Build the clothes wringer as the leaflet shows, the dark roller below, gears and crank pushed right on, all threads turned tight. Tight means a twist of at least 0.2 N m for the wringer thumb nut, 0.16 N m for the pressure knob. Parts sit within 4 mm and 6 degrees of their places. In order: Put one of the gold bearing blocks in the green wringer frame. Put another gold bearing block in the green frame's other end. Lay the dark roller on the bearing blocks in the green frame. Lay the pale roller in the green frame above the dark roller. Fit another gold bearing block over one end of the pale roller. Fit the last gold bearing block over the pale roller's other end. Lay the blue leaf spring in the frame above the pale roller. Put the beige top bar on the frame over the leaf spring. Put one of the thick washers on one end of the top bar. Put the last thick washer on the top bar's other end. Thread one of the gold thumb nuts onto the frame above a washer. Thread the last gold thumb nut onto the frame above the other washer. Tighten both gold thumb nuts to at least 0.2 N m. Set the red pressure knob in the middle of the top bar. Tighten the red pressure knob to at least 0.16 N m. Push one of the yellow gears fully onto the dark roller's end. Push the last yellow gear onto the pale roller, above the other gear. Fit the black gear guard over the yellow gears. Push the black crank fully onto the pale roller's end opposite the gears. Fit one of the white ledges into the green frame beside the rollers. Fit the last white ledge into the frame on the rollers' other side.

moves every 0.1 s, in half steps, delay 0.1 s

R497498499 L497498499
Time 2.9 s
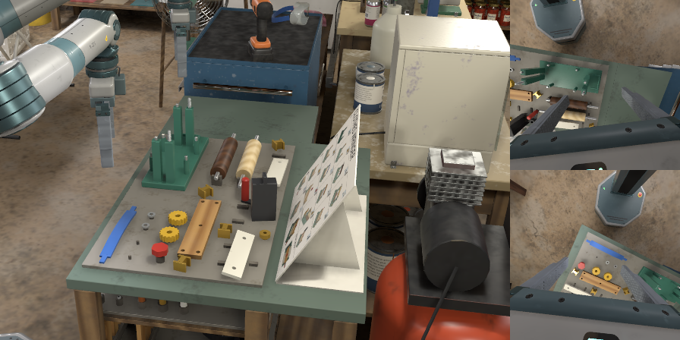C529 R428673585500600500485500599128e406608503 L454677723500600500484500599128e378621761

B501503498
B504510494
B508521488
B513532482
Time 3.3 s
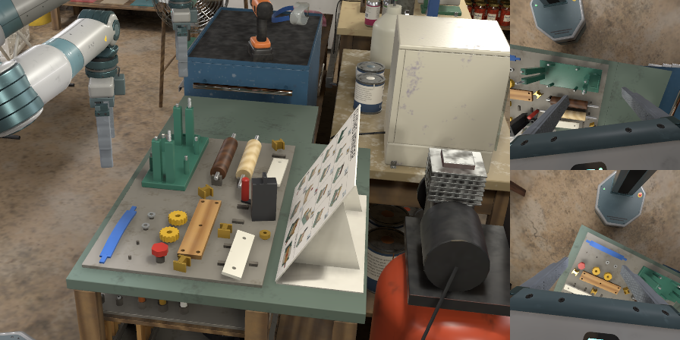C529 R428673585500600500486500599128e405608503 L455676723500600500485500599128e379621762

B517541476
B520549472
B523556468
B526561464
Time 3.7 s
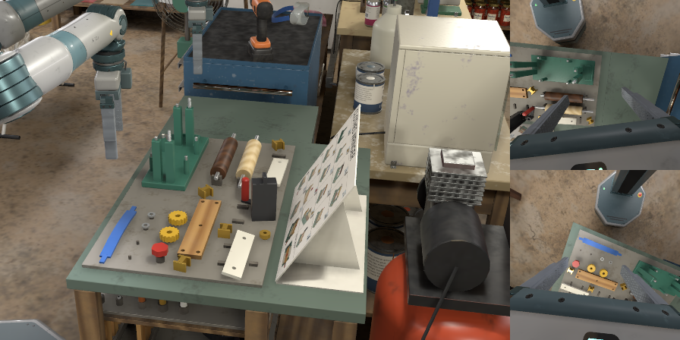C529 R430673596500600500493500600128e402608514 L467677731500600500492500600128e392621773

B527563462
B527564462
B527564463
B526562464
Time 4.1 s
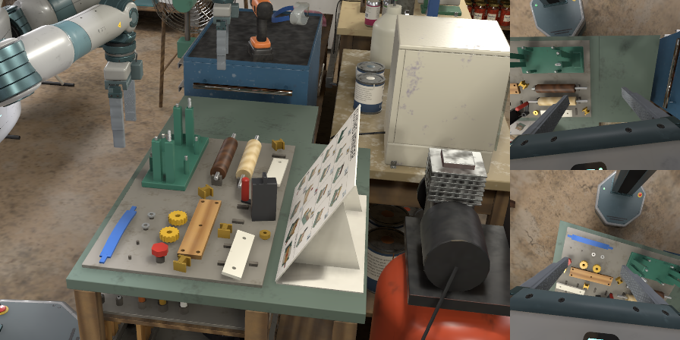C529 R434673610500600500504500600128e397608531 L485677740500600500503500600128e415621789

B524557466
B521551469
B518544474
B514535480
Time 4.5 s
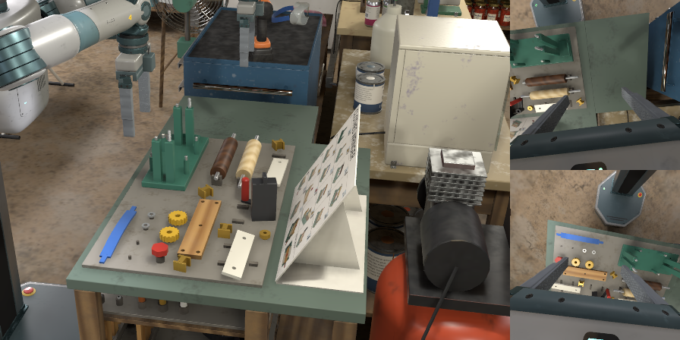C529 R439673622500600500513500599128e394608547 L502677747500600500513500599128e438621803

B510525486
B505514492
hold
hold
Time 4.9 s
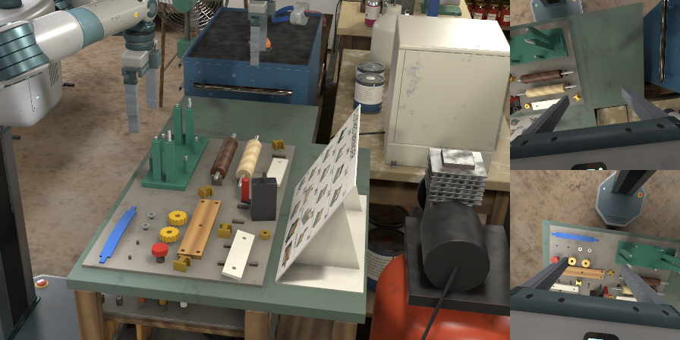C529 R441673626500600500517500599128e393608555 L509677749500600500516500599128e448621808

hold
hold
hold
hold
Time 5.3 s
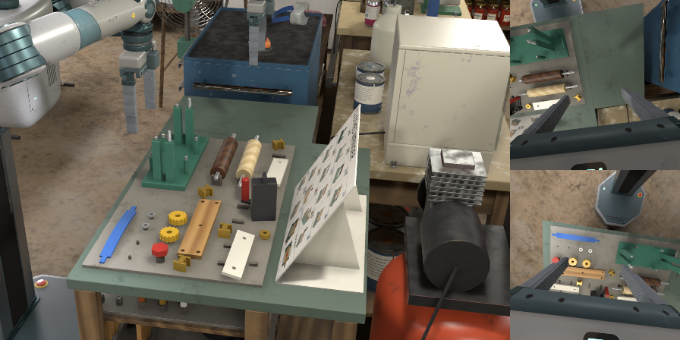C529 R440673625500600500517500599128e393608555 L508676748500600500516500599128e448621808

hold
hold
hold
hold
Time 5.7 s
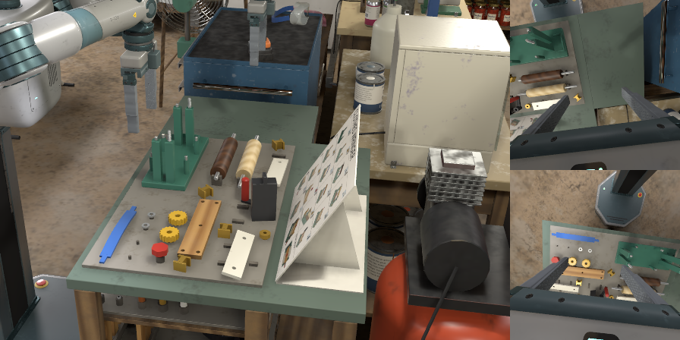C529 R440673626500600500516500599128e394608555 L508677749500600500516500599128e448621808

hold
R509504495499500498500 L493500488499502498500
R521514488500500496500 L488504470499506498500
R545534477498500492500 L477514439499512494500
R566554466498500488490 L468526410498518492500
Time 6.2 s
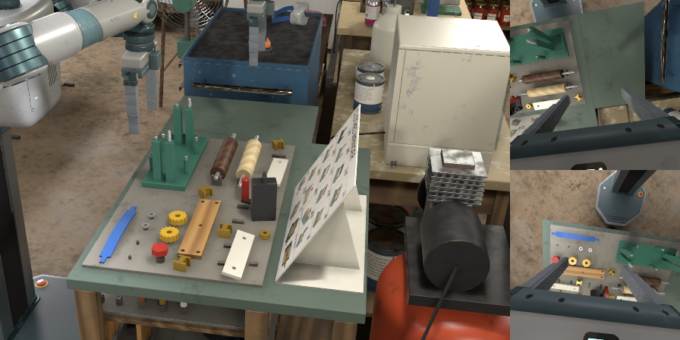C529 R442674625500600500516500599128e394609555 L508677747500600500517500599128e449621808

R583576456497500483500 L460538385498522488500
R593590450498502480465e518554487 L456548369496526489483e528510448
R597600448497502479500e520558491 L453554363496528489500
R600604449497502479473e521558493 L451558360496528489477
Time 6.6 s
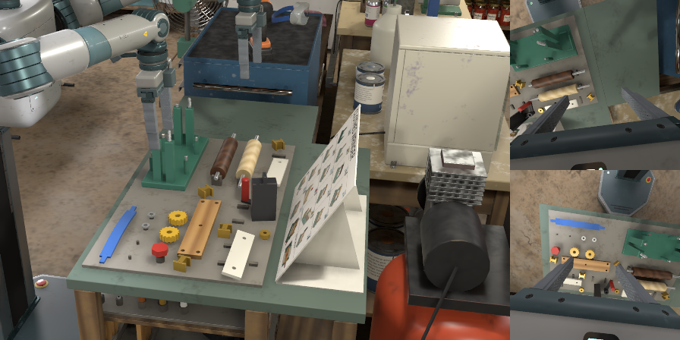C529 R454684619507600499517500599091e396616553 L503682731506600499528500596116e452622803

R600606449494500478500 L449560361493528488500
R598608450494500478481 L449562361493528488482
R595608453494500478500 L450564363491528489500
R592610455496500477500 L452564362491528489482
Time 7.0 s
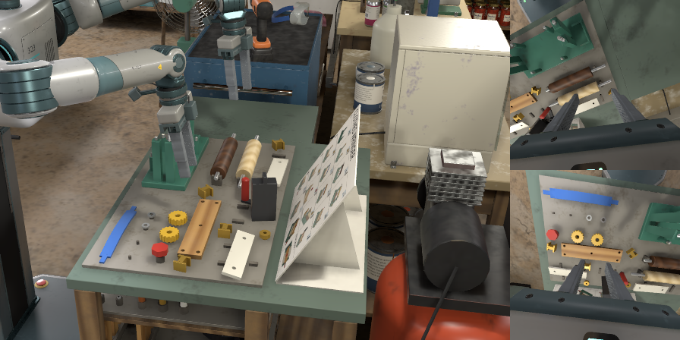C529 R470701611518598497517500598045e400625552 L496692709512599495542499591075e457625792

R585604459497502479500e525562504 L452566362491528489500
R572598464495500480500e524556505 L452566362490528487488e529536404
R553582472497500483500e519546505 L451568364490528487500e525538401
R536566482498500488500 L451568364490528490500e521542403
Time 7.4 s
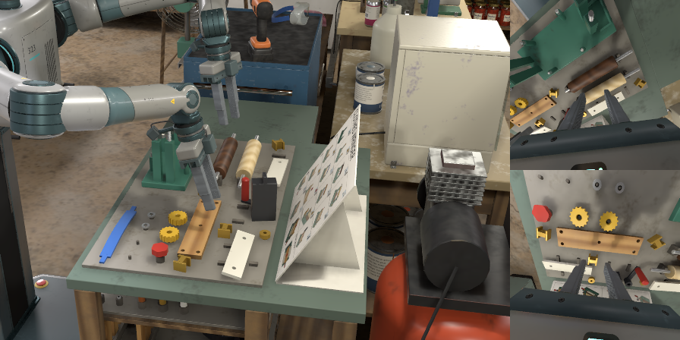C529 R484719604528596495518500598045e403635552 L489703686517598489556499583045e463630777

R520544491 L452570366490528490500
R511524499 L453572371490528490500
R503510501 L456572380490526490500
R501502502 L460570392489524492500
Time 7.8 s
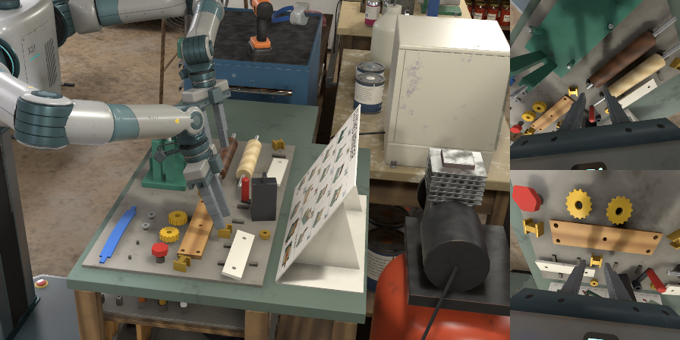C529 R489728602533594494518500598045e405640552 L482715664520596482568500573045e466637761

R499498503499500498500 L468560415490520494500
L477552439493516495500
L487536468
L492524486
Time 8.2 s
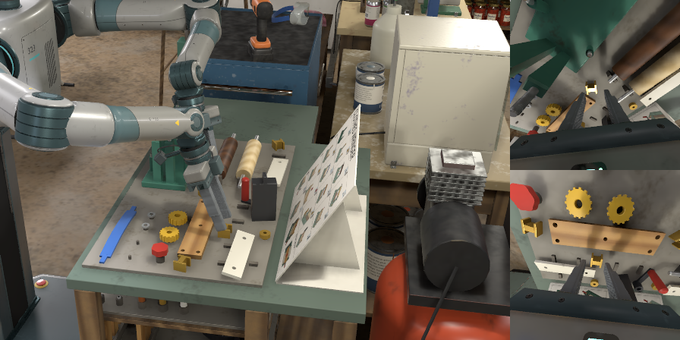C529 R489729602533594494518500598045e405640552 L476725649521594475576500565045e467645749

hold
L497504499
hold
L498498501
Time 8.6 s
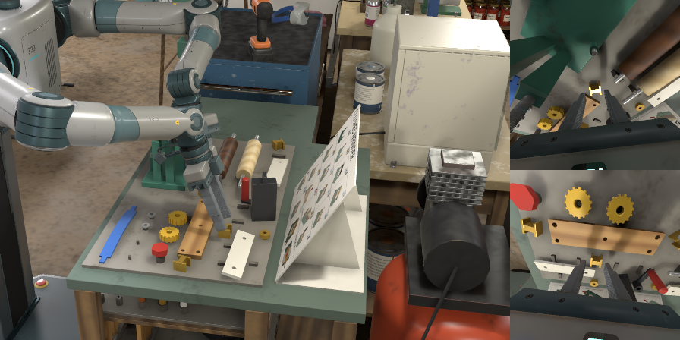C529 R489729602534594494518500598045e405640553 L476728647521594474578500563045e467647747

R498498501
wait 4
R496496505 L496496505
hold
hold
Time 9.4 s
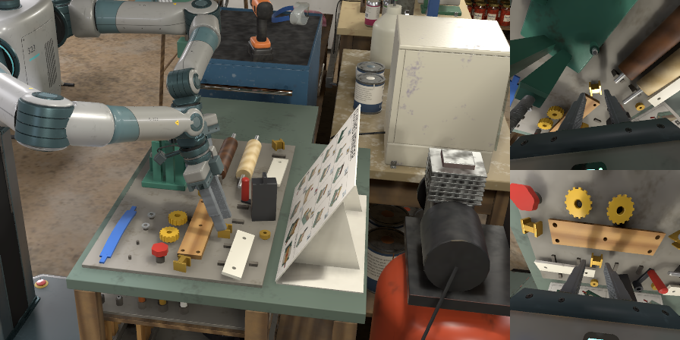C529 R489729602534594494518500598045e405640552 L475728647521594474577500563045e467647747

L497496504
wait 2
L499510503
L500522504499502498500
L502530503
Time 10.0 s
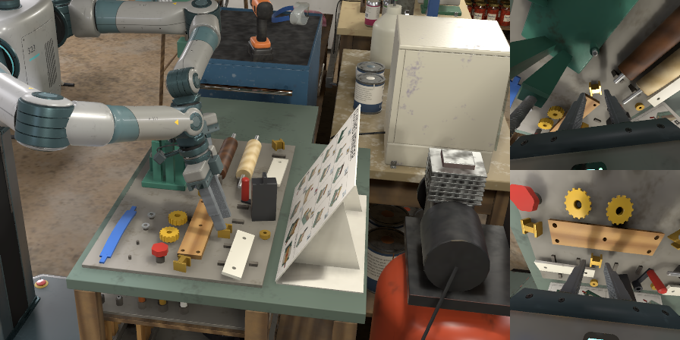C529 R489728602534594494518500598045e405640552 L475728647521594474577500563045e467647748

L502528503
L501520502
hold
hold
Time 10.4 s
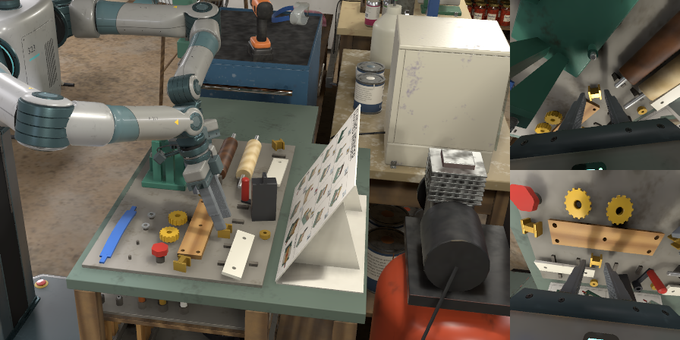C529 R489728602534594494518500598045e405640552 L476733647522594473578500563045e467650748

hold
L497498504500500500479
hold
hold
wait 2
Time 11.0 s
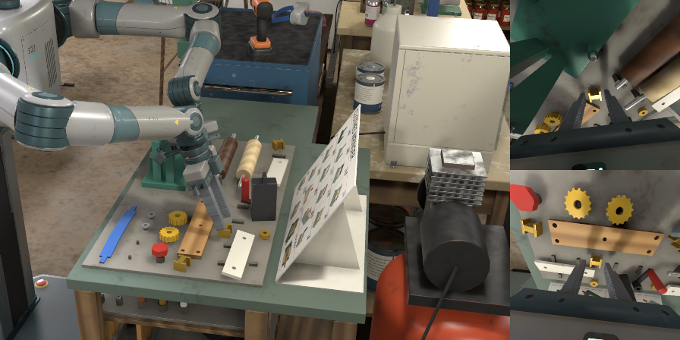C529 R489728602534594494518500598045e405640552 L476734647522594473578500563043e467651748

L498498501
hold
L498498501500500500495
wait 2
L499488503
L497476504
L496450509500494500500
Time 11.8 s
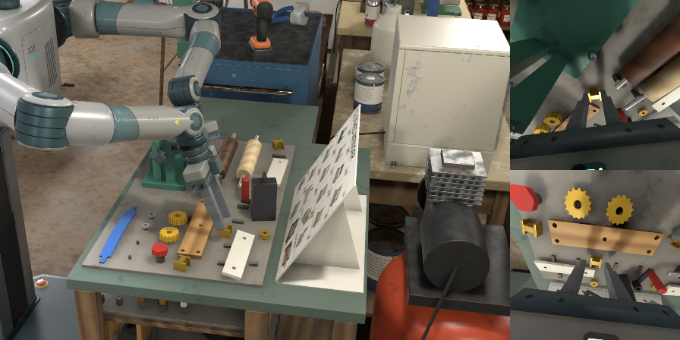C529 R489728602534594494518500598045e405640552 L476734647522594473578500563029e467651748

L493426520500488500500
L488402539500480500500
L482386563500472500500
L476384587500466500500e492416564
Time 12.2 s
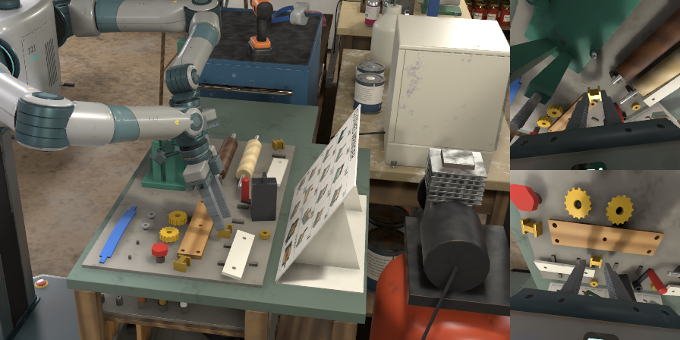C529 R489728602534594494518500598045e405640552 L475724649523594475575500567029e467644750

L470386606500462500500e488418578
L465396621500460500500e483418588
L462404629501460502500
L460412637501460502500
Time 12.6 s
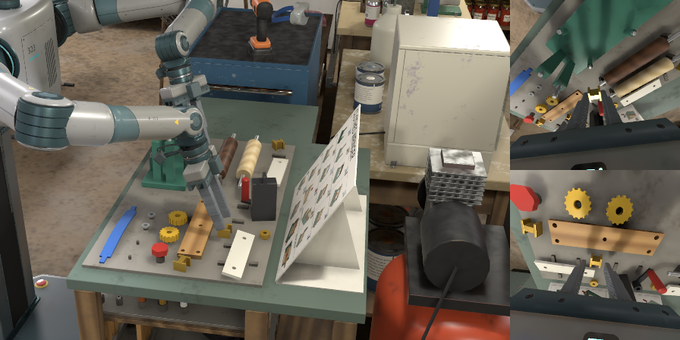C529 R489728602534594494518500598045e405640552 L471706664528594479560500580029e465631761

L458420643501460502500
L456430646501460502500
L455440649501460502500e457452611
L457458644501462502500
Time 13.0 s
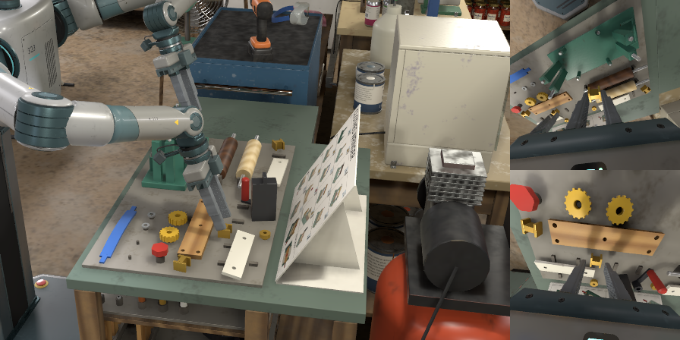C529 R489728602534594494518500598045e405640552 L465693686532594485541500591029e460621778

L459476635503466501500
L466504611503470501500
L475528583503476501500
L483548551501484502500
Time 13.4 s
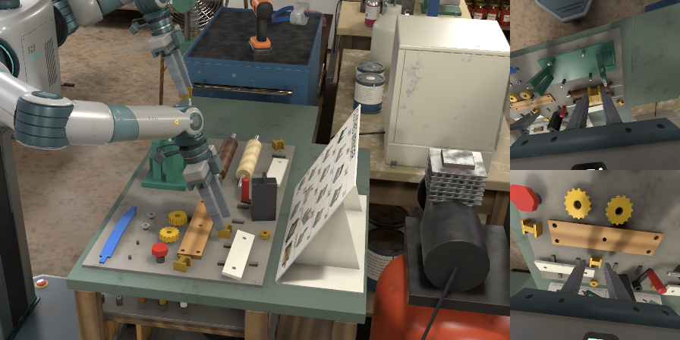C529 R489728602534594494518500598045e405640552 L458688707534594492523500597029e453616795

L490554526
L495544512500496500500
L497528504
L497514502
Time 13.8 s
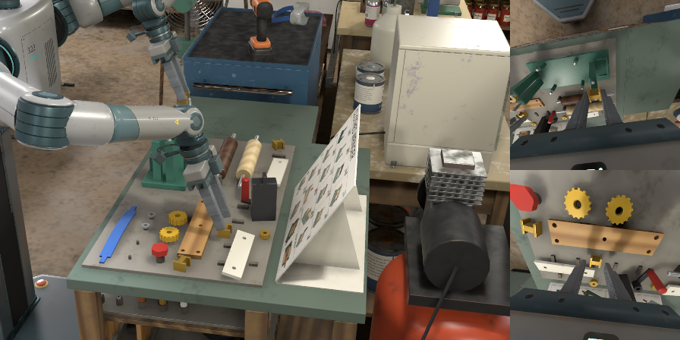C529 R489728602533594494518500598045e405640552 L457696713534594495516500599029e454621799

hold
hold
hold
hold
hold
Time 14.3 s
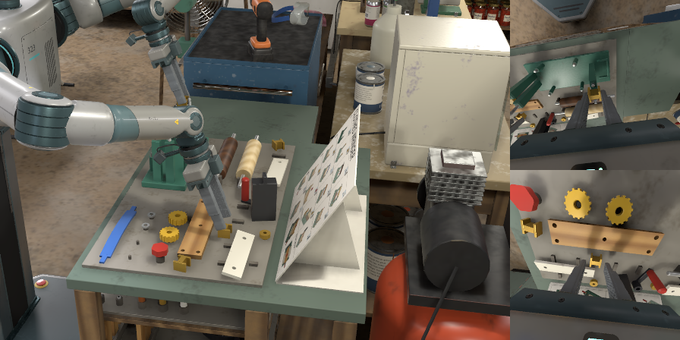C529 R489728602534594494518500598045e405640552 L457698714534594495516500599029e454623798

hold
hold
L497498499
hold
hold
L498498501
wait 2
R499508503
R501520502 L498500501
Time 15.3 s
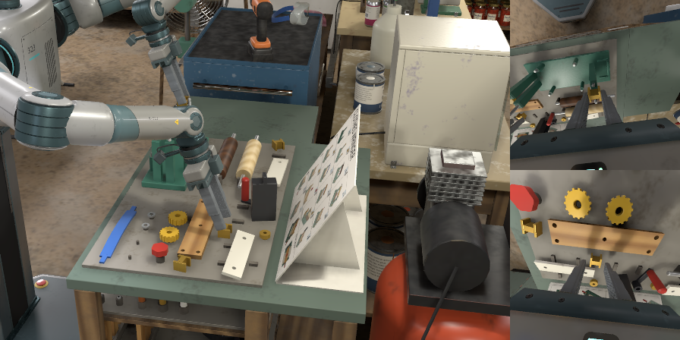C529 R489728602534594494518500598045e405640552 L457698713534594495516500599029e454623798

R501528502 L498504501
R501528502 L499508503
R501520502 L499516503e503510501
R499510503502498499479 L498526501e506516499
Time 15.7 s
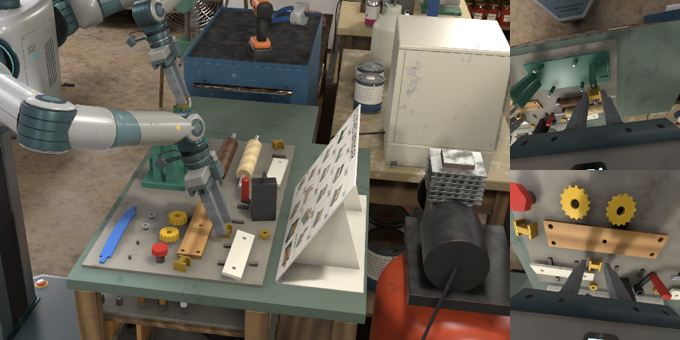C529 R490733602533594494518500598045e406642553 L457699713534594495516500599029e454623798

R498502501 L498546501e510530494
L497566502e515548494
R498500501500500500500 L498582501e518560495
R498500501500500500494 L498590501
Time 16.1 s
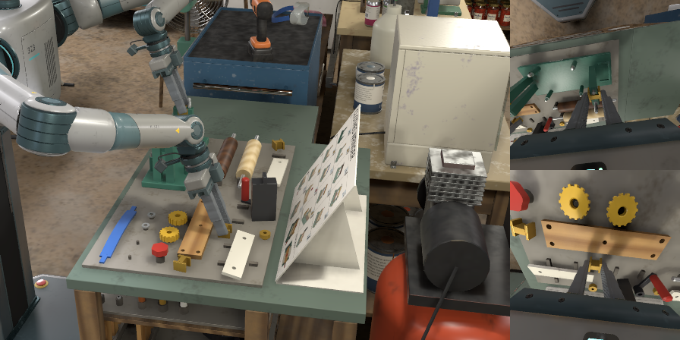C529 R490734602534594495517499599029e406643553 L457707713534594495516500599029e456627797

L497594502
L497592502500500500500
L497580502
L498564501
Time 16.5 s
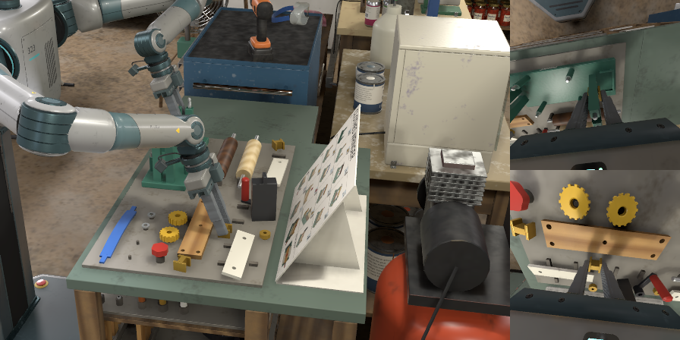C529 R490734602534594495517500599029e406643553 L457722713534594495516500599029e459638796

L498540501
L498524501
hold
hold
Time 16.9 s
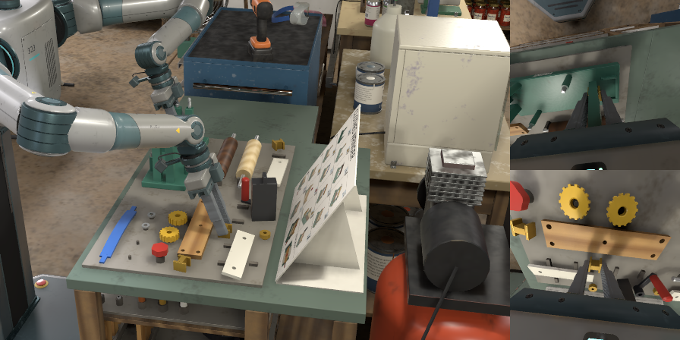C529 R490734602534594495517500599029e406643553 L457729713534594495516500599029e459645795

hold
L498500501500500500510
L498500501500500500509
hold
hold
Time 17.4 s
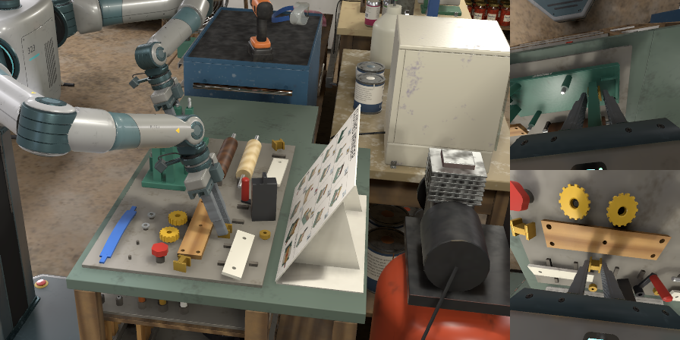C529 R490734602534594495517500599029e406643553 L457729714534594495516500599038e460646795

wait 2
R498498501 L498496501
R497490502 L498490501
R495478503 L498480501
R491454512 L498456501e496464505
R482430521 L498432501e493444508
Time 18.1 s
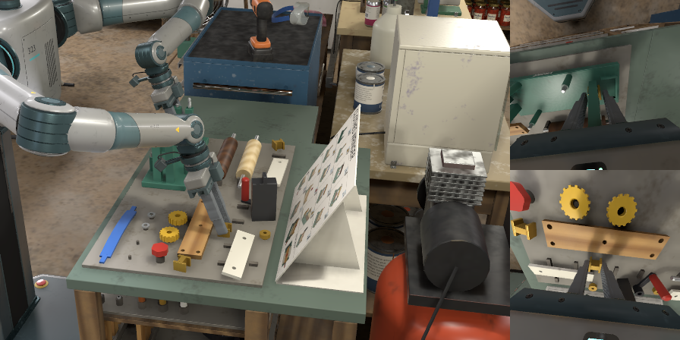C529 R489732602534594495517499599029e405643552 L457728713534594495516500599038e459645795

R469408543 L497406502e488426507
R453396563 L497390502500498500500e485418513
R437394584498500501500 L498380501501496502500e480410509
R429398597 L500376500499490503500
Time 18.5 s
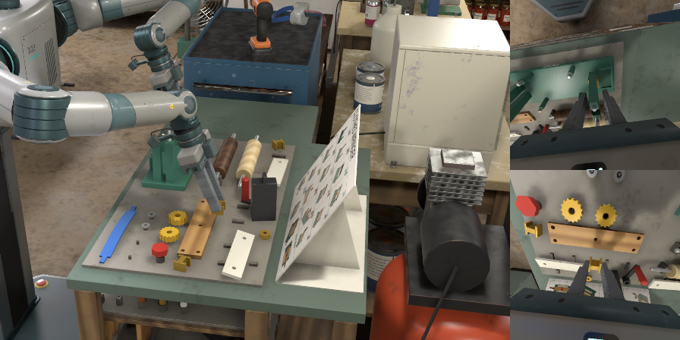C529 R485718609534594495517499599029e404637552 L457713714534594495515500599038e458635796

R422404606e520434532 L510380494501474506500
R419408610500498500500e524432539 L522386486500456509500
R417414613e528430546 L544406468499434514500
R413418615501498502500 L563430453496420518508
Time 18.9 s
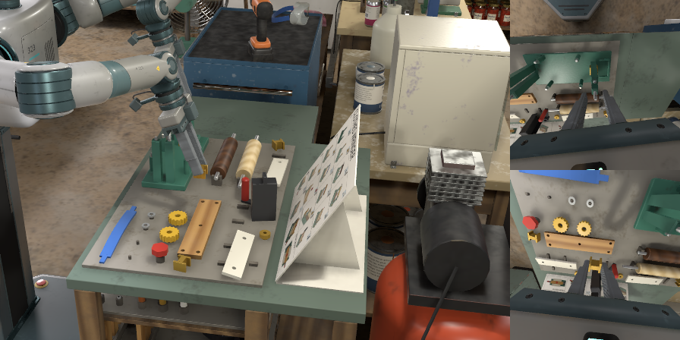C529 R473703625535594494517500599029e406626556 L459694712531595500500500600038e455621796

R412426616 L582472438496410521500
R412432618 L592508430493406520513
R413446615 L589548429490404519500e535536407
R418464608 L582578433488404516500e534556421
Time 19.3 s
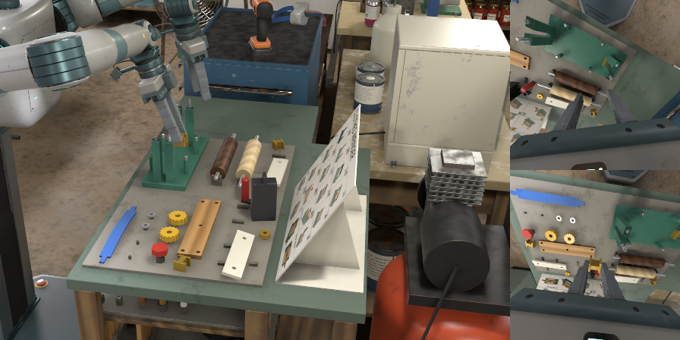C529 R459691643534594494516500599029e411615566 L472690702517598509453500588059e458617783

R432492591500498500500 L567602444485404513500
R448518571 L554616454484406509500
R467542544 L539620464483412507500
R481550524e531524526 L527616474484422504500
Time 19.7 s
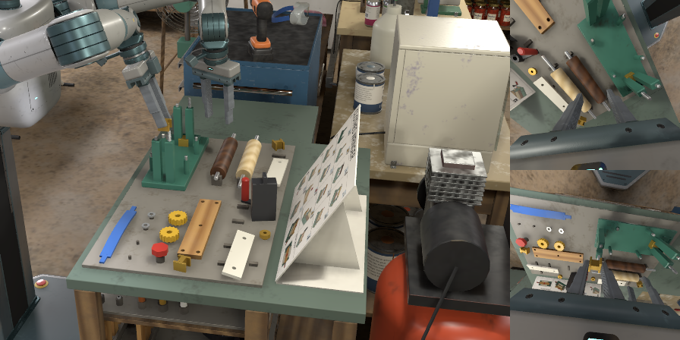C529 R449690657535594494516500599029e418608578 L483705693504600508414499552059e463626772

R490542510501500502500e520524512 L515598485486438503500
R493528504e512516505 L507576492489454501500
L501548497493472499500
L497528499
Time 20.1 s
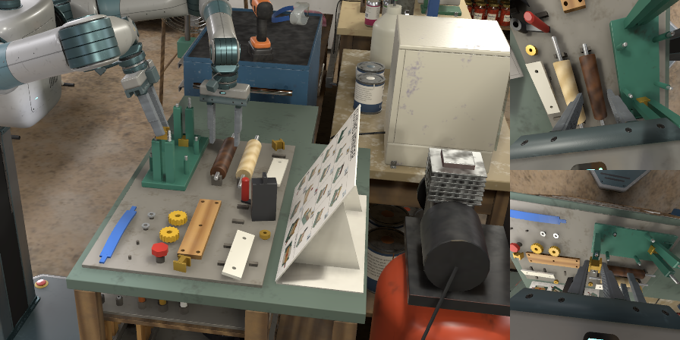C529 R447697659534594495516500599029e422611581 L486721691499600501402499520059e465637771

L497514499
hold
hold
L498498501
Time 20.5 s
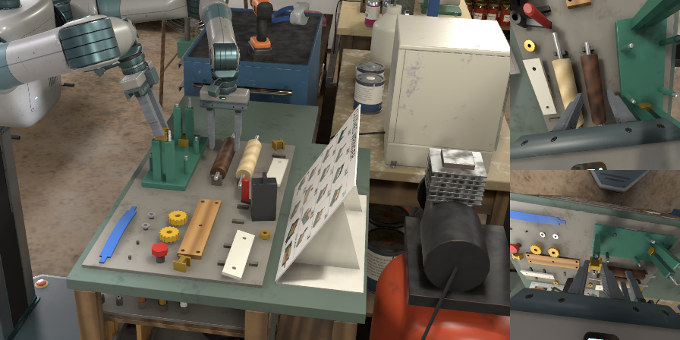C529 R447698659534594495516500599029e423611581 L486724690500600500401500516059e465640771

R498498501
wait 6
R497498499
hold
hold
R498500501 L498510501
R498502501 L498522501
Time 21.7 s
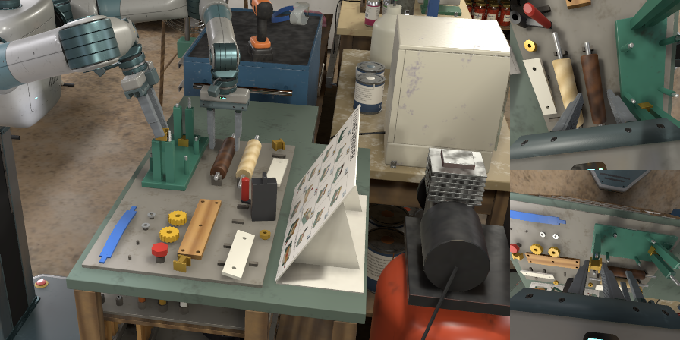C529 R447698659534594495516500599029e423611581 L486723690500600500401500516059e465640771

R497506499 L497540499
R497512499 L497548499
R497526499 L497544499
R498544501 L497532499
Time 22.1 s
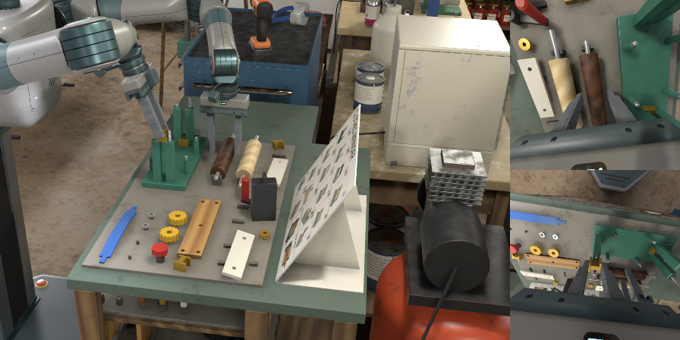C529 R447699659534594495516500599029e423612581 L486729690500600500401500516059e466643771

R496570500 L498516501
R497590499 L500508500500498500476
R497604499 L498502501
R497606499e531584510
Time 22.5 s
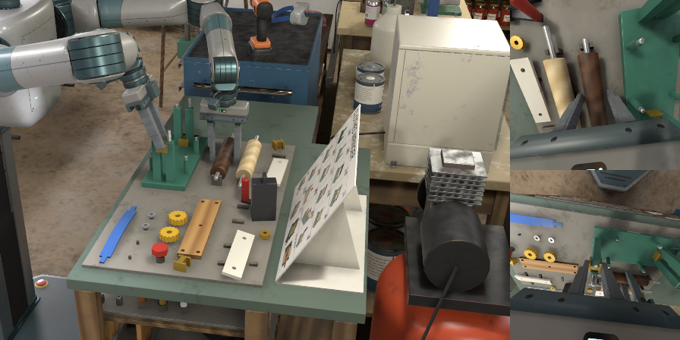C529 R447708659534594495516500599029e426619582 L486733690500600500401500516044e466646770

R497598499e525576509
R497582499e519564505
R497558499e513548502
R497534499e507530501
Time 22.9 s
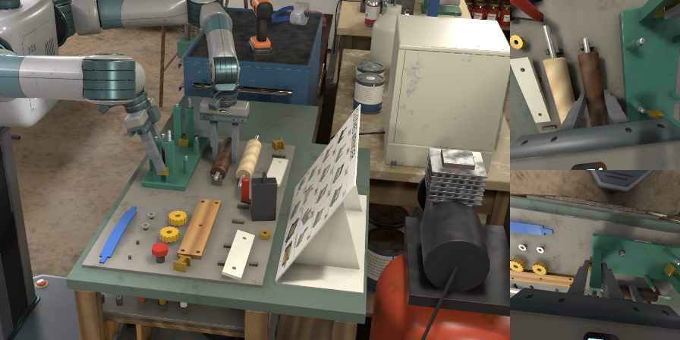C529 R447724659534594495516500599029e431632583 L486733690500600500401500516043e466646770

hold
hold
R497500499
hold
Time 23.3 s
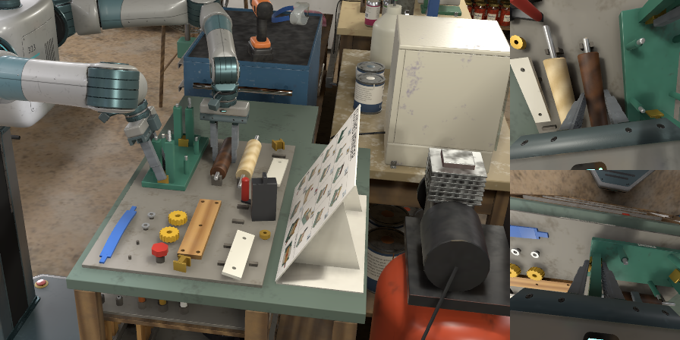C529 R447729659534594495516500599029e432635584 L486733690500600500401500516043e466646770

hold
R497500499500500500510
hold
hold
hold
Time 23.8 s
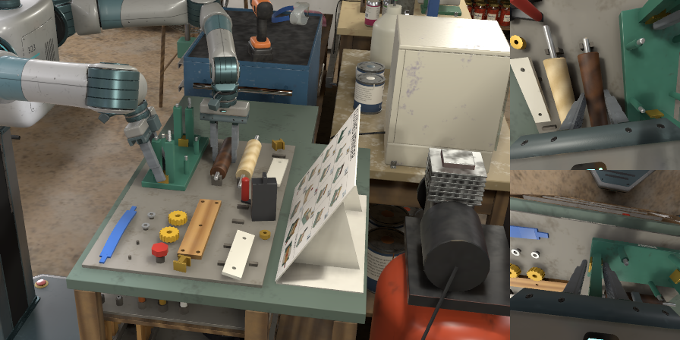C529 R447729659534594495516500599039e432636584 L486733690500600500401500516043e466646770

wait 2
R498494501
R498486501
R498466501
R498442501
R498414501 L498496501
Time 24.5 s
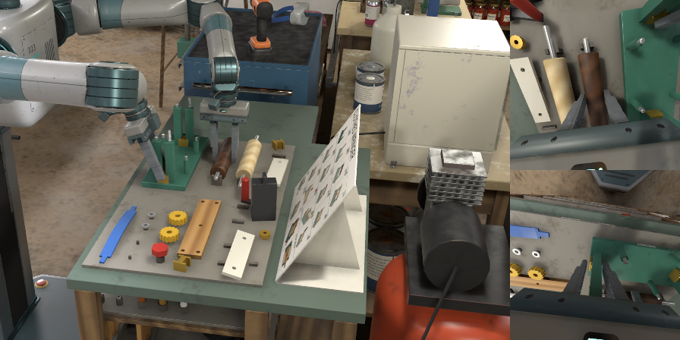C529 R447728659534594495516500599039e432634583 L486733690500600500401500516043e466646770

R500392500e471414489 L498488501
R500378500e463406487 L497470499
R499372498e456404483 L497446499
R498374488499502503500e449416474 L490418499
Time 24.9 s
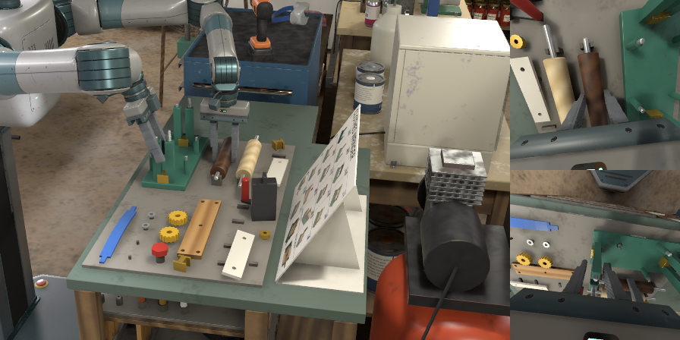C529 R447713659534594495515500599039e428622582 L486732690499600500401499515043e466645771

R501382469501504506500e440432458 L481392499e492436507
R508402441501504511500 L467374498e489424509
R515426409502506512500 L452364497e486418508
R521458383502506512506 L434364493e483420507
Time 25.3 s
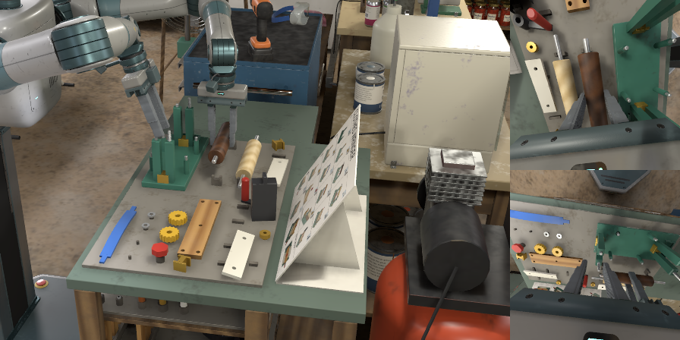C529 R448693655532595495517500599039e418610576 L484718690500600500401500515043e465636772

R524488367502508512500 L418366493500500500500e481420504
R526514359502508512500 L404376492e480424502
R525532357502508512500 L390392493e480428497
R526544359502508512500 L387424495e483444494
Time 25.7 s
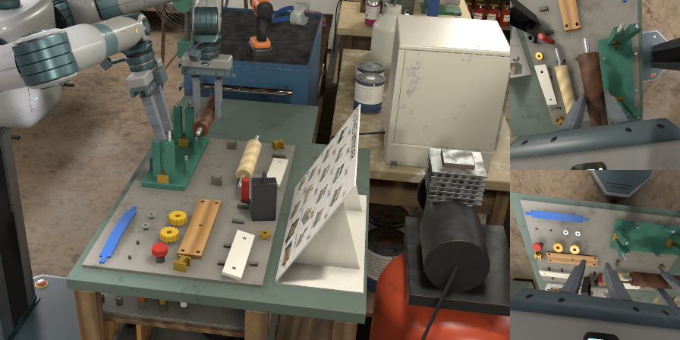C529 R452689635524597496521499598045e404614560 L473697689500600500401500515043e462623773

R527552361502508512500 L391464494e490466490
R528558363501508513500 L410506495e499492487
R528562365501508513500 L438542496e508518486
R527566368501508513500 L465560499e513532486
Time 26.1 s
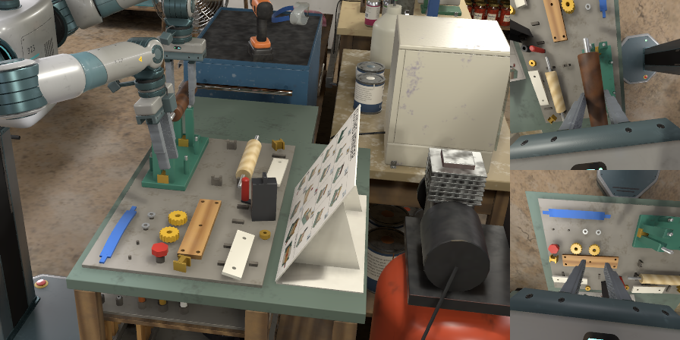C529 R457697612516599497525499597045e393624548 L456689687501600500401501515043e460615772

R526570371502508512500 L482564501e514540492
R525572373501508511500 L490552503e511534496
R524576374501508511500 L495534503e508524498
R521576383501508511500 L497518502e505514497
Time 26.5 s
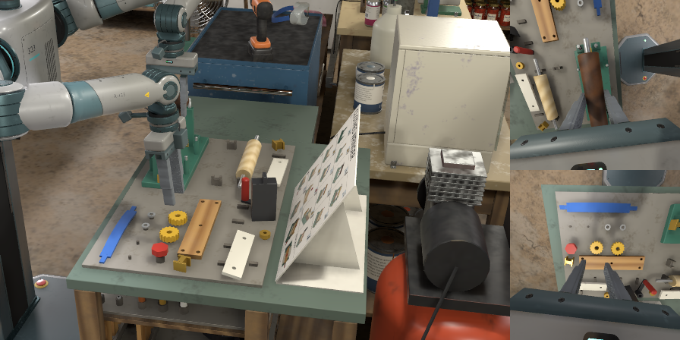C529 R462708591508600498529499596045e387632543 L452699687500600500401500515043e462620771

R519576395503508510500 Le503508496
R517568415502506508500
R511560439501504506500
R506544462 L497496504
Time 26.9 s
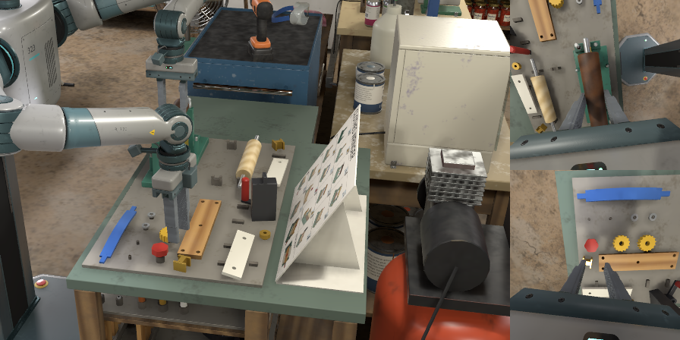C529 R465721573502600500533499594045e386638541 L452702687500600500401500515043e462622770

R504528482498502501500
R501516493
hold
hold
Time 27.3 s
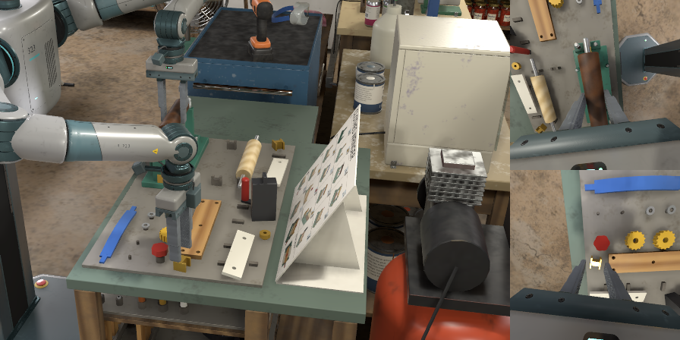C529 R467727568500600500534500594045e387641541 L452702687500600500401500515043e462622770

hold
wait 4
R497494504 L497496504
hold
hold
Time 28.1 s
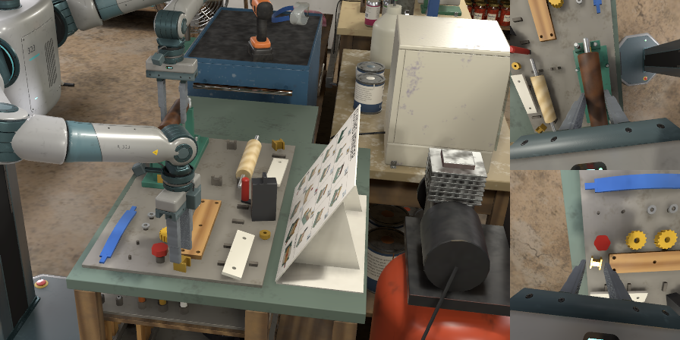C529 R467728568500600500534500594045e387642541 L451702687500600500401500515043e462622770

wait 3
L497498504
L497502504
L497506504
L498516501500502500500
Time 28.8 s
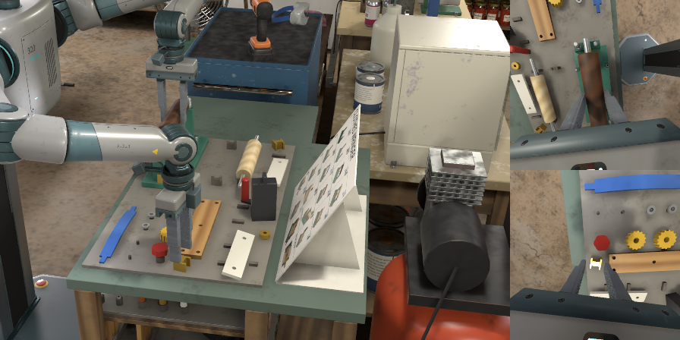C529 R467728568500600500534500594045e387641541 L451702687500600500401500515043e462622771

L498528501
L498548501
R499498503 L499568503
L497584504e513554490
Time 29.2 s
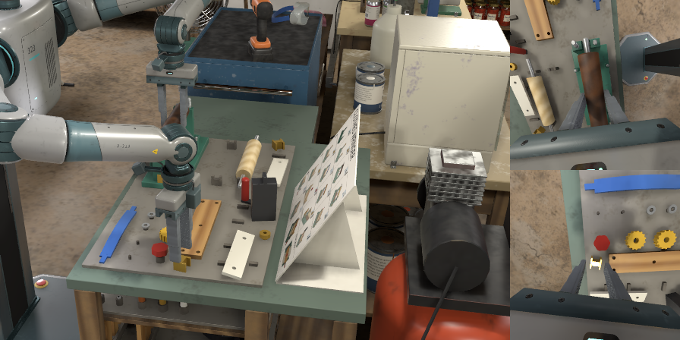C529 R467727568500600500534500594045e387641541 L452707687500600500401500516043e463625770

L497592504e513560490
L497584504e510552490
L497568502e508544489
L497544502
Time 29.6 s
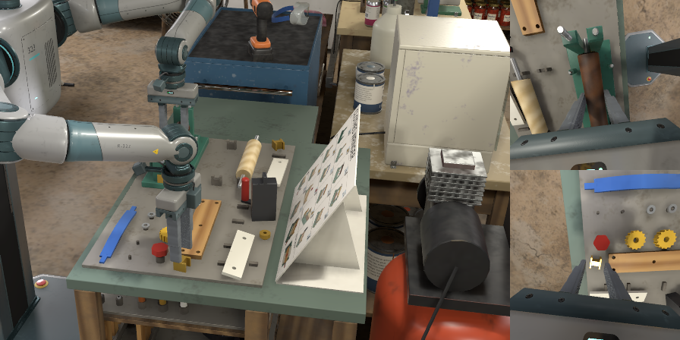C529 R467728568500600500534500594045e387641541 L452721687500600500401500516043e465634769

L498524501
hold
L499502503
hold
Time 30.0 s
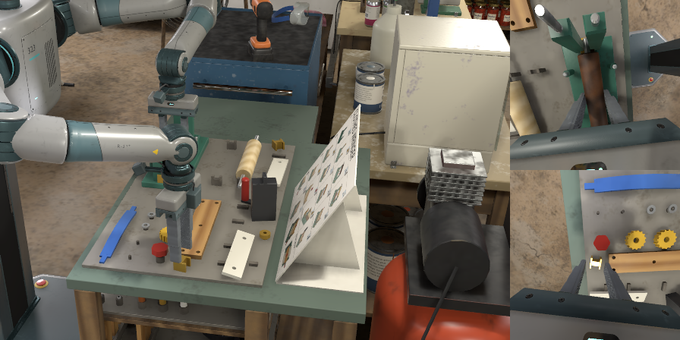C529 R467728568500600500534500594045e387641541 L451727687500600500401500516043e466638768

hold
L499500503499500498513
hold
hold
L497500502
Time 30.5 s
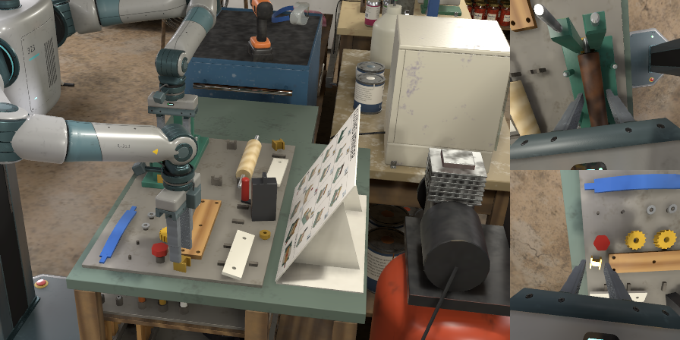C529 R467728568500600500534500594045e387641541 L452727687500600500401500516056e466638768

L497498502
L497490502
L497478502
L499452503
L501428502
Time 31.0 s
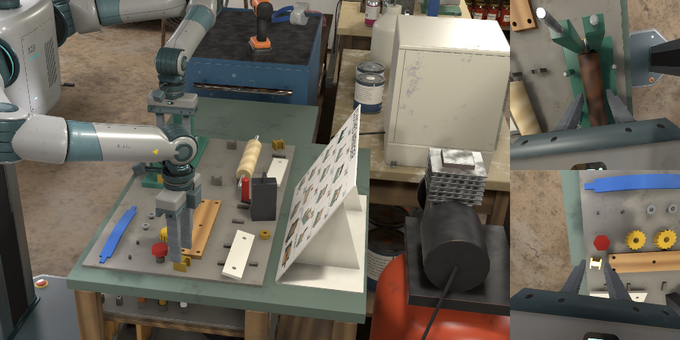C529 R467728568500600500534500594045e387641541 L451726687501600500401501516056e466637768

L514412501
L533410502
L567432501
L599460502501500502503e497490511
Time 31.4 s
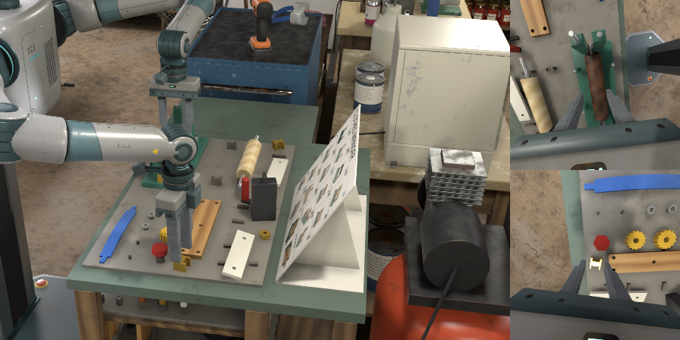C529 R467728568500600500534500594045e387641541 L455713687501600500401501516056e464630770

L627492502e502510503
L642510500500500500500
L648524502
L648534502
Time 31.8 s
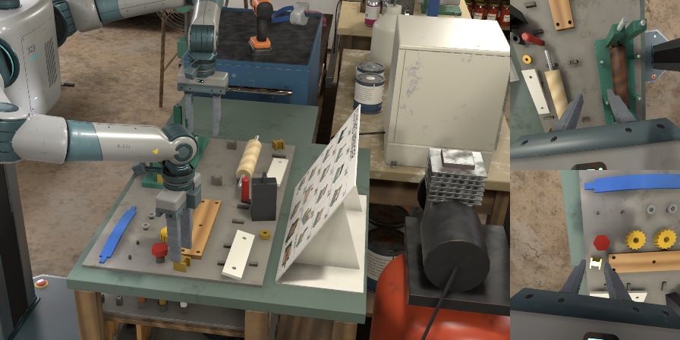C529 R467728568500600500534500594045e387641541 L474711687499600500401499516059e464630771

L639540502
L623546502
L595546502
L567546501
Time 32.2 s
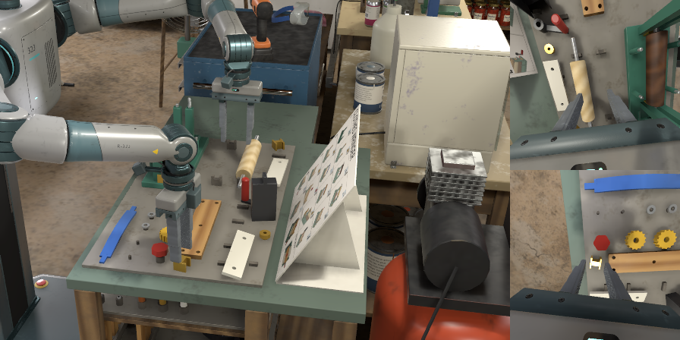C529 R467728568500600500534500594045e387641541 L496717687499600500401499516059e466637767

L538534502
L519524501
hold
hold
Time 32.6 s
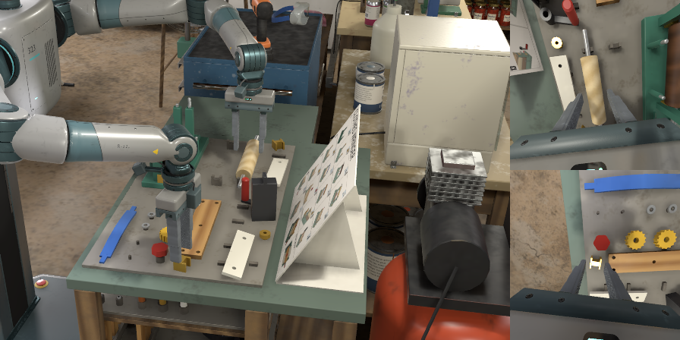C529 R467728568500600500534500594045e387641541 L503723687500600500401500516059e467642763

hold
hold
L497510502
L497522502
L497540502
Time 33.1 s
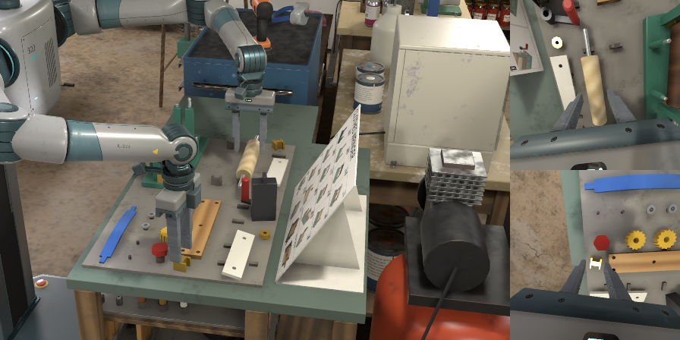C529 R467728568500600500534500594045e387641541 L503724687500600500401500516059e467642763

L498550501
L499546503
L499534503
L498518501
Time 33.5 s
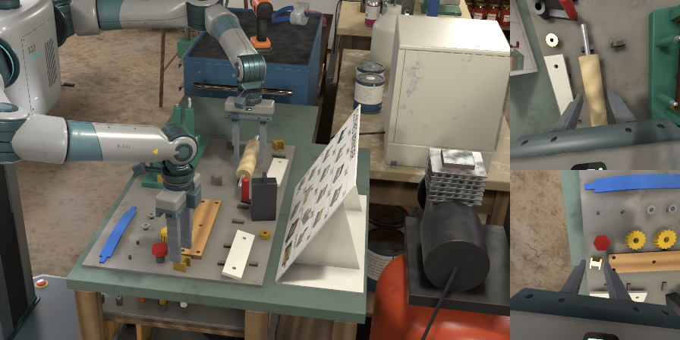C529 R467728568500600500534500594045e387641541 L503731687500600500401500516059e467646763

hold
hold
hold
L499498503500498500476
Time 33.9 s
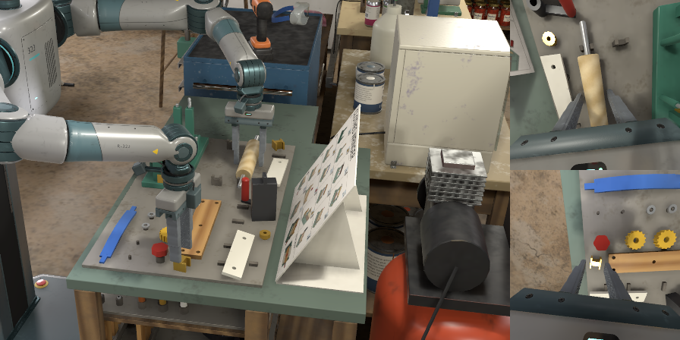C529 R467728568500600500534500594045e387641541 L503733687500600500401500516059e467648762

hold
hold
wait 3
L497490504500500500490
L497480504e500488496
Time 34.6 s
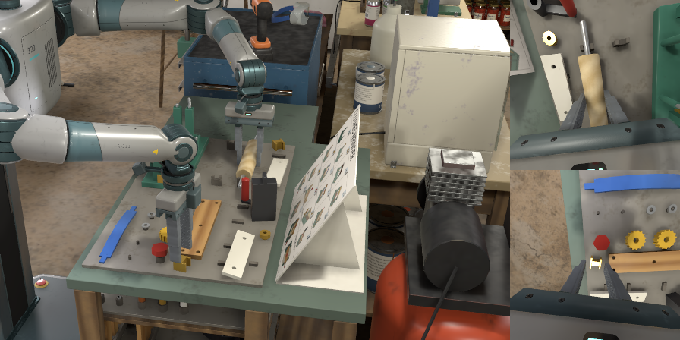C529 R467728568500600500534500594045e387641541 L503733687500600500401500516043e467648762

L495458503e499476498
L491436500e497460502
L475414500
L459396500
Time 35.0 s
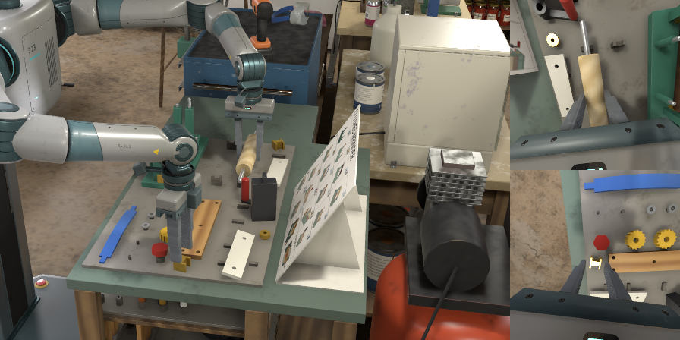C529 R467728568500600500534500594045e387641541 L503728687500600500401500516043e467645763

L436384501
L417382503
L401386503
L389390503
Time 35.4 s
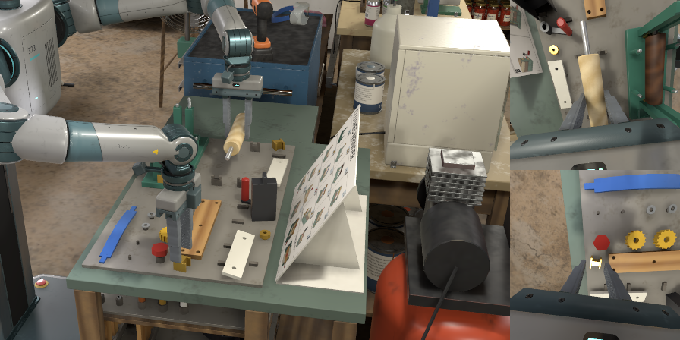C529 R467728568500600500534500594045e387641541 L493710687501600500401501515043e465634766

L380396503
L375404501e481434515
L369418504e481438511
L368436503e482444505
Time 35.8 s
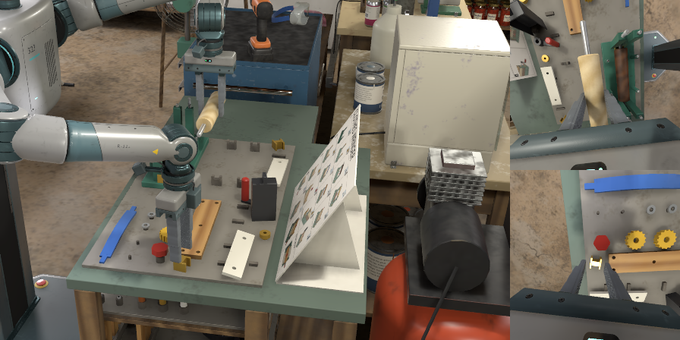C529 R467728568500600500534500594045e387641541 L475694686501600500401501515043e462623770

L377466502e488464500
L394498502e496486493
L421530503e504508491
L448552502e509522492
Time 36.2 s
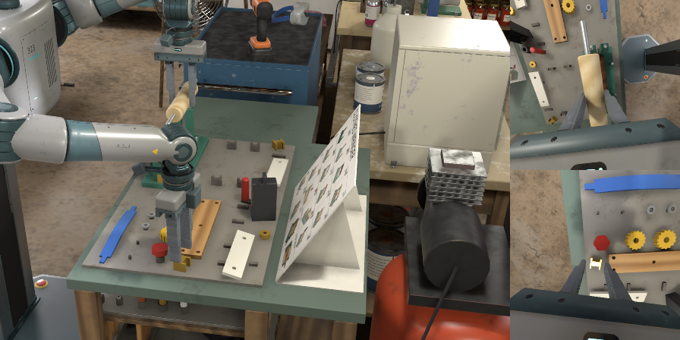C529 R467728568500600500534500594045e387641541 L456690686501600500401501515043e460615771

L471560502
L486558503
L494542501
L497524502
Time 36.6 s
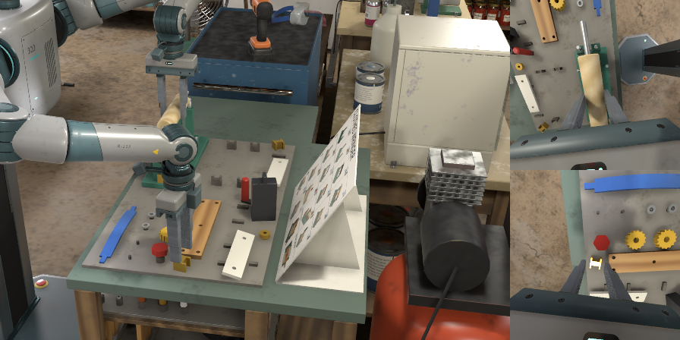C529 R467728568500600500534500594045e387641541 L452699686500600500401500515043e461619770

hold
hold
hold
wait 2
R499508503 L497498502
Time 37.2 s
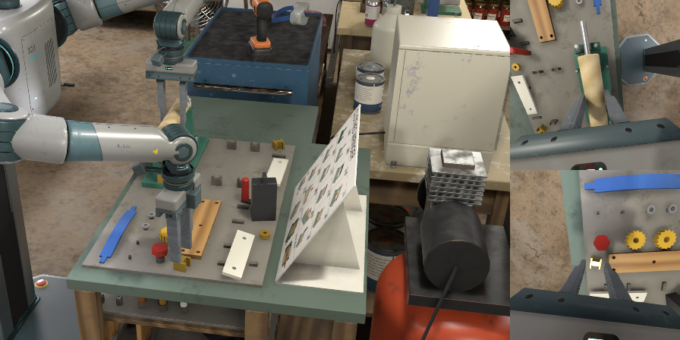C529 R467728568500600500534500594045e387641541 L451702686500600500401500516043e462621769

R497520504
R497528504 L497502502
R497528504 L498506501
R499518503 L499514503
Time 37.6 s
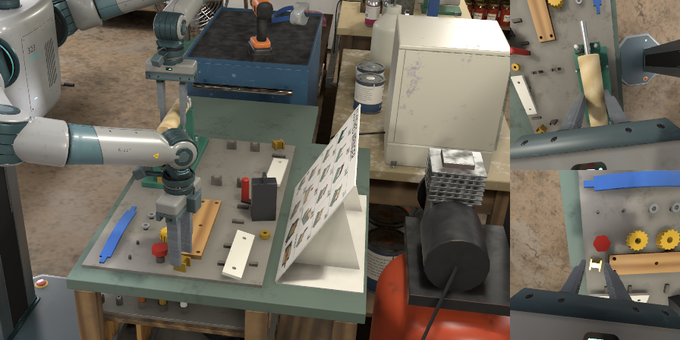C529 R467731568500600500534500594045e388643541 L451702686500600500401500516043e462621769

R499508503500500500480 L497522504
L497540504
L497556504
L497560502
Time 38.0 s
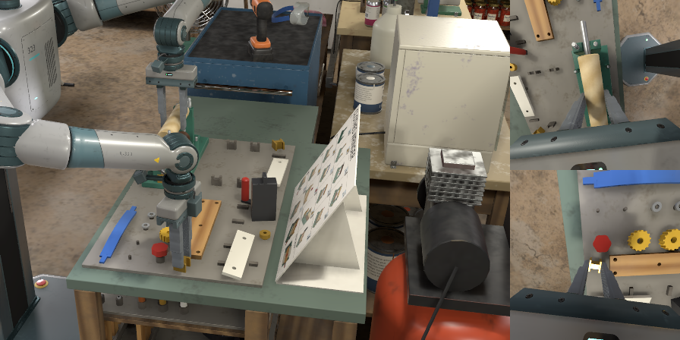C529 R467733568500600500534500594029e388644542 L451707686500600500401500515043e463624769

R497498504500500500495 L498554501
L498536501
L498520501
hold
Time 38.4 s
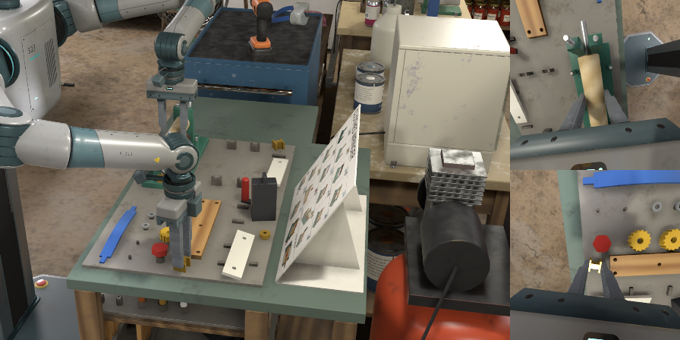C529 R467733568500600500534500594029e388644542 L451716686500600500401500516043e464630768

hold
hold
R497490504 L497500504499500498513
R497480504
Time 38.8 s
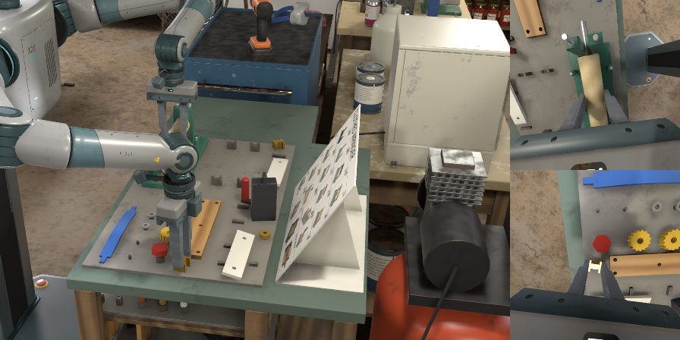C529 R467733568500600500534500594029e388644542 L451717686500600500401500516046e465631768

R497456504500498500500 L497500504
R498430505e499470503 L497498504
R495402516500496500500e497458504 L497490504e498492497
R492384530500496500500e498450505 L499478503e497482502
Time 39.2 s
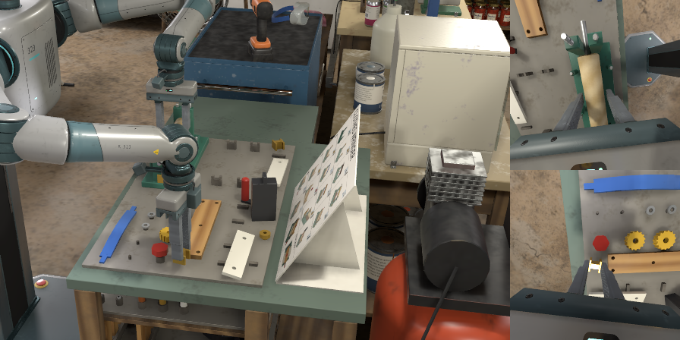C529 R467726569500600500533500594029e387642541 L451717686501600500401501516056e465631768

R488374552500494500500e503448510 L502454503
R485374571500494500500e507448512 L507434505500498500500
R480384591500492500500e517450518 L529426516500494500500
R476396608501492502500e524448523 L555434529500488500500
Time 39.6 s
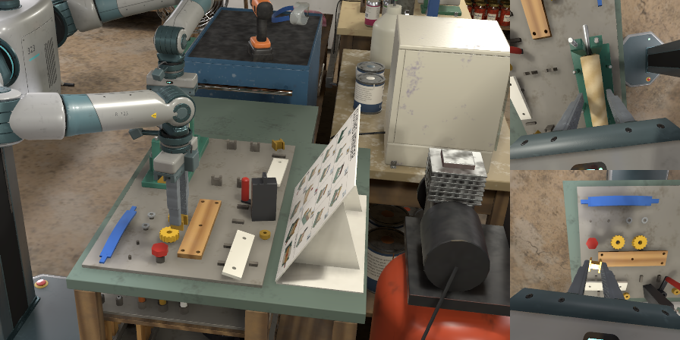C529 R465707577501600500530500595029e386634542 L452710687501600500401501515056e464627769

R472412621501492502500 L588460542498482501500
R470422631501492502500 L615486554500476500500
R470436638 L634506563500472500500
R469448641501492502500e553456546 L640518566500472500489
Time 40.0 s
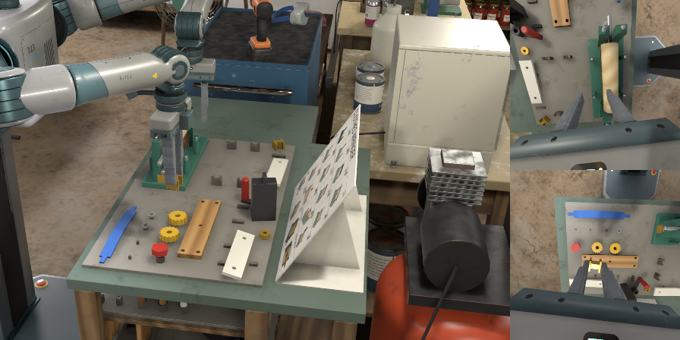C529 R461693595500600500526500597029e390625546 L466704693500600500400500505056e462624776

R468458647e560456554 L641524568500472500500
R466466648500492500500e563456559 L641528568499470498500
R465474650500492500500e568460565 L640534566501470497500
R465482650500492500500e572462572 L642538565501470497500
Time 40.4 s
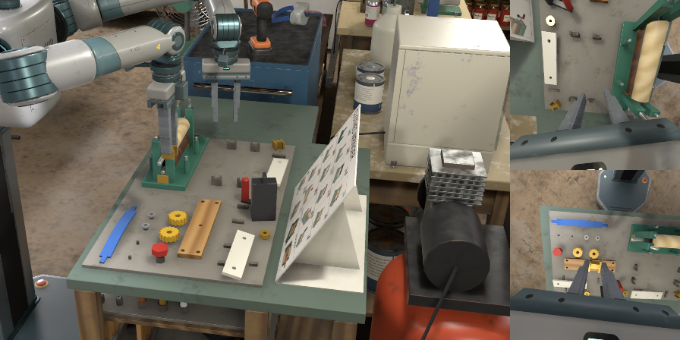C529 R456686618500600499523500597029e398618553 L489708703499600499401499489045e461629783

R467492649501492502500e576468579 L639544564501470497500
R469498648503494501500e576470586 L634552560501472497500
R470508638503494501500e571474586 L621558556501474497500
R472516626503494501500e567484582 L605564549501476497500
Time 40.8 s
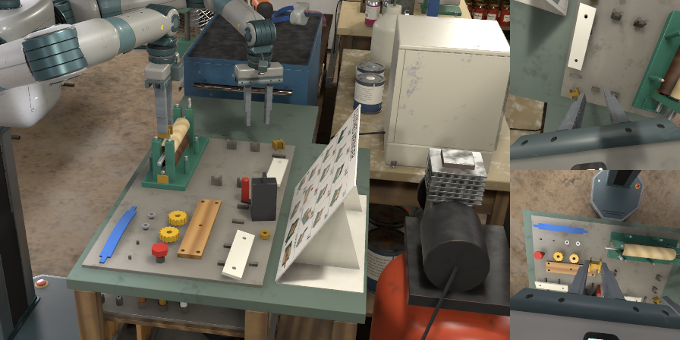C529 R451685642500600499519501598029e410612566 L511715713499600500404499473045e462635783

R475528599 L578562537500480496500
R481540573502496499500 L552556523500484496500
R488548544 L527542512
R492548523 L513526502
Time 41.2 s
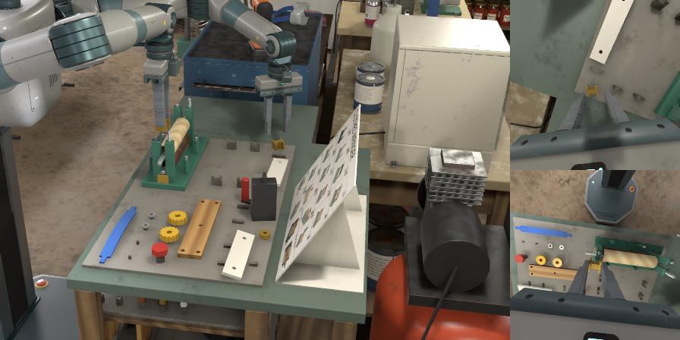C529 R448690658500600500516500599029e419609578 L524725720499600499407499463045e464643780

R494538510
R495524503
hold
R497502499
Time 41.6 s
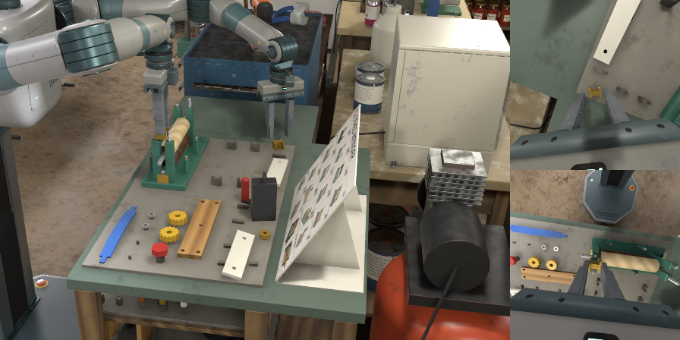C529 R447696659500600500516500599029e422613580 L525728720500600500408500462045e464645779

hold
L498498501
hold
R498498501
hold
R498498501
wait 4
R496500497 L496496497
hold
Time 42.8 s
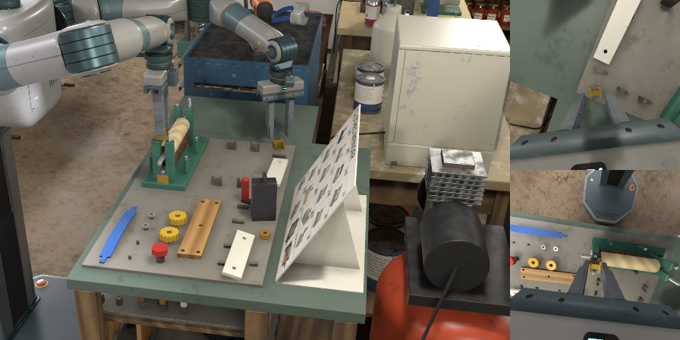C529 R447697659500600500516500599029e422613580 L525728720501600500408500462045e464645779

hold
hold
L497498499
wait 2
L497510499
R497500499 L497520499500502500500
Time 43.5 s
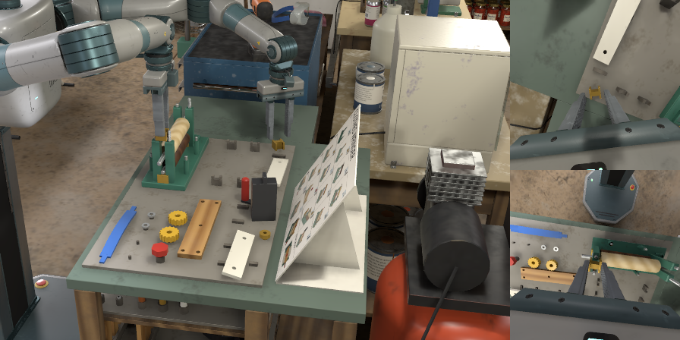C529 R447697659500600500516500599029e422613579 L525728719501600500408500462045e464645779

R497504499 L497528499500504500500
R497512499 L498526501
R497524499 L498518501500504500500
R497538499 L498508501500502500480
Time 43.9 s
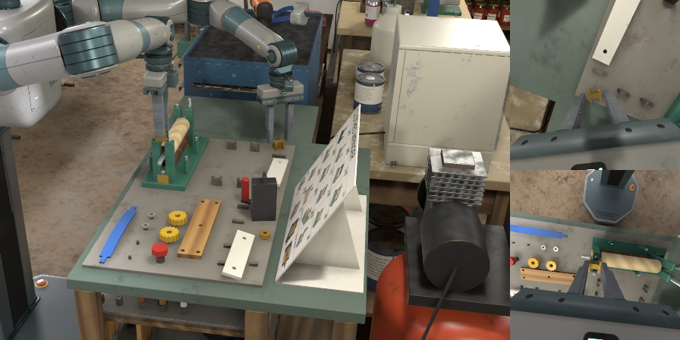C529 R447698659500600500516500599029e422614579 L525731719500600499407500463045e465647778

R498548501
R497552499
R497542499
R497528499
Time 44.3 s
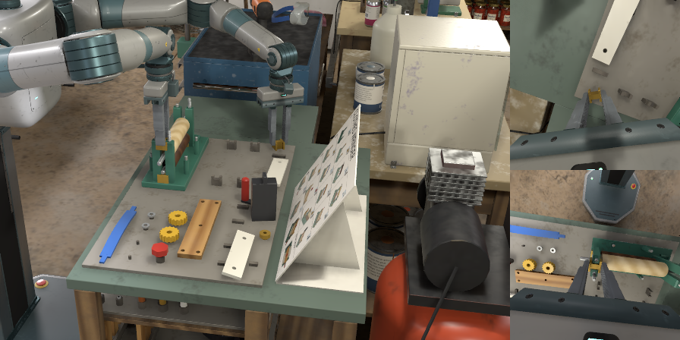C529 R447705659500600500516500599029e424618579 L525733719500600500407500464029e465648778

L497498499500500500495
hold
hold
R497500499500500500510 L496490500
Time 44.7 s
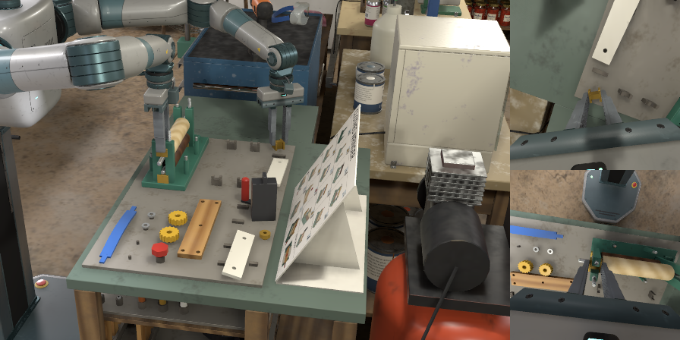C529 R447708659500600500516500599029e425620579 L525733719500600500407500464029e465648778

R497500499500500500509 L496478500500504500500
L487454501500516500500
R498496501 L474430499500532500500
R498490501 L447408495500558500500
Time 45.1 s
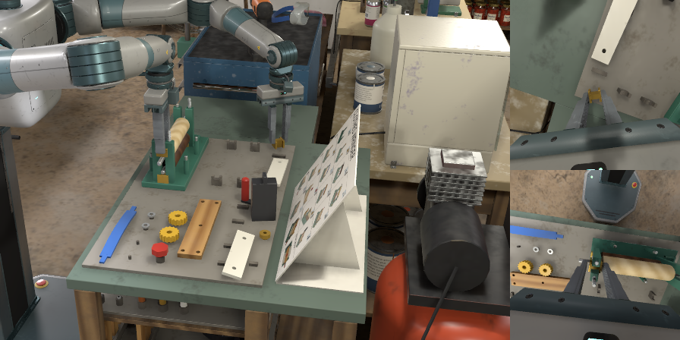C529 R447709659500600500516500599038e425621579 L525730719500600500406500466029e465646779

R497478499 L422398496500580500500e484440541
R497454499500496500500e490476499 L398394493500598500500
R495432496500490500500e482462496 L381398493501606502500
R491412484500474500500 L369402491501612502500
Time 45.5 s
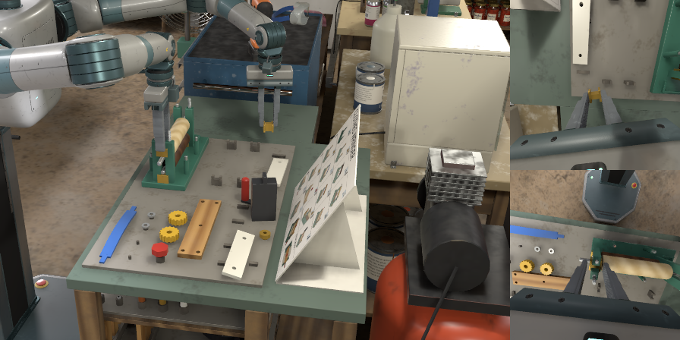C529 R447706659500600500515500599038e424619579 L515716718501600499400501503029e462637786

R483406466500458500504 L363408490501614502500
R473424435500442500500 L359412490501614502500
R463454406498430501500 L356418489501614502500
R456498385498424501500 L355424487502614503500e482464521
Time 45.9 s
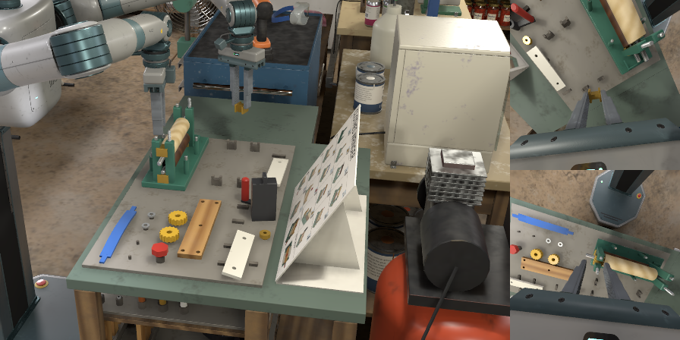C529 R445692655500600500496500600042e418613574 L494701717501600499420502561029e457629794

R453532375498420501500 L353432488502612503500e484466516
R451560376500420500500 L358446488502608503500e489472509
R452576378500418500500 L366464490501600502500e493484504
R453586384498418501500 L390494493501584502500
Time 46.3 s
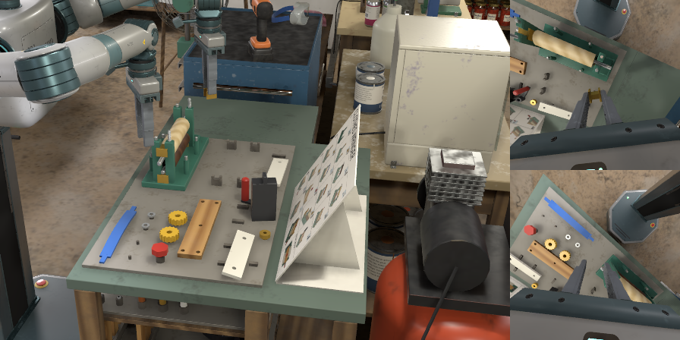C529 R439695636500600501455500589042e405621557 L472690715501600499470501596029e454623798

R456594389498418501500e407578424 L417520496501566502500
R457598395497420499500e405572432 L447542500501542502500
R460600401497422499500 L470550501499524503500
R463598410497426499500 L487542501
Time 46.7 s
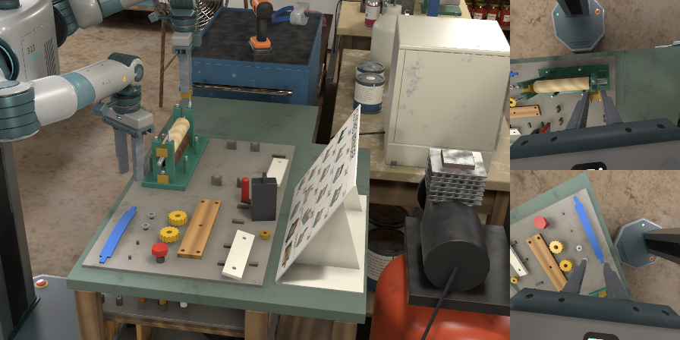C529 R432709617500600501420499560042e390634544 L457691714500600500511500599029e454624799

R468592422498432501500 L494528501
R475578443500446500500 L497514502500502500500
R482564460499460498500
R488542479499476498500
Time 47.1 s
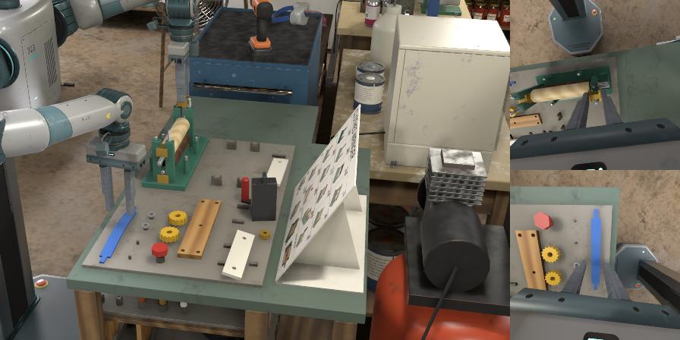C529 R427725604499600500403499526042e377644537 L456697713499600500515501599029e455628799

R494526490
hold
hold
hold
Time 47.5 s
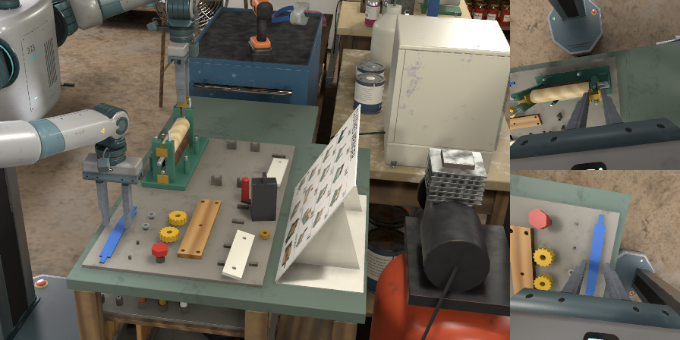C529 R426731601500600500401500516042e374647536 L456697713500600500516500599029e455628799

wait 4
R500496504 L499498503
hold
hold
hold
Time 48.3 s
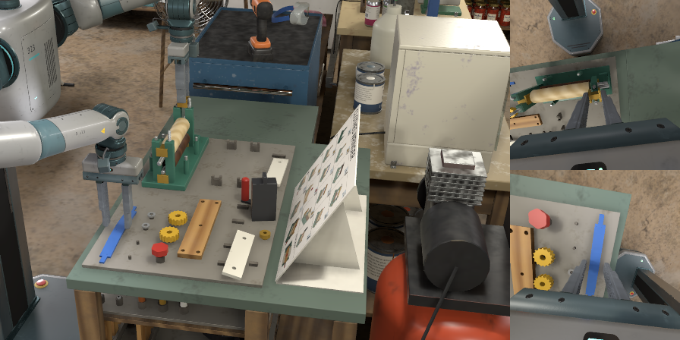C529 R426731601500600500401500516042e374647536 L456697713500600500516500599029e455628799

L497498504
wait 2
R498510501
R498522501 L497502502
R499530503 L497506502
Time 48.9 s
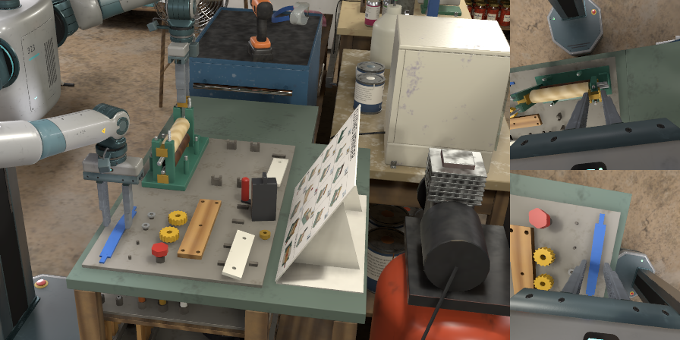C529 R426731601500600500401500516042e374647536 L456697714500600500516500599029e455628799

R499528503 L497512502
R499518503 L497524502
R498510501500500500477 L497536504500498500500
L497548504
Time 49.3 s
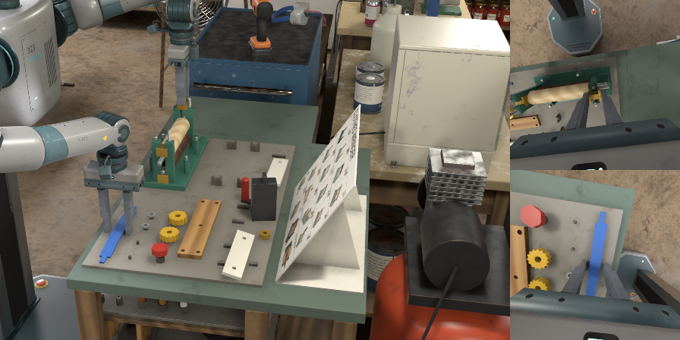C529 R426736601500600500401500516039e375649536 L455700714500600500516500599029e456629799

L499552503
L497544504502500499500e507522492
R497500502500500500492 L499528503
L499514503
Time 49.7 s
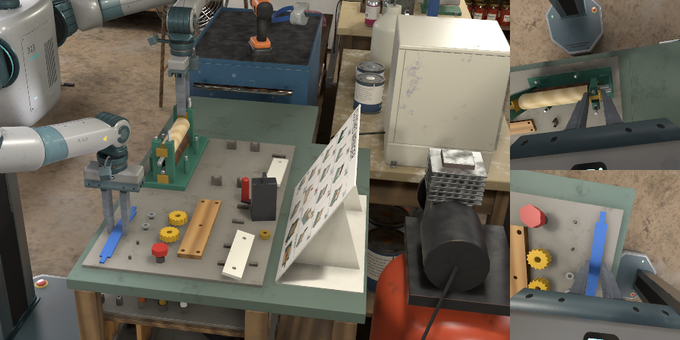C529 R426736601500600500401500516026e375649536 L455707714500600500515500599029e457634799

hold
hold
hold
R497492502 L497500504500500500510
R497480502 L497500504500500500509
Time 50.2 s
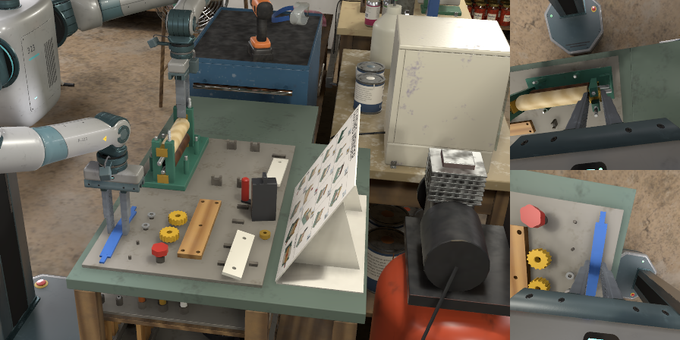C529 R426736601500600500401500516026e375649536 L455709714500600500515500599029e457634798

R499456503e497476499
R501430506 L498496501
R503402517 L498490501
R506382531 L498480501500498500500
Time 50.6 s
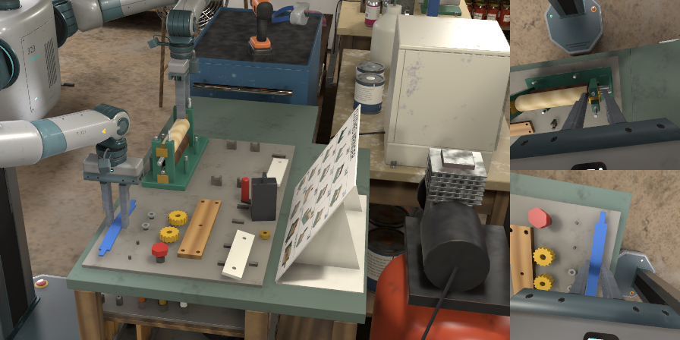C529 R426729601500600500401500516026e374646536 L455709714500600500515500599038e457635799

R511372549 L497460502500494500500
R518370565e562430532 L497438502500486500500
R525378585e580420545 L499416503500468500500
R528388599 L506406503500446500500
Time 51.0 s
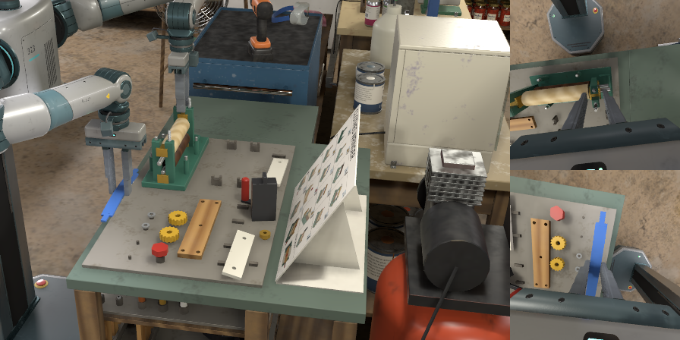C529 R428710609500600500401500516026e379638538 L455702714500600500511500599038e456632799

R531404613 L527408503500422500500e484438500
R535414623 L550420504500404500512e485444497
R537428631 L580440503500394500500e491458491
R538438637 L599458504500390500513e497472486
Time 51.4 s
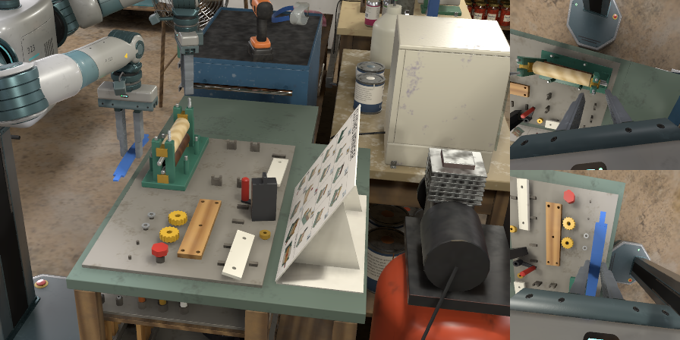C529 R434694626500600500401500516026e394625549 L460688714499600500469500595050e454622799

R540450640 L612474504499390498500e503482480
R542460644 L617482503499390498500
R540470645 L614488503501394497500
R540478645 L605494503501404497500
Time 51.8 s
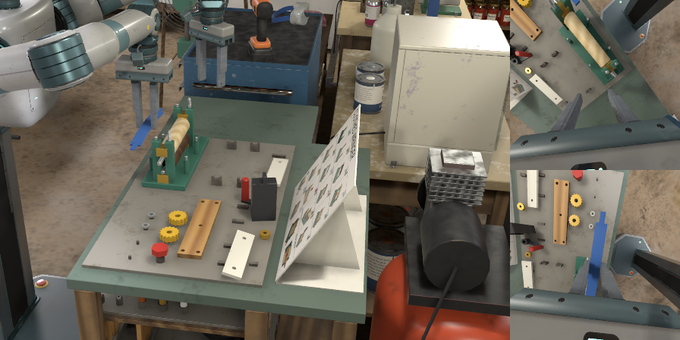C529 R440687649499600499401499516026e412615566 L478684714499600500420499560063e453618796

R540490645502498499500e585480631 L587496504501422497500
R541502642 L567498501501440497500
R537516631 L544498501501462497500
R531530613 L525498500501480497500
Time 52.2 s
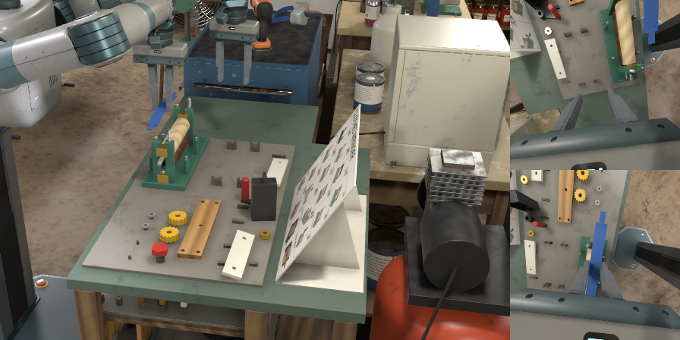C529 R447685672499600499401499515026e426611587 L492683715499600500402499520063e455617792

R522546584
R515556556
R508560530e526536529 L499498498
R502556512e517530514
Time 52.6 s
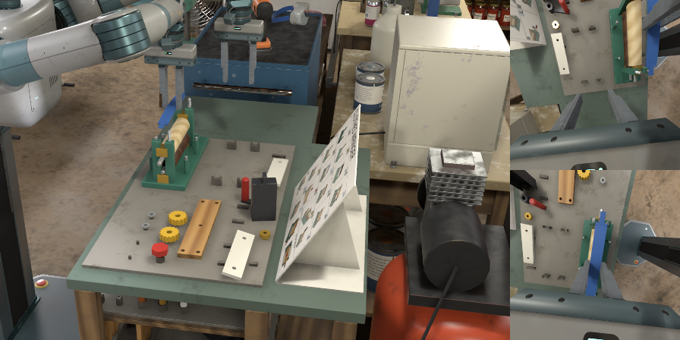C529 R451693686499600500401499515026e435614602 L495683715500600500401500514063e456617790

R499542503
R497526499
hold
R496502497
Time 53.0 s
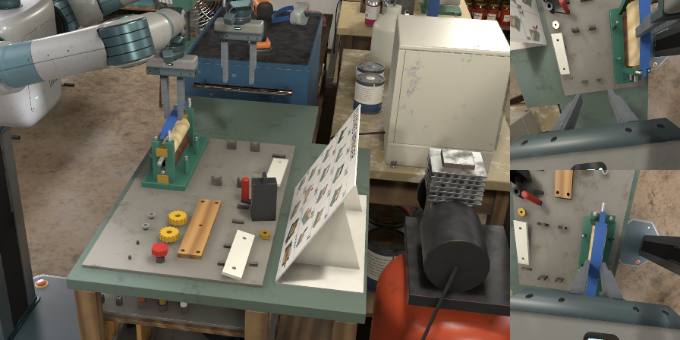C529 R452700687500600500401500515026e437618604 L495683715500600500401500515063e456617791

hold
hold
R499498498
hold
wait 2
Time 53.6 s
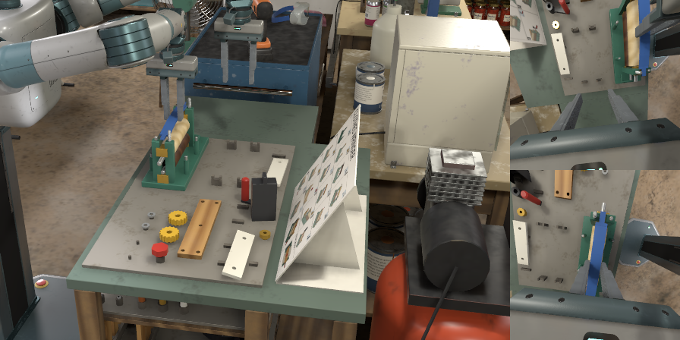C529 R452700687500600500401500515026e437618604 L495683715500600500401500515063e456617791

hold
R495498496 L495498496
hold
hold
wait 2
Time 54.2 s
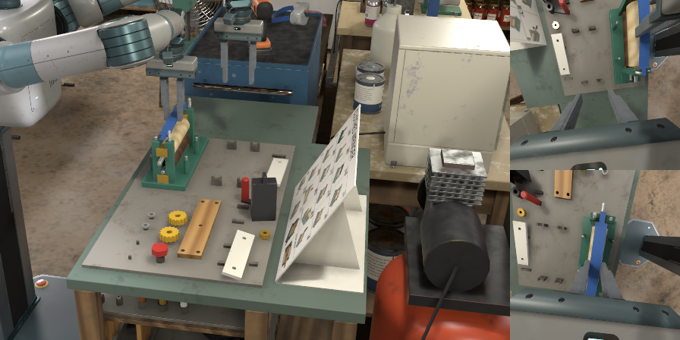C529 R451700686500600500401500515026e437618604 L495683715500600500401500515063e456617790

hold
R497498499499500498500
R497500499
R496502497498502497500
R496506497
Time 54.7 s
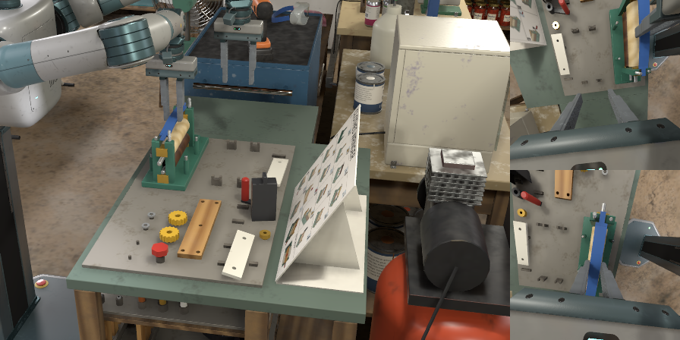C529 R451700686500600500401500515026e437618604 L495683715500600500401500515063e456617790

R496508497
R497510499
R497510499
R497512499
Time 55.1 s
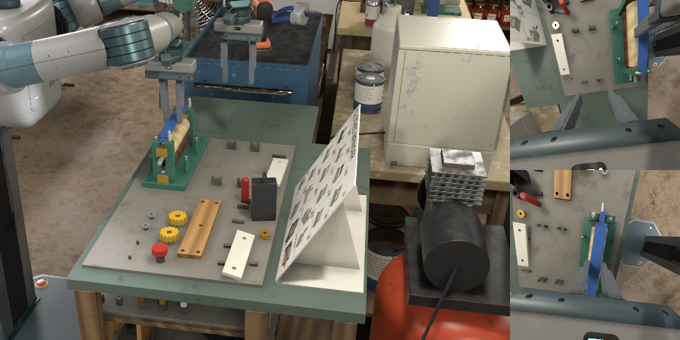C529 R451702686501600499401501516026e437618604 L495683715500600500401500515063e456617790

R497512499
R497512499
R497510499
R497508499
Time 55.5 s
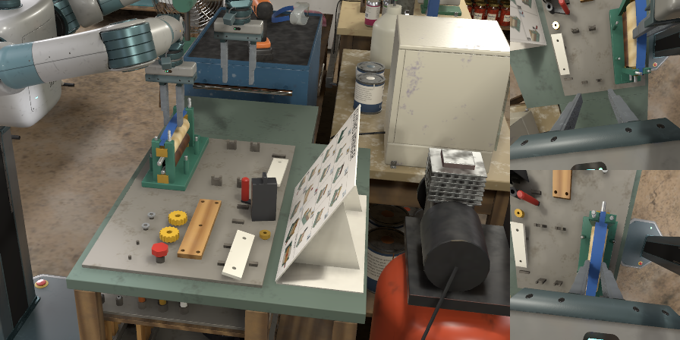C529 R451704686501600499401501516026e438620604 L495683715500600500401500515063e456617790

hold
hold
hold
hold
R497498499500500500510
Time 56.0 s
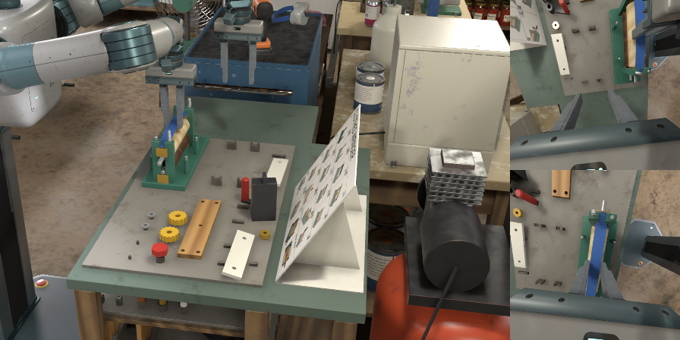C529 R451705686501600499401501516026e438621605 L495683715500600500401500515063e456617790

hold
hold
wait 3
R497494499
R497488499
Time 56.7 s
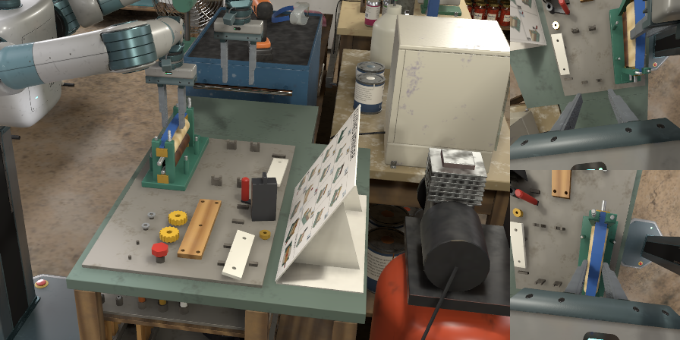C529 R451705686501600499401501516036e438621605 L495683715500600500401500515063e456617790

R495470496501504497500 L496498493
R492446491500510500500 L494500481
R484428475500522500500 L488506458
R471424452500536500500e461448455 L483514429e518500442
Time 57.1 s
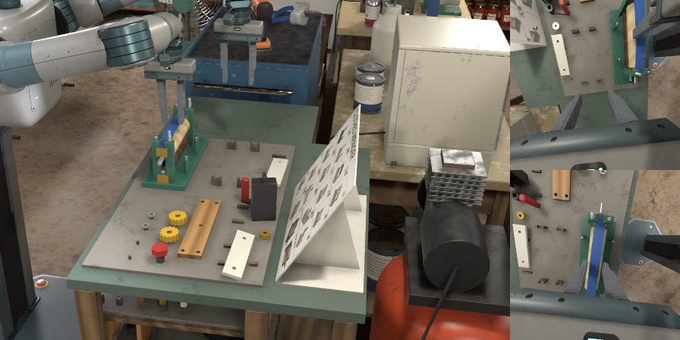C529 R451700686501600499402502519036e437618604 L494684713500600500401500515063e456617790

R453438425500550500500e448450428 L476526401e523504418
R439464399500560500500e437462404 L474538379e528510399
R429492382501566502500e431482390 L470546368e529518388
R425516375501570502500e426498381 L471552363e527522381
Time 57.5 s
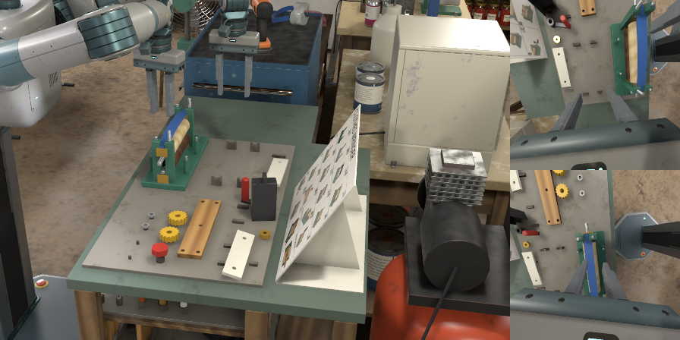C529 R444691674502600499410502544036e430610594 L491688698500600501401500515063e459617779

R422532374501570502500e424510380 L471556363
R423542376501570502500e420522382 L470558365
R425544382501568502500e417528388 L470560368
R430542388501564502500e414532397 L470560368
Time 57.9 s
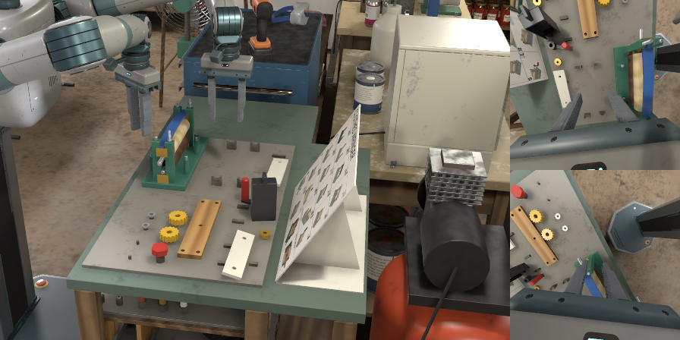C529 R433697653501600500434501575036e417610575 L487697676500600501401499514063e463621759

R437536404501554502500 L470562368
R451528424499542503500 L470562368
R463518447498528501500 L471564370
R478510469498516501500 L471564372
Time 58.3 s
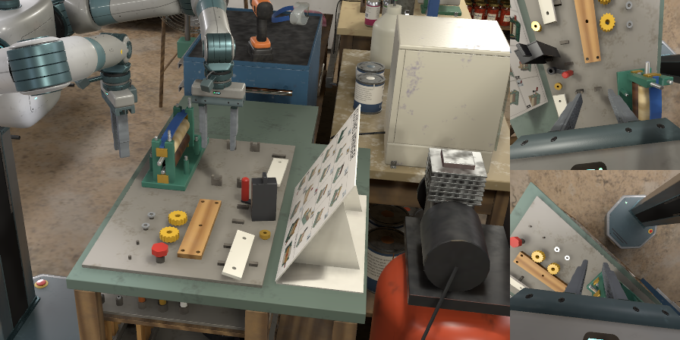C529 R423702638500600501459500591036e404615559 L483708655500600501401499515063e463627739

R487502485498508501500 L473566375
L473568378
R497498499 L474568384
L475566395
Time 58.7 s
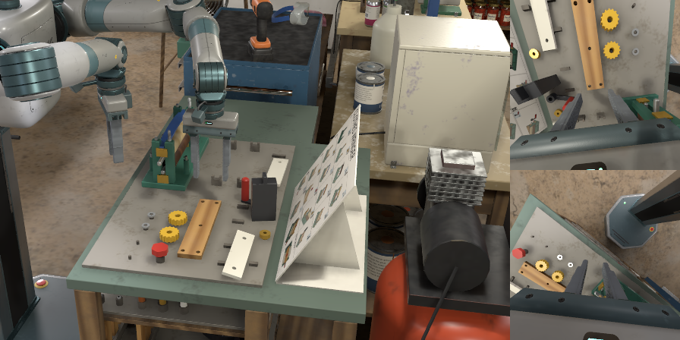C529 R421703635500600500464500593036e400616555 L479719634499600501401499515063e459636718

L480560415
L485552437
L490540462
L496526481
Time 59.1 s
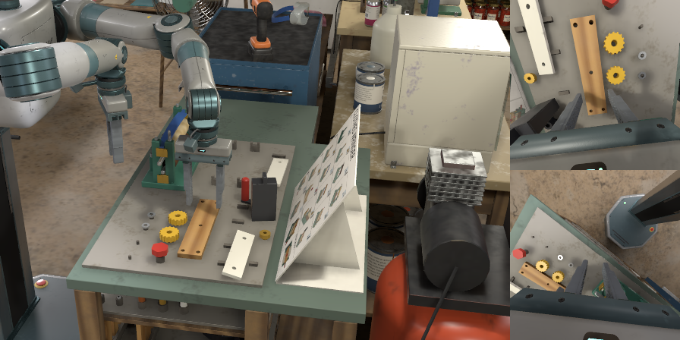C529 R421703634500600500464500593036e400616555 L476728620500600501401499515063e452645701

L497514495
hold
hold
hold
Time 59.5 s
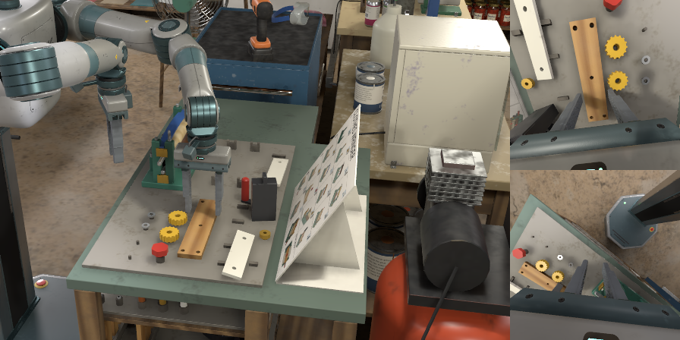C529 R422703635500600500464500593036e400616556 L476731618500600501401500515063e451648698

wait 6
R498498505 L498498505
hold
hold
hold
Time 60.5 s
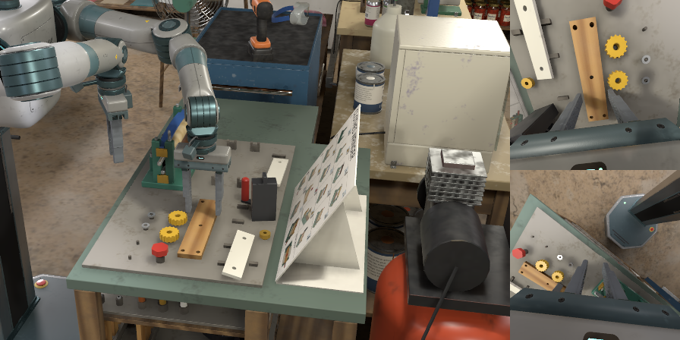C529 R422703635500600500464500593036e400616556 L476731619500600500401500515063e451648699

hold
L499508503
L500520504
L500528504
L500528504
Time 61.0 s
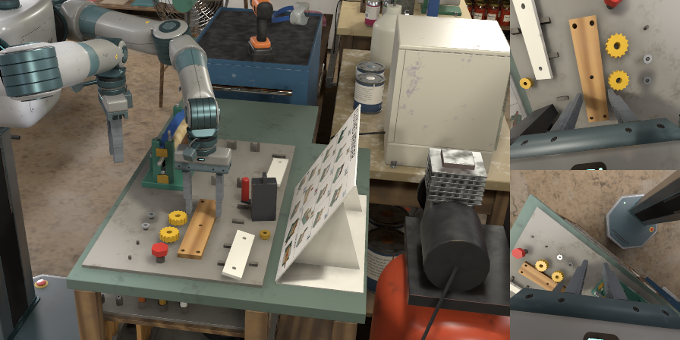C529 R421703635500600500464500593036e401616556 L476733619500600500401500515063e451649699

L500520504
hold
hold
hold
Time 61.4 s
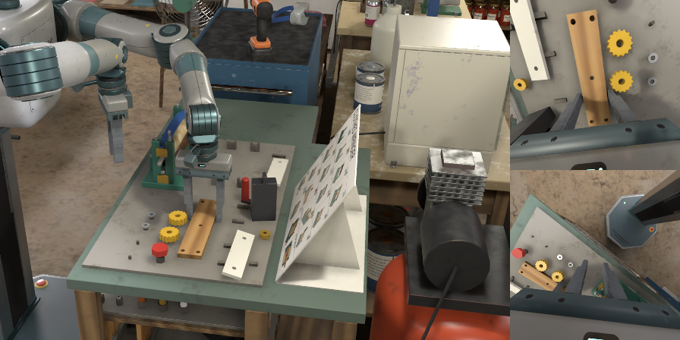C529 R422703635500600500464500593036e401616556 L476737619500600500401500515063e451652699

L497498504498500501485
hold
hold
hold
hold
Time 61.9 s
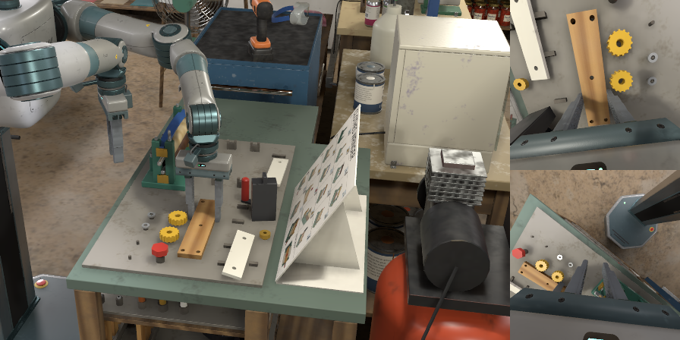C529 R422703635500600500464500593036e401616556 L476737619500600500401500515055e451652699

L497498502500500500490
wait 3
L498488501
L499476503
L498450505
L496424509
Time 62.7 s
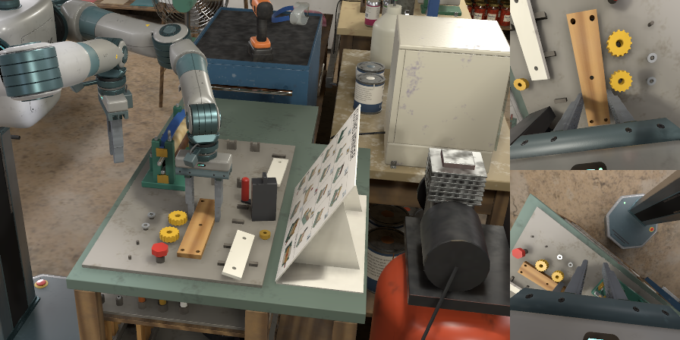C529 R422703635500600500464500593036e401616556 L476736619500600501401500515055e451651699

L493394520
L488376532
L483366555
L478368574e525404578
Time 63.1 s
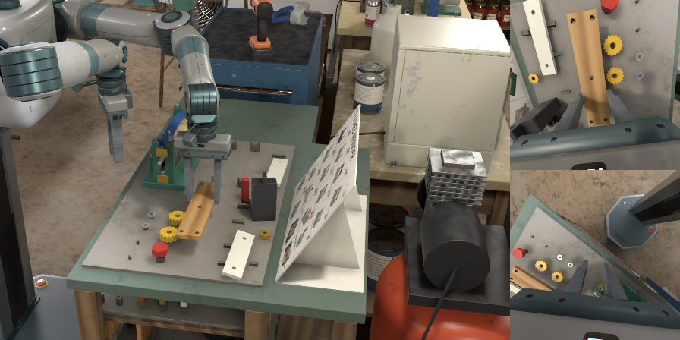C529 R422703635500600500464500593036e401616556 L476722621500600500401500515055e453642703

L473376595
R499498503 L466388611
R504500495500504500500 L462404624
R511504482500510500500 L460420637
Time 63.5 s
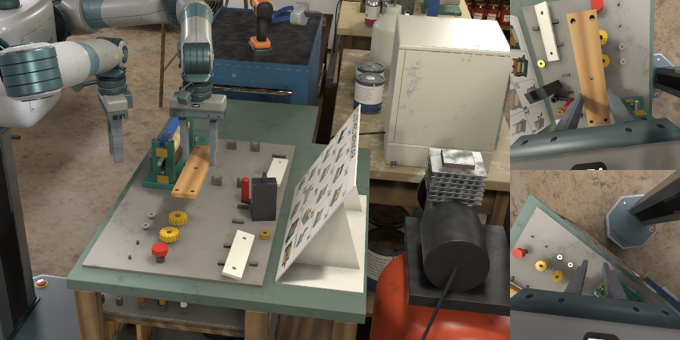C529 R422703635500600500464500593036e401616556 L472702634501600500401501515055e457626718

R525514463500518500500 L457434644
R538528442500528500500 L455448649501500502500
R551544423499536498500 L454460652
R557560413499542498500 L455470653
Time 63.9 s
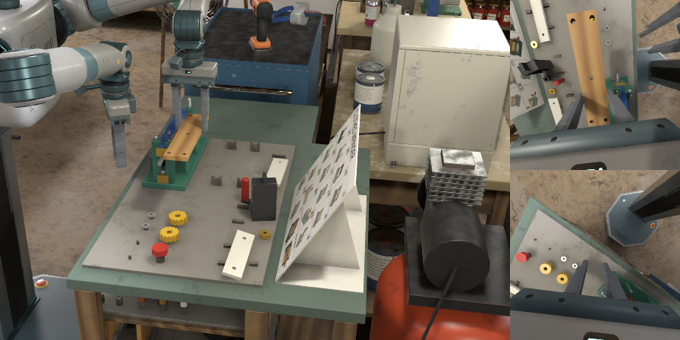C529 R425705630499600500471500596036e397619552 L466691656501600500401501515055e460616741

R558572412499544498500e469552465 L455480653e493480646
R558578415499544498500 L454490652e488488642
R550578426497542499500 L457504641e485498632
R541574438497538499500 L462516624e487510615
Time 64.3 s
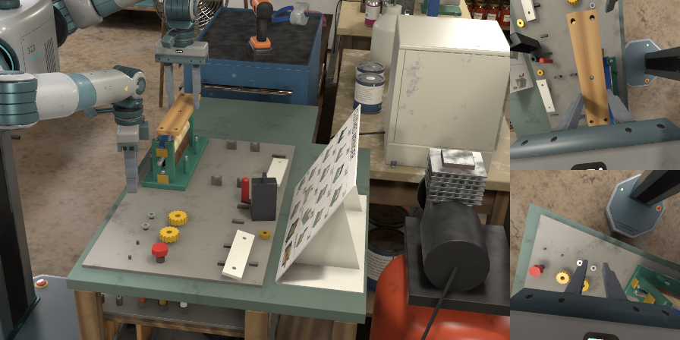C529 R435716616499600501494499600036e391628546 L459687679501600499401501515055e459612764

R530564456497530499500 L472528594501502502500e491518586
R520552470499520498500 L482532565
R510534485499512498500 L488530536
R503520494 L493522520
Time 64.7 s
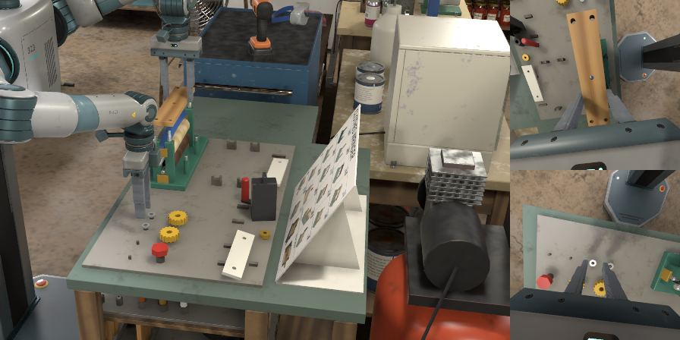C529 R440727608499600500513500599036e390634544 L454690696501600500401501516055e457613780

R500508500
hold
hold
L498498501
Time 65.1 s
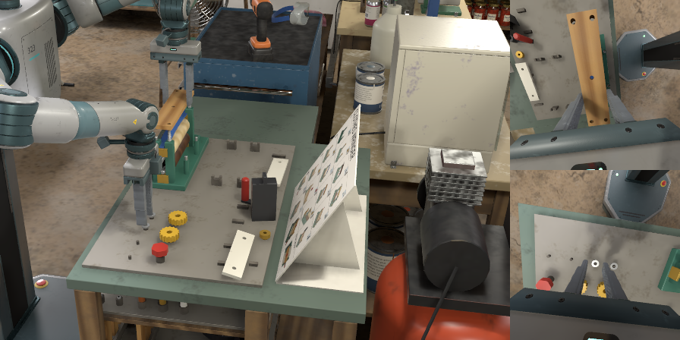C529 R441730607500600500515500599036e391635544 L453693698500600500401500516055e457615782

hold
R498498501
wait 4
R499502503
R499508503 L498500501
R499512503
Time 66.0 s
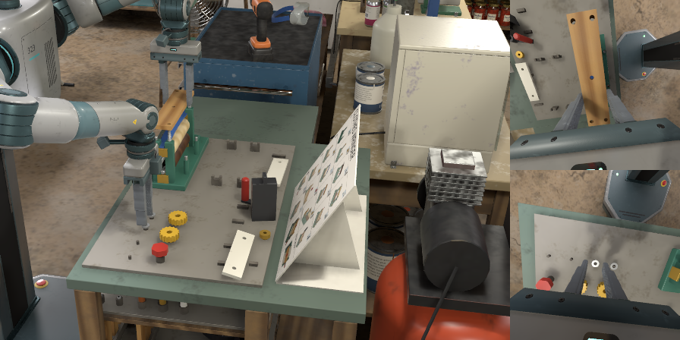C529 R441730607500600500515500599036e391636544 L453693698500600500401500516055e457615782

R498514501
R497512502 L497500502
R497512502 L497502502
R499512503 L497504502
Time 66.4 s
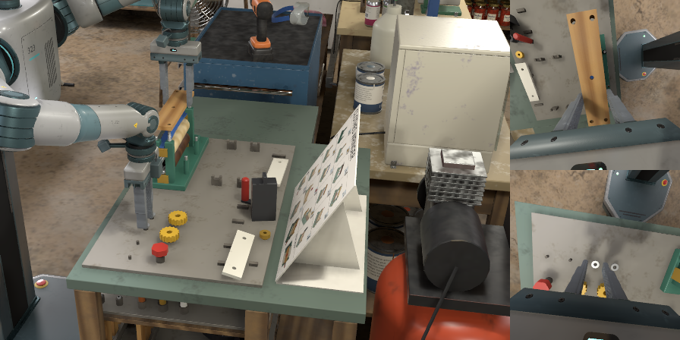C529 R441733607500600500515500599036e391637544 L453694698500600500401500516055e457615782

R499514503 L498504501
R499512503 L498506501
L499508503
R498502501500500500479 L497510504
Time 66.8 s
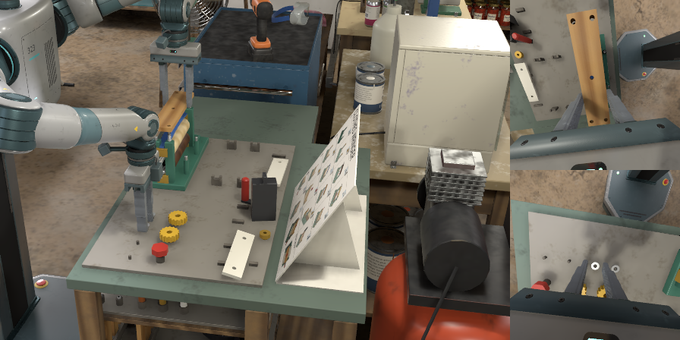C529 R441735607500600500515500599036e392638544 L453695698500600500401500516055e458616782

L497510504
L497512502
L498512501
L498512501
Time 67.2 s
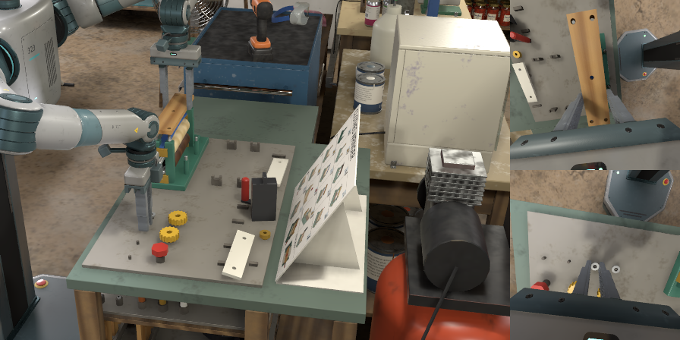C529 R441735607500600500515500599019e392638544 L453697698500600500401500516055e458617782

R499498503500500500495 L498512501
L497512502
L497512502
L497512504
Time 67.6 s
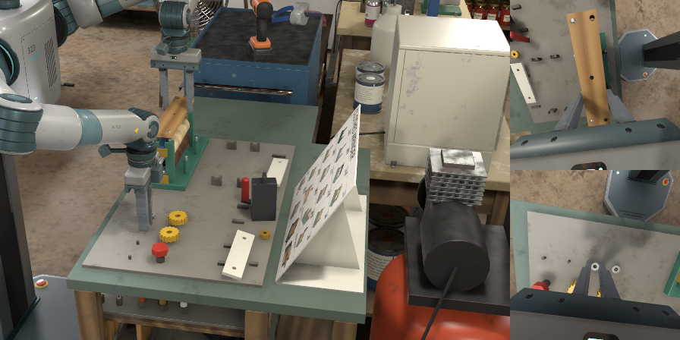C529 R441735607500600500515500599019e392638544 L453699698500600500401500516055e459618782

L499512503
L499510503
L498508501
hold
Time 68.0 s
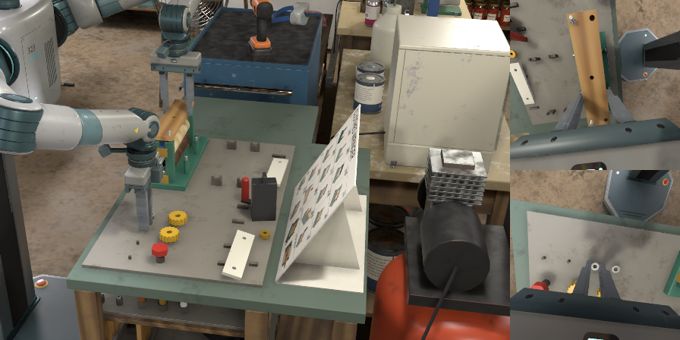C529 R441735607500600500515500599019e392638544 L453701698500600500401500516055e459620781

L497502502
hold
hold
hold
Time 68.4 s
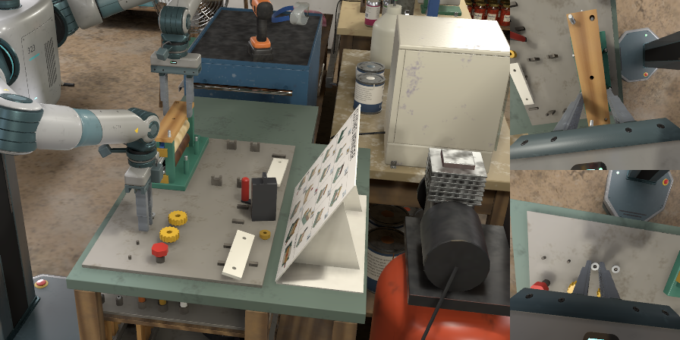C529 R441735607500600500515500599019e392638544 L453702698500600500401500516055e459620781

R497490502 L499498503500500500511
R497480502
R498460505
R500440512500496500500
R504418528500492500500e510456513 L497492502
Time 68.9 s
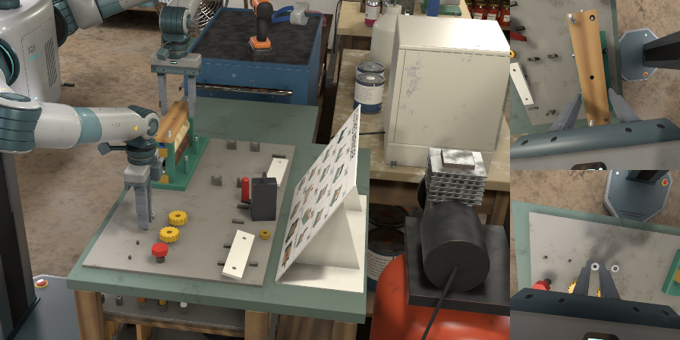C529 R441733607500600500515500599019e391637544 L453702698500600500401500516066e459620781

R508404546500488500500e522444522 L497482504
R511394569500486500500e539434538 L500462504500508500500
R515392588500482500500 L505444509500522500500
R518394602500480500500 L513430518500546500500
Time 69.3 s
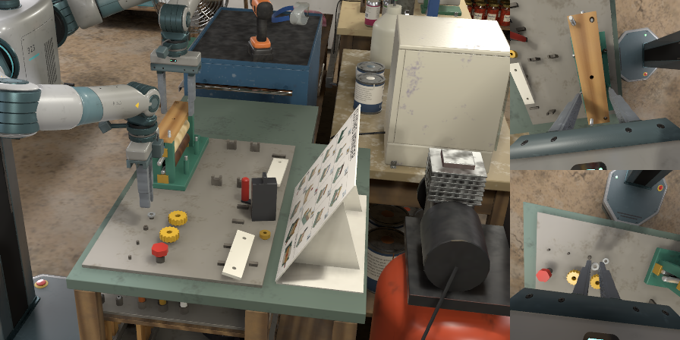C529 R443719612500600500510500600019e393630547 L453700698500600500401500516066e459619782

R520398610500480500500 L523424528500568500479e485482534
R522402616500480500500 L534430540500586500500e485494547
R522408621500480500500 L541440548500592500482e486504549
R521418623500480500500 L540458551500584500500e490516547
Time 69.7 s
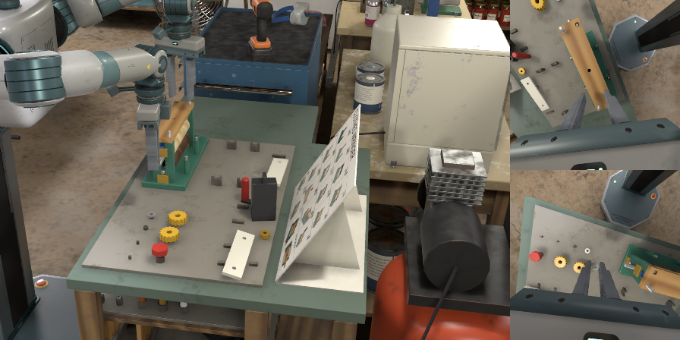C529 R446703629500600500499500600019e404619557 L457689701500600500411500546045e456616786

R522430621500482500500 L536474544500568500500e492518539
R520454613500484500500 L525486532500544500500
R516476599501484502500 L515492519500526500500
R511502572503488501500
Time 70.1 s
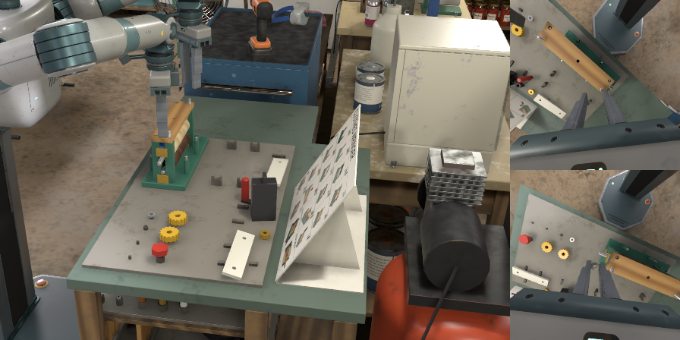C529 R450691648500600499489501599019e415610572 L463683709500600499437500578036e455618793

R507518549502492499500
R502524524502496499500
R500518512 L497498499
R499510503
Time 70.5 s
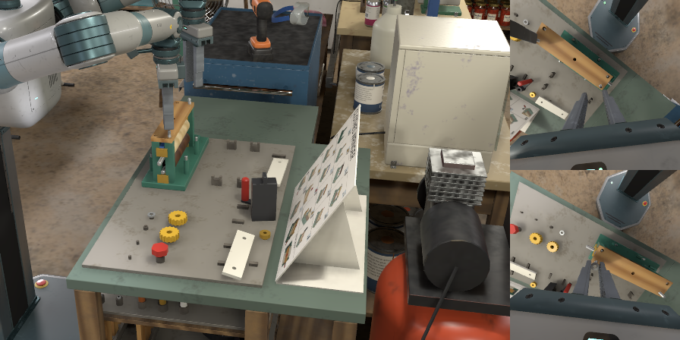C529 R452693658500600500483500599019e421610580 L464683710500600499441500581036e454618794

hold
hold
hold
R497498499
hold
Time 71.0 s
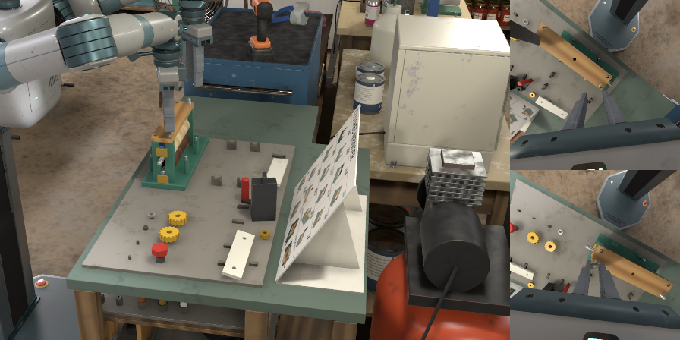C529 R452694658500600500483500599019e422611581 L464683710500600500441500581036e454618794

hold
hold
hold
R496498497 L498500497
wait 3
L497498499
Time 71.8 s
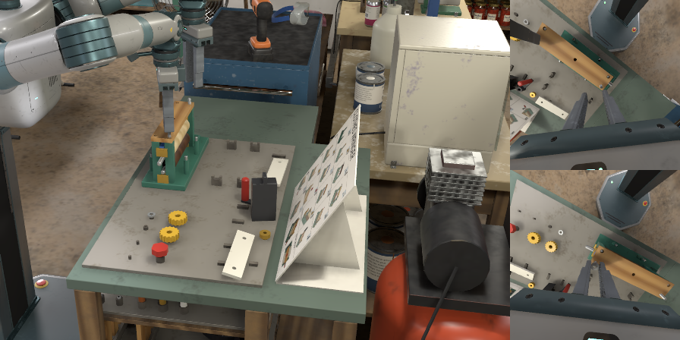C529 R451694658500600500483500599019e422611580 L464683709500600500441500581036e455618794

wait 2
R498500501
R498502501
R498504501e504502503
R497508499e503502501
R497510499
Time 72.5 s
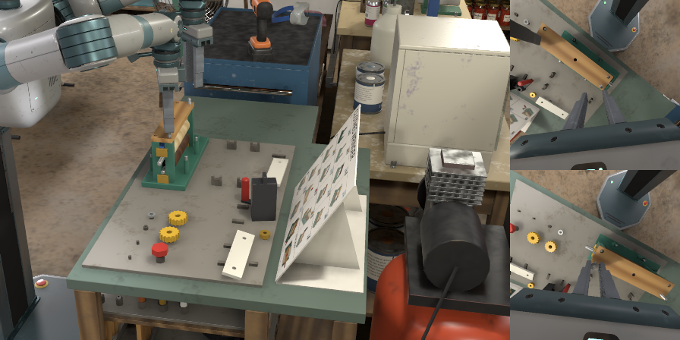C529 R452695658500600500483500599019e422611580 L464683709500600500441500581036e455618794

R496512500
R498514501
R497514499
R498514501
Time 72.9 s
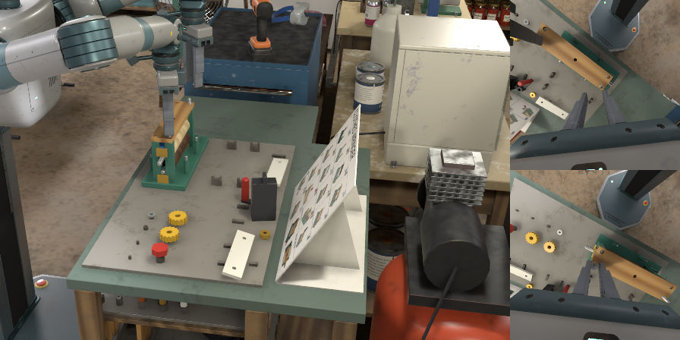C529 R451697658500600500483500599019e422611580 L464683709500600500441500581036e455618794

R497512499
R498512501
R497510499
hold
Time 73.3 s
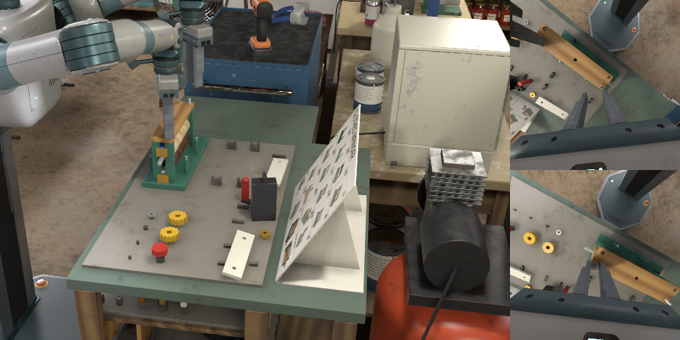C529 R451699658500600500483500599019e423613581 L464683709500600500441500581036e455618794

hold
hold
R498500501500500500510
hold
hold
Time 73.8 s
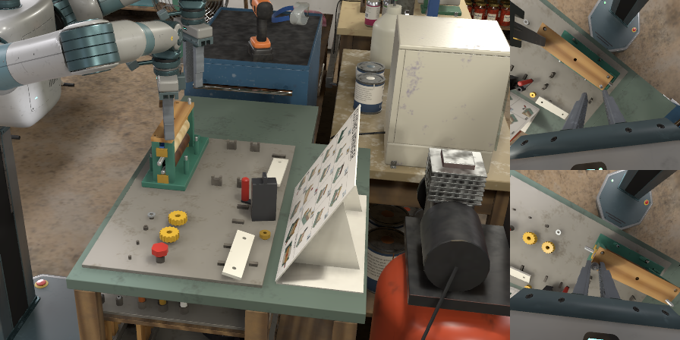C529 R451700658500600500483500599028e423613580 L464683709500600500441500581036e455618794

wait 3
R497496499
R497490499
R501476497500498500500
R506458490500496500500
R519444476500492500500
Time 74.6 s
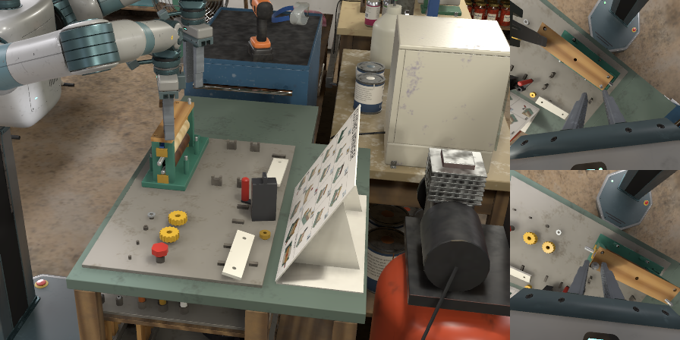C529 R451699658500600500483500598029e423613580 L464683709500600500441500581036e455618794

R535440455500486500500
R554446433500478500500e474498466 L496496493500502500500
R572458412500472500500e475508464 L494492481500506500500
R583468398499470498508 L486488455500512500500
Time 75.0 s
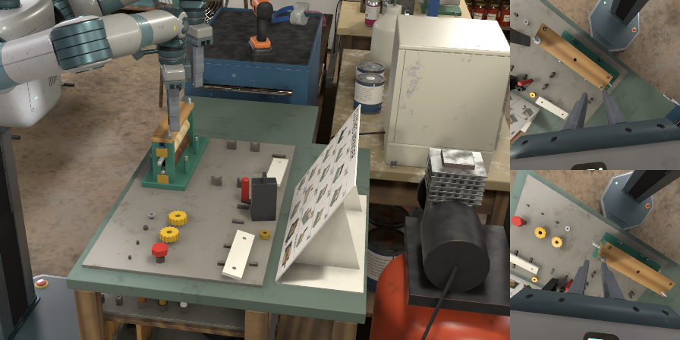C529 R456690653500600500476500597029e419611577 L464683709500600500441500581036e455618794

R588476391499468498500 L480486424500520500500
R590480390499468498508 L472486392500528500500
R587482389499468498500 L465492368500536500500e529490367
R584486396499470498500 L463500356500538500500e525494353
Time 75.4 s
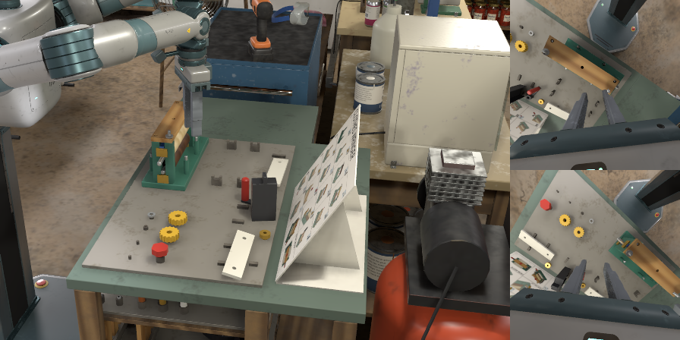C529 R471686636500600500460499592042e416614571 L462681700500600500449500586036e457617784

R577488404499472498500 L461510350500540500500e520500347
R567490419499476498500 L461516350499540498500
R553492436499482498500 L461524352499540498500
R537494456497488499500 L462532354497540499500
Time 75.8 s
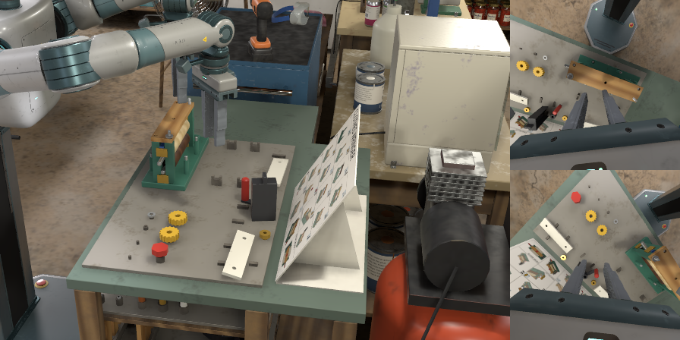C529 R484684620499600501445499584042e416618569 L456682676499600501469499595036e461616760

R523496476 L463540356497540499500
R510498490 L464550358497542499500
R503498498499498498500 L464560362497542499500
L466572370497542499500e477556366
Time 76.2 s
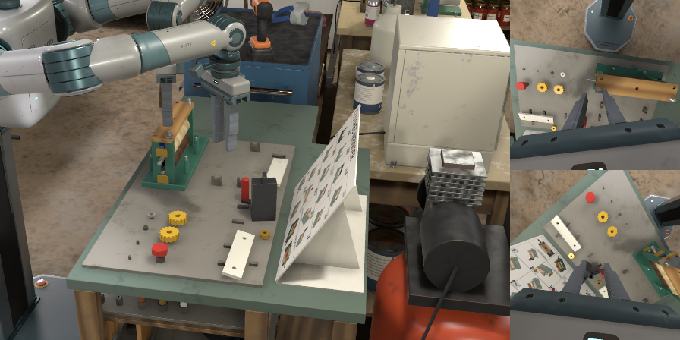C529 R489683614499600500441499581042e417619569 L451688652499600501491499600036e461621736

L468584378497540499500e473562375
L473598391499540498500e471568388
L477612405497540499500e473578403
L482620423497538499500
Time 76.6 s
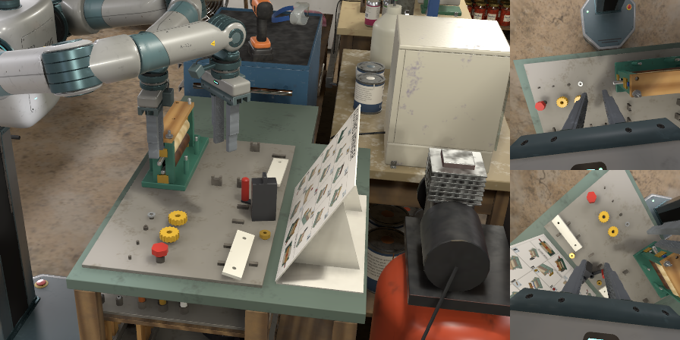C529 R489683614500600500441500580042e417619569 L446701631499600501514499599036e457629715

L487622443497536499500
L491610464497530499500
L495594482499524498500
L498568492499516498500
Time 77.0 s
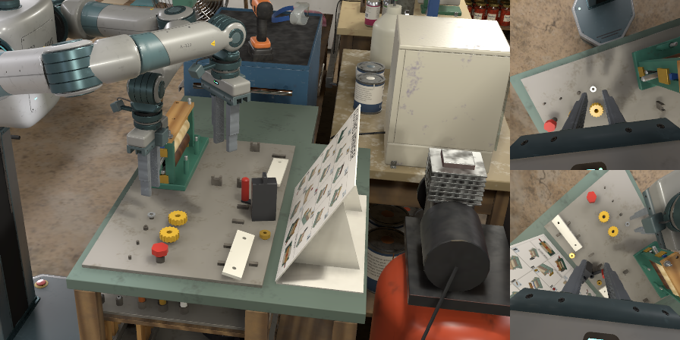C529 R489683614500600500441500580042e417619569 L443720620499600501533500594036e453642704

L499542498
L498522501497504499500
hold
hold
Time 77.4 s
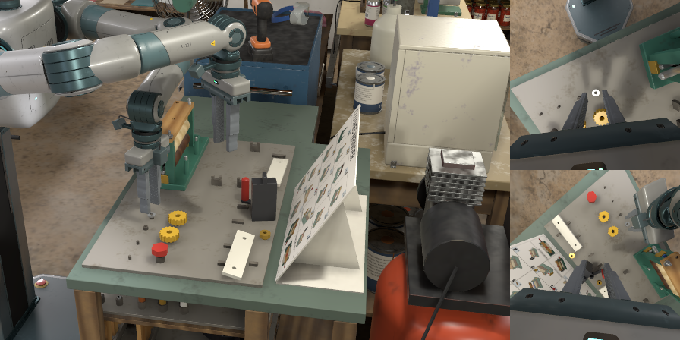C529 R489683614500600500441500580042e417619569 L443729619499600501540500592036e453648702

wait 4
R497496504 L497498504
hold
hold
hold
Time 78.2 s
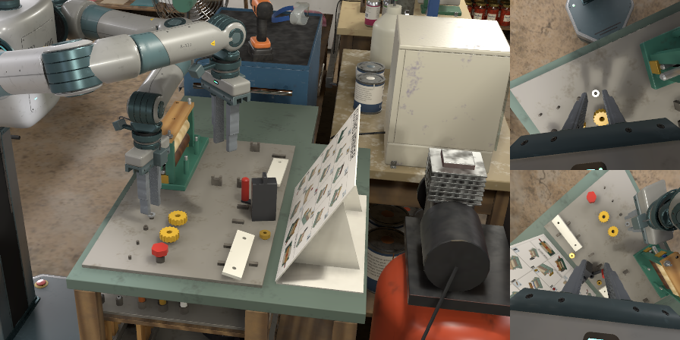C529 R489683614500600500441500580042e417619569 L443730619499600500540500592036e453648703

R497498504
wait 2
L499508503
L499520503
L499528503
R499498503 L499528503
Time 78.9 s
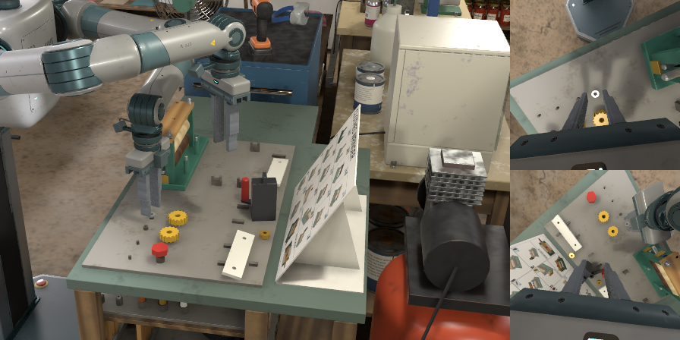C529 R489683614500600500441500580042e417619569 L443732619500600500540500592036e453649703

L499520503
hold
hold
hold
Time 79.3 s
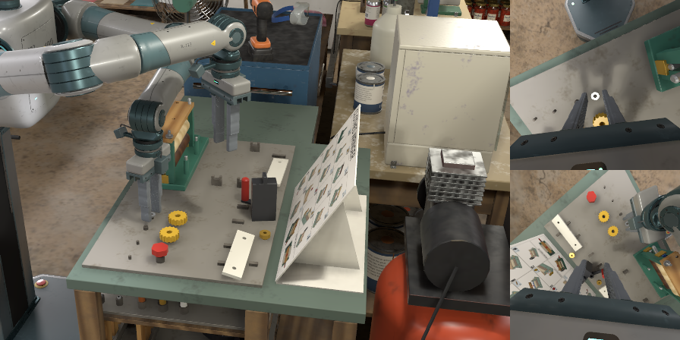C529 R489683614500600500441500580042e417619569 L444735619499600500540500592036e453651702

L497498504500502500479
hold
hold
hold
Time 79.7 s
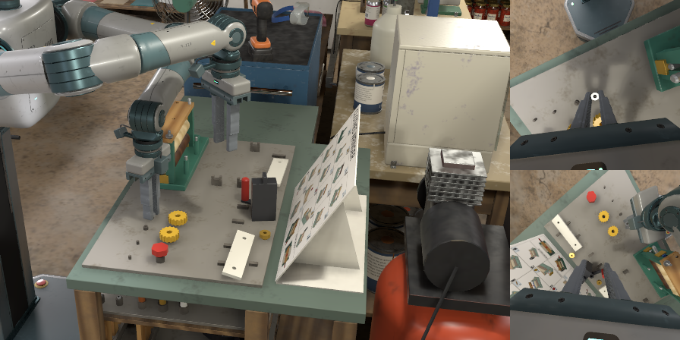C529 R489683614500600500441500580042e417619569 L443735619499600500541500591018e453652702

hold
L498498501499500498497
L498498501499500498497
L498498501499500498497
hold
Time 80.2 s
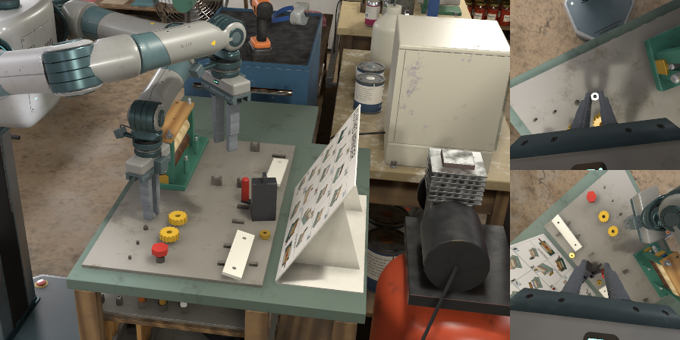C529 R489683614500600500441500580042e417619569 L443735619500600500541500591018e453651702

hold
R505506497 L499490503
R516520491500496500500e511510508 L499480503
R535548480500490500500 L510464506500498500500
R551574472499486498500 L525452511
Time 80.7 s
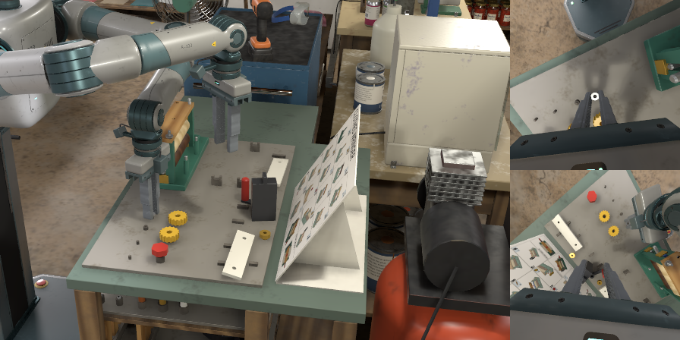C529 R490684614500600500440500580042e417620570 L443734619500600500541500591018e453651702

R565600464499482498500 L548442528500496500500
R569618459499480498500 L566438548
R571628458499478498500e548582533 L577436576500496500500
R567630460499478498500e546584536 L579434600500494500500
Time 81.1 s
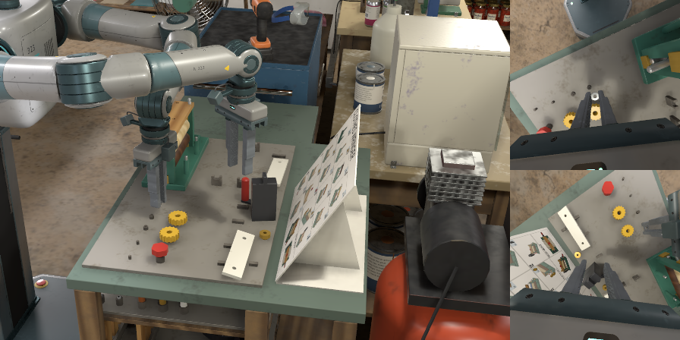C529 R500698608500600501433499575042e422628572 L450726622500600500539500592018e455646707

R560626464499480498500e544578542 L569434619501494502500
R551618469499482498500 L561432629501494502500
R537600477499486498500 L549434636503494501500
R525578484498488497500 L542434639502494499500
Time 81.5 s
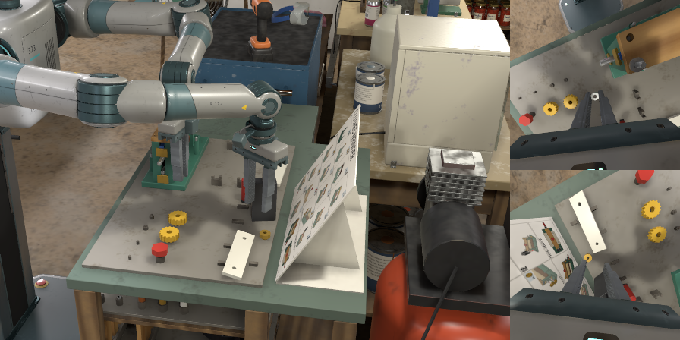C529 R510719602499600501425499567042e429640578 L462716639500600499537501593018e462639724

R513552490 L534436642500492500500
R505530497 L528438645
L523440648501494502500
L517442649503494501500e495466638
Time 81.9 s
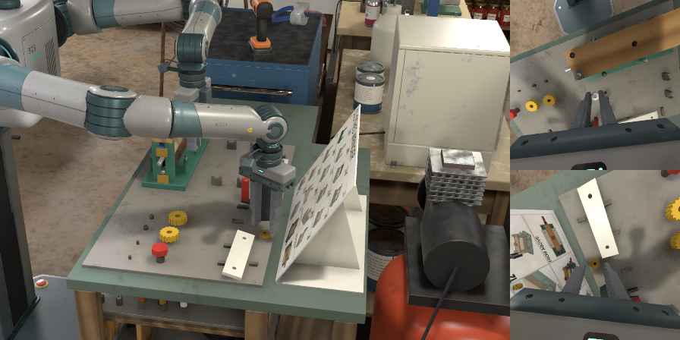C529 R513730599500600500422500563042e431647580 L468706661500600499533501594018e465633747

L511442650503492501500e486464639
L502446650
L490450650501494502500
L478456645501494502500
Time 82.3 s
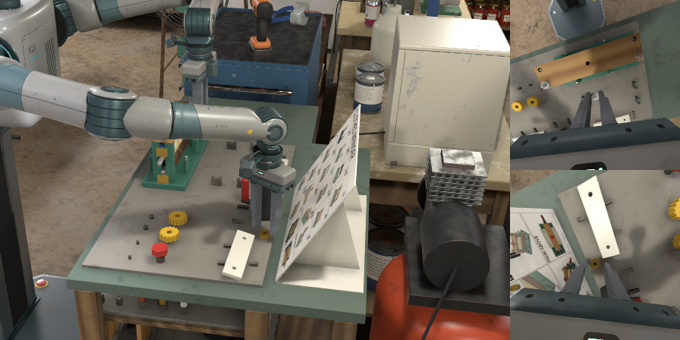C529 R514731600500600500422500563042e431648580 L470697685500600499530500595018e464627770

L464468632501494502500
L452482612503494501500
L451498580e473498575
L456510552
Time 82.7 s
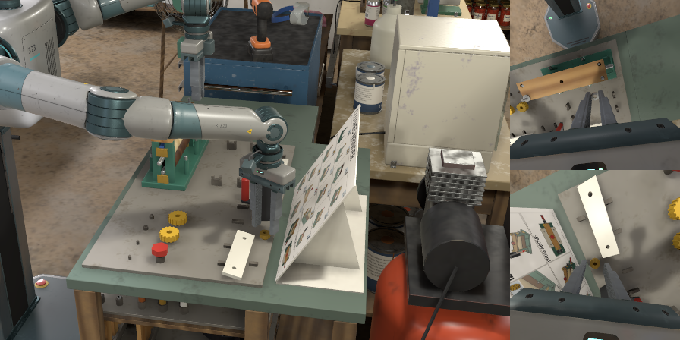C529 R514731600500600500422500563042e431648580 L466692706500600499527501596018e458626791

L469514527501498502500
L483514510
hold
hold
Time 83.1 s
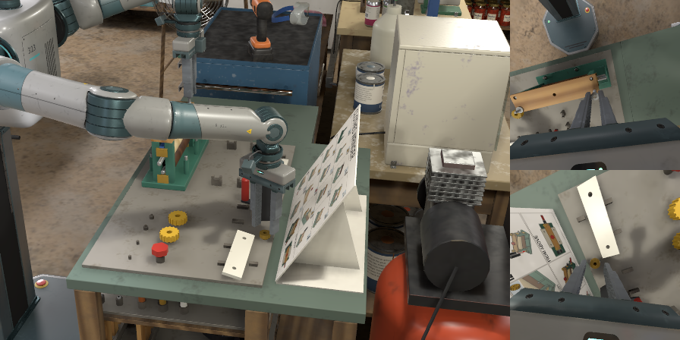C529 R514731600500600500422500563042e431648580 L461693713500600500526500597018e455626798

L497500502
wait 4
R497498499 L497498499
hold
hold
R497500499 L497500499
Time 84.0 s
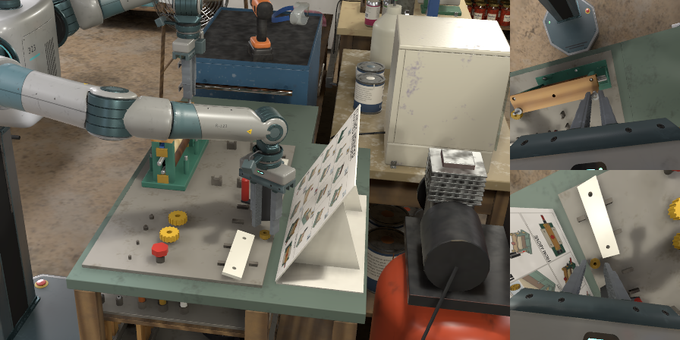C529 R514731600500600500422500563042e431648580 L460694713500600500525500597018e455626798

R497504499
R497510499
R497512502 L497500499
R497514502 L497500499
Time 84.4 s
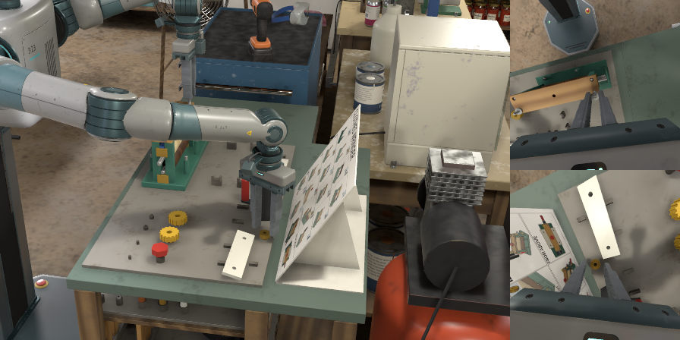C529 R514732599500600500422500563042e431649580 L460694713500600500525500597018e455626798

R497514502 L497502499
R496514500 L497504499
R497514499 L497506502
R497512499 L497506502
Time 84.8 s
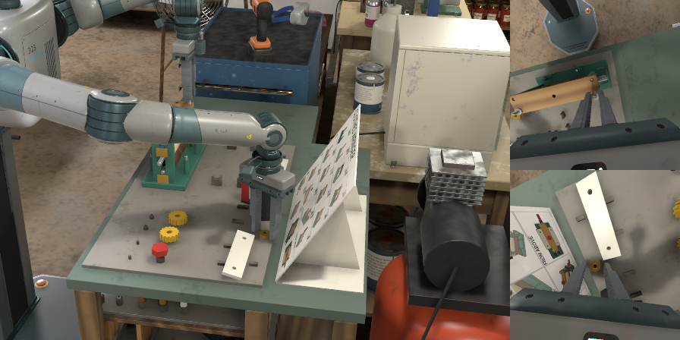C529 R514734599500600500422500563042e431650580 L460695713500600500525500597018e456627798

R498508501 L497508502
R498504501500500500478 L498510501
L497512499
L497512499
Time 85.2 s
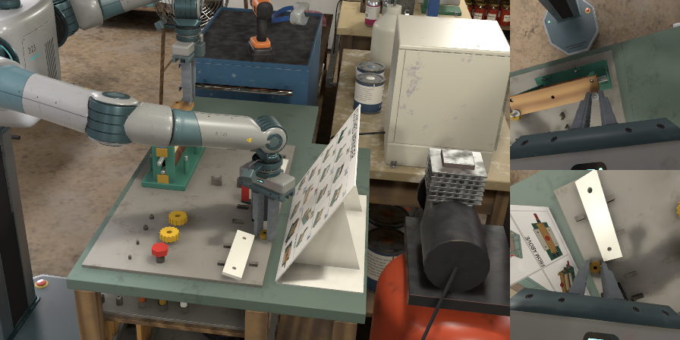C529 R514736599500600500422500563025e431651581 L460696713500600500525500597018e456627798

L497512499
R497498502 L498512501
R497498502500500500495 L498512501
L498510501
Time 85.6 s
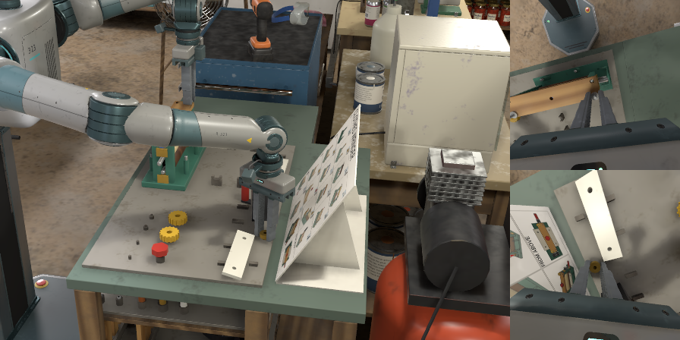C529 R514736599500600500422500563024e431651581 L460699713500600500525500597018e456629797

hold
hold
L498500501500500500511
hold
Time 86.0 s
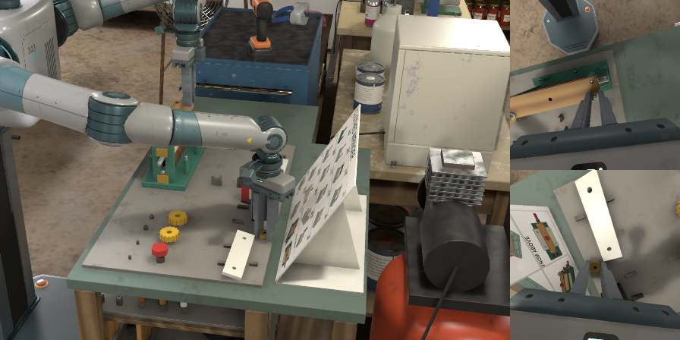C529 R513736599500600500422500563024e431651581 L460700713500600500525500597018e456630798

hold
hold
L498500501
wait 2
L498492501
L498482501500498500500
R498490501 L498464505500488500500
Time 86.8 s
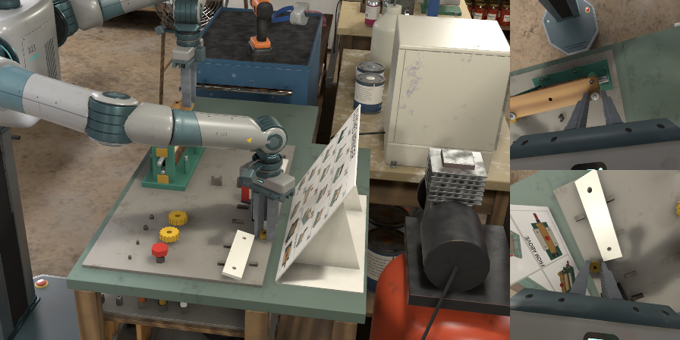C529 R513736599500600500422500563024e431651581 L460699713500600500525500597029e456630797

R496480500 L499450510500472500500
R485462502500490500500 L501448522500442500500e482462517
R470444503500478500500 L504454532502416499500
R445432517500454500500e471452461 L507466542500394500500
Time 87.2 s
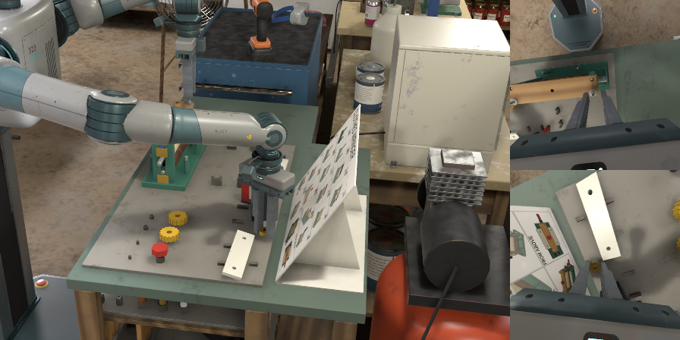C529 R513733600500600500421500561024e431650580 L461692715500600500507500600029e455626799

R422426532500434500500 L509476548500384500500
R405424560501414502500 L511482551500378500500e472480543
R398426580501402502500 L510486554500376500500e471480542
R400428600501396502500 L510486554502376499500e471480542
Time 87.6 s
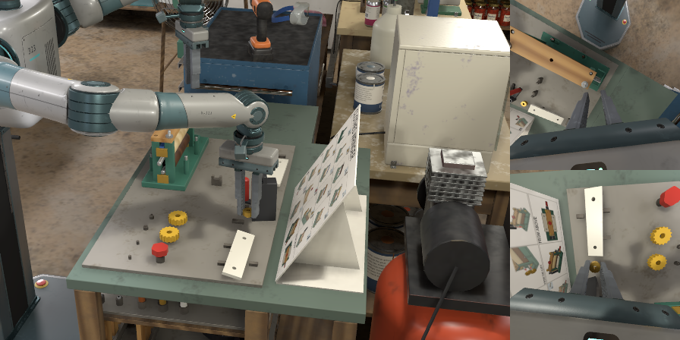C529 R501722605501600500404501529024e424642571 L462689722500600500446500584029e450621805

R404432611501394502500 L510488554500376500500e470486540
R410434622501394502500 L511488553500376500500e470488540
R415436626501394502500 L511490553500374500510e468488541
R419440630499394503500 L512490555502374499500e469488538
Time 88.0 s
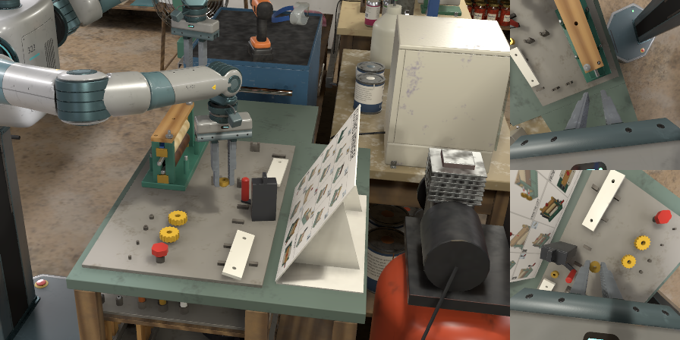C529 R486711622501600500404501471024e420634568 L464687731499600500405500530029e445618812

R423442633499392503500 L510492554502374499500e469490535
R426444638499392503500 L510492554502376499500e469492535
R429446639501392502500 L510492554500376500500e469494535
R432448641501394502500 L511492553500376500500e468492534
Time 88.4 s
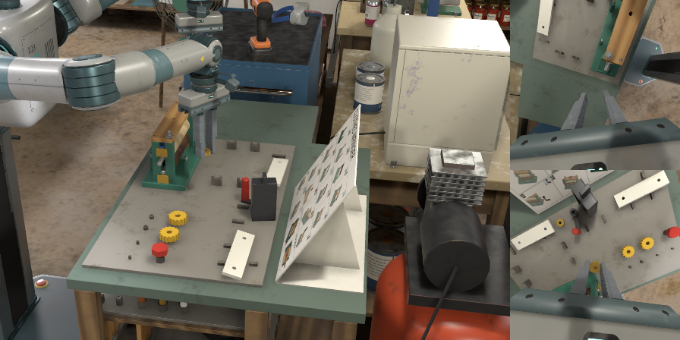C529 R474702644500600499437500422024e424629574 L466686739500600500407500462039e439616819

R437452641501394502500 L511492553500374500500
R441454643501394502500 L511492551502376499500
R443456644501394502500 L509492552502376499500
R447458647500394500500e549486612 L509492552502376499500e470494528
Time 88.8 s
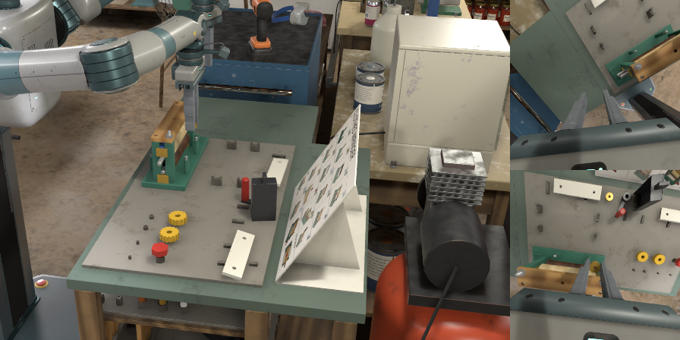C529 R465694666500600499491499400024e431625586 L468685748499600500453499412039e434615825

R452462648502394499500e547488620 L510494554500374500500e468494529
R462470652503396501500e545492629 L511492551500374500500
R474478650503396501500 L511492551500376500500
R490492638501404502500 L511494551502376499500
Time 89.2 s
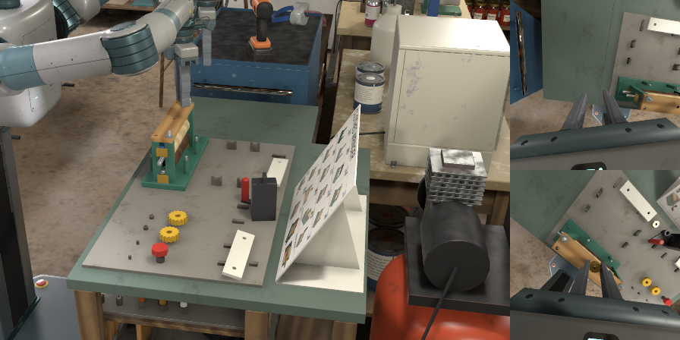C529 R458689691500600499548500412024e438622605 L470684757499600499521499402039e428614830

R505502623502412499500 L511494551502378499500
R515516592502430499500 L509494548502388499500e477502520
R519524563502448499500 L507494542502404499500e479500516
R514524533502468499500 L504496532500432500500e485498511
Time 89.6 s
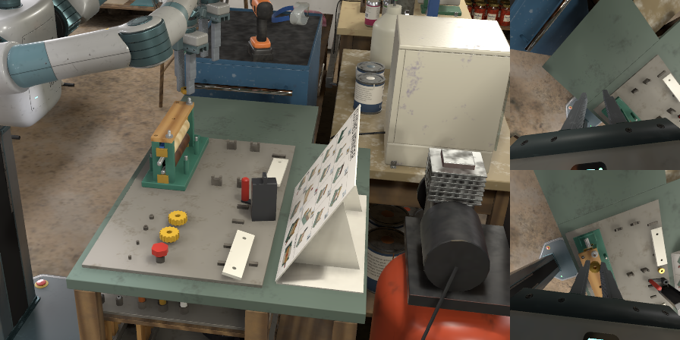C529 R458689710499600499583500444024e444625625 L472683765500600499576500435039e423615834

R508518514 L502498520500458500500e492502507
R502510503
L499498503
L498498501
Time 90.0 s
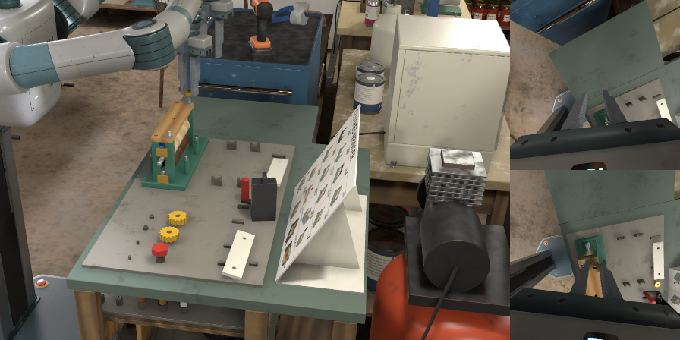C529 R460693713500600500588500452024e445628629 L473683769500600499590500456039e421615836

hold
R497498499
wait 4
R498498497 L495496496
R497498495
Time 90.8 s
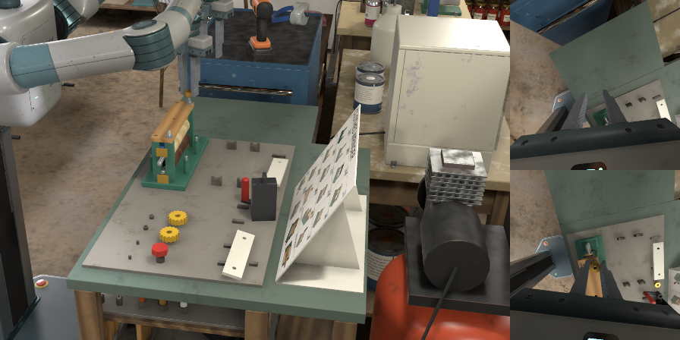C529 R460693713500600500588500452024e445628629 L473683769500600499590500456039e421615836

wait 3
R497498499
hold
hold
R497500499
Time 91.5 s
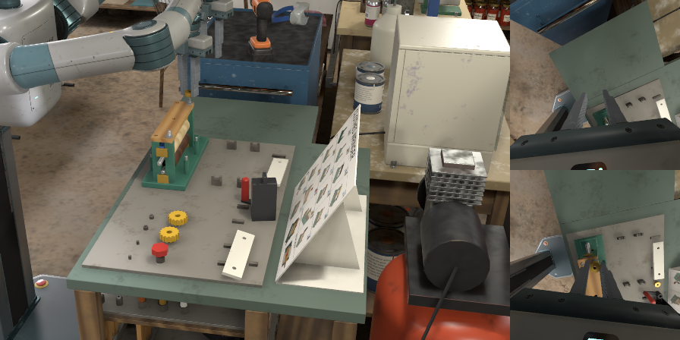C529 R460693713500600500588500452024e445628629 L473683769500600499590500456039e421615836

R496502497
R495506498
R495508498
R497510499
R497510499
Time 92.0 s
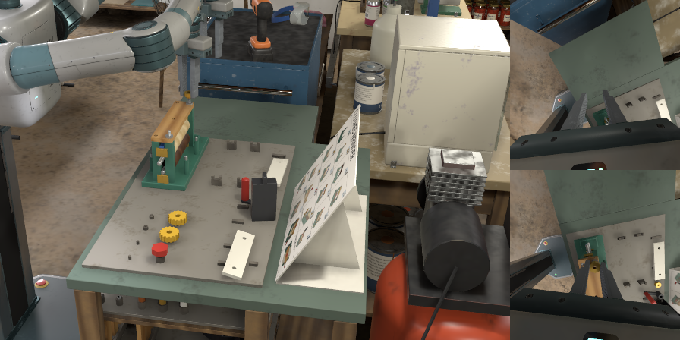C529 R460694713500600500588500452024e445629629 L473683769500600499590500456039e421615836

R497510499
R496510497
R496508497
hold
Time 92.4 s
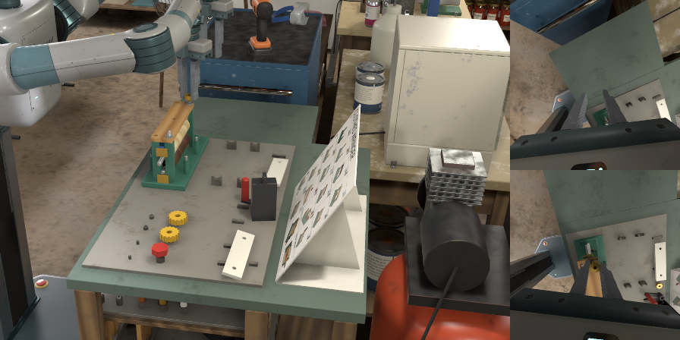C529 R460696713500600500588500452024e445630629 L473683769500600499590500456039e421615836

R496502497
hold
L498498497
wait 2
R496500497500500500512
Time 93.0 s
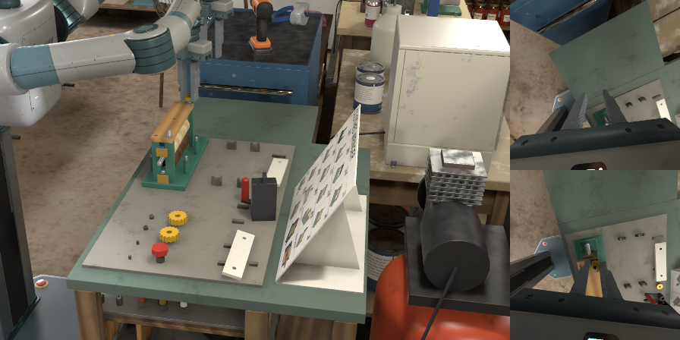C529 R460696713500600500588500452024e445631629 L473683769500600499590500456039e421615836

hold
hold
hold
R497494499
R497488499e498490505
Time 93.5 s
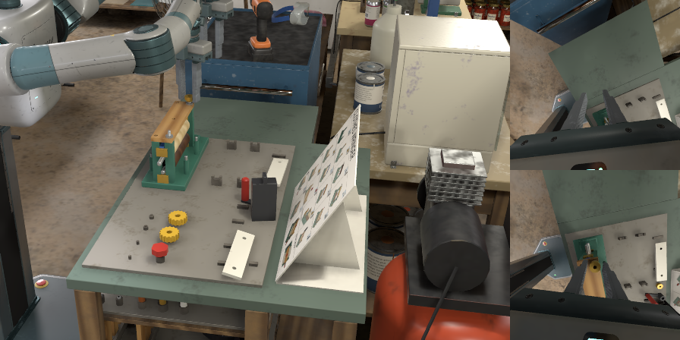C529 R460697713500600500588500452036e445631629 L473683769500600499590500456039e421615836

R502474495500504500500e497482502
R508460486500514500500e494472497
R522454469500532500500
R541460447500556500500
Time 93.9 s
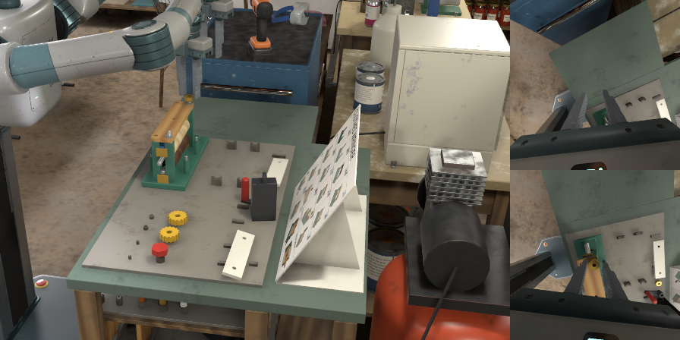C529 R461693712500600500586500449036e445628629 L473683769500600499590500456039e421615836

R561480425500578500500
R578502406500594500500e491500439
R586524396500604500506e492512436
R589538393499608498500e492516440
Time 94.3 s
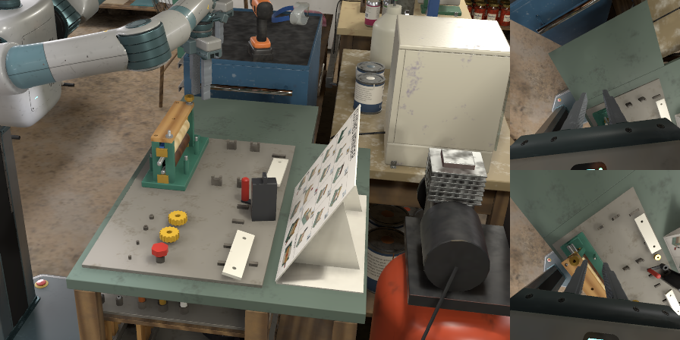C529 R471690701499600500558500418036e443626621 L473683769500600499590500456039e421615836

R589548393499610498500e493522447
R589552393499610498500
R589558393499612498500
R587562394499612498500
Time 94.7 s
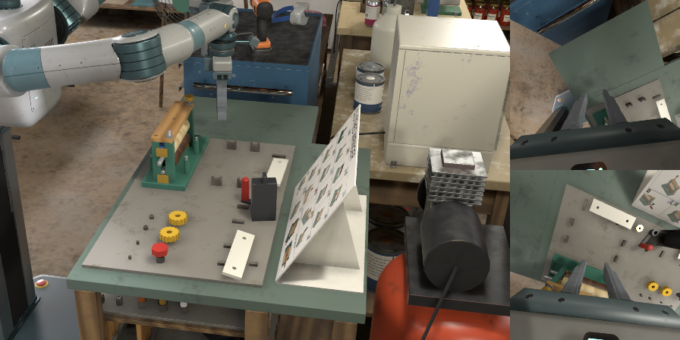C529 R486698684499600500500500400042e442628612 L473683769500600499590500456039e421615836

R586566396499612498500e498538471
R585568397499610498500e501540481
R584572400499610498500e504544491
R581576404499610498500e506550499
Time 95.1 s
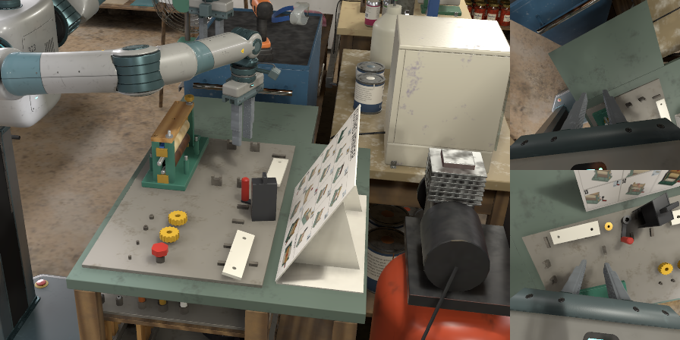C529 R500709668499600500442500419042e442634606 L473683769500600499590500456039e421615836

R574580411499606498500e507554505
R563580424499598498500e509556511
R548576439499582498500e509550516
R534566458499564498500
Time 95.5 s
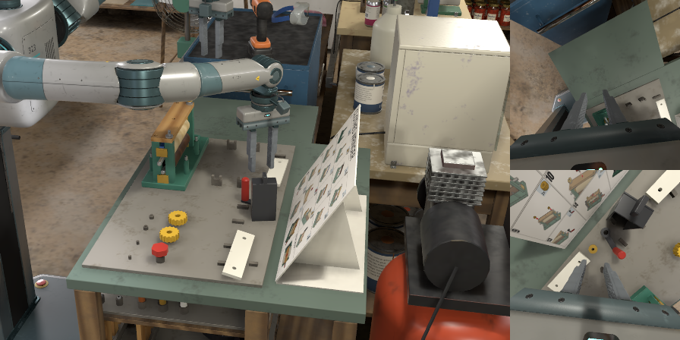C529 R512722654499600500407499464042e442642606 L473683769500600499590500456039e421615836

R519550473499542498500
R508534486499524498500
R503518494499512498500
hold
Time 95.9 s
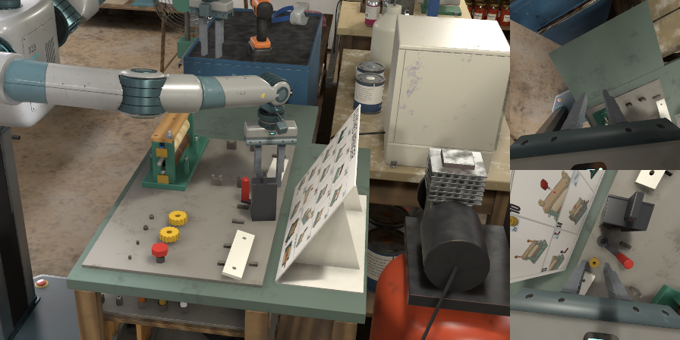C529 R516730650499600500401499488042e443648607 L473683769500600499590500456039e421615836

hold
hold
R496510497
R496522497
R496530497
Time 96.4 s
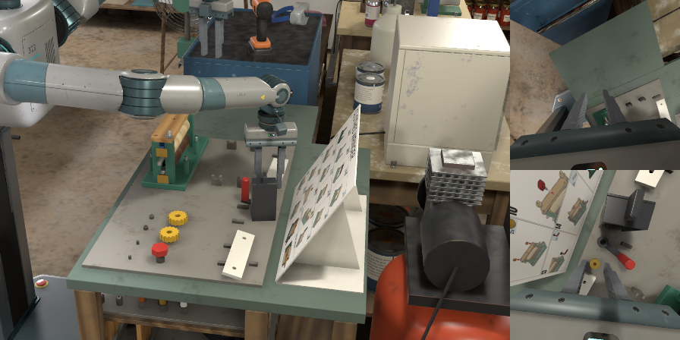C529 R516731649500600500401500489042e443649607 L473683769500600499590500456039e421615836

R499530498
R499520498
R499510498
hold
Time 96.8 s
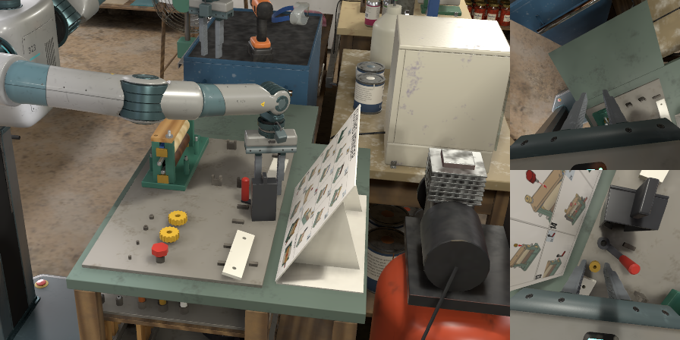C529 R516736649499600500401499489042e443652608 L473683769500600499590500456039e421615836

hold
R497498499502500499478
hold
hold
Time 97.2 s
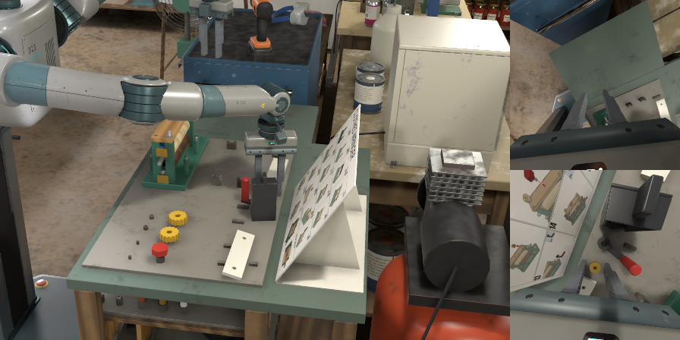C529 R517736649500600500401500489037e443652608 L473683769500600499590500456039e421615836

R496498497
hold
R496498497500500500494
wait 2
R497490499 L495494487
R497478499499498498500 L492490473
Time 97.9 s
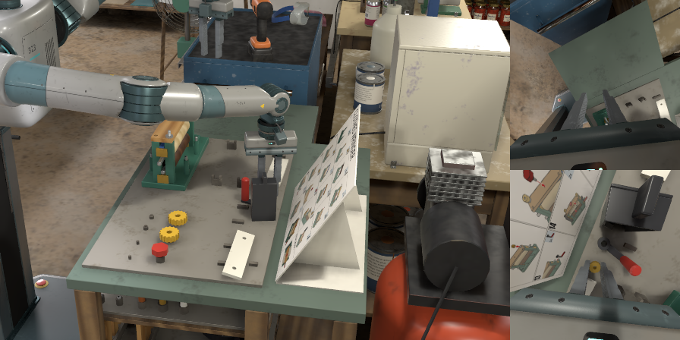C529 R517736649500600500401500489025e443652607 L473683769500600499590500456039e421615836

R495456498499488498500 L485486444
R490432499500474500500 L476486417
R479406500500448500500e495448487 L470488389502498499500e553452427
R467390502501424502500e490436478 L466494370e560448411
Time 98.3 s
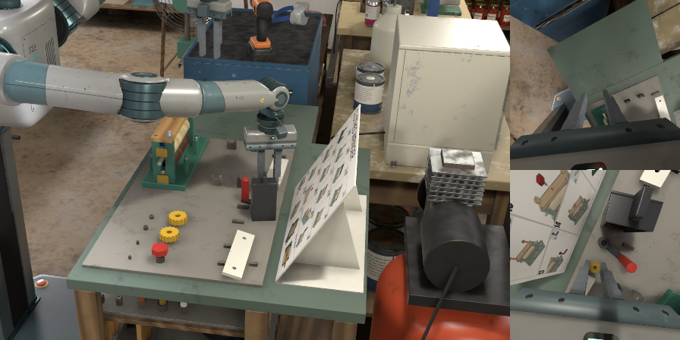C529 R516731649500600500401500484025e443649606 L472682762500600499590500456039e424612833

R446380505500402500500e481430462 L465502359e565448399
R425382510501388502500e475434452 L463508356e566456392
R406388512500382500500e468440442 L462514359498500501500e565464388
R390398513501380502500e465446442 L464518362e562470385
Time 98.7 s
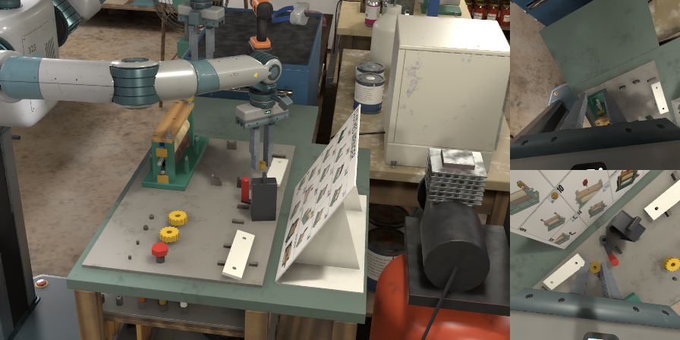C529 R510713650501600500420500440025e440638600 L467682741501600501590500457039e433603818

R379410517501380502500e465456442 L466526374
R372422517499380503500e464462444 L471530390
R364434519499380503500e466472448 L478534416498498501500
R361442518499380503500e465476451 L484532443
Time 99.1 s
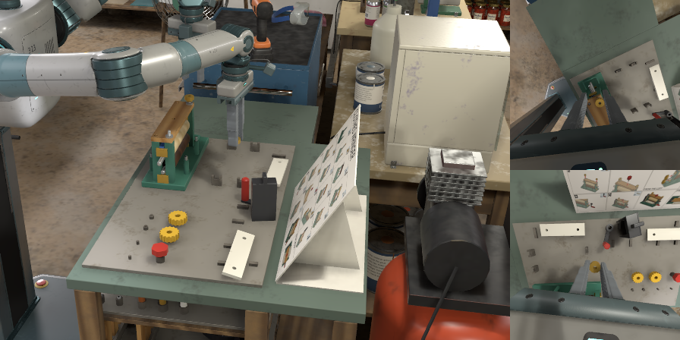C529 R492698653501600500474500403025e434630589 L462686720500600501590500457039e442599800

R358454520499380503500e468482456 L490526466
R358462520499382503500e473492460 L493518483
R365478521499390503500e480500468
R379492517499400503500e485508474
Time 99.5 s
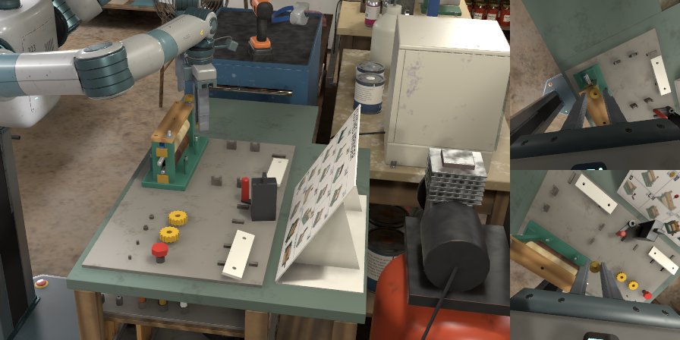C529 R470690655501600500539499408025e428626581 L460691713500600500591501458039e446599793

R407510513500422504500e492514482
R434520509502444503500
R460522506502466503500
R480518505
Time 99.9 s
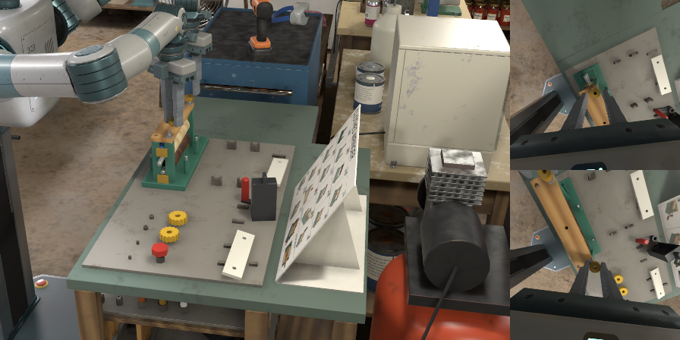C529 R454690658500600500577499437025e426626578 L460691712500600500591500458039e446599793

hold
hold
hold
hold
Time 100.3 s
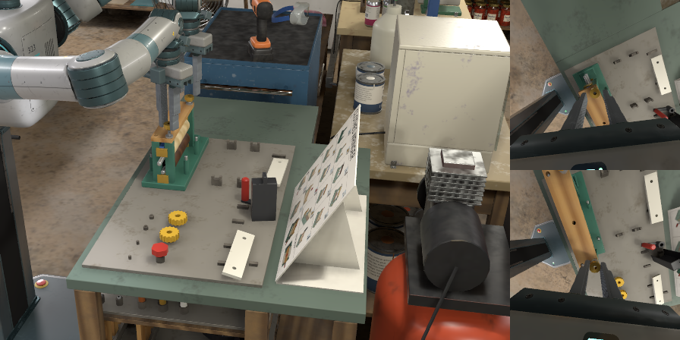C529 R452693658499600500582501443025e426628577 L460691712500600500591500458039e446599793

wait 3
R497498502 L499500503
hold
hold
R498498501
hold
hold
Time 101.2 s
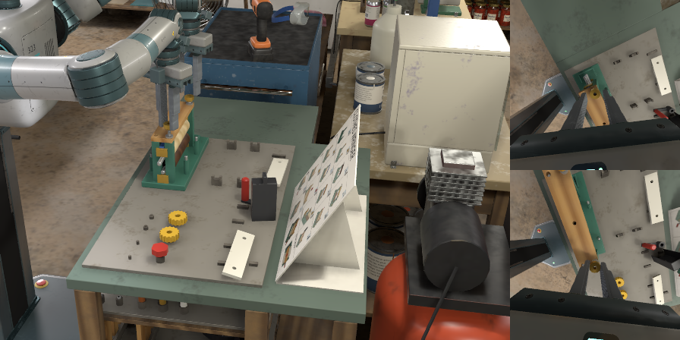C529 R452693658499600500582501443025e426628577 L460691713500600500591500458039e446600793

L496500500
L497504502
R498500501499500498500 L497510502
L498512501
L497514499
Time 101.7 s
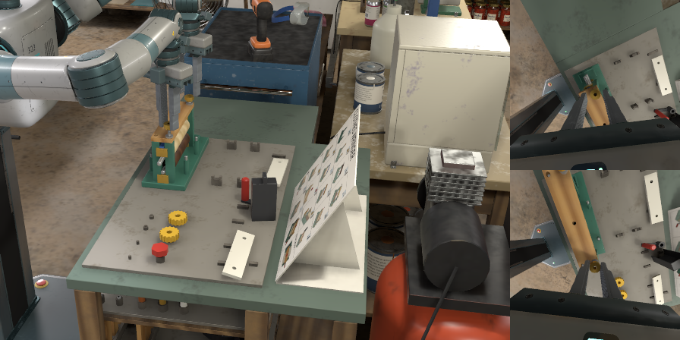C529 R452693658500600500582500443025e426628577 L460692713500600500591500458039e446600793

R497500502 L497514499
R497502502 L497514499
R497504502 L498514501499500498500
R498504501 L498514501
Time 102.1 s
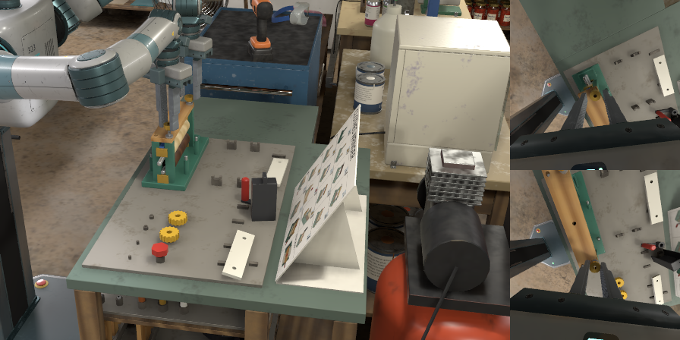C529 R452693659500600500582500443025e426628578 L460695713500600500591500458039e447601793

R498506501
R498508501 L498504501500500500482
R497510499
R497510499
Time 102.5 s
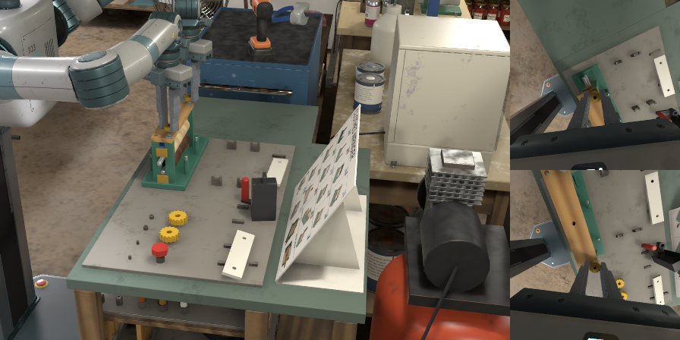C529 R452695659500600500582500443025e427629578 L460696713500600500591500458025e448602793

R496508500
R497506502 L496500500500500500495
R498504501
hold
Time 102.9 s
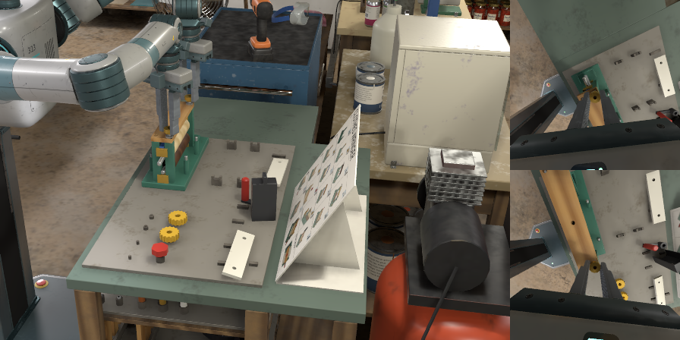C529 R452696659500600500582500442025e427630578 L460696713500600500591500458025e448602793

hold
R497500502500548500500 L496500500500548500500
R497500502500596500500e498488501 L496500500500596500500
R497500502500636500500 L496500500500636500500
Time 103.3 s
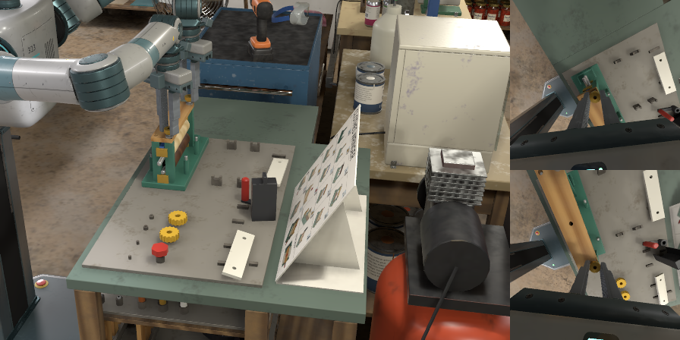C529 R452696659500600500575500434025e427630578 L460696713500600500586500448024e448602793

R497500502500650500500e495472503 L496500500500650500500e517540509
R497500502500654500500 L496500500500654500500
R497500502500654500500 L496500500500654500500
R497500502500654500500e494472506 L496500500500654500500e514540508
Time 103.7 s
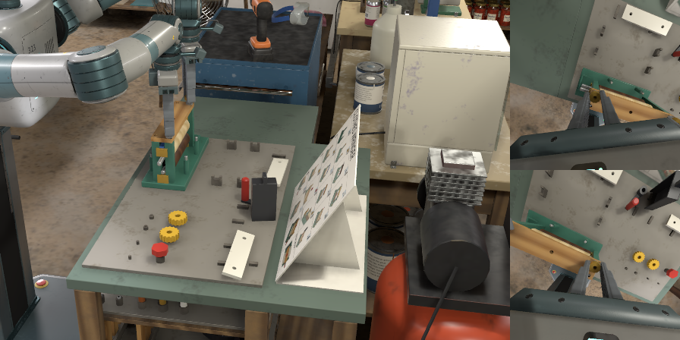C529 R452697658500600500504500400025e426626578 L460696713500600500522500402024e450608795

R497500502500656500500 L496500500500654500500
R497500502500656500500 L497500502500656500500
R497500502500656500500e494470506 L497500502500656500500e512538505
R497500502500654500500 L497500502501656502500
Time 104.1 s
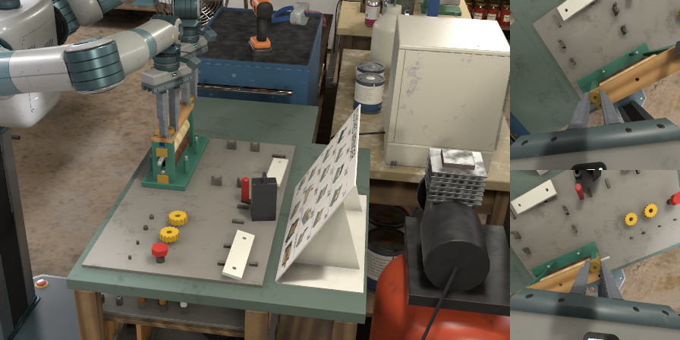C529 R452697658500600500427500432024e425621578 L460697713500600500441500419024e452614796

R497500502500654500500 L497500502501656502500
R497500502500656500500e494468510 L497500502501654502500e510532501
R497500502500656500500 L497500502500654500500
R497500502500656500500e492460514 L497500502500654500500
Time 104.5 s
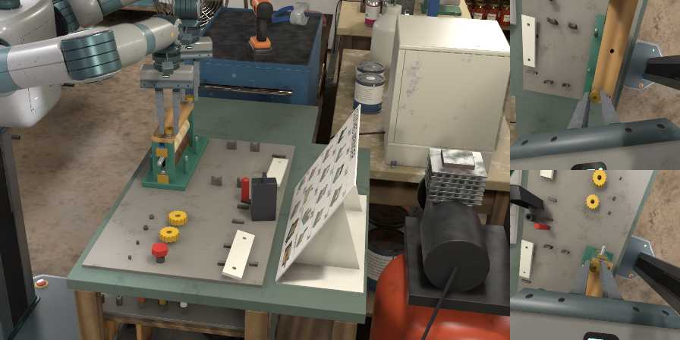C529 R452697658500600500401500511024e424616579 L460697713500600500400500492024e454619797

R497500504500656500500 L497500502500654500500
R497500504500656500500 L497500502500654500500e509530500
R497500502500654500500 L497500502500654500500
R497500502500654500500e492462518 L497500502500654500500
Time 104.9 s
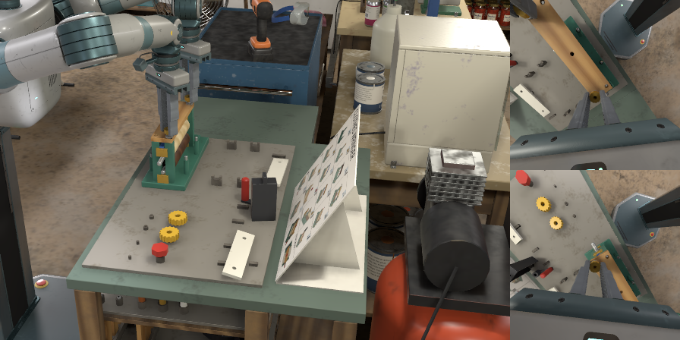C529 R452697658500600500444500583024e422610581 L460697713500600500428500570024e455624797

R497500502500654500500 L497500502500654500500
R497500504500656500500 L497500502500654500500e507526496
R497500504500656500500e490458524 L498500501502654499500
R497500504500656500500 L498500501500654500500
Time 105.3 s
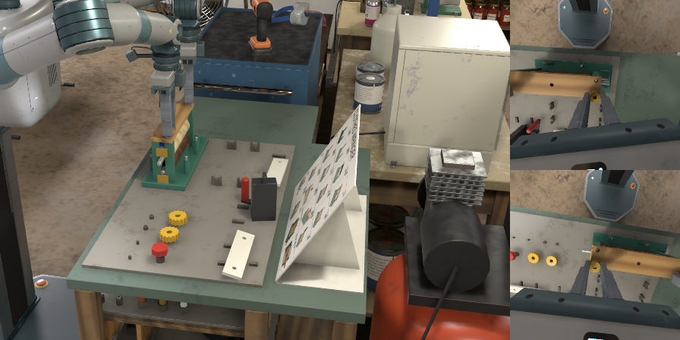C529 R452697658500600500526500597024e420603584 L460697713500600500505500600024e456628798

R497500504500656500500e489454529 L498500501500654500500
R497500504500654500500 L498500501500654500500
R497500504502640499511e488456532 L498500501500640500511e505520497
R497500504502560499500 L498500501500560500500
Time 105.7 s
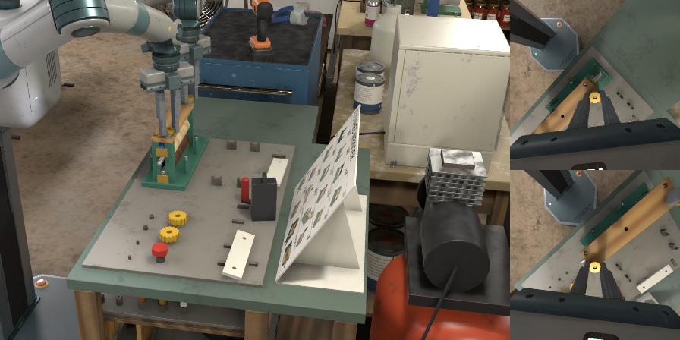C529 R452697659500600500590500544030e418596588 L460697713500600500579500562024e457632798

R498498501500470500500 L498500501500468500500
R499498498500396500500e514540476 L497498499500394500500
R498498497500362500500 L496498497500362500500
R498500497500350500500e517550472 L497498499500352500500e496476497
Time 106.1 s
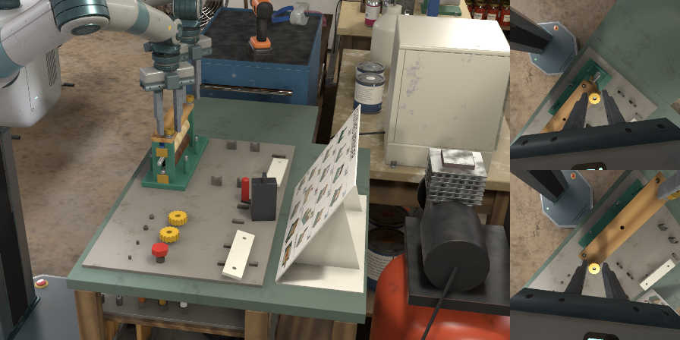C529 R452697659500600500584500554035e418595589 L460697713500600500571500571035e457633798

R497498499500348500500 L497498499500348500500
R497498499500348500500 L497498499500348500500
R497500499500348500500e514548481 L497498499500348500500e495476496
R497500499500348500500 L497498499500348500500
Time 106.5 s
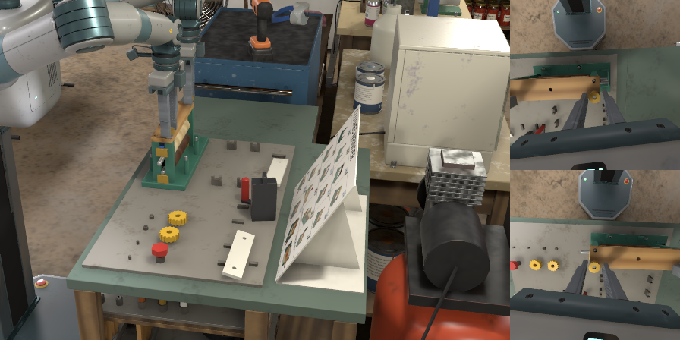C529 R451697659500600500516500599035e420603584 L460697713500600500495500600035e456629798

R497498499500348500500 L497498499500348500500
R498498501500348500500e514542488 L497498499500348500500e495474498
R498498501499348498500 L497498499500348500500
R498500501499348498500 L498498501500348500500
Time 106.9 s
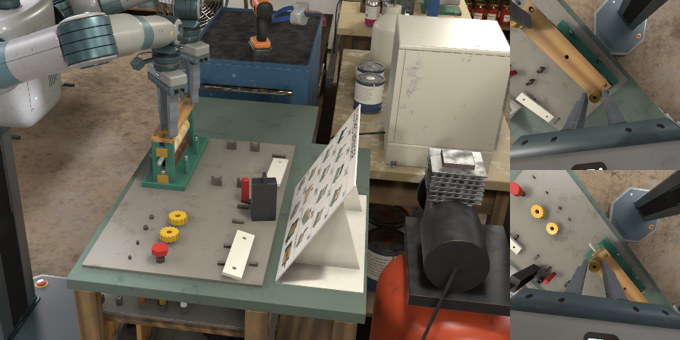C529 R451697659499600500437499578035e422610581 L460697713500600500422499563035e455625797

R496500500500348500500e511538491 L497498499500348500500e494474497
R497498499500348500500 L498498501500348500500
R499498498500348500500 L497498499500348500500
R497498499500348500500e509536492 L498498501500348500500e491472496
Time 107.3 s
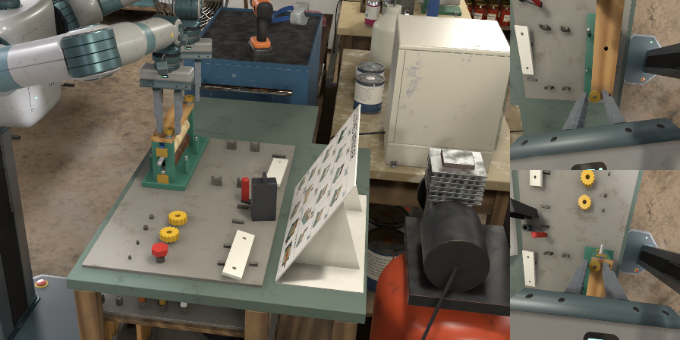C529 R451697659500600500400500505035e424616580 L460697713499600500401499483035e454620797

R497500499500348500500 L497498499499348498500
R498498501500348500500e509530495 L498498501500348500500
R497500499500348500500 L497498499500348500500
R498498501502348499500e507528496 L497498499500348500500
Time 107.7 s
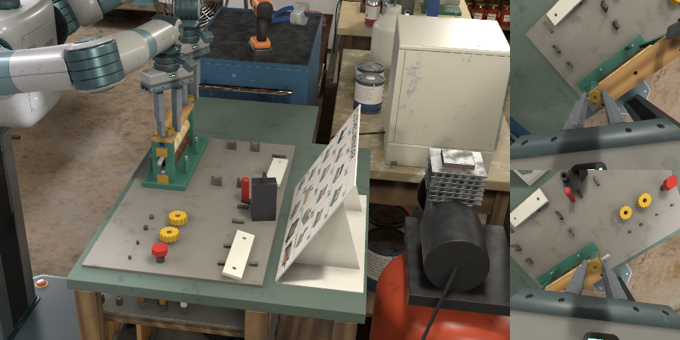C529 R451697659499600500430499428035e425621579 L460697713500600500447499415035e452615797

R497500499500348500500 L497498499500348500500e490466490
R498498501502348499500 L498498501502348499500
R497498499499348498500 L498498501500348500500
R498498501502348499500e507530496 L498498501500348500500e488464486
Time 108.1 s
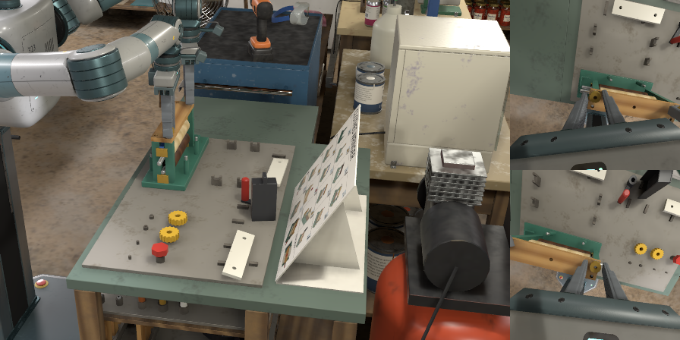C529 R451697659499600500507500400035e426625578 L460697713500600500528500404035e451610795

R497500499500348500500 L497498499500348500500
R498500501500350500485 L497498499500350500485
R497498499500414500500 L497498499500414500500
R497498499500506500500e500500500 L496498500500506500500
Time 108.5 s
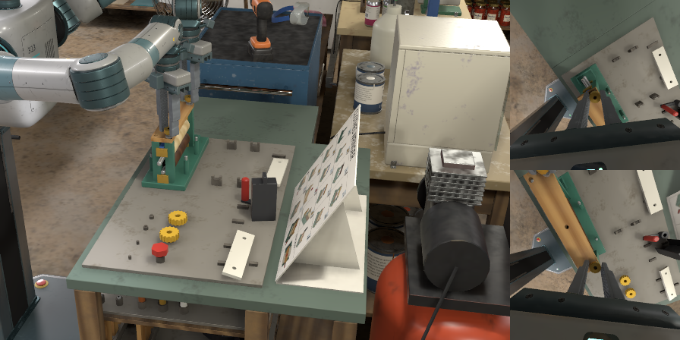C529 R452697659500600500578500438026e427630578 L460697713500600499590500456026e449604793

R497498502500588500500e497480502 L496498500500588500500
R497498502500632500500 L496498500500632500493
R497498502500648500493 L496498500500648500504e516538507
R497498502500652500504 L496498500500652500500
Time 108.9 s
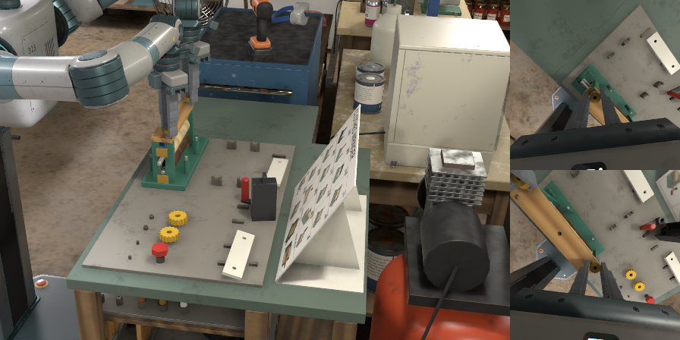C529 R452697659500600500548500412026e427629578 L460697713500600500566500425026e449606794

R497498502500652500500 L496498500500654500500
R497498502500652500500e496474505 L496498500500654500500e515538506
R497498502500652500500 L496498500500654500500
R497498502500652500500 L497498502500654500500
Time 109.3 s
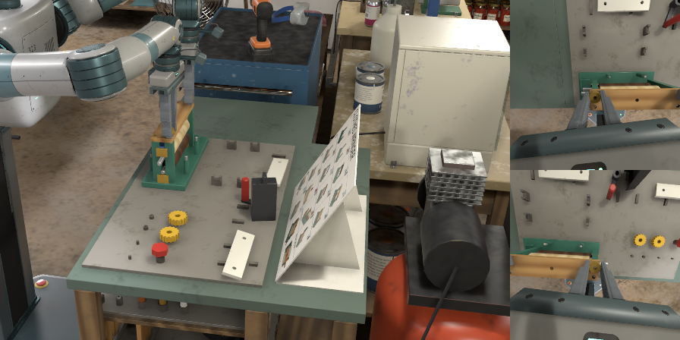C529 R452697658500600500466500406026e426625578 L460697713500600500487500401026e451611796

R497498502500652500500e495472507 L497498502500654500500e511536503
R495498503500652500500 L497498502500654500500
R496498505500652500500e494466510 L497498502500652500500
R497498504500652500500 L497498502500652500500
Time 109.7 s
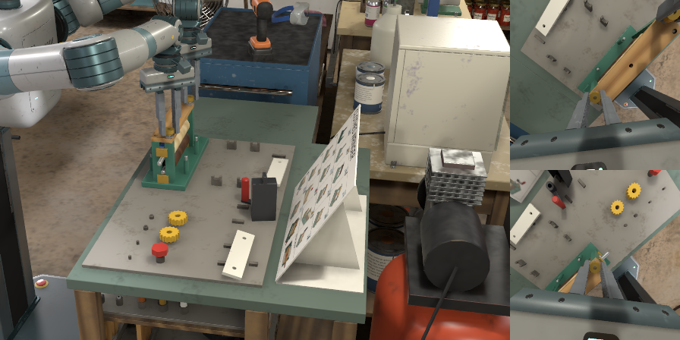C529 R452697658500600500407500463026e424620579 L460697713500600500417500444026e453617797

R497500504500652500500 L497498502500652500500e510530501
R497500504500652500500e495468512 L497498502500652500500
R497500504500654500500 L497498502500652500500
R497500504500654500500e492462514 L497498502500652500500
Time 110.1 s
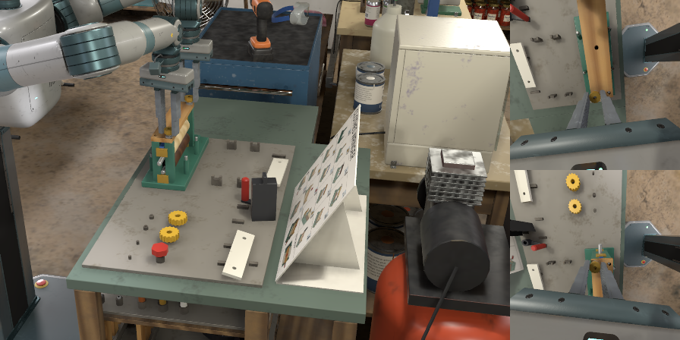C529 R451697658500600500410500544026e423614580 L460697713500600500403500524026e454621797

R497500504500652500500 L497498502500652500500
R497500504500652500500 L497498502500652500500e507528501
R497500504500652500500 L497498502500652500500
R499500503500652500500e492462518 L497498502500654500500e506522499
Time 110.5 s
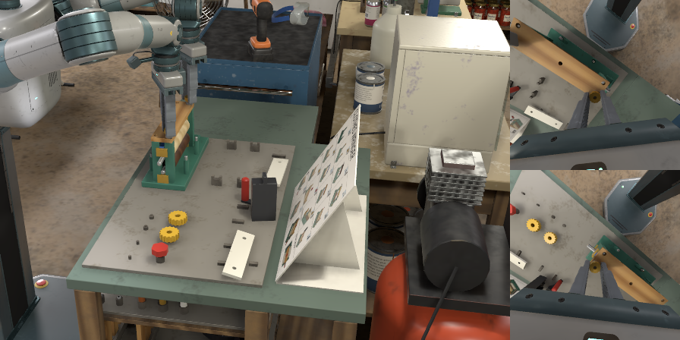C529 R451697658500600500474500596026e421608582 L460697713500600500454500589026e456626797

R499500503500652500500 L497498502500654500500
R499500503500652500500e489456525 L498498501500652500500
R499500503500652500500 L498498501500652500500
R499500503500652500500 L498498501500652500500e505522497
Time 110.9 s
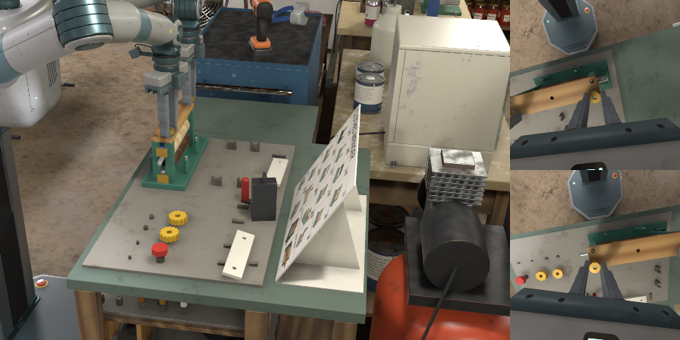C529 R451697659500600500555500584026e420601585 L460697713500600500536500593026e456630797

R499500503499652498500 L498498501500652500500
R498500501499632498500 L498498501500632500500
R498498501499588498500e494472522 L498498501500588500500
hold
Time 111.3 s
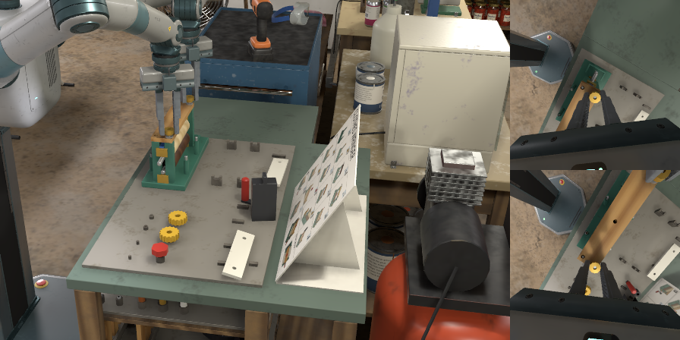C529 R452697659500600500598500520026e417594589 L460697713500600500592500540026e457633797

hold
hold
hold
R498498501500452500510 L498498501500452500510
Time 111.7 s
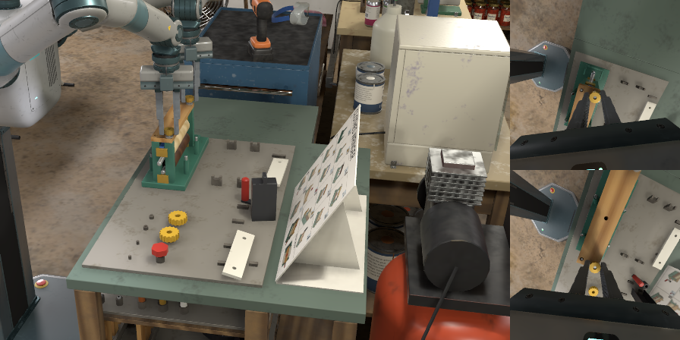C529 R452697659500600500600500508026e417592591 L460697713500600500596500529026e457634797

R498498501500404500509e513536479 L497498502500404500509e497484499
R498500501500366500500 L497498499500362500500
R497500499502352499500e516550471 L497498499500348500500
R497500499500348500500 L496498497500344500500
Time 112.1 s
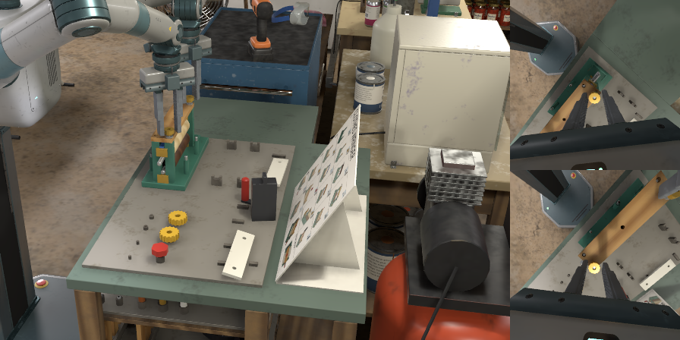C529 R452697659500600500584500555035e418596588 L460697713500600500570500572035e457632798

R497498499500346500500 L497498499500344500500e496478500
R497498499500344500500 L497498499500344500500
R497498499500344500500e514548481 L498498501500344500500e495474498
R497500499500344500500 L497498499500344500500
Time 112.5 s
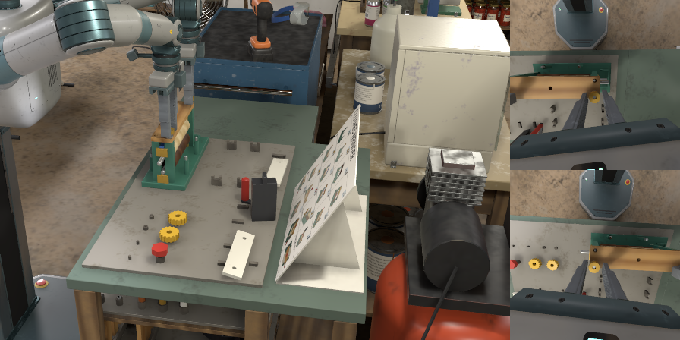C529 R451697659500600500514500599035e420604584 L460697713500600500491500600035e456629797

R497498499500346500500e514542488 L496498500500344500500
R497498499500346500500 L497498499500344500500
R498498501500346500500e513540490 L497498499500344500500e493474499
R497500499499346498500 L498498501500342500500
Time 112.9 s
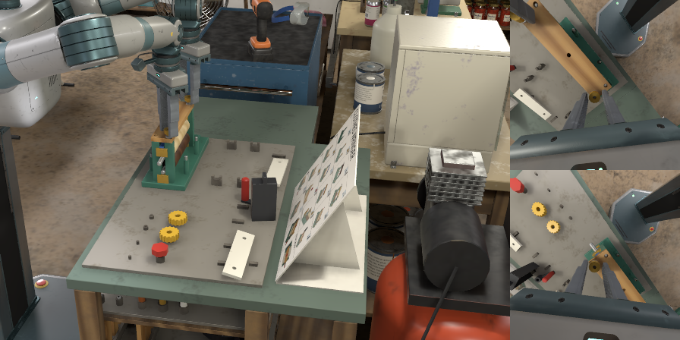C529 R451697659500600500434500575035e422611581 L460697713499600500418499558035e455625797

R497500499499346498500e510534494 L497498499499342498500
R497500499500346500500 L497498499500342500500
R497498499500344500500 L497498499499344498500e493472495
R498498501500344500500 L498498501500344500500
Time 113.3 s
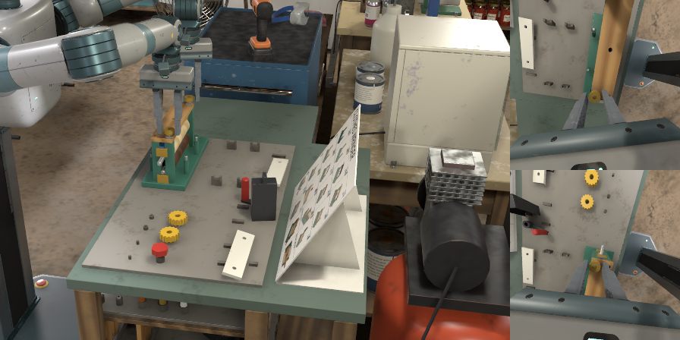C529 R451697659500600500400500500035e424616580 L460697713499600500403499474035e454620797

R500498500500344500500e509534495 L498498501500344500500e490466494
R498498501500346500500 L498498501500344500500
R497498499500346500500e507530496 L497498499500344500500
R496500500500346500500 L497498499500344500500
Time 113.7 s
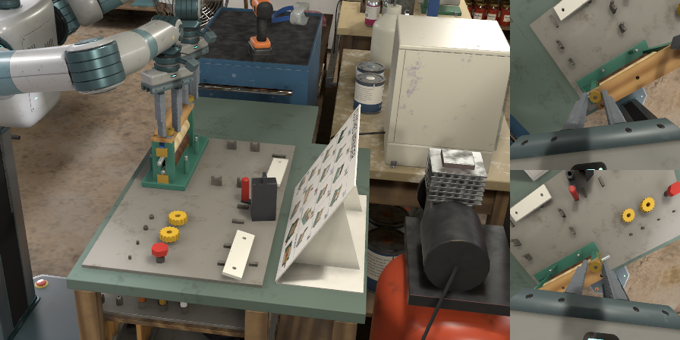C529 R452697659499600500435499424035e425622579 L460697713499600500457500410035e452615796

R497498499502344499500e507530496 L497498499500344500500e490466490
R497500499502344499500 L498498501500342500500
R500498500502346499500 L497498499502342499500
R497500499500346500500e506528499 L497498499502344499500e489462485
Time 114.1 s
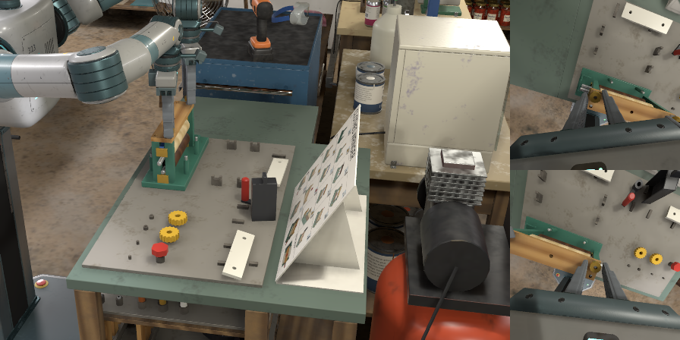C529 R452697659500600500516500401035e426627578 L460697713500600499541500409035e451610795

R498498501500362500485 L497498499502360499486
R498498501500440500500 L498498501500438500500
R498498501500530500500 L497498502500530500500
R497498502500604500500e497484502 L497498502500604500500e511528508
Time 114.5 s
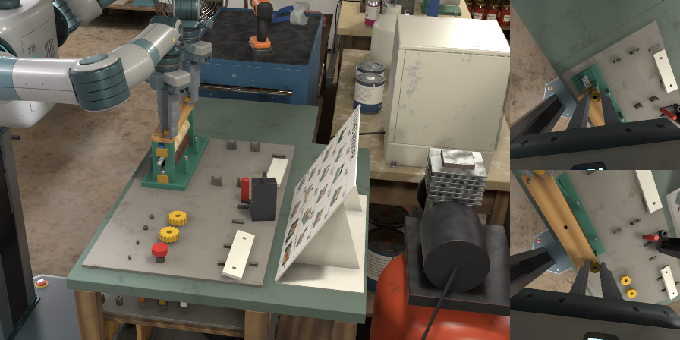C529 R452697659500600500570500428025e427630578 L460697713500600500587500451026e449604793

R497498502500638500500 L497498502500638500494
R497498502500650500500 L497498502500650500500
R497498502500652500500e496472505 L497498502500652500500e514538508
R497498502500652500500 L497498502500652500500
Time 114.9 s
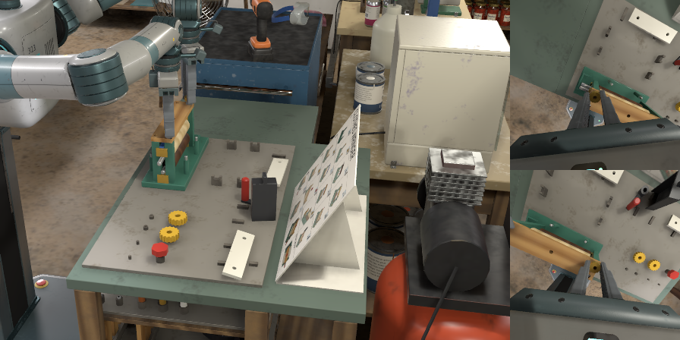C529 R452697658500600500505500400024e426627578 L460697713500600500532500405025e450609795

R497498502500652500500 L497498502500652500500
R497498502500652500500e495472507 L497498502500652500500e512536505
R497498502500652500500 L497498502500652500500
R497498502500652500500 L497498502500652500500
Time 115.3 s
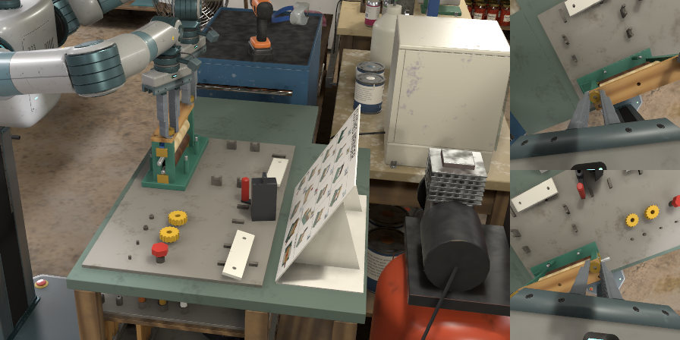C529 R452697658500600500429500430024e425623578 L460697713500600500450500413024e452615796

R497498504500652500500e496470509 L497498502500652500500e509532504
R497498504500652500500 L497498502500652500500
R497498504500652500500e495466512 L497498502500652500500
R497498504500652500500 L497498502500652500500
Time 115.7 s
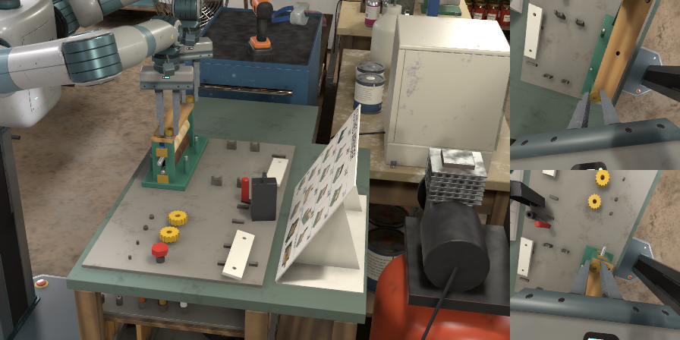C529 R452697658500600500400500507024e424618579 L460697713500600500402500479024e454619797

R497498504500652500500e493466513 L497498502500652500500e510528497
R497498504500652500500 L497498502500652500500
R497498504500652500500e493464516 L497498502500652500500
R497498504500652500500 L497498502500654500500
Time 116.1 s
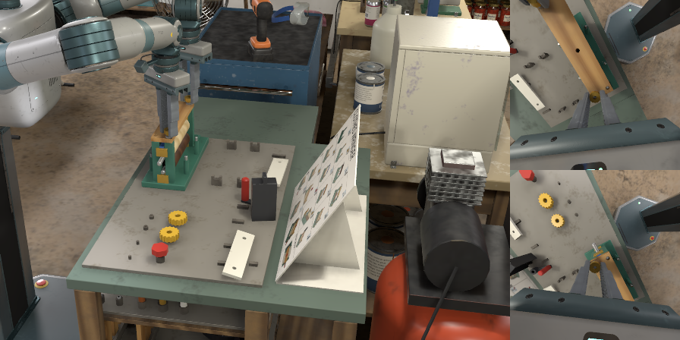C529 R451697658500600500439500579024e422612581 L460697713500600500419500559024e455624798

R497498504500654500500e492460518 L497498502500654500500e507524496
R499498503500654500500 L497498502500652500500
R499498503500652500500e491458521 L497498502502652499500
R499498503500652500500 L497498502502652499500
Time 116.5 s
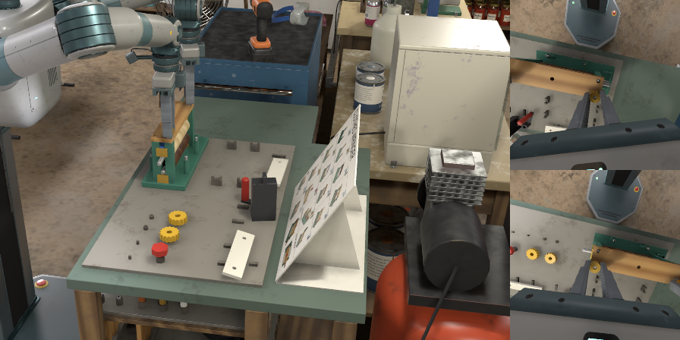C529 R451698658500600500519500598024e421605583 L460697713500600500491500600024e456628798

R499498503500652500500e489456525 L497498502502652499500e507524496
R499498503500652500500 L497498502500652500500
R498500501500652500500 L497498502500652500500e505524497
R498500501500650500511 L497498502500650500511
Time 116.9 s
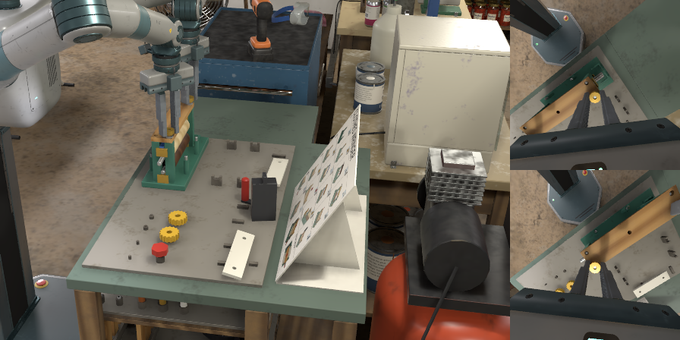C529 R451698659500600500586500552024e419598587 L460698713500600500568500573024e457632798

R498498501499586498500 L497498502500586500500
R498498501499494498500e503502501 L497498502500494500500e501498497
R497498499500412500500e509530483 L497498499500412500500e498484497
R497498499500368500500 L498498497502368499500
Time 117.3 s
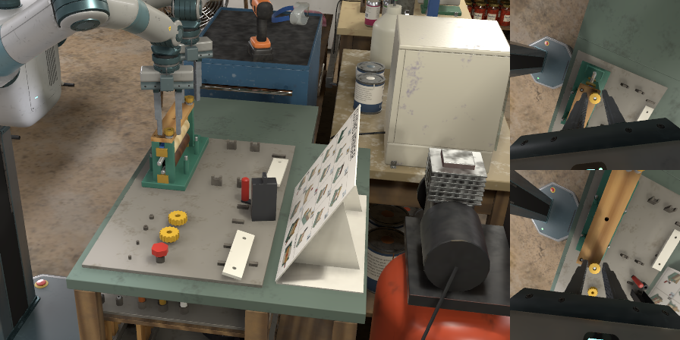C529 R452698659500600500599500516035e417593590 L460698713500600500591500542035e457635798

R499500498500352500500 L498498497500352500500
R499498498500348500500e517552472 L499498498500348500500e496478497
R497500499500348500500 L498498501500348500500
R497498499500348500500e513544479 L497498502500348500500
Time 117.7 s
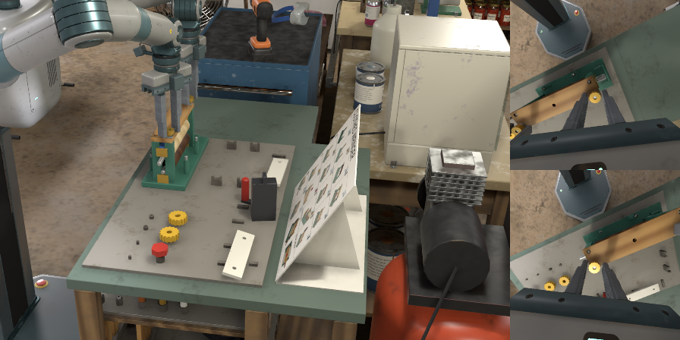C529 R452698659500600500557500582035e419601586 L460697713500600500533500594035e457631797

R496498500500348500500 L496498500500348500500
R497498499500348500500 L497498499500348500500e495474498
R497498499500348500500 L497500499500348500500
R498500501500348500500e513542486 L499498498500348500500
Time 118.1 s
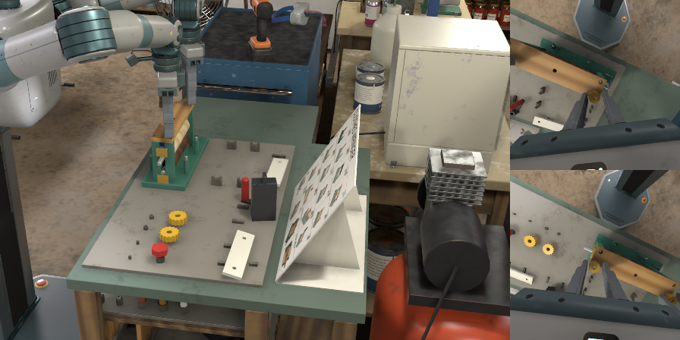C529 R451698659500600500477500597035e421607582 L460698713500600501451499587035e456627797

R498500501500348500500 L497498499500348500500
R498498501500348500500e511536491 L497498499500348500500
R497498499500348500500 L498498501499348498500
R497498499500348500500e509534492 L498498501499348498500e492474498
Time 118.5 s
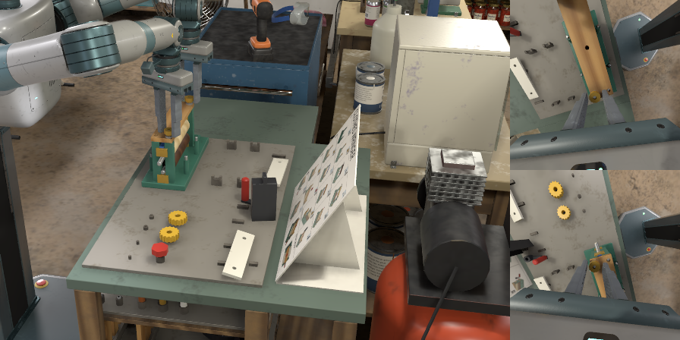C529 R452698659499600500412499547035e423614580 L460698713499600500402499522035e455623797

R497498499499348498500 L497498499499348498500
R497500499499348498500 L497498499500348500500e493470495
R497498499500348500500 L497498499500348500500
R498500501500348500500e509532495 L498498501500348500500
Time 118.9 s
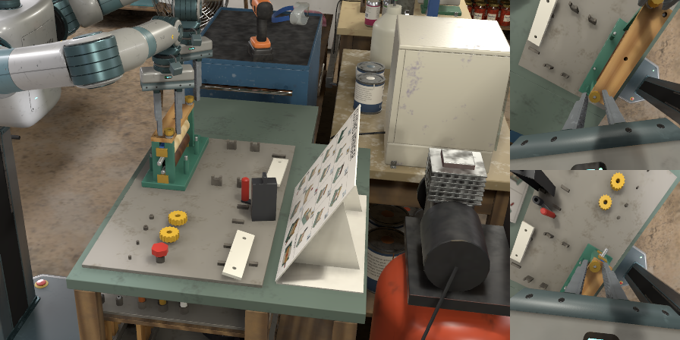C529 R451698659500600500406500466035e424619579 L460698713500600500419500442035e454619797

R498498501500348500500 L497498499500348500500
R498500501500348500500 L498498501500348500500e491468491
R497498499500348500500 L497498499500348500500
R497498499500348500500e506526499 L497496499500348500500
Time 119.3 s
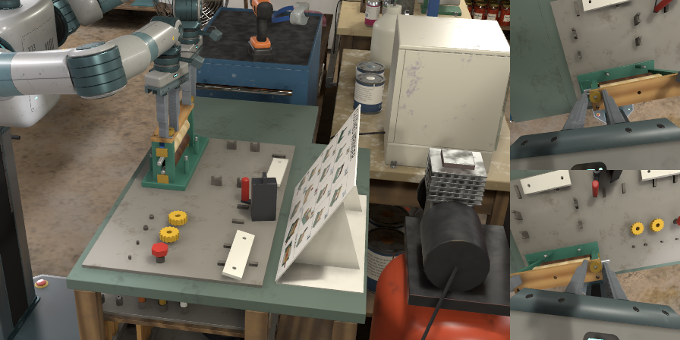C529 R451698659500600500463500407035e426624578 L460698713500600500490500401035e452614796

R497498499502348499500 L497498499500348500500
R497498499500348500500 L498498501500348500500e488464486
R497500499500348500500 L498498501500348500500
R498498501500370500500 L498498501502368499500
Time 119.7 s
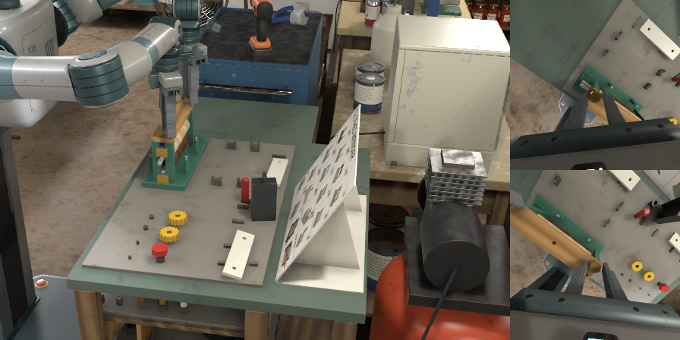C529 R451698659500600500545500411035e427629578 L460698713500600500567500426035e450608795

R498500501500414500500e504516500 L498498501502412499500
hold
hold
R498498501500496500500
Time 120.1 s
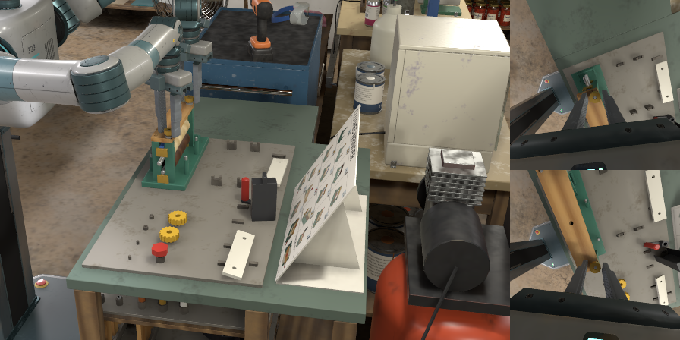C529 R452698659500600500581500441035e427631578 L460698713500600500594500466035e449604793

hold
hold
R497498499500548500485 L497498499500548500485
R497498499500596500500 L497498499500598500500
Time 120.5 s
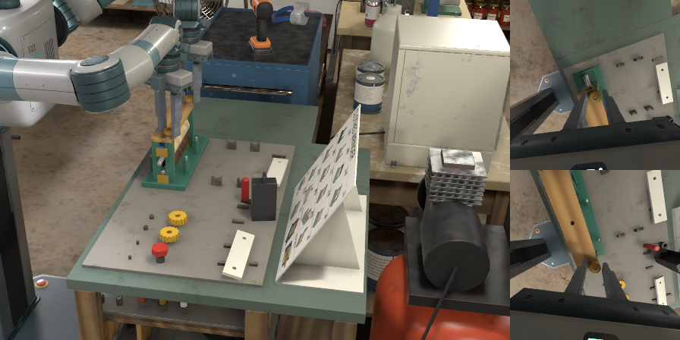C529 R452698659500600500581500442035e427631578 L460698713500600500594500466033e449603793

R497498499500636500500e496480500 L496498500500638500500e514538513
R496498500500650500500 L496498500498652501500
R496498500500654500500e495474503 L496498500498656501495
R497498502500654500494 L496498500498656501500
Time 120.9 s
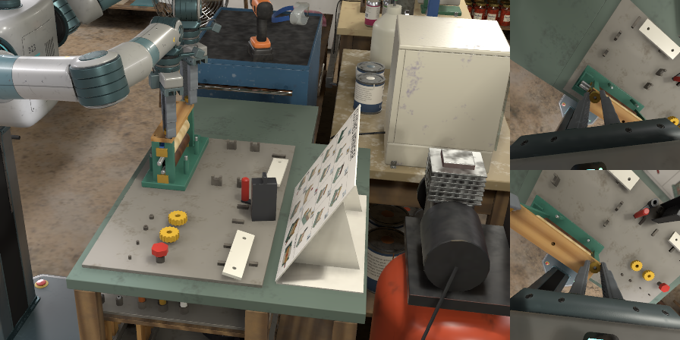C529 R452698659500600500524500403026e427629578 L460698713500600500549500413025e450608794

R497498502500654500500e496472505 L496498500500656500500e511538508
R497498502500654500500 L496498500500656500500
R495498503500654500500 L496498500500658500500e511534508
R495498503500656500500 L496498500500658500500
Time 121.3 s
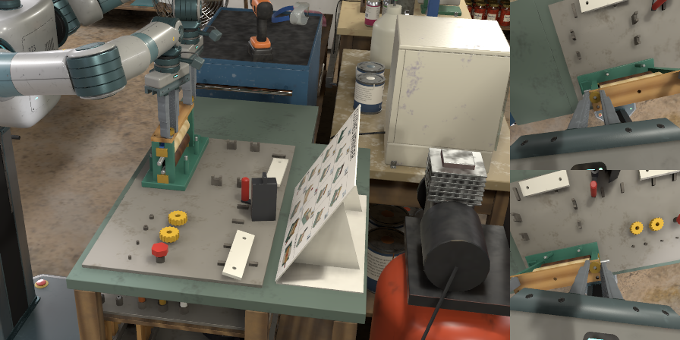C529 R452698658500600500443500418025e425624578 L460698713500600500465500406024e452614796

R495498503500656500500e496468509 L497498502500658500500e510532501
R496498505500656500500 L497498502500656500500
R497498504500654500500 L497498502500656500500
R497498504500654500500e494468510 L497498502500656500500e510532501
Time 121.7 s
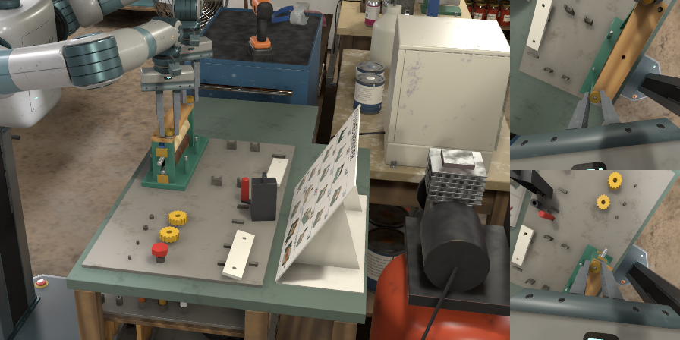C529 R452698658500600500400500490025e424619579 L460698713500600500406500466024e454619797

R497498504500654500500 L497498502501658502500
R497498504500656500500 L497498502501658502500e509528500
R497498504500656500500e492466511 L497498502500658500500
R497498504500656500500 L497498502500656500500
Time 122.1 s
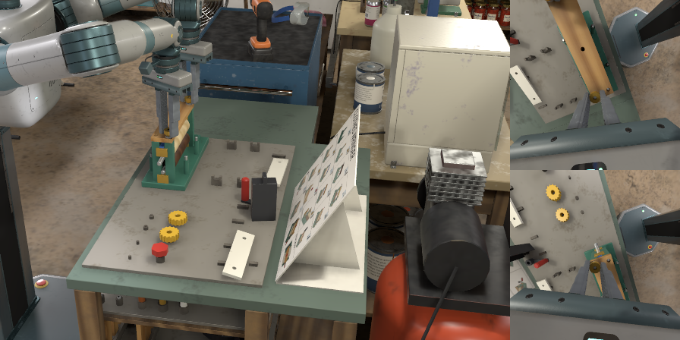C529 R451698658500600500428500569025e423614580 L460698713500600500414500550024e455624797

R499498503500654500500e491462517 L497498502500656500500e508526498
R499498503500654500500 L497498502502656499500
R499498503500654500500 L498498501502658499500
R499498503500656500500e491458521 L498498501502658499500e507524496
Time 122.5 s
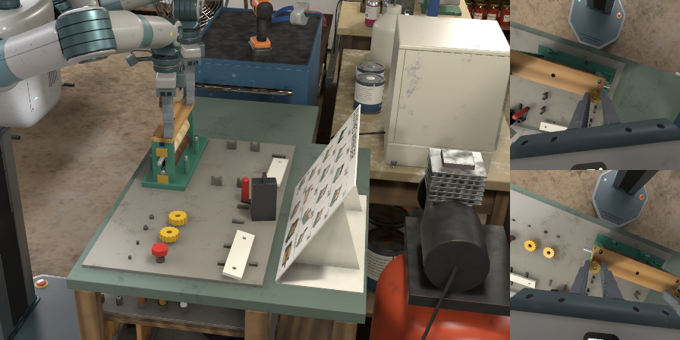C529 R451698658500600500505500600025e421607582 L460698713500600500482500598025e456628798

R499498503500656500500 L498498501502658499500
R499498503499656498500 L498498501500658500500
R499498503499654498500e490454531 L498498501500656500500e505522497
R498498501500638500510 L498498501500642500511
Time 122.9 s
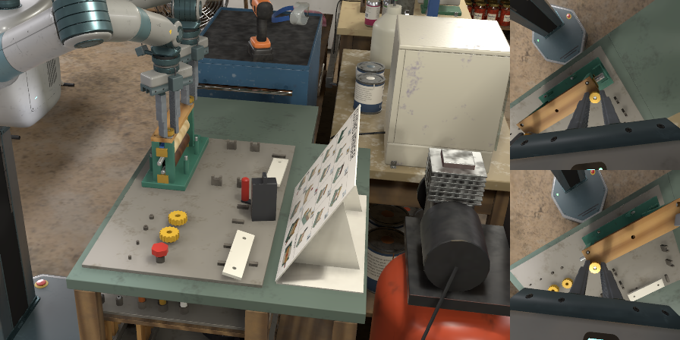C529 R451698659500600500579500561025e419600586 L460698713500600500564500577024e457632798

R498498501500560500500 L498498501500562500500
R497500499500470500500e504512495 L498498501502470499500
R499498498500396500500 L497500499502394499500e499486498
R499498498500362500500 L496500497502362499500
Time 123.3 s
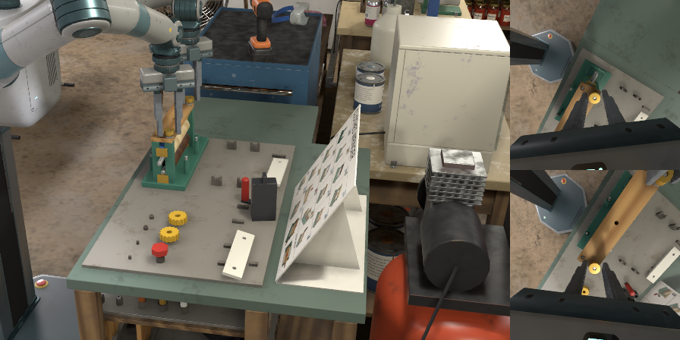C529 R452698659500600500593500537035e418596588 L460698713500600500583500555035e457634798

R497498499500350500500 L496498497500352500500e496476497
R497500499502348499500 L497498499500348500500
R497500499500348500500e513548479 L498496501500348500500
R497500499500348500500 L498498501500348500500
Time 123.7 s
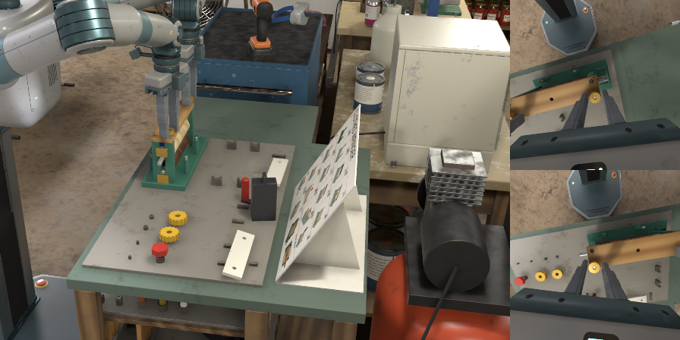C529 R451698659500600500536500593035e420603584 L460698713500600501517499599035e457630797

R497498499500348500500e513540486 L497498499499348498500e496478500
R498498501500348500500 L497500499499348498500
R497498499500348500500 L497498499500348500500e495474498
R497498499499348498500e511538491 L497498499498348501500
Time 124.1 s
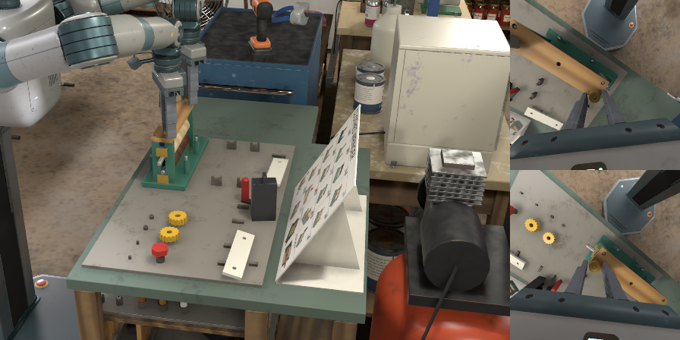C529 R452698659500600500455500589035e422610581 L460698713500600501438500578035e456627797

R497500499500348500500 L497498499498348501500
R497498499500348500500e509534492 L497498499499348498500
R498500501500348500500 L498498501500348500500
R498498501500348500500 L497498499500348500500e493472495
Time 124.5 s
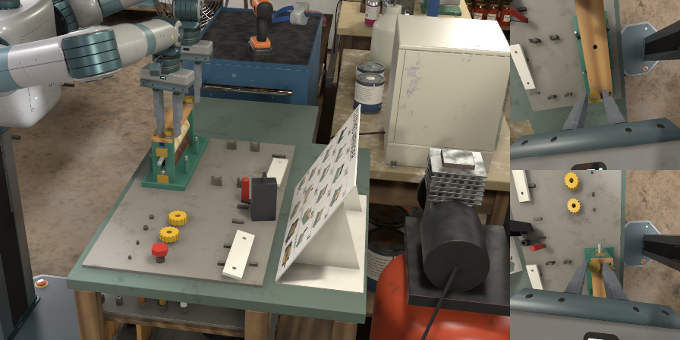C529 R451698659499600500403499525035e424616580 L460698713500600500400500506035e455623797

R497500499500348500500e509532495 L497498499500348500500
R497498499500348500500 L497498499500348500500
R497498499502348499500 L498498501500348500500
R498498501502348499500e506532494 L498498501500348500500e493472495
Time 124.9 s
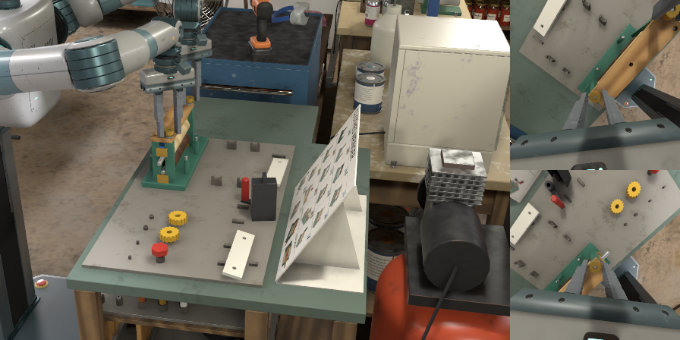C529 R451698659499600500417499445035e425621579 L460698713499600500429499429035e453618797

R498500501502348499500 L498498501500348500500
R498498501499348498500 L497498499500348500500
R497500499499348498500e508530498 L497498499500348500500e491468489
R497498499499348498500 L497498499502348499500
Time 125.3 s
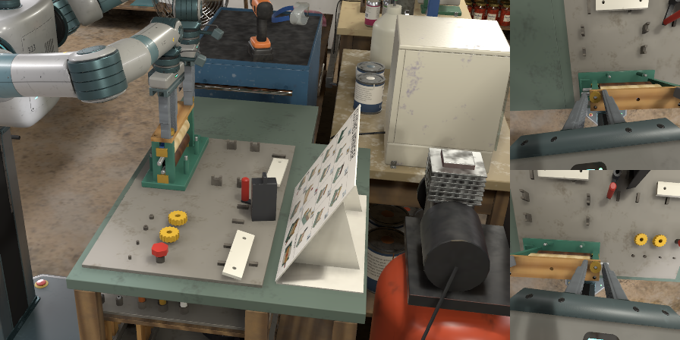C529 R452698659500600500486500401035e426626578 L460698713500600499506499400035e452613796

R497498499500348500500 L498496501502348499500
R497498499500348500500e505528497 L497498499500348500500
R497498499500350500485 L498498501500350500485
R498498501500414500500 L497498499500414500500e493480492
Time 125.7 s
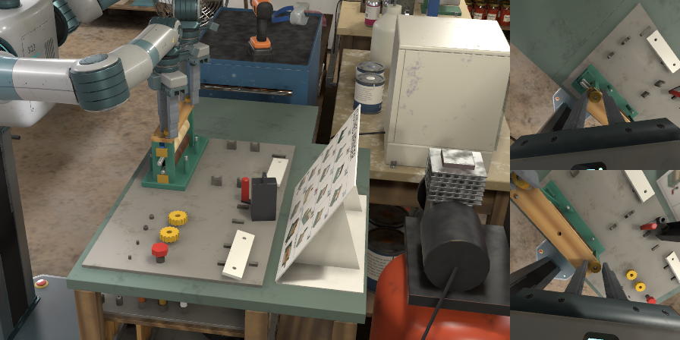C529 R451698659500600500565500424035e427630578 L460698713500600500578500438035e450608794

R498500501500506500500e500500500 L498498501500506500500
R497500502500588500500e498482505 L497498502500588500500
R497500502500632500500 L497498502500632500500
R497500502500648500494 L497498502500646500493
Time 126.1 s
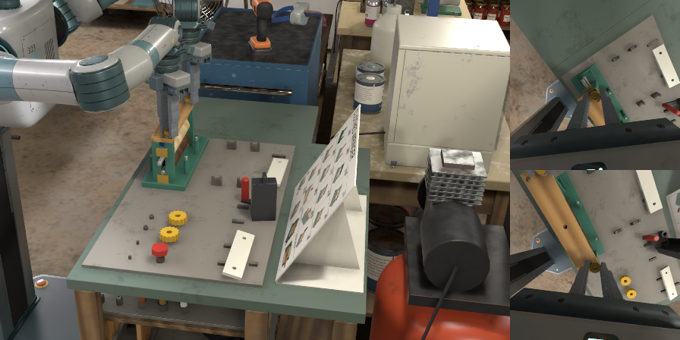C529 R452698659500600500565500424026e427631578 L460698713500600500578500438026e450606794

R497500502500652500500e497480502 L497498502500650500504e513536507
R497500502500652500500 L498498501500652500500
R497500502500652500500e495472503 L498498501500652500500
R497500502500652500500 L498498501500652500500
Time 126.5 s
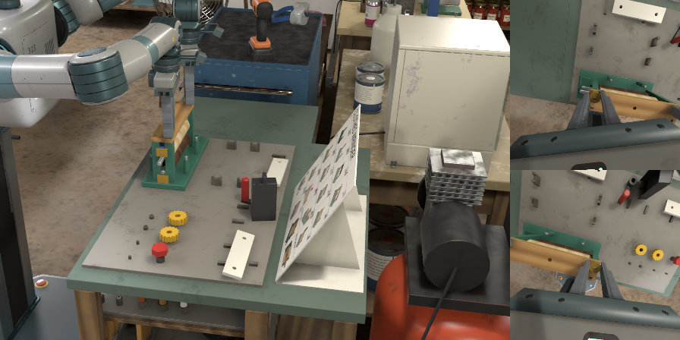C529 R452698658500600500487500401026e426627578 L460698713500600500507500400026e451612796

R497500502500652500500 L497498502500652500500e511532503
R497500502500652500500 L497498502500652500500
R497500502500652500500e496476505 L497498502500652500500
R498498501500652500500 L497498502500652500500
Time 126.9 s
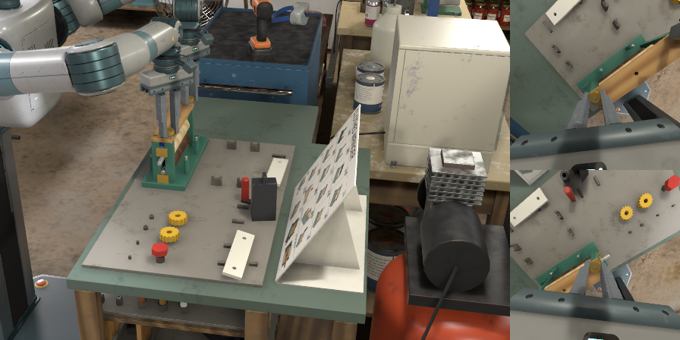C529 R451698659500600500417500444025e425622579 L460698713500600500430500428026e453617796

R498498501500652500500e493468508 L497498502500654500500e510530501
R498498501500652500500 L497498502500654500500
R498498501500652500500 L497498502500652500500
R497498502500654500500e494468510 L497498502500652500500e507528501
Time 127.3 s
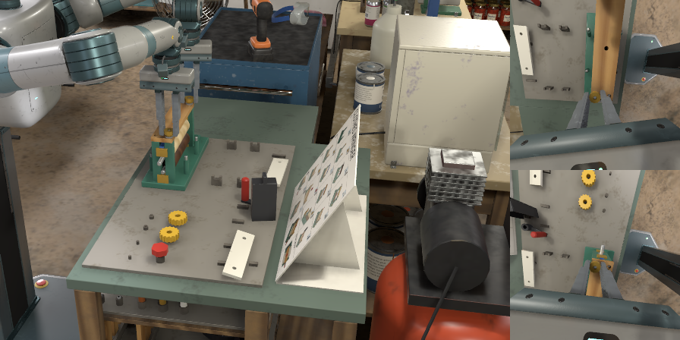C529 R452698659500600500403500524024e424617579 L460698713500600500400500505026e454622797

R497498502500654500500 L497498502500652500500
R497500502500652500500e493466513 L497498502500652500500
R497500502500652500500 L497498502500652500500
R497500502500652500500e491462517 L497498502500652500500e506524499
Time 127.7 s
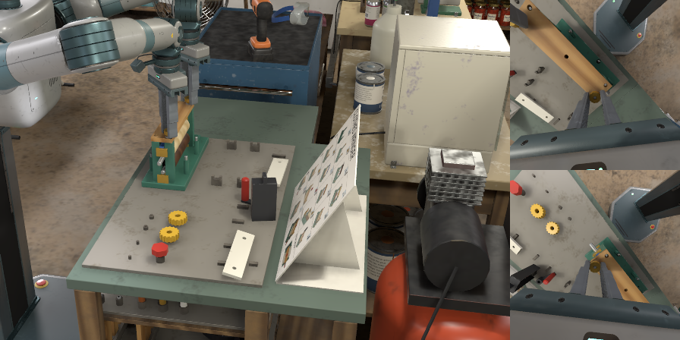C529 R452698659500600500454500589024e423612581 L460698713500600500437500578026e456626797

R497500502500652500500 L497498502500652500500
R497500502500652500500 L497498502500652500500
R497500502500652500500e491460521 L497498502500654500500e506522499
R497500502500652500500 L498498501500654500500
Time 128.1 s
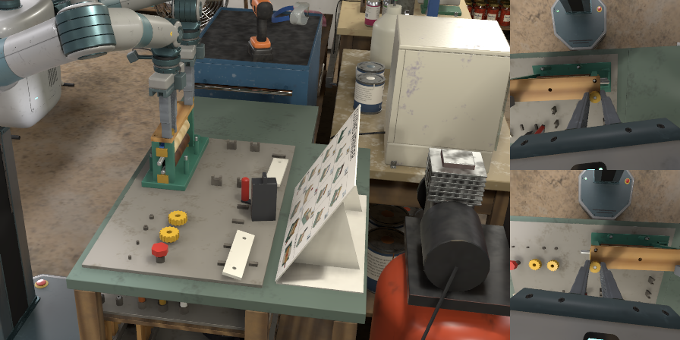C529 R452698658500600500536500593024e421606583 L460698713500600500516500599026e456630798

R498498501500490500500 L498498501500490500500
hold
hold
R498498501
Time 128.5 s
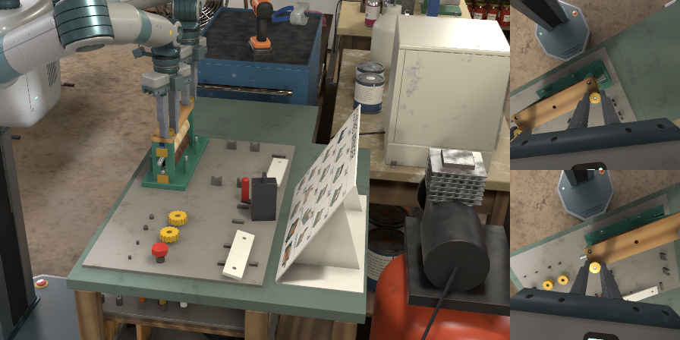C529 R452698658500600500555500584024e420602585 L460698713500600500537500593025e457632798

hold
R498498501500498500500
R498498501500532500500
R498498501500574500500e495480512
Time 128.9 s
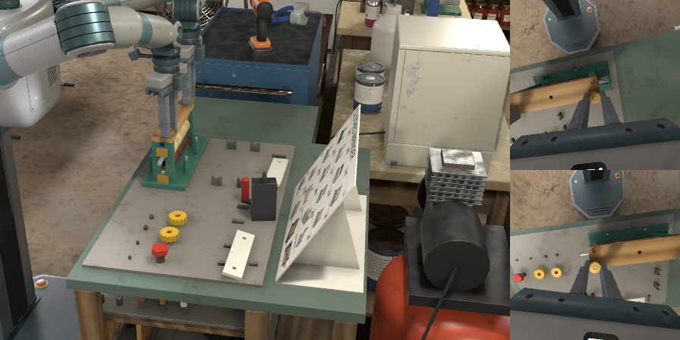C529 R452698658500600500542500591024e421605584 L460698713500600500522500598024e457631798

R498498501500610500500
R498498501500490500500 L498498501
hold
hold
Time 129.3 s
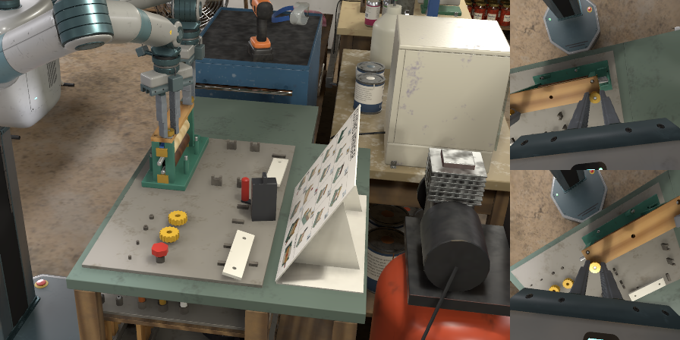C529 R451698659500600500570500572025e420602585 L460698713500600500522500598024e457631798

hold
hold
R498498501500506500500 L498498501500508500500
R498498501500516500500 L498498501500518500500
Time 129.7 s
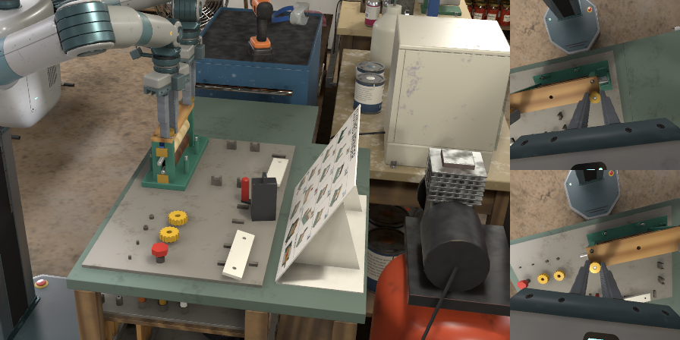C529 R451698658500600500551500586024e421605584 L460698713500600500522500598024e457631798

R498498501500526500500 L498498501500526500500
R498498501500528500500 L498498501500526500500
L498498501500520500500
R498498501500512500500
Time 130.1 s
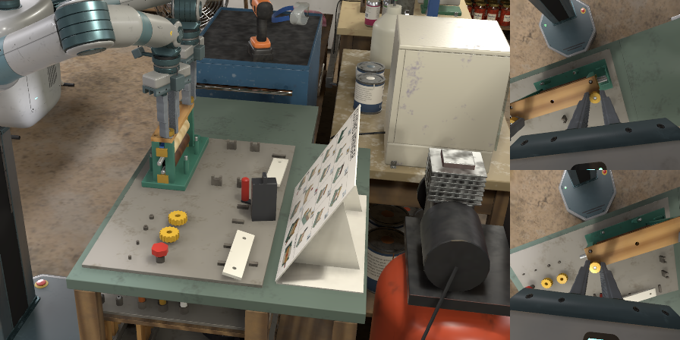C529 R451698658500600500561500580024e421604584 L460698713500600500534500594024e457632798

hold
hold
hold
R498498501500508500500 L498498501500516500500
R498498501500514500500 L498498501500532500500
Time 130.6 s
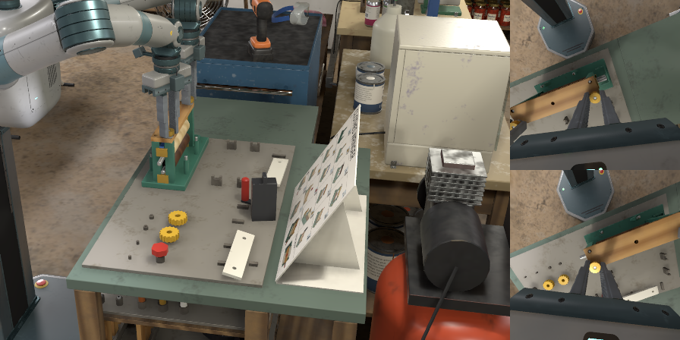C529 R451698658500600500563500578024e420604584 L460698713500600500537500593024e457632798

L498498501500544500500
L497498499500546500500
L497498499500534500500
hold
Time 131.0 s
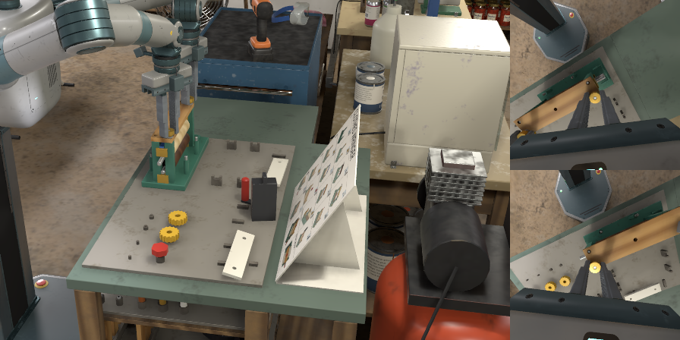C529 R452698658500600500567501575024e420603584 L460698713500600500554500584024e457633798

hold
hold
hold
R498498501500502500504 L497498499500512500500e500496500
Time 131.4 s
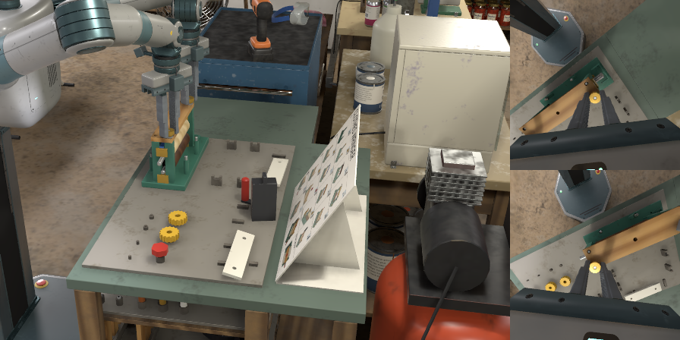C529 R452698658500600500567501574024e420603584 L460698713500600500560500580024e457634797

R498498501500504500500 L497498499500518500500
R498498501500518500500e499492503 L497498499500518500500
R498498501500532500500
R498498501500544500500
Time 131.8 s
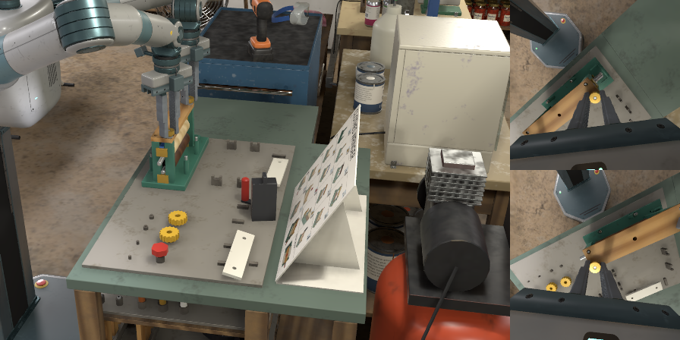C529 R452698658500600500570501572024e420603585 L460698713500600500565500576025e457633797

R498498501500548500500
R498498501499538498500
hold
hold
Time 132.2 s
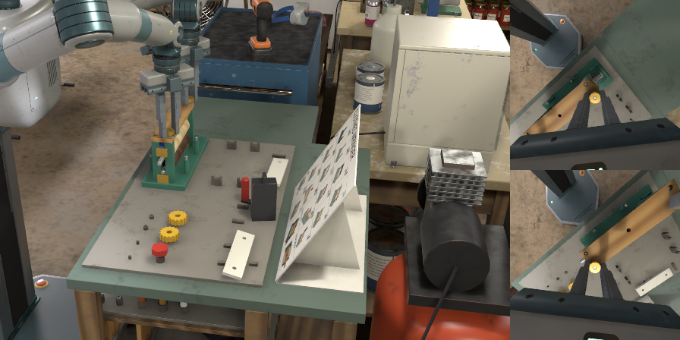C529 R452698658500600499584501555025e420601586 L460698713500600500566500575025e457633797

hold
hold
L497498499500512500500
L497498499500520500500
L497498499500520500500
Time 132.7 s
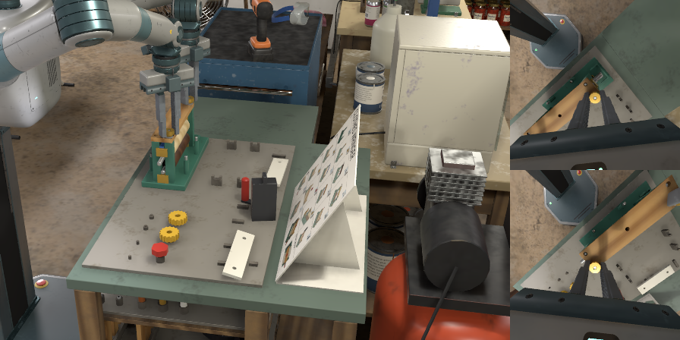C529 R451698658500600499585501553025e420600586 L460698713500600500567500574025e457633797

R498498501502502499500
hold
hold
hold
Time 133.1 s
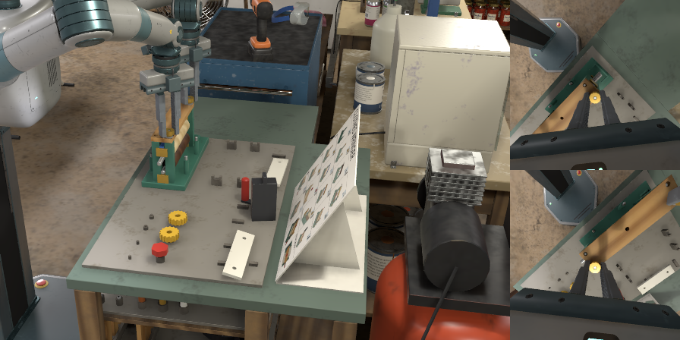C529 R451698659500600499585501553025e420600586 L460698713500600500572500569025e457634797

R498498501502502499511 L497498499500502500511
hold
hold
R497498499500500500500
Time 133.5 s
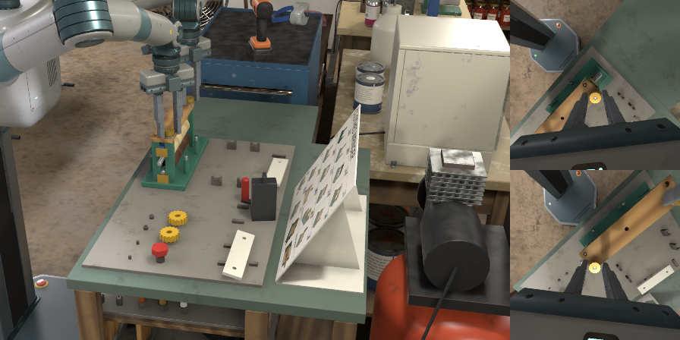C529 R452698659500600500585500552036e420600586 L460698713500600500573500569036e457634797

hold
hold
R497494499 L498494501
R497486499 L497486499
R499470494 L499466503
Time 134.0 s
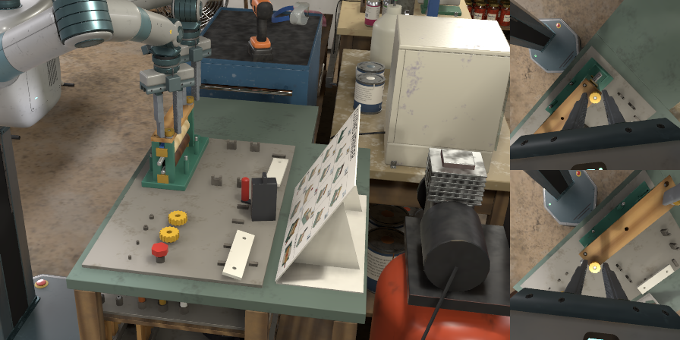C529 R452698659500600500585500552036e420600586 L460698713500600500573500568036e457634797

R497450483500498500500 L501440506499502498500
R499446457500494500500e465484467 L513428518499504498500
R497456426500490500500 L527432540500506500500
R499482393500486500500 L545464564500506500513
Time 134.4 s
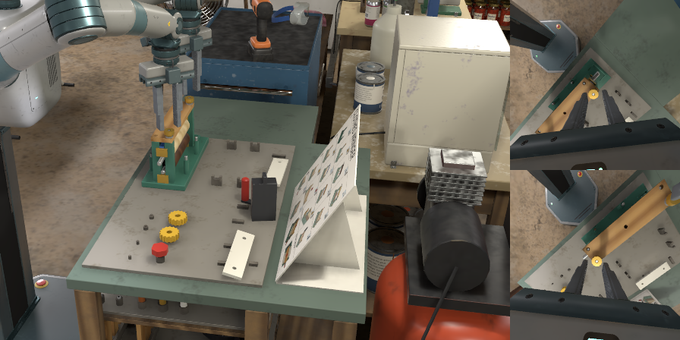C529 R452691655500600500584500554036e416598583 L461689715500600500574500567036e456630798

R500510369500484500500 L560508583500508500500e470524569
R501534355500482500506 L567550591500508500519e469542572
R503548349500482500500 L565576587500508500500
R500556349498482501500e434564406 L554580575502508499500
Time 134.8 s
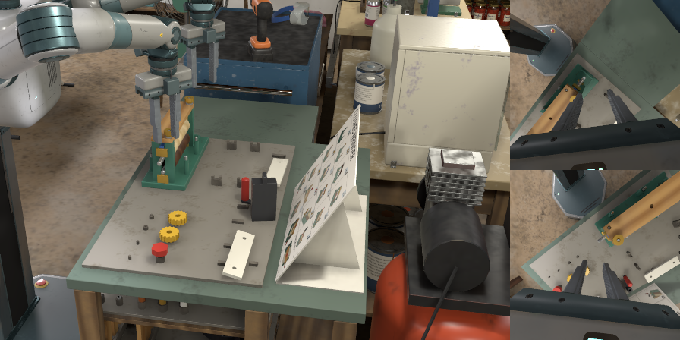C529 R452692635500600501579500561042e407602569 L470691727500600499577501564060e452632808

R500560349497482499500e432562416 L540570560
R499562351497482499512 L527552540501504497500
R500566353499482498500 L516530525
R499568356499482498500 L508514514
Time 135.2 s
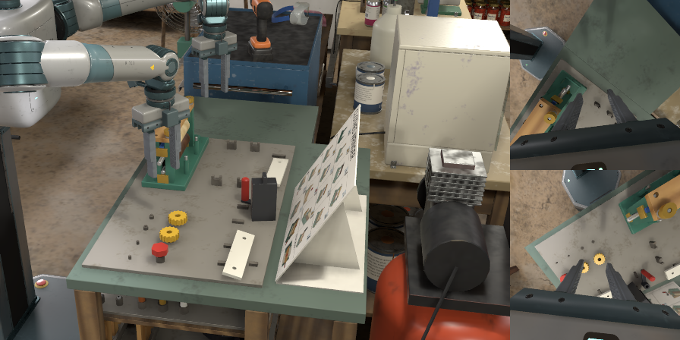C529 R453702611500600500572500569054e395613554 L477702736500600500579500562060e448639816

R500572358499482498500
R499574363497482499500e448578451
R500574374497482499500
R500568397497486499500
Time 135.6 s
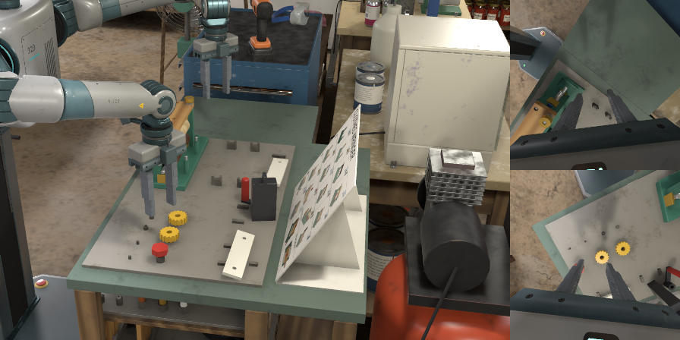C529 R454714588500600501565499576054e385625543 L478703738500600500579500561060e447641817

R500560422497488499500
R499548450
R499532473
R499518489500498500500
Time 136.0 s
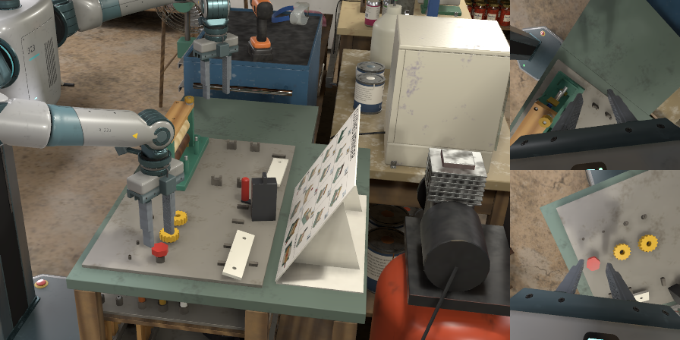C529 R454724575500600500560500580054e380633539 L478703738500600500579500561060e447641817

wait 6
R499496503
hold
hold
R499508503499502498500
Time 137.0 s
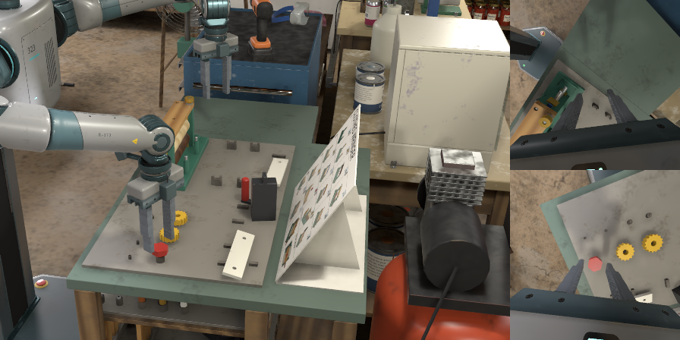C529 R454726575500600500559500580054e380635539 L478703738500600500579500561060e447641817

R498520501499506498500
R498530501
R498528501500506500500
R501520502
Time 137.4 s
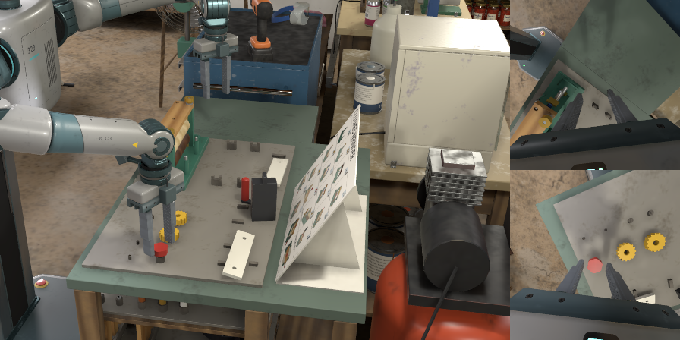C529 R454729575500600500561500579054e380636539 L478703738500600500579500561060e447641817

hold
R498502501
hold
R497498502500500500479
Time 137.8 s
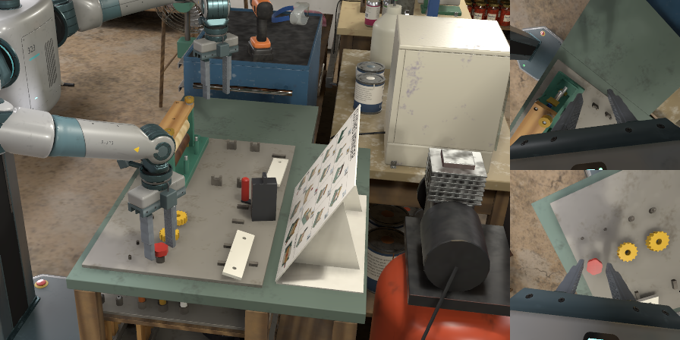C529 R454731575500600500562500578054e381637539 L478703738500600500579500561060e447641817

R498498501
hold
hold
hold
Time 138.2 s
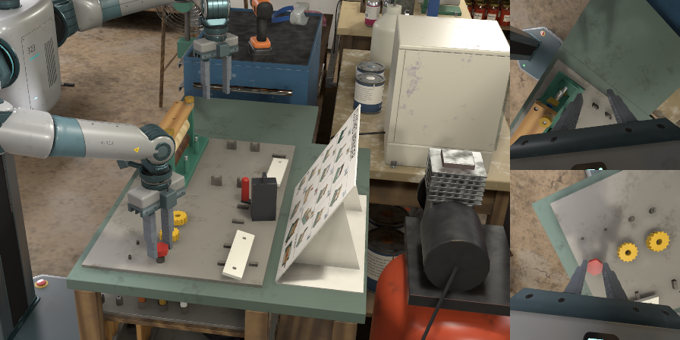C529 R454731575500600500562500578037e381637539 L478703738500600500579500561060e447641817

hold
R498488501
R498478501
R497458504499496498500
R498442505500490500500e500474504
R497424515500468500500
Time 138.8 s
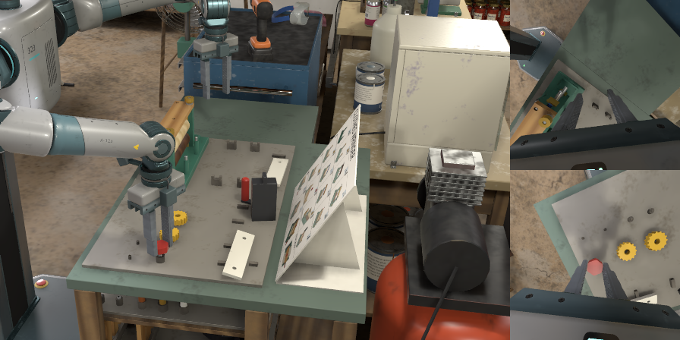C529 R454728575500600500562500578037e380636539 L478703738500600500579500561060e447641817

R496414525500444500500
R498412545500416500500
R496414562498396501500e520464516
R498422579498384501500e533462523
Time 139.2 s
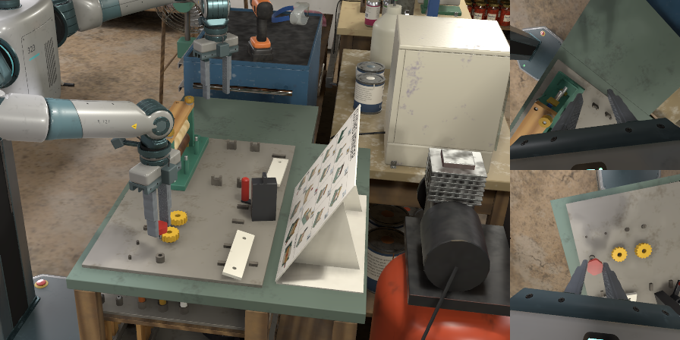C529 R454716578501600500540499591037e379631539 L478703738500600500579500561060e447640817

R497428589498380501500e540462526
R497436596500378500500e543466528
R496440599500378500500e547468531
R495446601501376502500e552470535
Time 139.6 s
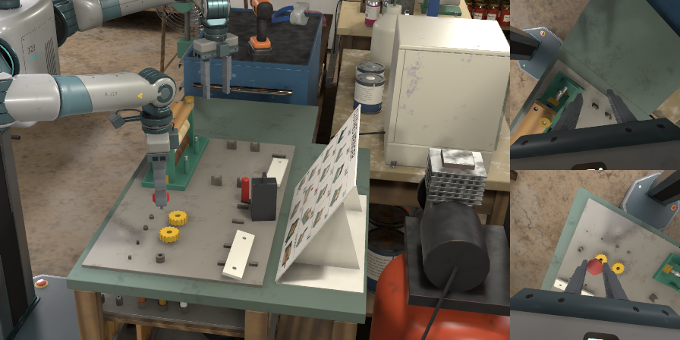C529 R454704591501600500477500597037e384625543 L478703738500600500579500561060e447640817

R496448603501376502500e556472538
R495452606501376502500e560474542
R496454608500376500500e561476544
R496458608502378499500e561476548
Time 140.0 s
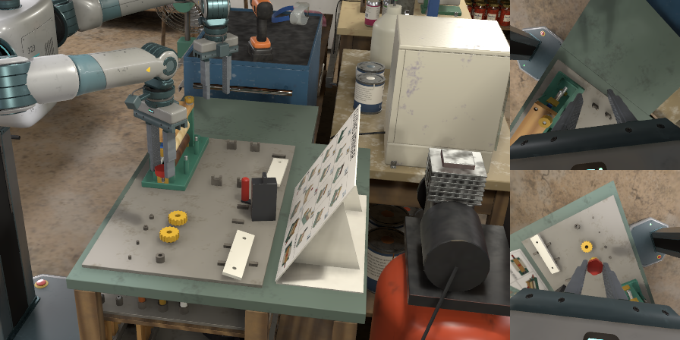C529 R453696607500600500420500560037e392620549 L478703738500600500579500561060e447640817

R494460609502378499500
R494462609500378500500
R494464609500376500500
R495466610500376500500e570488564
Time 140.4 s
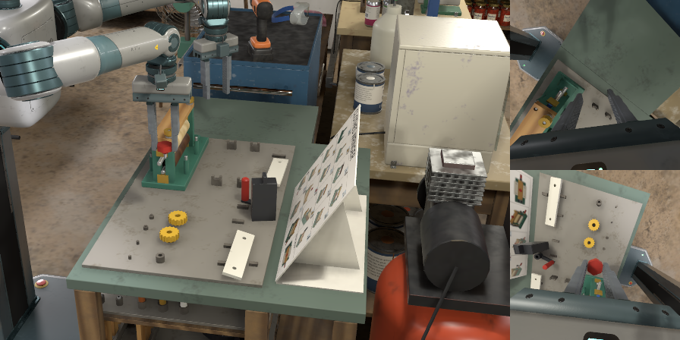C529 R453690624500600500400500496037e402616557 L478703738500600500579500561060e447640817

R495468610500376500500e569486569
R495472610501378502500e568490572
R495474610501378502500e570498575
R496478612503378501500e569504578
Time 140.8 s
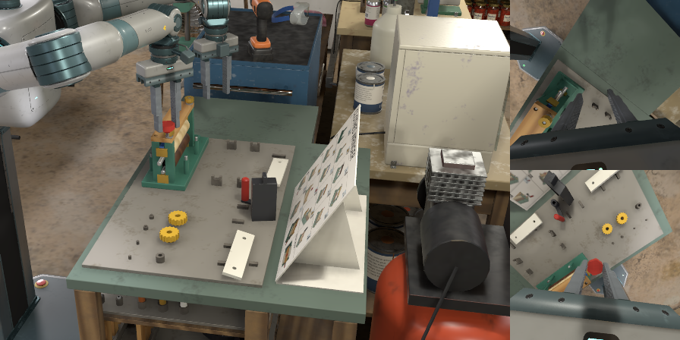C529 R453685642500600499425499433037e412614567 L478703738500600500579500561060e447640817

R496480612502376499500e568506581
R495486613502376499500e567510586
R495490613502376499500e565516587
R495498613502376499500e564522593
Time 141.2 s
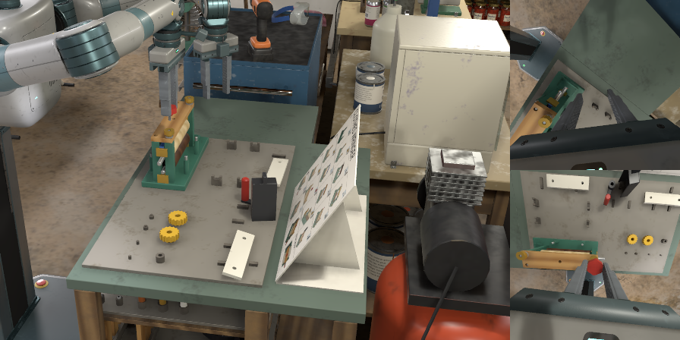C529 R452681660499600499485499401037e423614581 L478703738500600500579500561060e447640817

R494508609500378500500e561528592
R497522600500382500500e557536590
R496538587500388500500e551546579
R497548564502406499500e539552554
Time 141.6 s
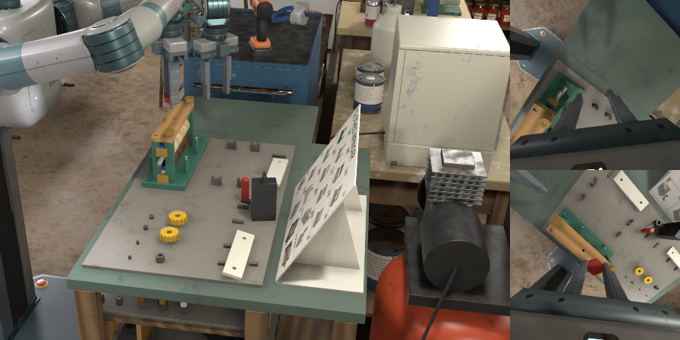C529 R452682678499600499550499414037e433617596 L478703738500600500579500561060e447640817

R496550541502428499500
R496540521502456499500
R495526507
R497514502500490500500
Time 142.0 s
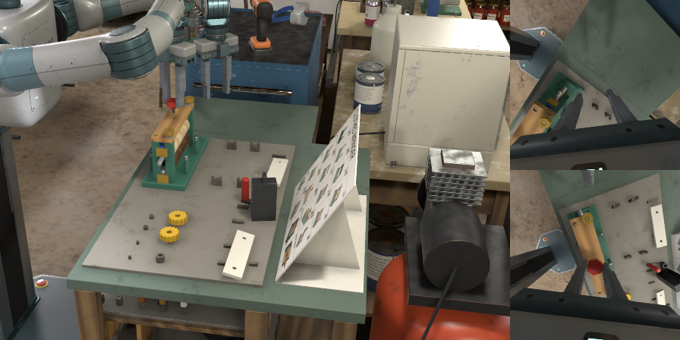C529 R452690687500600499583500444037e438624603 L478703738500600500579500561060e447640817

R497504499 L497498499
hold
hold
hold
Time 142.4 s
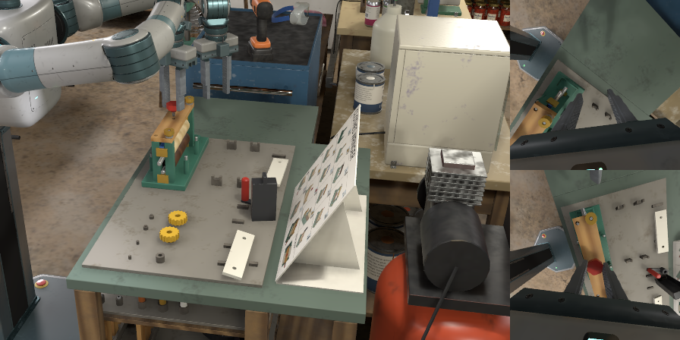C529 R452692687500600499585500448037e439626604 L478703738500600500579500561060e447640817

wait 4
R497500495
hold
hold
hold
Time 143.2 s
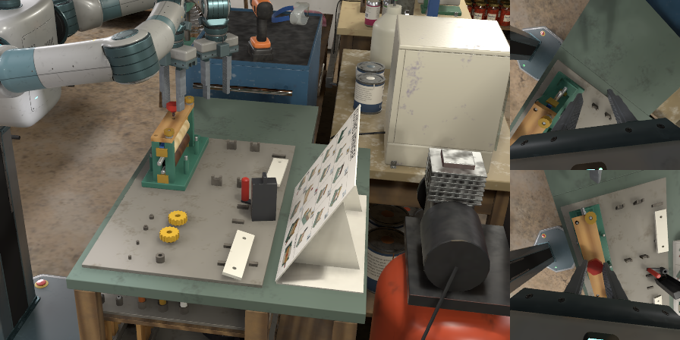C529 R452692687500600499585500448037e439626603 L478703738500600500579500561060e447640817

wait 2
R496498497502502499500
R496500497
R496504497
R496508497
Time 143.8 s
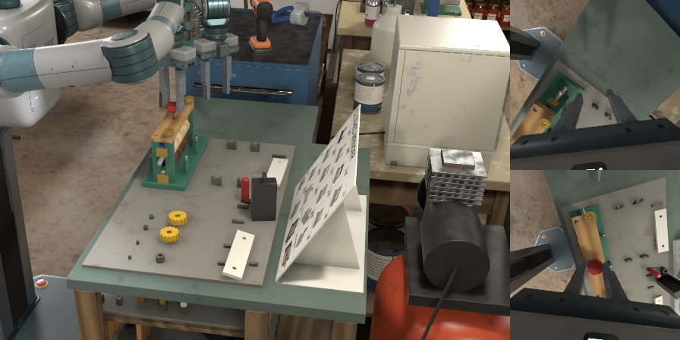C529 R451692687500600500585500447037e439626603 L478703738500600500579500561060e447640817

R496512497
R497512499
R497512499
R497512499
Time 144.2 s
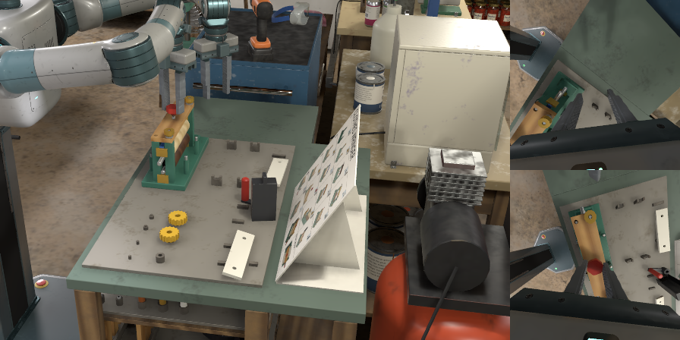C529 R451694686500600500585500447037e439627603 L478703738500600500579500561060e447640817

R496510497
R496508497
hold
hold
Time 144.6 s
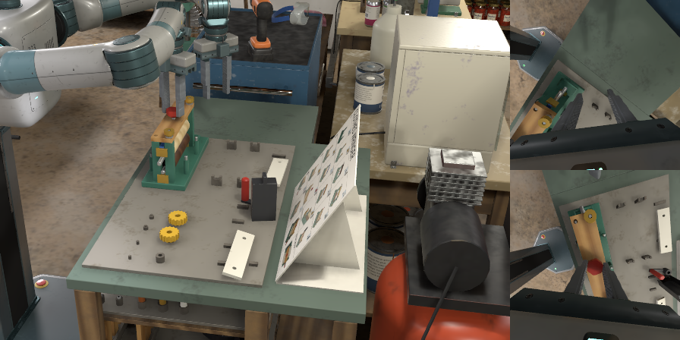C529 R451696687500600500585500447037e439629603 L478703738500600500579500561060e447640817

hold
R498500497500546500500e498492501
R498500497500594500500
R498500497500634500500e494472501
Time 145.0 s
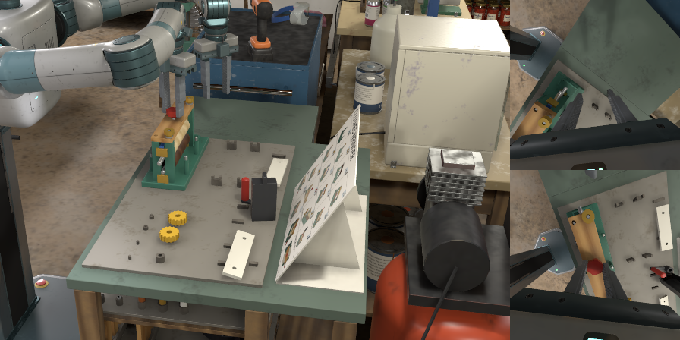C529 R451696687500600500579500439037e439628603 L478703738500600500579500561060e447640817

R498500497500648500500
R498500497500652500500
R496500497500652500500e492470502
R496500497500652500500
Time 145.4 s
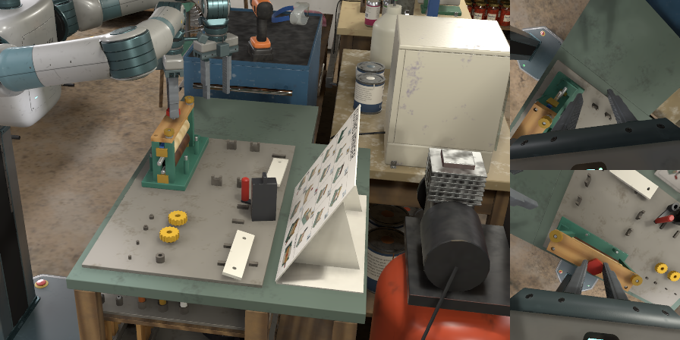C529 R451696687500600500511500401037e438624603 L478703738500600500579500561060e447640817

R496500497500652500500e490462506
R496500497500652500500
R496500497500652500500e489460509
R498500497500652500500
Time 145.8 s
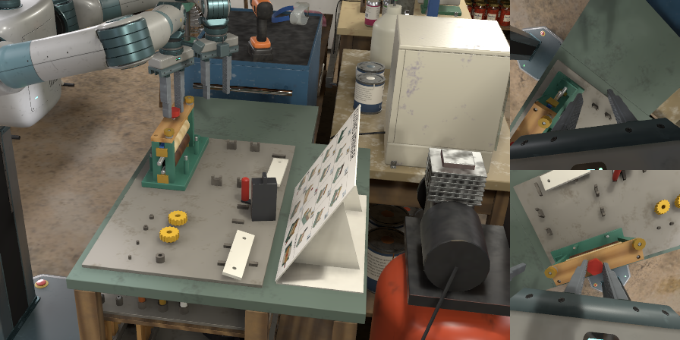C529 R451696687500600500433500426037e436618603 L478703738500600500579500561060e447641817

R498500497500652500500e488458511
R498500497500654500500
R496500497500654500500
R496500497500652500500e486456519
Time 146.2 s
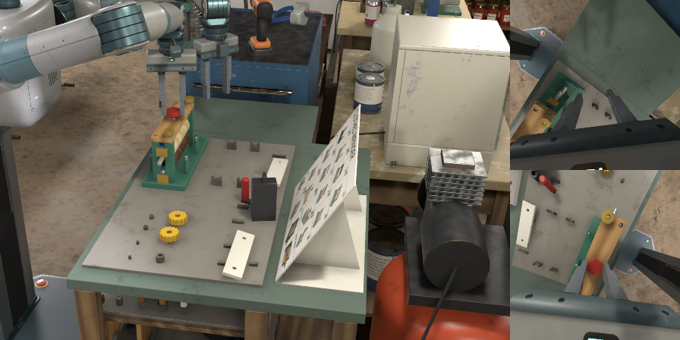C529 R451696687500600500400500501037e434611605 L478703738500600500579500561060e447640817

R496500497500652500500
R496500497498652501500
R496500497498652501500e482452526
R496500497500652500500
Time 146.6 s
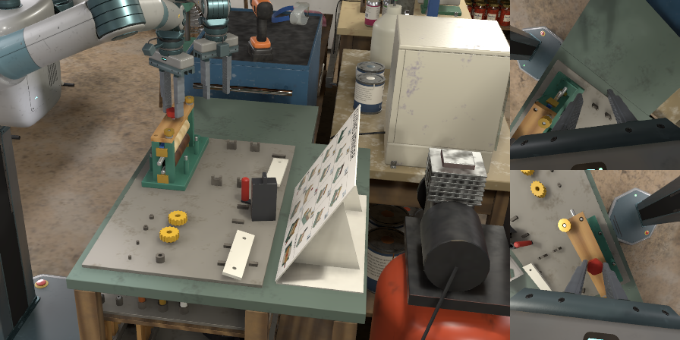C529 R451696687500600500434500575037e432604607 L478703738500600500579500561060e447640817

R496500497500652500500e478446531
R496500497500654500500
R496500497500654500500e476446539
R496500497500654500500e473446542
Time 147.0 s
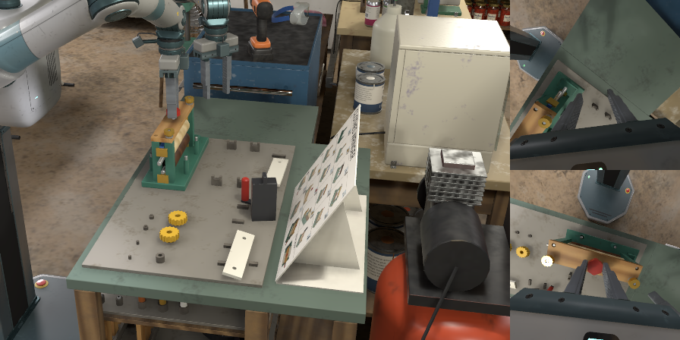C529 R451696687500600500513500599037e428595612 L478703738500600500579500561060e447640817

R497500499500652500500
R497500499500652500500e470444553
R497500499500636500510
R496500497500556500500
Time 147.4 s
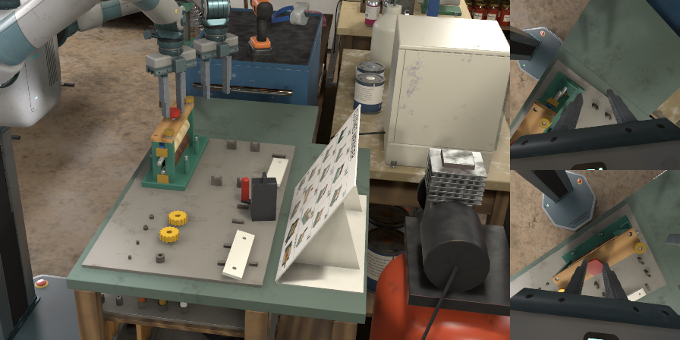C529 R451696687500600500583500556038e423586618 L478703738500600500579500561060e447641817

R499498498500462500500e511518487
R498498497500388500500
R500498496500354500500
R498498497500344500500e537566452
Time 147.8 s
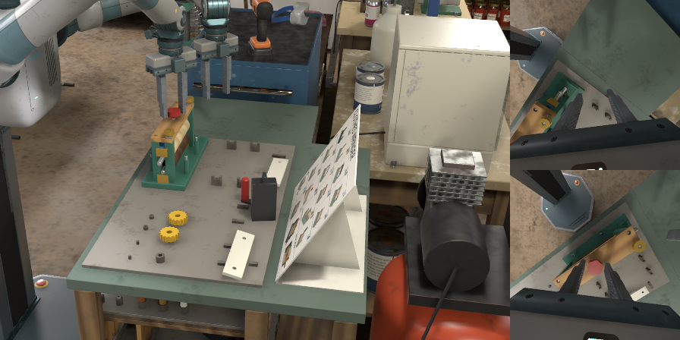C529 R451697686500600500573500568047e423585619 L478703738500600500579500561060e447641817

R499498498500342500500
R497498499500342500500e531562465
R497500499500340500500
R497498499500340500500e526560472
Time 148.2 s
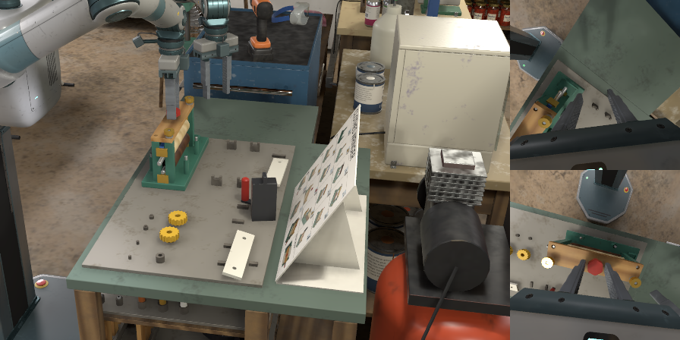C529 R451697686500600500495500600047e428595612 L478703738500600500579500561060e447640817

R499500498500340500500
R499498498500340500500e522556478
R497498499500340500500
R497498499500340500500e518550483
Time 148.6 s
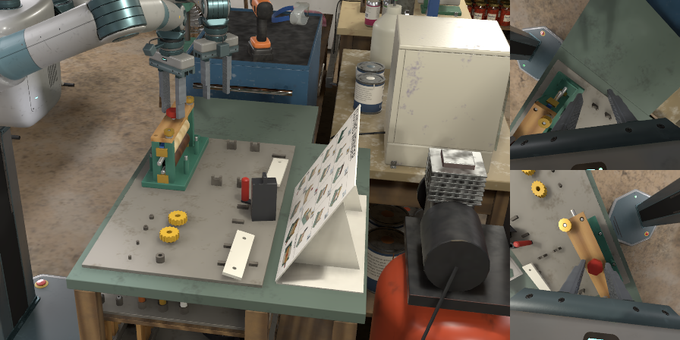C529 R452697686500600500419500559047e432604607 L478703738500600500579500561060e447641817

R497500499500342500500
R496500497500342500500e515548487
R496500497502342499500
R498498497502340499500e513546486
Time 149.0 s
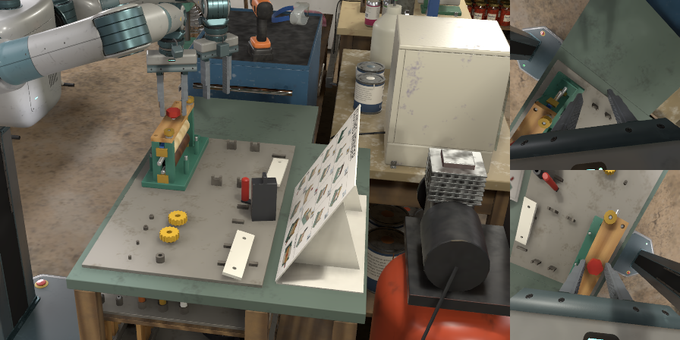C529 R451697687500600500403500475047e435612605 L478703738500600500579500561060e447641817

R496498497500340500500
R499498498500342500500e512538498
R497500499500344500500
R497500499500346500500
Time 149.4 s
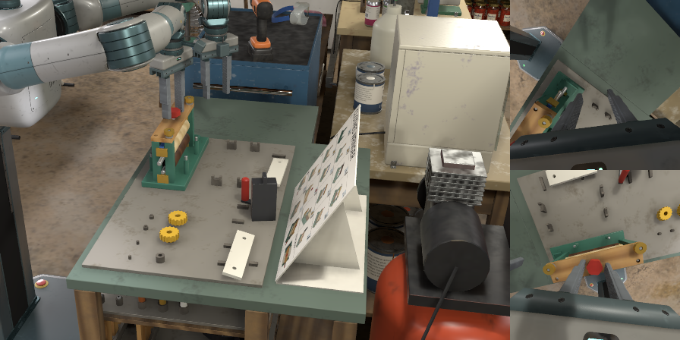C529 R451697686500600500458500409047e437619603 L478703738500600500579500561060e447640817

R497498499502348499500e509538495
R496498497502348499500
R499498498502348499500
R496500497500348500500e508534498
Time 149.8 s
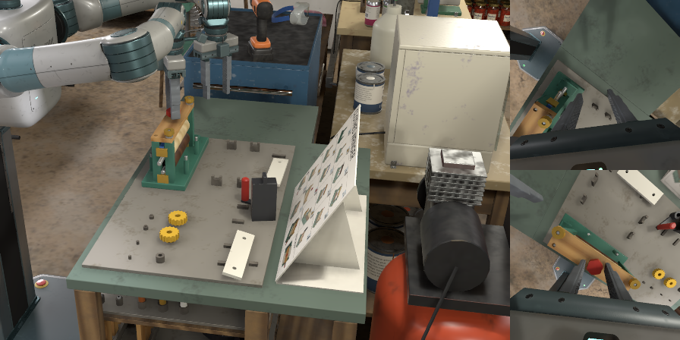C529 R451697686500600500540500408047e438625603 L478703738500600500579500561060e447641817

R497498499500350500487
R497498499500406500500
R499498498500498500500
R499498498500582500500e497482502
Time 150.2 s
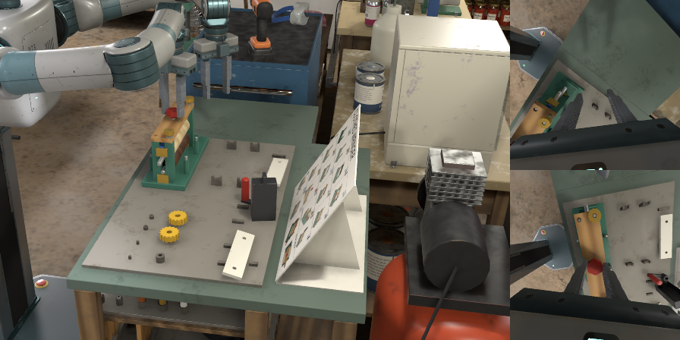C529 R451697686500600500590500456037e439630602 L478703738500600500579500561060e447640817

R499498498500630500496
R499498498499646498500
R499498498499652498500e493468504
R499498498499652498500
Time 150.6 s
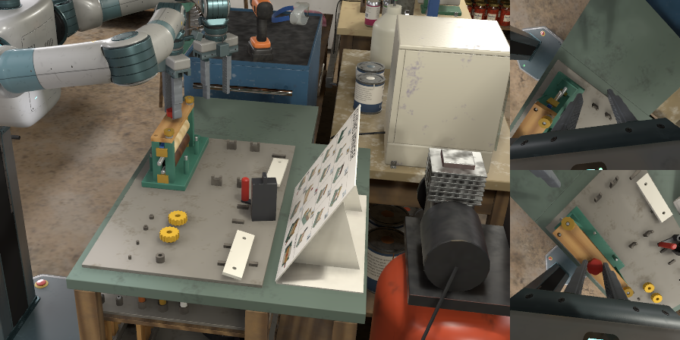C529 R451697687500600500545500410036e439627602 L478703738500600500579500561060e447640817

R499498498500652500500e491464505
R499498498500652500500
R498498497500652500500
R498498497500654500500e491464508
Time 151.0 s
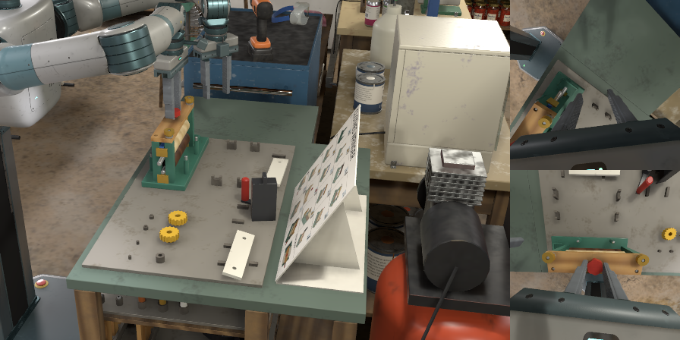C529 R451697687500600500463500407036e437621603 L478703738500600500579500561060e447641817

R498498497500656500500
R498498497500658500500e488456511
R498498497500658500500
R498498497498660501500e486454517
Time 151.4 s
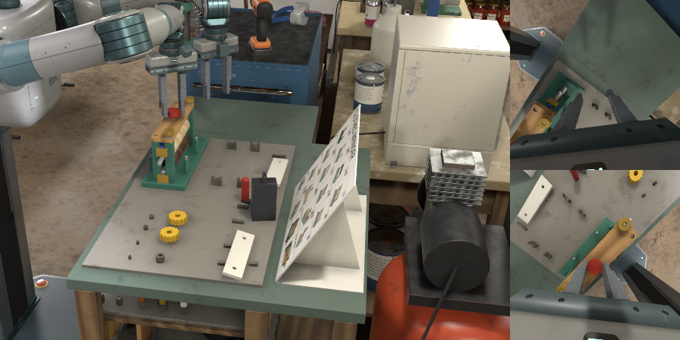C529 R451697687500600500405500468036e436615604 L478703738500600500579500561060e447640817

R498498497498660501500
R498498497500660500500e484452520
R496498497500660500500
R496498497500660500500e481448524
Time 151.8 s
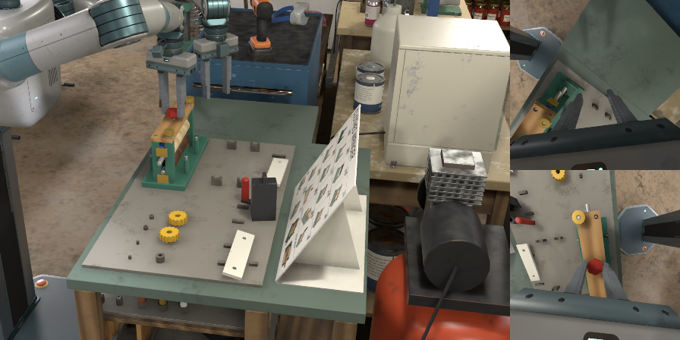C529 R451697687500600500415500553036e433608606 L478703738500600500579500561060e447641817

R496498497500660500500
R496498497500660500500e479446528
R496498497501660502500e476446532
R496500497501660502500
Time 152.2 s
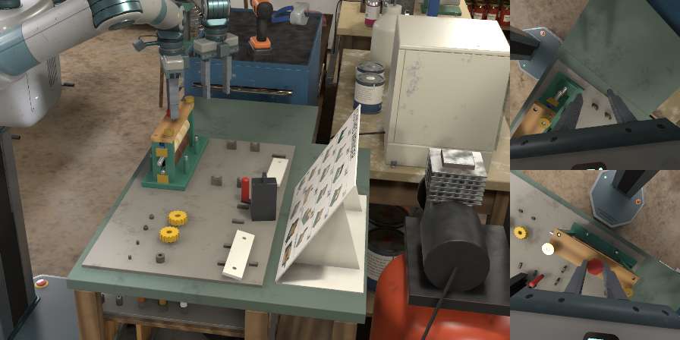C529 R452697687500600500487500599036e430599610 L478703738500600500579500561060e447640817

R496500497500660500500
R496500497500660500500e471442546
R496500497500660500500
R497500499500648500500
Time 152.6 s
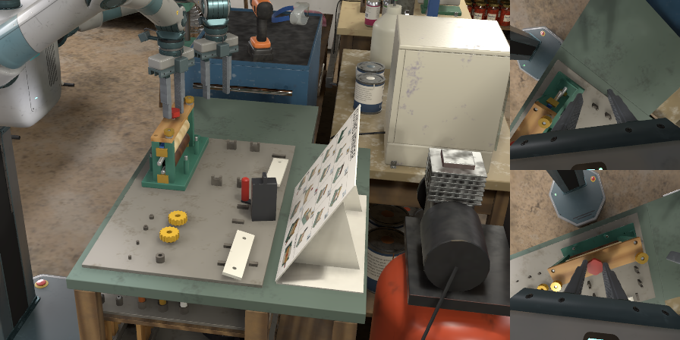C529 R451697686500600500569500573036e425589616 L478703738500600500579500561060e447641817

R497498499500606500500
hold
R497498499500522500500
hold
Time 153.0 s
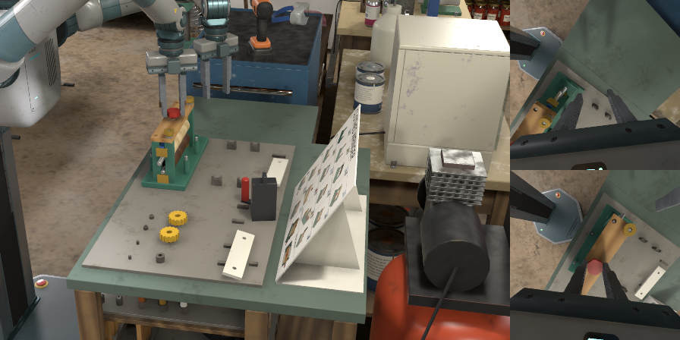C529 R451697686500600500597500524036e421582622 L478703738500600500579500561060e447641817

hold
R497498499500492500510
R497498499500454500500e513520486
R496498497500408500500
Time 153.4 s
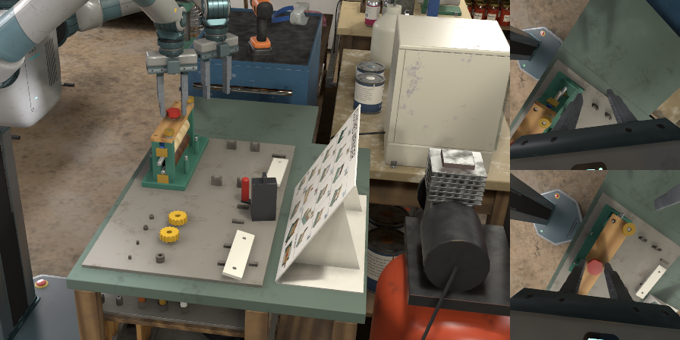C529 R451697687500600500597500525046e421582622 L478703738500600500579500561060e447641817

R498500497500372500500e533552456
R498500497500356500500
R499500498500352500500
R497498499500350500500e533564461
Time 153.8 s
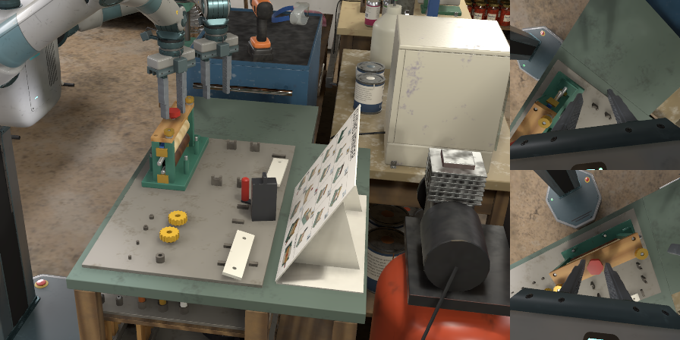C529 R451697686500600500560500580046e425588617 L478703738500600500579500561060e447640817

R497498499500350500500
R497498499500350500500e526556472
R496500497500350500500
R498500497500348500500e523556476
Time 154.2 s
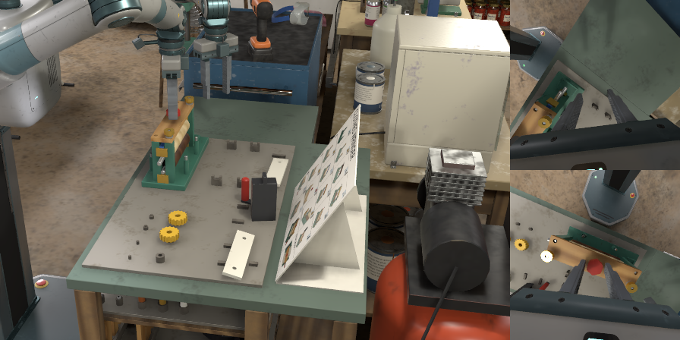C529 R451697687500600500481500598046e430598611 L478703738500600500579500561060e447640817

R498500497500348500500
R499498498500348500500e519552480
R497498499502350499500
R497498499500350500500e515544487
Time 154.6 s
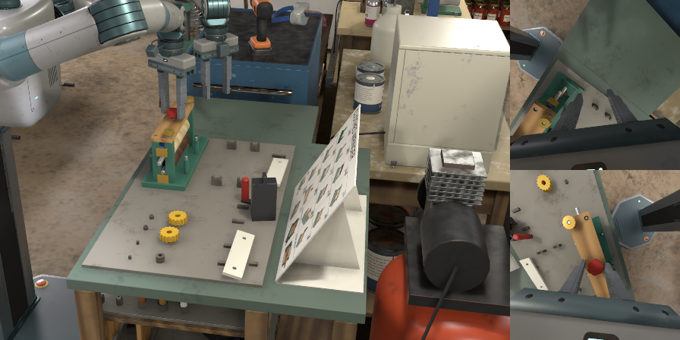C529 R451697686500600500414500551046e433606607 L478703738500600500579500561060e447640817

R496500497500350500500
R496498497500350500500
R497498499500348500500e515546489
R497498499500348500500
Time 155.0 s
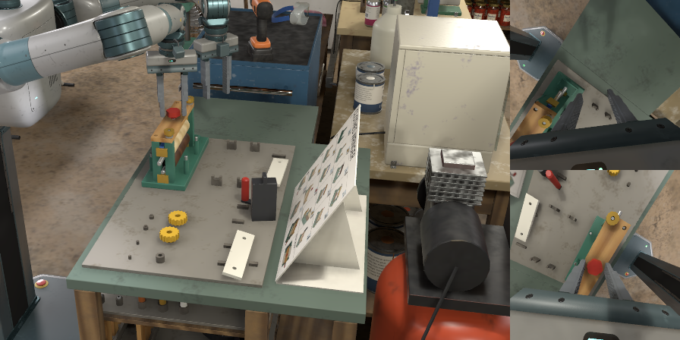C529 R451697686500600500404499471046e435614605 L478703738500600500579500561060e447640817

R499498498502348499500e510538494
R499500498502350499500
R499500498502350499500
R496500497499350498500e511538499
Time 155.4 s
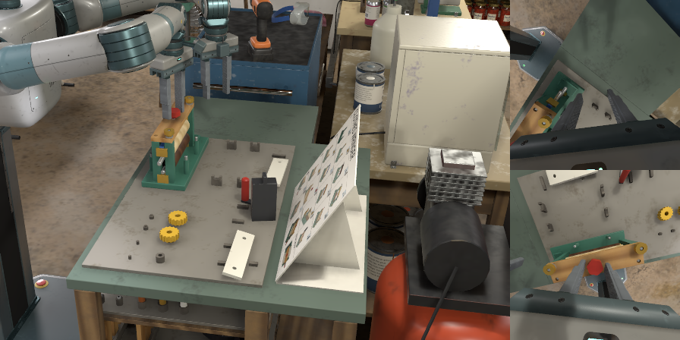C529 R451697687500600500458500409046e437620603 L478703738500600500579500561060e447641817

R496498497499348498500
R496498497500348500500e507530496
R497498499500348500500
R497500499500364500487
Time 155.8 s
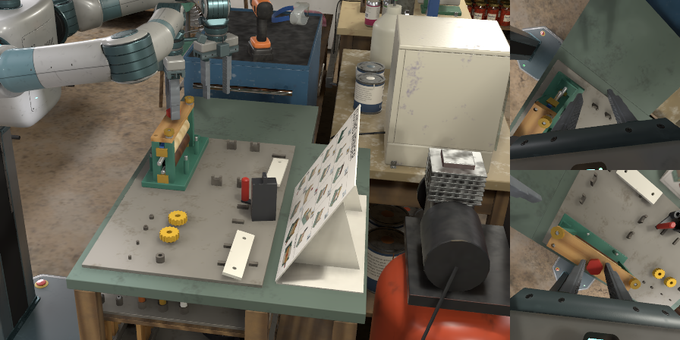C529 R451697686500600500539500408046e439626603 L478703738500600500579500561060e447640817

R497498499500442500500
R498500497500534500500e498494501
R498500497500606500500
R498500497500640500496
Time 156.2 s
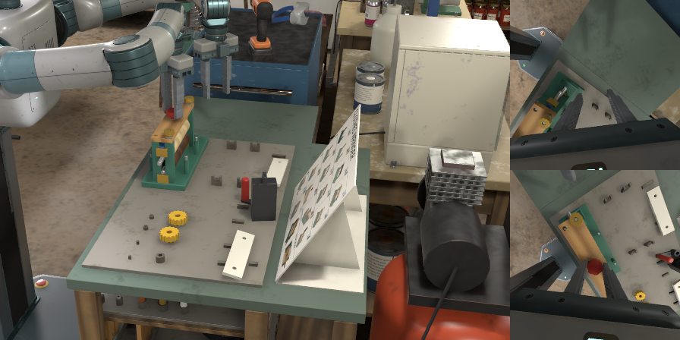C529 R451697687500600500562500422037e439628603 L478703738500600500579500561060e447641817

R498500497500650500500e493468504
R498500497500652500500
R498500497500652500500
R498500497500654500500e491466505
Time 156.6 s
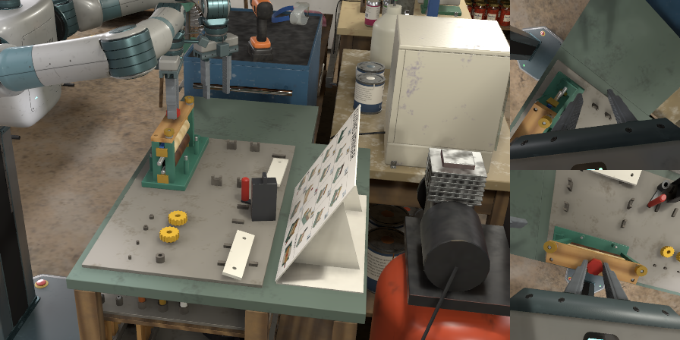C529 R451697687500600500486500401036e438623603 L478703738500600500579500561060e447640817

R498500497500654500500
R498500497500656500500
R498500497500658500500e490462510
R498500497500660500500
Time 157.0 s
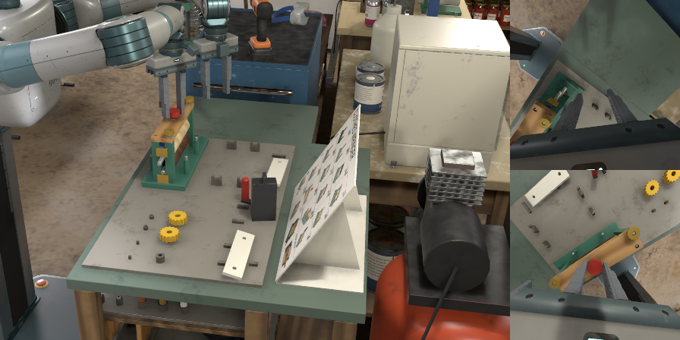C529 R451697687500600500416500446036e436618603 L478703738500600500579500561060e447641817

R496500497500660500500e487456514
R496500497500660500500
R496500497500660500500e485452518
R496500497500660500500
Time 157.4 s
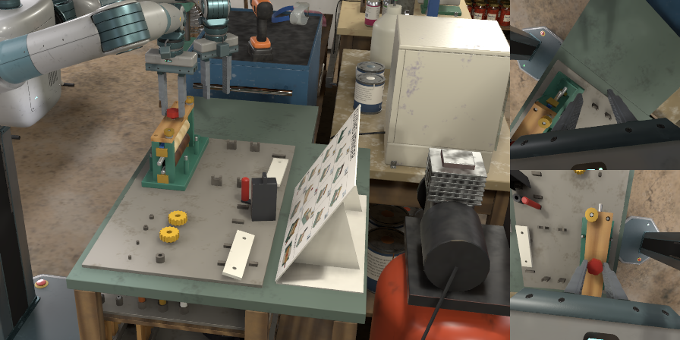C529 R451697687500600500405500531036e434611605 L478703738500600500579500561060e447640817

R496500497500660500500e483450523
R496500497500660500500
R496500497500660500500e480448530
R496500497500660500500
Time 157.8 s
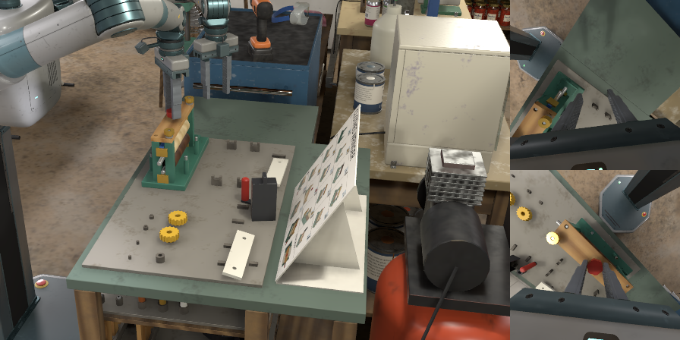C529 R451697687500600500464500593036e431602608 L478703738500600500579500561060e447640817

R496500497500660500500e477444536
R496500497500660500500
R496500497500660500500e473442545
R497500499500660500500
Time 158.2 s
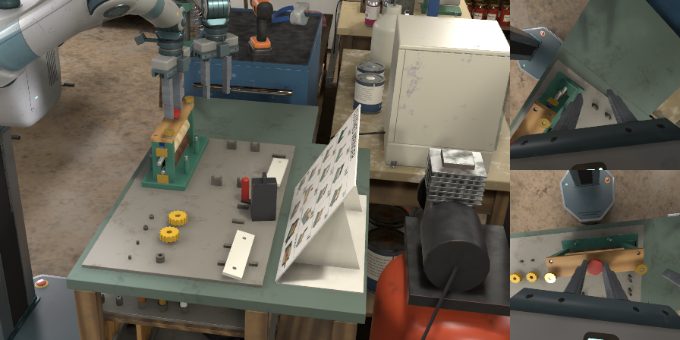C529 R451697686500600500549500587036e427593613 L478703738500600500579500561060e447640817

R497500499500660500500e467440555
R497500499500658500510
R497500499500598500500
R497500499500504500500e503504501
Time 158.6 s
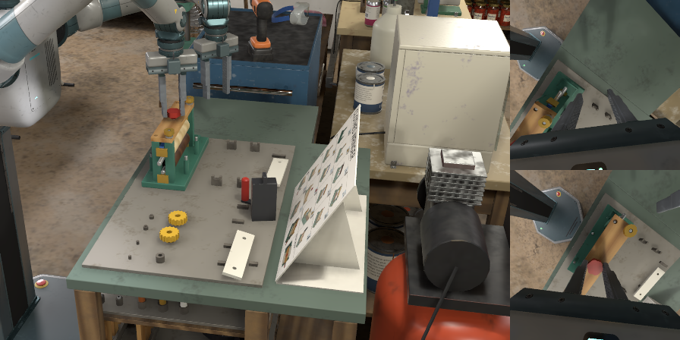C529 R451697686500600500598500518036e422583621 L478703738500600500579500561060e447640817

R496500497500416500500e524538468
R496500497500364500500
R498498497500346500500e540566448
R499498498500340500500
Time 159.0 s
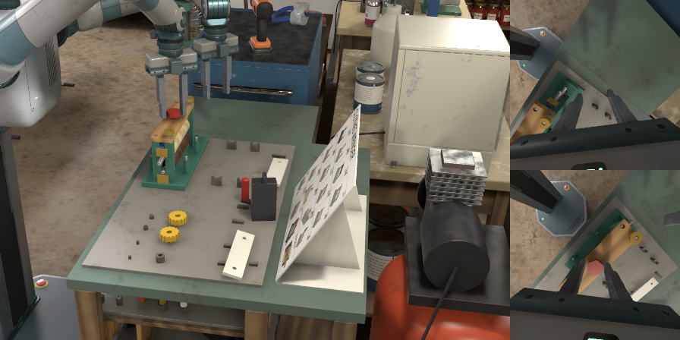C529 R451697686500600500585500553046e423585619 L478703738500600500579500561060e447641817

R499498498500340500500e534566458
R499498498500340500500
R499498498500340500500e528562468
R497498499500340500500
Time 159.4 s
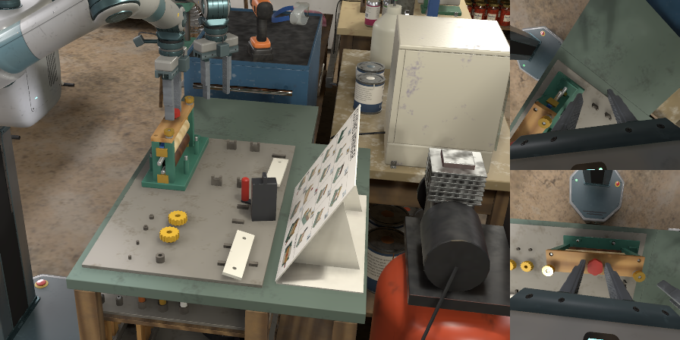C529 R451697687500600500512500599046e428595612 L478703738500600500579500561060e447641817

R497498499500340500500e523556476
R497500499500342500500
R496500497500342500500e520554482
R498498497500342500500
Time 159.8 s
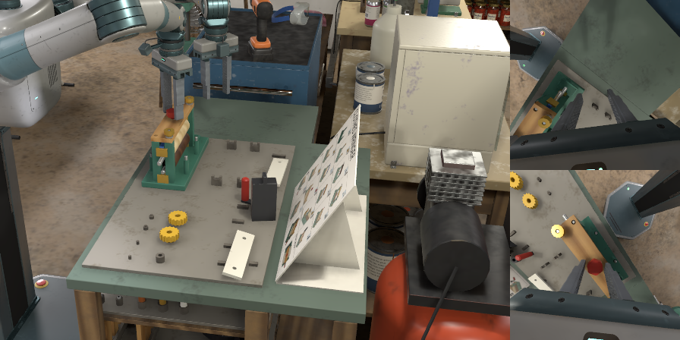C529 R451697687500600500431500572046e432604608 L478703738500600500579500561060e447641817

R498498497500340500500e517550486
R497500499500340500500
R497500499500340500500e515544489
R497498499502340499500
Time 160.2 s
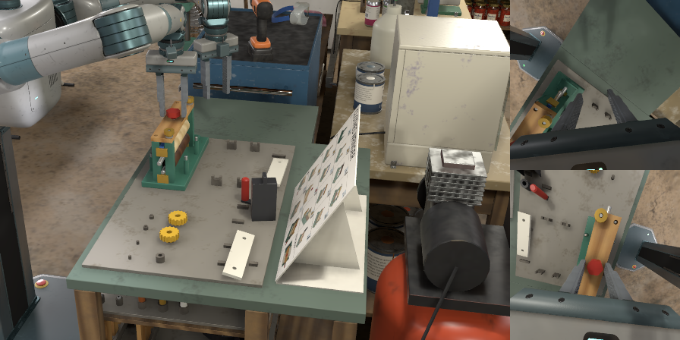C529 R451697686500600500400500492046e435613605 L478703738500600500579500561060e447641817

R499498498502342499500
R498498497502344499500e511542491
R496500497499346498500
R497498499499348498500
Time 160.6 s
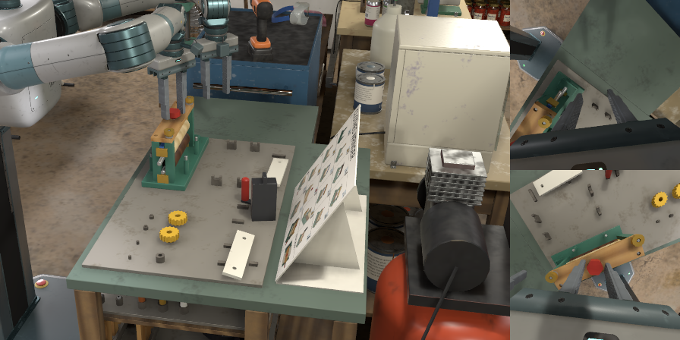C529 R451697686500600500442500418046e437620603 L478703738500600500579500561060e447640817

R497500499500348500500e510536497
R497498499500348500500
R499498498500348500500
R496498497500348500500e507534496
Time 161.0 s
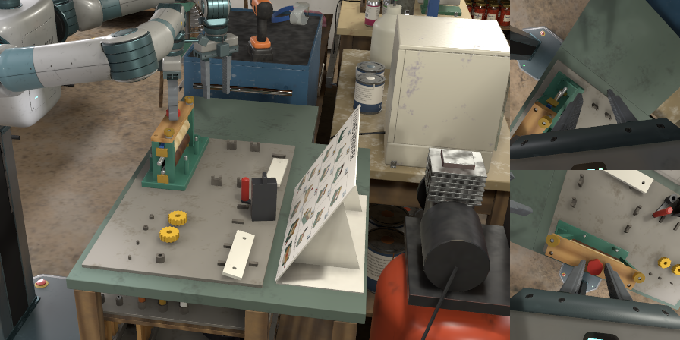C529 R451697687500600500522500403046e438625603 L478703738500600500579500561060e447640817

R496500497500362500500
R496500497500404500500
hold
hold
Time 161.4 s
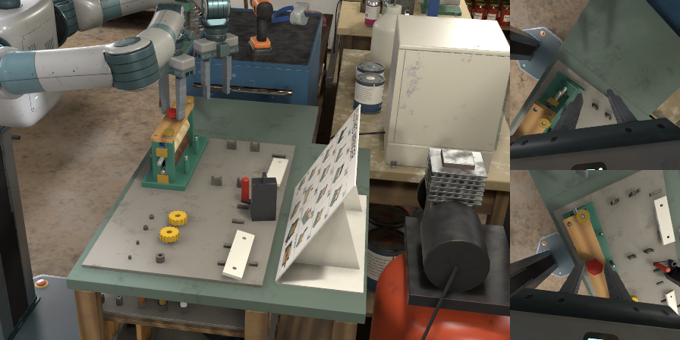C529 R451697686500600500580500440046e439630602 L478703738500600500579500561060e447640817

hold
R497498499500498500500
hold
hold
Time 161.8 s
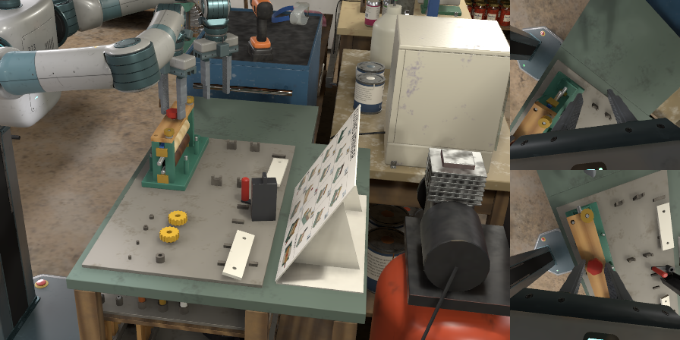C529 R451697686500600500582500443046e440630602 L478703738500600500579500561060e447640817

R497498499500546500487
R497498499502594499500e496482500
R499498498502632499500
R499498498500646500500
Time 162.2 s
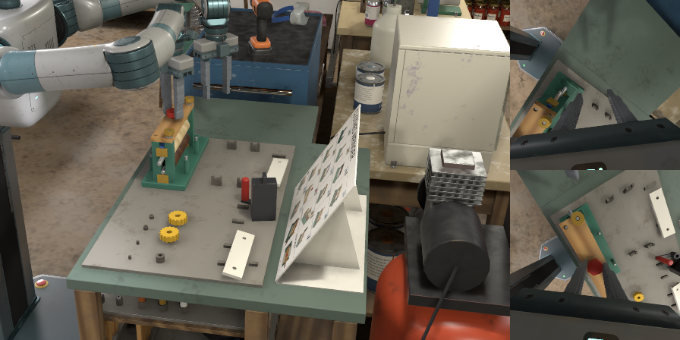C529 R451697687500600500563500423037e439629603 L478703738500600500579500561060e447640817

R498498497500650500496e493470504
R498498497500652500500
R498498497500652500500e491464505
R498498497500652500500
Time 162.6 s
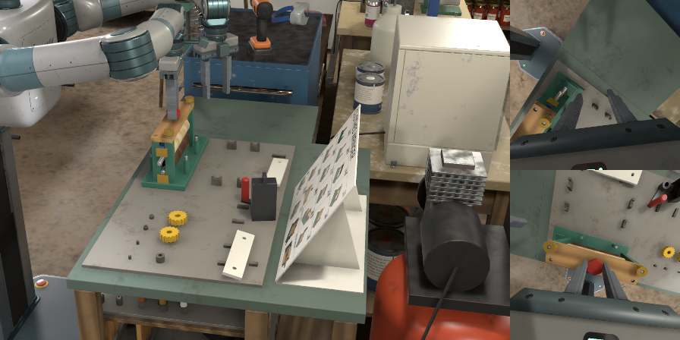C529 R451697687500600500486500401036e438624603 L478703738500600500579500561060e447641817

R498498497500652500500e491464509
R498498497500652500500
R498498497500650500500e490462510
R498498497500650500500
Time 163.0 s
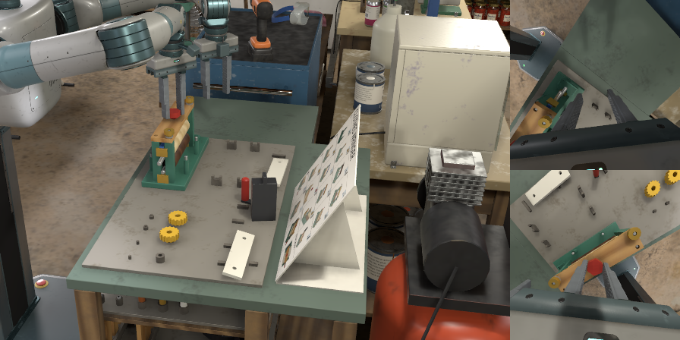C529 R451697687500600500417500444036e437618603 L478703738500600500579500561060e447640817

R498498497500652500500
R498498497500652500500e489460513
R498498497500652500500
R496498497500652500500e485454518
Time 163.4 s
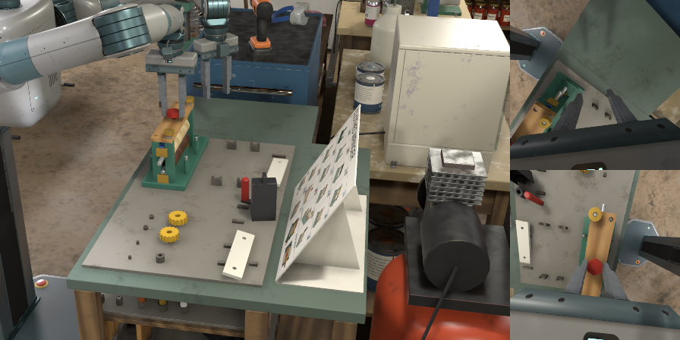C529 R451697687500600500403500524036e435612605 L478703738500600500579500561060e447641817

R496498497500652500500
R496498497500652500500e483452523
R496498497500650500500
R496498497500646500500e482452526
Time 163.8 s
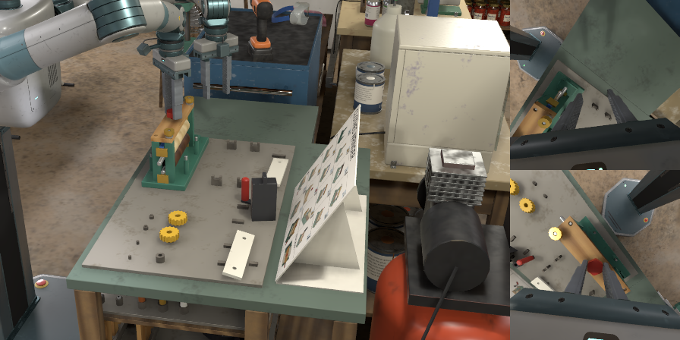C529 R451697687500600500454500589036e432605607 L478703738500600500579500561060e447641817

R496498497500620500500
R496498497500590500500
R496498497500566500500
R496498497500554500500e493482513
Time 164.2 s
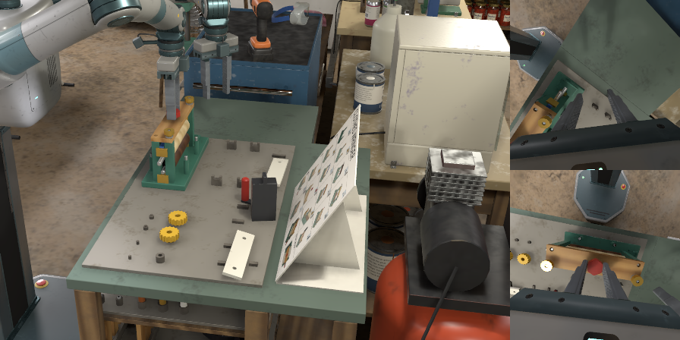C529 R451697687500600500516500599036e429597611 L478703738500600500579500561060e447641817

R496498497500552500500
R496498497500556500500
R496498497500580500500e488474520
R497498499500610500500
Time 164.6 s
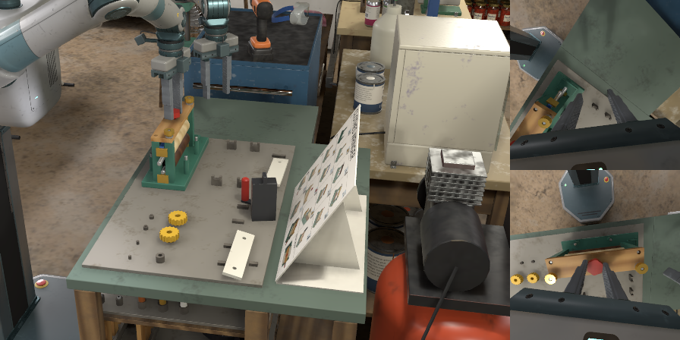C529 R451698686500600500545500589036e428594613 L478703738500600500579500561060e447640817

R497500499500634500500e475450541
R497500499500630500510
R497498499500554500500
R496498497500462500500e511520487
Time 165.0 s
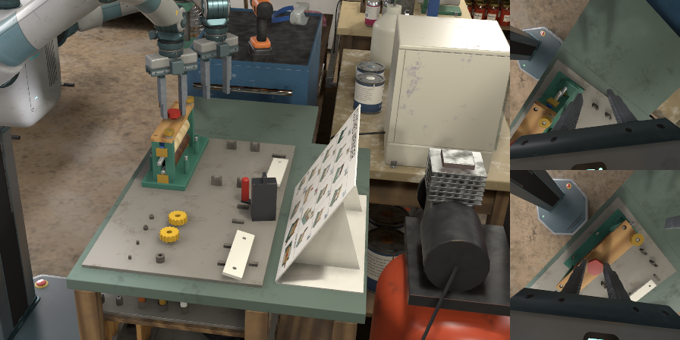C529 R451698686500600500591500541046e424587618 L478703738500600500579500561060e447640817

R498498497500388500500
R500500496502354499500e531560457
R498500497500344500500
R499498498500342500500
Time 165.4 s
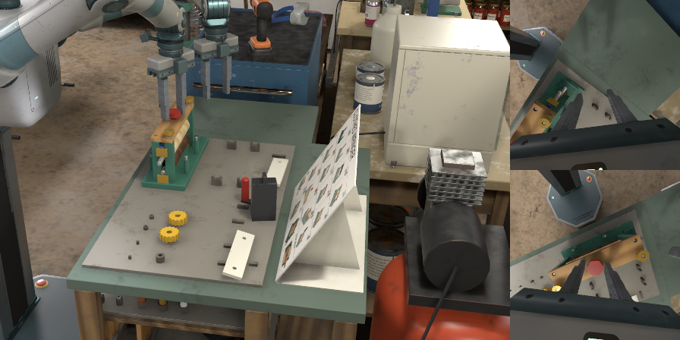C529 R451698686500600500557500582046e426591615 L478703738500600500579500561060e447641817

R497498499500340500500e528562468
R497498499500340500500
R497498499500340500500
R497498499500342500500e522558478
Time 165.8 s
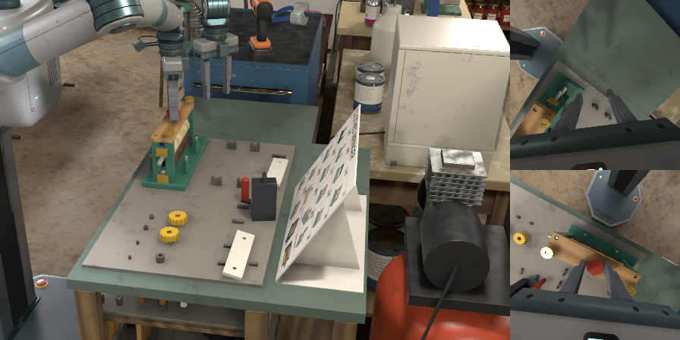C529 R451698687500600500473500596046e431600609 L478703738500600500579500561060e447640817

R499498498500342500500
R498498497500342500500e518550483
R497498499500340500500
R497500499500340500500e516546488
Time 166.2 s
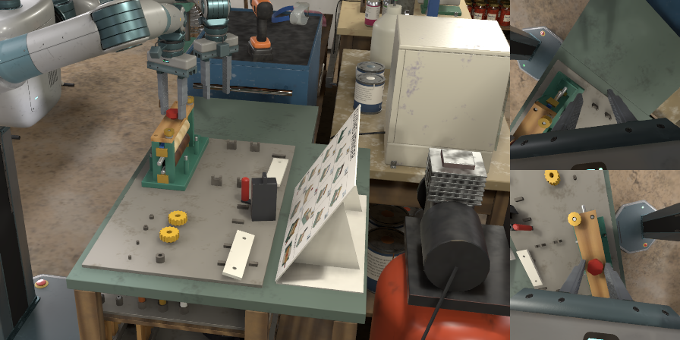C529 R451697686500600500408500540046e434609606 L478703738500600500579500561060e447641817

R497500499500340500500
R498500497502340499500e512544489
R498498497502342499500
R496498497502344499500
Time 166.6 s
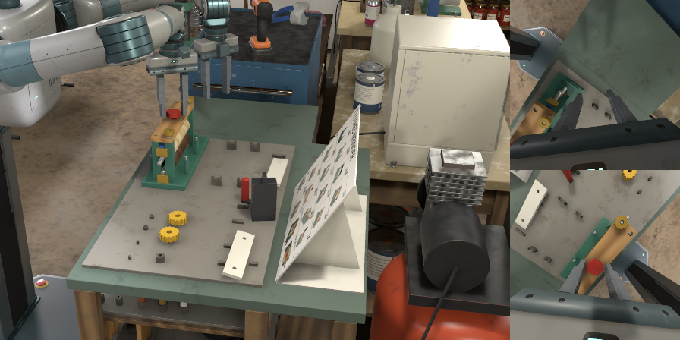C529 R451698687500600500411500454046e436616604 L478703738500600500579500561060e447640817

R496498497499348498500e510538497
R497500499499348498500
R497500499500348500500e509534500
R497498499500348500500
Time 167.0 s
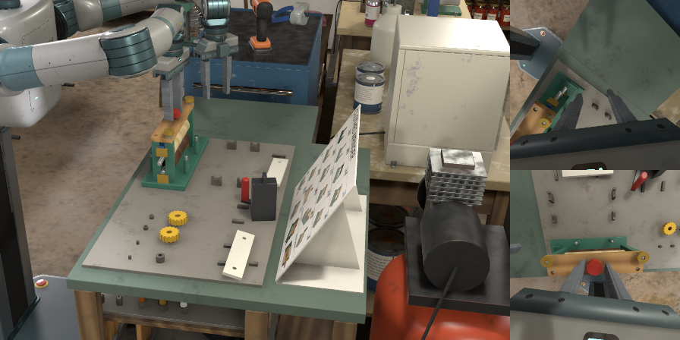C529 R451698686500600500476500403046e438623603 L478703738500600500579500561060e447641817

R499498498500348500500
R496498497500348500500e508534498
R497498499500348500500
R497498499500348500500e506530499
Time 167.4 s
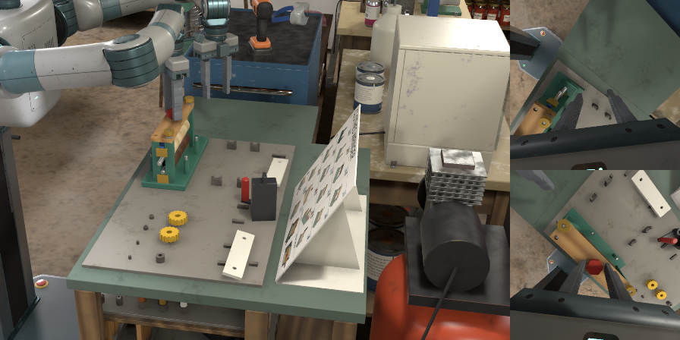C529 R451698686500600500556500417046e439628603 L478703738500600500579500561060e447640817

R497500499500398500487
R497500499500488500500
R496500497500574500500e497488499
R498500497502626499500
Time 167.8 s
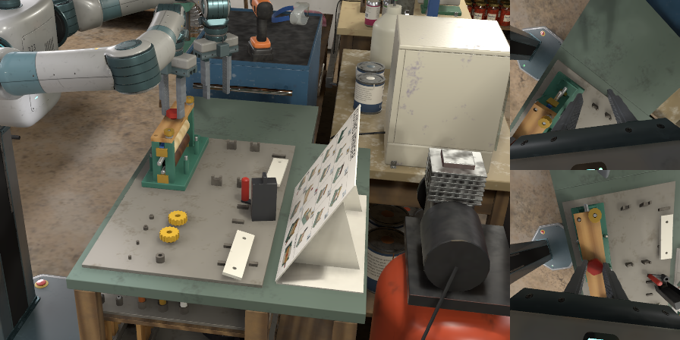C529 R451698687500600500587500450037e440631603 L478703738500600500579500561060e447640817

R498500497502646499500e493472499
R498500497500650500496
R499500498500652500500
R499500498500652500500e494470506
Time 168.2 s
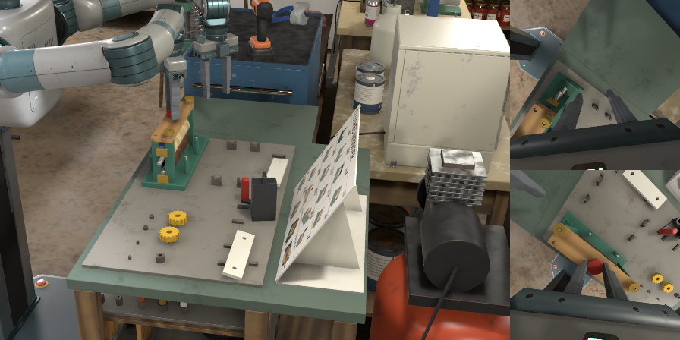C529 R451698687500600500527500404037e439627603 L478703738500600500579500561060e447641817

R499500498500652500500
R498500497500652500500
R498500497500654500500e491466505
R498500497500656500500
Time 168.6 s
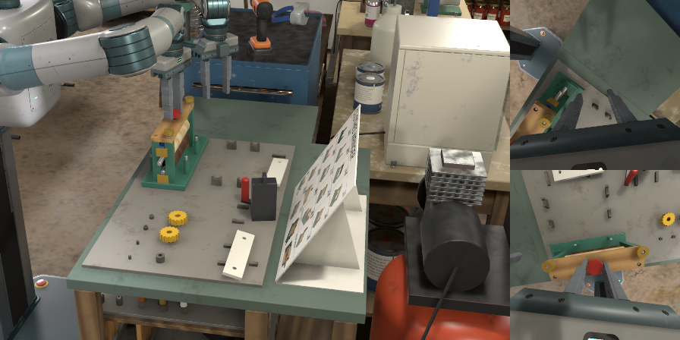C529 R451698687500600500446500416037e438622603 L478703738500600500579500561060e447640817

R498500497500658500500e489458509
R498500497500658500500
R498500497500660500500
R498500497500660500500e487458514
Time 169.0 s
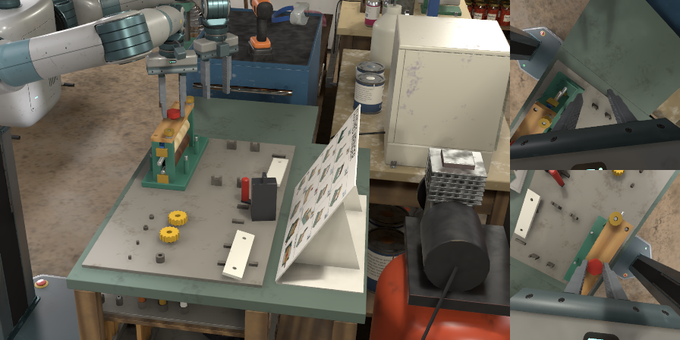C529 R451698687500600500401500487037e436616604 L478703738500600500579500561060e447640817

R498500497500660500500
R496500497500660500500
R496500497500660500500e484454520
R496500497500660500500
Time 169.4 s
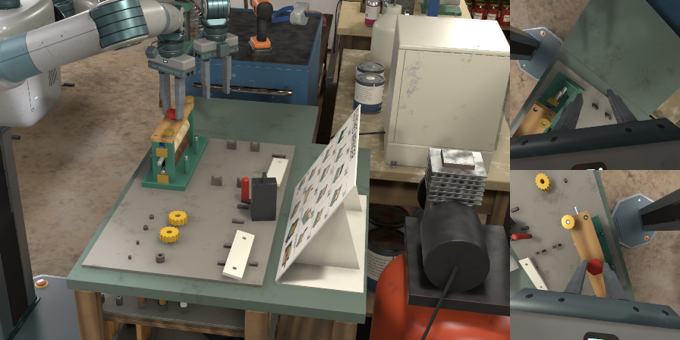C529 R451698687500600500428500569037e434609606 L478703738500600500579500561060e447641817

R496500497500660500500e481448527
R496500497500660500500
R496500497500654500500e481448531
R497498499500466500500
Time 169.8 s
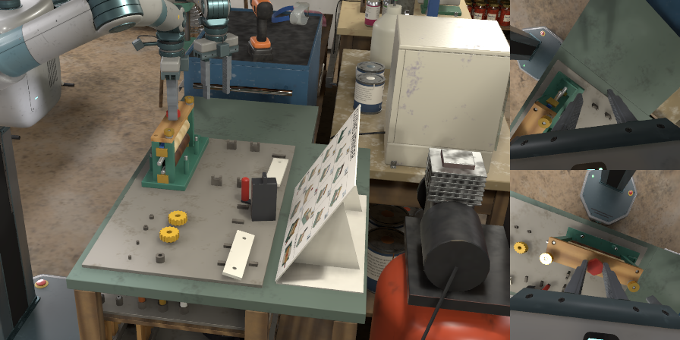C529 R451698687500600500507500600038e430600609 L478703738500600500579500561060e447641817

R499498498499416498504
hold
hold
hold
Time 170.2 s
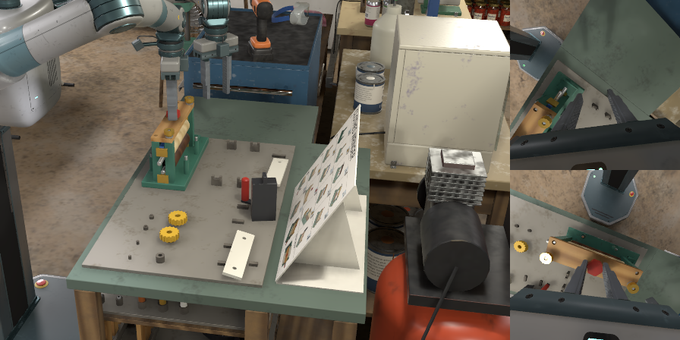C529 R451698686500600500488500599036e431601609 L478703738500600500579500561060e447640817

R499496498500500500500
R499498498500514500500
R499498498502524499500
R499498498502526499500e494490506
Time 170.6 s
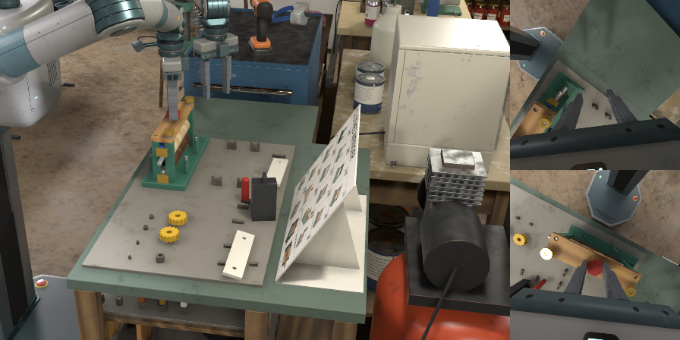C529 R451698686500600500486500599036e431602609 L478703738500600500579500561060e447640817

R499498498500520500500
hold
hold
hold
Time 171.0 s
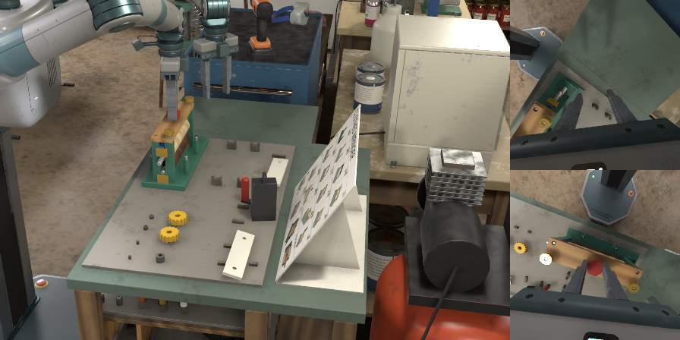C529 R451698687500600500496500600036e430600610 L478703738500600500579500561060e447641817

R499496498502514499500
R499496498502524499500
R499496498500524500500
hold
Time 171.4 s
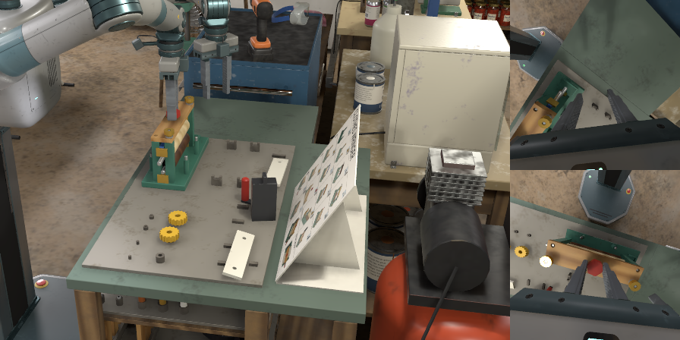C529 R451698687500600500503500600036e430599610 L478703738500600500579500561060e447641817

hold
hold
hold
R499496498502502499512
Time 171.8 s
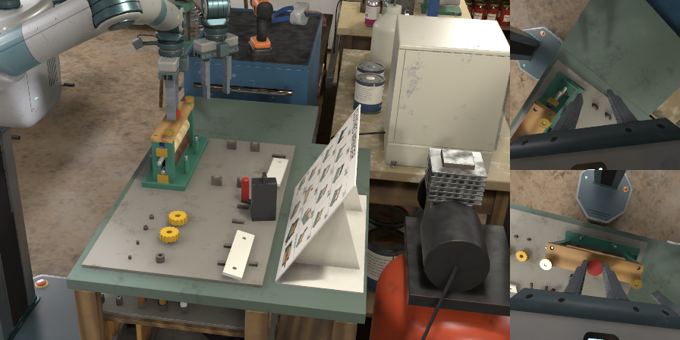C529 R451698687500600500507500600036e430599610 L478703738500600500579500561060e447641817

hold
R499498498
hold
hold
hold
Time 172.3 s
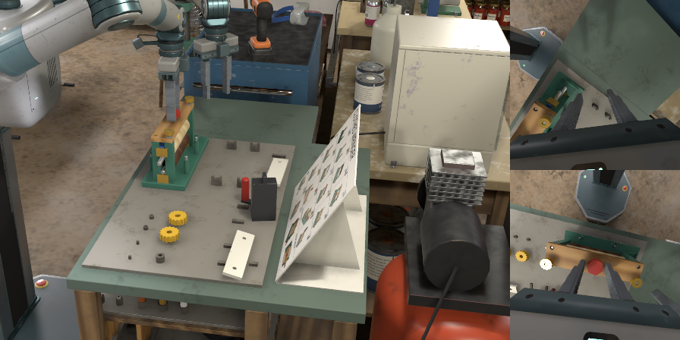C529 R452698687500600501508499600048e430599610 L478703738500600500579500561060e447641817

R497494499
R496486497
R502472492500504500500 L503496494
R513456481500510500500 L513494486499500498500
R533450461500522500500 L525488463496500497500
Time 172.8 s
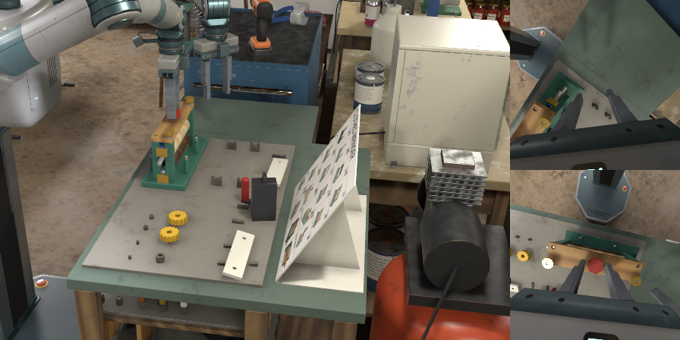C529 R452695686500600500509500600048e429598609 L479703738500600500579500561060e447641817

R557456434500536500500 L541484434493500495500
R578470410500548500500e482500451 L544480399491500491500
R593482393500556500500e483508450 L541480369488500491500
R601492386499560498491e488514454 L529482351487500489500
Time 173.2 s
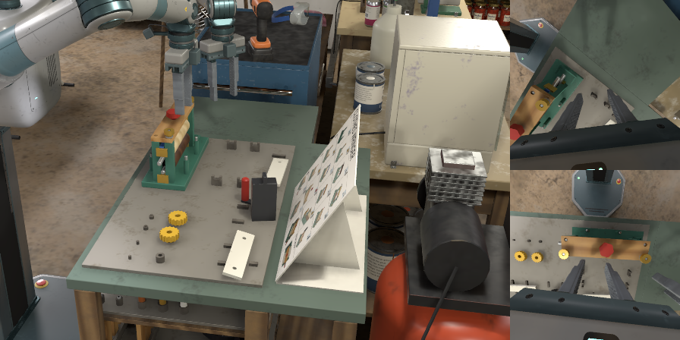C529 R461689676500600500528500596048e426597603 L485701727503600496579500561060e451640811

R604498382499562498500e495522459 L515486343485500490500
R604502382499564498494e501526465 L504488340485500490500
R604506382499564498500e505530472 L496492337485500490500
R606510383499564498492e510534481 L489496337487500489500
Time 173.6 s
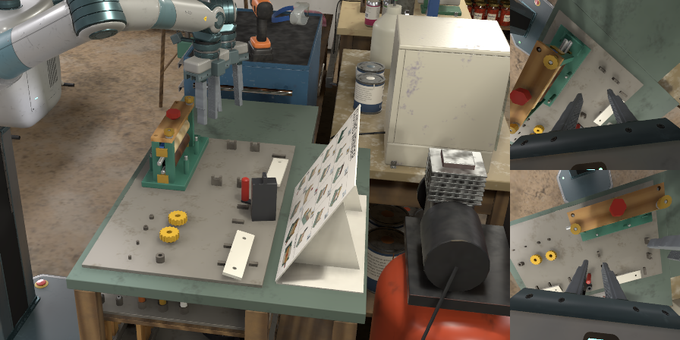C529 R478689658500600500559500581033e424599596 L488699702508599489579501562060e459639794

R606514383499562498500e516540488 L484498337486500487500
R605520384499562498500e523546496 L478500338484500488500
R603526385499562498500e530552504 L474504340484500488500
R598534392499560498500e534560508 L471508342485500490500
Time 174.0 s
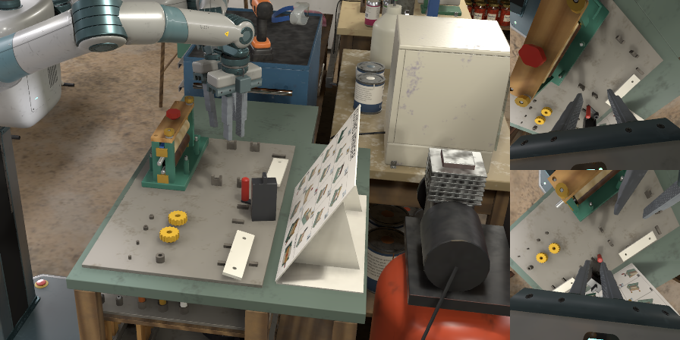C529 R496691639500600501583500556025e426604593 L486699676514597482579500562060e465639775

R588542403497556499500e539578508 L467514342485500490500
R572548423497550499500e537580509 L463518344485500490500
R551550444496538497500e530568508 L458526347485500490500
R532544466498526497500e524548510 L454532352485500490500
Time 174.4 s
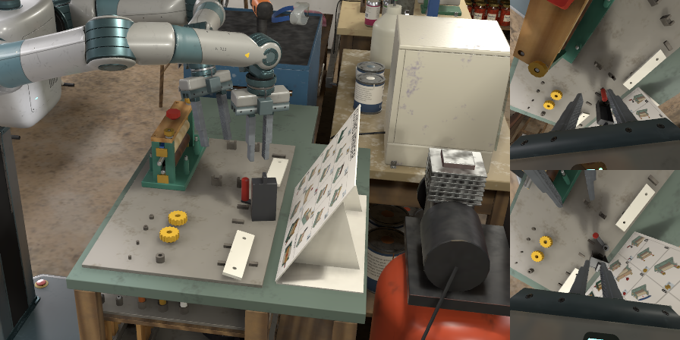C529 R510698624499600500596501528025e431615593 L482702651519595475579501562060e467641755

R515532485498514497500 L448540357484500488500
R504518495499508498500 L441550366484500488500
L436562378484502488500
L432574396485502490500
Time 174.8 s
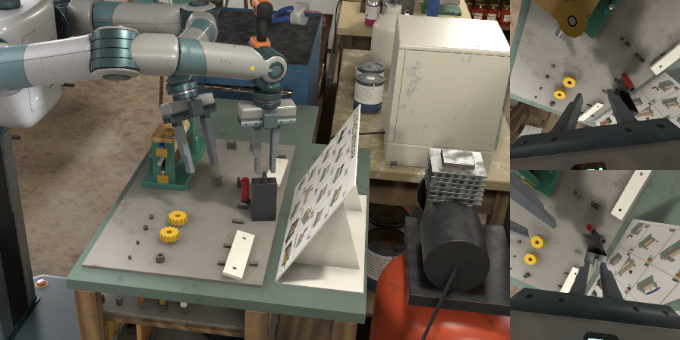C529 R513704621500600500598500519025e433620593 L474709628524592468579501562060e465645736

L432582419486502492500
L439580445487500493500
L449570471490500494500
L464554486493500495500
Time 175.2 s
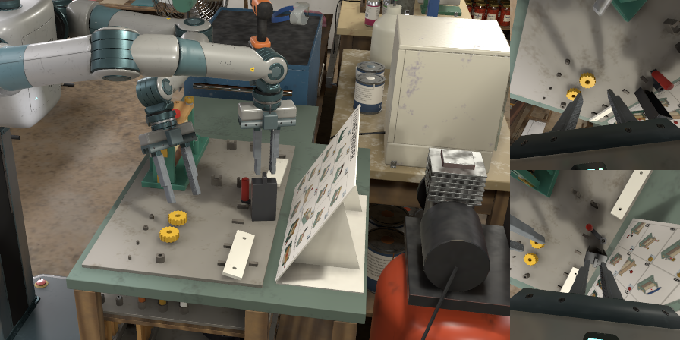C529 R513704620500600500598500519025e433620593 L464721614528588462579501561060e462654723

L480534497
L489520501
hold
hold
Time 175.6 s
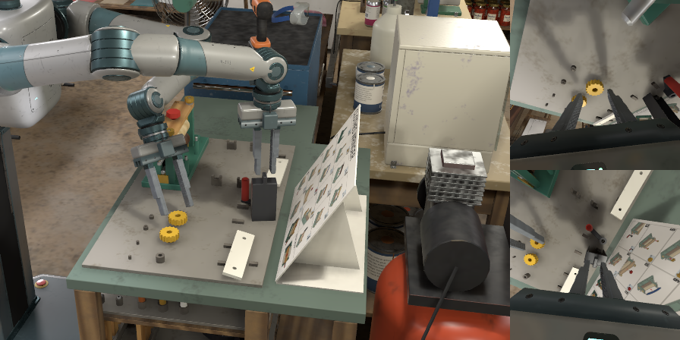C529 R513704621500600500598500519025e433620593 L460728613530587460579501561060e461660722

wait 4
R498496505 L499496503
hold
hold
hold
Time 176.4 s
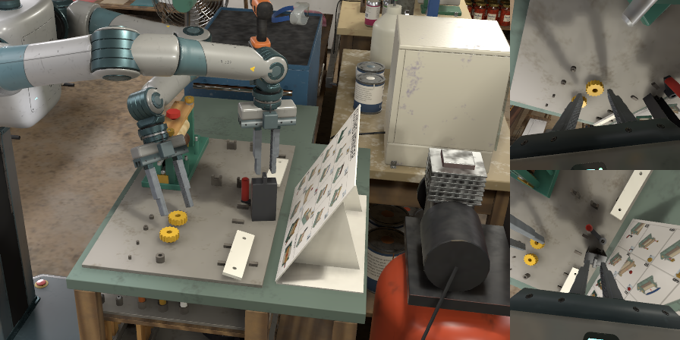C529 R513704621500600500598500519025e433620593 L460728613530587460579501561060e461660722

R497498504
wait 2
L499506503
L499516503499502498500
L499528503501504497500
L499534503
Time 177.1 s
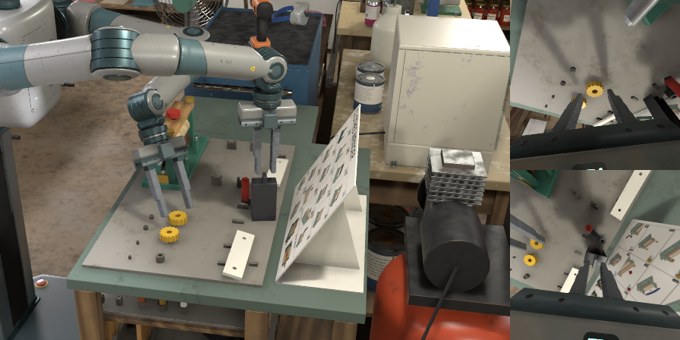C529 R513704621500600500598500519025e433620594 L461729613530586459579501561060e461660722

L499530503
L497522502500502500500
L497510502
hold
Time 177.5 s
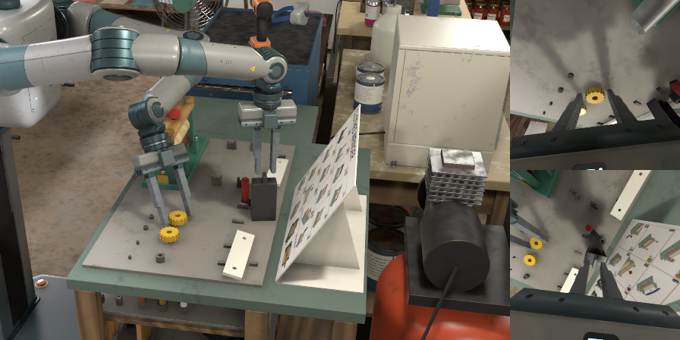C529 R513704621500600500598500519025e433620594 L461734613530586459580500560060e461663722

hold
hold
L499498503500500500471
hold
hold
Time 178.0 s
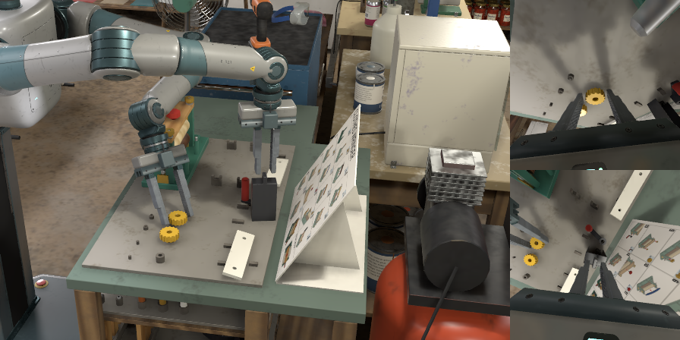C529 R513704621500600500598500519025e433620594 L461734613529586459581500559043e461664722

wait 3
L498488501
L499480503
L503462505500498500500
L509452511504494503500
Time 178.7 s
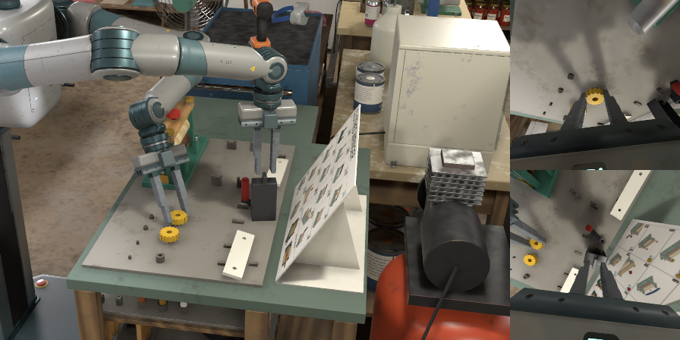C529 R513704621500600500598500519025e433620594 L461734613529587459580500559040e461663722

L527448531508482507500
L541454557517470514500
L554462591521454521500
L556468620525444527500
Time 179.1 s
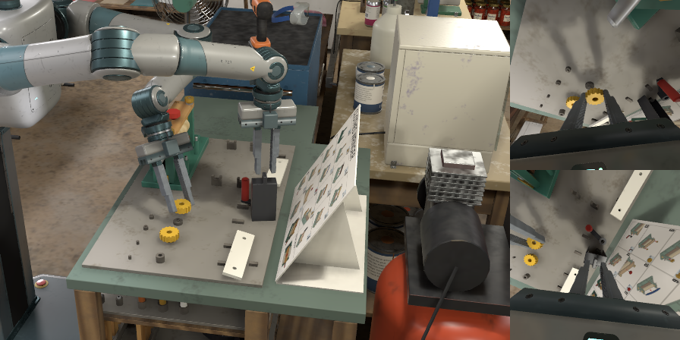C529 R513704621500600500598500519025e433620594 L464726617530589465576500565040e462657723

L550474642526438534500
L540476654525434536500
L528480661523434540500
L519480661519432542500
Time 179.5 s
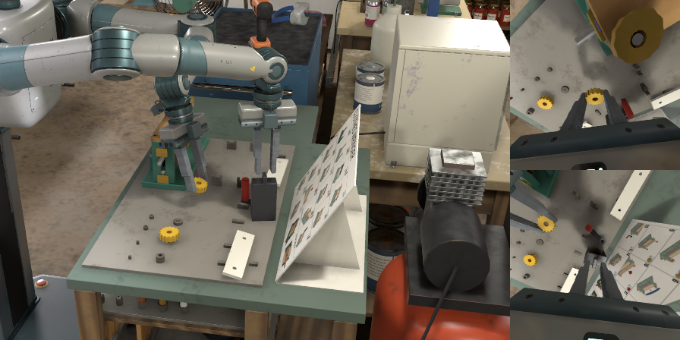C529 R513704621500600500598500519025e433620594 L473722637522597486551501586040e464652731

L514482660516432544500
L509482660512432546500
L506482657508434546500
L503482657503434546500
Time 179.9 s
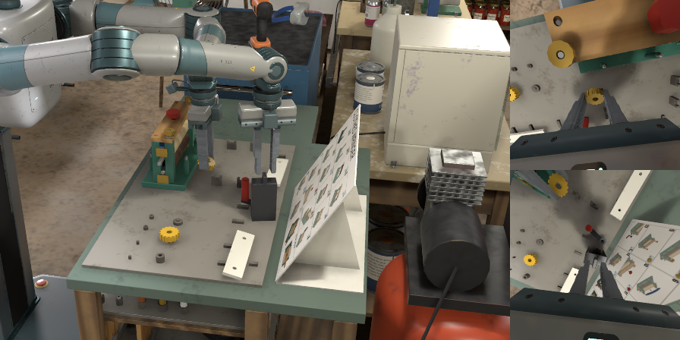C529 R513704621500600500598500519025e433620593 L476719662501600499516501599040e467652748

L499484654498434545500
L498484652493432545500
L495486650489432545500
L494486645486432545500
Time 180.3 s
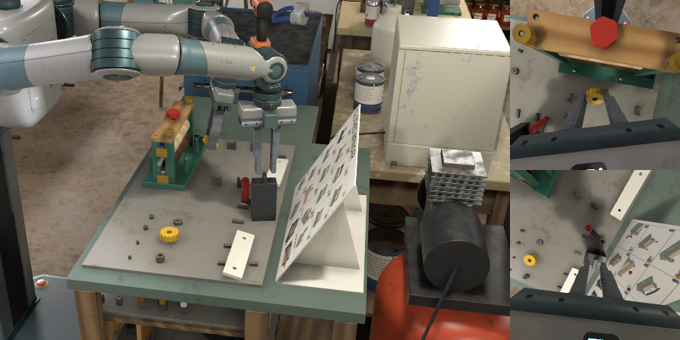C529 R513704621500600500598500519025e433620593 L476717686477597494479501598040e466655772

L492488645482434542500
L491488643479434540500
L488490642473434538500
L484492640469434535500
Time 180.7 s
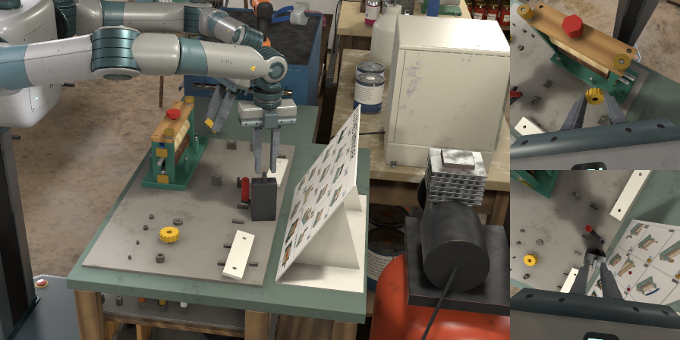C529 R513704621500600500598500519025e433620593 L475715709461588473444501583040e457662800

L476498633467434532500
L466506623466434529500
L449520593463434523500
L437532559463436521500e347514627
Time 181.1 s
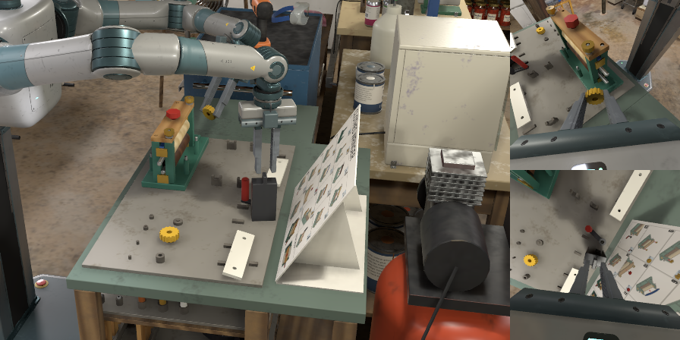C529 R513704622500600500598500519025e433620594 L472715731462573444418500557040e437668829

L432538513465442515500e371510593
L438538475470450512500e405512560
L451534454477464508500e442514532
L467528450482476505500
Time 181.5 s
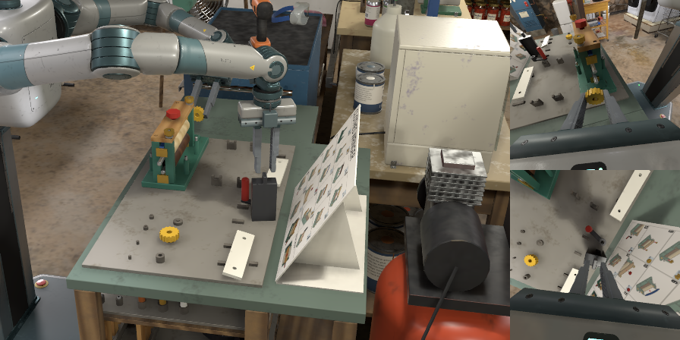C529 R513703622500600500598500519025e433620594 L462721737478557421404500526040e414670847

L479518459
L487512473
hold
L496500493
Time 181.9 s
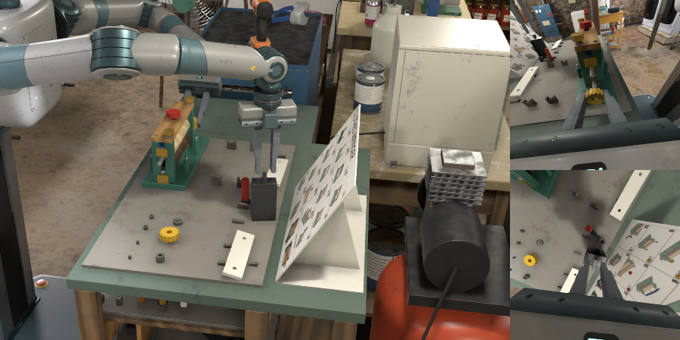C529 R513704622500600500598500519025e433621594 L458725730486550415401499516040e410672848

hold
hold
hold
hold
hold
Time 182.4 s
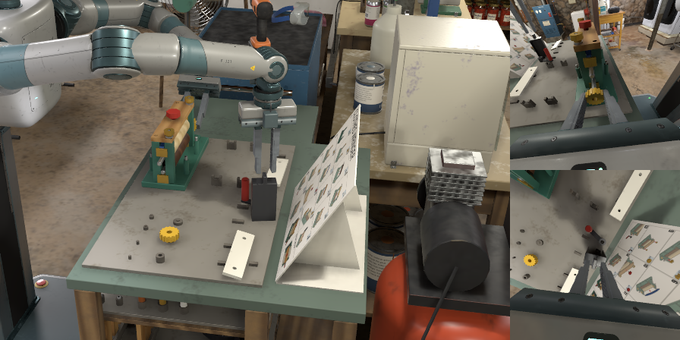C529 R513704622500600500598500519025e433620594 L458725730486550415401499516040e411672848

hold
hold
L497498495
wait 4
L496498497
L495498496500498500500
L496498493
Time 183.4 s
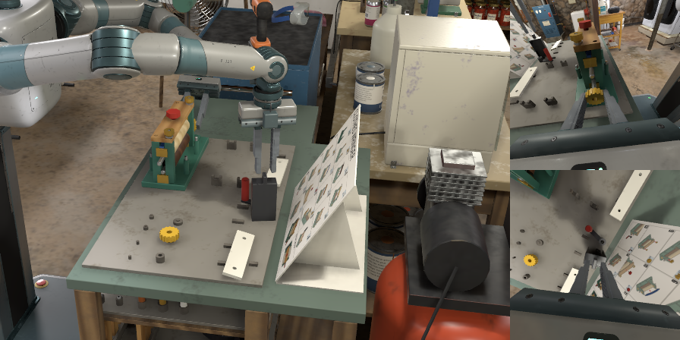C529 R513704622500600500598500519025e433620594 L458725729486550415401499516040e411672848

L496498489
L495498487499500498500
L494500485
L495500487
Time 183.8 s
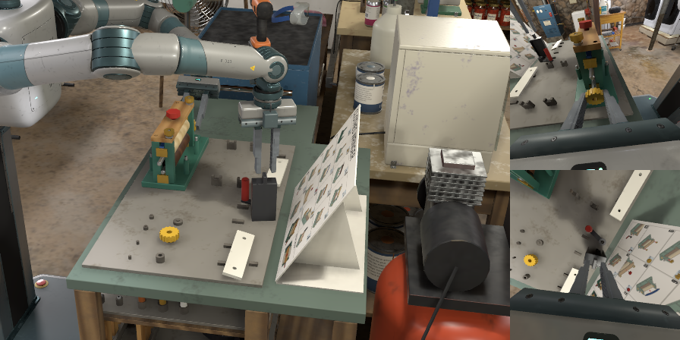C529 R513704622500600500598500519025e433620594 L458725728486550415401499515040e411673847

L497500486
L497498486
L496498484
L496498484
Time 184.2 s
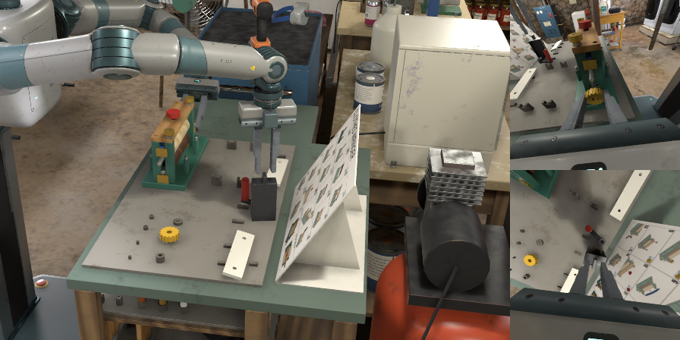C529 R513704622500600500598500519025e433620594 L457726726487550414401500515040e412673847

L494498485
L494498485
L494498485
L496496484
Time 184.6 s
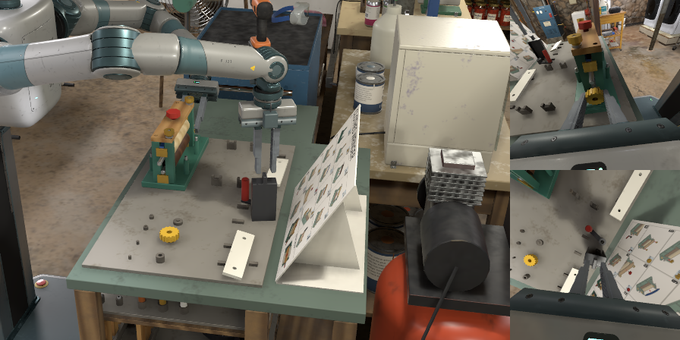C529 R513704622500600500598500519025e433620594 L457726724487550414401500515040e413674846

L496496484
L494496485
L494498485
L494498485
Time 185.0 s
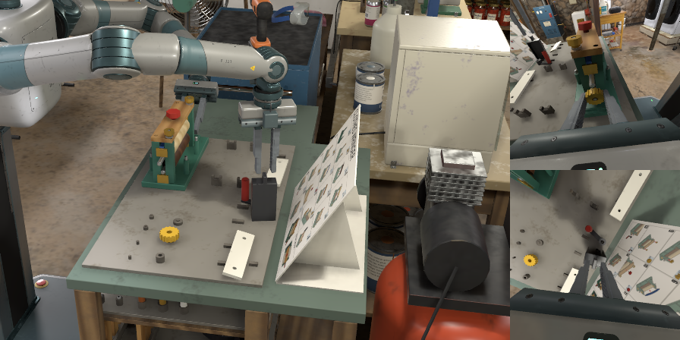C529 R513704622500600500598500519025e433620594 L457726722487550414401500515040e414675845

L494498485
L495496487
L496496489
L497496490
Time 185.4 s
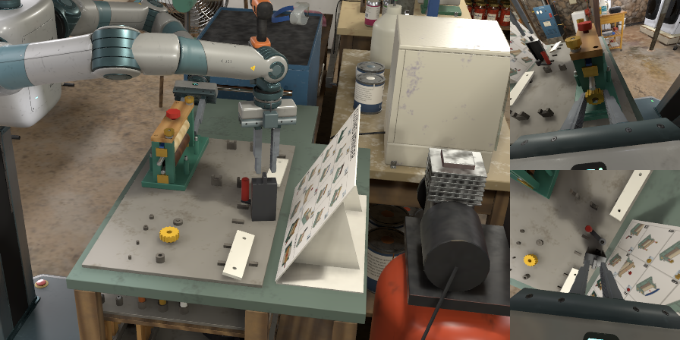C529 R513704622500600500598500519025e433620594 L456726719487550414401500515040e415675844

hold
hold
hold
R497484499 L497498499497500499514
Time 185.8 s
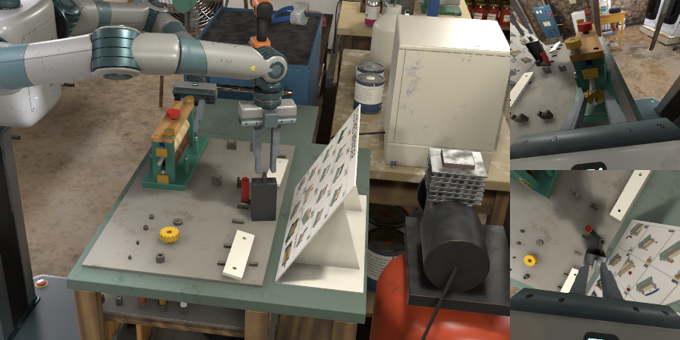C529 R513704622500600500598500519025e433620594 L456726718487550415401500515040e416675844

R497466499
R497432499 L497498499500500500500
R495404498
R496384497e492454523 L498494505
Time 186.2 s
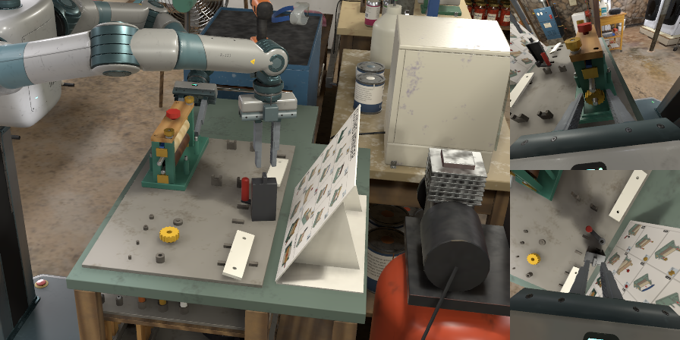C529 R513698622500600500598500519025e433619594 L456726719487549414401500515054e416676844

R496378497 L501488513
R497392499 L503474530
R496412500 L508462543502504499500
R496442500 L515446556508514498500
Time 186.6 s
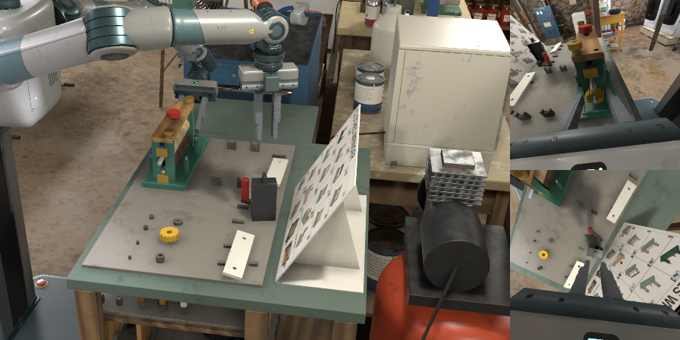C529 R513679622500600500598500519025e431611596 L457724721487550414401500515054e415675845

R496466497 L526430559514524497500
L536412551523540492500e560462468
R498492497 L545396535528550489500e594456443
L549392505533560486500
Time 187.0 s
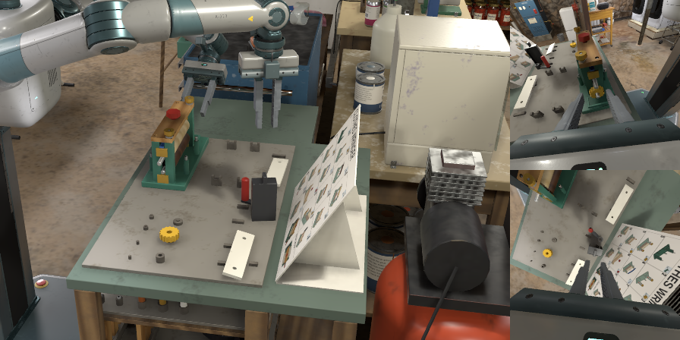C529 R513674622500600500598500519025e430608598 L461713731476557421404501529054e416670845

L548394471536562482506
L541408431534564479500
L535426403532564475500
L524446379531564473500
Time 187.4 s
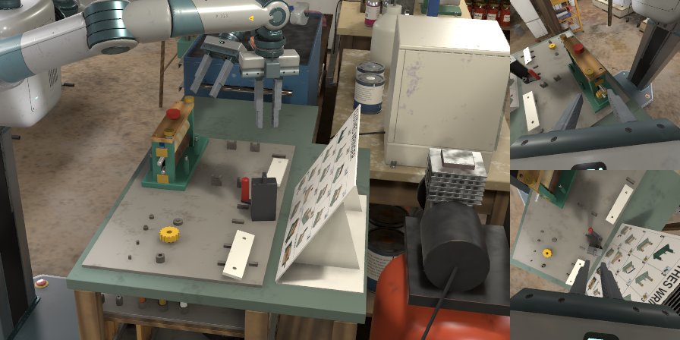C529 R513674622500600499598500519025e430608598 L469697726459572444420501559060e437662830

L517462367529564470500e624438300
Re507508508 L510476359525564467500e602438298
L508488355522564465500
L504496356519564464500
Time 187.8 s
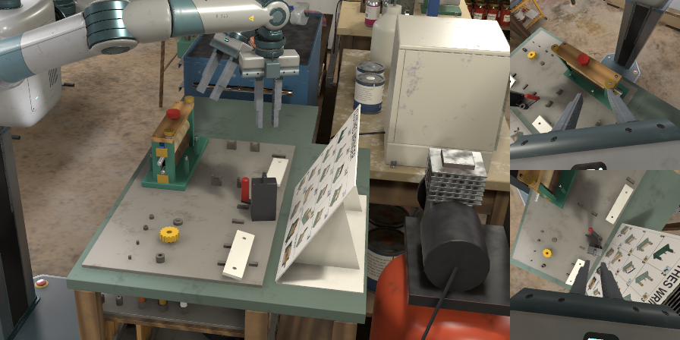C529 R513674621500600500598500519025e430608598 L473691706456585471446501584060e457653800

L503502354515564462500
L501508355511562462500
L500512353508562461500
L497518352504562461500
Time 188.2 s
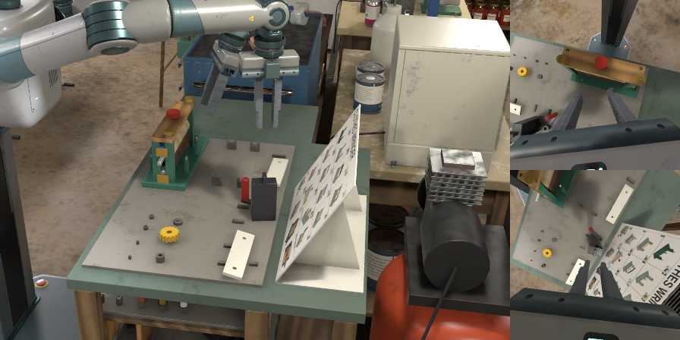C529 R513674621500600500598500519025e430608598 L474692682468594493479500598060e466645769

L496520351500564459500
L494524350495564459500e484482353
L491528349491564459500e478484363
L488532348489562460500e473492375
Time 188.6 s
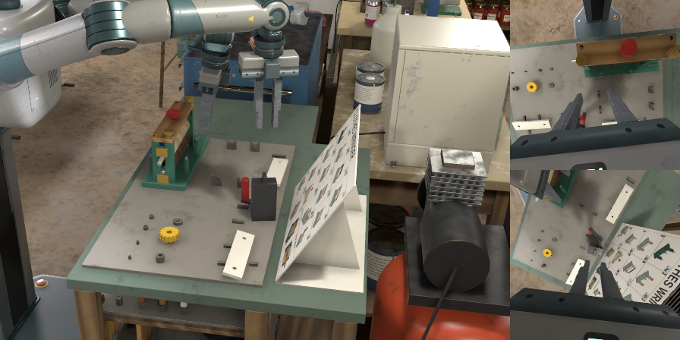C529 R513674621500600500598500519025e430608598 L474695658488599502514500599060e466641743

L487536347486562462500e471506388
L484540349482564464500
L479546349479564466500
L474552352475564468500
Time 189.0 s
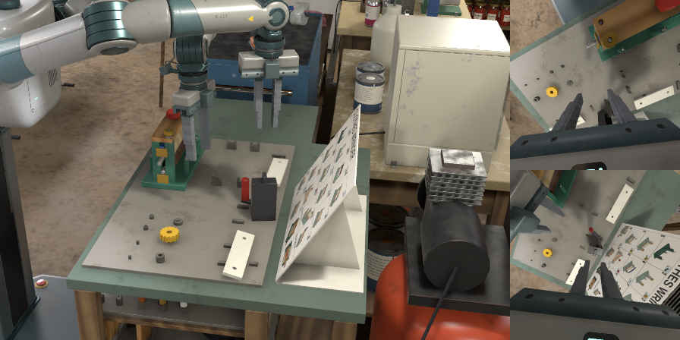C529 R513674621500600500598500519025e430608598 L472701634508600496548500588060e462641723

L468556353473564469500
L461564361470564471500
L453570371467562475500
R497498504 L448576391467558477500
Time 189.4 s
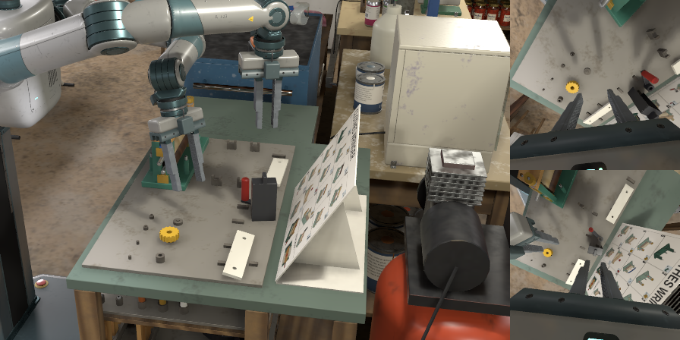C529 R513674621500600500598500519025e430608598 L467711610519596478575500566060e457646711

L446578411470554483500
L451570441474544487500
L459558463479532491500
L472542483486520496500
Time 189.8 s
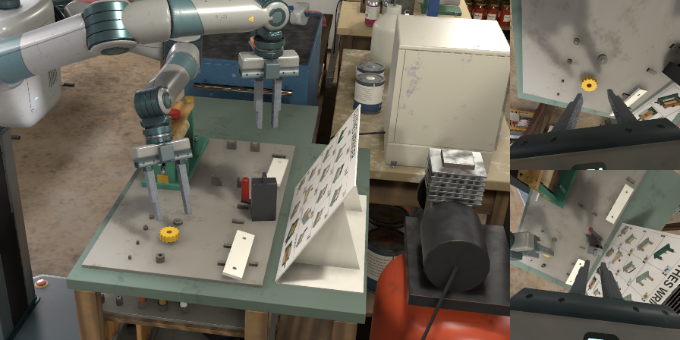C529 R513674621500600500598500519025e430608598 L459723596519589459591500542060e456657708

L483526494
L493512499496504500500
L497504502
hold
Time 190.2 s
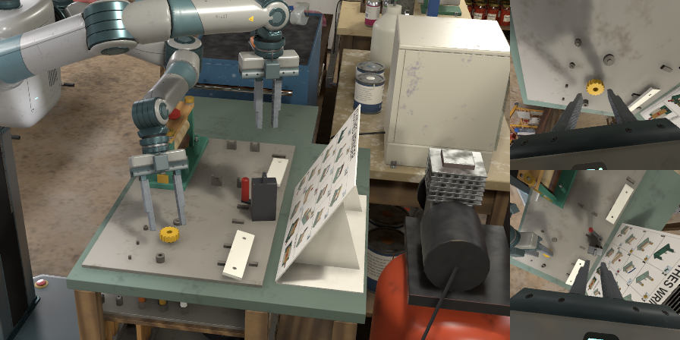C529 R513674621500600500598500519025e430608598 L457728594518587454593500536060e456662709

hold
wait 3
L499498507
hold
hold
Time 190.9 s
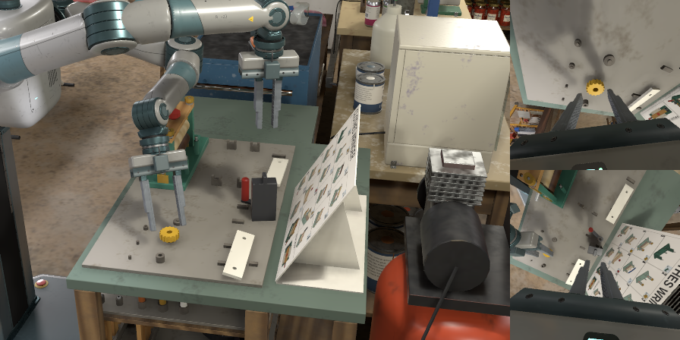C529 R513674621500600500598500519025e430608598 L457728594518587453593501536060e456662710

hold
hold
L499506503
L499514503
L498528505
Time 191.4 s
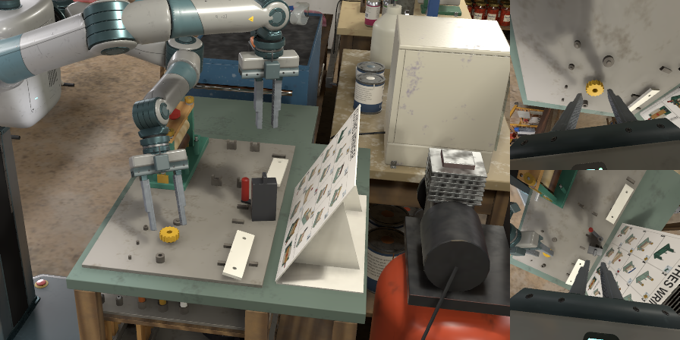C529 R513674621500600500598500519025e430608598 L457728595518587453593501536060e456663710

L498534505
L498530505
L497520504
L499508503
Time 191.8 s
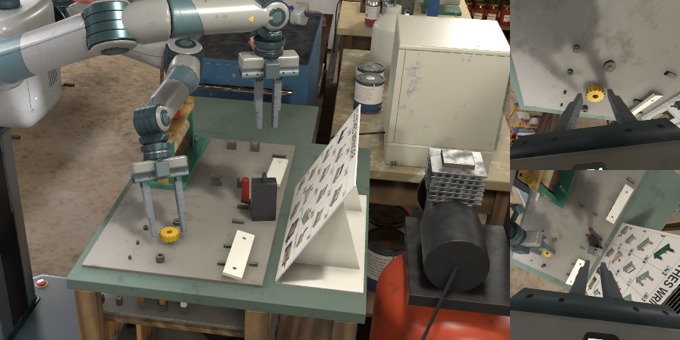C529 R513674621500600500598500519025e430608598 L457733595517587453593501536060e456666711

hold
hold
L497498504500502500471
hold
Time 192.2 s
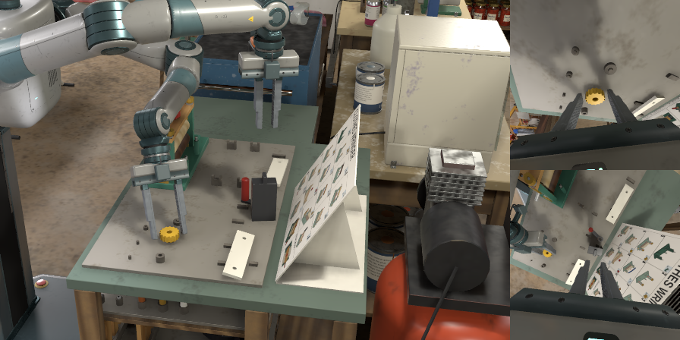C529 R513674621500600500598500519025e430608598 L457734595518587453593501536060e456666711

hold
L498498501499500498500
hold
hold
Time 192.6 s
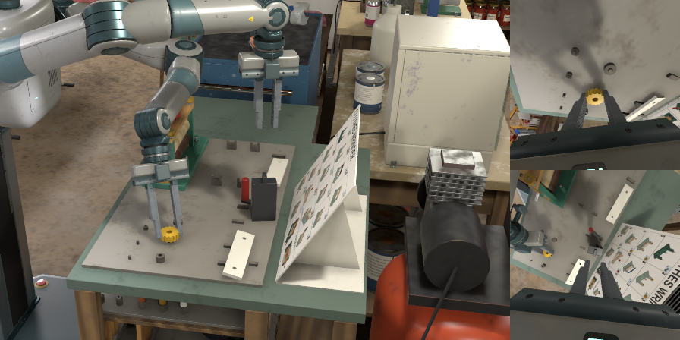C529 R513674621500600500598500519025e430608598 L457734595517587453594501535039e456666711

L498498501500500500490
hold
hold
hold
hold
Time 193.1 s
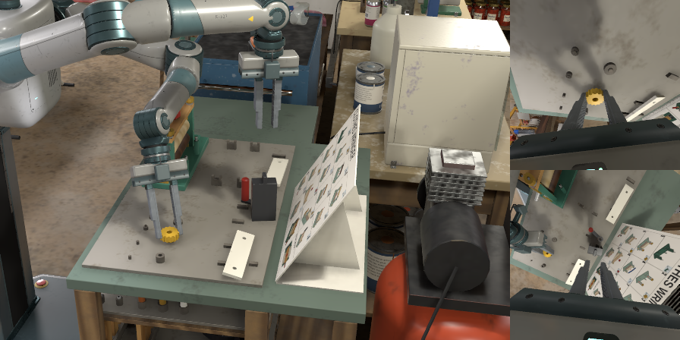C529 R513674621500600500598500519025e430608598 L457734595518587453593500536039e456666710

hold
L497490504
L497480504
L502460503500498500500
L507442508503494501500e503472496
L521424521509482504500
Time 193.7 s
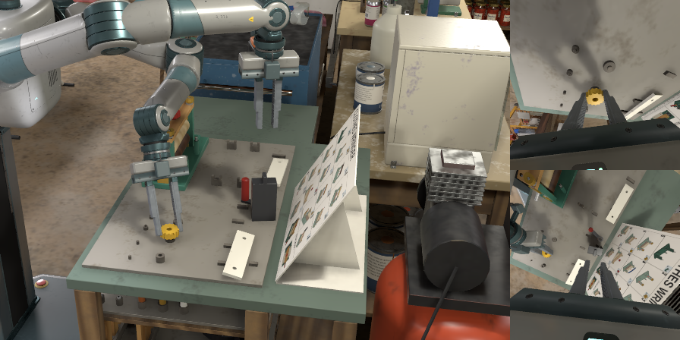C529 R513674621500600500598500519025e430608598 L458731595518587453593500536039e456665711

L532416537517470509500
L546410566523456512500
R497500502 L551412591528446517500
R497512504 L551418616530440520500
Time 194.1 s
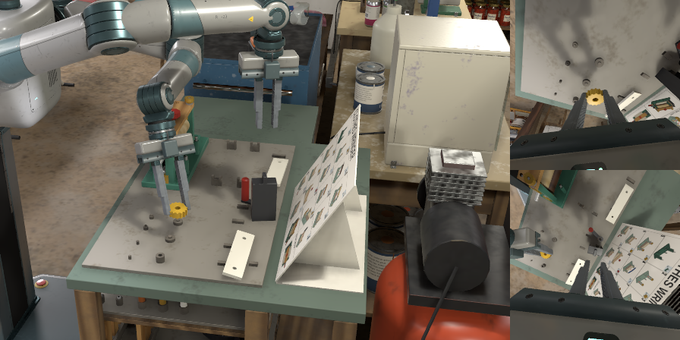C529 R513674621500600500598500519025e430608598 L463719601520591464586501551038e457656710

R497528504 L545424633530438525500
R497562504e510530494 L537434644527436528500
R498592501e512542489 L530440651527436531500
R497614502e515552487 L523448655523434533500
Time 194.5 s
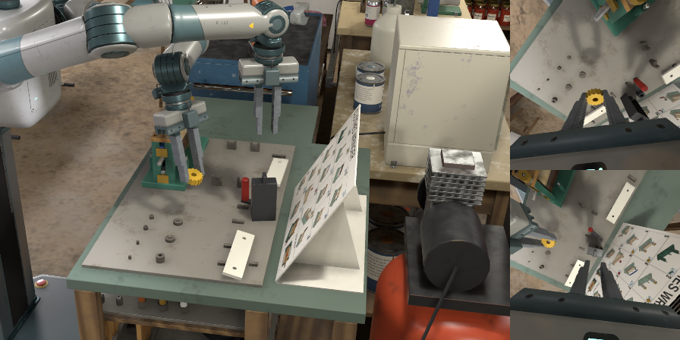C529 R513680621500600500598500519025e431609597 L470707622516598485563501577038e459645716

R497618502e517558486 L518452655520436535500
R497602502e516552491 L512458656518436536500
R497582504 L510460657514436538500
R497554504 L506466657511434540500
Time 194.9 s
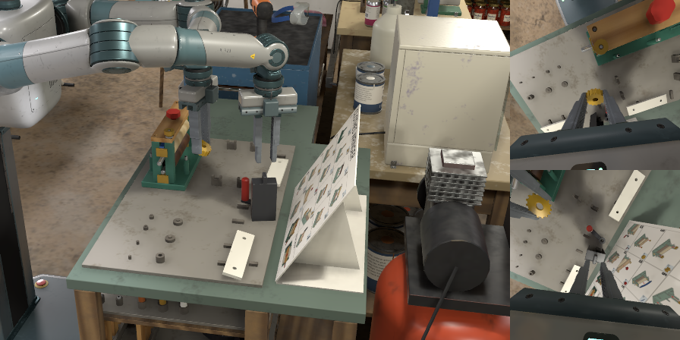C529 R513698621500600500598500519025e432617594 L473700646500600499532501595038e463641729

R497532502 L503468657506434540500
L499472654503436542500
R497504502 L498474652500436541500
L496478652497436540500
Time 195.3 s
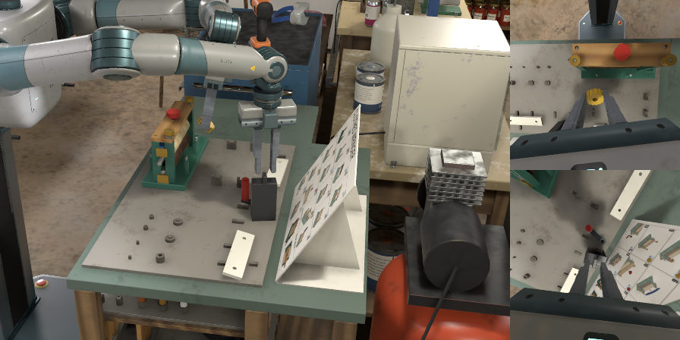C529 R513704621500600500598500519025e433620594 L474695670479598498496502600038e467642750

L495482650493436541500
L494486648489436538500
L493490646485436538500
L490494646482434538500
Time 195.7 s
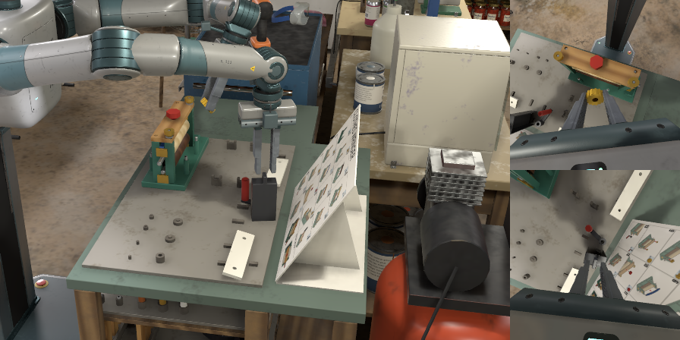C529 R513704621500600500598500519025e433620593 L474692693462591483461501592038e465648777

L487498645478436535500e421550691
L485506641476436532500e403548690
L481514637474436528500e385546684
L473530628472436527500e367550676
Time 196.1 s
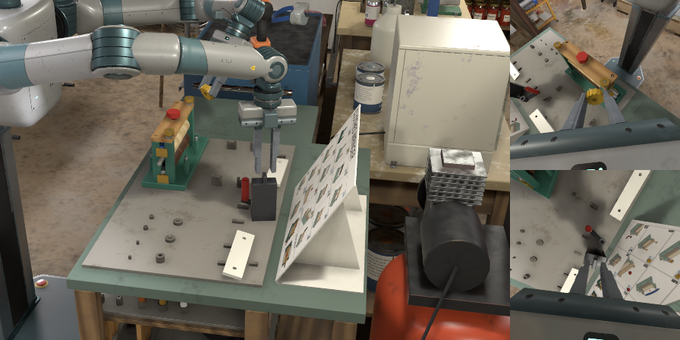C529 R513704622500600500598500519025e433620593 L472692716457579457431502572038e453655808

L465544614470436524500
L457562586469438522500
L449576556467440519500
L448580518469446515500
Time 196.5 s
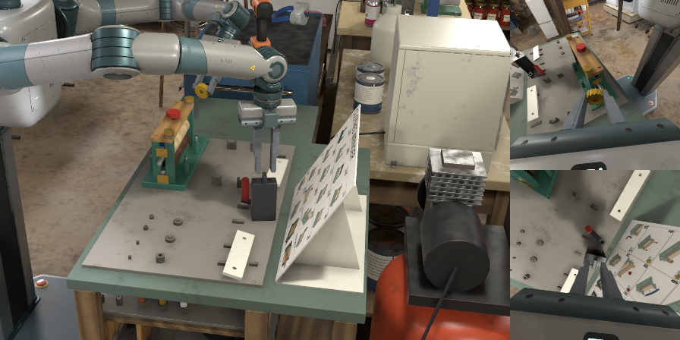C529 R513704622500600500598500519025e433620594 L467700734467565431410501544038e430663836

L451576491474452510500
L461562471481464506500
L473546465488476502500
L482528469
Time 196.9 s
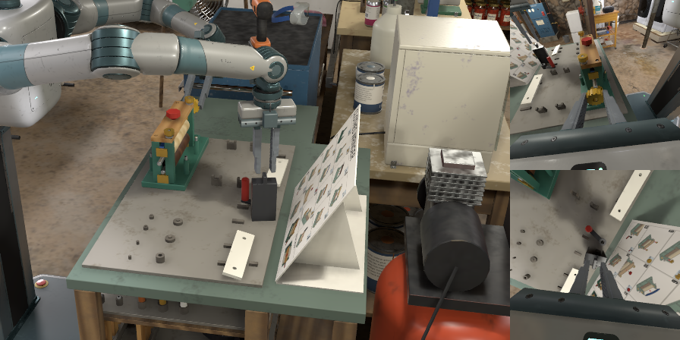C529 R513704622500600500598500519025e433620594 L459712733484552416402500519038e411667849

L490516478496494500500
L495506487
hold
hold
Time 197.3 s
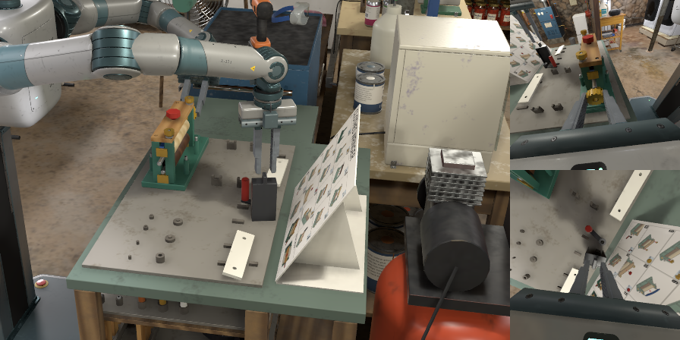C529 R513704622500600500598500519025e433621594 L458715730487550414401500515038e409669849

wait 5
R496498497
R497498495 L497496495
R496498493
hold
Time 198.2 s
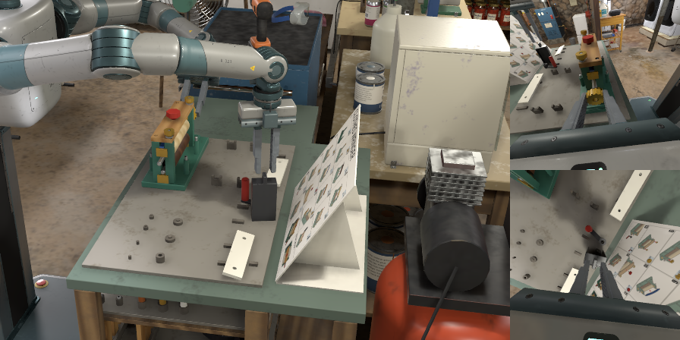C529 R513704621500600500598500519025e433620594 L458715730487550414401500515038e409669849

hold
L496498497
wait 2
R497500499500502500500
R497504499500508500500 L497496495
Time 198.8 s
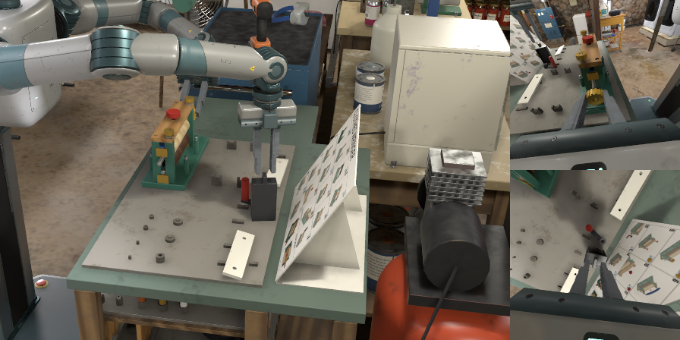C529 R513704621500600500598500519025e433620593 L458715729487550414401500515038e410669849

R496508500500510500500 L496496493
R495512498502510499500
R495514498502508499500 L496496493
R496514497
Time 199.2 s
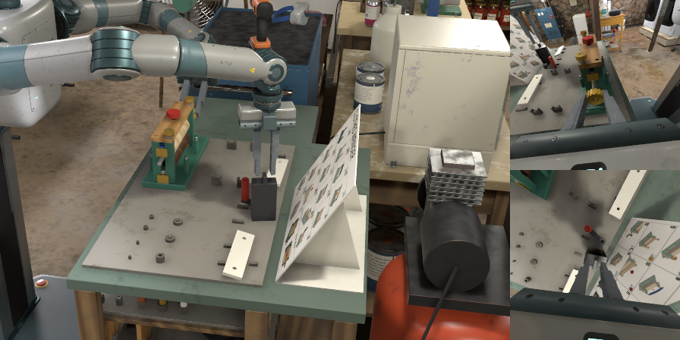C529 R513705621500600500599500514025e433621593 L458715729487550414401500515038e410669849

R497514499500504500500 L496496493
R497512499500504500500
R497512499500504500500 L498498492
R496514497 L497496490
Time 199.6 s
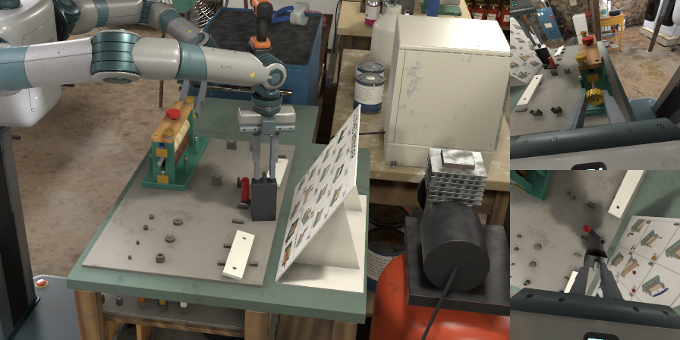C529 R513708621500600500599500511025e434622593 L458715728487550414401500515038e410669849

R496514497 L495496487
R496510497 L495496487
R497504499499500498475 L496496484
R497500499 L496496484
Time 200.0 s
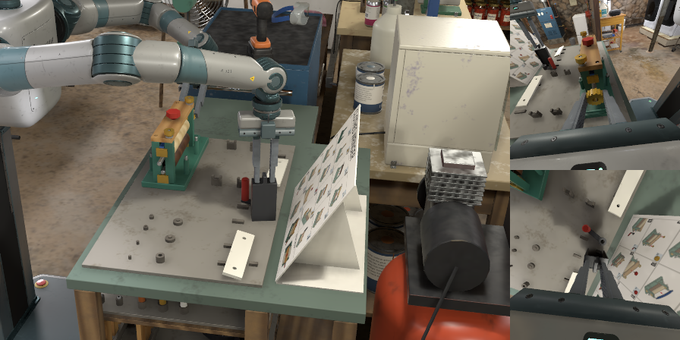C529 R513710621500600500599500511025e434623593 L457715726487550414401500515038e411670848

L495496482
L493498483
L494498485
L496498484
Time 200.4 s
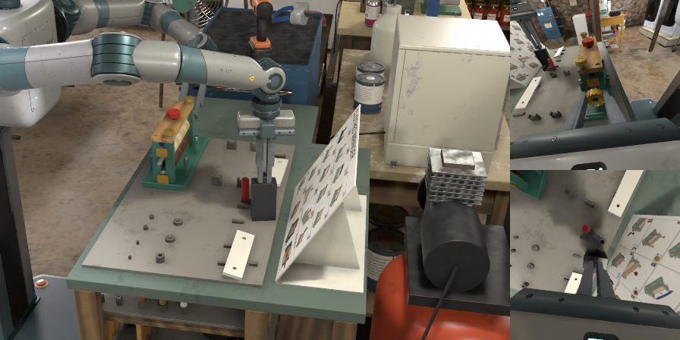C529 R513710621500600500599500511009e434623593 L457715724487550414401500515038e412670847

L496498484
L496498484e514500492
L496498484
R496498497500500500500 L496496484
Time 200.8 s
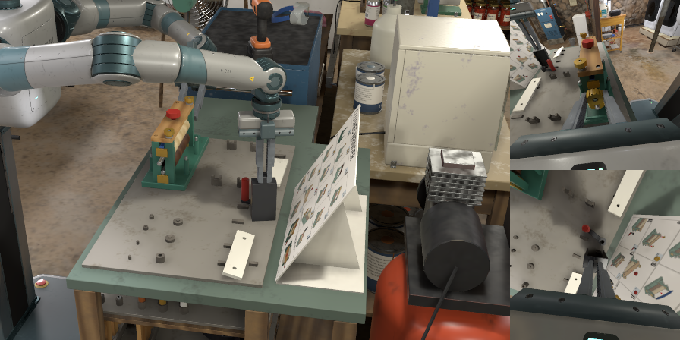C529 R513710621500600500599500511009e434623592 L457715721487550414401500515038e414671846

L495496482
L494498485
L495498487
hold
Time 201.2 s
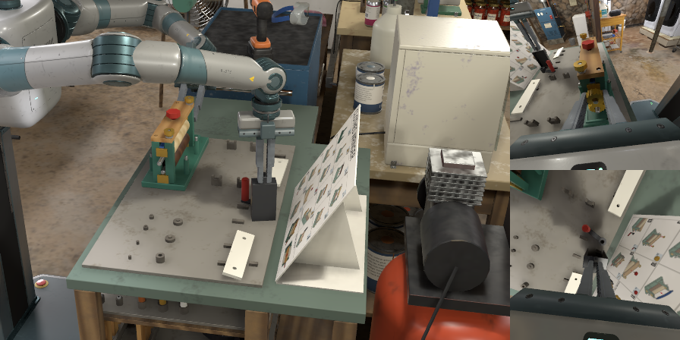C529 R513710621500600500599500511009e434624592 L456715719487550414401500515038e415671845

hold
hold
hold
R497490499 L497498499500500500517
R498478501500498500500
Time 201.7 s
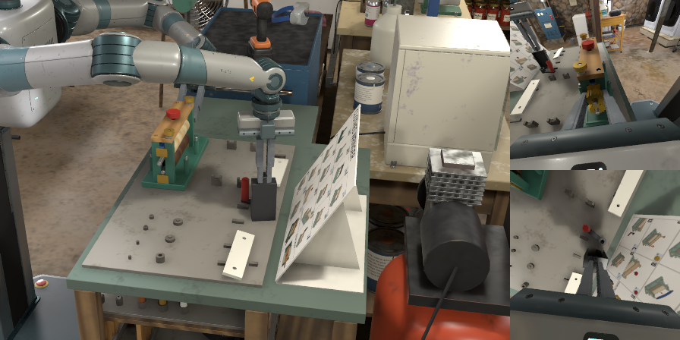C529 R513710621500600500599500511009e434623592 L456715718487550414401500515038e416671845

R504454507500490500500
R511432515500476500500e507482528
R517408534500458500500e512476546 L498492505
R520396555500440500500e517472564 L501486513
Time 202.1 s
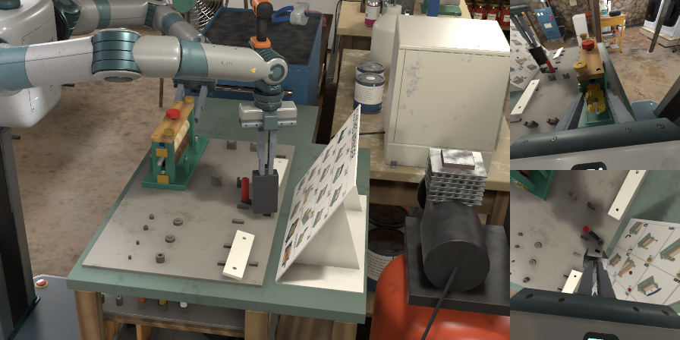C529 R514703622500600500598500518009e434622594 L456715718487550414401500515055e416671845

R515396583500426500500e520472576 L503476530502502499500
R506406604500418500500e520474581 L508470543503508498500
R493422626500414500500e517478580 L521468557513522495500
R481440637500414500500e515480576 L534468566525540491500
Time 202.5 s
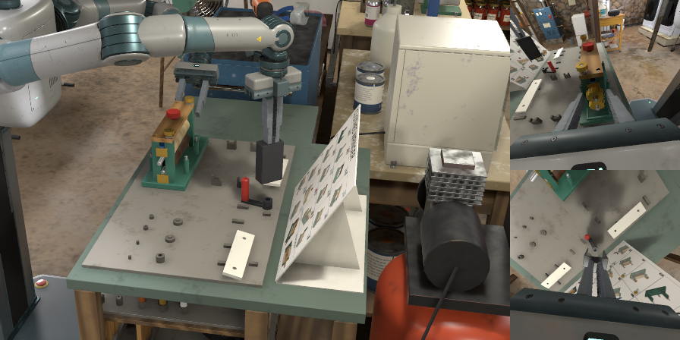C529 R517688636500600500584500555009e436616604 L457711724485551415402500517055e414669847

R470460643500414500500e512486571 L555472573537560484500
R462474645500414500500e510488568 L573478576547578478494
R455486645502414499500e511490565 L591482580552588471500
R448494644502414499500 L602484580554594461489
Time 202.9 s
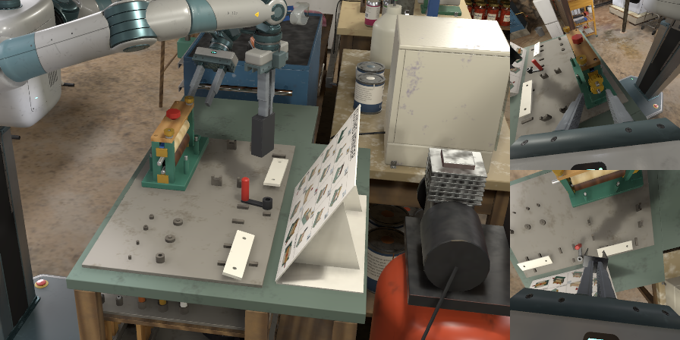C529 R512681659500600499549500587009e438612614 L466708736466567434412503548049e424666840

R442502645503414501500 L609484579550596454500
R436508644501414502500 L615482578544598448494e597432391
R432514644501414502500 L619482573537598443500e571418414
R430518640500414500500 L624484570530596439500e543416442
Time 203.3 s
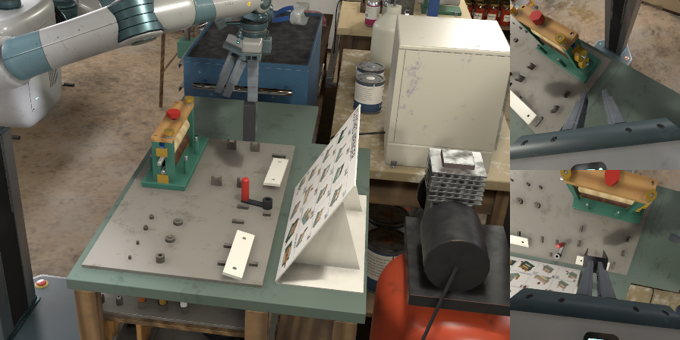C529 R504682682500600500502500600009e439611624 L484706748462589474449503586036e444659822

R426522638500412500500e512514574 L621484565520592438500
R424526634500412500500e510520575 L617486558513586442500
R420528632502414499500e510520575 L602486546507572450500
R416534628502414499500e510526575 L580490533504556461500
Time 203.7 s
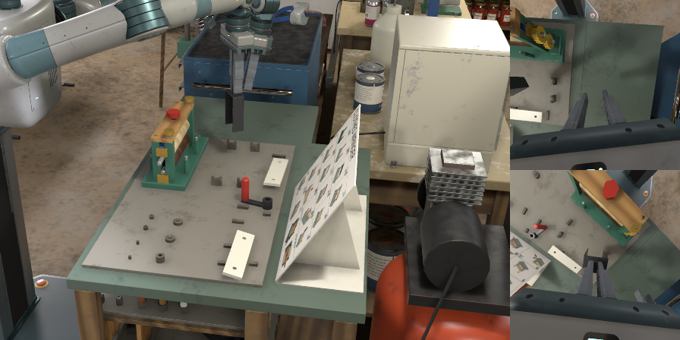C529 R492686705500600500455500589009e440613635 L503704759485599497497502600036e449648816

R410538622501414502500e506528572 L553494521501536474500
R403540614501414502500e506530572 L531494510502520483500
R398540601501416502500e505530562 L514496504
R394540585502420499500e503524551
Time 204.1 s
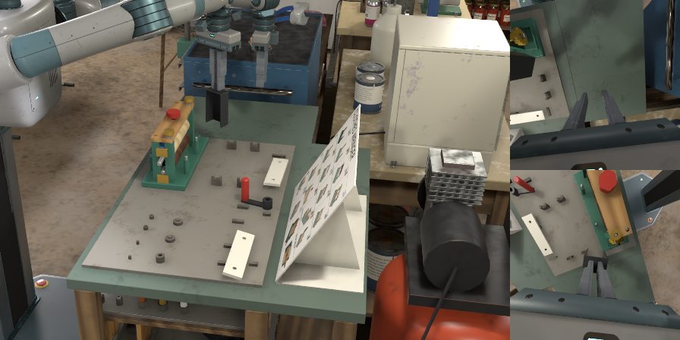C529 R478692724500600500419500559009e441616646 L512703763499600500518500598036e448647817

R397536553502430499500
R408532524500440500500
R430526493501458502500
R451522475501472502500 L498498497500500500500
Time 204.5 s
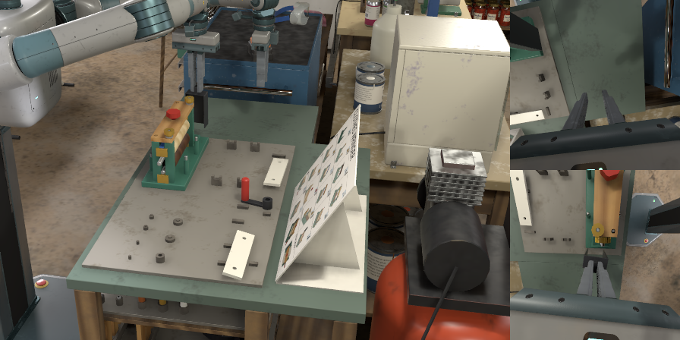C529 R463699733500600500403500523009e442619651 L512703763500600500519500598036e448646817

R471514473
R483508478
hold
R494500494
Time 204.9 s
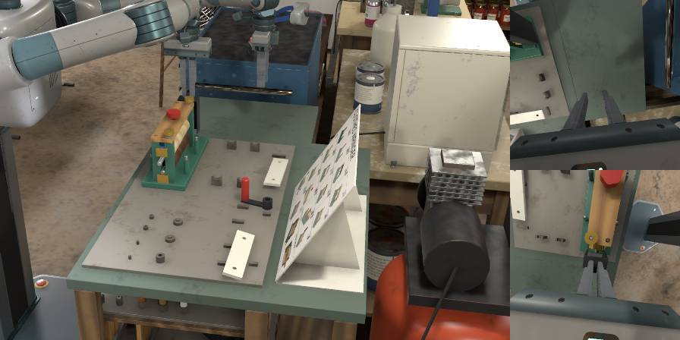C529 R458701729500600500401500515009e443620647 L513703762500600500519500598036e448647817

L497496499
hold
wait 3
R497498490
R495498482
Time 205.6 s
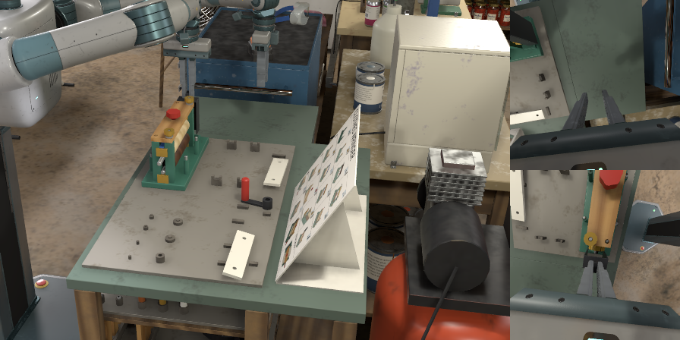C529 R458702729499600500401499515009e443620646 L513703763500600500519500598036e448646817

R493498472499500498500
R492498465e499490473
R490500469499502494500e497486479
R487502477500502491500
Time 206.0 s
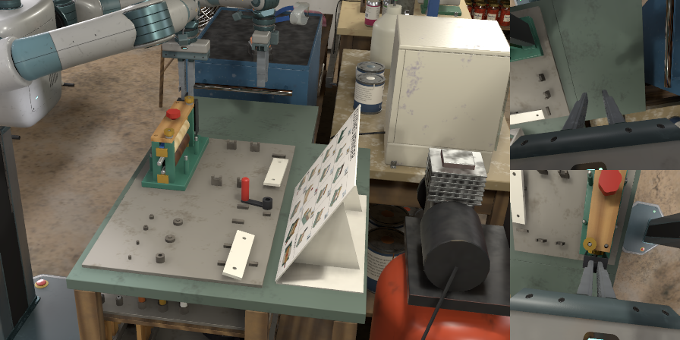C529 R457702726500600500401500515009e443620643 L513703763500600500519500598036e448646817

R489506488499500489500
R493506495498500492500
R494508497
R495506498
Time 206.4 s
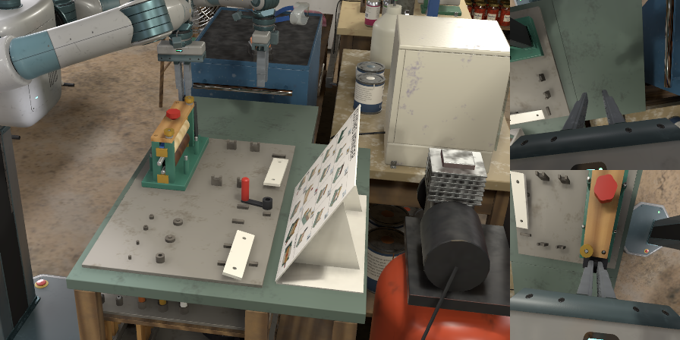C529 R456703723505600499401505515009e442617641 L512703763500600500519500598036e448646817

R495504498
R495502498501500502500
R497500499500500504500
R502500499502500508500
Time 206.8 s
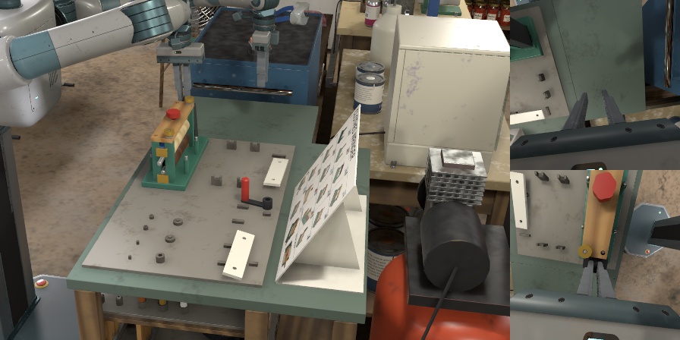C529 R456704723505600499401505515009e442617641 L513703763500600500519500598036e448646817

R504502500502500508500
R504504500502500508500
R503504501
R501504502
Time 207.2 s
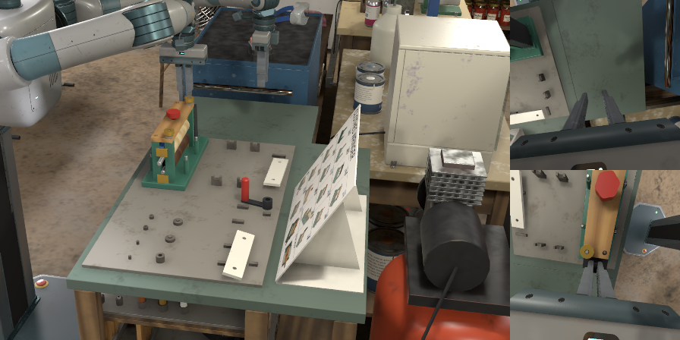C529 R457705723501600500401501515009e443620641 L513703763500600500519500598036e448646817

hold
hold
hold
R499498498500500500513
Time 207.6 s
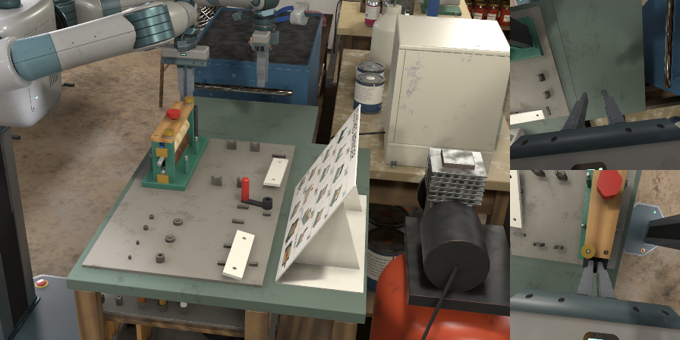C529 R457706724500600499401500515009e443621642 L512703763500600500519500598036e448646817

hold
hold
hold
R496496497
R496490497
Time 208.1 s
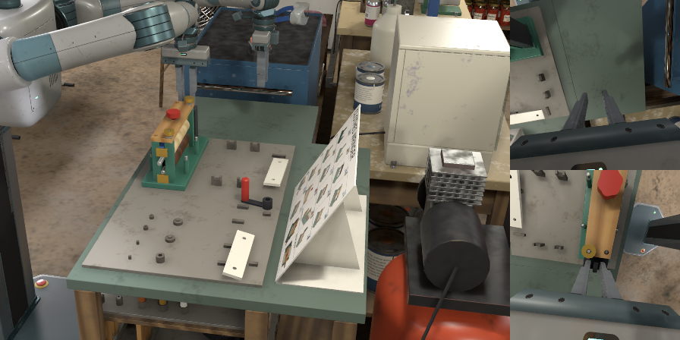C529 R457706724500600499401500515022e443621642 L513703763500600500519500598036e448646817

R499480498502500499500
R510460501502498499500
R527444499504494500500
R554436490504488500500e496488493
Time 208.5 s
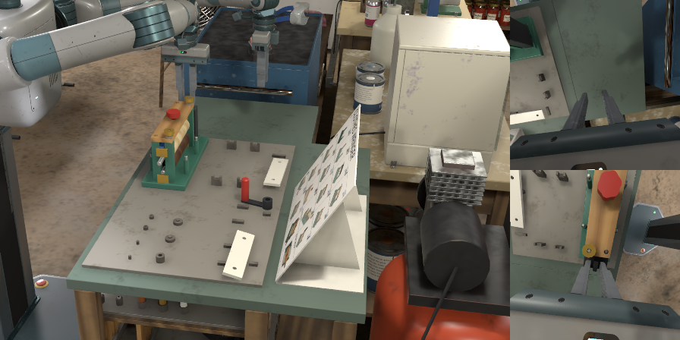C529 R458703724500600500401500515022e443620641 L513703763500600500519500598036e448646817

R580440476506484499500e499498482
R603456454506480499500e503512469
R612474430509478500500e508526452
R612494410509476500500e509538438
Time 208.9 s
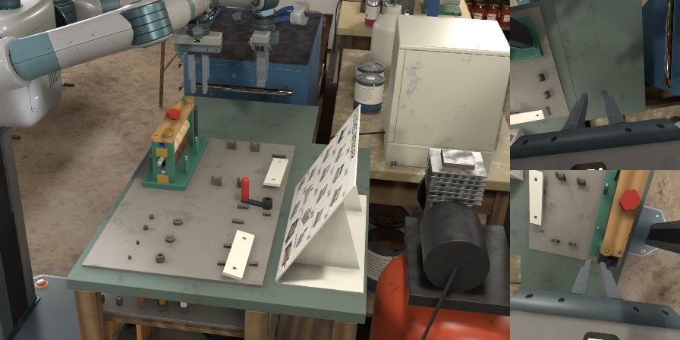C529 R469694722500600503400500508022e442618639 L512703763500600500519500598036e448647817

R609508395509476500507e507544432
R602518388509476500500e505546431
R595524383509476500500
R588530379509476500500
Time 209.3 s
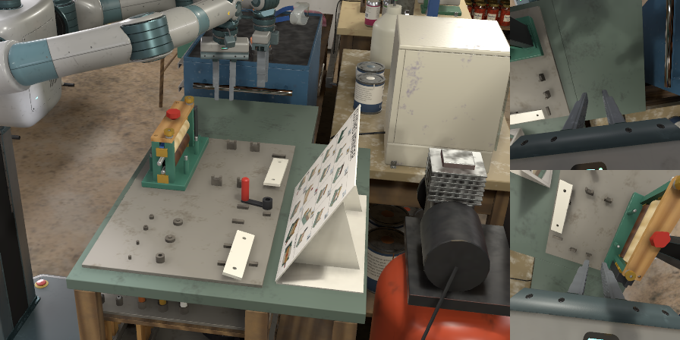C529 R487694707498600508400499494029e444624628 L513703762500600500519500598036e448646817

R583536378509476500512
R579540375509476500500
R574544374509476500500e501552456
R568550372509476500500
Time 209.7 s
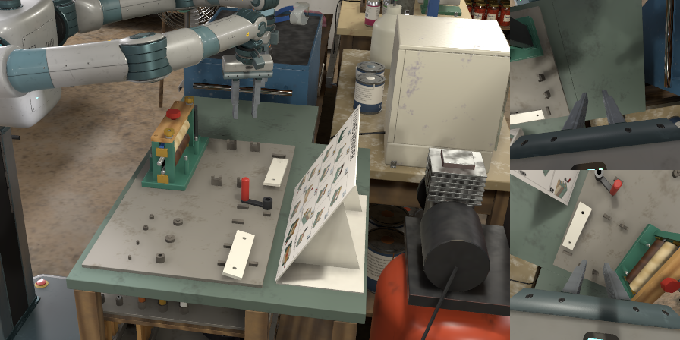C529 R501700688496599513402499480041e444633617 L513703763500600500519500598036e448647817

R562552369509476500500
R555556368507476501500
R549558367507476501500
R538562368507476501500
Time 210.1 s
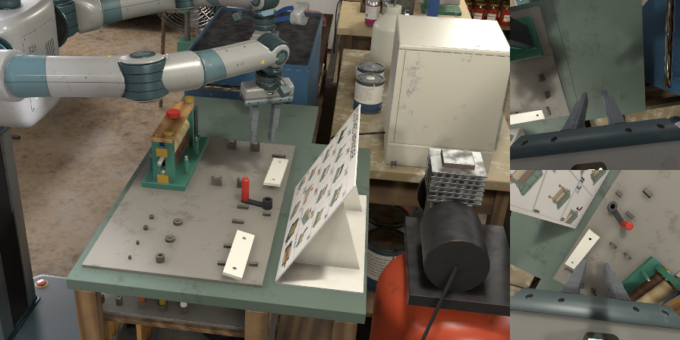C529 R512708667493598517406499467041e444641610 L513703763500600500519500598036e448646817

R528566370508478502500e501552497
R509568378506478503500
R495566393505480502500
R482558418504484500500
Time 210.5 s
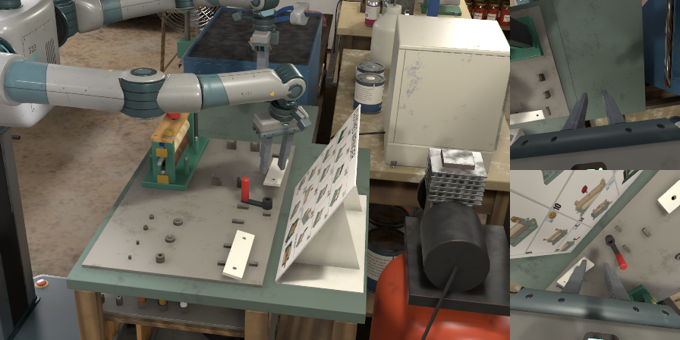C529 R518719647489597521410499455041e443649608 L513703763500600500519500598036e448646817

R477548442503488501500
R480532465
R487520482
R492510493
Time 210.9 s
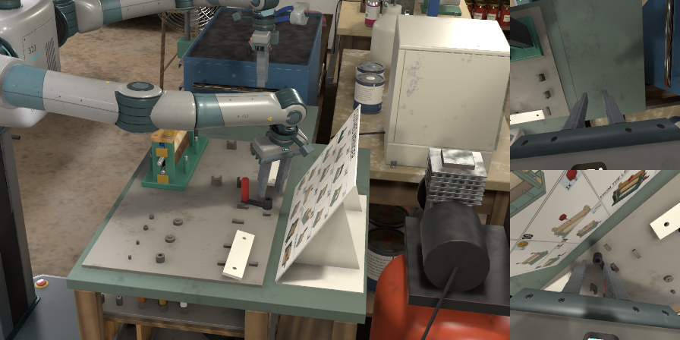C529 R516727635487597522414500448041e441655602 L512703762500600500519500598036e448646817

hold
hold
hold
R496506497
R496514497
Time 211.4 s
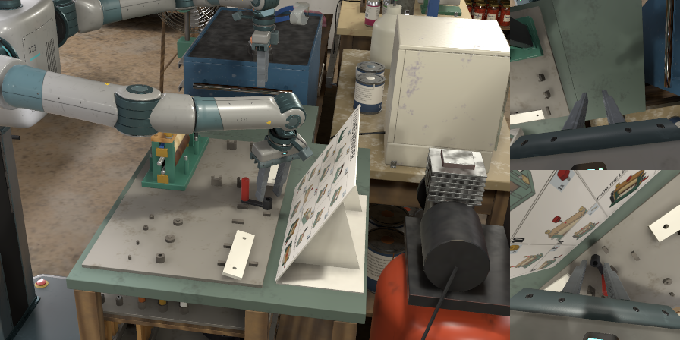C529 R516729635486597522415500448041e441656601 L513703763500600500519500598036e448646817

R497528499
R497534499
R496530500
R496520500
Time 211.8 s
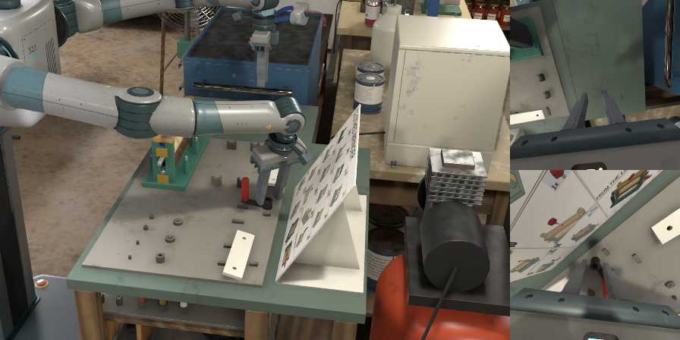C529 R516732635486597522414500448041e441658602 L513703763500600500519500598036e448646817

hold
hold
hold
R495498498502500499475
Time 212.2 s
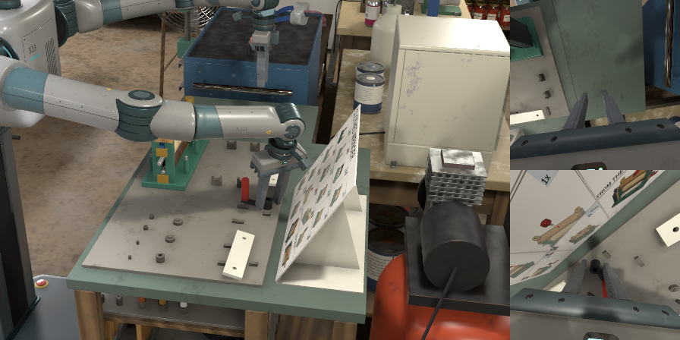C529 R516735635486597522415500448041e441660602 L513703763500600500519500598036e448646817

hold
hold
hold
hold
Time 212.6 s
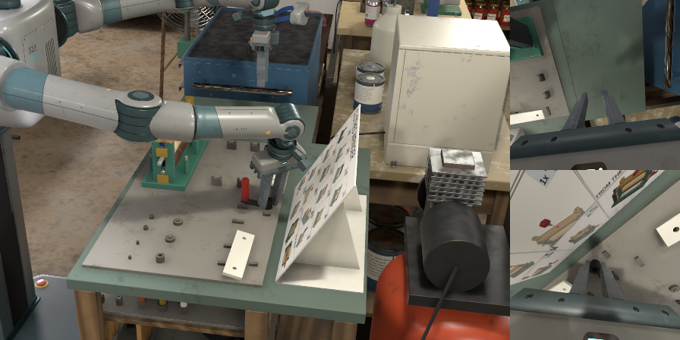C529 R516735635487597522414500448025e441660602 L513703763500600500519500598036e448646817

hold
R496490497 L501498486
R495480498500504500500 L506500469
R493462499500518500500e497476486 L514508439498500501500
R488446500500538500500 L522516412496500500500
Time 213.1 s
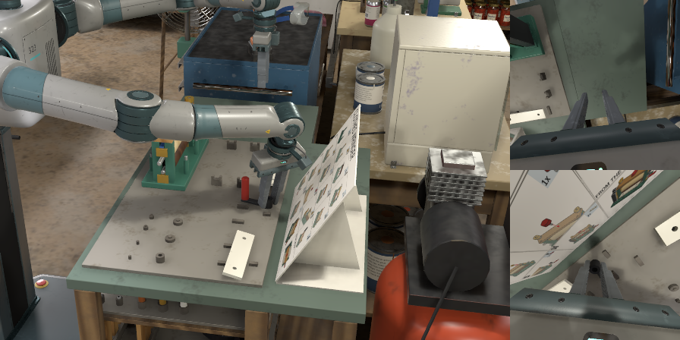C529 R516734635487597522414500449025e441659601 L513703760500600500519500598036e448647816

R479438496500564500500 L529528388
R469436497500586500500e455456404 L533538376496500500500
R456442495503600501500e443448394 L533548371
R449448494503606501500e440442401 L533552371496500500500
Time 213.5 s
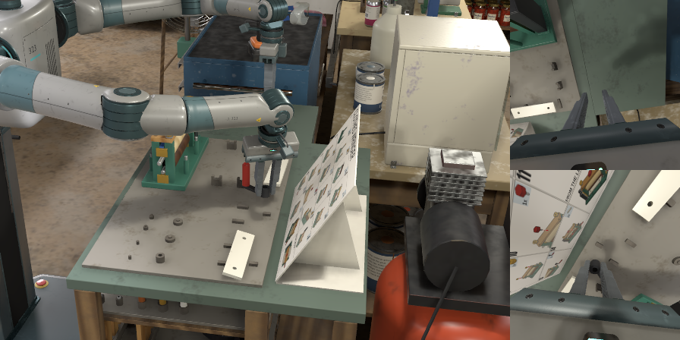C529 R513725635496597524402501482025e436653590 L519708743499600498519503598036e455649805

R442458494504608503500 L532556377
R439464493504606503500 L530558382495500498500
R437468494504606503500 L531558391495500498500
R436472492503604501500e454454450 L528560402
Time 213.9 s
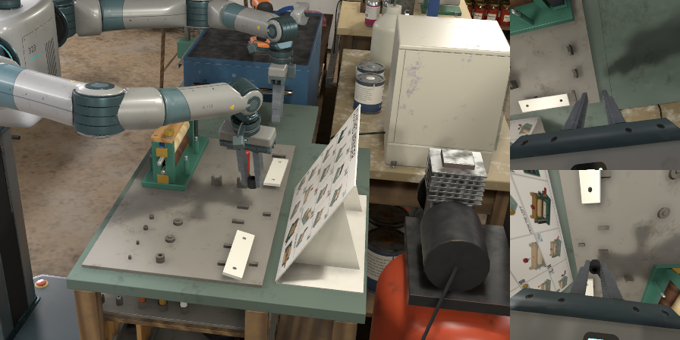C529 R505718633511597523408501540025e426643574 L524717723498600496518505598036e462653787

R434474493501604502500e462452464 L524558416
R433478492501604502500e467450475 L516552434497500499500
R431478491501606502500e475454484 L509546454497500499500
R428480490500608504500e487458498 L505532472
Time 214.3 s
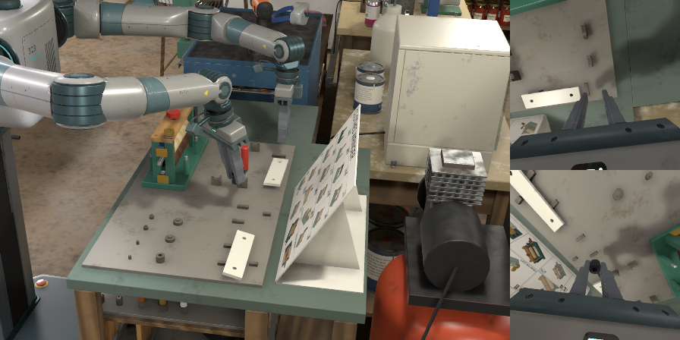C529 R495715632522597513446501584025e419635566 L528727710498600494519506598036e466658773

R423482490499612510500e499460510 L501522486
R422486491494612522500e517462530
R422490491492610534500e533470546
R421492494493606550500e540484551
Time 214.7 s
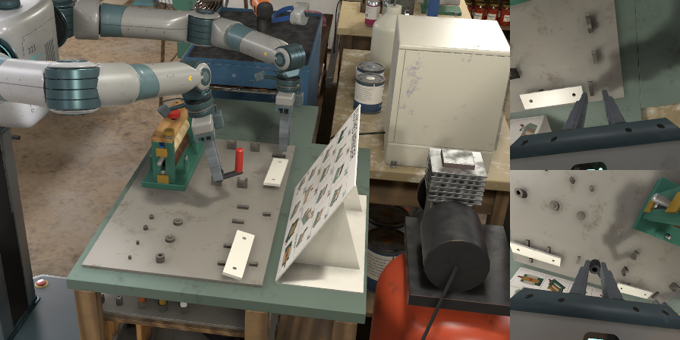C529 R483713630520598498504501600025e416628566 L529730707498600493519507598036e466661769

R421490498498604558500e536496544
R421490503507604562500e527510528
R420490508515602563500 L498498501
R423490514523602561500
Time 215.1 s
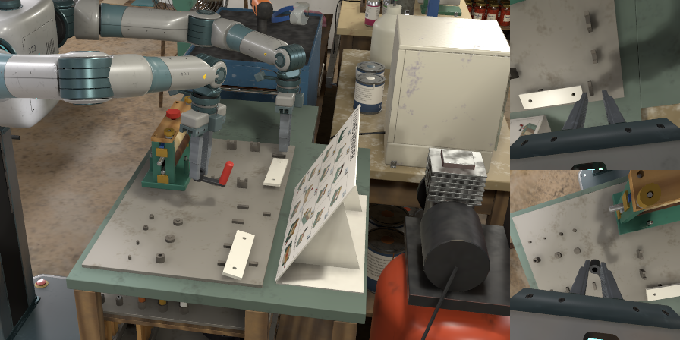C529 R471712629486599496556511582025e421626572 L529731707498600493519507598036e466661769

R426490516528602558500
R431490520535602554500e459556438
R438488524542602550500e434558420
R443490525548602544500e409562404
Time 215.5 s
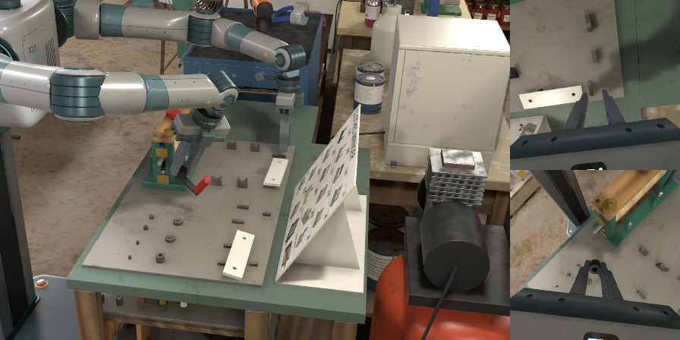C529 R459711631461588526587526543025e418632566 L529731707498600493519507598036e466661769

R447490525552602540500
R452494525558600534500
R455496525562596529500
R458502528569584525500
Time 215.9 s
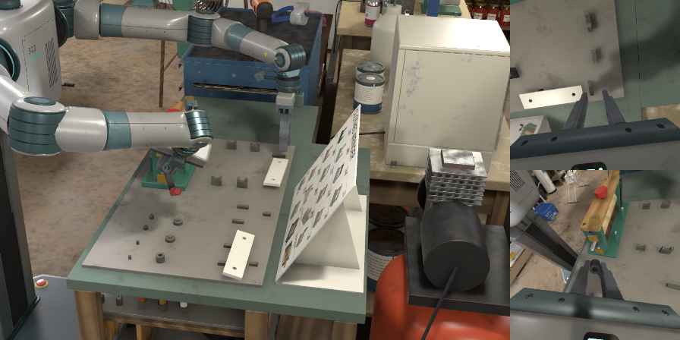C529 R451710636471567569592540501025e402642550 L529731707498600493519507598036e466661769

R459510530574570522500
R471518530566550516500
R480522530552534510500e437602485
R492520527535520505500e465590499
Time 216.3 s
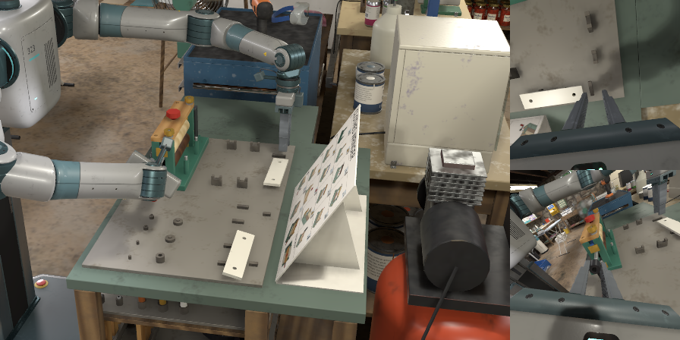C529 R445712640495533594583554486025e379658538 L529731707498600493518507598036e466661769

R495514524520510503500e481568504
R498508517e494544506
hold
hold
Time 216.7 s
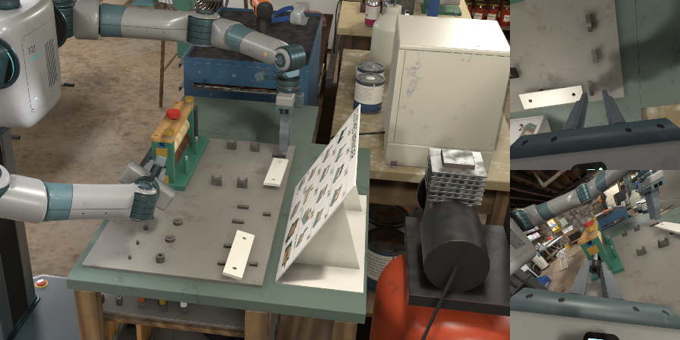C529 R444714643500521598581557487025e374670537 L529731707498600493519507598036e466661769

hold
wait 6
R500496504 L497498506
hold
hold
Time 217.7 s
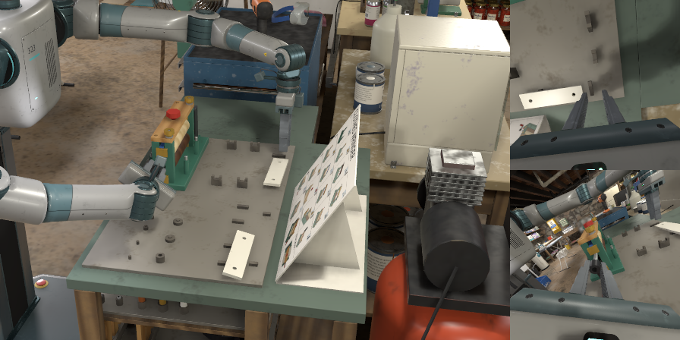C529 R444715644500521598581557487025e374671538 L529731707498600493519507598036e466661769

R498498505
hold
R497498504
hold
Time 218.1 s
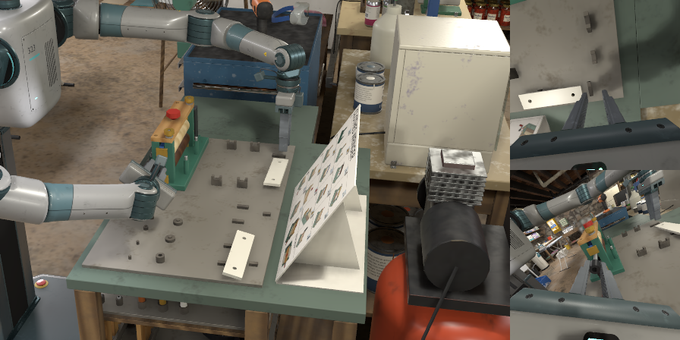C529 R444715644500521598581557487025e375671538 L529731708498600493518507598036e466661769

hold
R499498503
R499496507e507512505
R501496511e508518507
R501496513e508518507
R502496515e508518507
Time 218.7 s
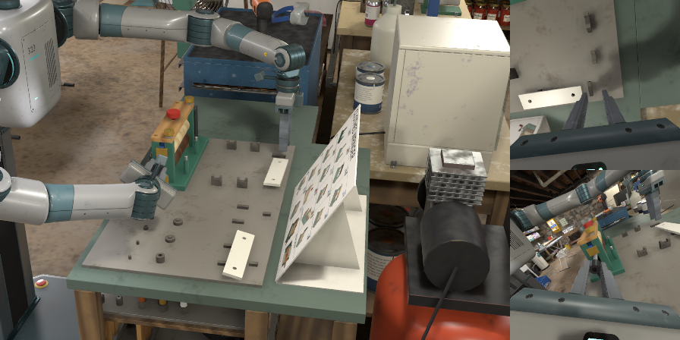C529 R445714645500521598581557487025e375672538 L529731708498600493519507598036e466661769

R500498516e508516507
R500498516e508516507
R500498516e508516507
R500498516e507520508
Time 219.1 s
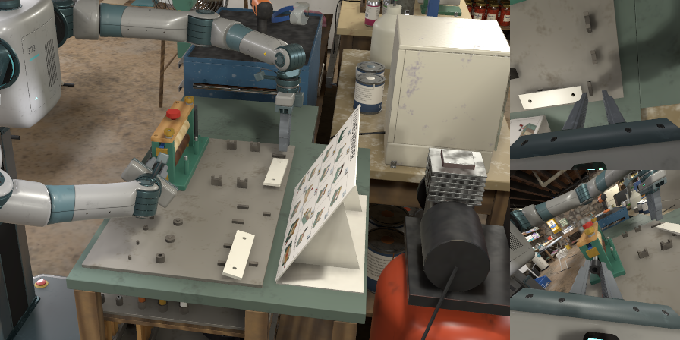C529 R445714647500521598581557487025e375674539 L529731708498600493519507598036e466661769

R500498516e507522508
R500496516e507520508
R500498516e509520509
R502496515e509518509
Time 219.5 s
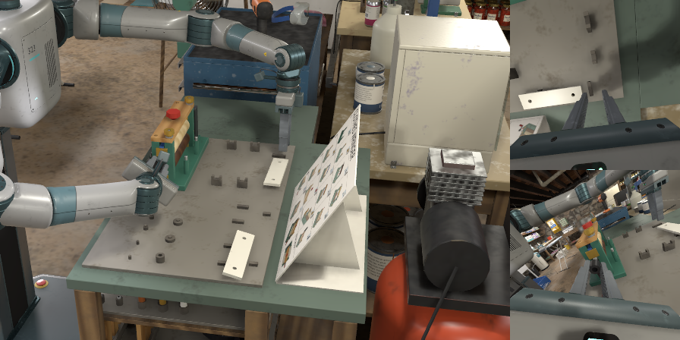C529 R445714649500521598581557487025e375677539 L529731708498600493519507598036e466661769

R500498516e509518509
R500498516e508520509
R500498516e508520509
R501498513e507518508
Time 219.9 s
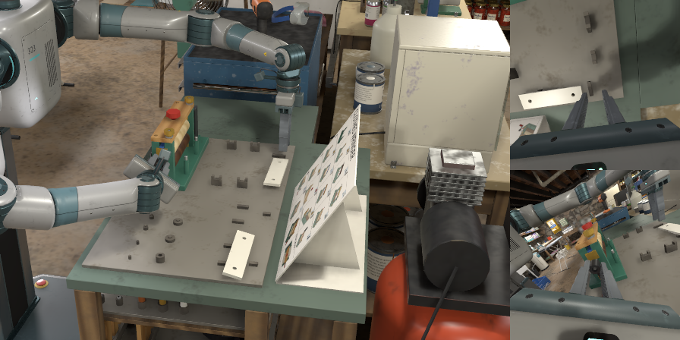C529 R446714651500521598581557487025e376680540 L529731708498600493519507598036e466661769

Re507518508
R499496507
hold
hold
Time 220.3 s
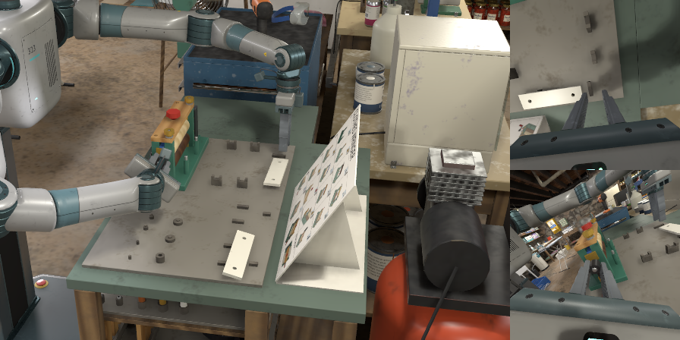C529 R446714653500521598581557487025e376682541 L529731708498600493519507598036e466661769

hold
R498498501500500500513 L499498503500488500500
L499498503500474500500
L499496503502448499500
R499498503 L499496503502424499500
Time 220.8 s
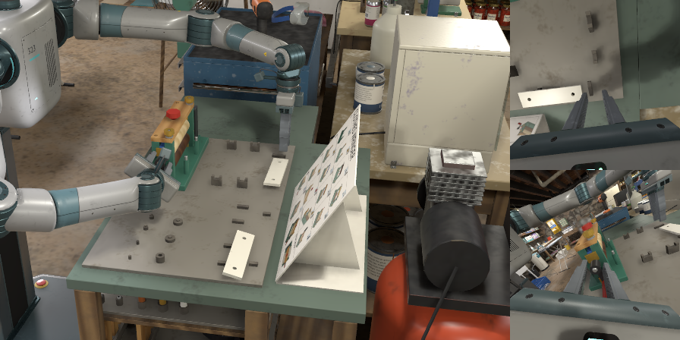C529 R446714653500521598581557487038e376682541 L529731708499600493514507599036e466661769

R499490503 L497496504504404500500
R499478503e501504502 L497496504505394502500
R497458499497496499500e503500501 L497496504505388502500
R500442496493490499500 L497496504504386503500
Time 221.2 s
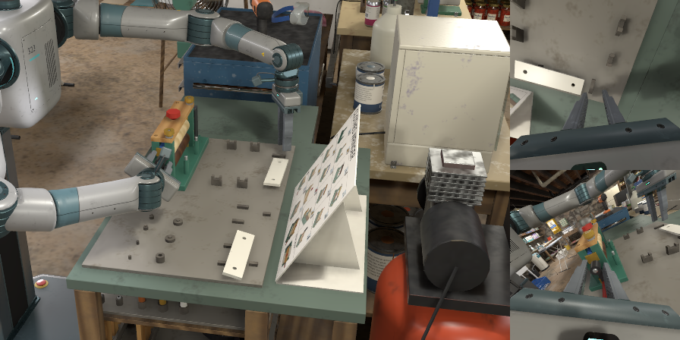C529 R446713653500521598581557487038e376682541 L529730708501600496468505594036e466660770

R513434486484474495500 L497496504504384503500
R528434480472456491500 L497496504502384503500
R559454474458434482500 L497496504502384503500
R586476477448416477490 L497498504501384506500
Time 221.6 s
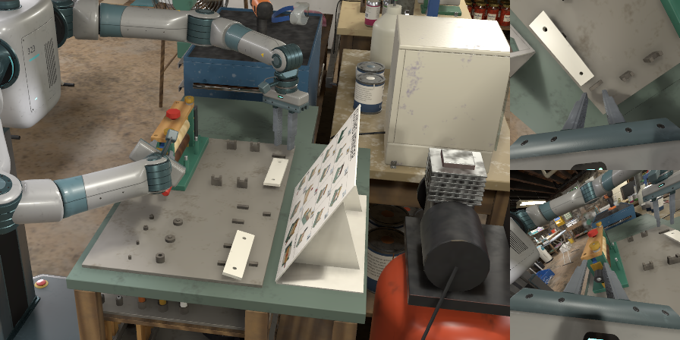C529 R448704651490528595583555493038e382678542 L529730708502600499418502557036e466660768

R609502485444406470500e738418658 L497498504501386506500
R621518494443402463489e730396690 L497498504500386504500
R626530500445402455500e706396712 L495496503500386504500
R631536504448400449491e674404728 L494494501500386504500
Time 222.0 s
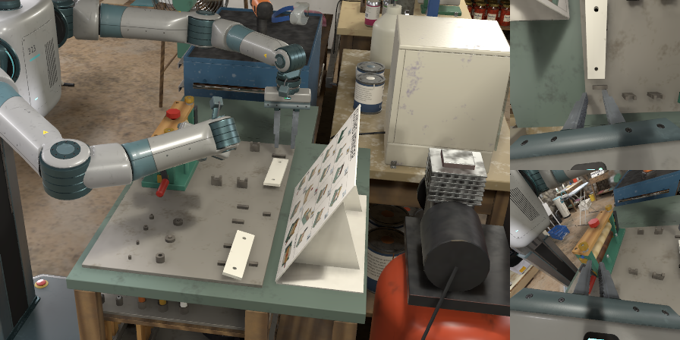C529 R464703647457556571588543520017e415667562 L529730708499600500400499496036e466660766

R635542507454398443500 L494492501497386504500
R639546511461398439494 L496494500497384504500
R643550514468396435500 L497496499495384503500
R645554517475398431500 L498498497495388503500
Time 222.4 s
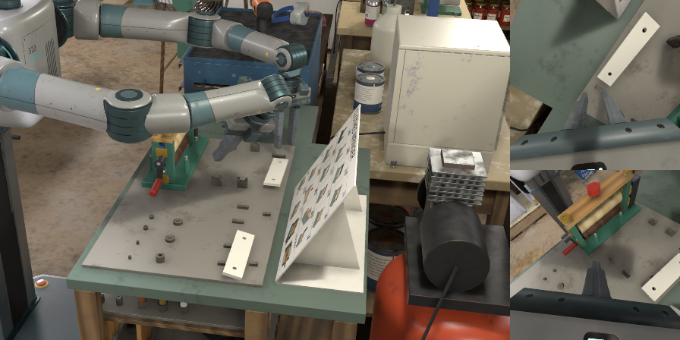C529 R485710648450582527577527558000e440654597 L529729708497600498422496438036e466661766

R640558520481402430500e529482610 L498500497497402502500
R631560521488408433500 L496502497497420502500
R607558518494422444500 L496504497498446501500
R580552512499440457500 L496506497498468501500
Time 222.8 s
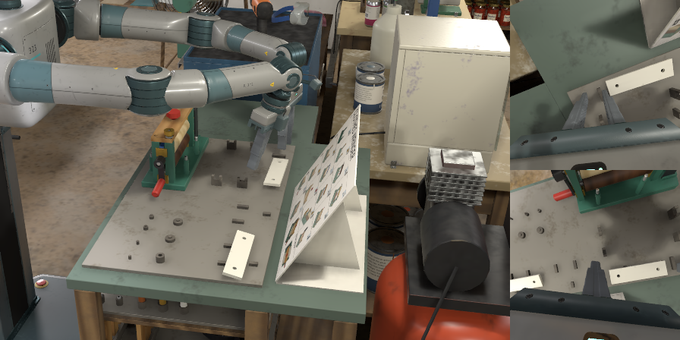C529 R508719652477597497543513589000e446650617 L529730708498600494468494406036e466662769

R549540509500460472500
R525528504500478484500
hold
R500506500500496496500
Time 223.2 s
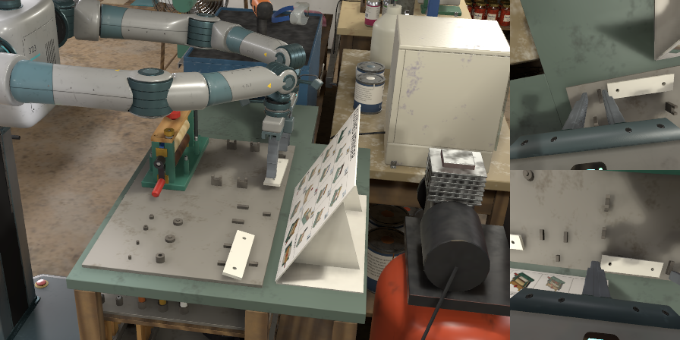C529 R518726654496600493519508598000e446652617 L529731708498600493481493402036e466663769

hold
hold
hold
hold
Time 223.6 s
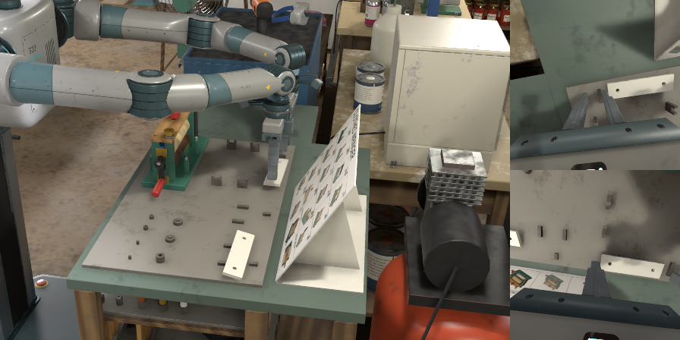C529 R519727654498600493518508598000e446652616 L529731708498600493481493402036e466663769

R497498499
hold
L496498497
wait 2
L496498497
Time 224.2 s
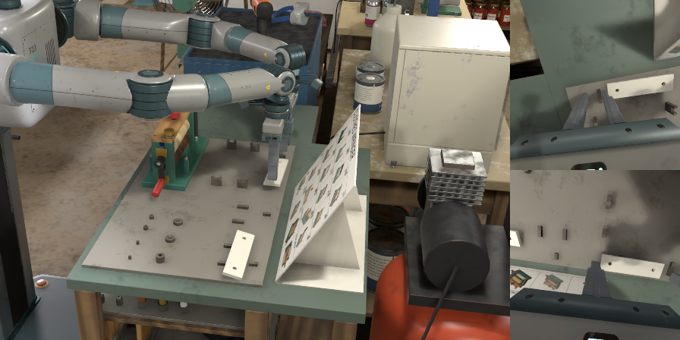C529 R519727654498600493518507598000e446652616 L529731708498600493481493402036e466663769

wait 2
R497504499 L497504499
R497514499 L496512497
R496524497 L498524497
R496532497 L497530495
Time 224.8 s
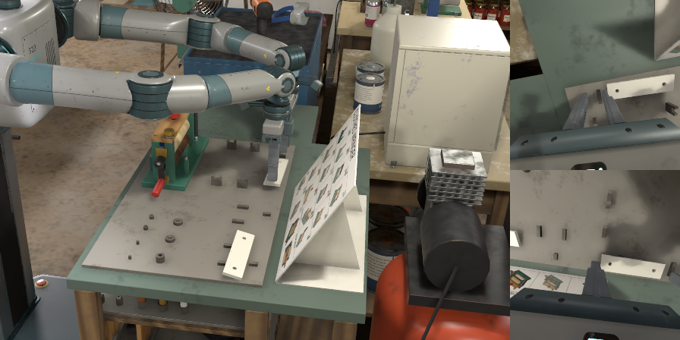C529 R519728654498600493518507598000e446653617 L529732707498600493481493402036e466664769

R497528499 L496528493
R497522502 L496520493501498497500
R497512506 L494512490
R498506508 L495504487
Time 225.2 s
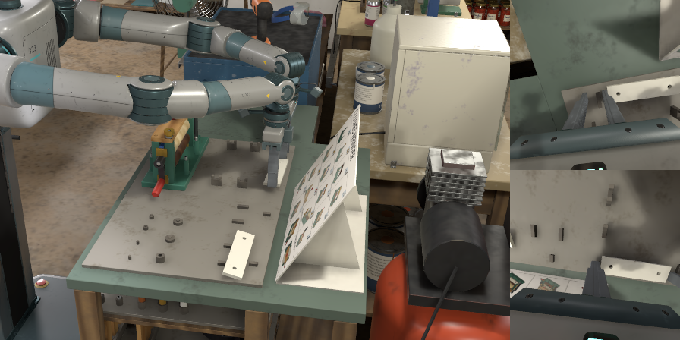C529 R519733654498600493518507598000e446656617 L529737706499600493482493402036e465666768

R499502510 L495502487500500500500
R500500509 L494502485
hold
hold
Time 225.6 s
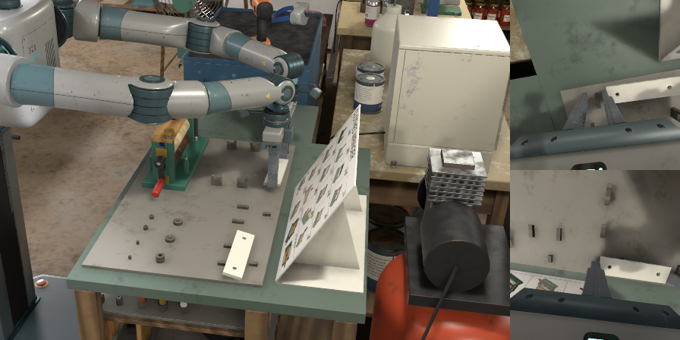C529 R519733655498600492518508598000e446657618 L529737706499600494482494402034e466666767

hold
R498492508 L493494488
R495484507 L493484488
R489466509503500498500 L485466490
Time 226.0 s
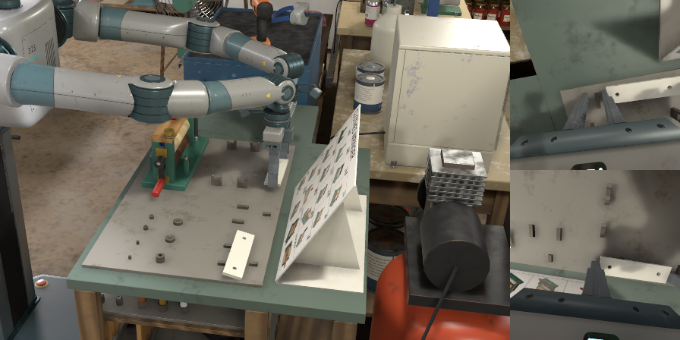C529 R519733655498600492518509598000e446657619 L529737706499600494482494402034e466666767

R476450511e496468477 L472446491
R452438513505498497500 L447434495500500500500
R428438515508498498500 L421430498
R405444519508496498500 L399434499503500501500
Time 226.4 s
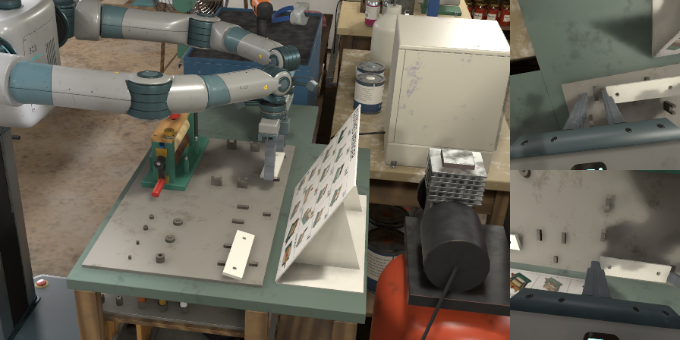C529 R515726655499600492518508598000e445652614 L525730706500600495482495402034e466663770

R388454521511496499500 L382440502503498501500
R379460522e469482416 L373448502503498501500
R373466523512498500500e466482418 L368452505503498501500
R371470524510498501500 L365458505
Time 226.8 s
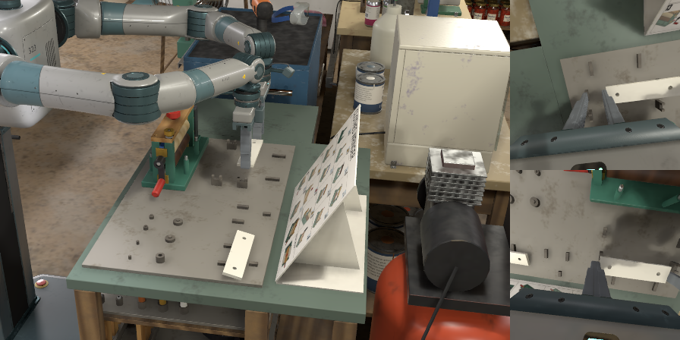C529 R499719656500600495517505598000e441647599 L507721708501600498484498401034e464660781

R371474524510498501500 L365466505501500502500
R376482524 L370474506501500502500
R384488522508498502500 L380484503
R402496521 L398494502499500503500
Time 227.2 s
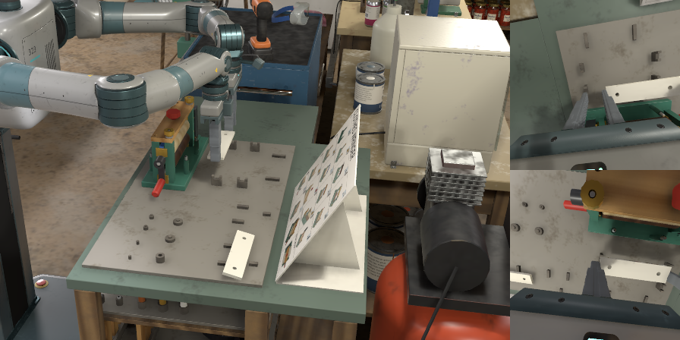C529 R479716659501600497516502599000e435645588 L487716710501600501484501401034e462658789

R423502518 L419502499
R450506517 L446504498
R469506515 L468504495
L483502494
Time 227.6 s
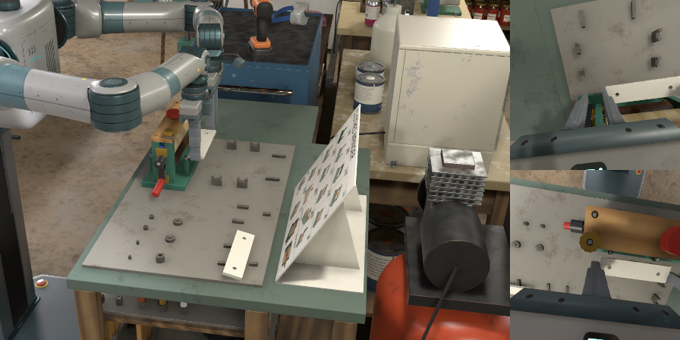C529 R467717660500600498515502599000e433645583 L475716711501600502485502401034e460659793

hold
hold
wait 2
R492496511 L489496492
R486496512 L483498494
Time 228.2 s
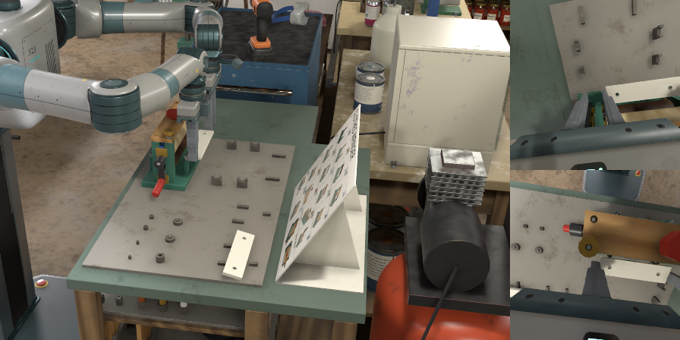C529 R466717660500600498515502599000e433646583 L474717711500600502485502401034e460659793

R476498514 L472498495
R467498514 L466498496
R467502514 L466500496
R473504513 L469504494
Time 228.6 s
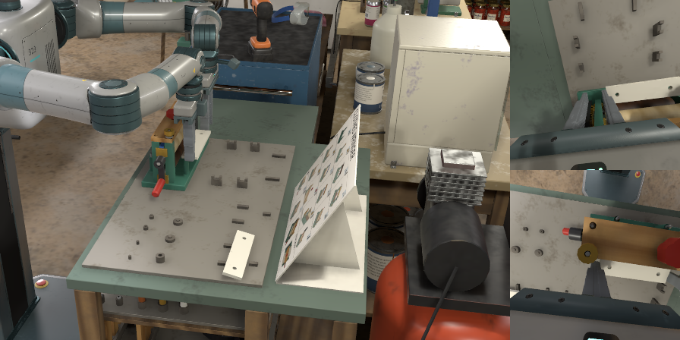C529 R463717661500600498515502599000e432646583 L472717712500600502485502401034e460660794

R484508512 L478508494
R490512510 L487512493
R494514510e502504503 L493514492
R496514509e502504503 L495514491
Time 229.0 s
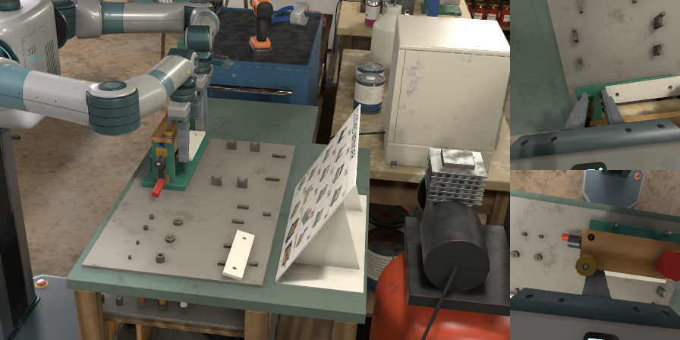C529 R460719661500600499515502599000e432647582 L468718712500600502485502401034e460661795

R499510510e502504503 L495512491
R499508510e503512501 L495508491
hold
hold
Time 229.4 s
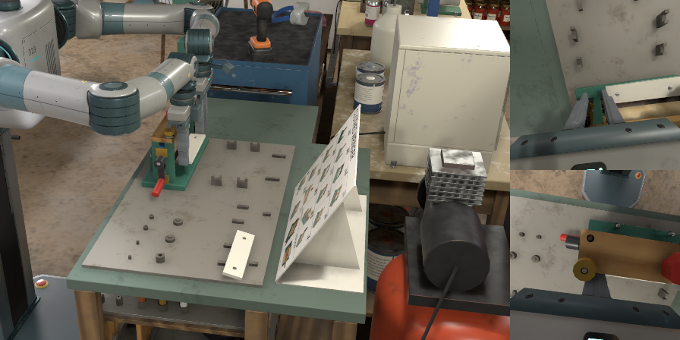C529 R460721661500600498515502599000e432647582 L468721712500600502485502401034e459662795

R498498508503500498500
hold
hold
hold
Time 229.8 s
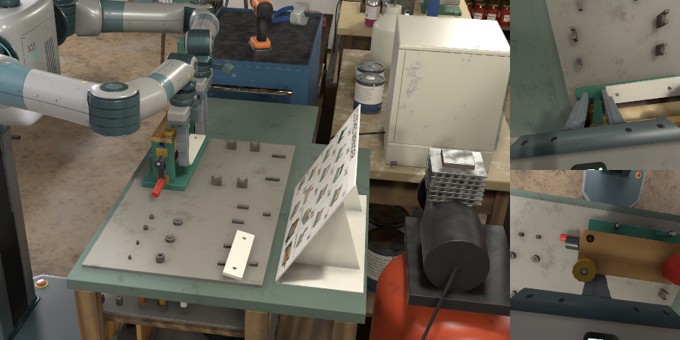C529 R460721661500600498516502599000e432647582 L468721712501600502485502401034e459661795

R498498508 L496500493
R497498504 L495500496
R498496501 L498498501
R500492496 L502494503
R507480492 L507482505
R512466489 L515464506
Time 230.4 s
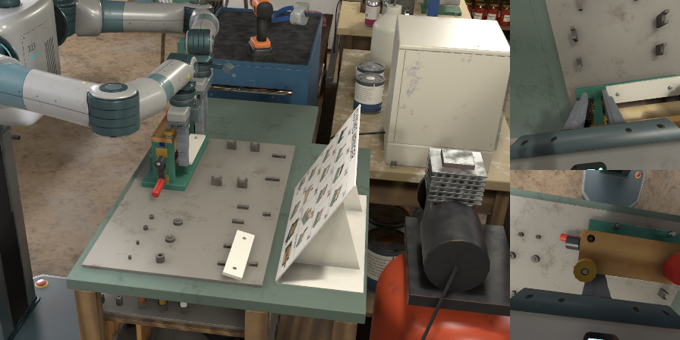C529 R460721661500600499515501599000e432647582 L468721713500600501484501401035e459661796

R515442489 L518440504
R514420492 L516418500
R510396497 L511396499e508438489
R505382497e498458505 L503382498e503408494
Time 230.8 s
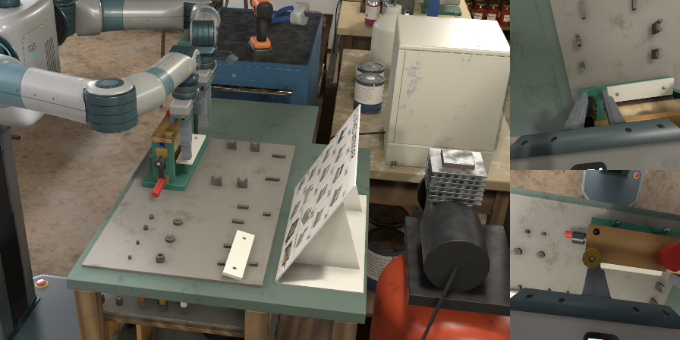C529 R462714659500600500515500599000e431643580 L471714713500600500484500401036e459657796

R500380500e495430507 L500380500e499402494
R497388499 L497386499e499412494
R497406499 L497406499e495422496
R497428499 L497428499e494432497
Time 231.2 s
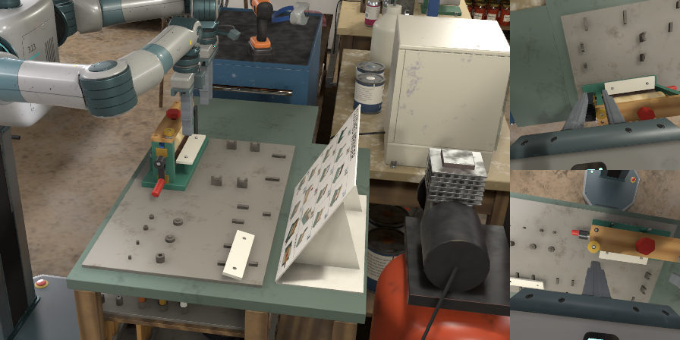C529 R463696659500600500515500599000e430633581 L472695713500600500484500401036e459643795

R498454501 L498454501e494448497
R498472501 L498472501
R498486501
hold
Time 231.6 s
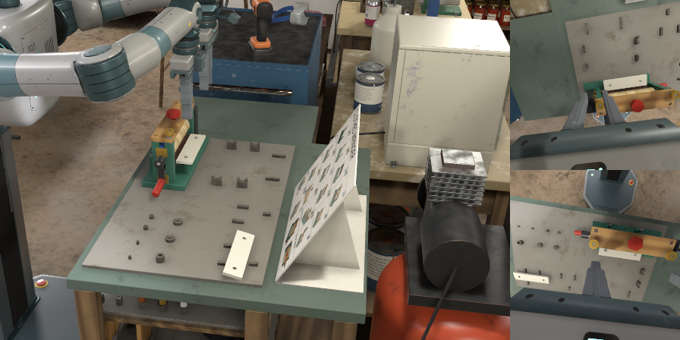C529 R463686659500600500515500599000e429627582 L472686713500600500484500401036e458633795

R497496499 L497496499
hold
hold
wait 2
R496500497
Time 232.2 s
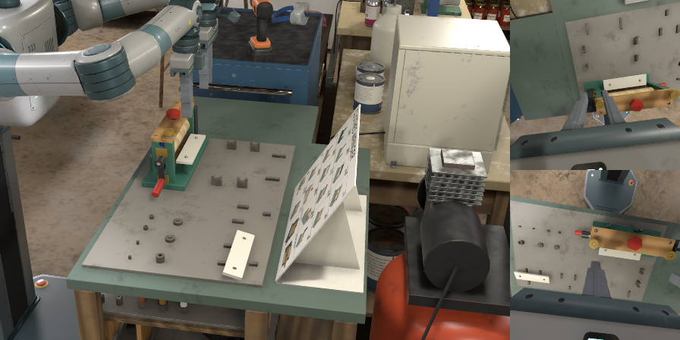C529 R463686659500600500515500599000e429627582 L472685713500600500484500401036e458633795

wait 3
R497498499
hold
hold
B500497500
B498489500
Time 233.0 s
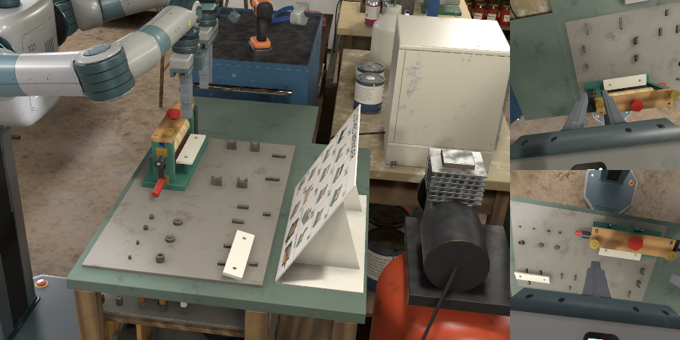C529 R463686659500600500515500599000e429627582 L472685713500600500484500401036e458633795

B497476501
B495464501
B494452501
B492444501
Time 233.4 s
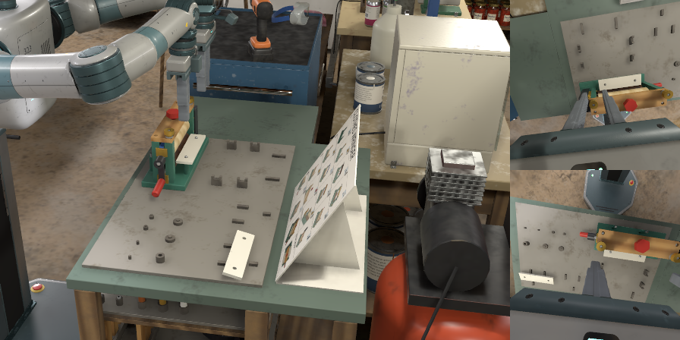C529 R461686652500600499515501599000e426627573 L470686706500600500485500401036e456633787

B491437502
B491434502
B491433502
B491435501
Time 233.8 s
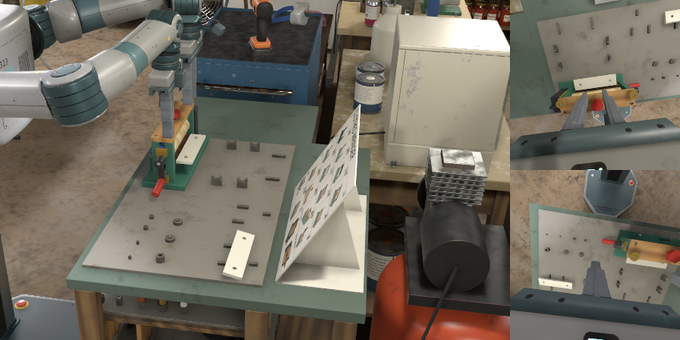C529 R453686627500600500515500599000e419627550 L462685681500600500485500401036e448633763

B492440501
B493447501
B494456501
B495466501
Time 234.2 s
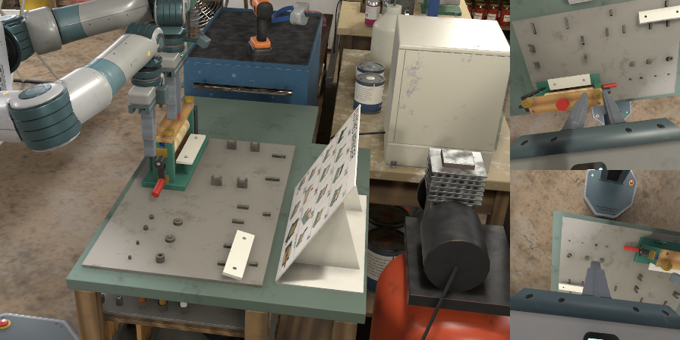C529 R446686603500600500514500599000e413627526 L454685657500600501485501401036e440633740

B497479500
B499491500
hold
hold
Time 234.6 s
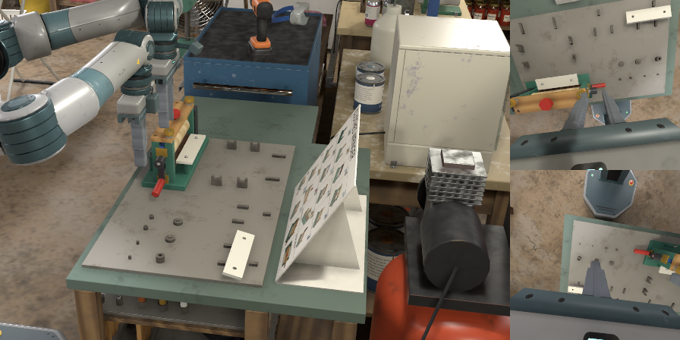C529 R443686593500600500514500599000e410627517 L451685647500600501485501401036e437633731

hold
hold
hold
hold
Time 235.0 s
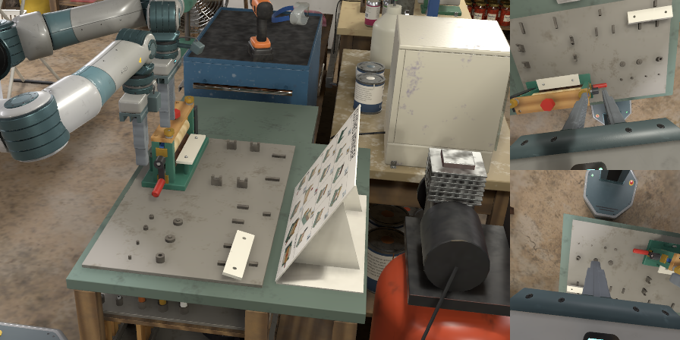C529 R444686595500600500514500599000e410627517 L452685649500600500486500401036e437633731

hold
hold
R508502493500492500500 L508502493500508500500
R520506482500482500500 L521506479500520500500
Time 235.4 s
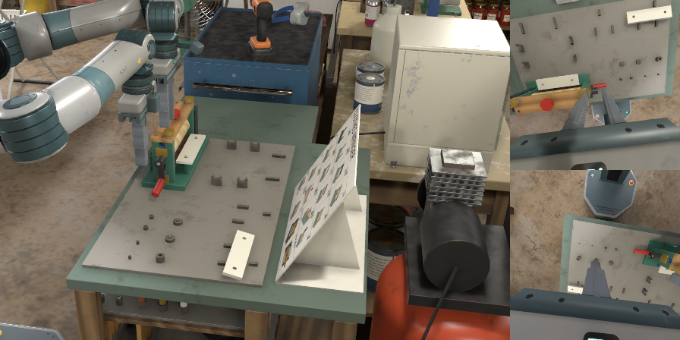C529 R444686594500600500514500599000e410627517 L452685649500600500485500401036e437633730

R545520461500464500500 L545520458500538500500
R567534444500446500500 L569534439500558500500
R588552428500430500500 L589552422499574498500
R599564419500420500500 L601564414499584498484
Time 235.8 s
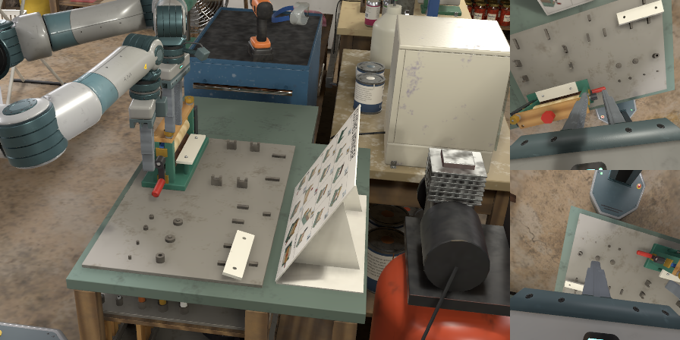C529 R449688590500600500498500600000e410630515 L458688644500600500469500405036e440635725

R603572417499414498500e506558494 L603574410499588498500
R603576417499412498500e506552499 L604578412501590497483
R603580417498412497500e511552508 L604582412500590496500
R603582417498412497500e511550512 L604582412498592497491
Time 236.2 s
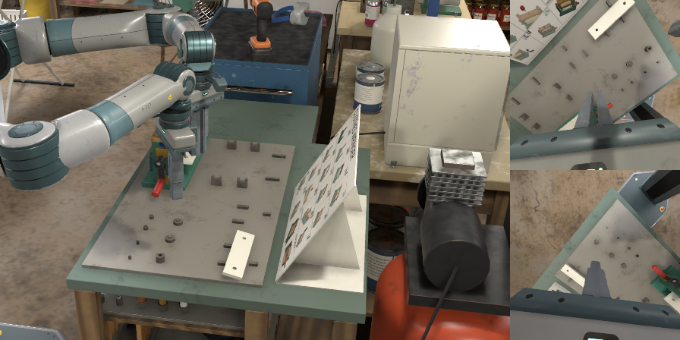C529 R466699577499600500454499589000e410639513 L474699630499600500429499429009e445642709

R599586419498412497500e516550521 L602586413498592497500
R596586421498412497500 L599588415498590497500
R588586428498418497500 L589588422498586497500
R577582436498424497500 L578584431497578495500
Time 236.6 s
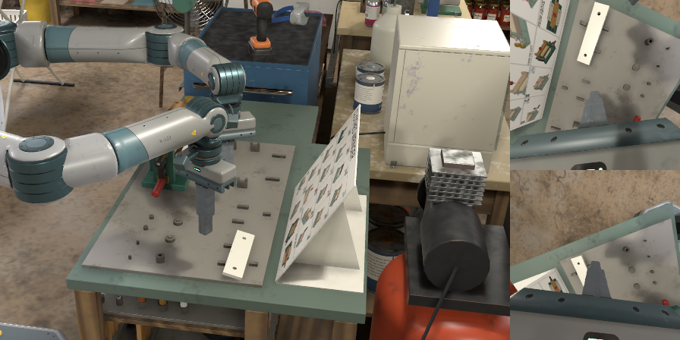C529 R482713564499600500418499557000e412647516 L491713616499600500404499472000e447649688

R556574453498440497500 L557576447497564495500
R537560468498454497500 L539564464500548496500
R518542483498472497500 L521544479500530496500
R508524493 L509526491
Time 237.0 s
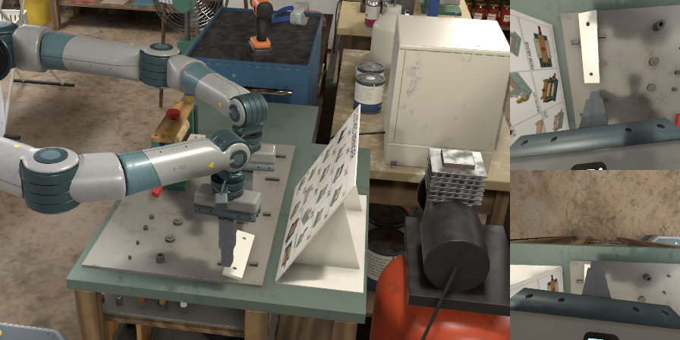C529 R493726555499600500403500524000e415654520 L502726606499600499401499510000e445656670

R502510499499494498500
L499504503499502498500
hold
hold
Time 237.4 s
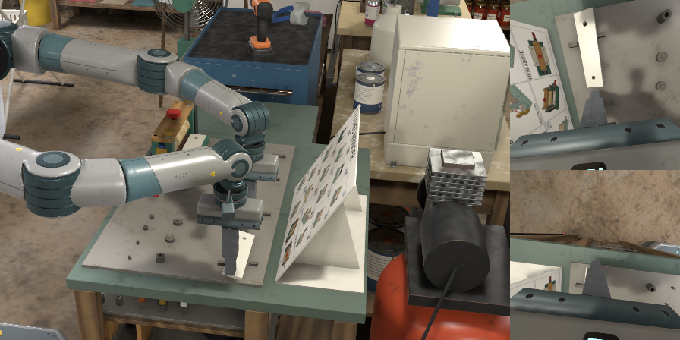C529 R494729554500600499401501517000e415656521 L504729604500600499401500517000e444658667

hold
R497498502
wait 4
L496498505
R497496504
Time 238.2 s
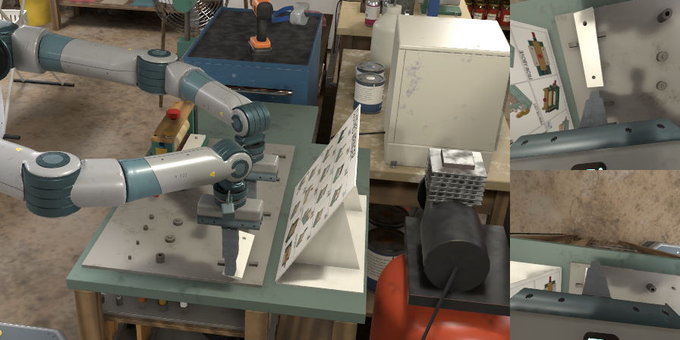C529 R494729554501600499401501517000e415656521 L504729604500600499402501517000e444658667

hold
hold
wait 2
R497504502 L495504503
R497514502 L493512504
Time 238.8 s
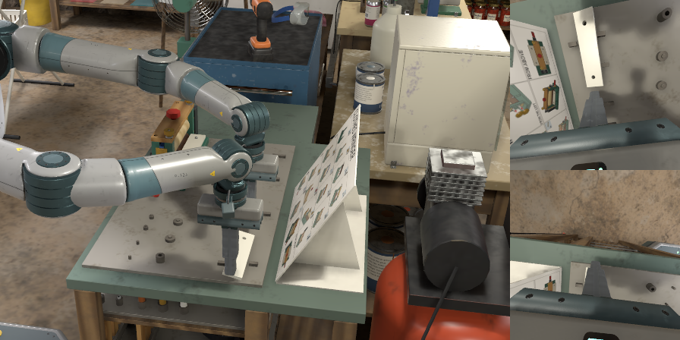C529 R494729554501600499402501517000e415656521 L504729605500600499402501517000e444658667

R495524503502498499500 L490522503
R495532503 L488528502502498499500
R494528506 L488526500
R494522506 L489520497
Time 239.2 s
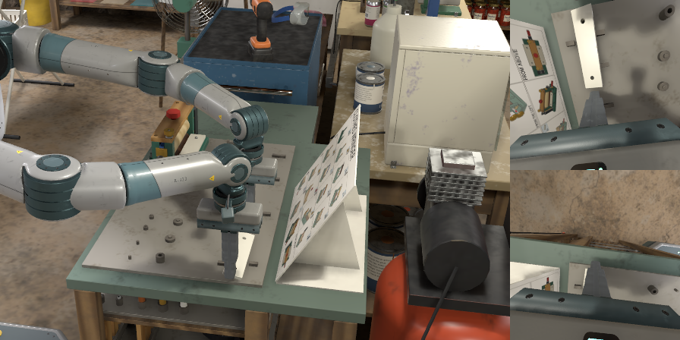C529 R494732554501600500401501517000e415658520 L503732605501600499401501517000e444659668

R496510509 L492512493
R498504513 L492506493
R499500514 L493500492
R500500512 L494498494
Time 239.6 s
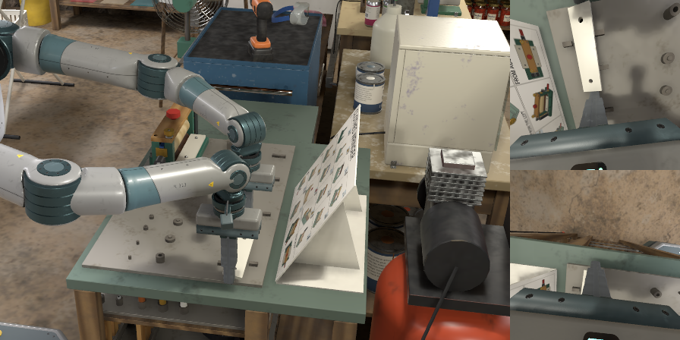C529 R494735555501600500401501516000e415660521 L502735604501600500401501516000e444661667

R499498510
hold
hold
R499490510e506492510 L494490494
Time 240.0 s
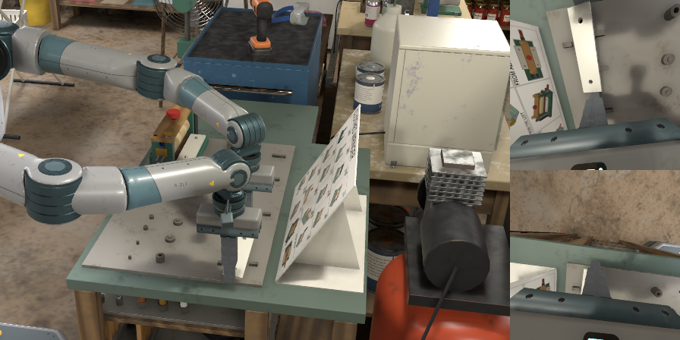C529 R494735556501600499401501517000e415660521 L502736604501600501401501516000e443661666

R499480510 L494478494
R497458511 L494456497
R493434516501498497500 L489434501496502497500
R487410526502498495500 L481412511
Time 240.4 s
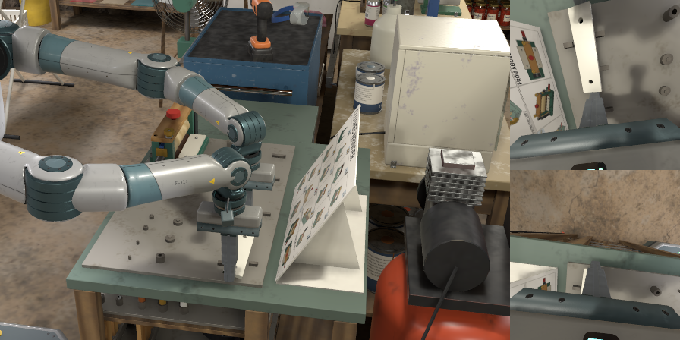C529 R494734556501600499401501517000e415658521 L502733604501600501401501516000e444660666

R476396539502498495500 L472396523495500496500
R464390555501500493500 L461390540497500495500
R452394570501500493500e496444493 L450394553496500493500
R443402582501498493500 L440404568496500493500
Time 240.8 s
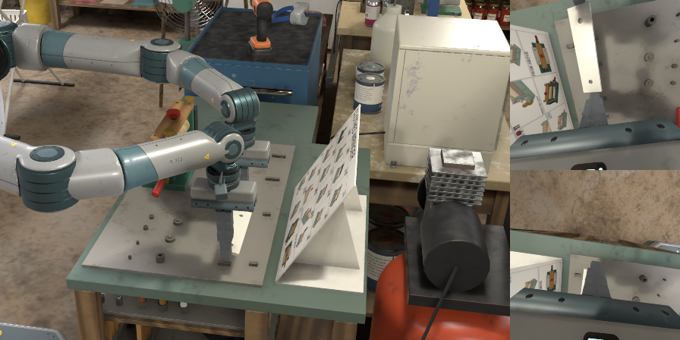C529 R491719559503600499401504516000e414651518 L499719607504600500401503516000e446652676

R436410591502498495500 L430412576
R431420598502498495500 L425420583495500496500
R429428602502500495500 L423428587495500496500
R424434607503498494500 L423436591497500495500
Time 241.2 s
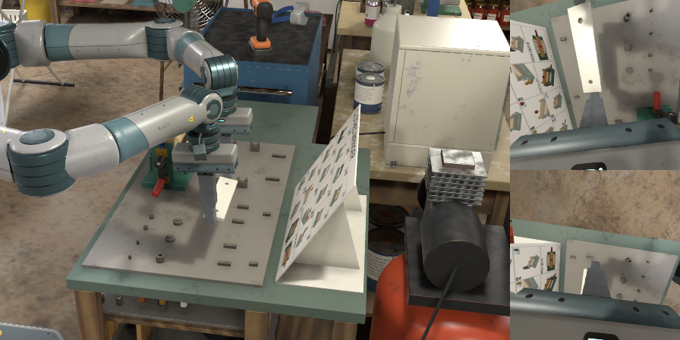C529 R482705571507600497402508516000e413642517 L490705619508600500402508516000e446644695

R424440609503498494500 L420442595497500495500
R422446610503498494500 L419448596497502495500
R420452611502500495500e518466540 L417452597
R419458614502498495500e520464548 L418458599498500497500
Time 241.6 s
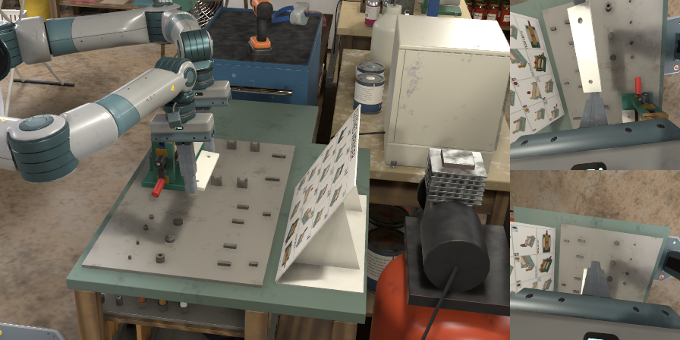C529 R470696587511599497402512516000e414637519 L478696634512599499402512516000e443640715

R420462616501498493500 L419462601497500495500
R420468616 L419466601497500495500
R420470616503498494500 L417470602495500496500
R421474617503500494500 L418474603495500496500
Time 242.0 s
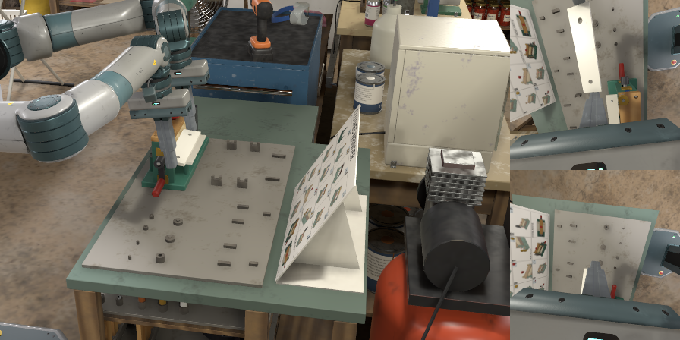C529 R458690603515599496402516515000e417631527 L466690651516599499403516516000e436637734

R421480617503500494500 L418480603497500495500e432494612
R422484619502498492500 L419486605497502495500
R422490619502498492500 L421490604497502495500
R423496621 L422498606497502495500
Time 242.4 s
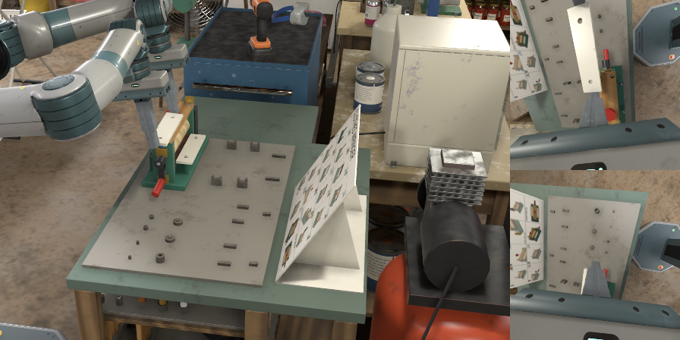C529 R446687621519598496403519515000e421626540 L453687669520598498403520515000e426636752

R425504620503498494500 L424504605497500495500
R428512621502498495500e516488619 L426512606
R432522621503498494500e513494621 L431522605498500497500
R440536618 L437536604
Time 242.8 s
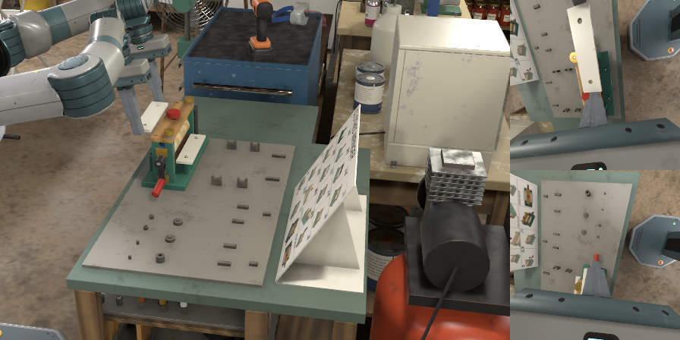C529 R435687639522597495404523515000e424624557 L442688687523597497404523515000e410639770

R447550614 L446552599
R462570604 L460570589
R476586592 L477584577
R497598573 L493596557
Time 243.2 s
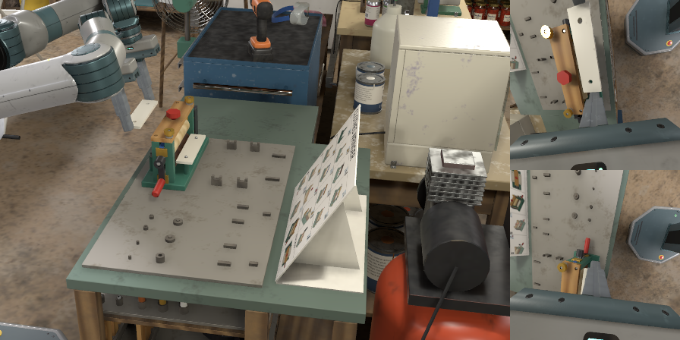C529 R426695656524597495404524514000e425625576 L433695704524597497404525515000e390645784

R510600554 L508600539
R519588533 L515590519
R521572521 L519572505
R518548511503500498500 L516546496
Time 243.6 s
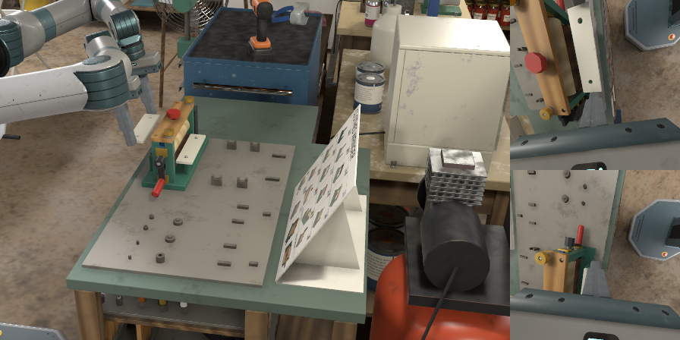C529 R427711665524597495404524515000e426636585 L434711713524597497404524515000e379650790

R513526507 L509526492
R506510506
hold
hold
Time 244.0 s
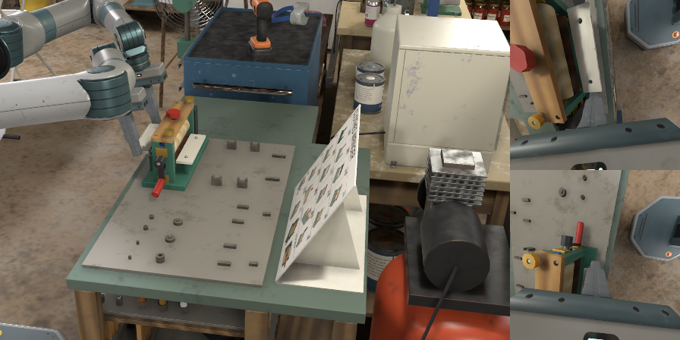C529 R429717666524597495404524515000e427640586 L436717714524597497404524515000e379652789

L497498490
hold
L497498490
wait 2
R503496505 L503498489
R508498502 L509498488
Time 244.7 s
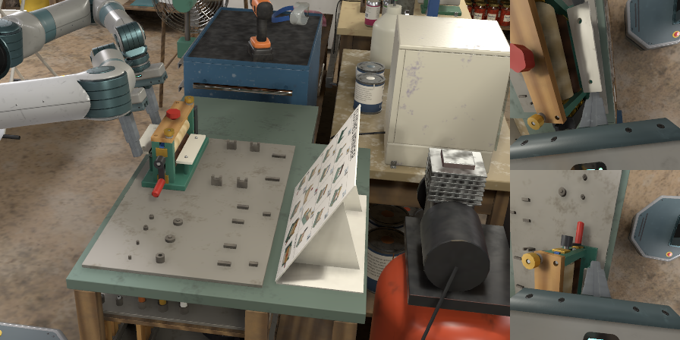C529 R429717666524597495404525515000e427640586 L436717714524597498404524515000e379652789

R518500499 L521500484
R526502497 L527502483497504499500
R526504497502502499500 L527504483
R522506499 L522506483
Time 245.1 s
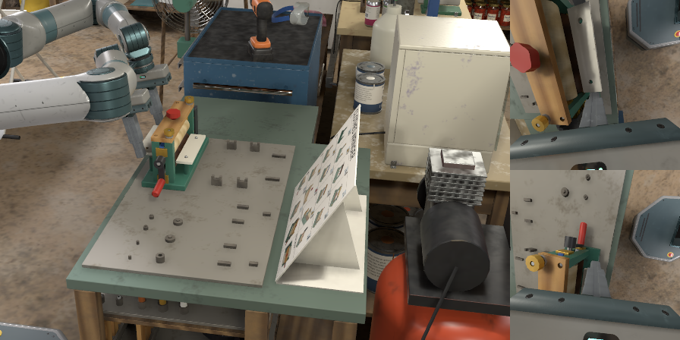C529 R432718665524597495404525515000e427640585 L440718713524597497404524515000e382652788

R513508502 L513508486
R505510504 L503512489
R501512506 L499514489
R498514505 L497514490
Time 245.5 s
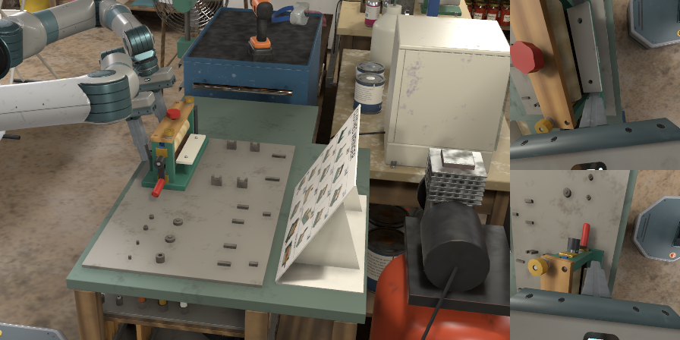C529 R435720664524597494404525516000e427641585 L443720712524597497404524516000e384653787

R498512505 L497512490
R498508505 L497508490
Le501494502
Re499496503
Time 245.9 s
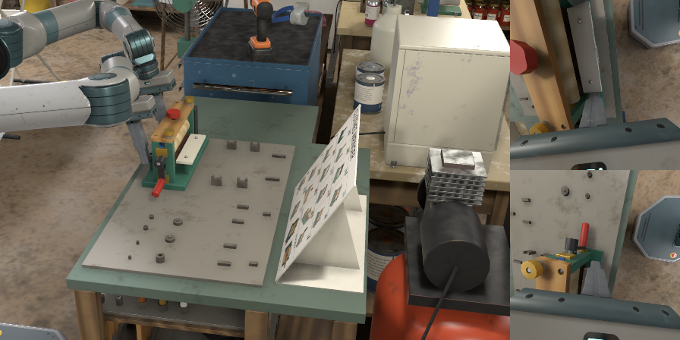C529 R435722664524597494404525516000e427643585 L443722712524597497404525516000e384654787

hold
hold
hold
hold
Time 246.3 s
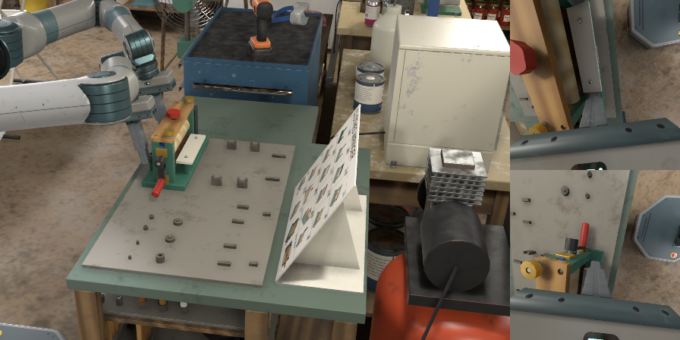C529 R435722664524597494404525516000e427642585 L443722712524597497404525516000e384653787

R497498504 L496498493
R497498502 L495498496
R494496497 L496496500
R490492494 L492492507
R482480492503500501500 L484478512
R468464493 L471464514499500503500
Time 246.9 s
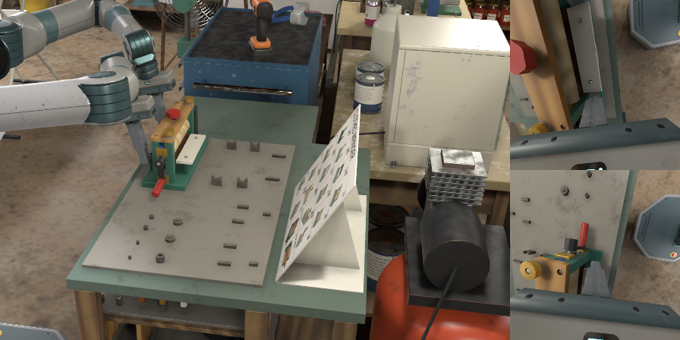C529 R435722664524597495404525516000e427642584 L442722712524597496404525516000e383653788

R450446496502500503500 L453444515500500504500
R432430501502500508500 L436428517500500509500
R417416499502500512500 L422412525502500512500
R410406491502500515529 L419400536502500515529
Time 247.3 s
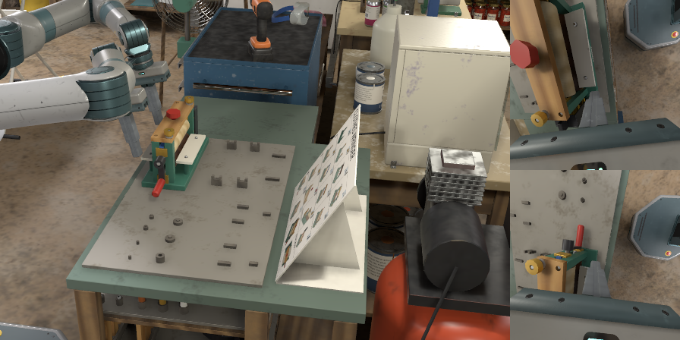C529 R428715664523597496404523516000e427638583 L437715715522597496404523516000e378651790

R422400471503500517500 L431394548503500517500
R445398451504500519540 L455390559504500519540
R482400432504500519525 L494394563505500520531
R519404423502500520520 L531400563505500520500
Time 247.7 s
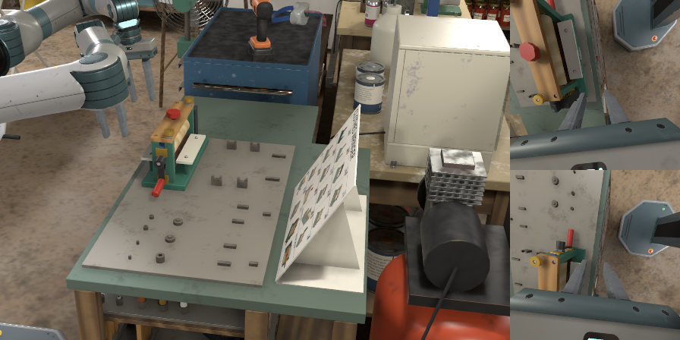C529 R416700661515599498402515516040e426631579 L426699722515599497402515516056e370648793

R545412424502500520500 L560412554504500519500
R554420433503500517500 L572426542504500516500
R546434447502500512500 L567442529504500511500
R533448461502500508500 L552456519505500509500
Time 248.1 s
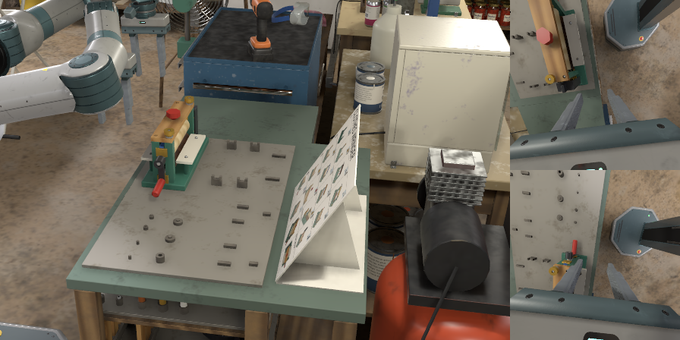C529 R421685649504600500401504517060e425627565 L433684731504600498401505517060e375645791

R518464474 L532468512503500505500
R508478486499500503500 L517478506
R502488492
hold
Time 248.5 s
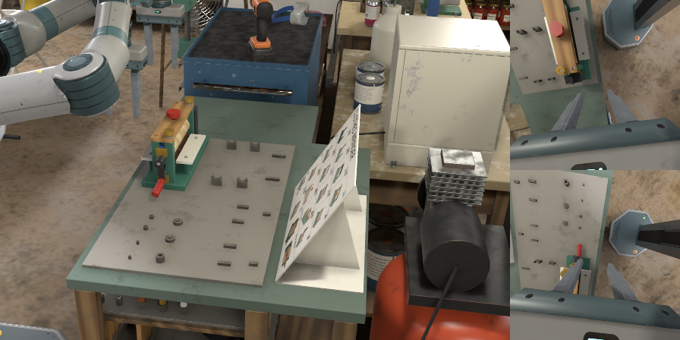C529 R425678644500600501401500516060e425625560 L440679734500600499401500517060e382644788

hold
hold
hold
hold
hold
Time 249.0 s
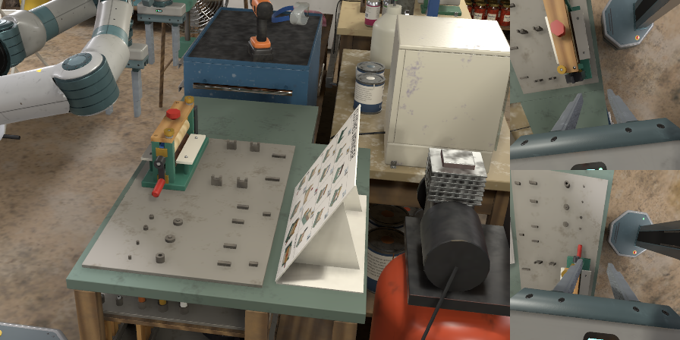C529 R426678644500600500401500517060e424625560 L440678734500600500401500517060e383644788

R496500497 L497498495
L499498494
R497500495
hold
R498498497
hold
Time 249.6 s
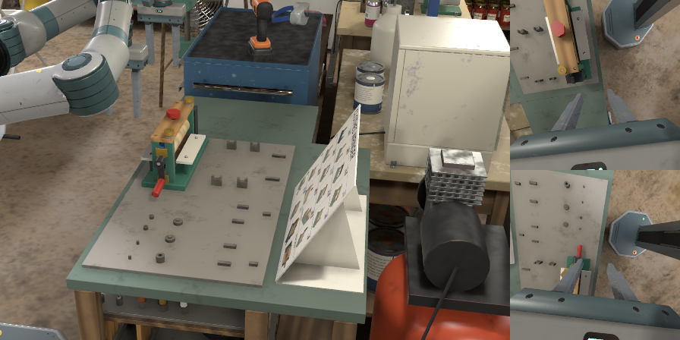C529 R426678644500600500401500516060e424625560 L440678734500600500401500517060e383643788

hold
hold
hold
hold
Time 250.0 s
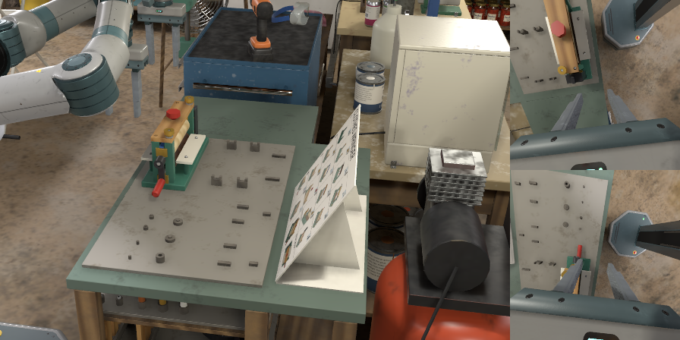C529 R426678644500600500401500516060e424625560 L440678734500600500401500517060e383643788

hold
hold
hold
hold
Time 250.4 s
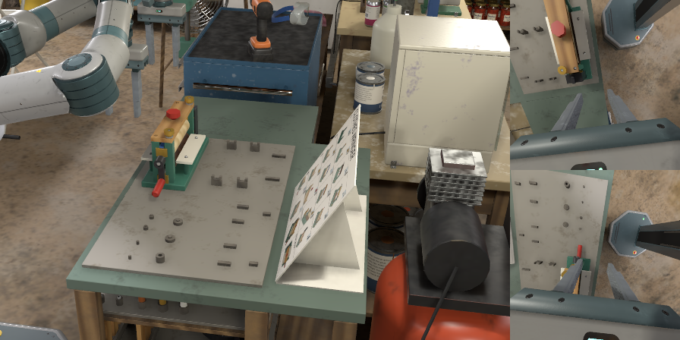C529 R426678644500600500401500516060e424625560 L440678734500600500401500517060e383643788

done
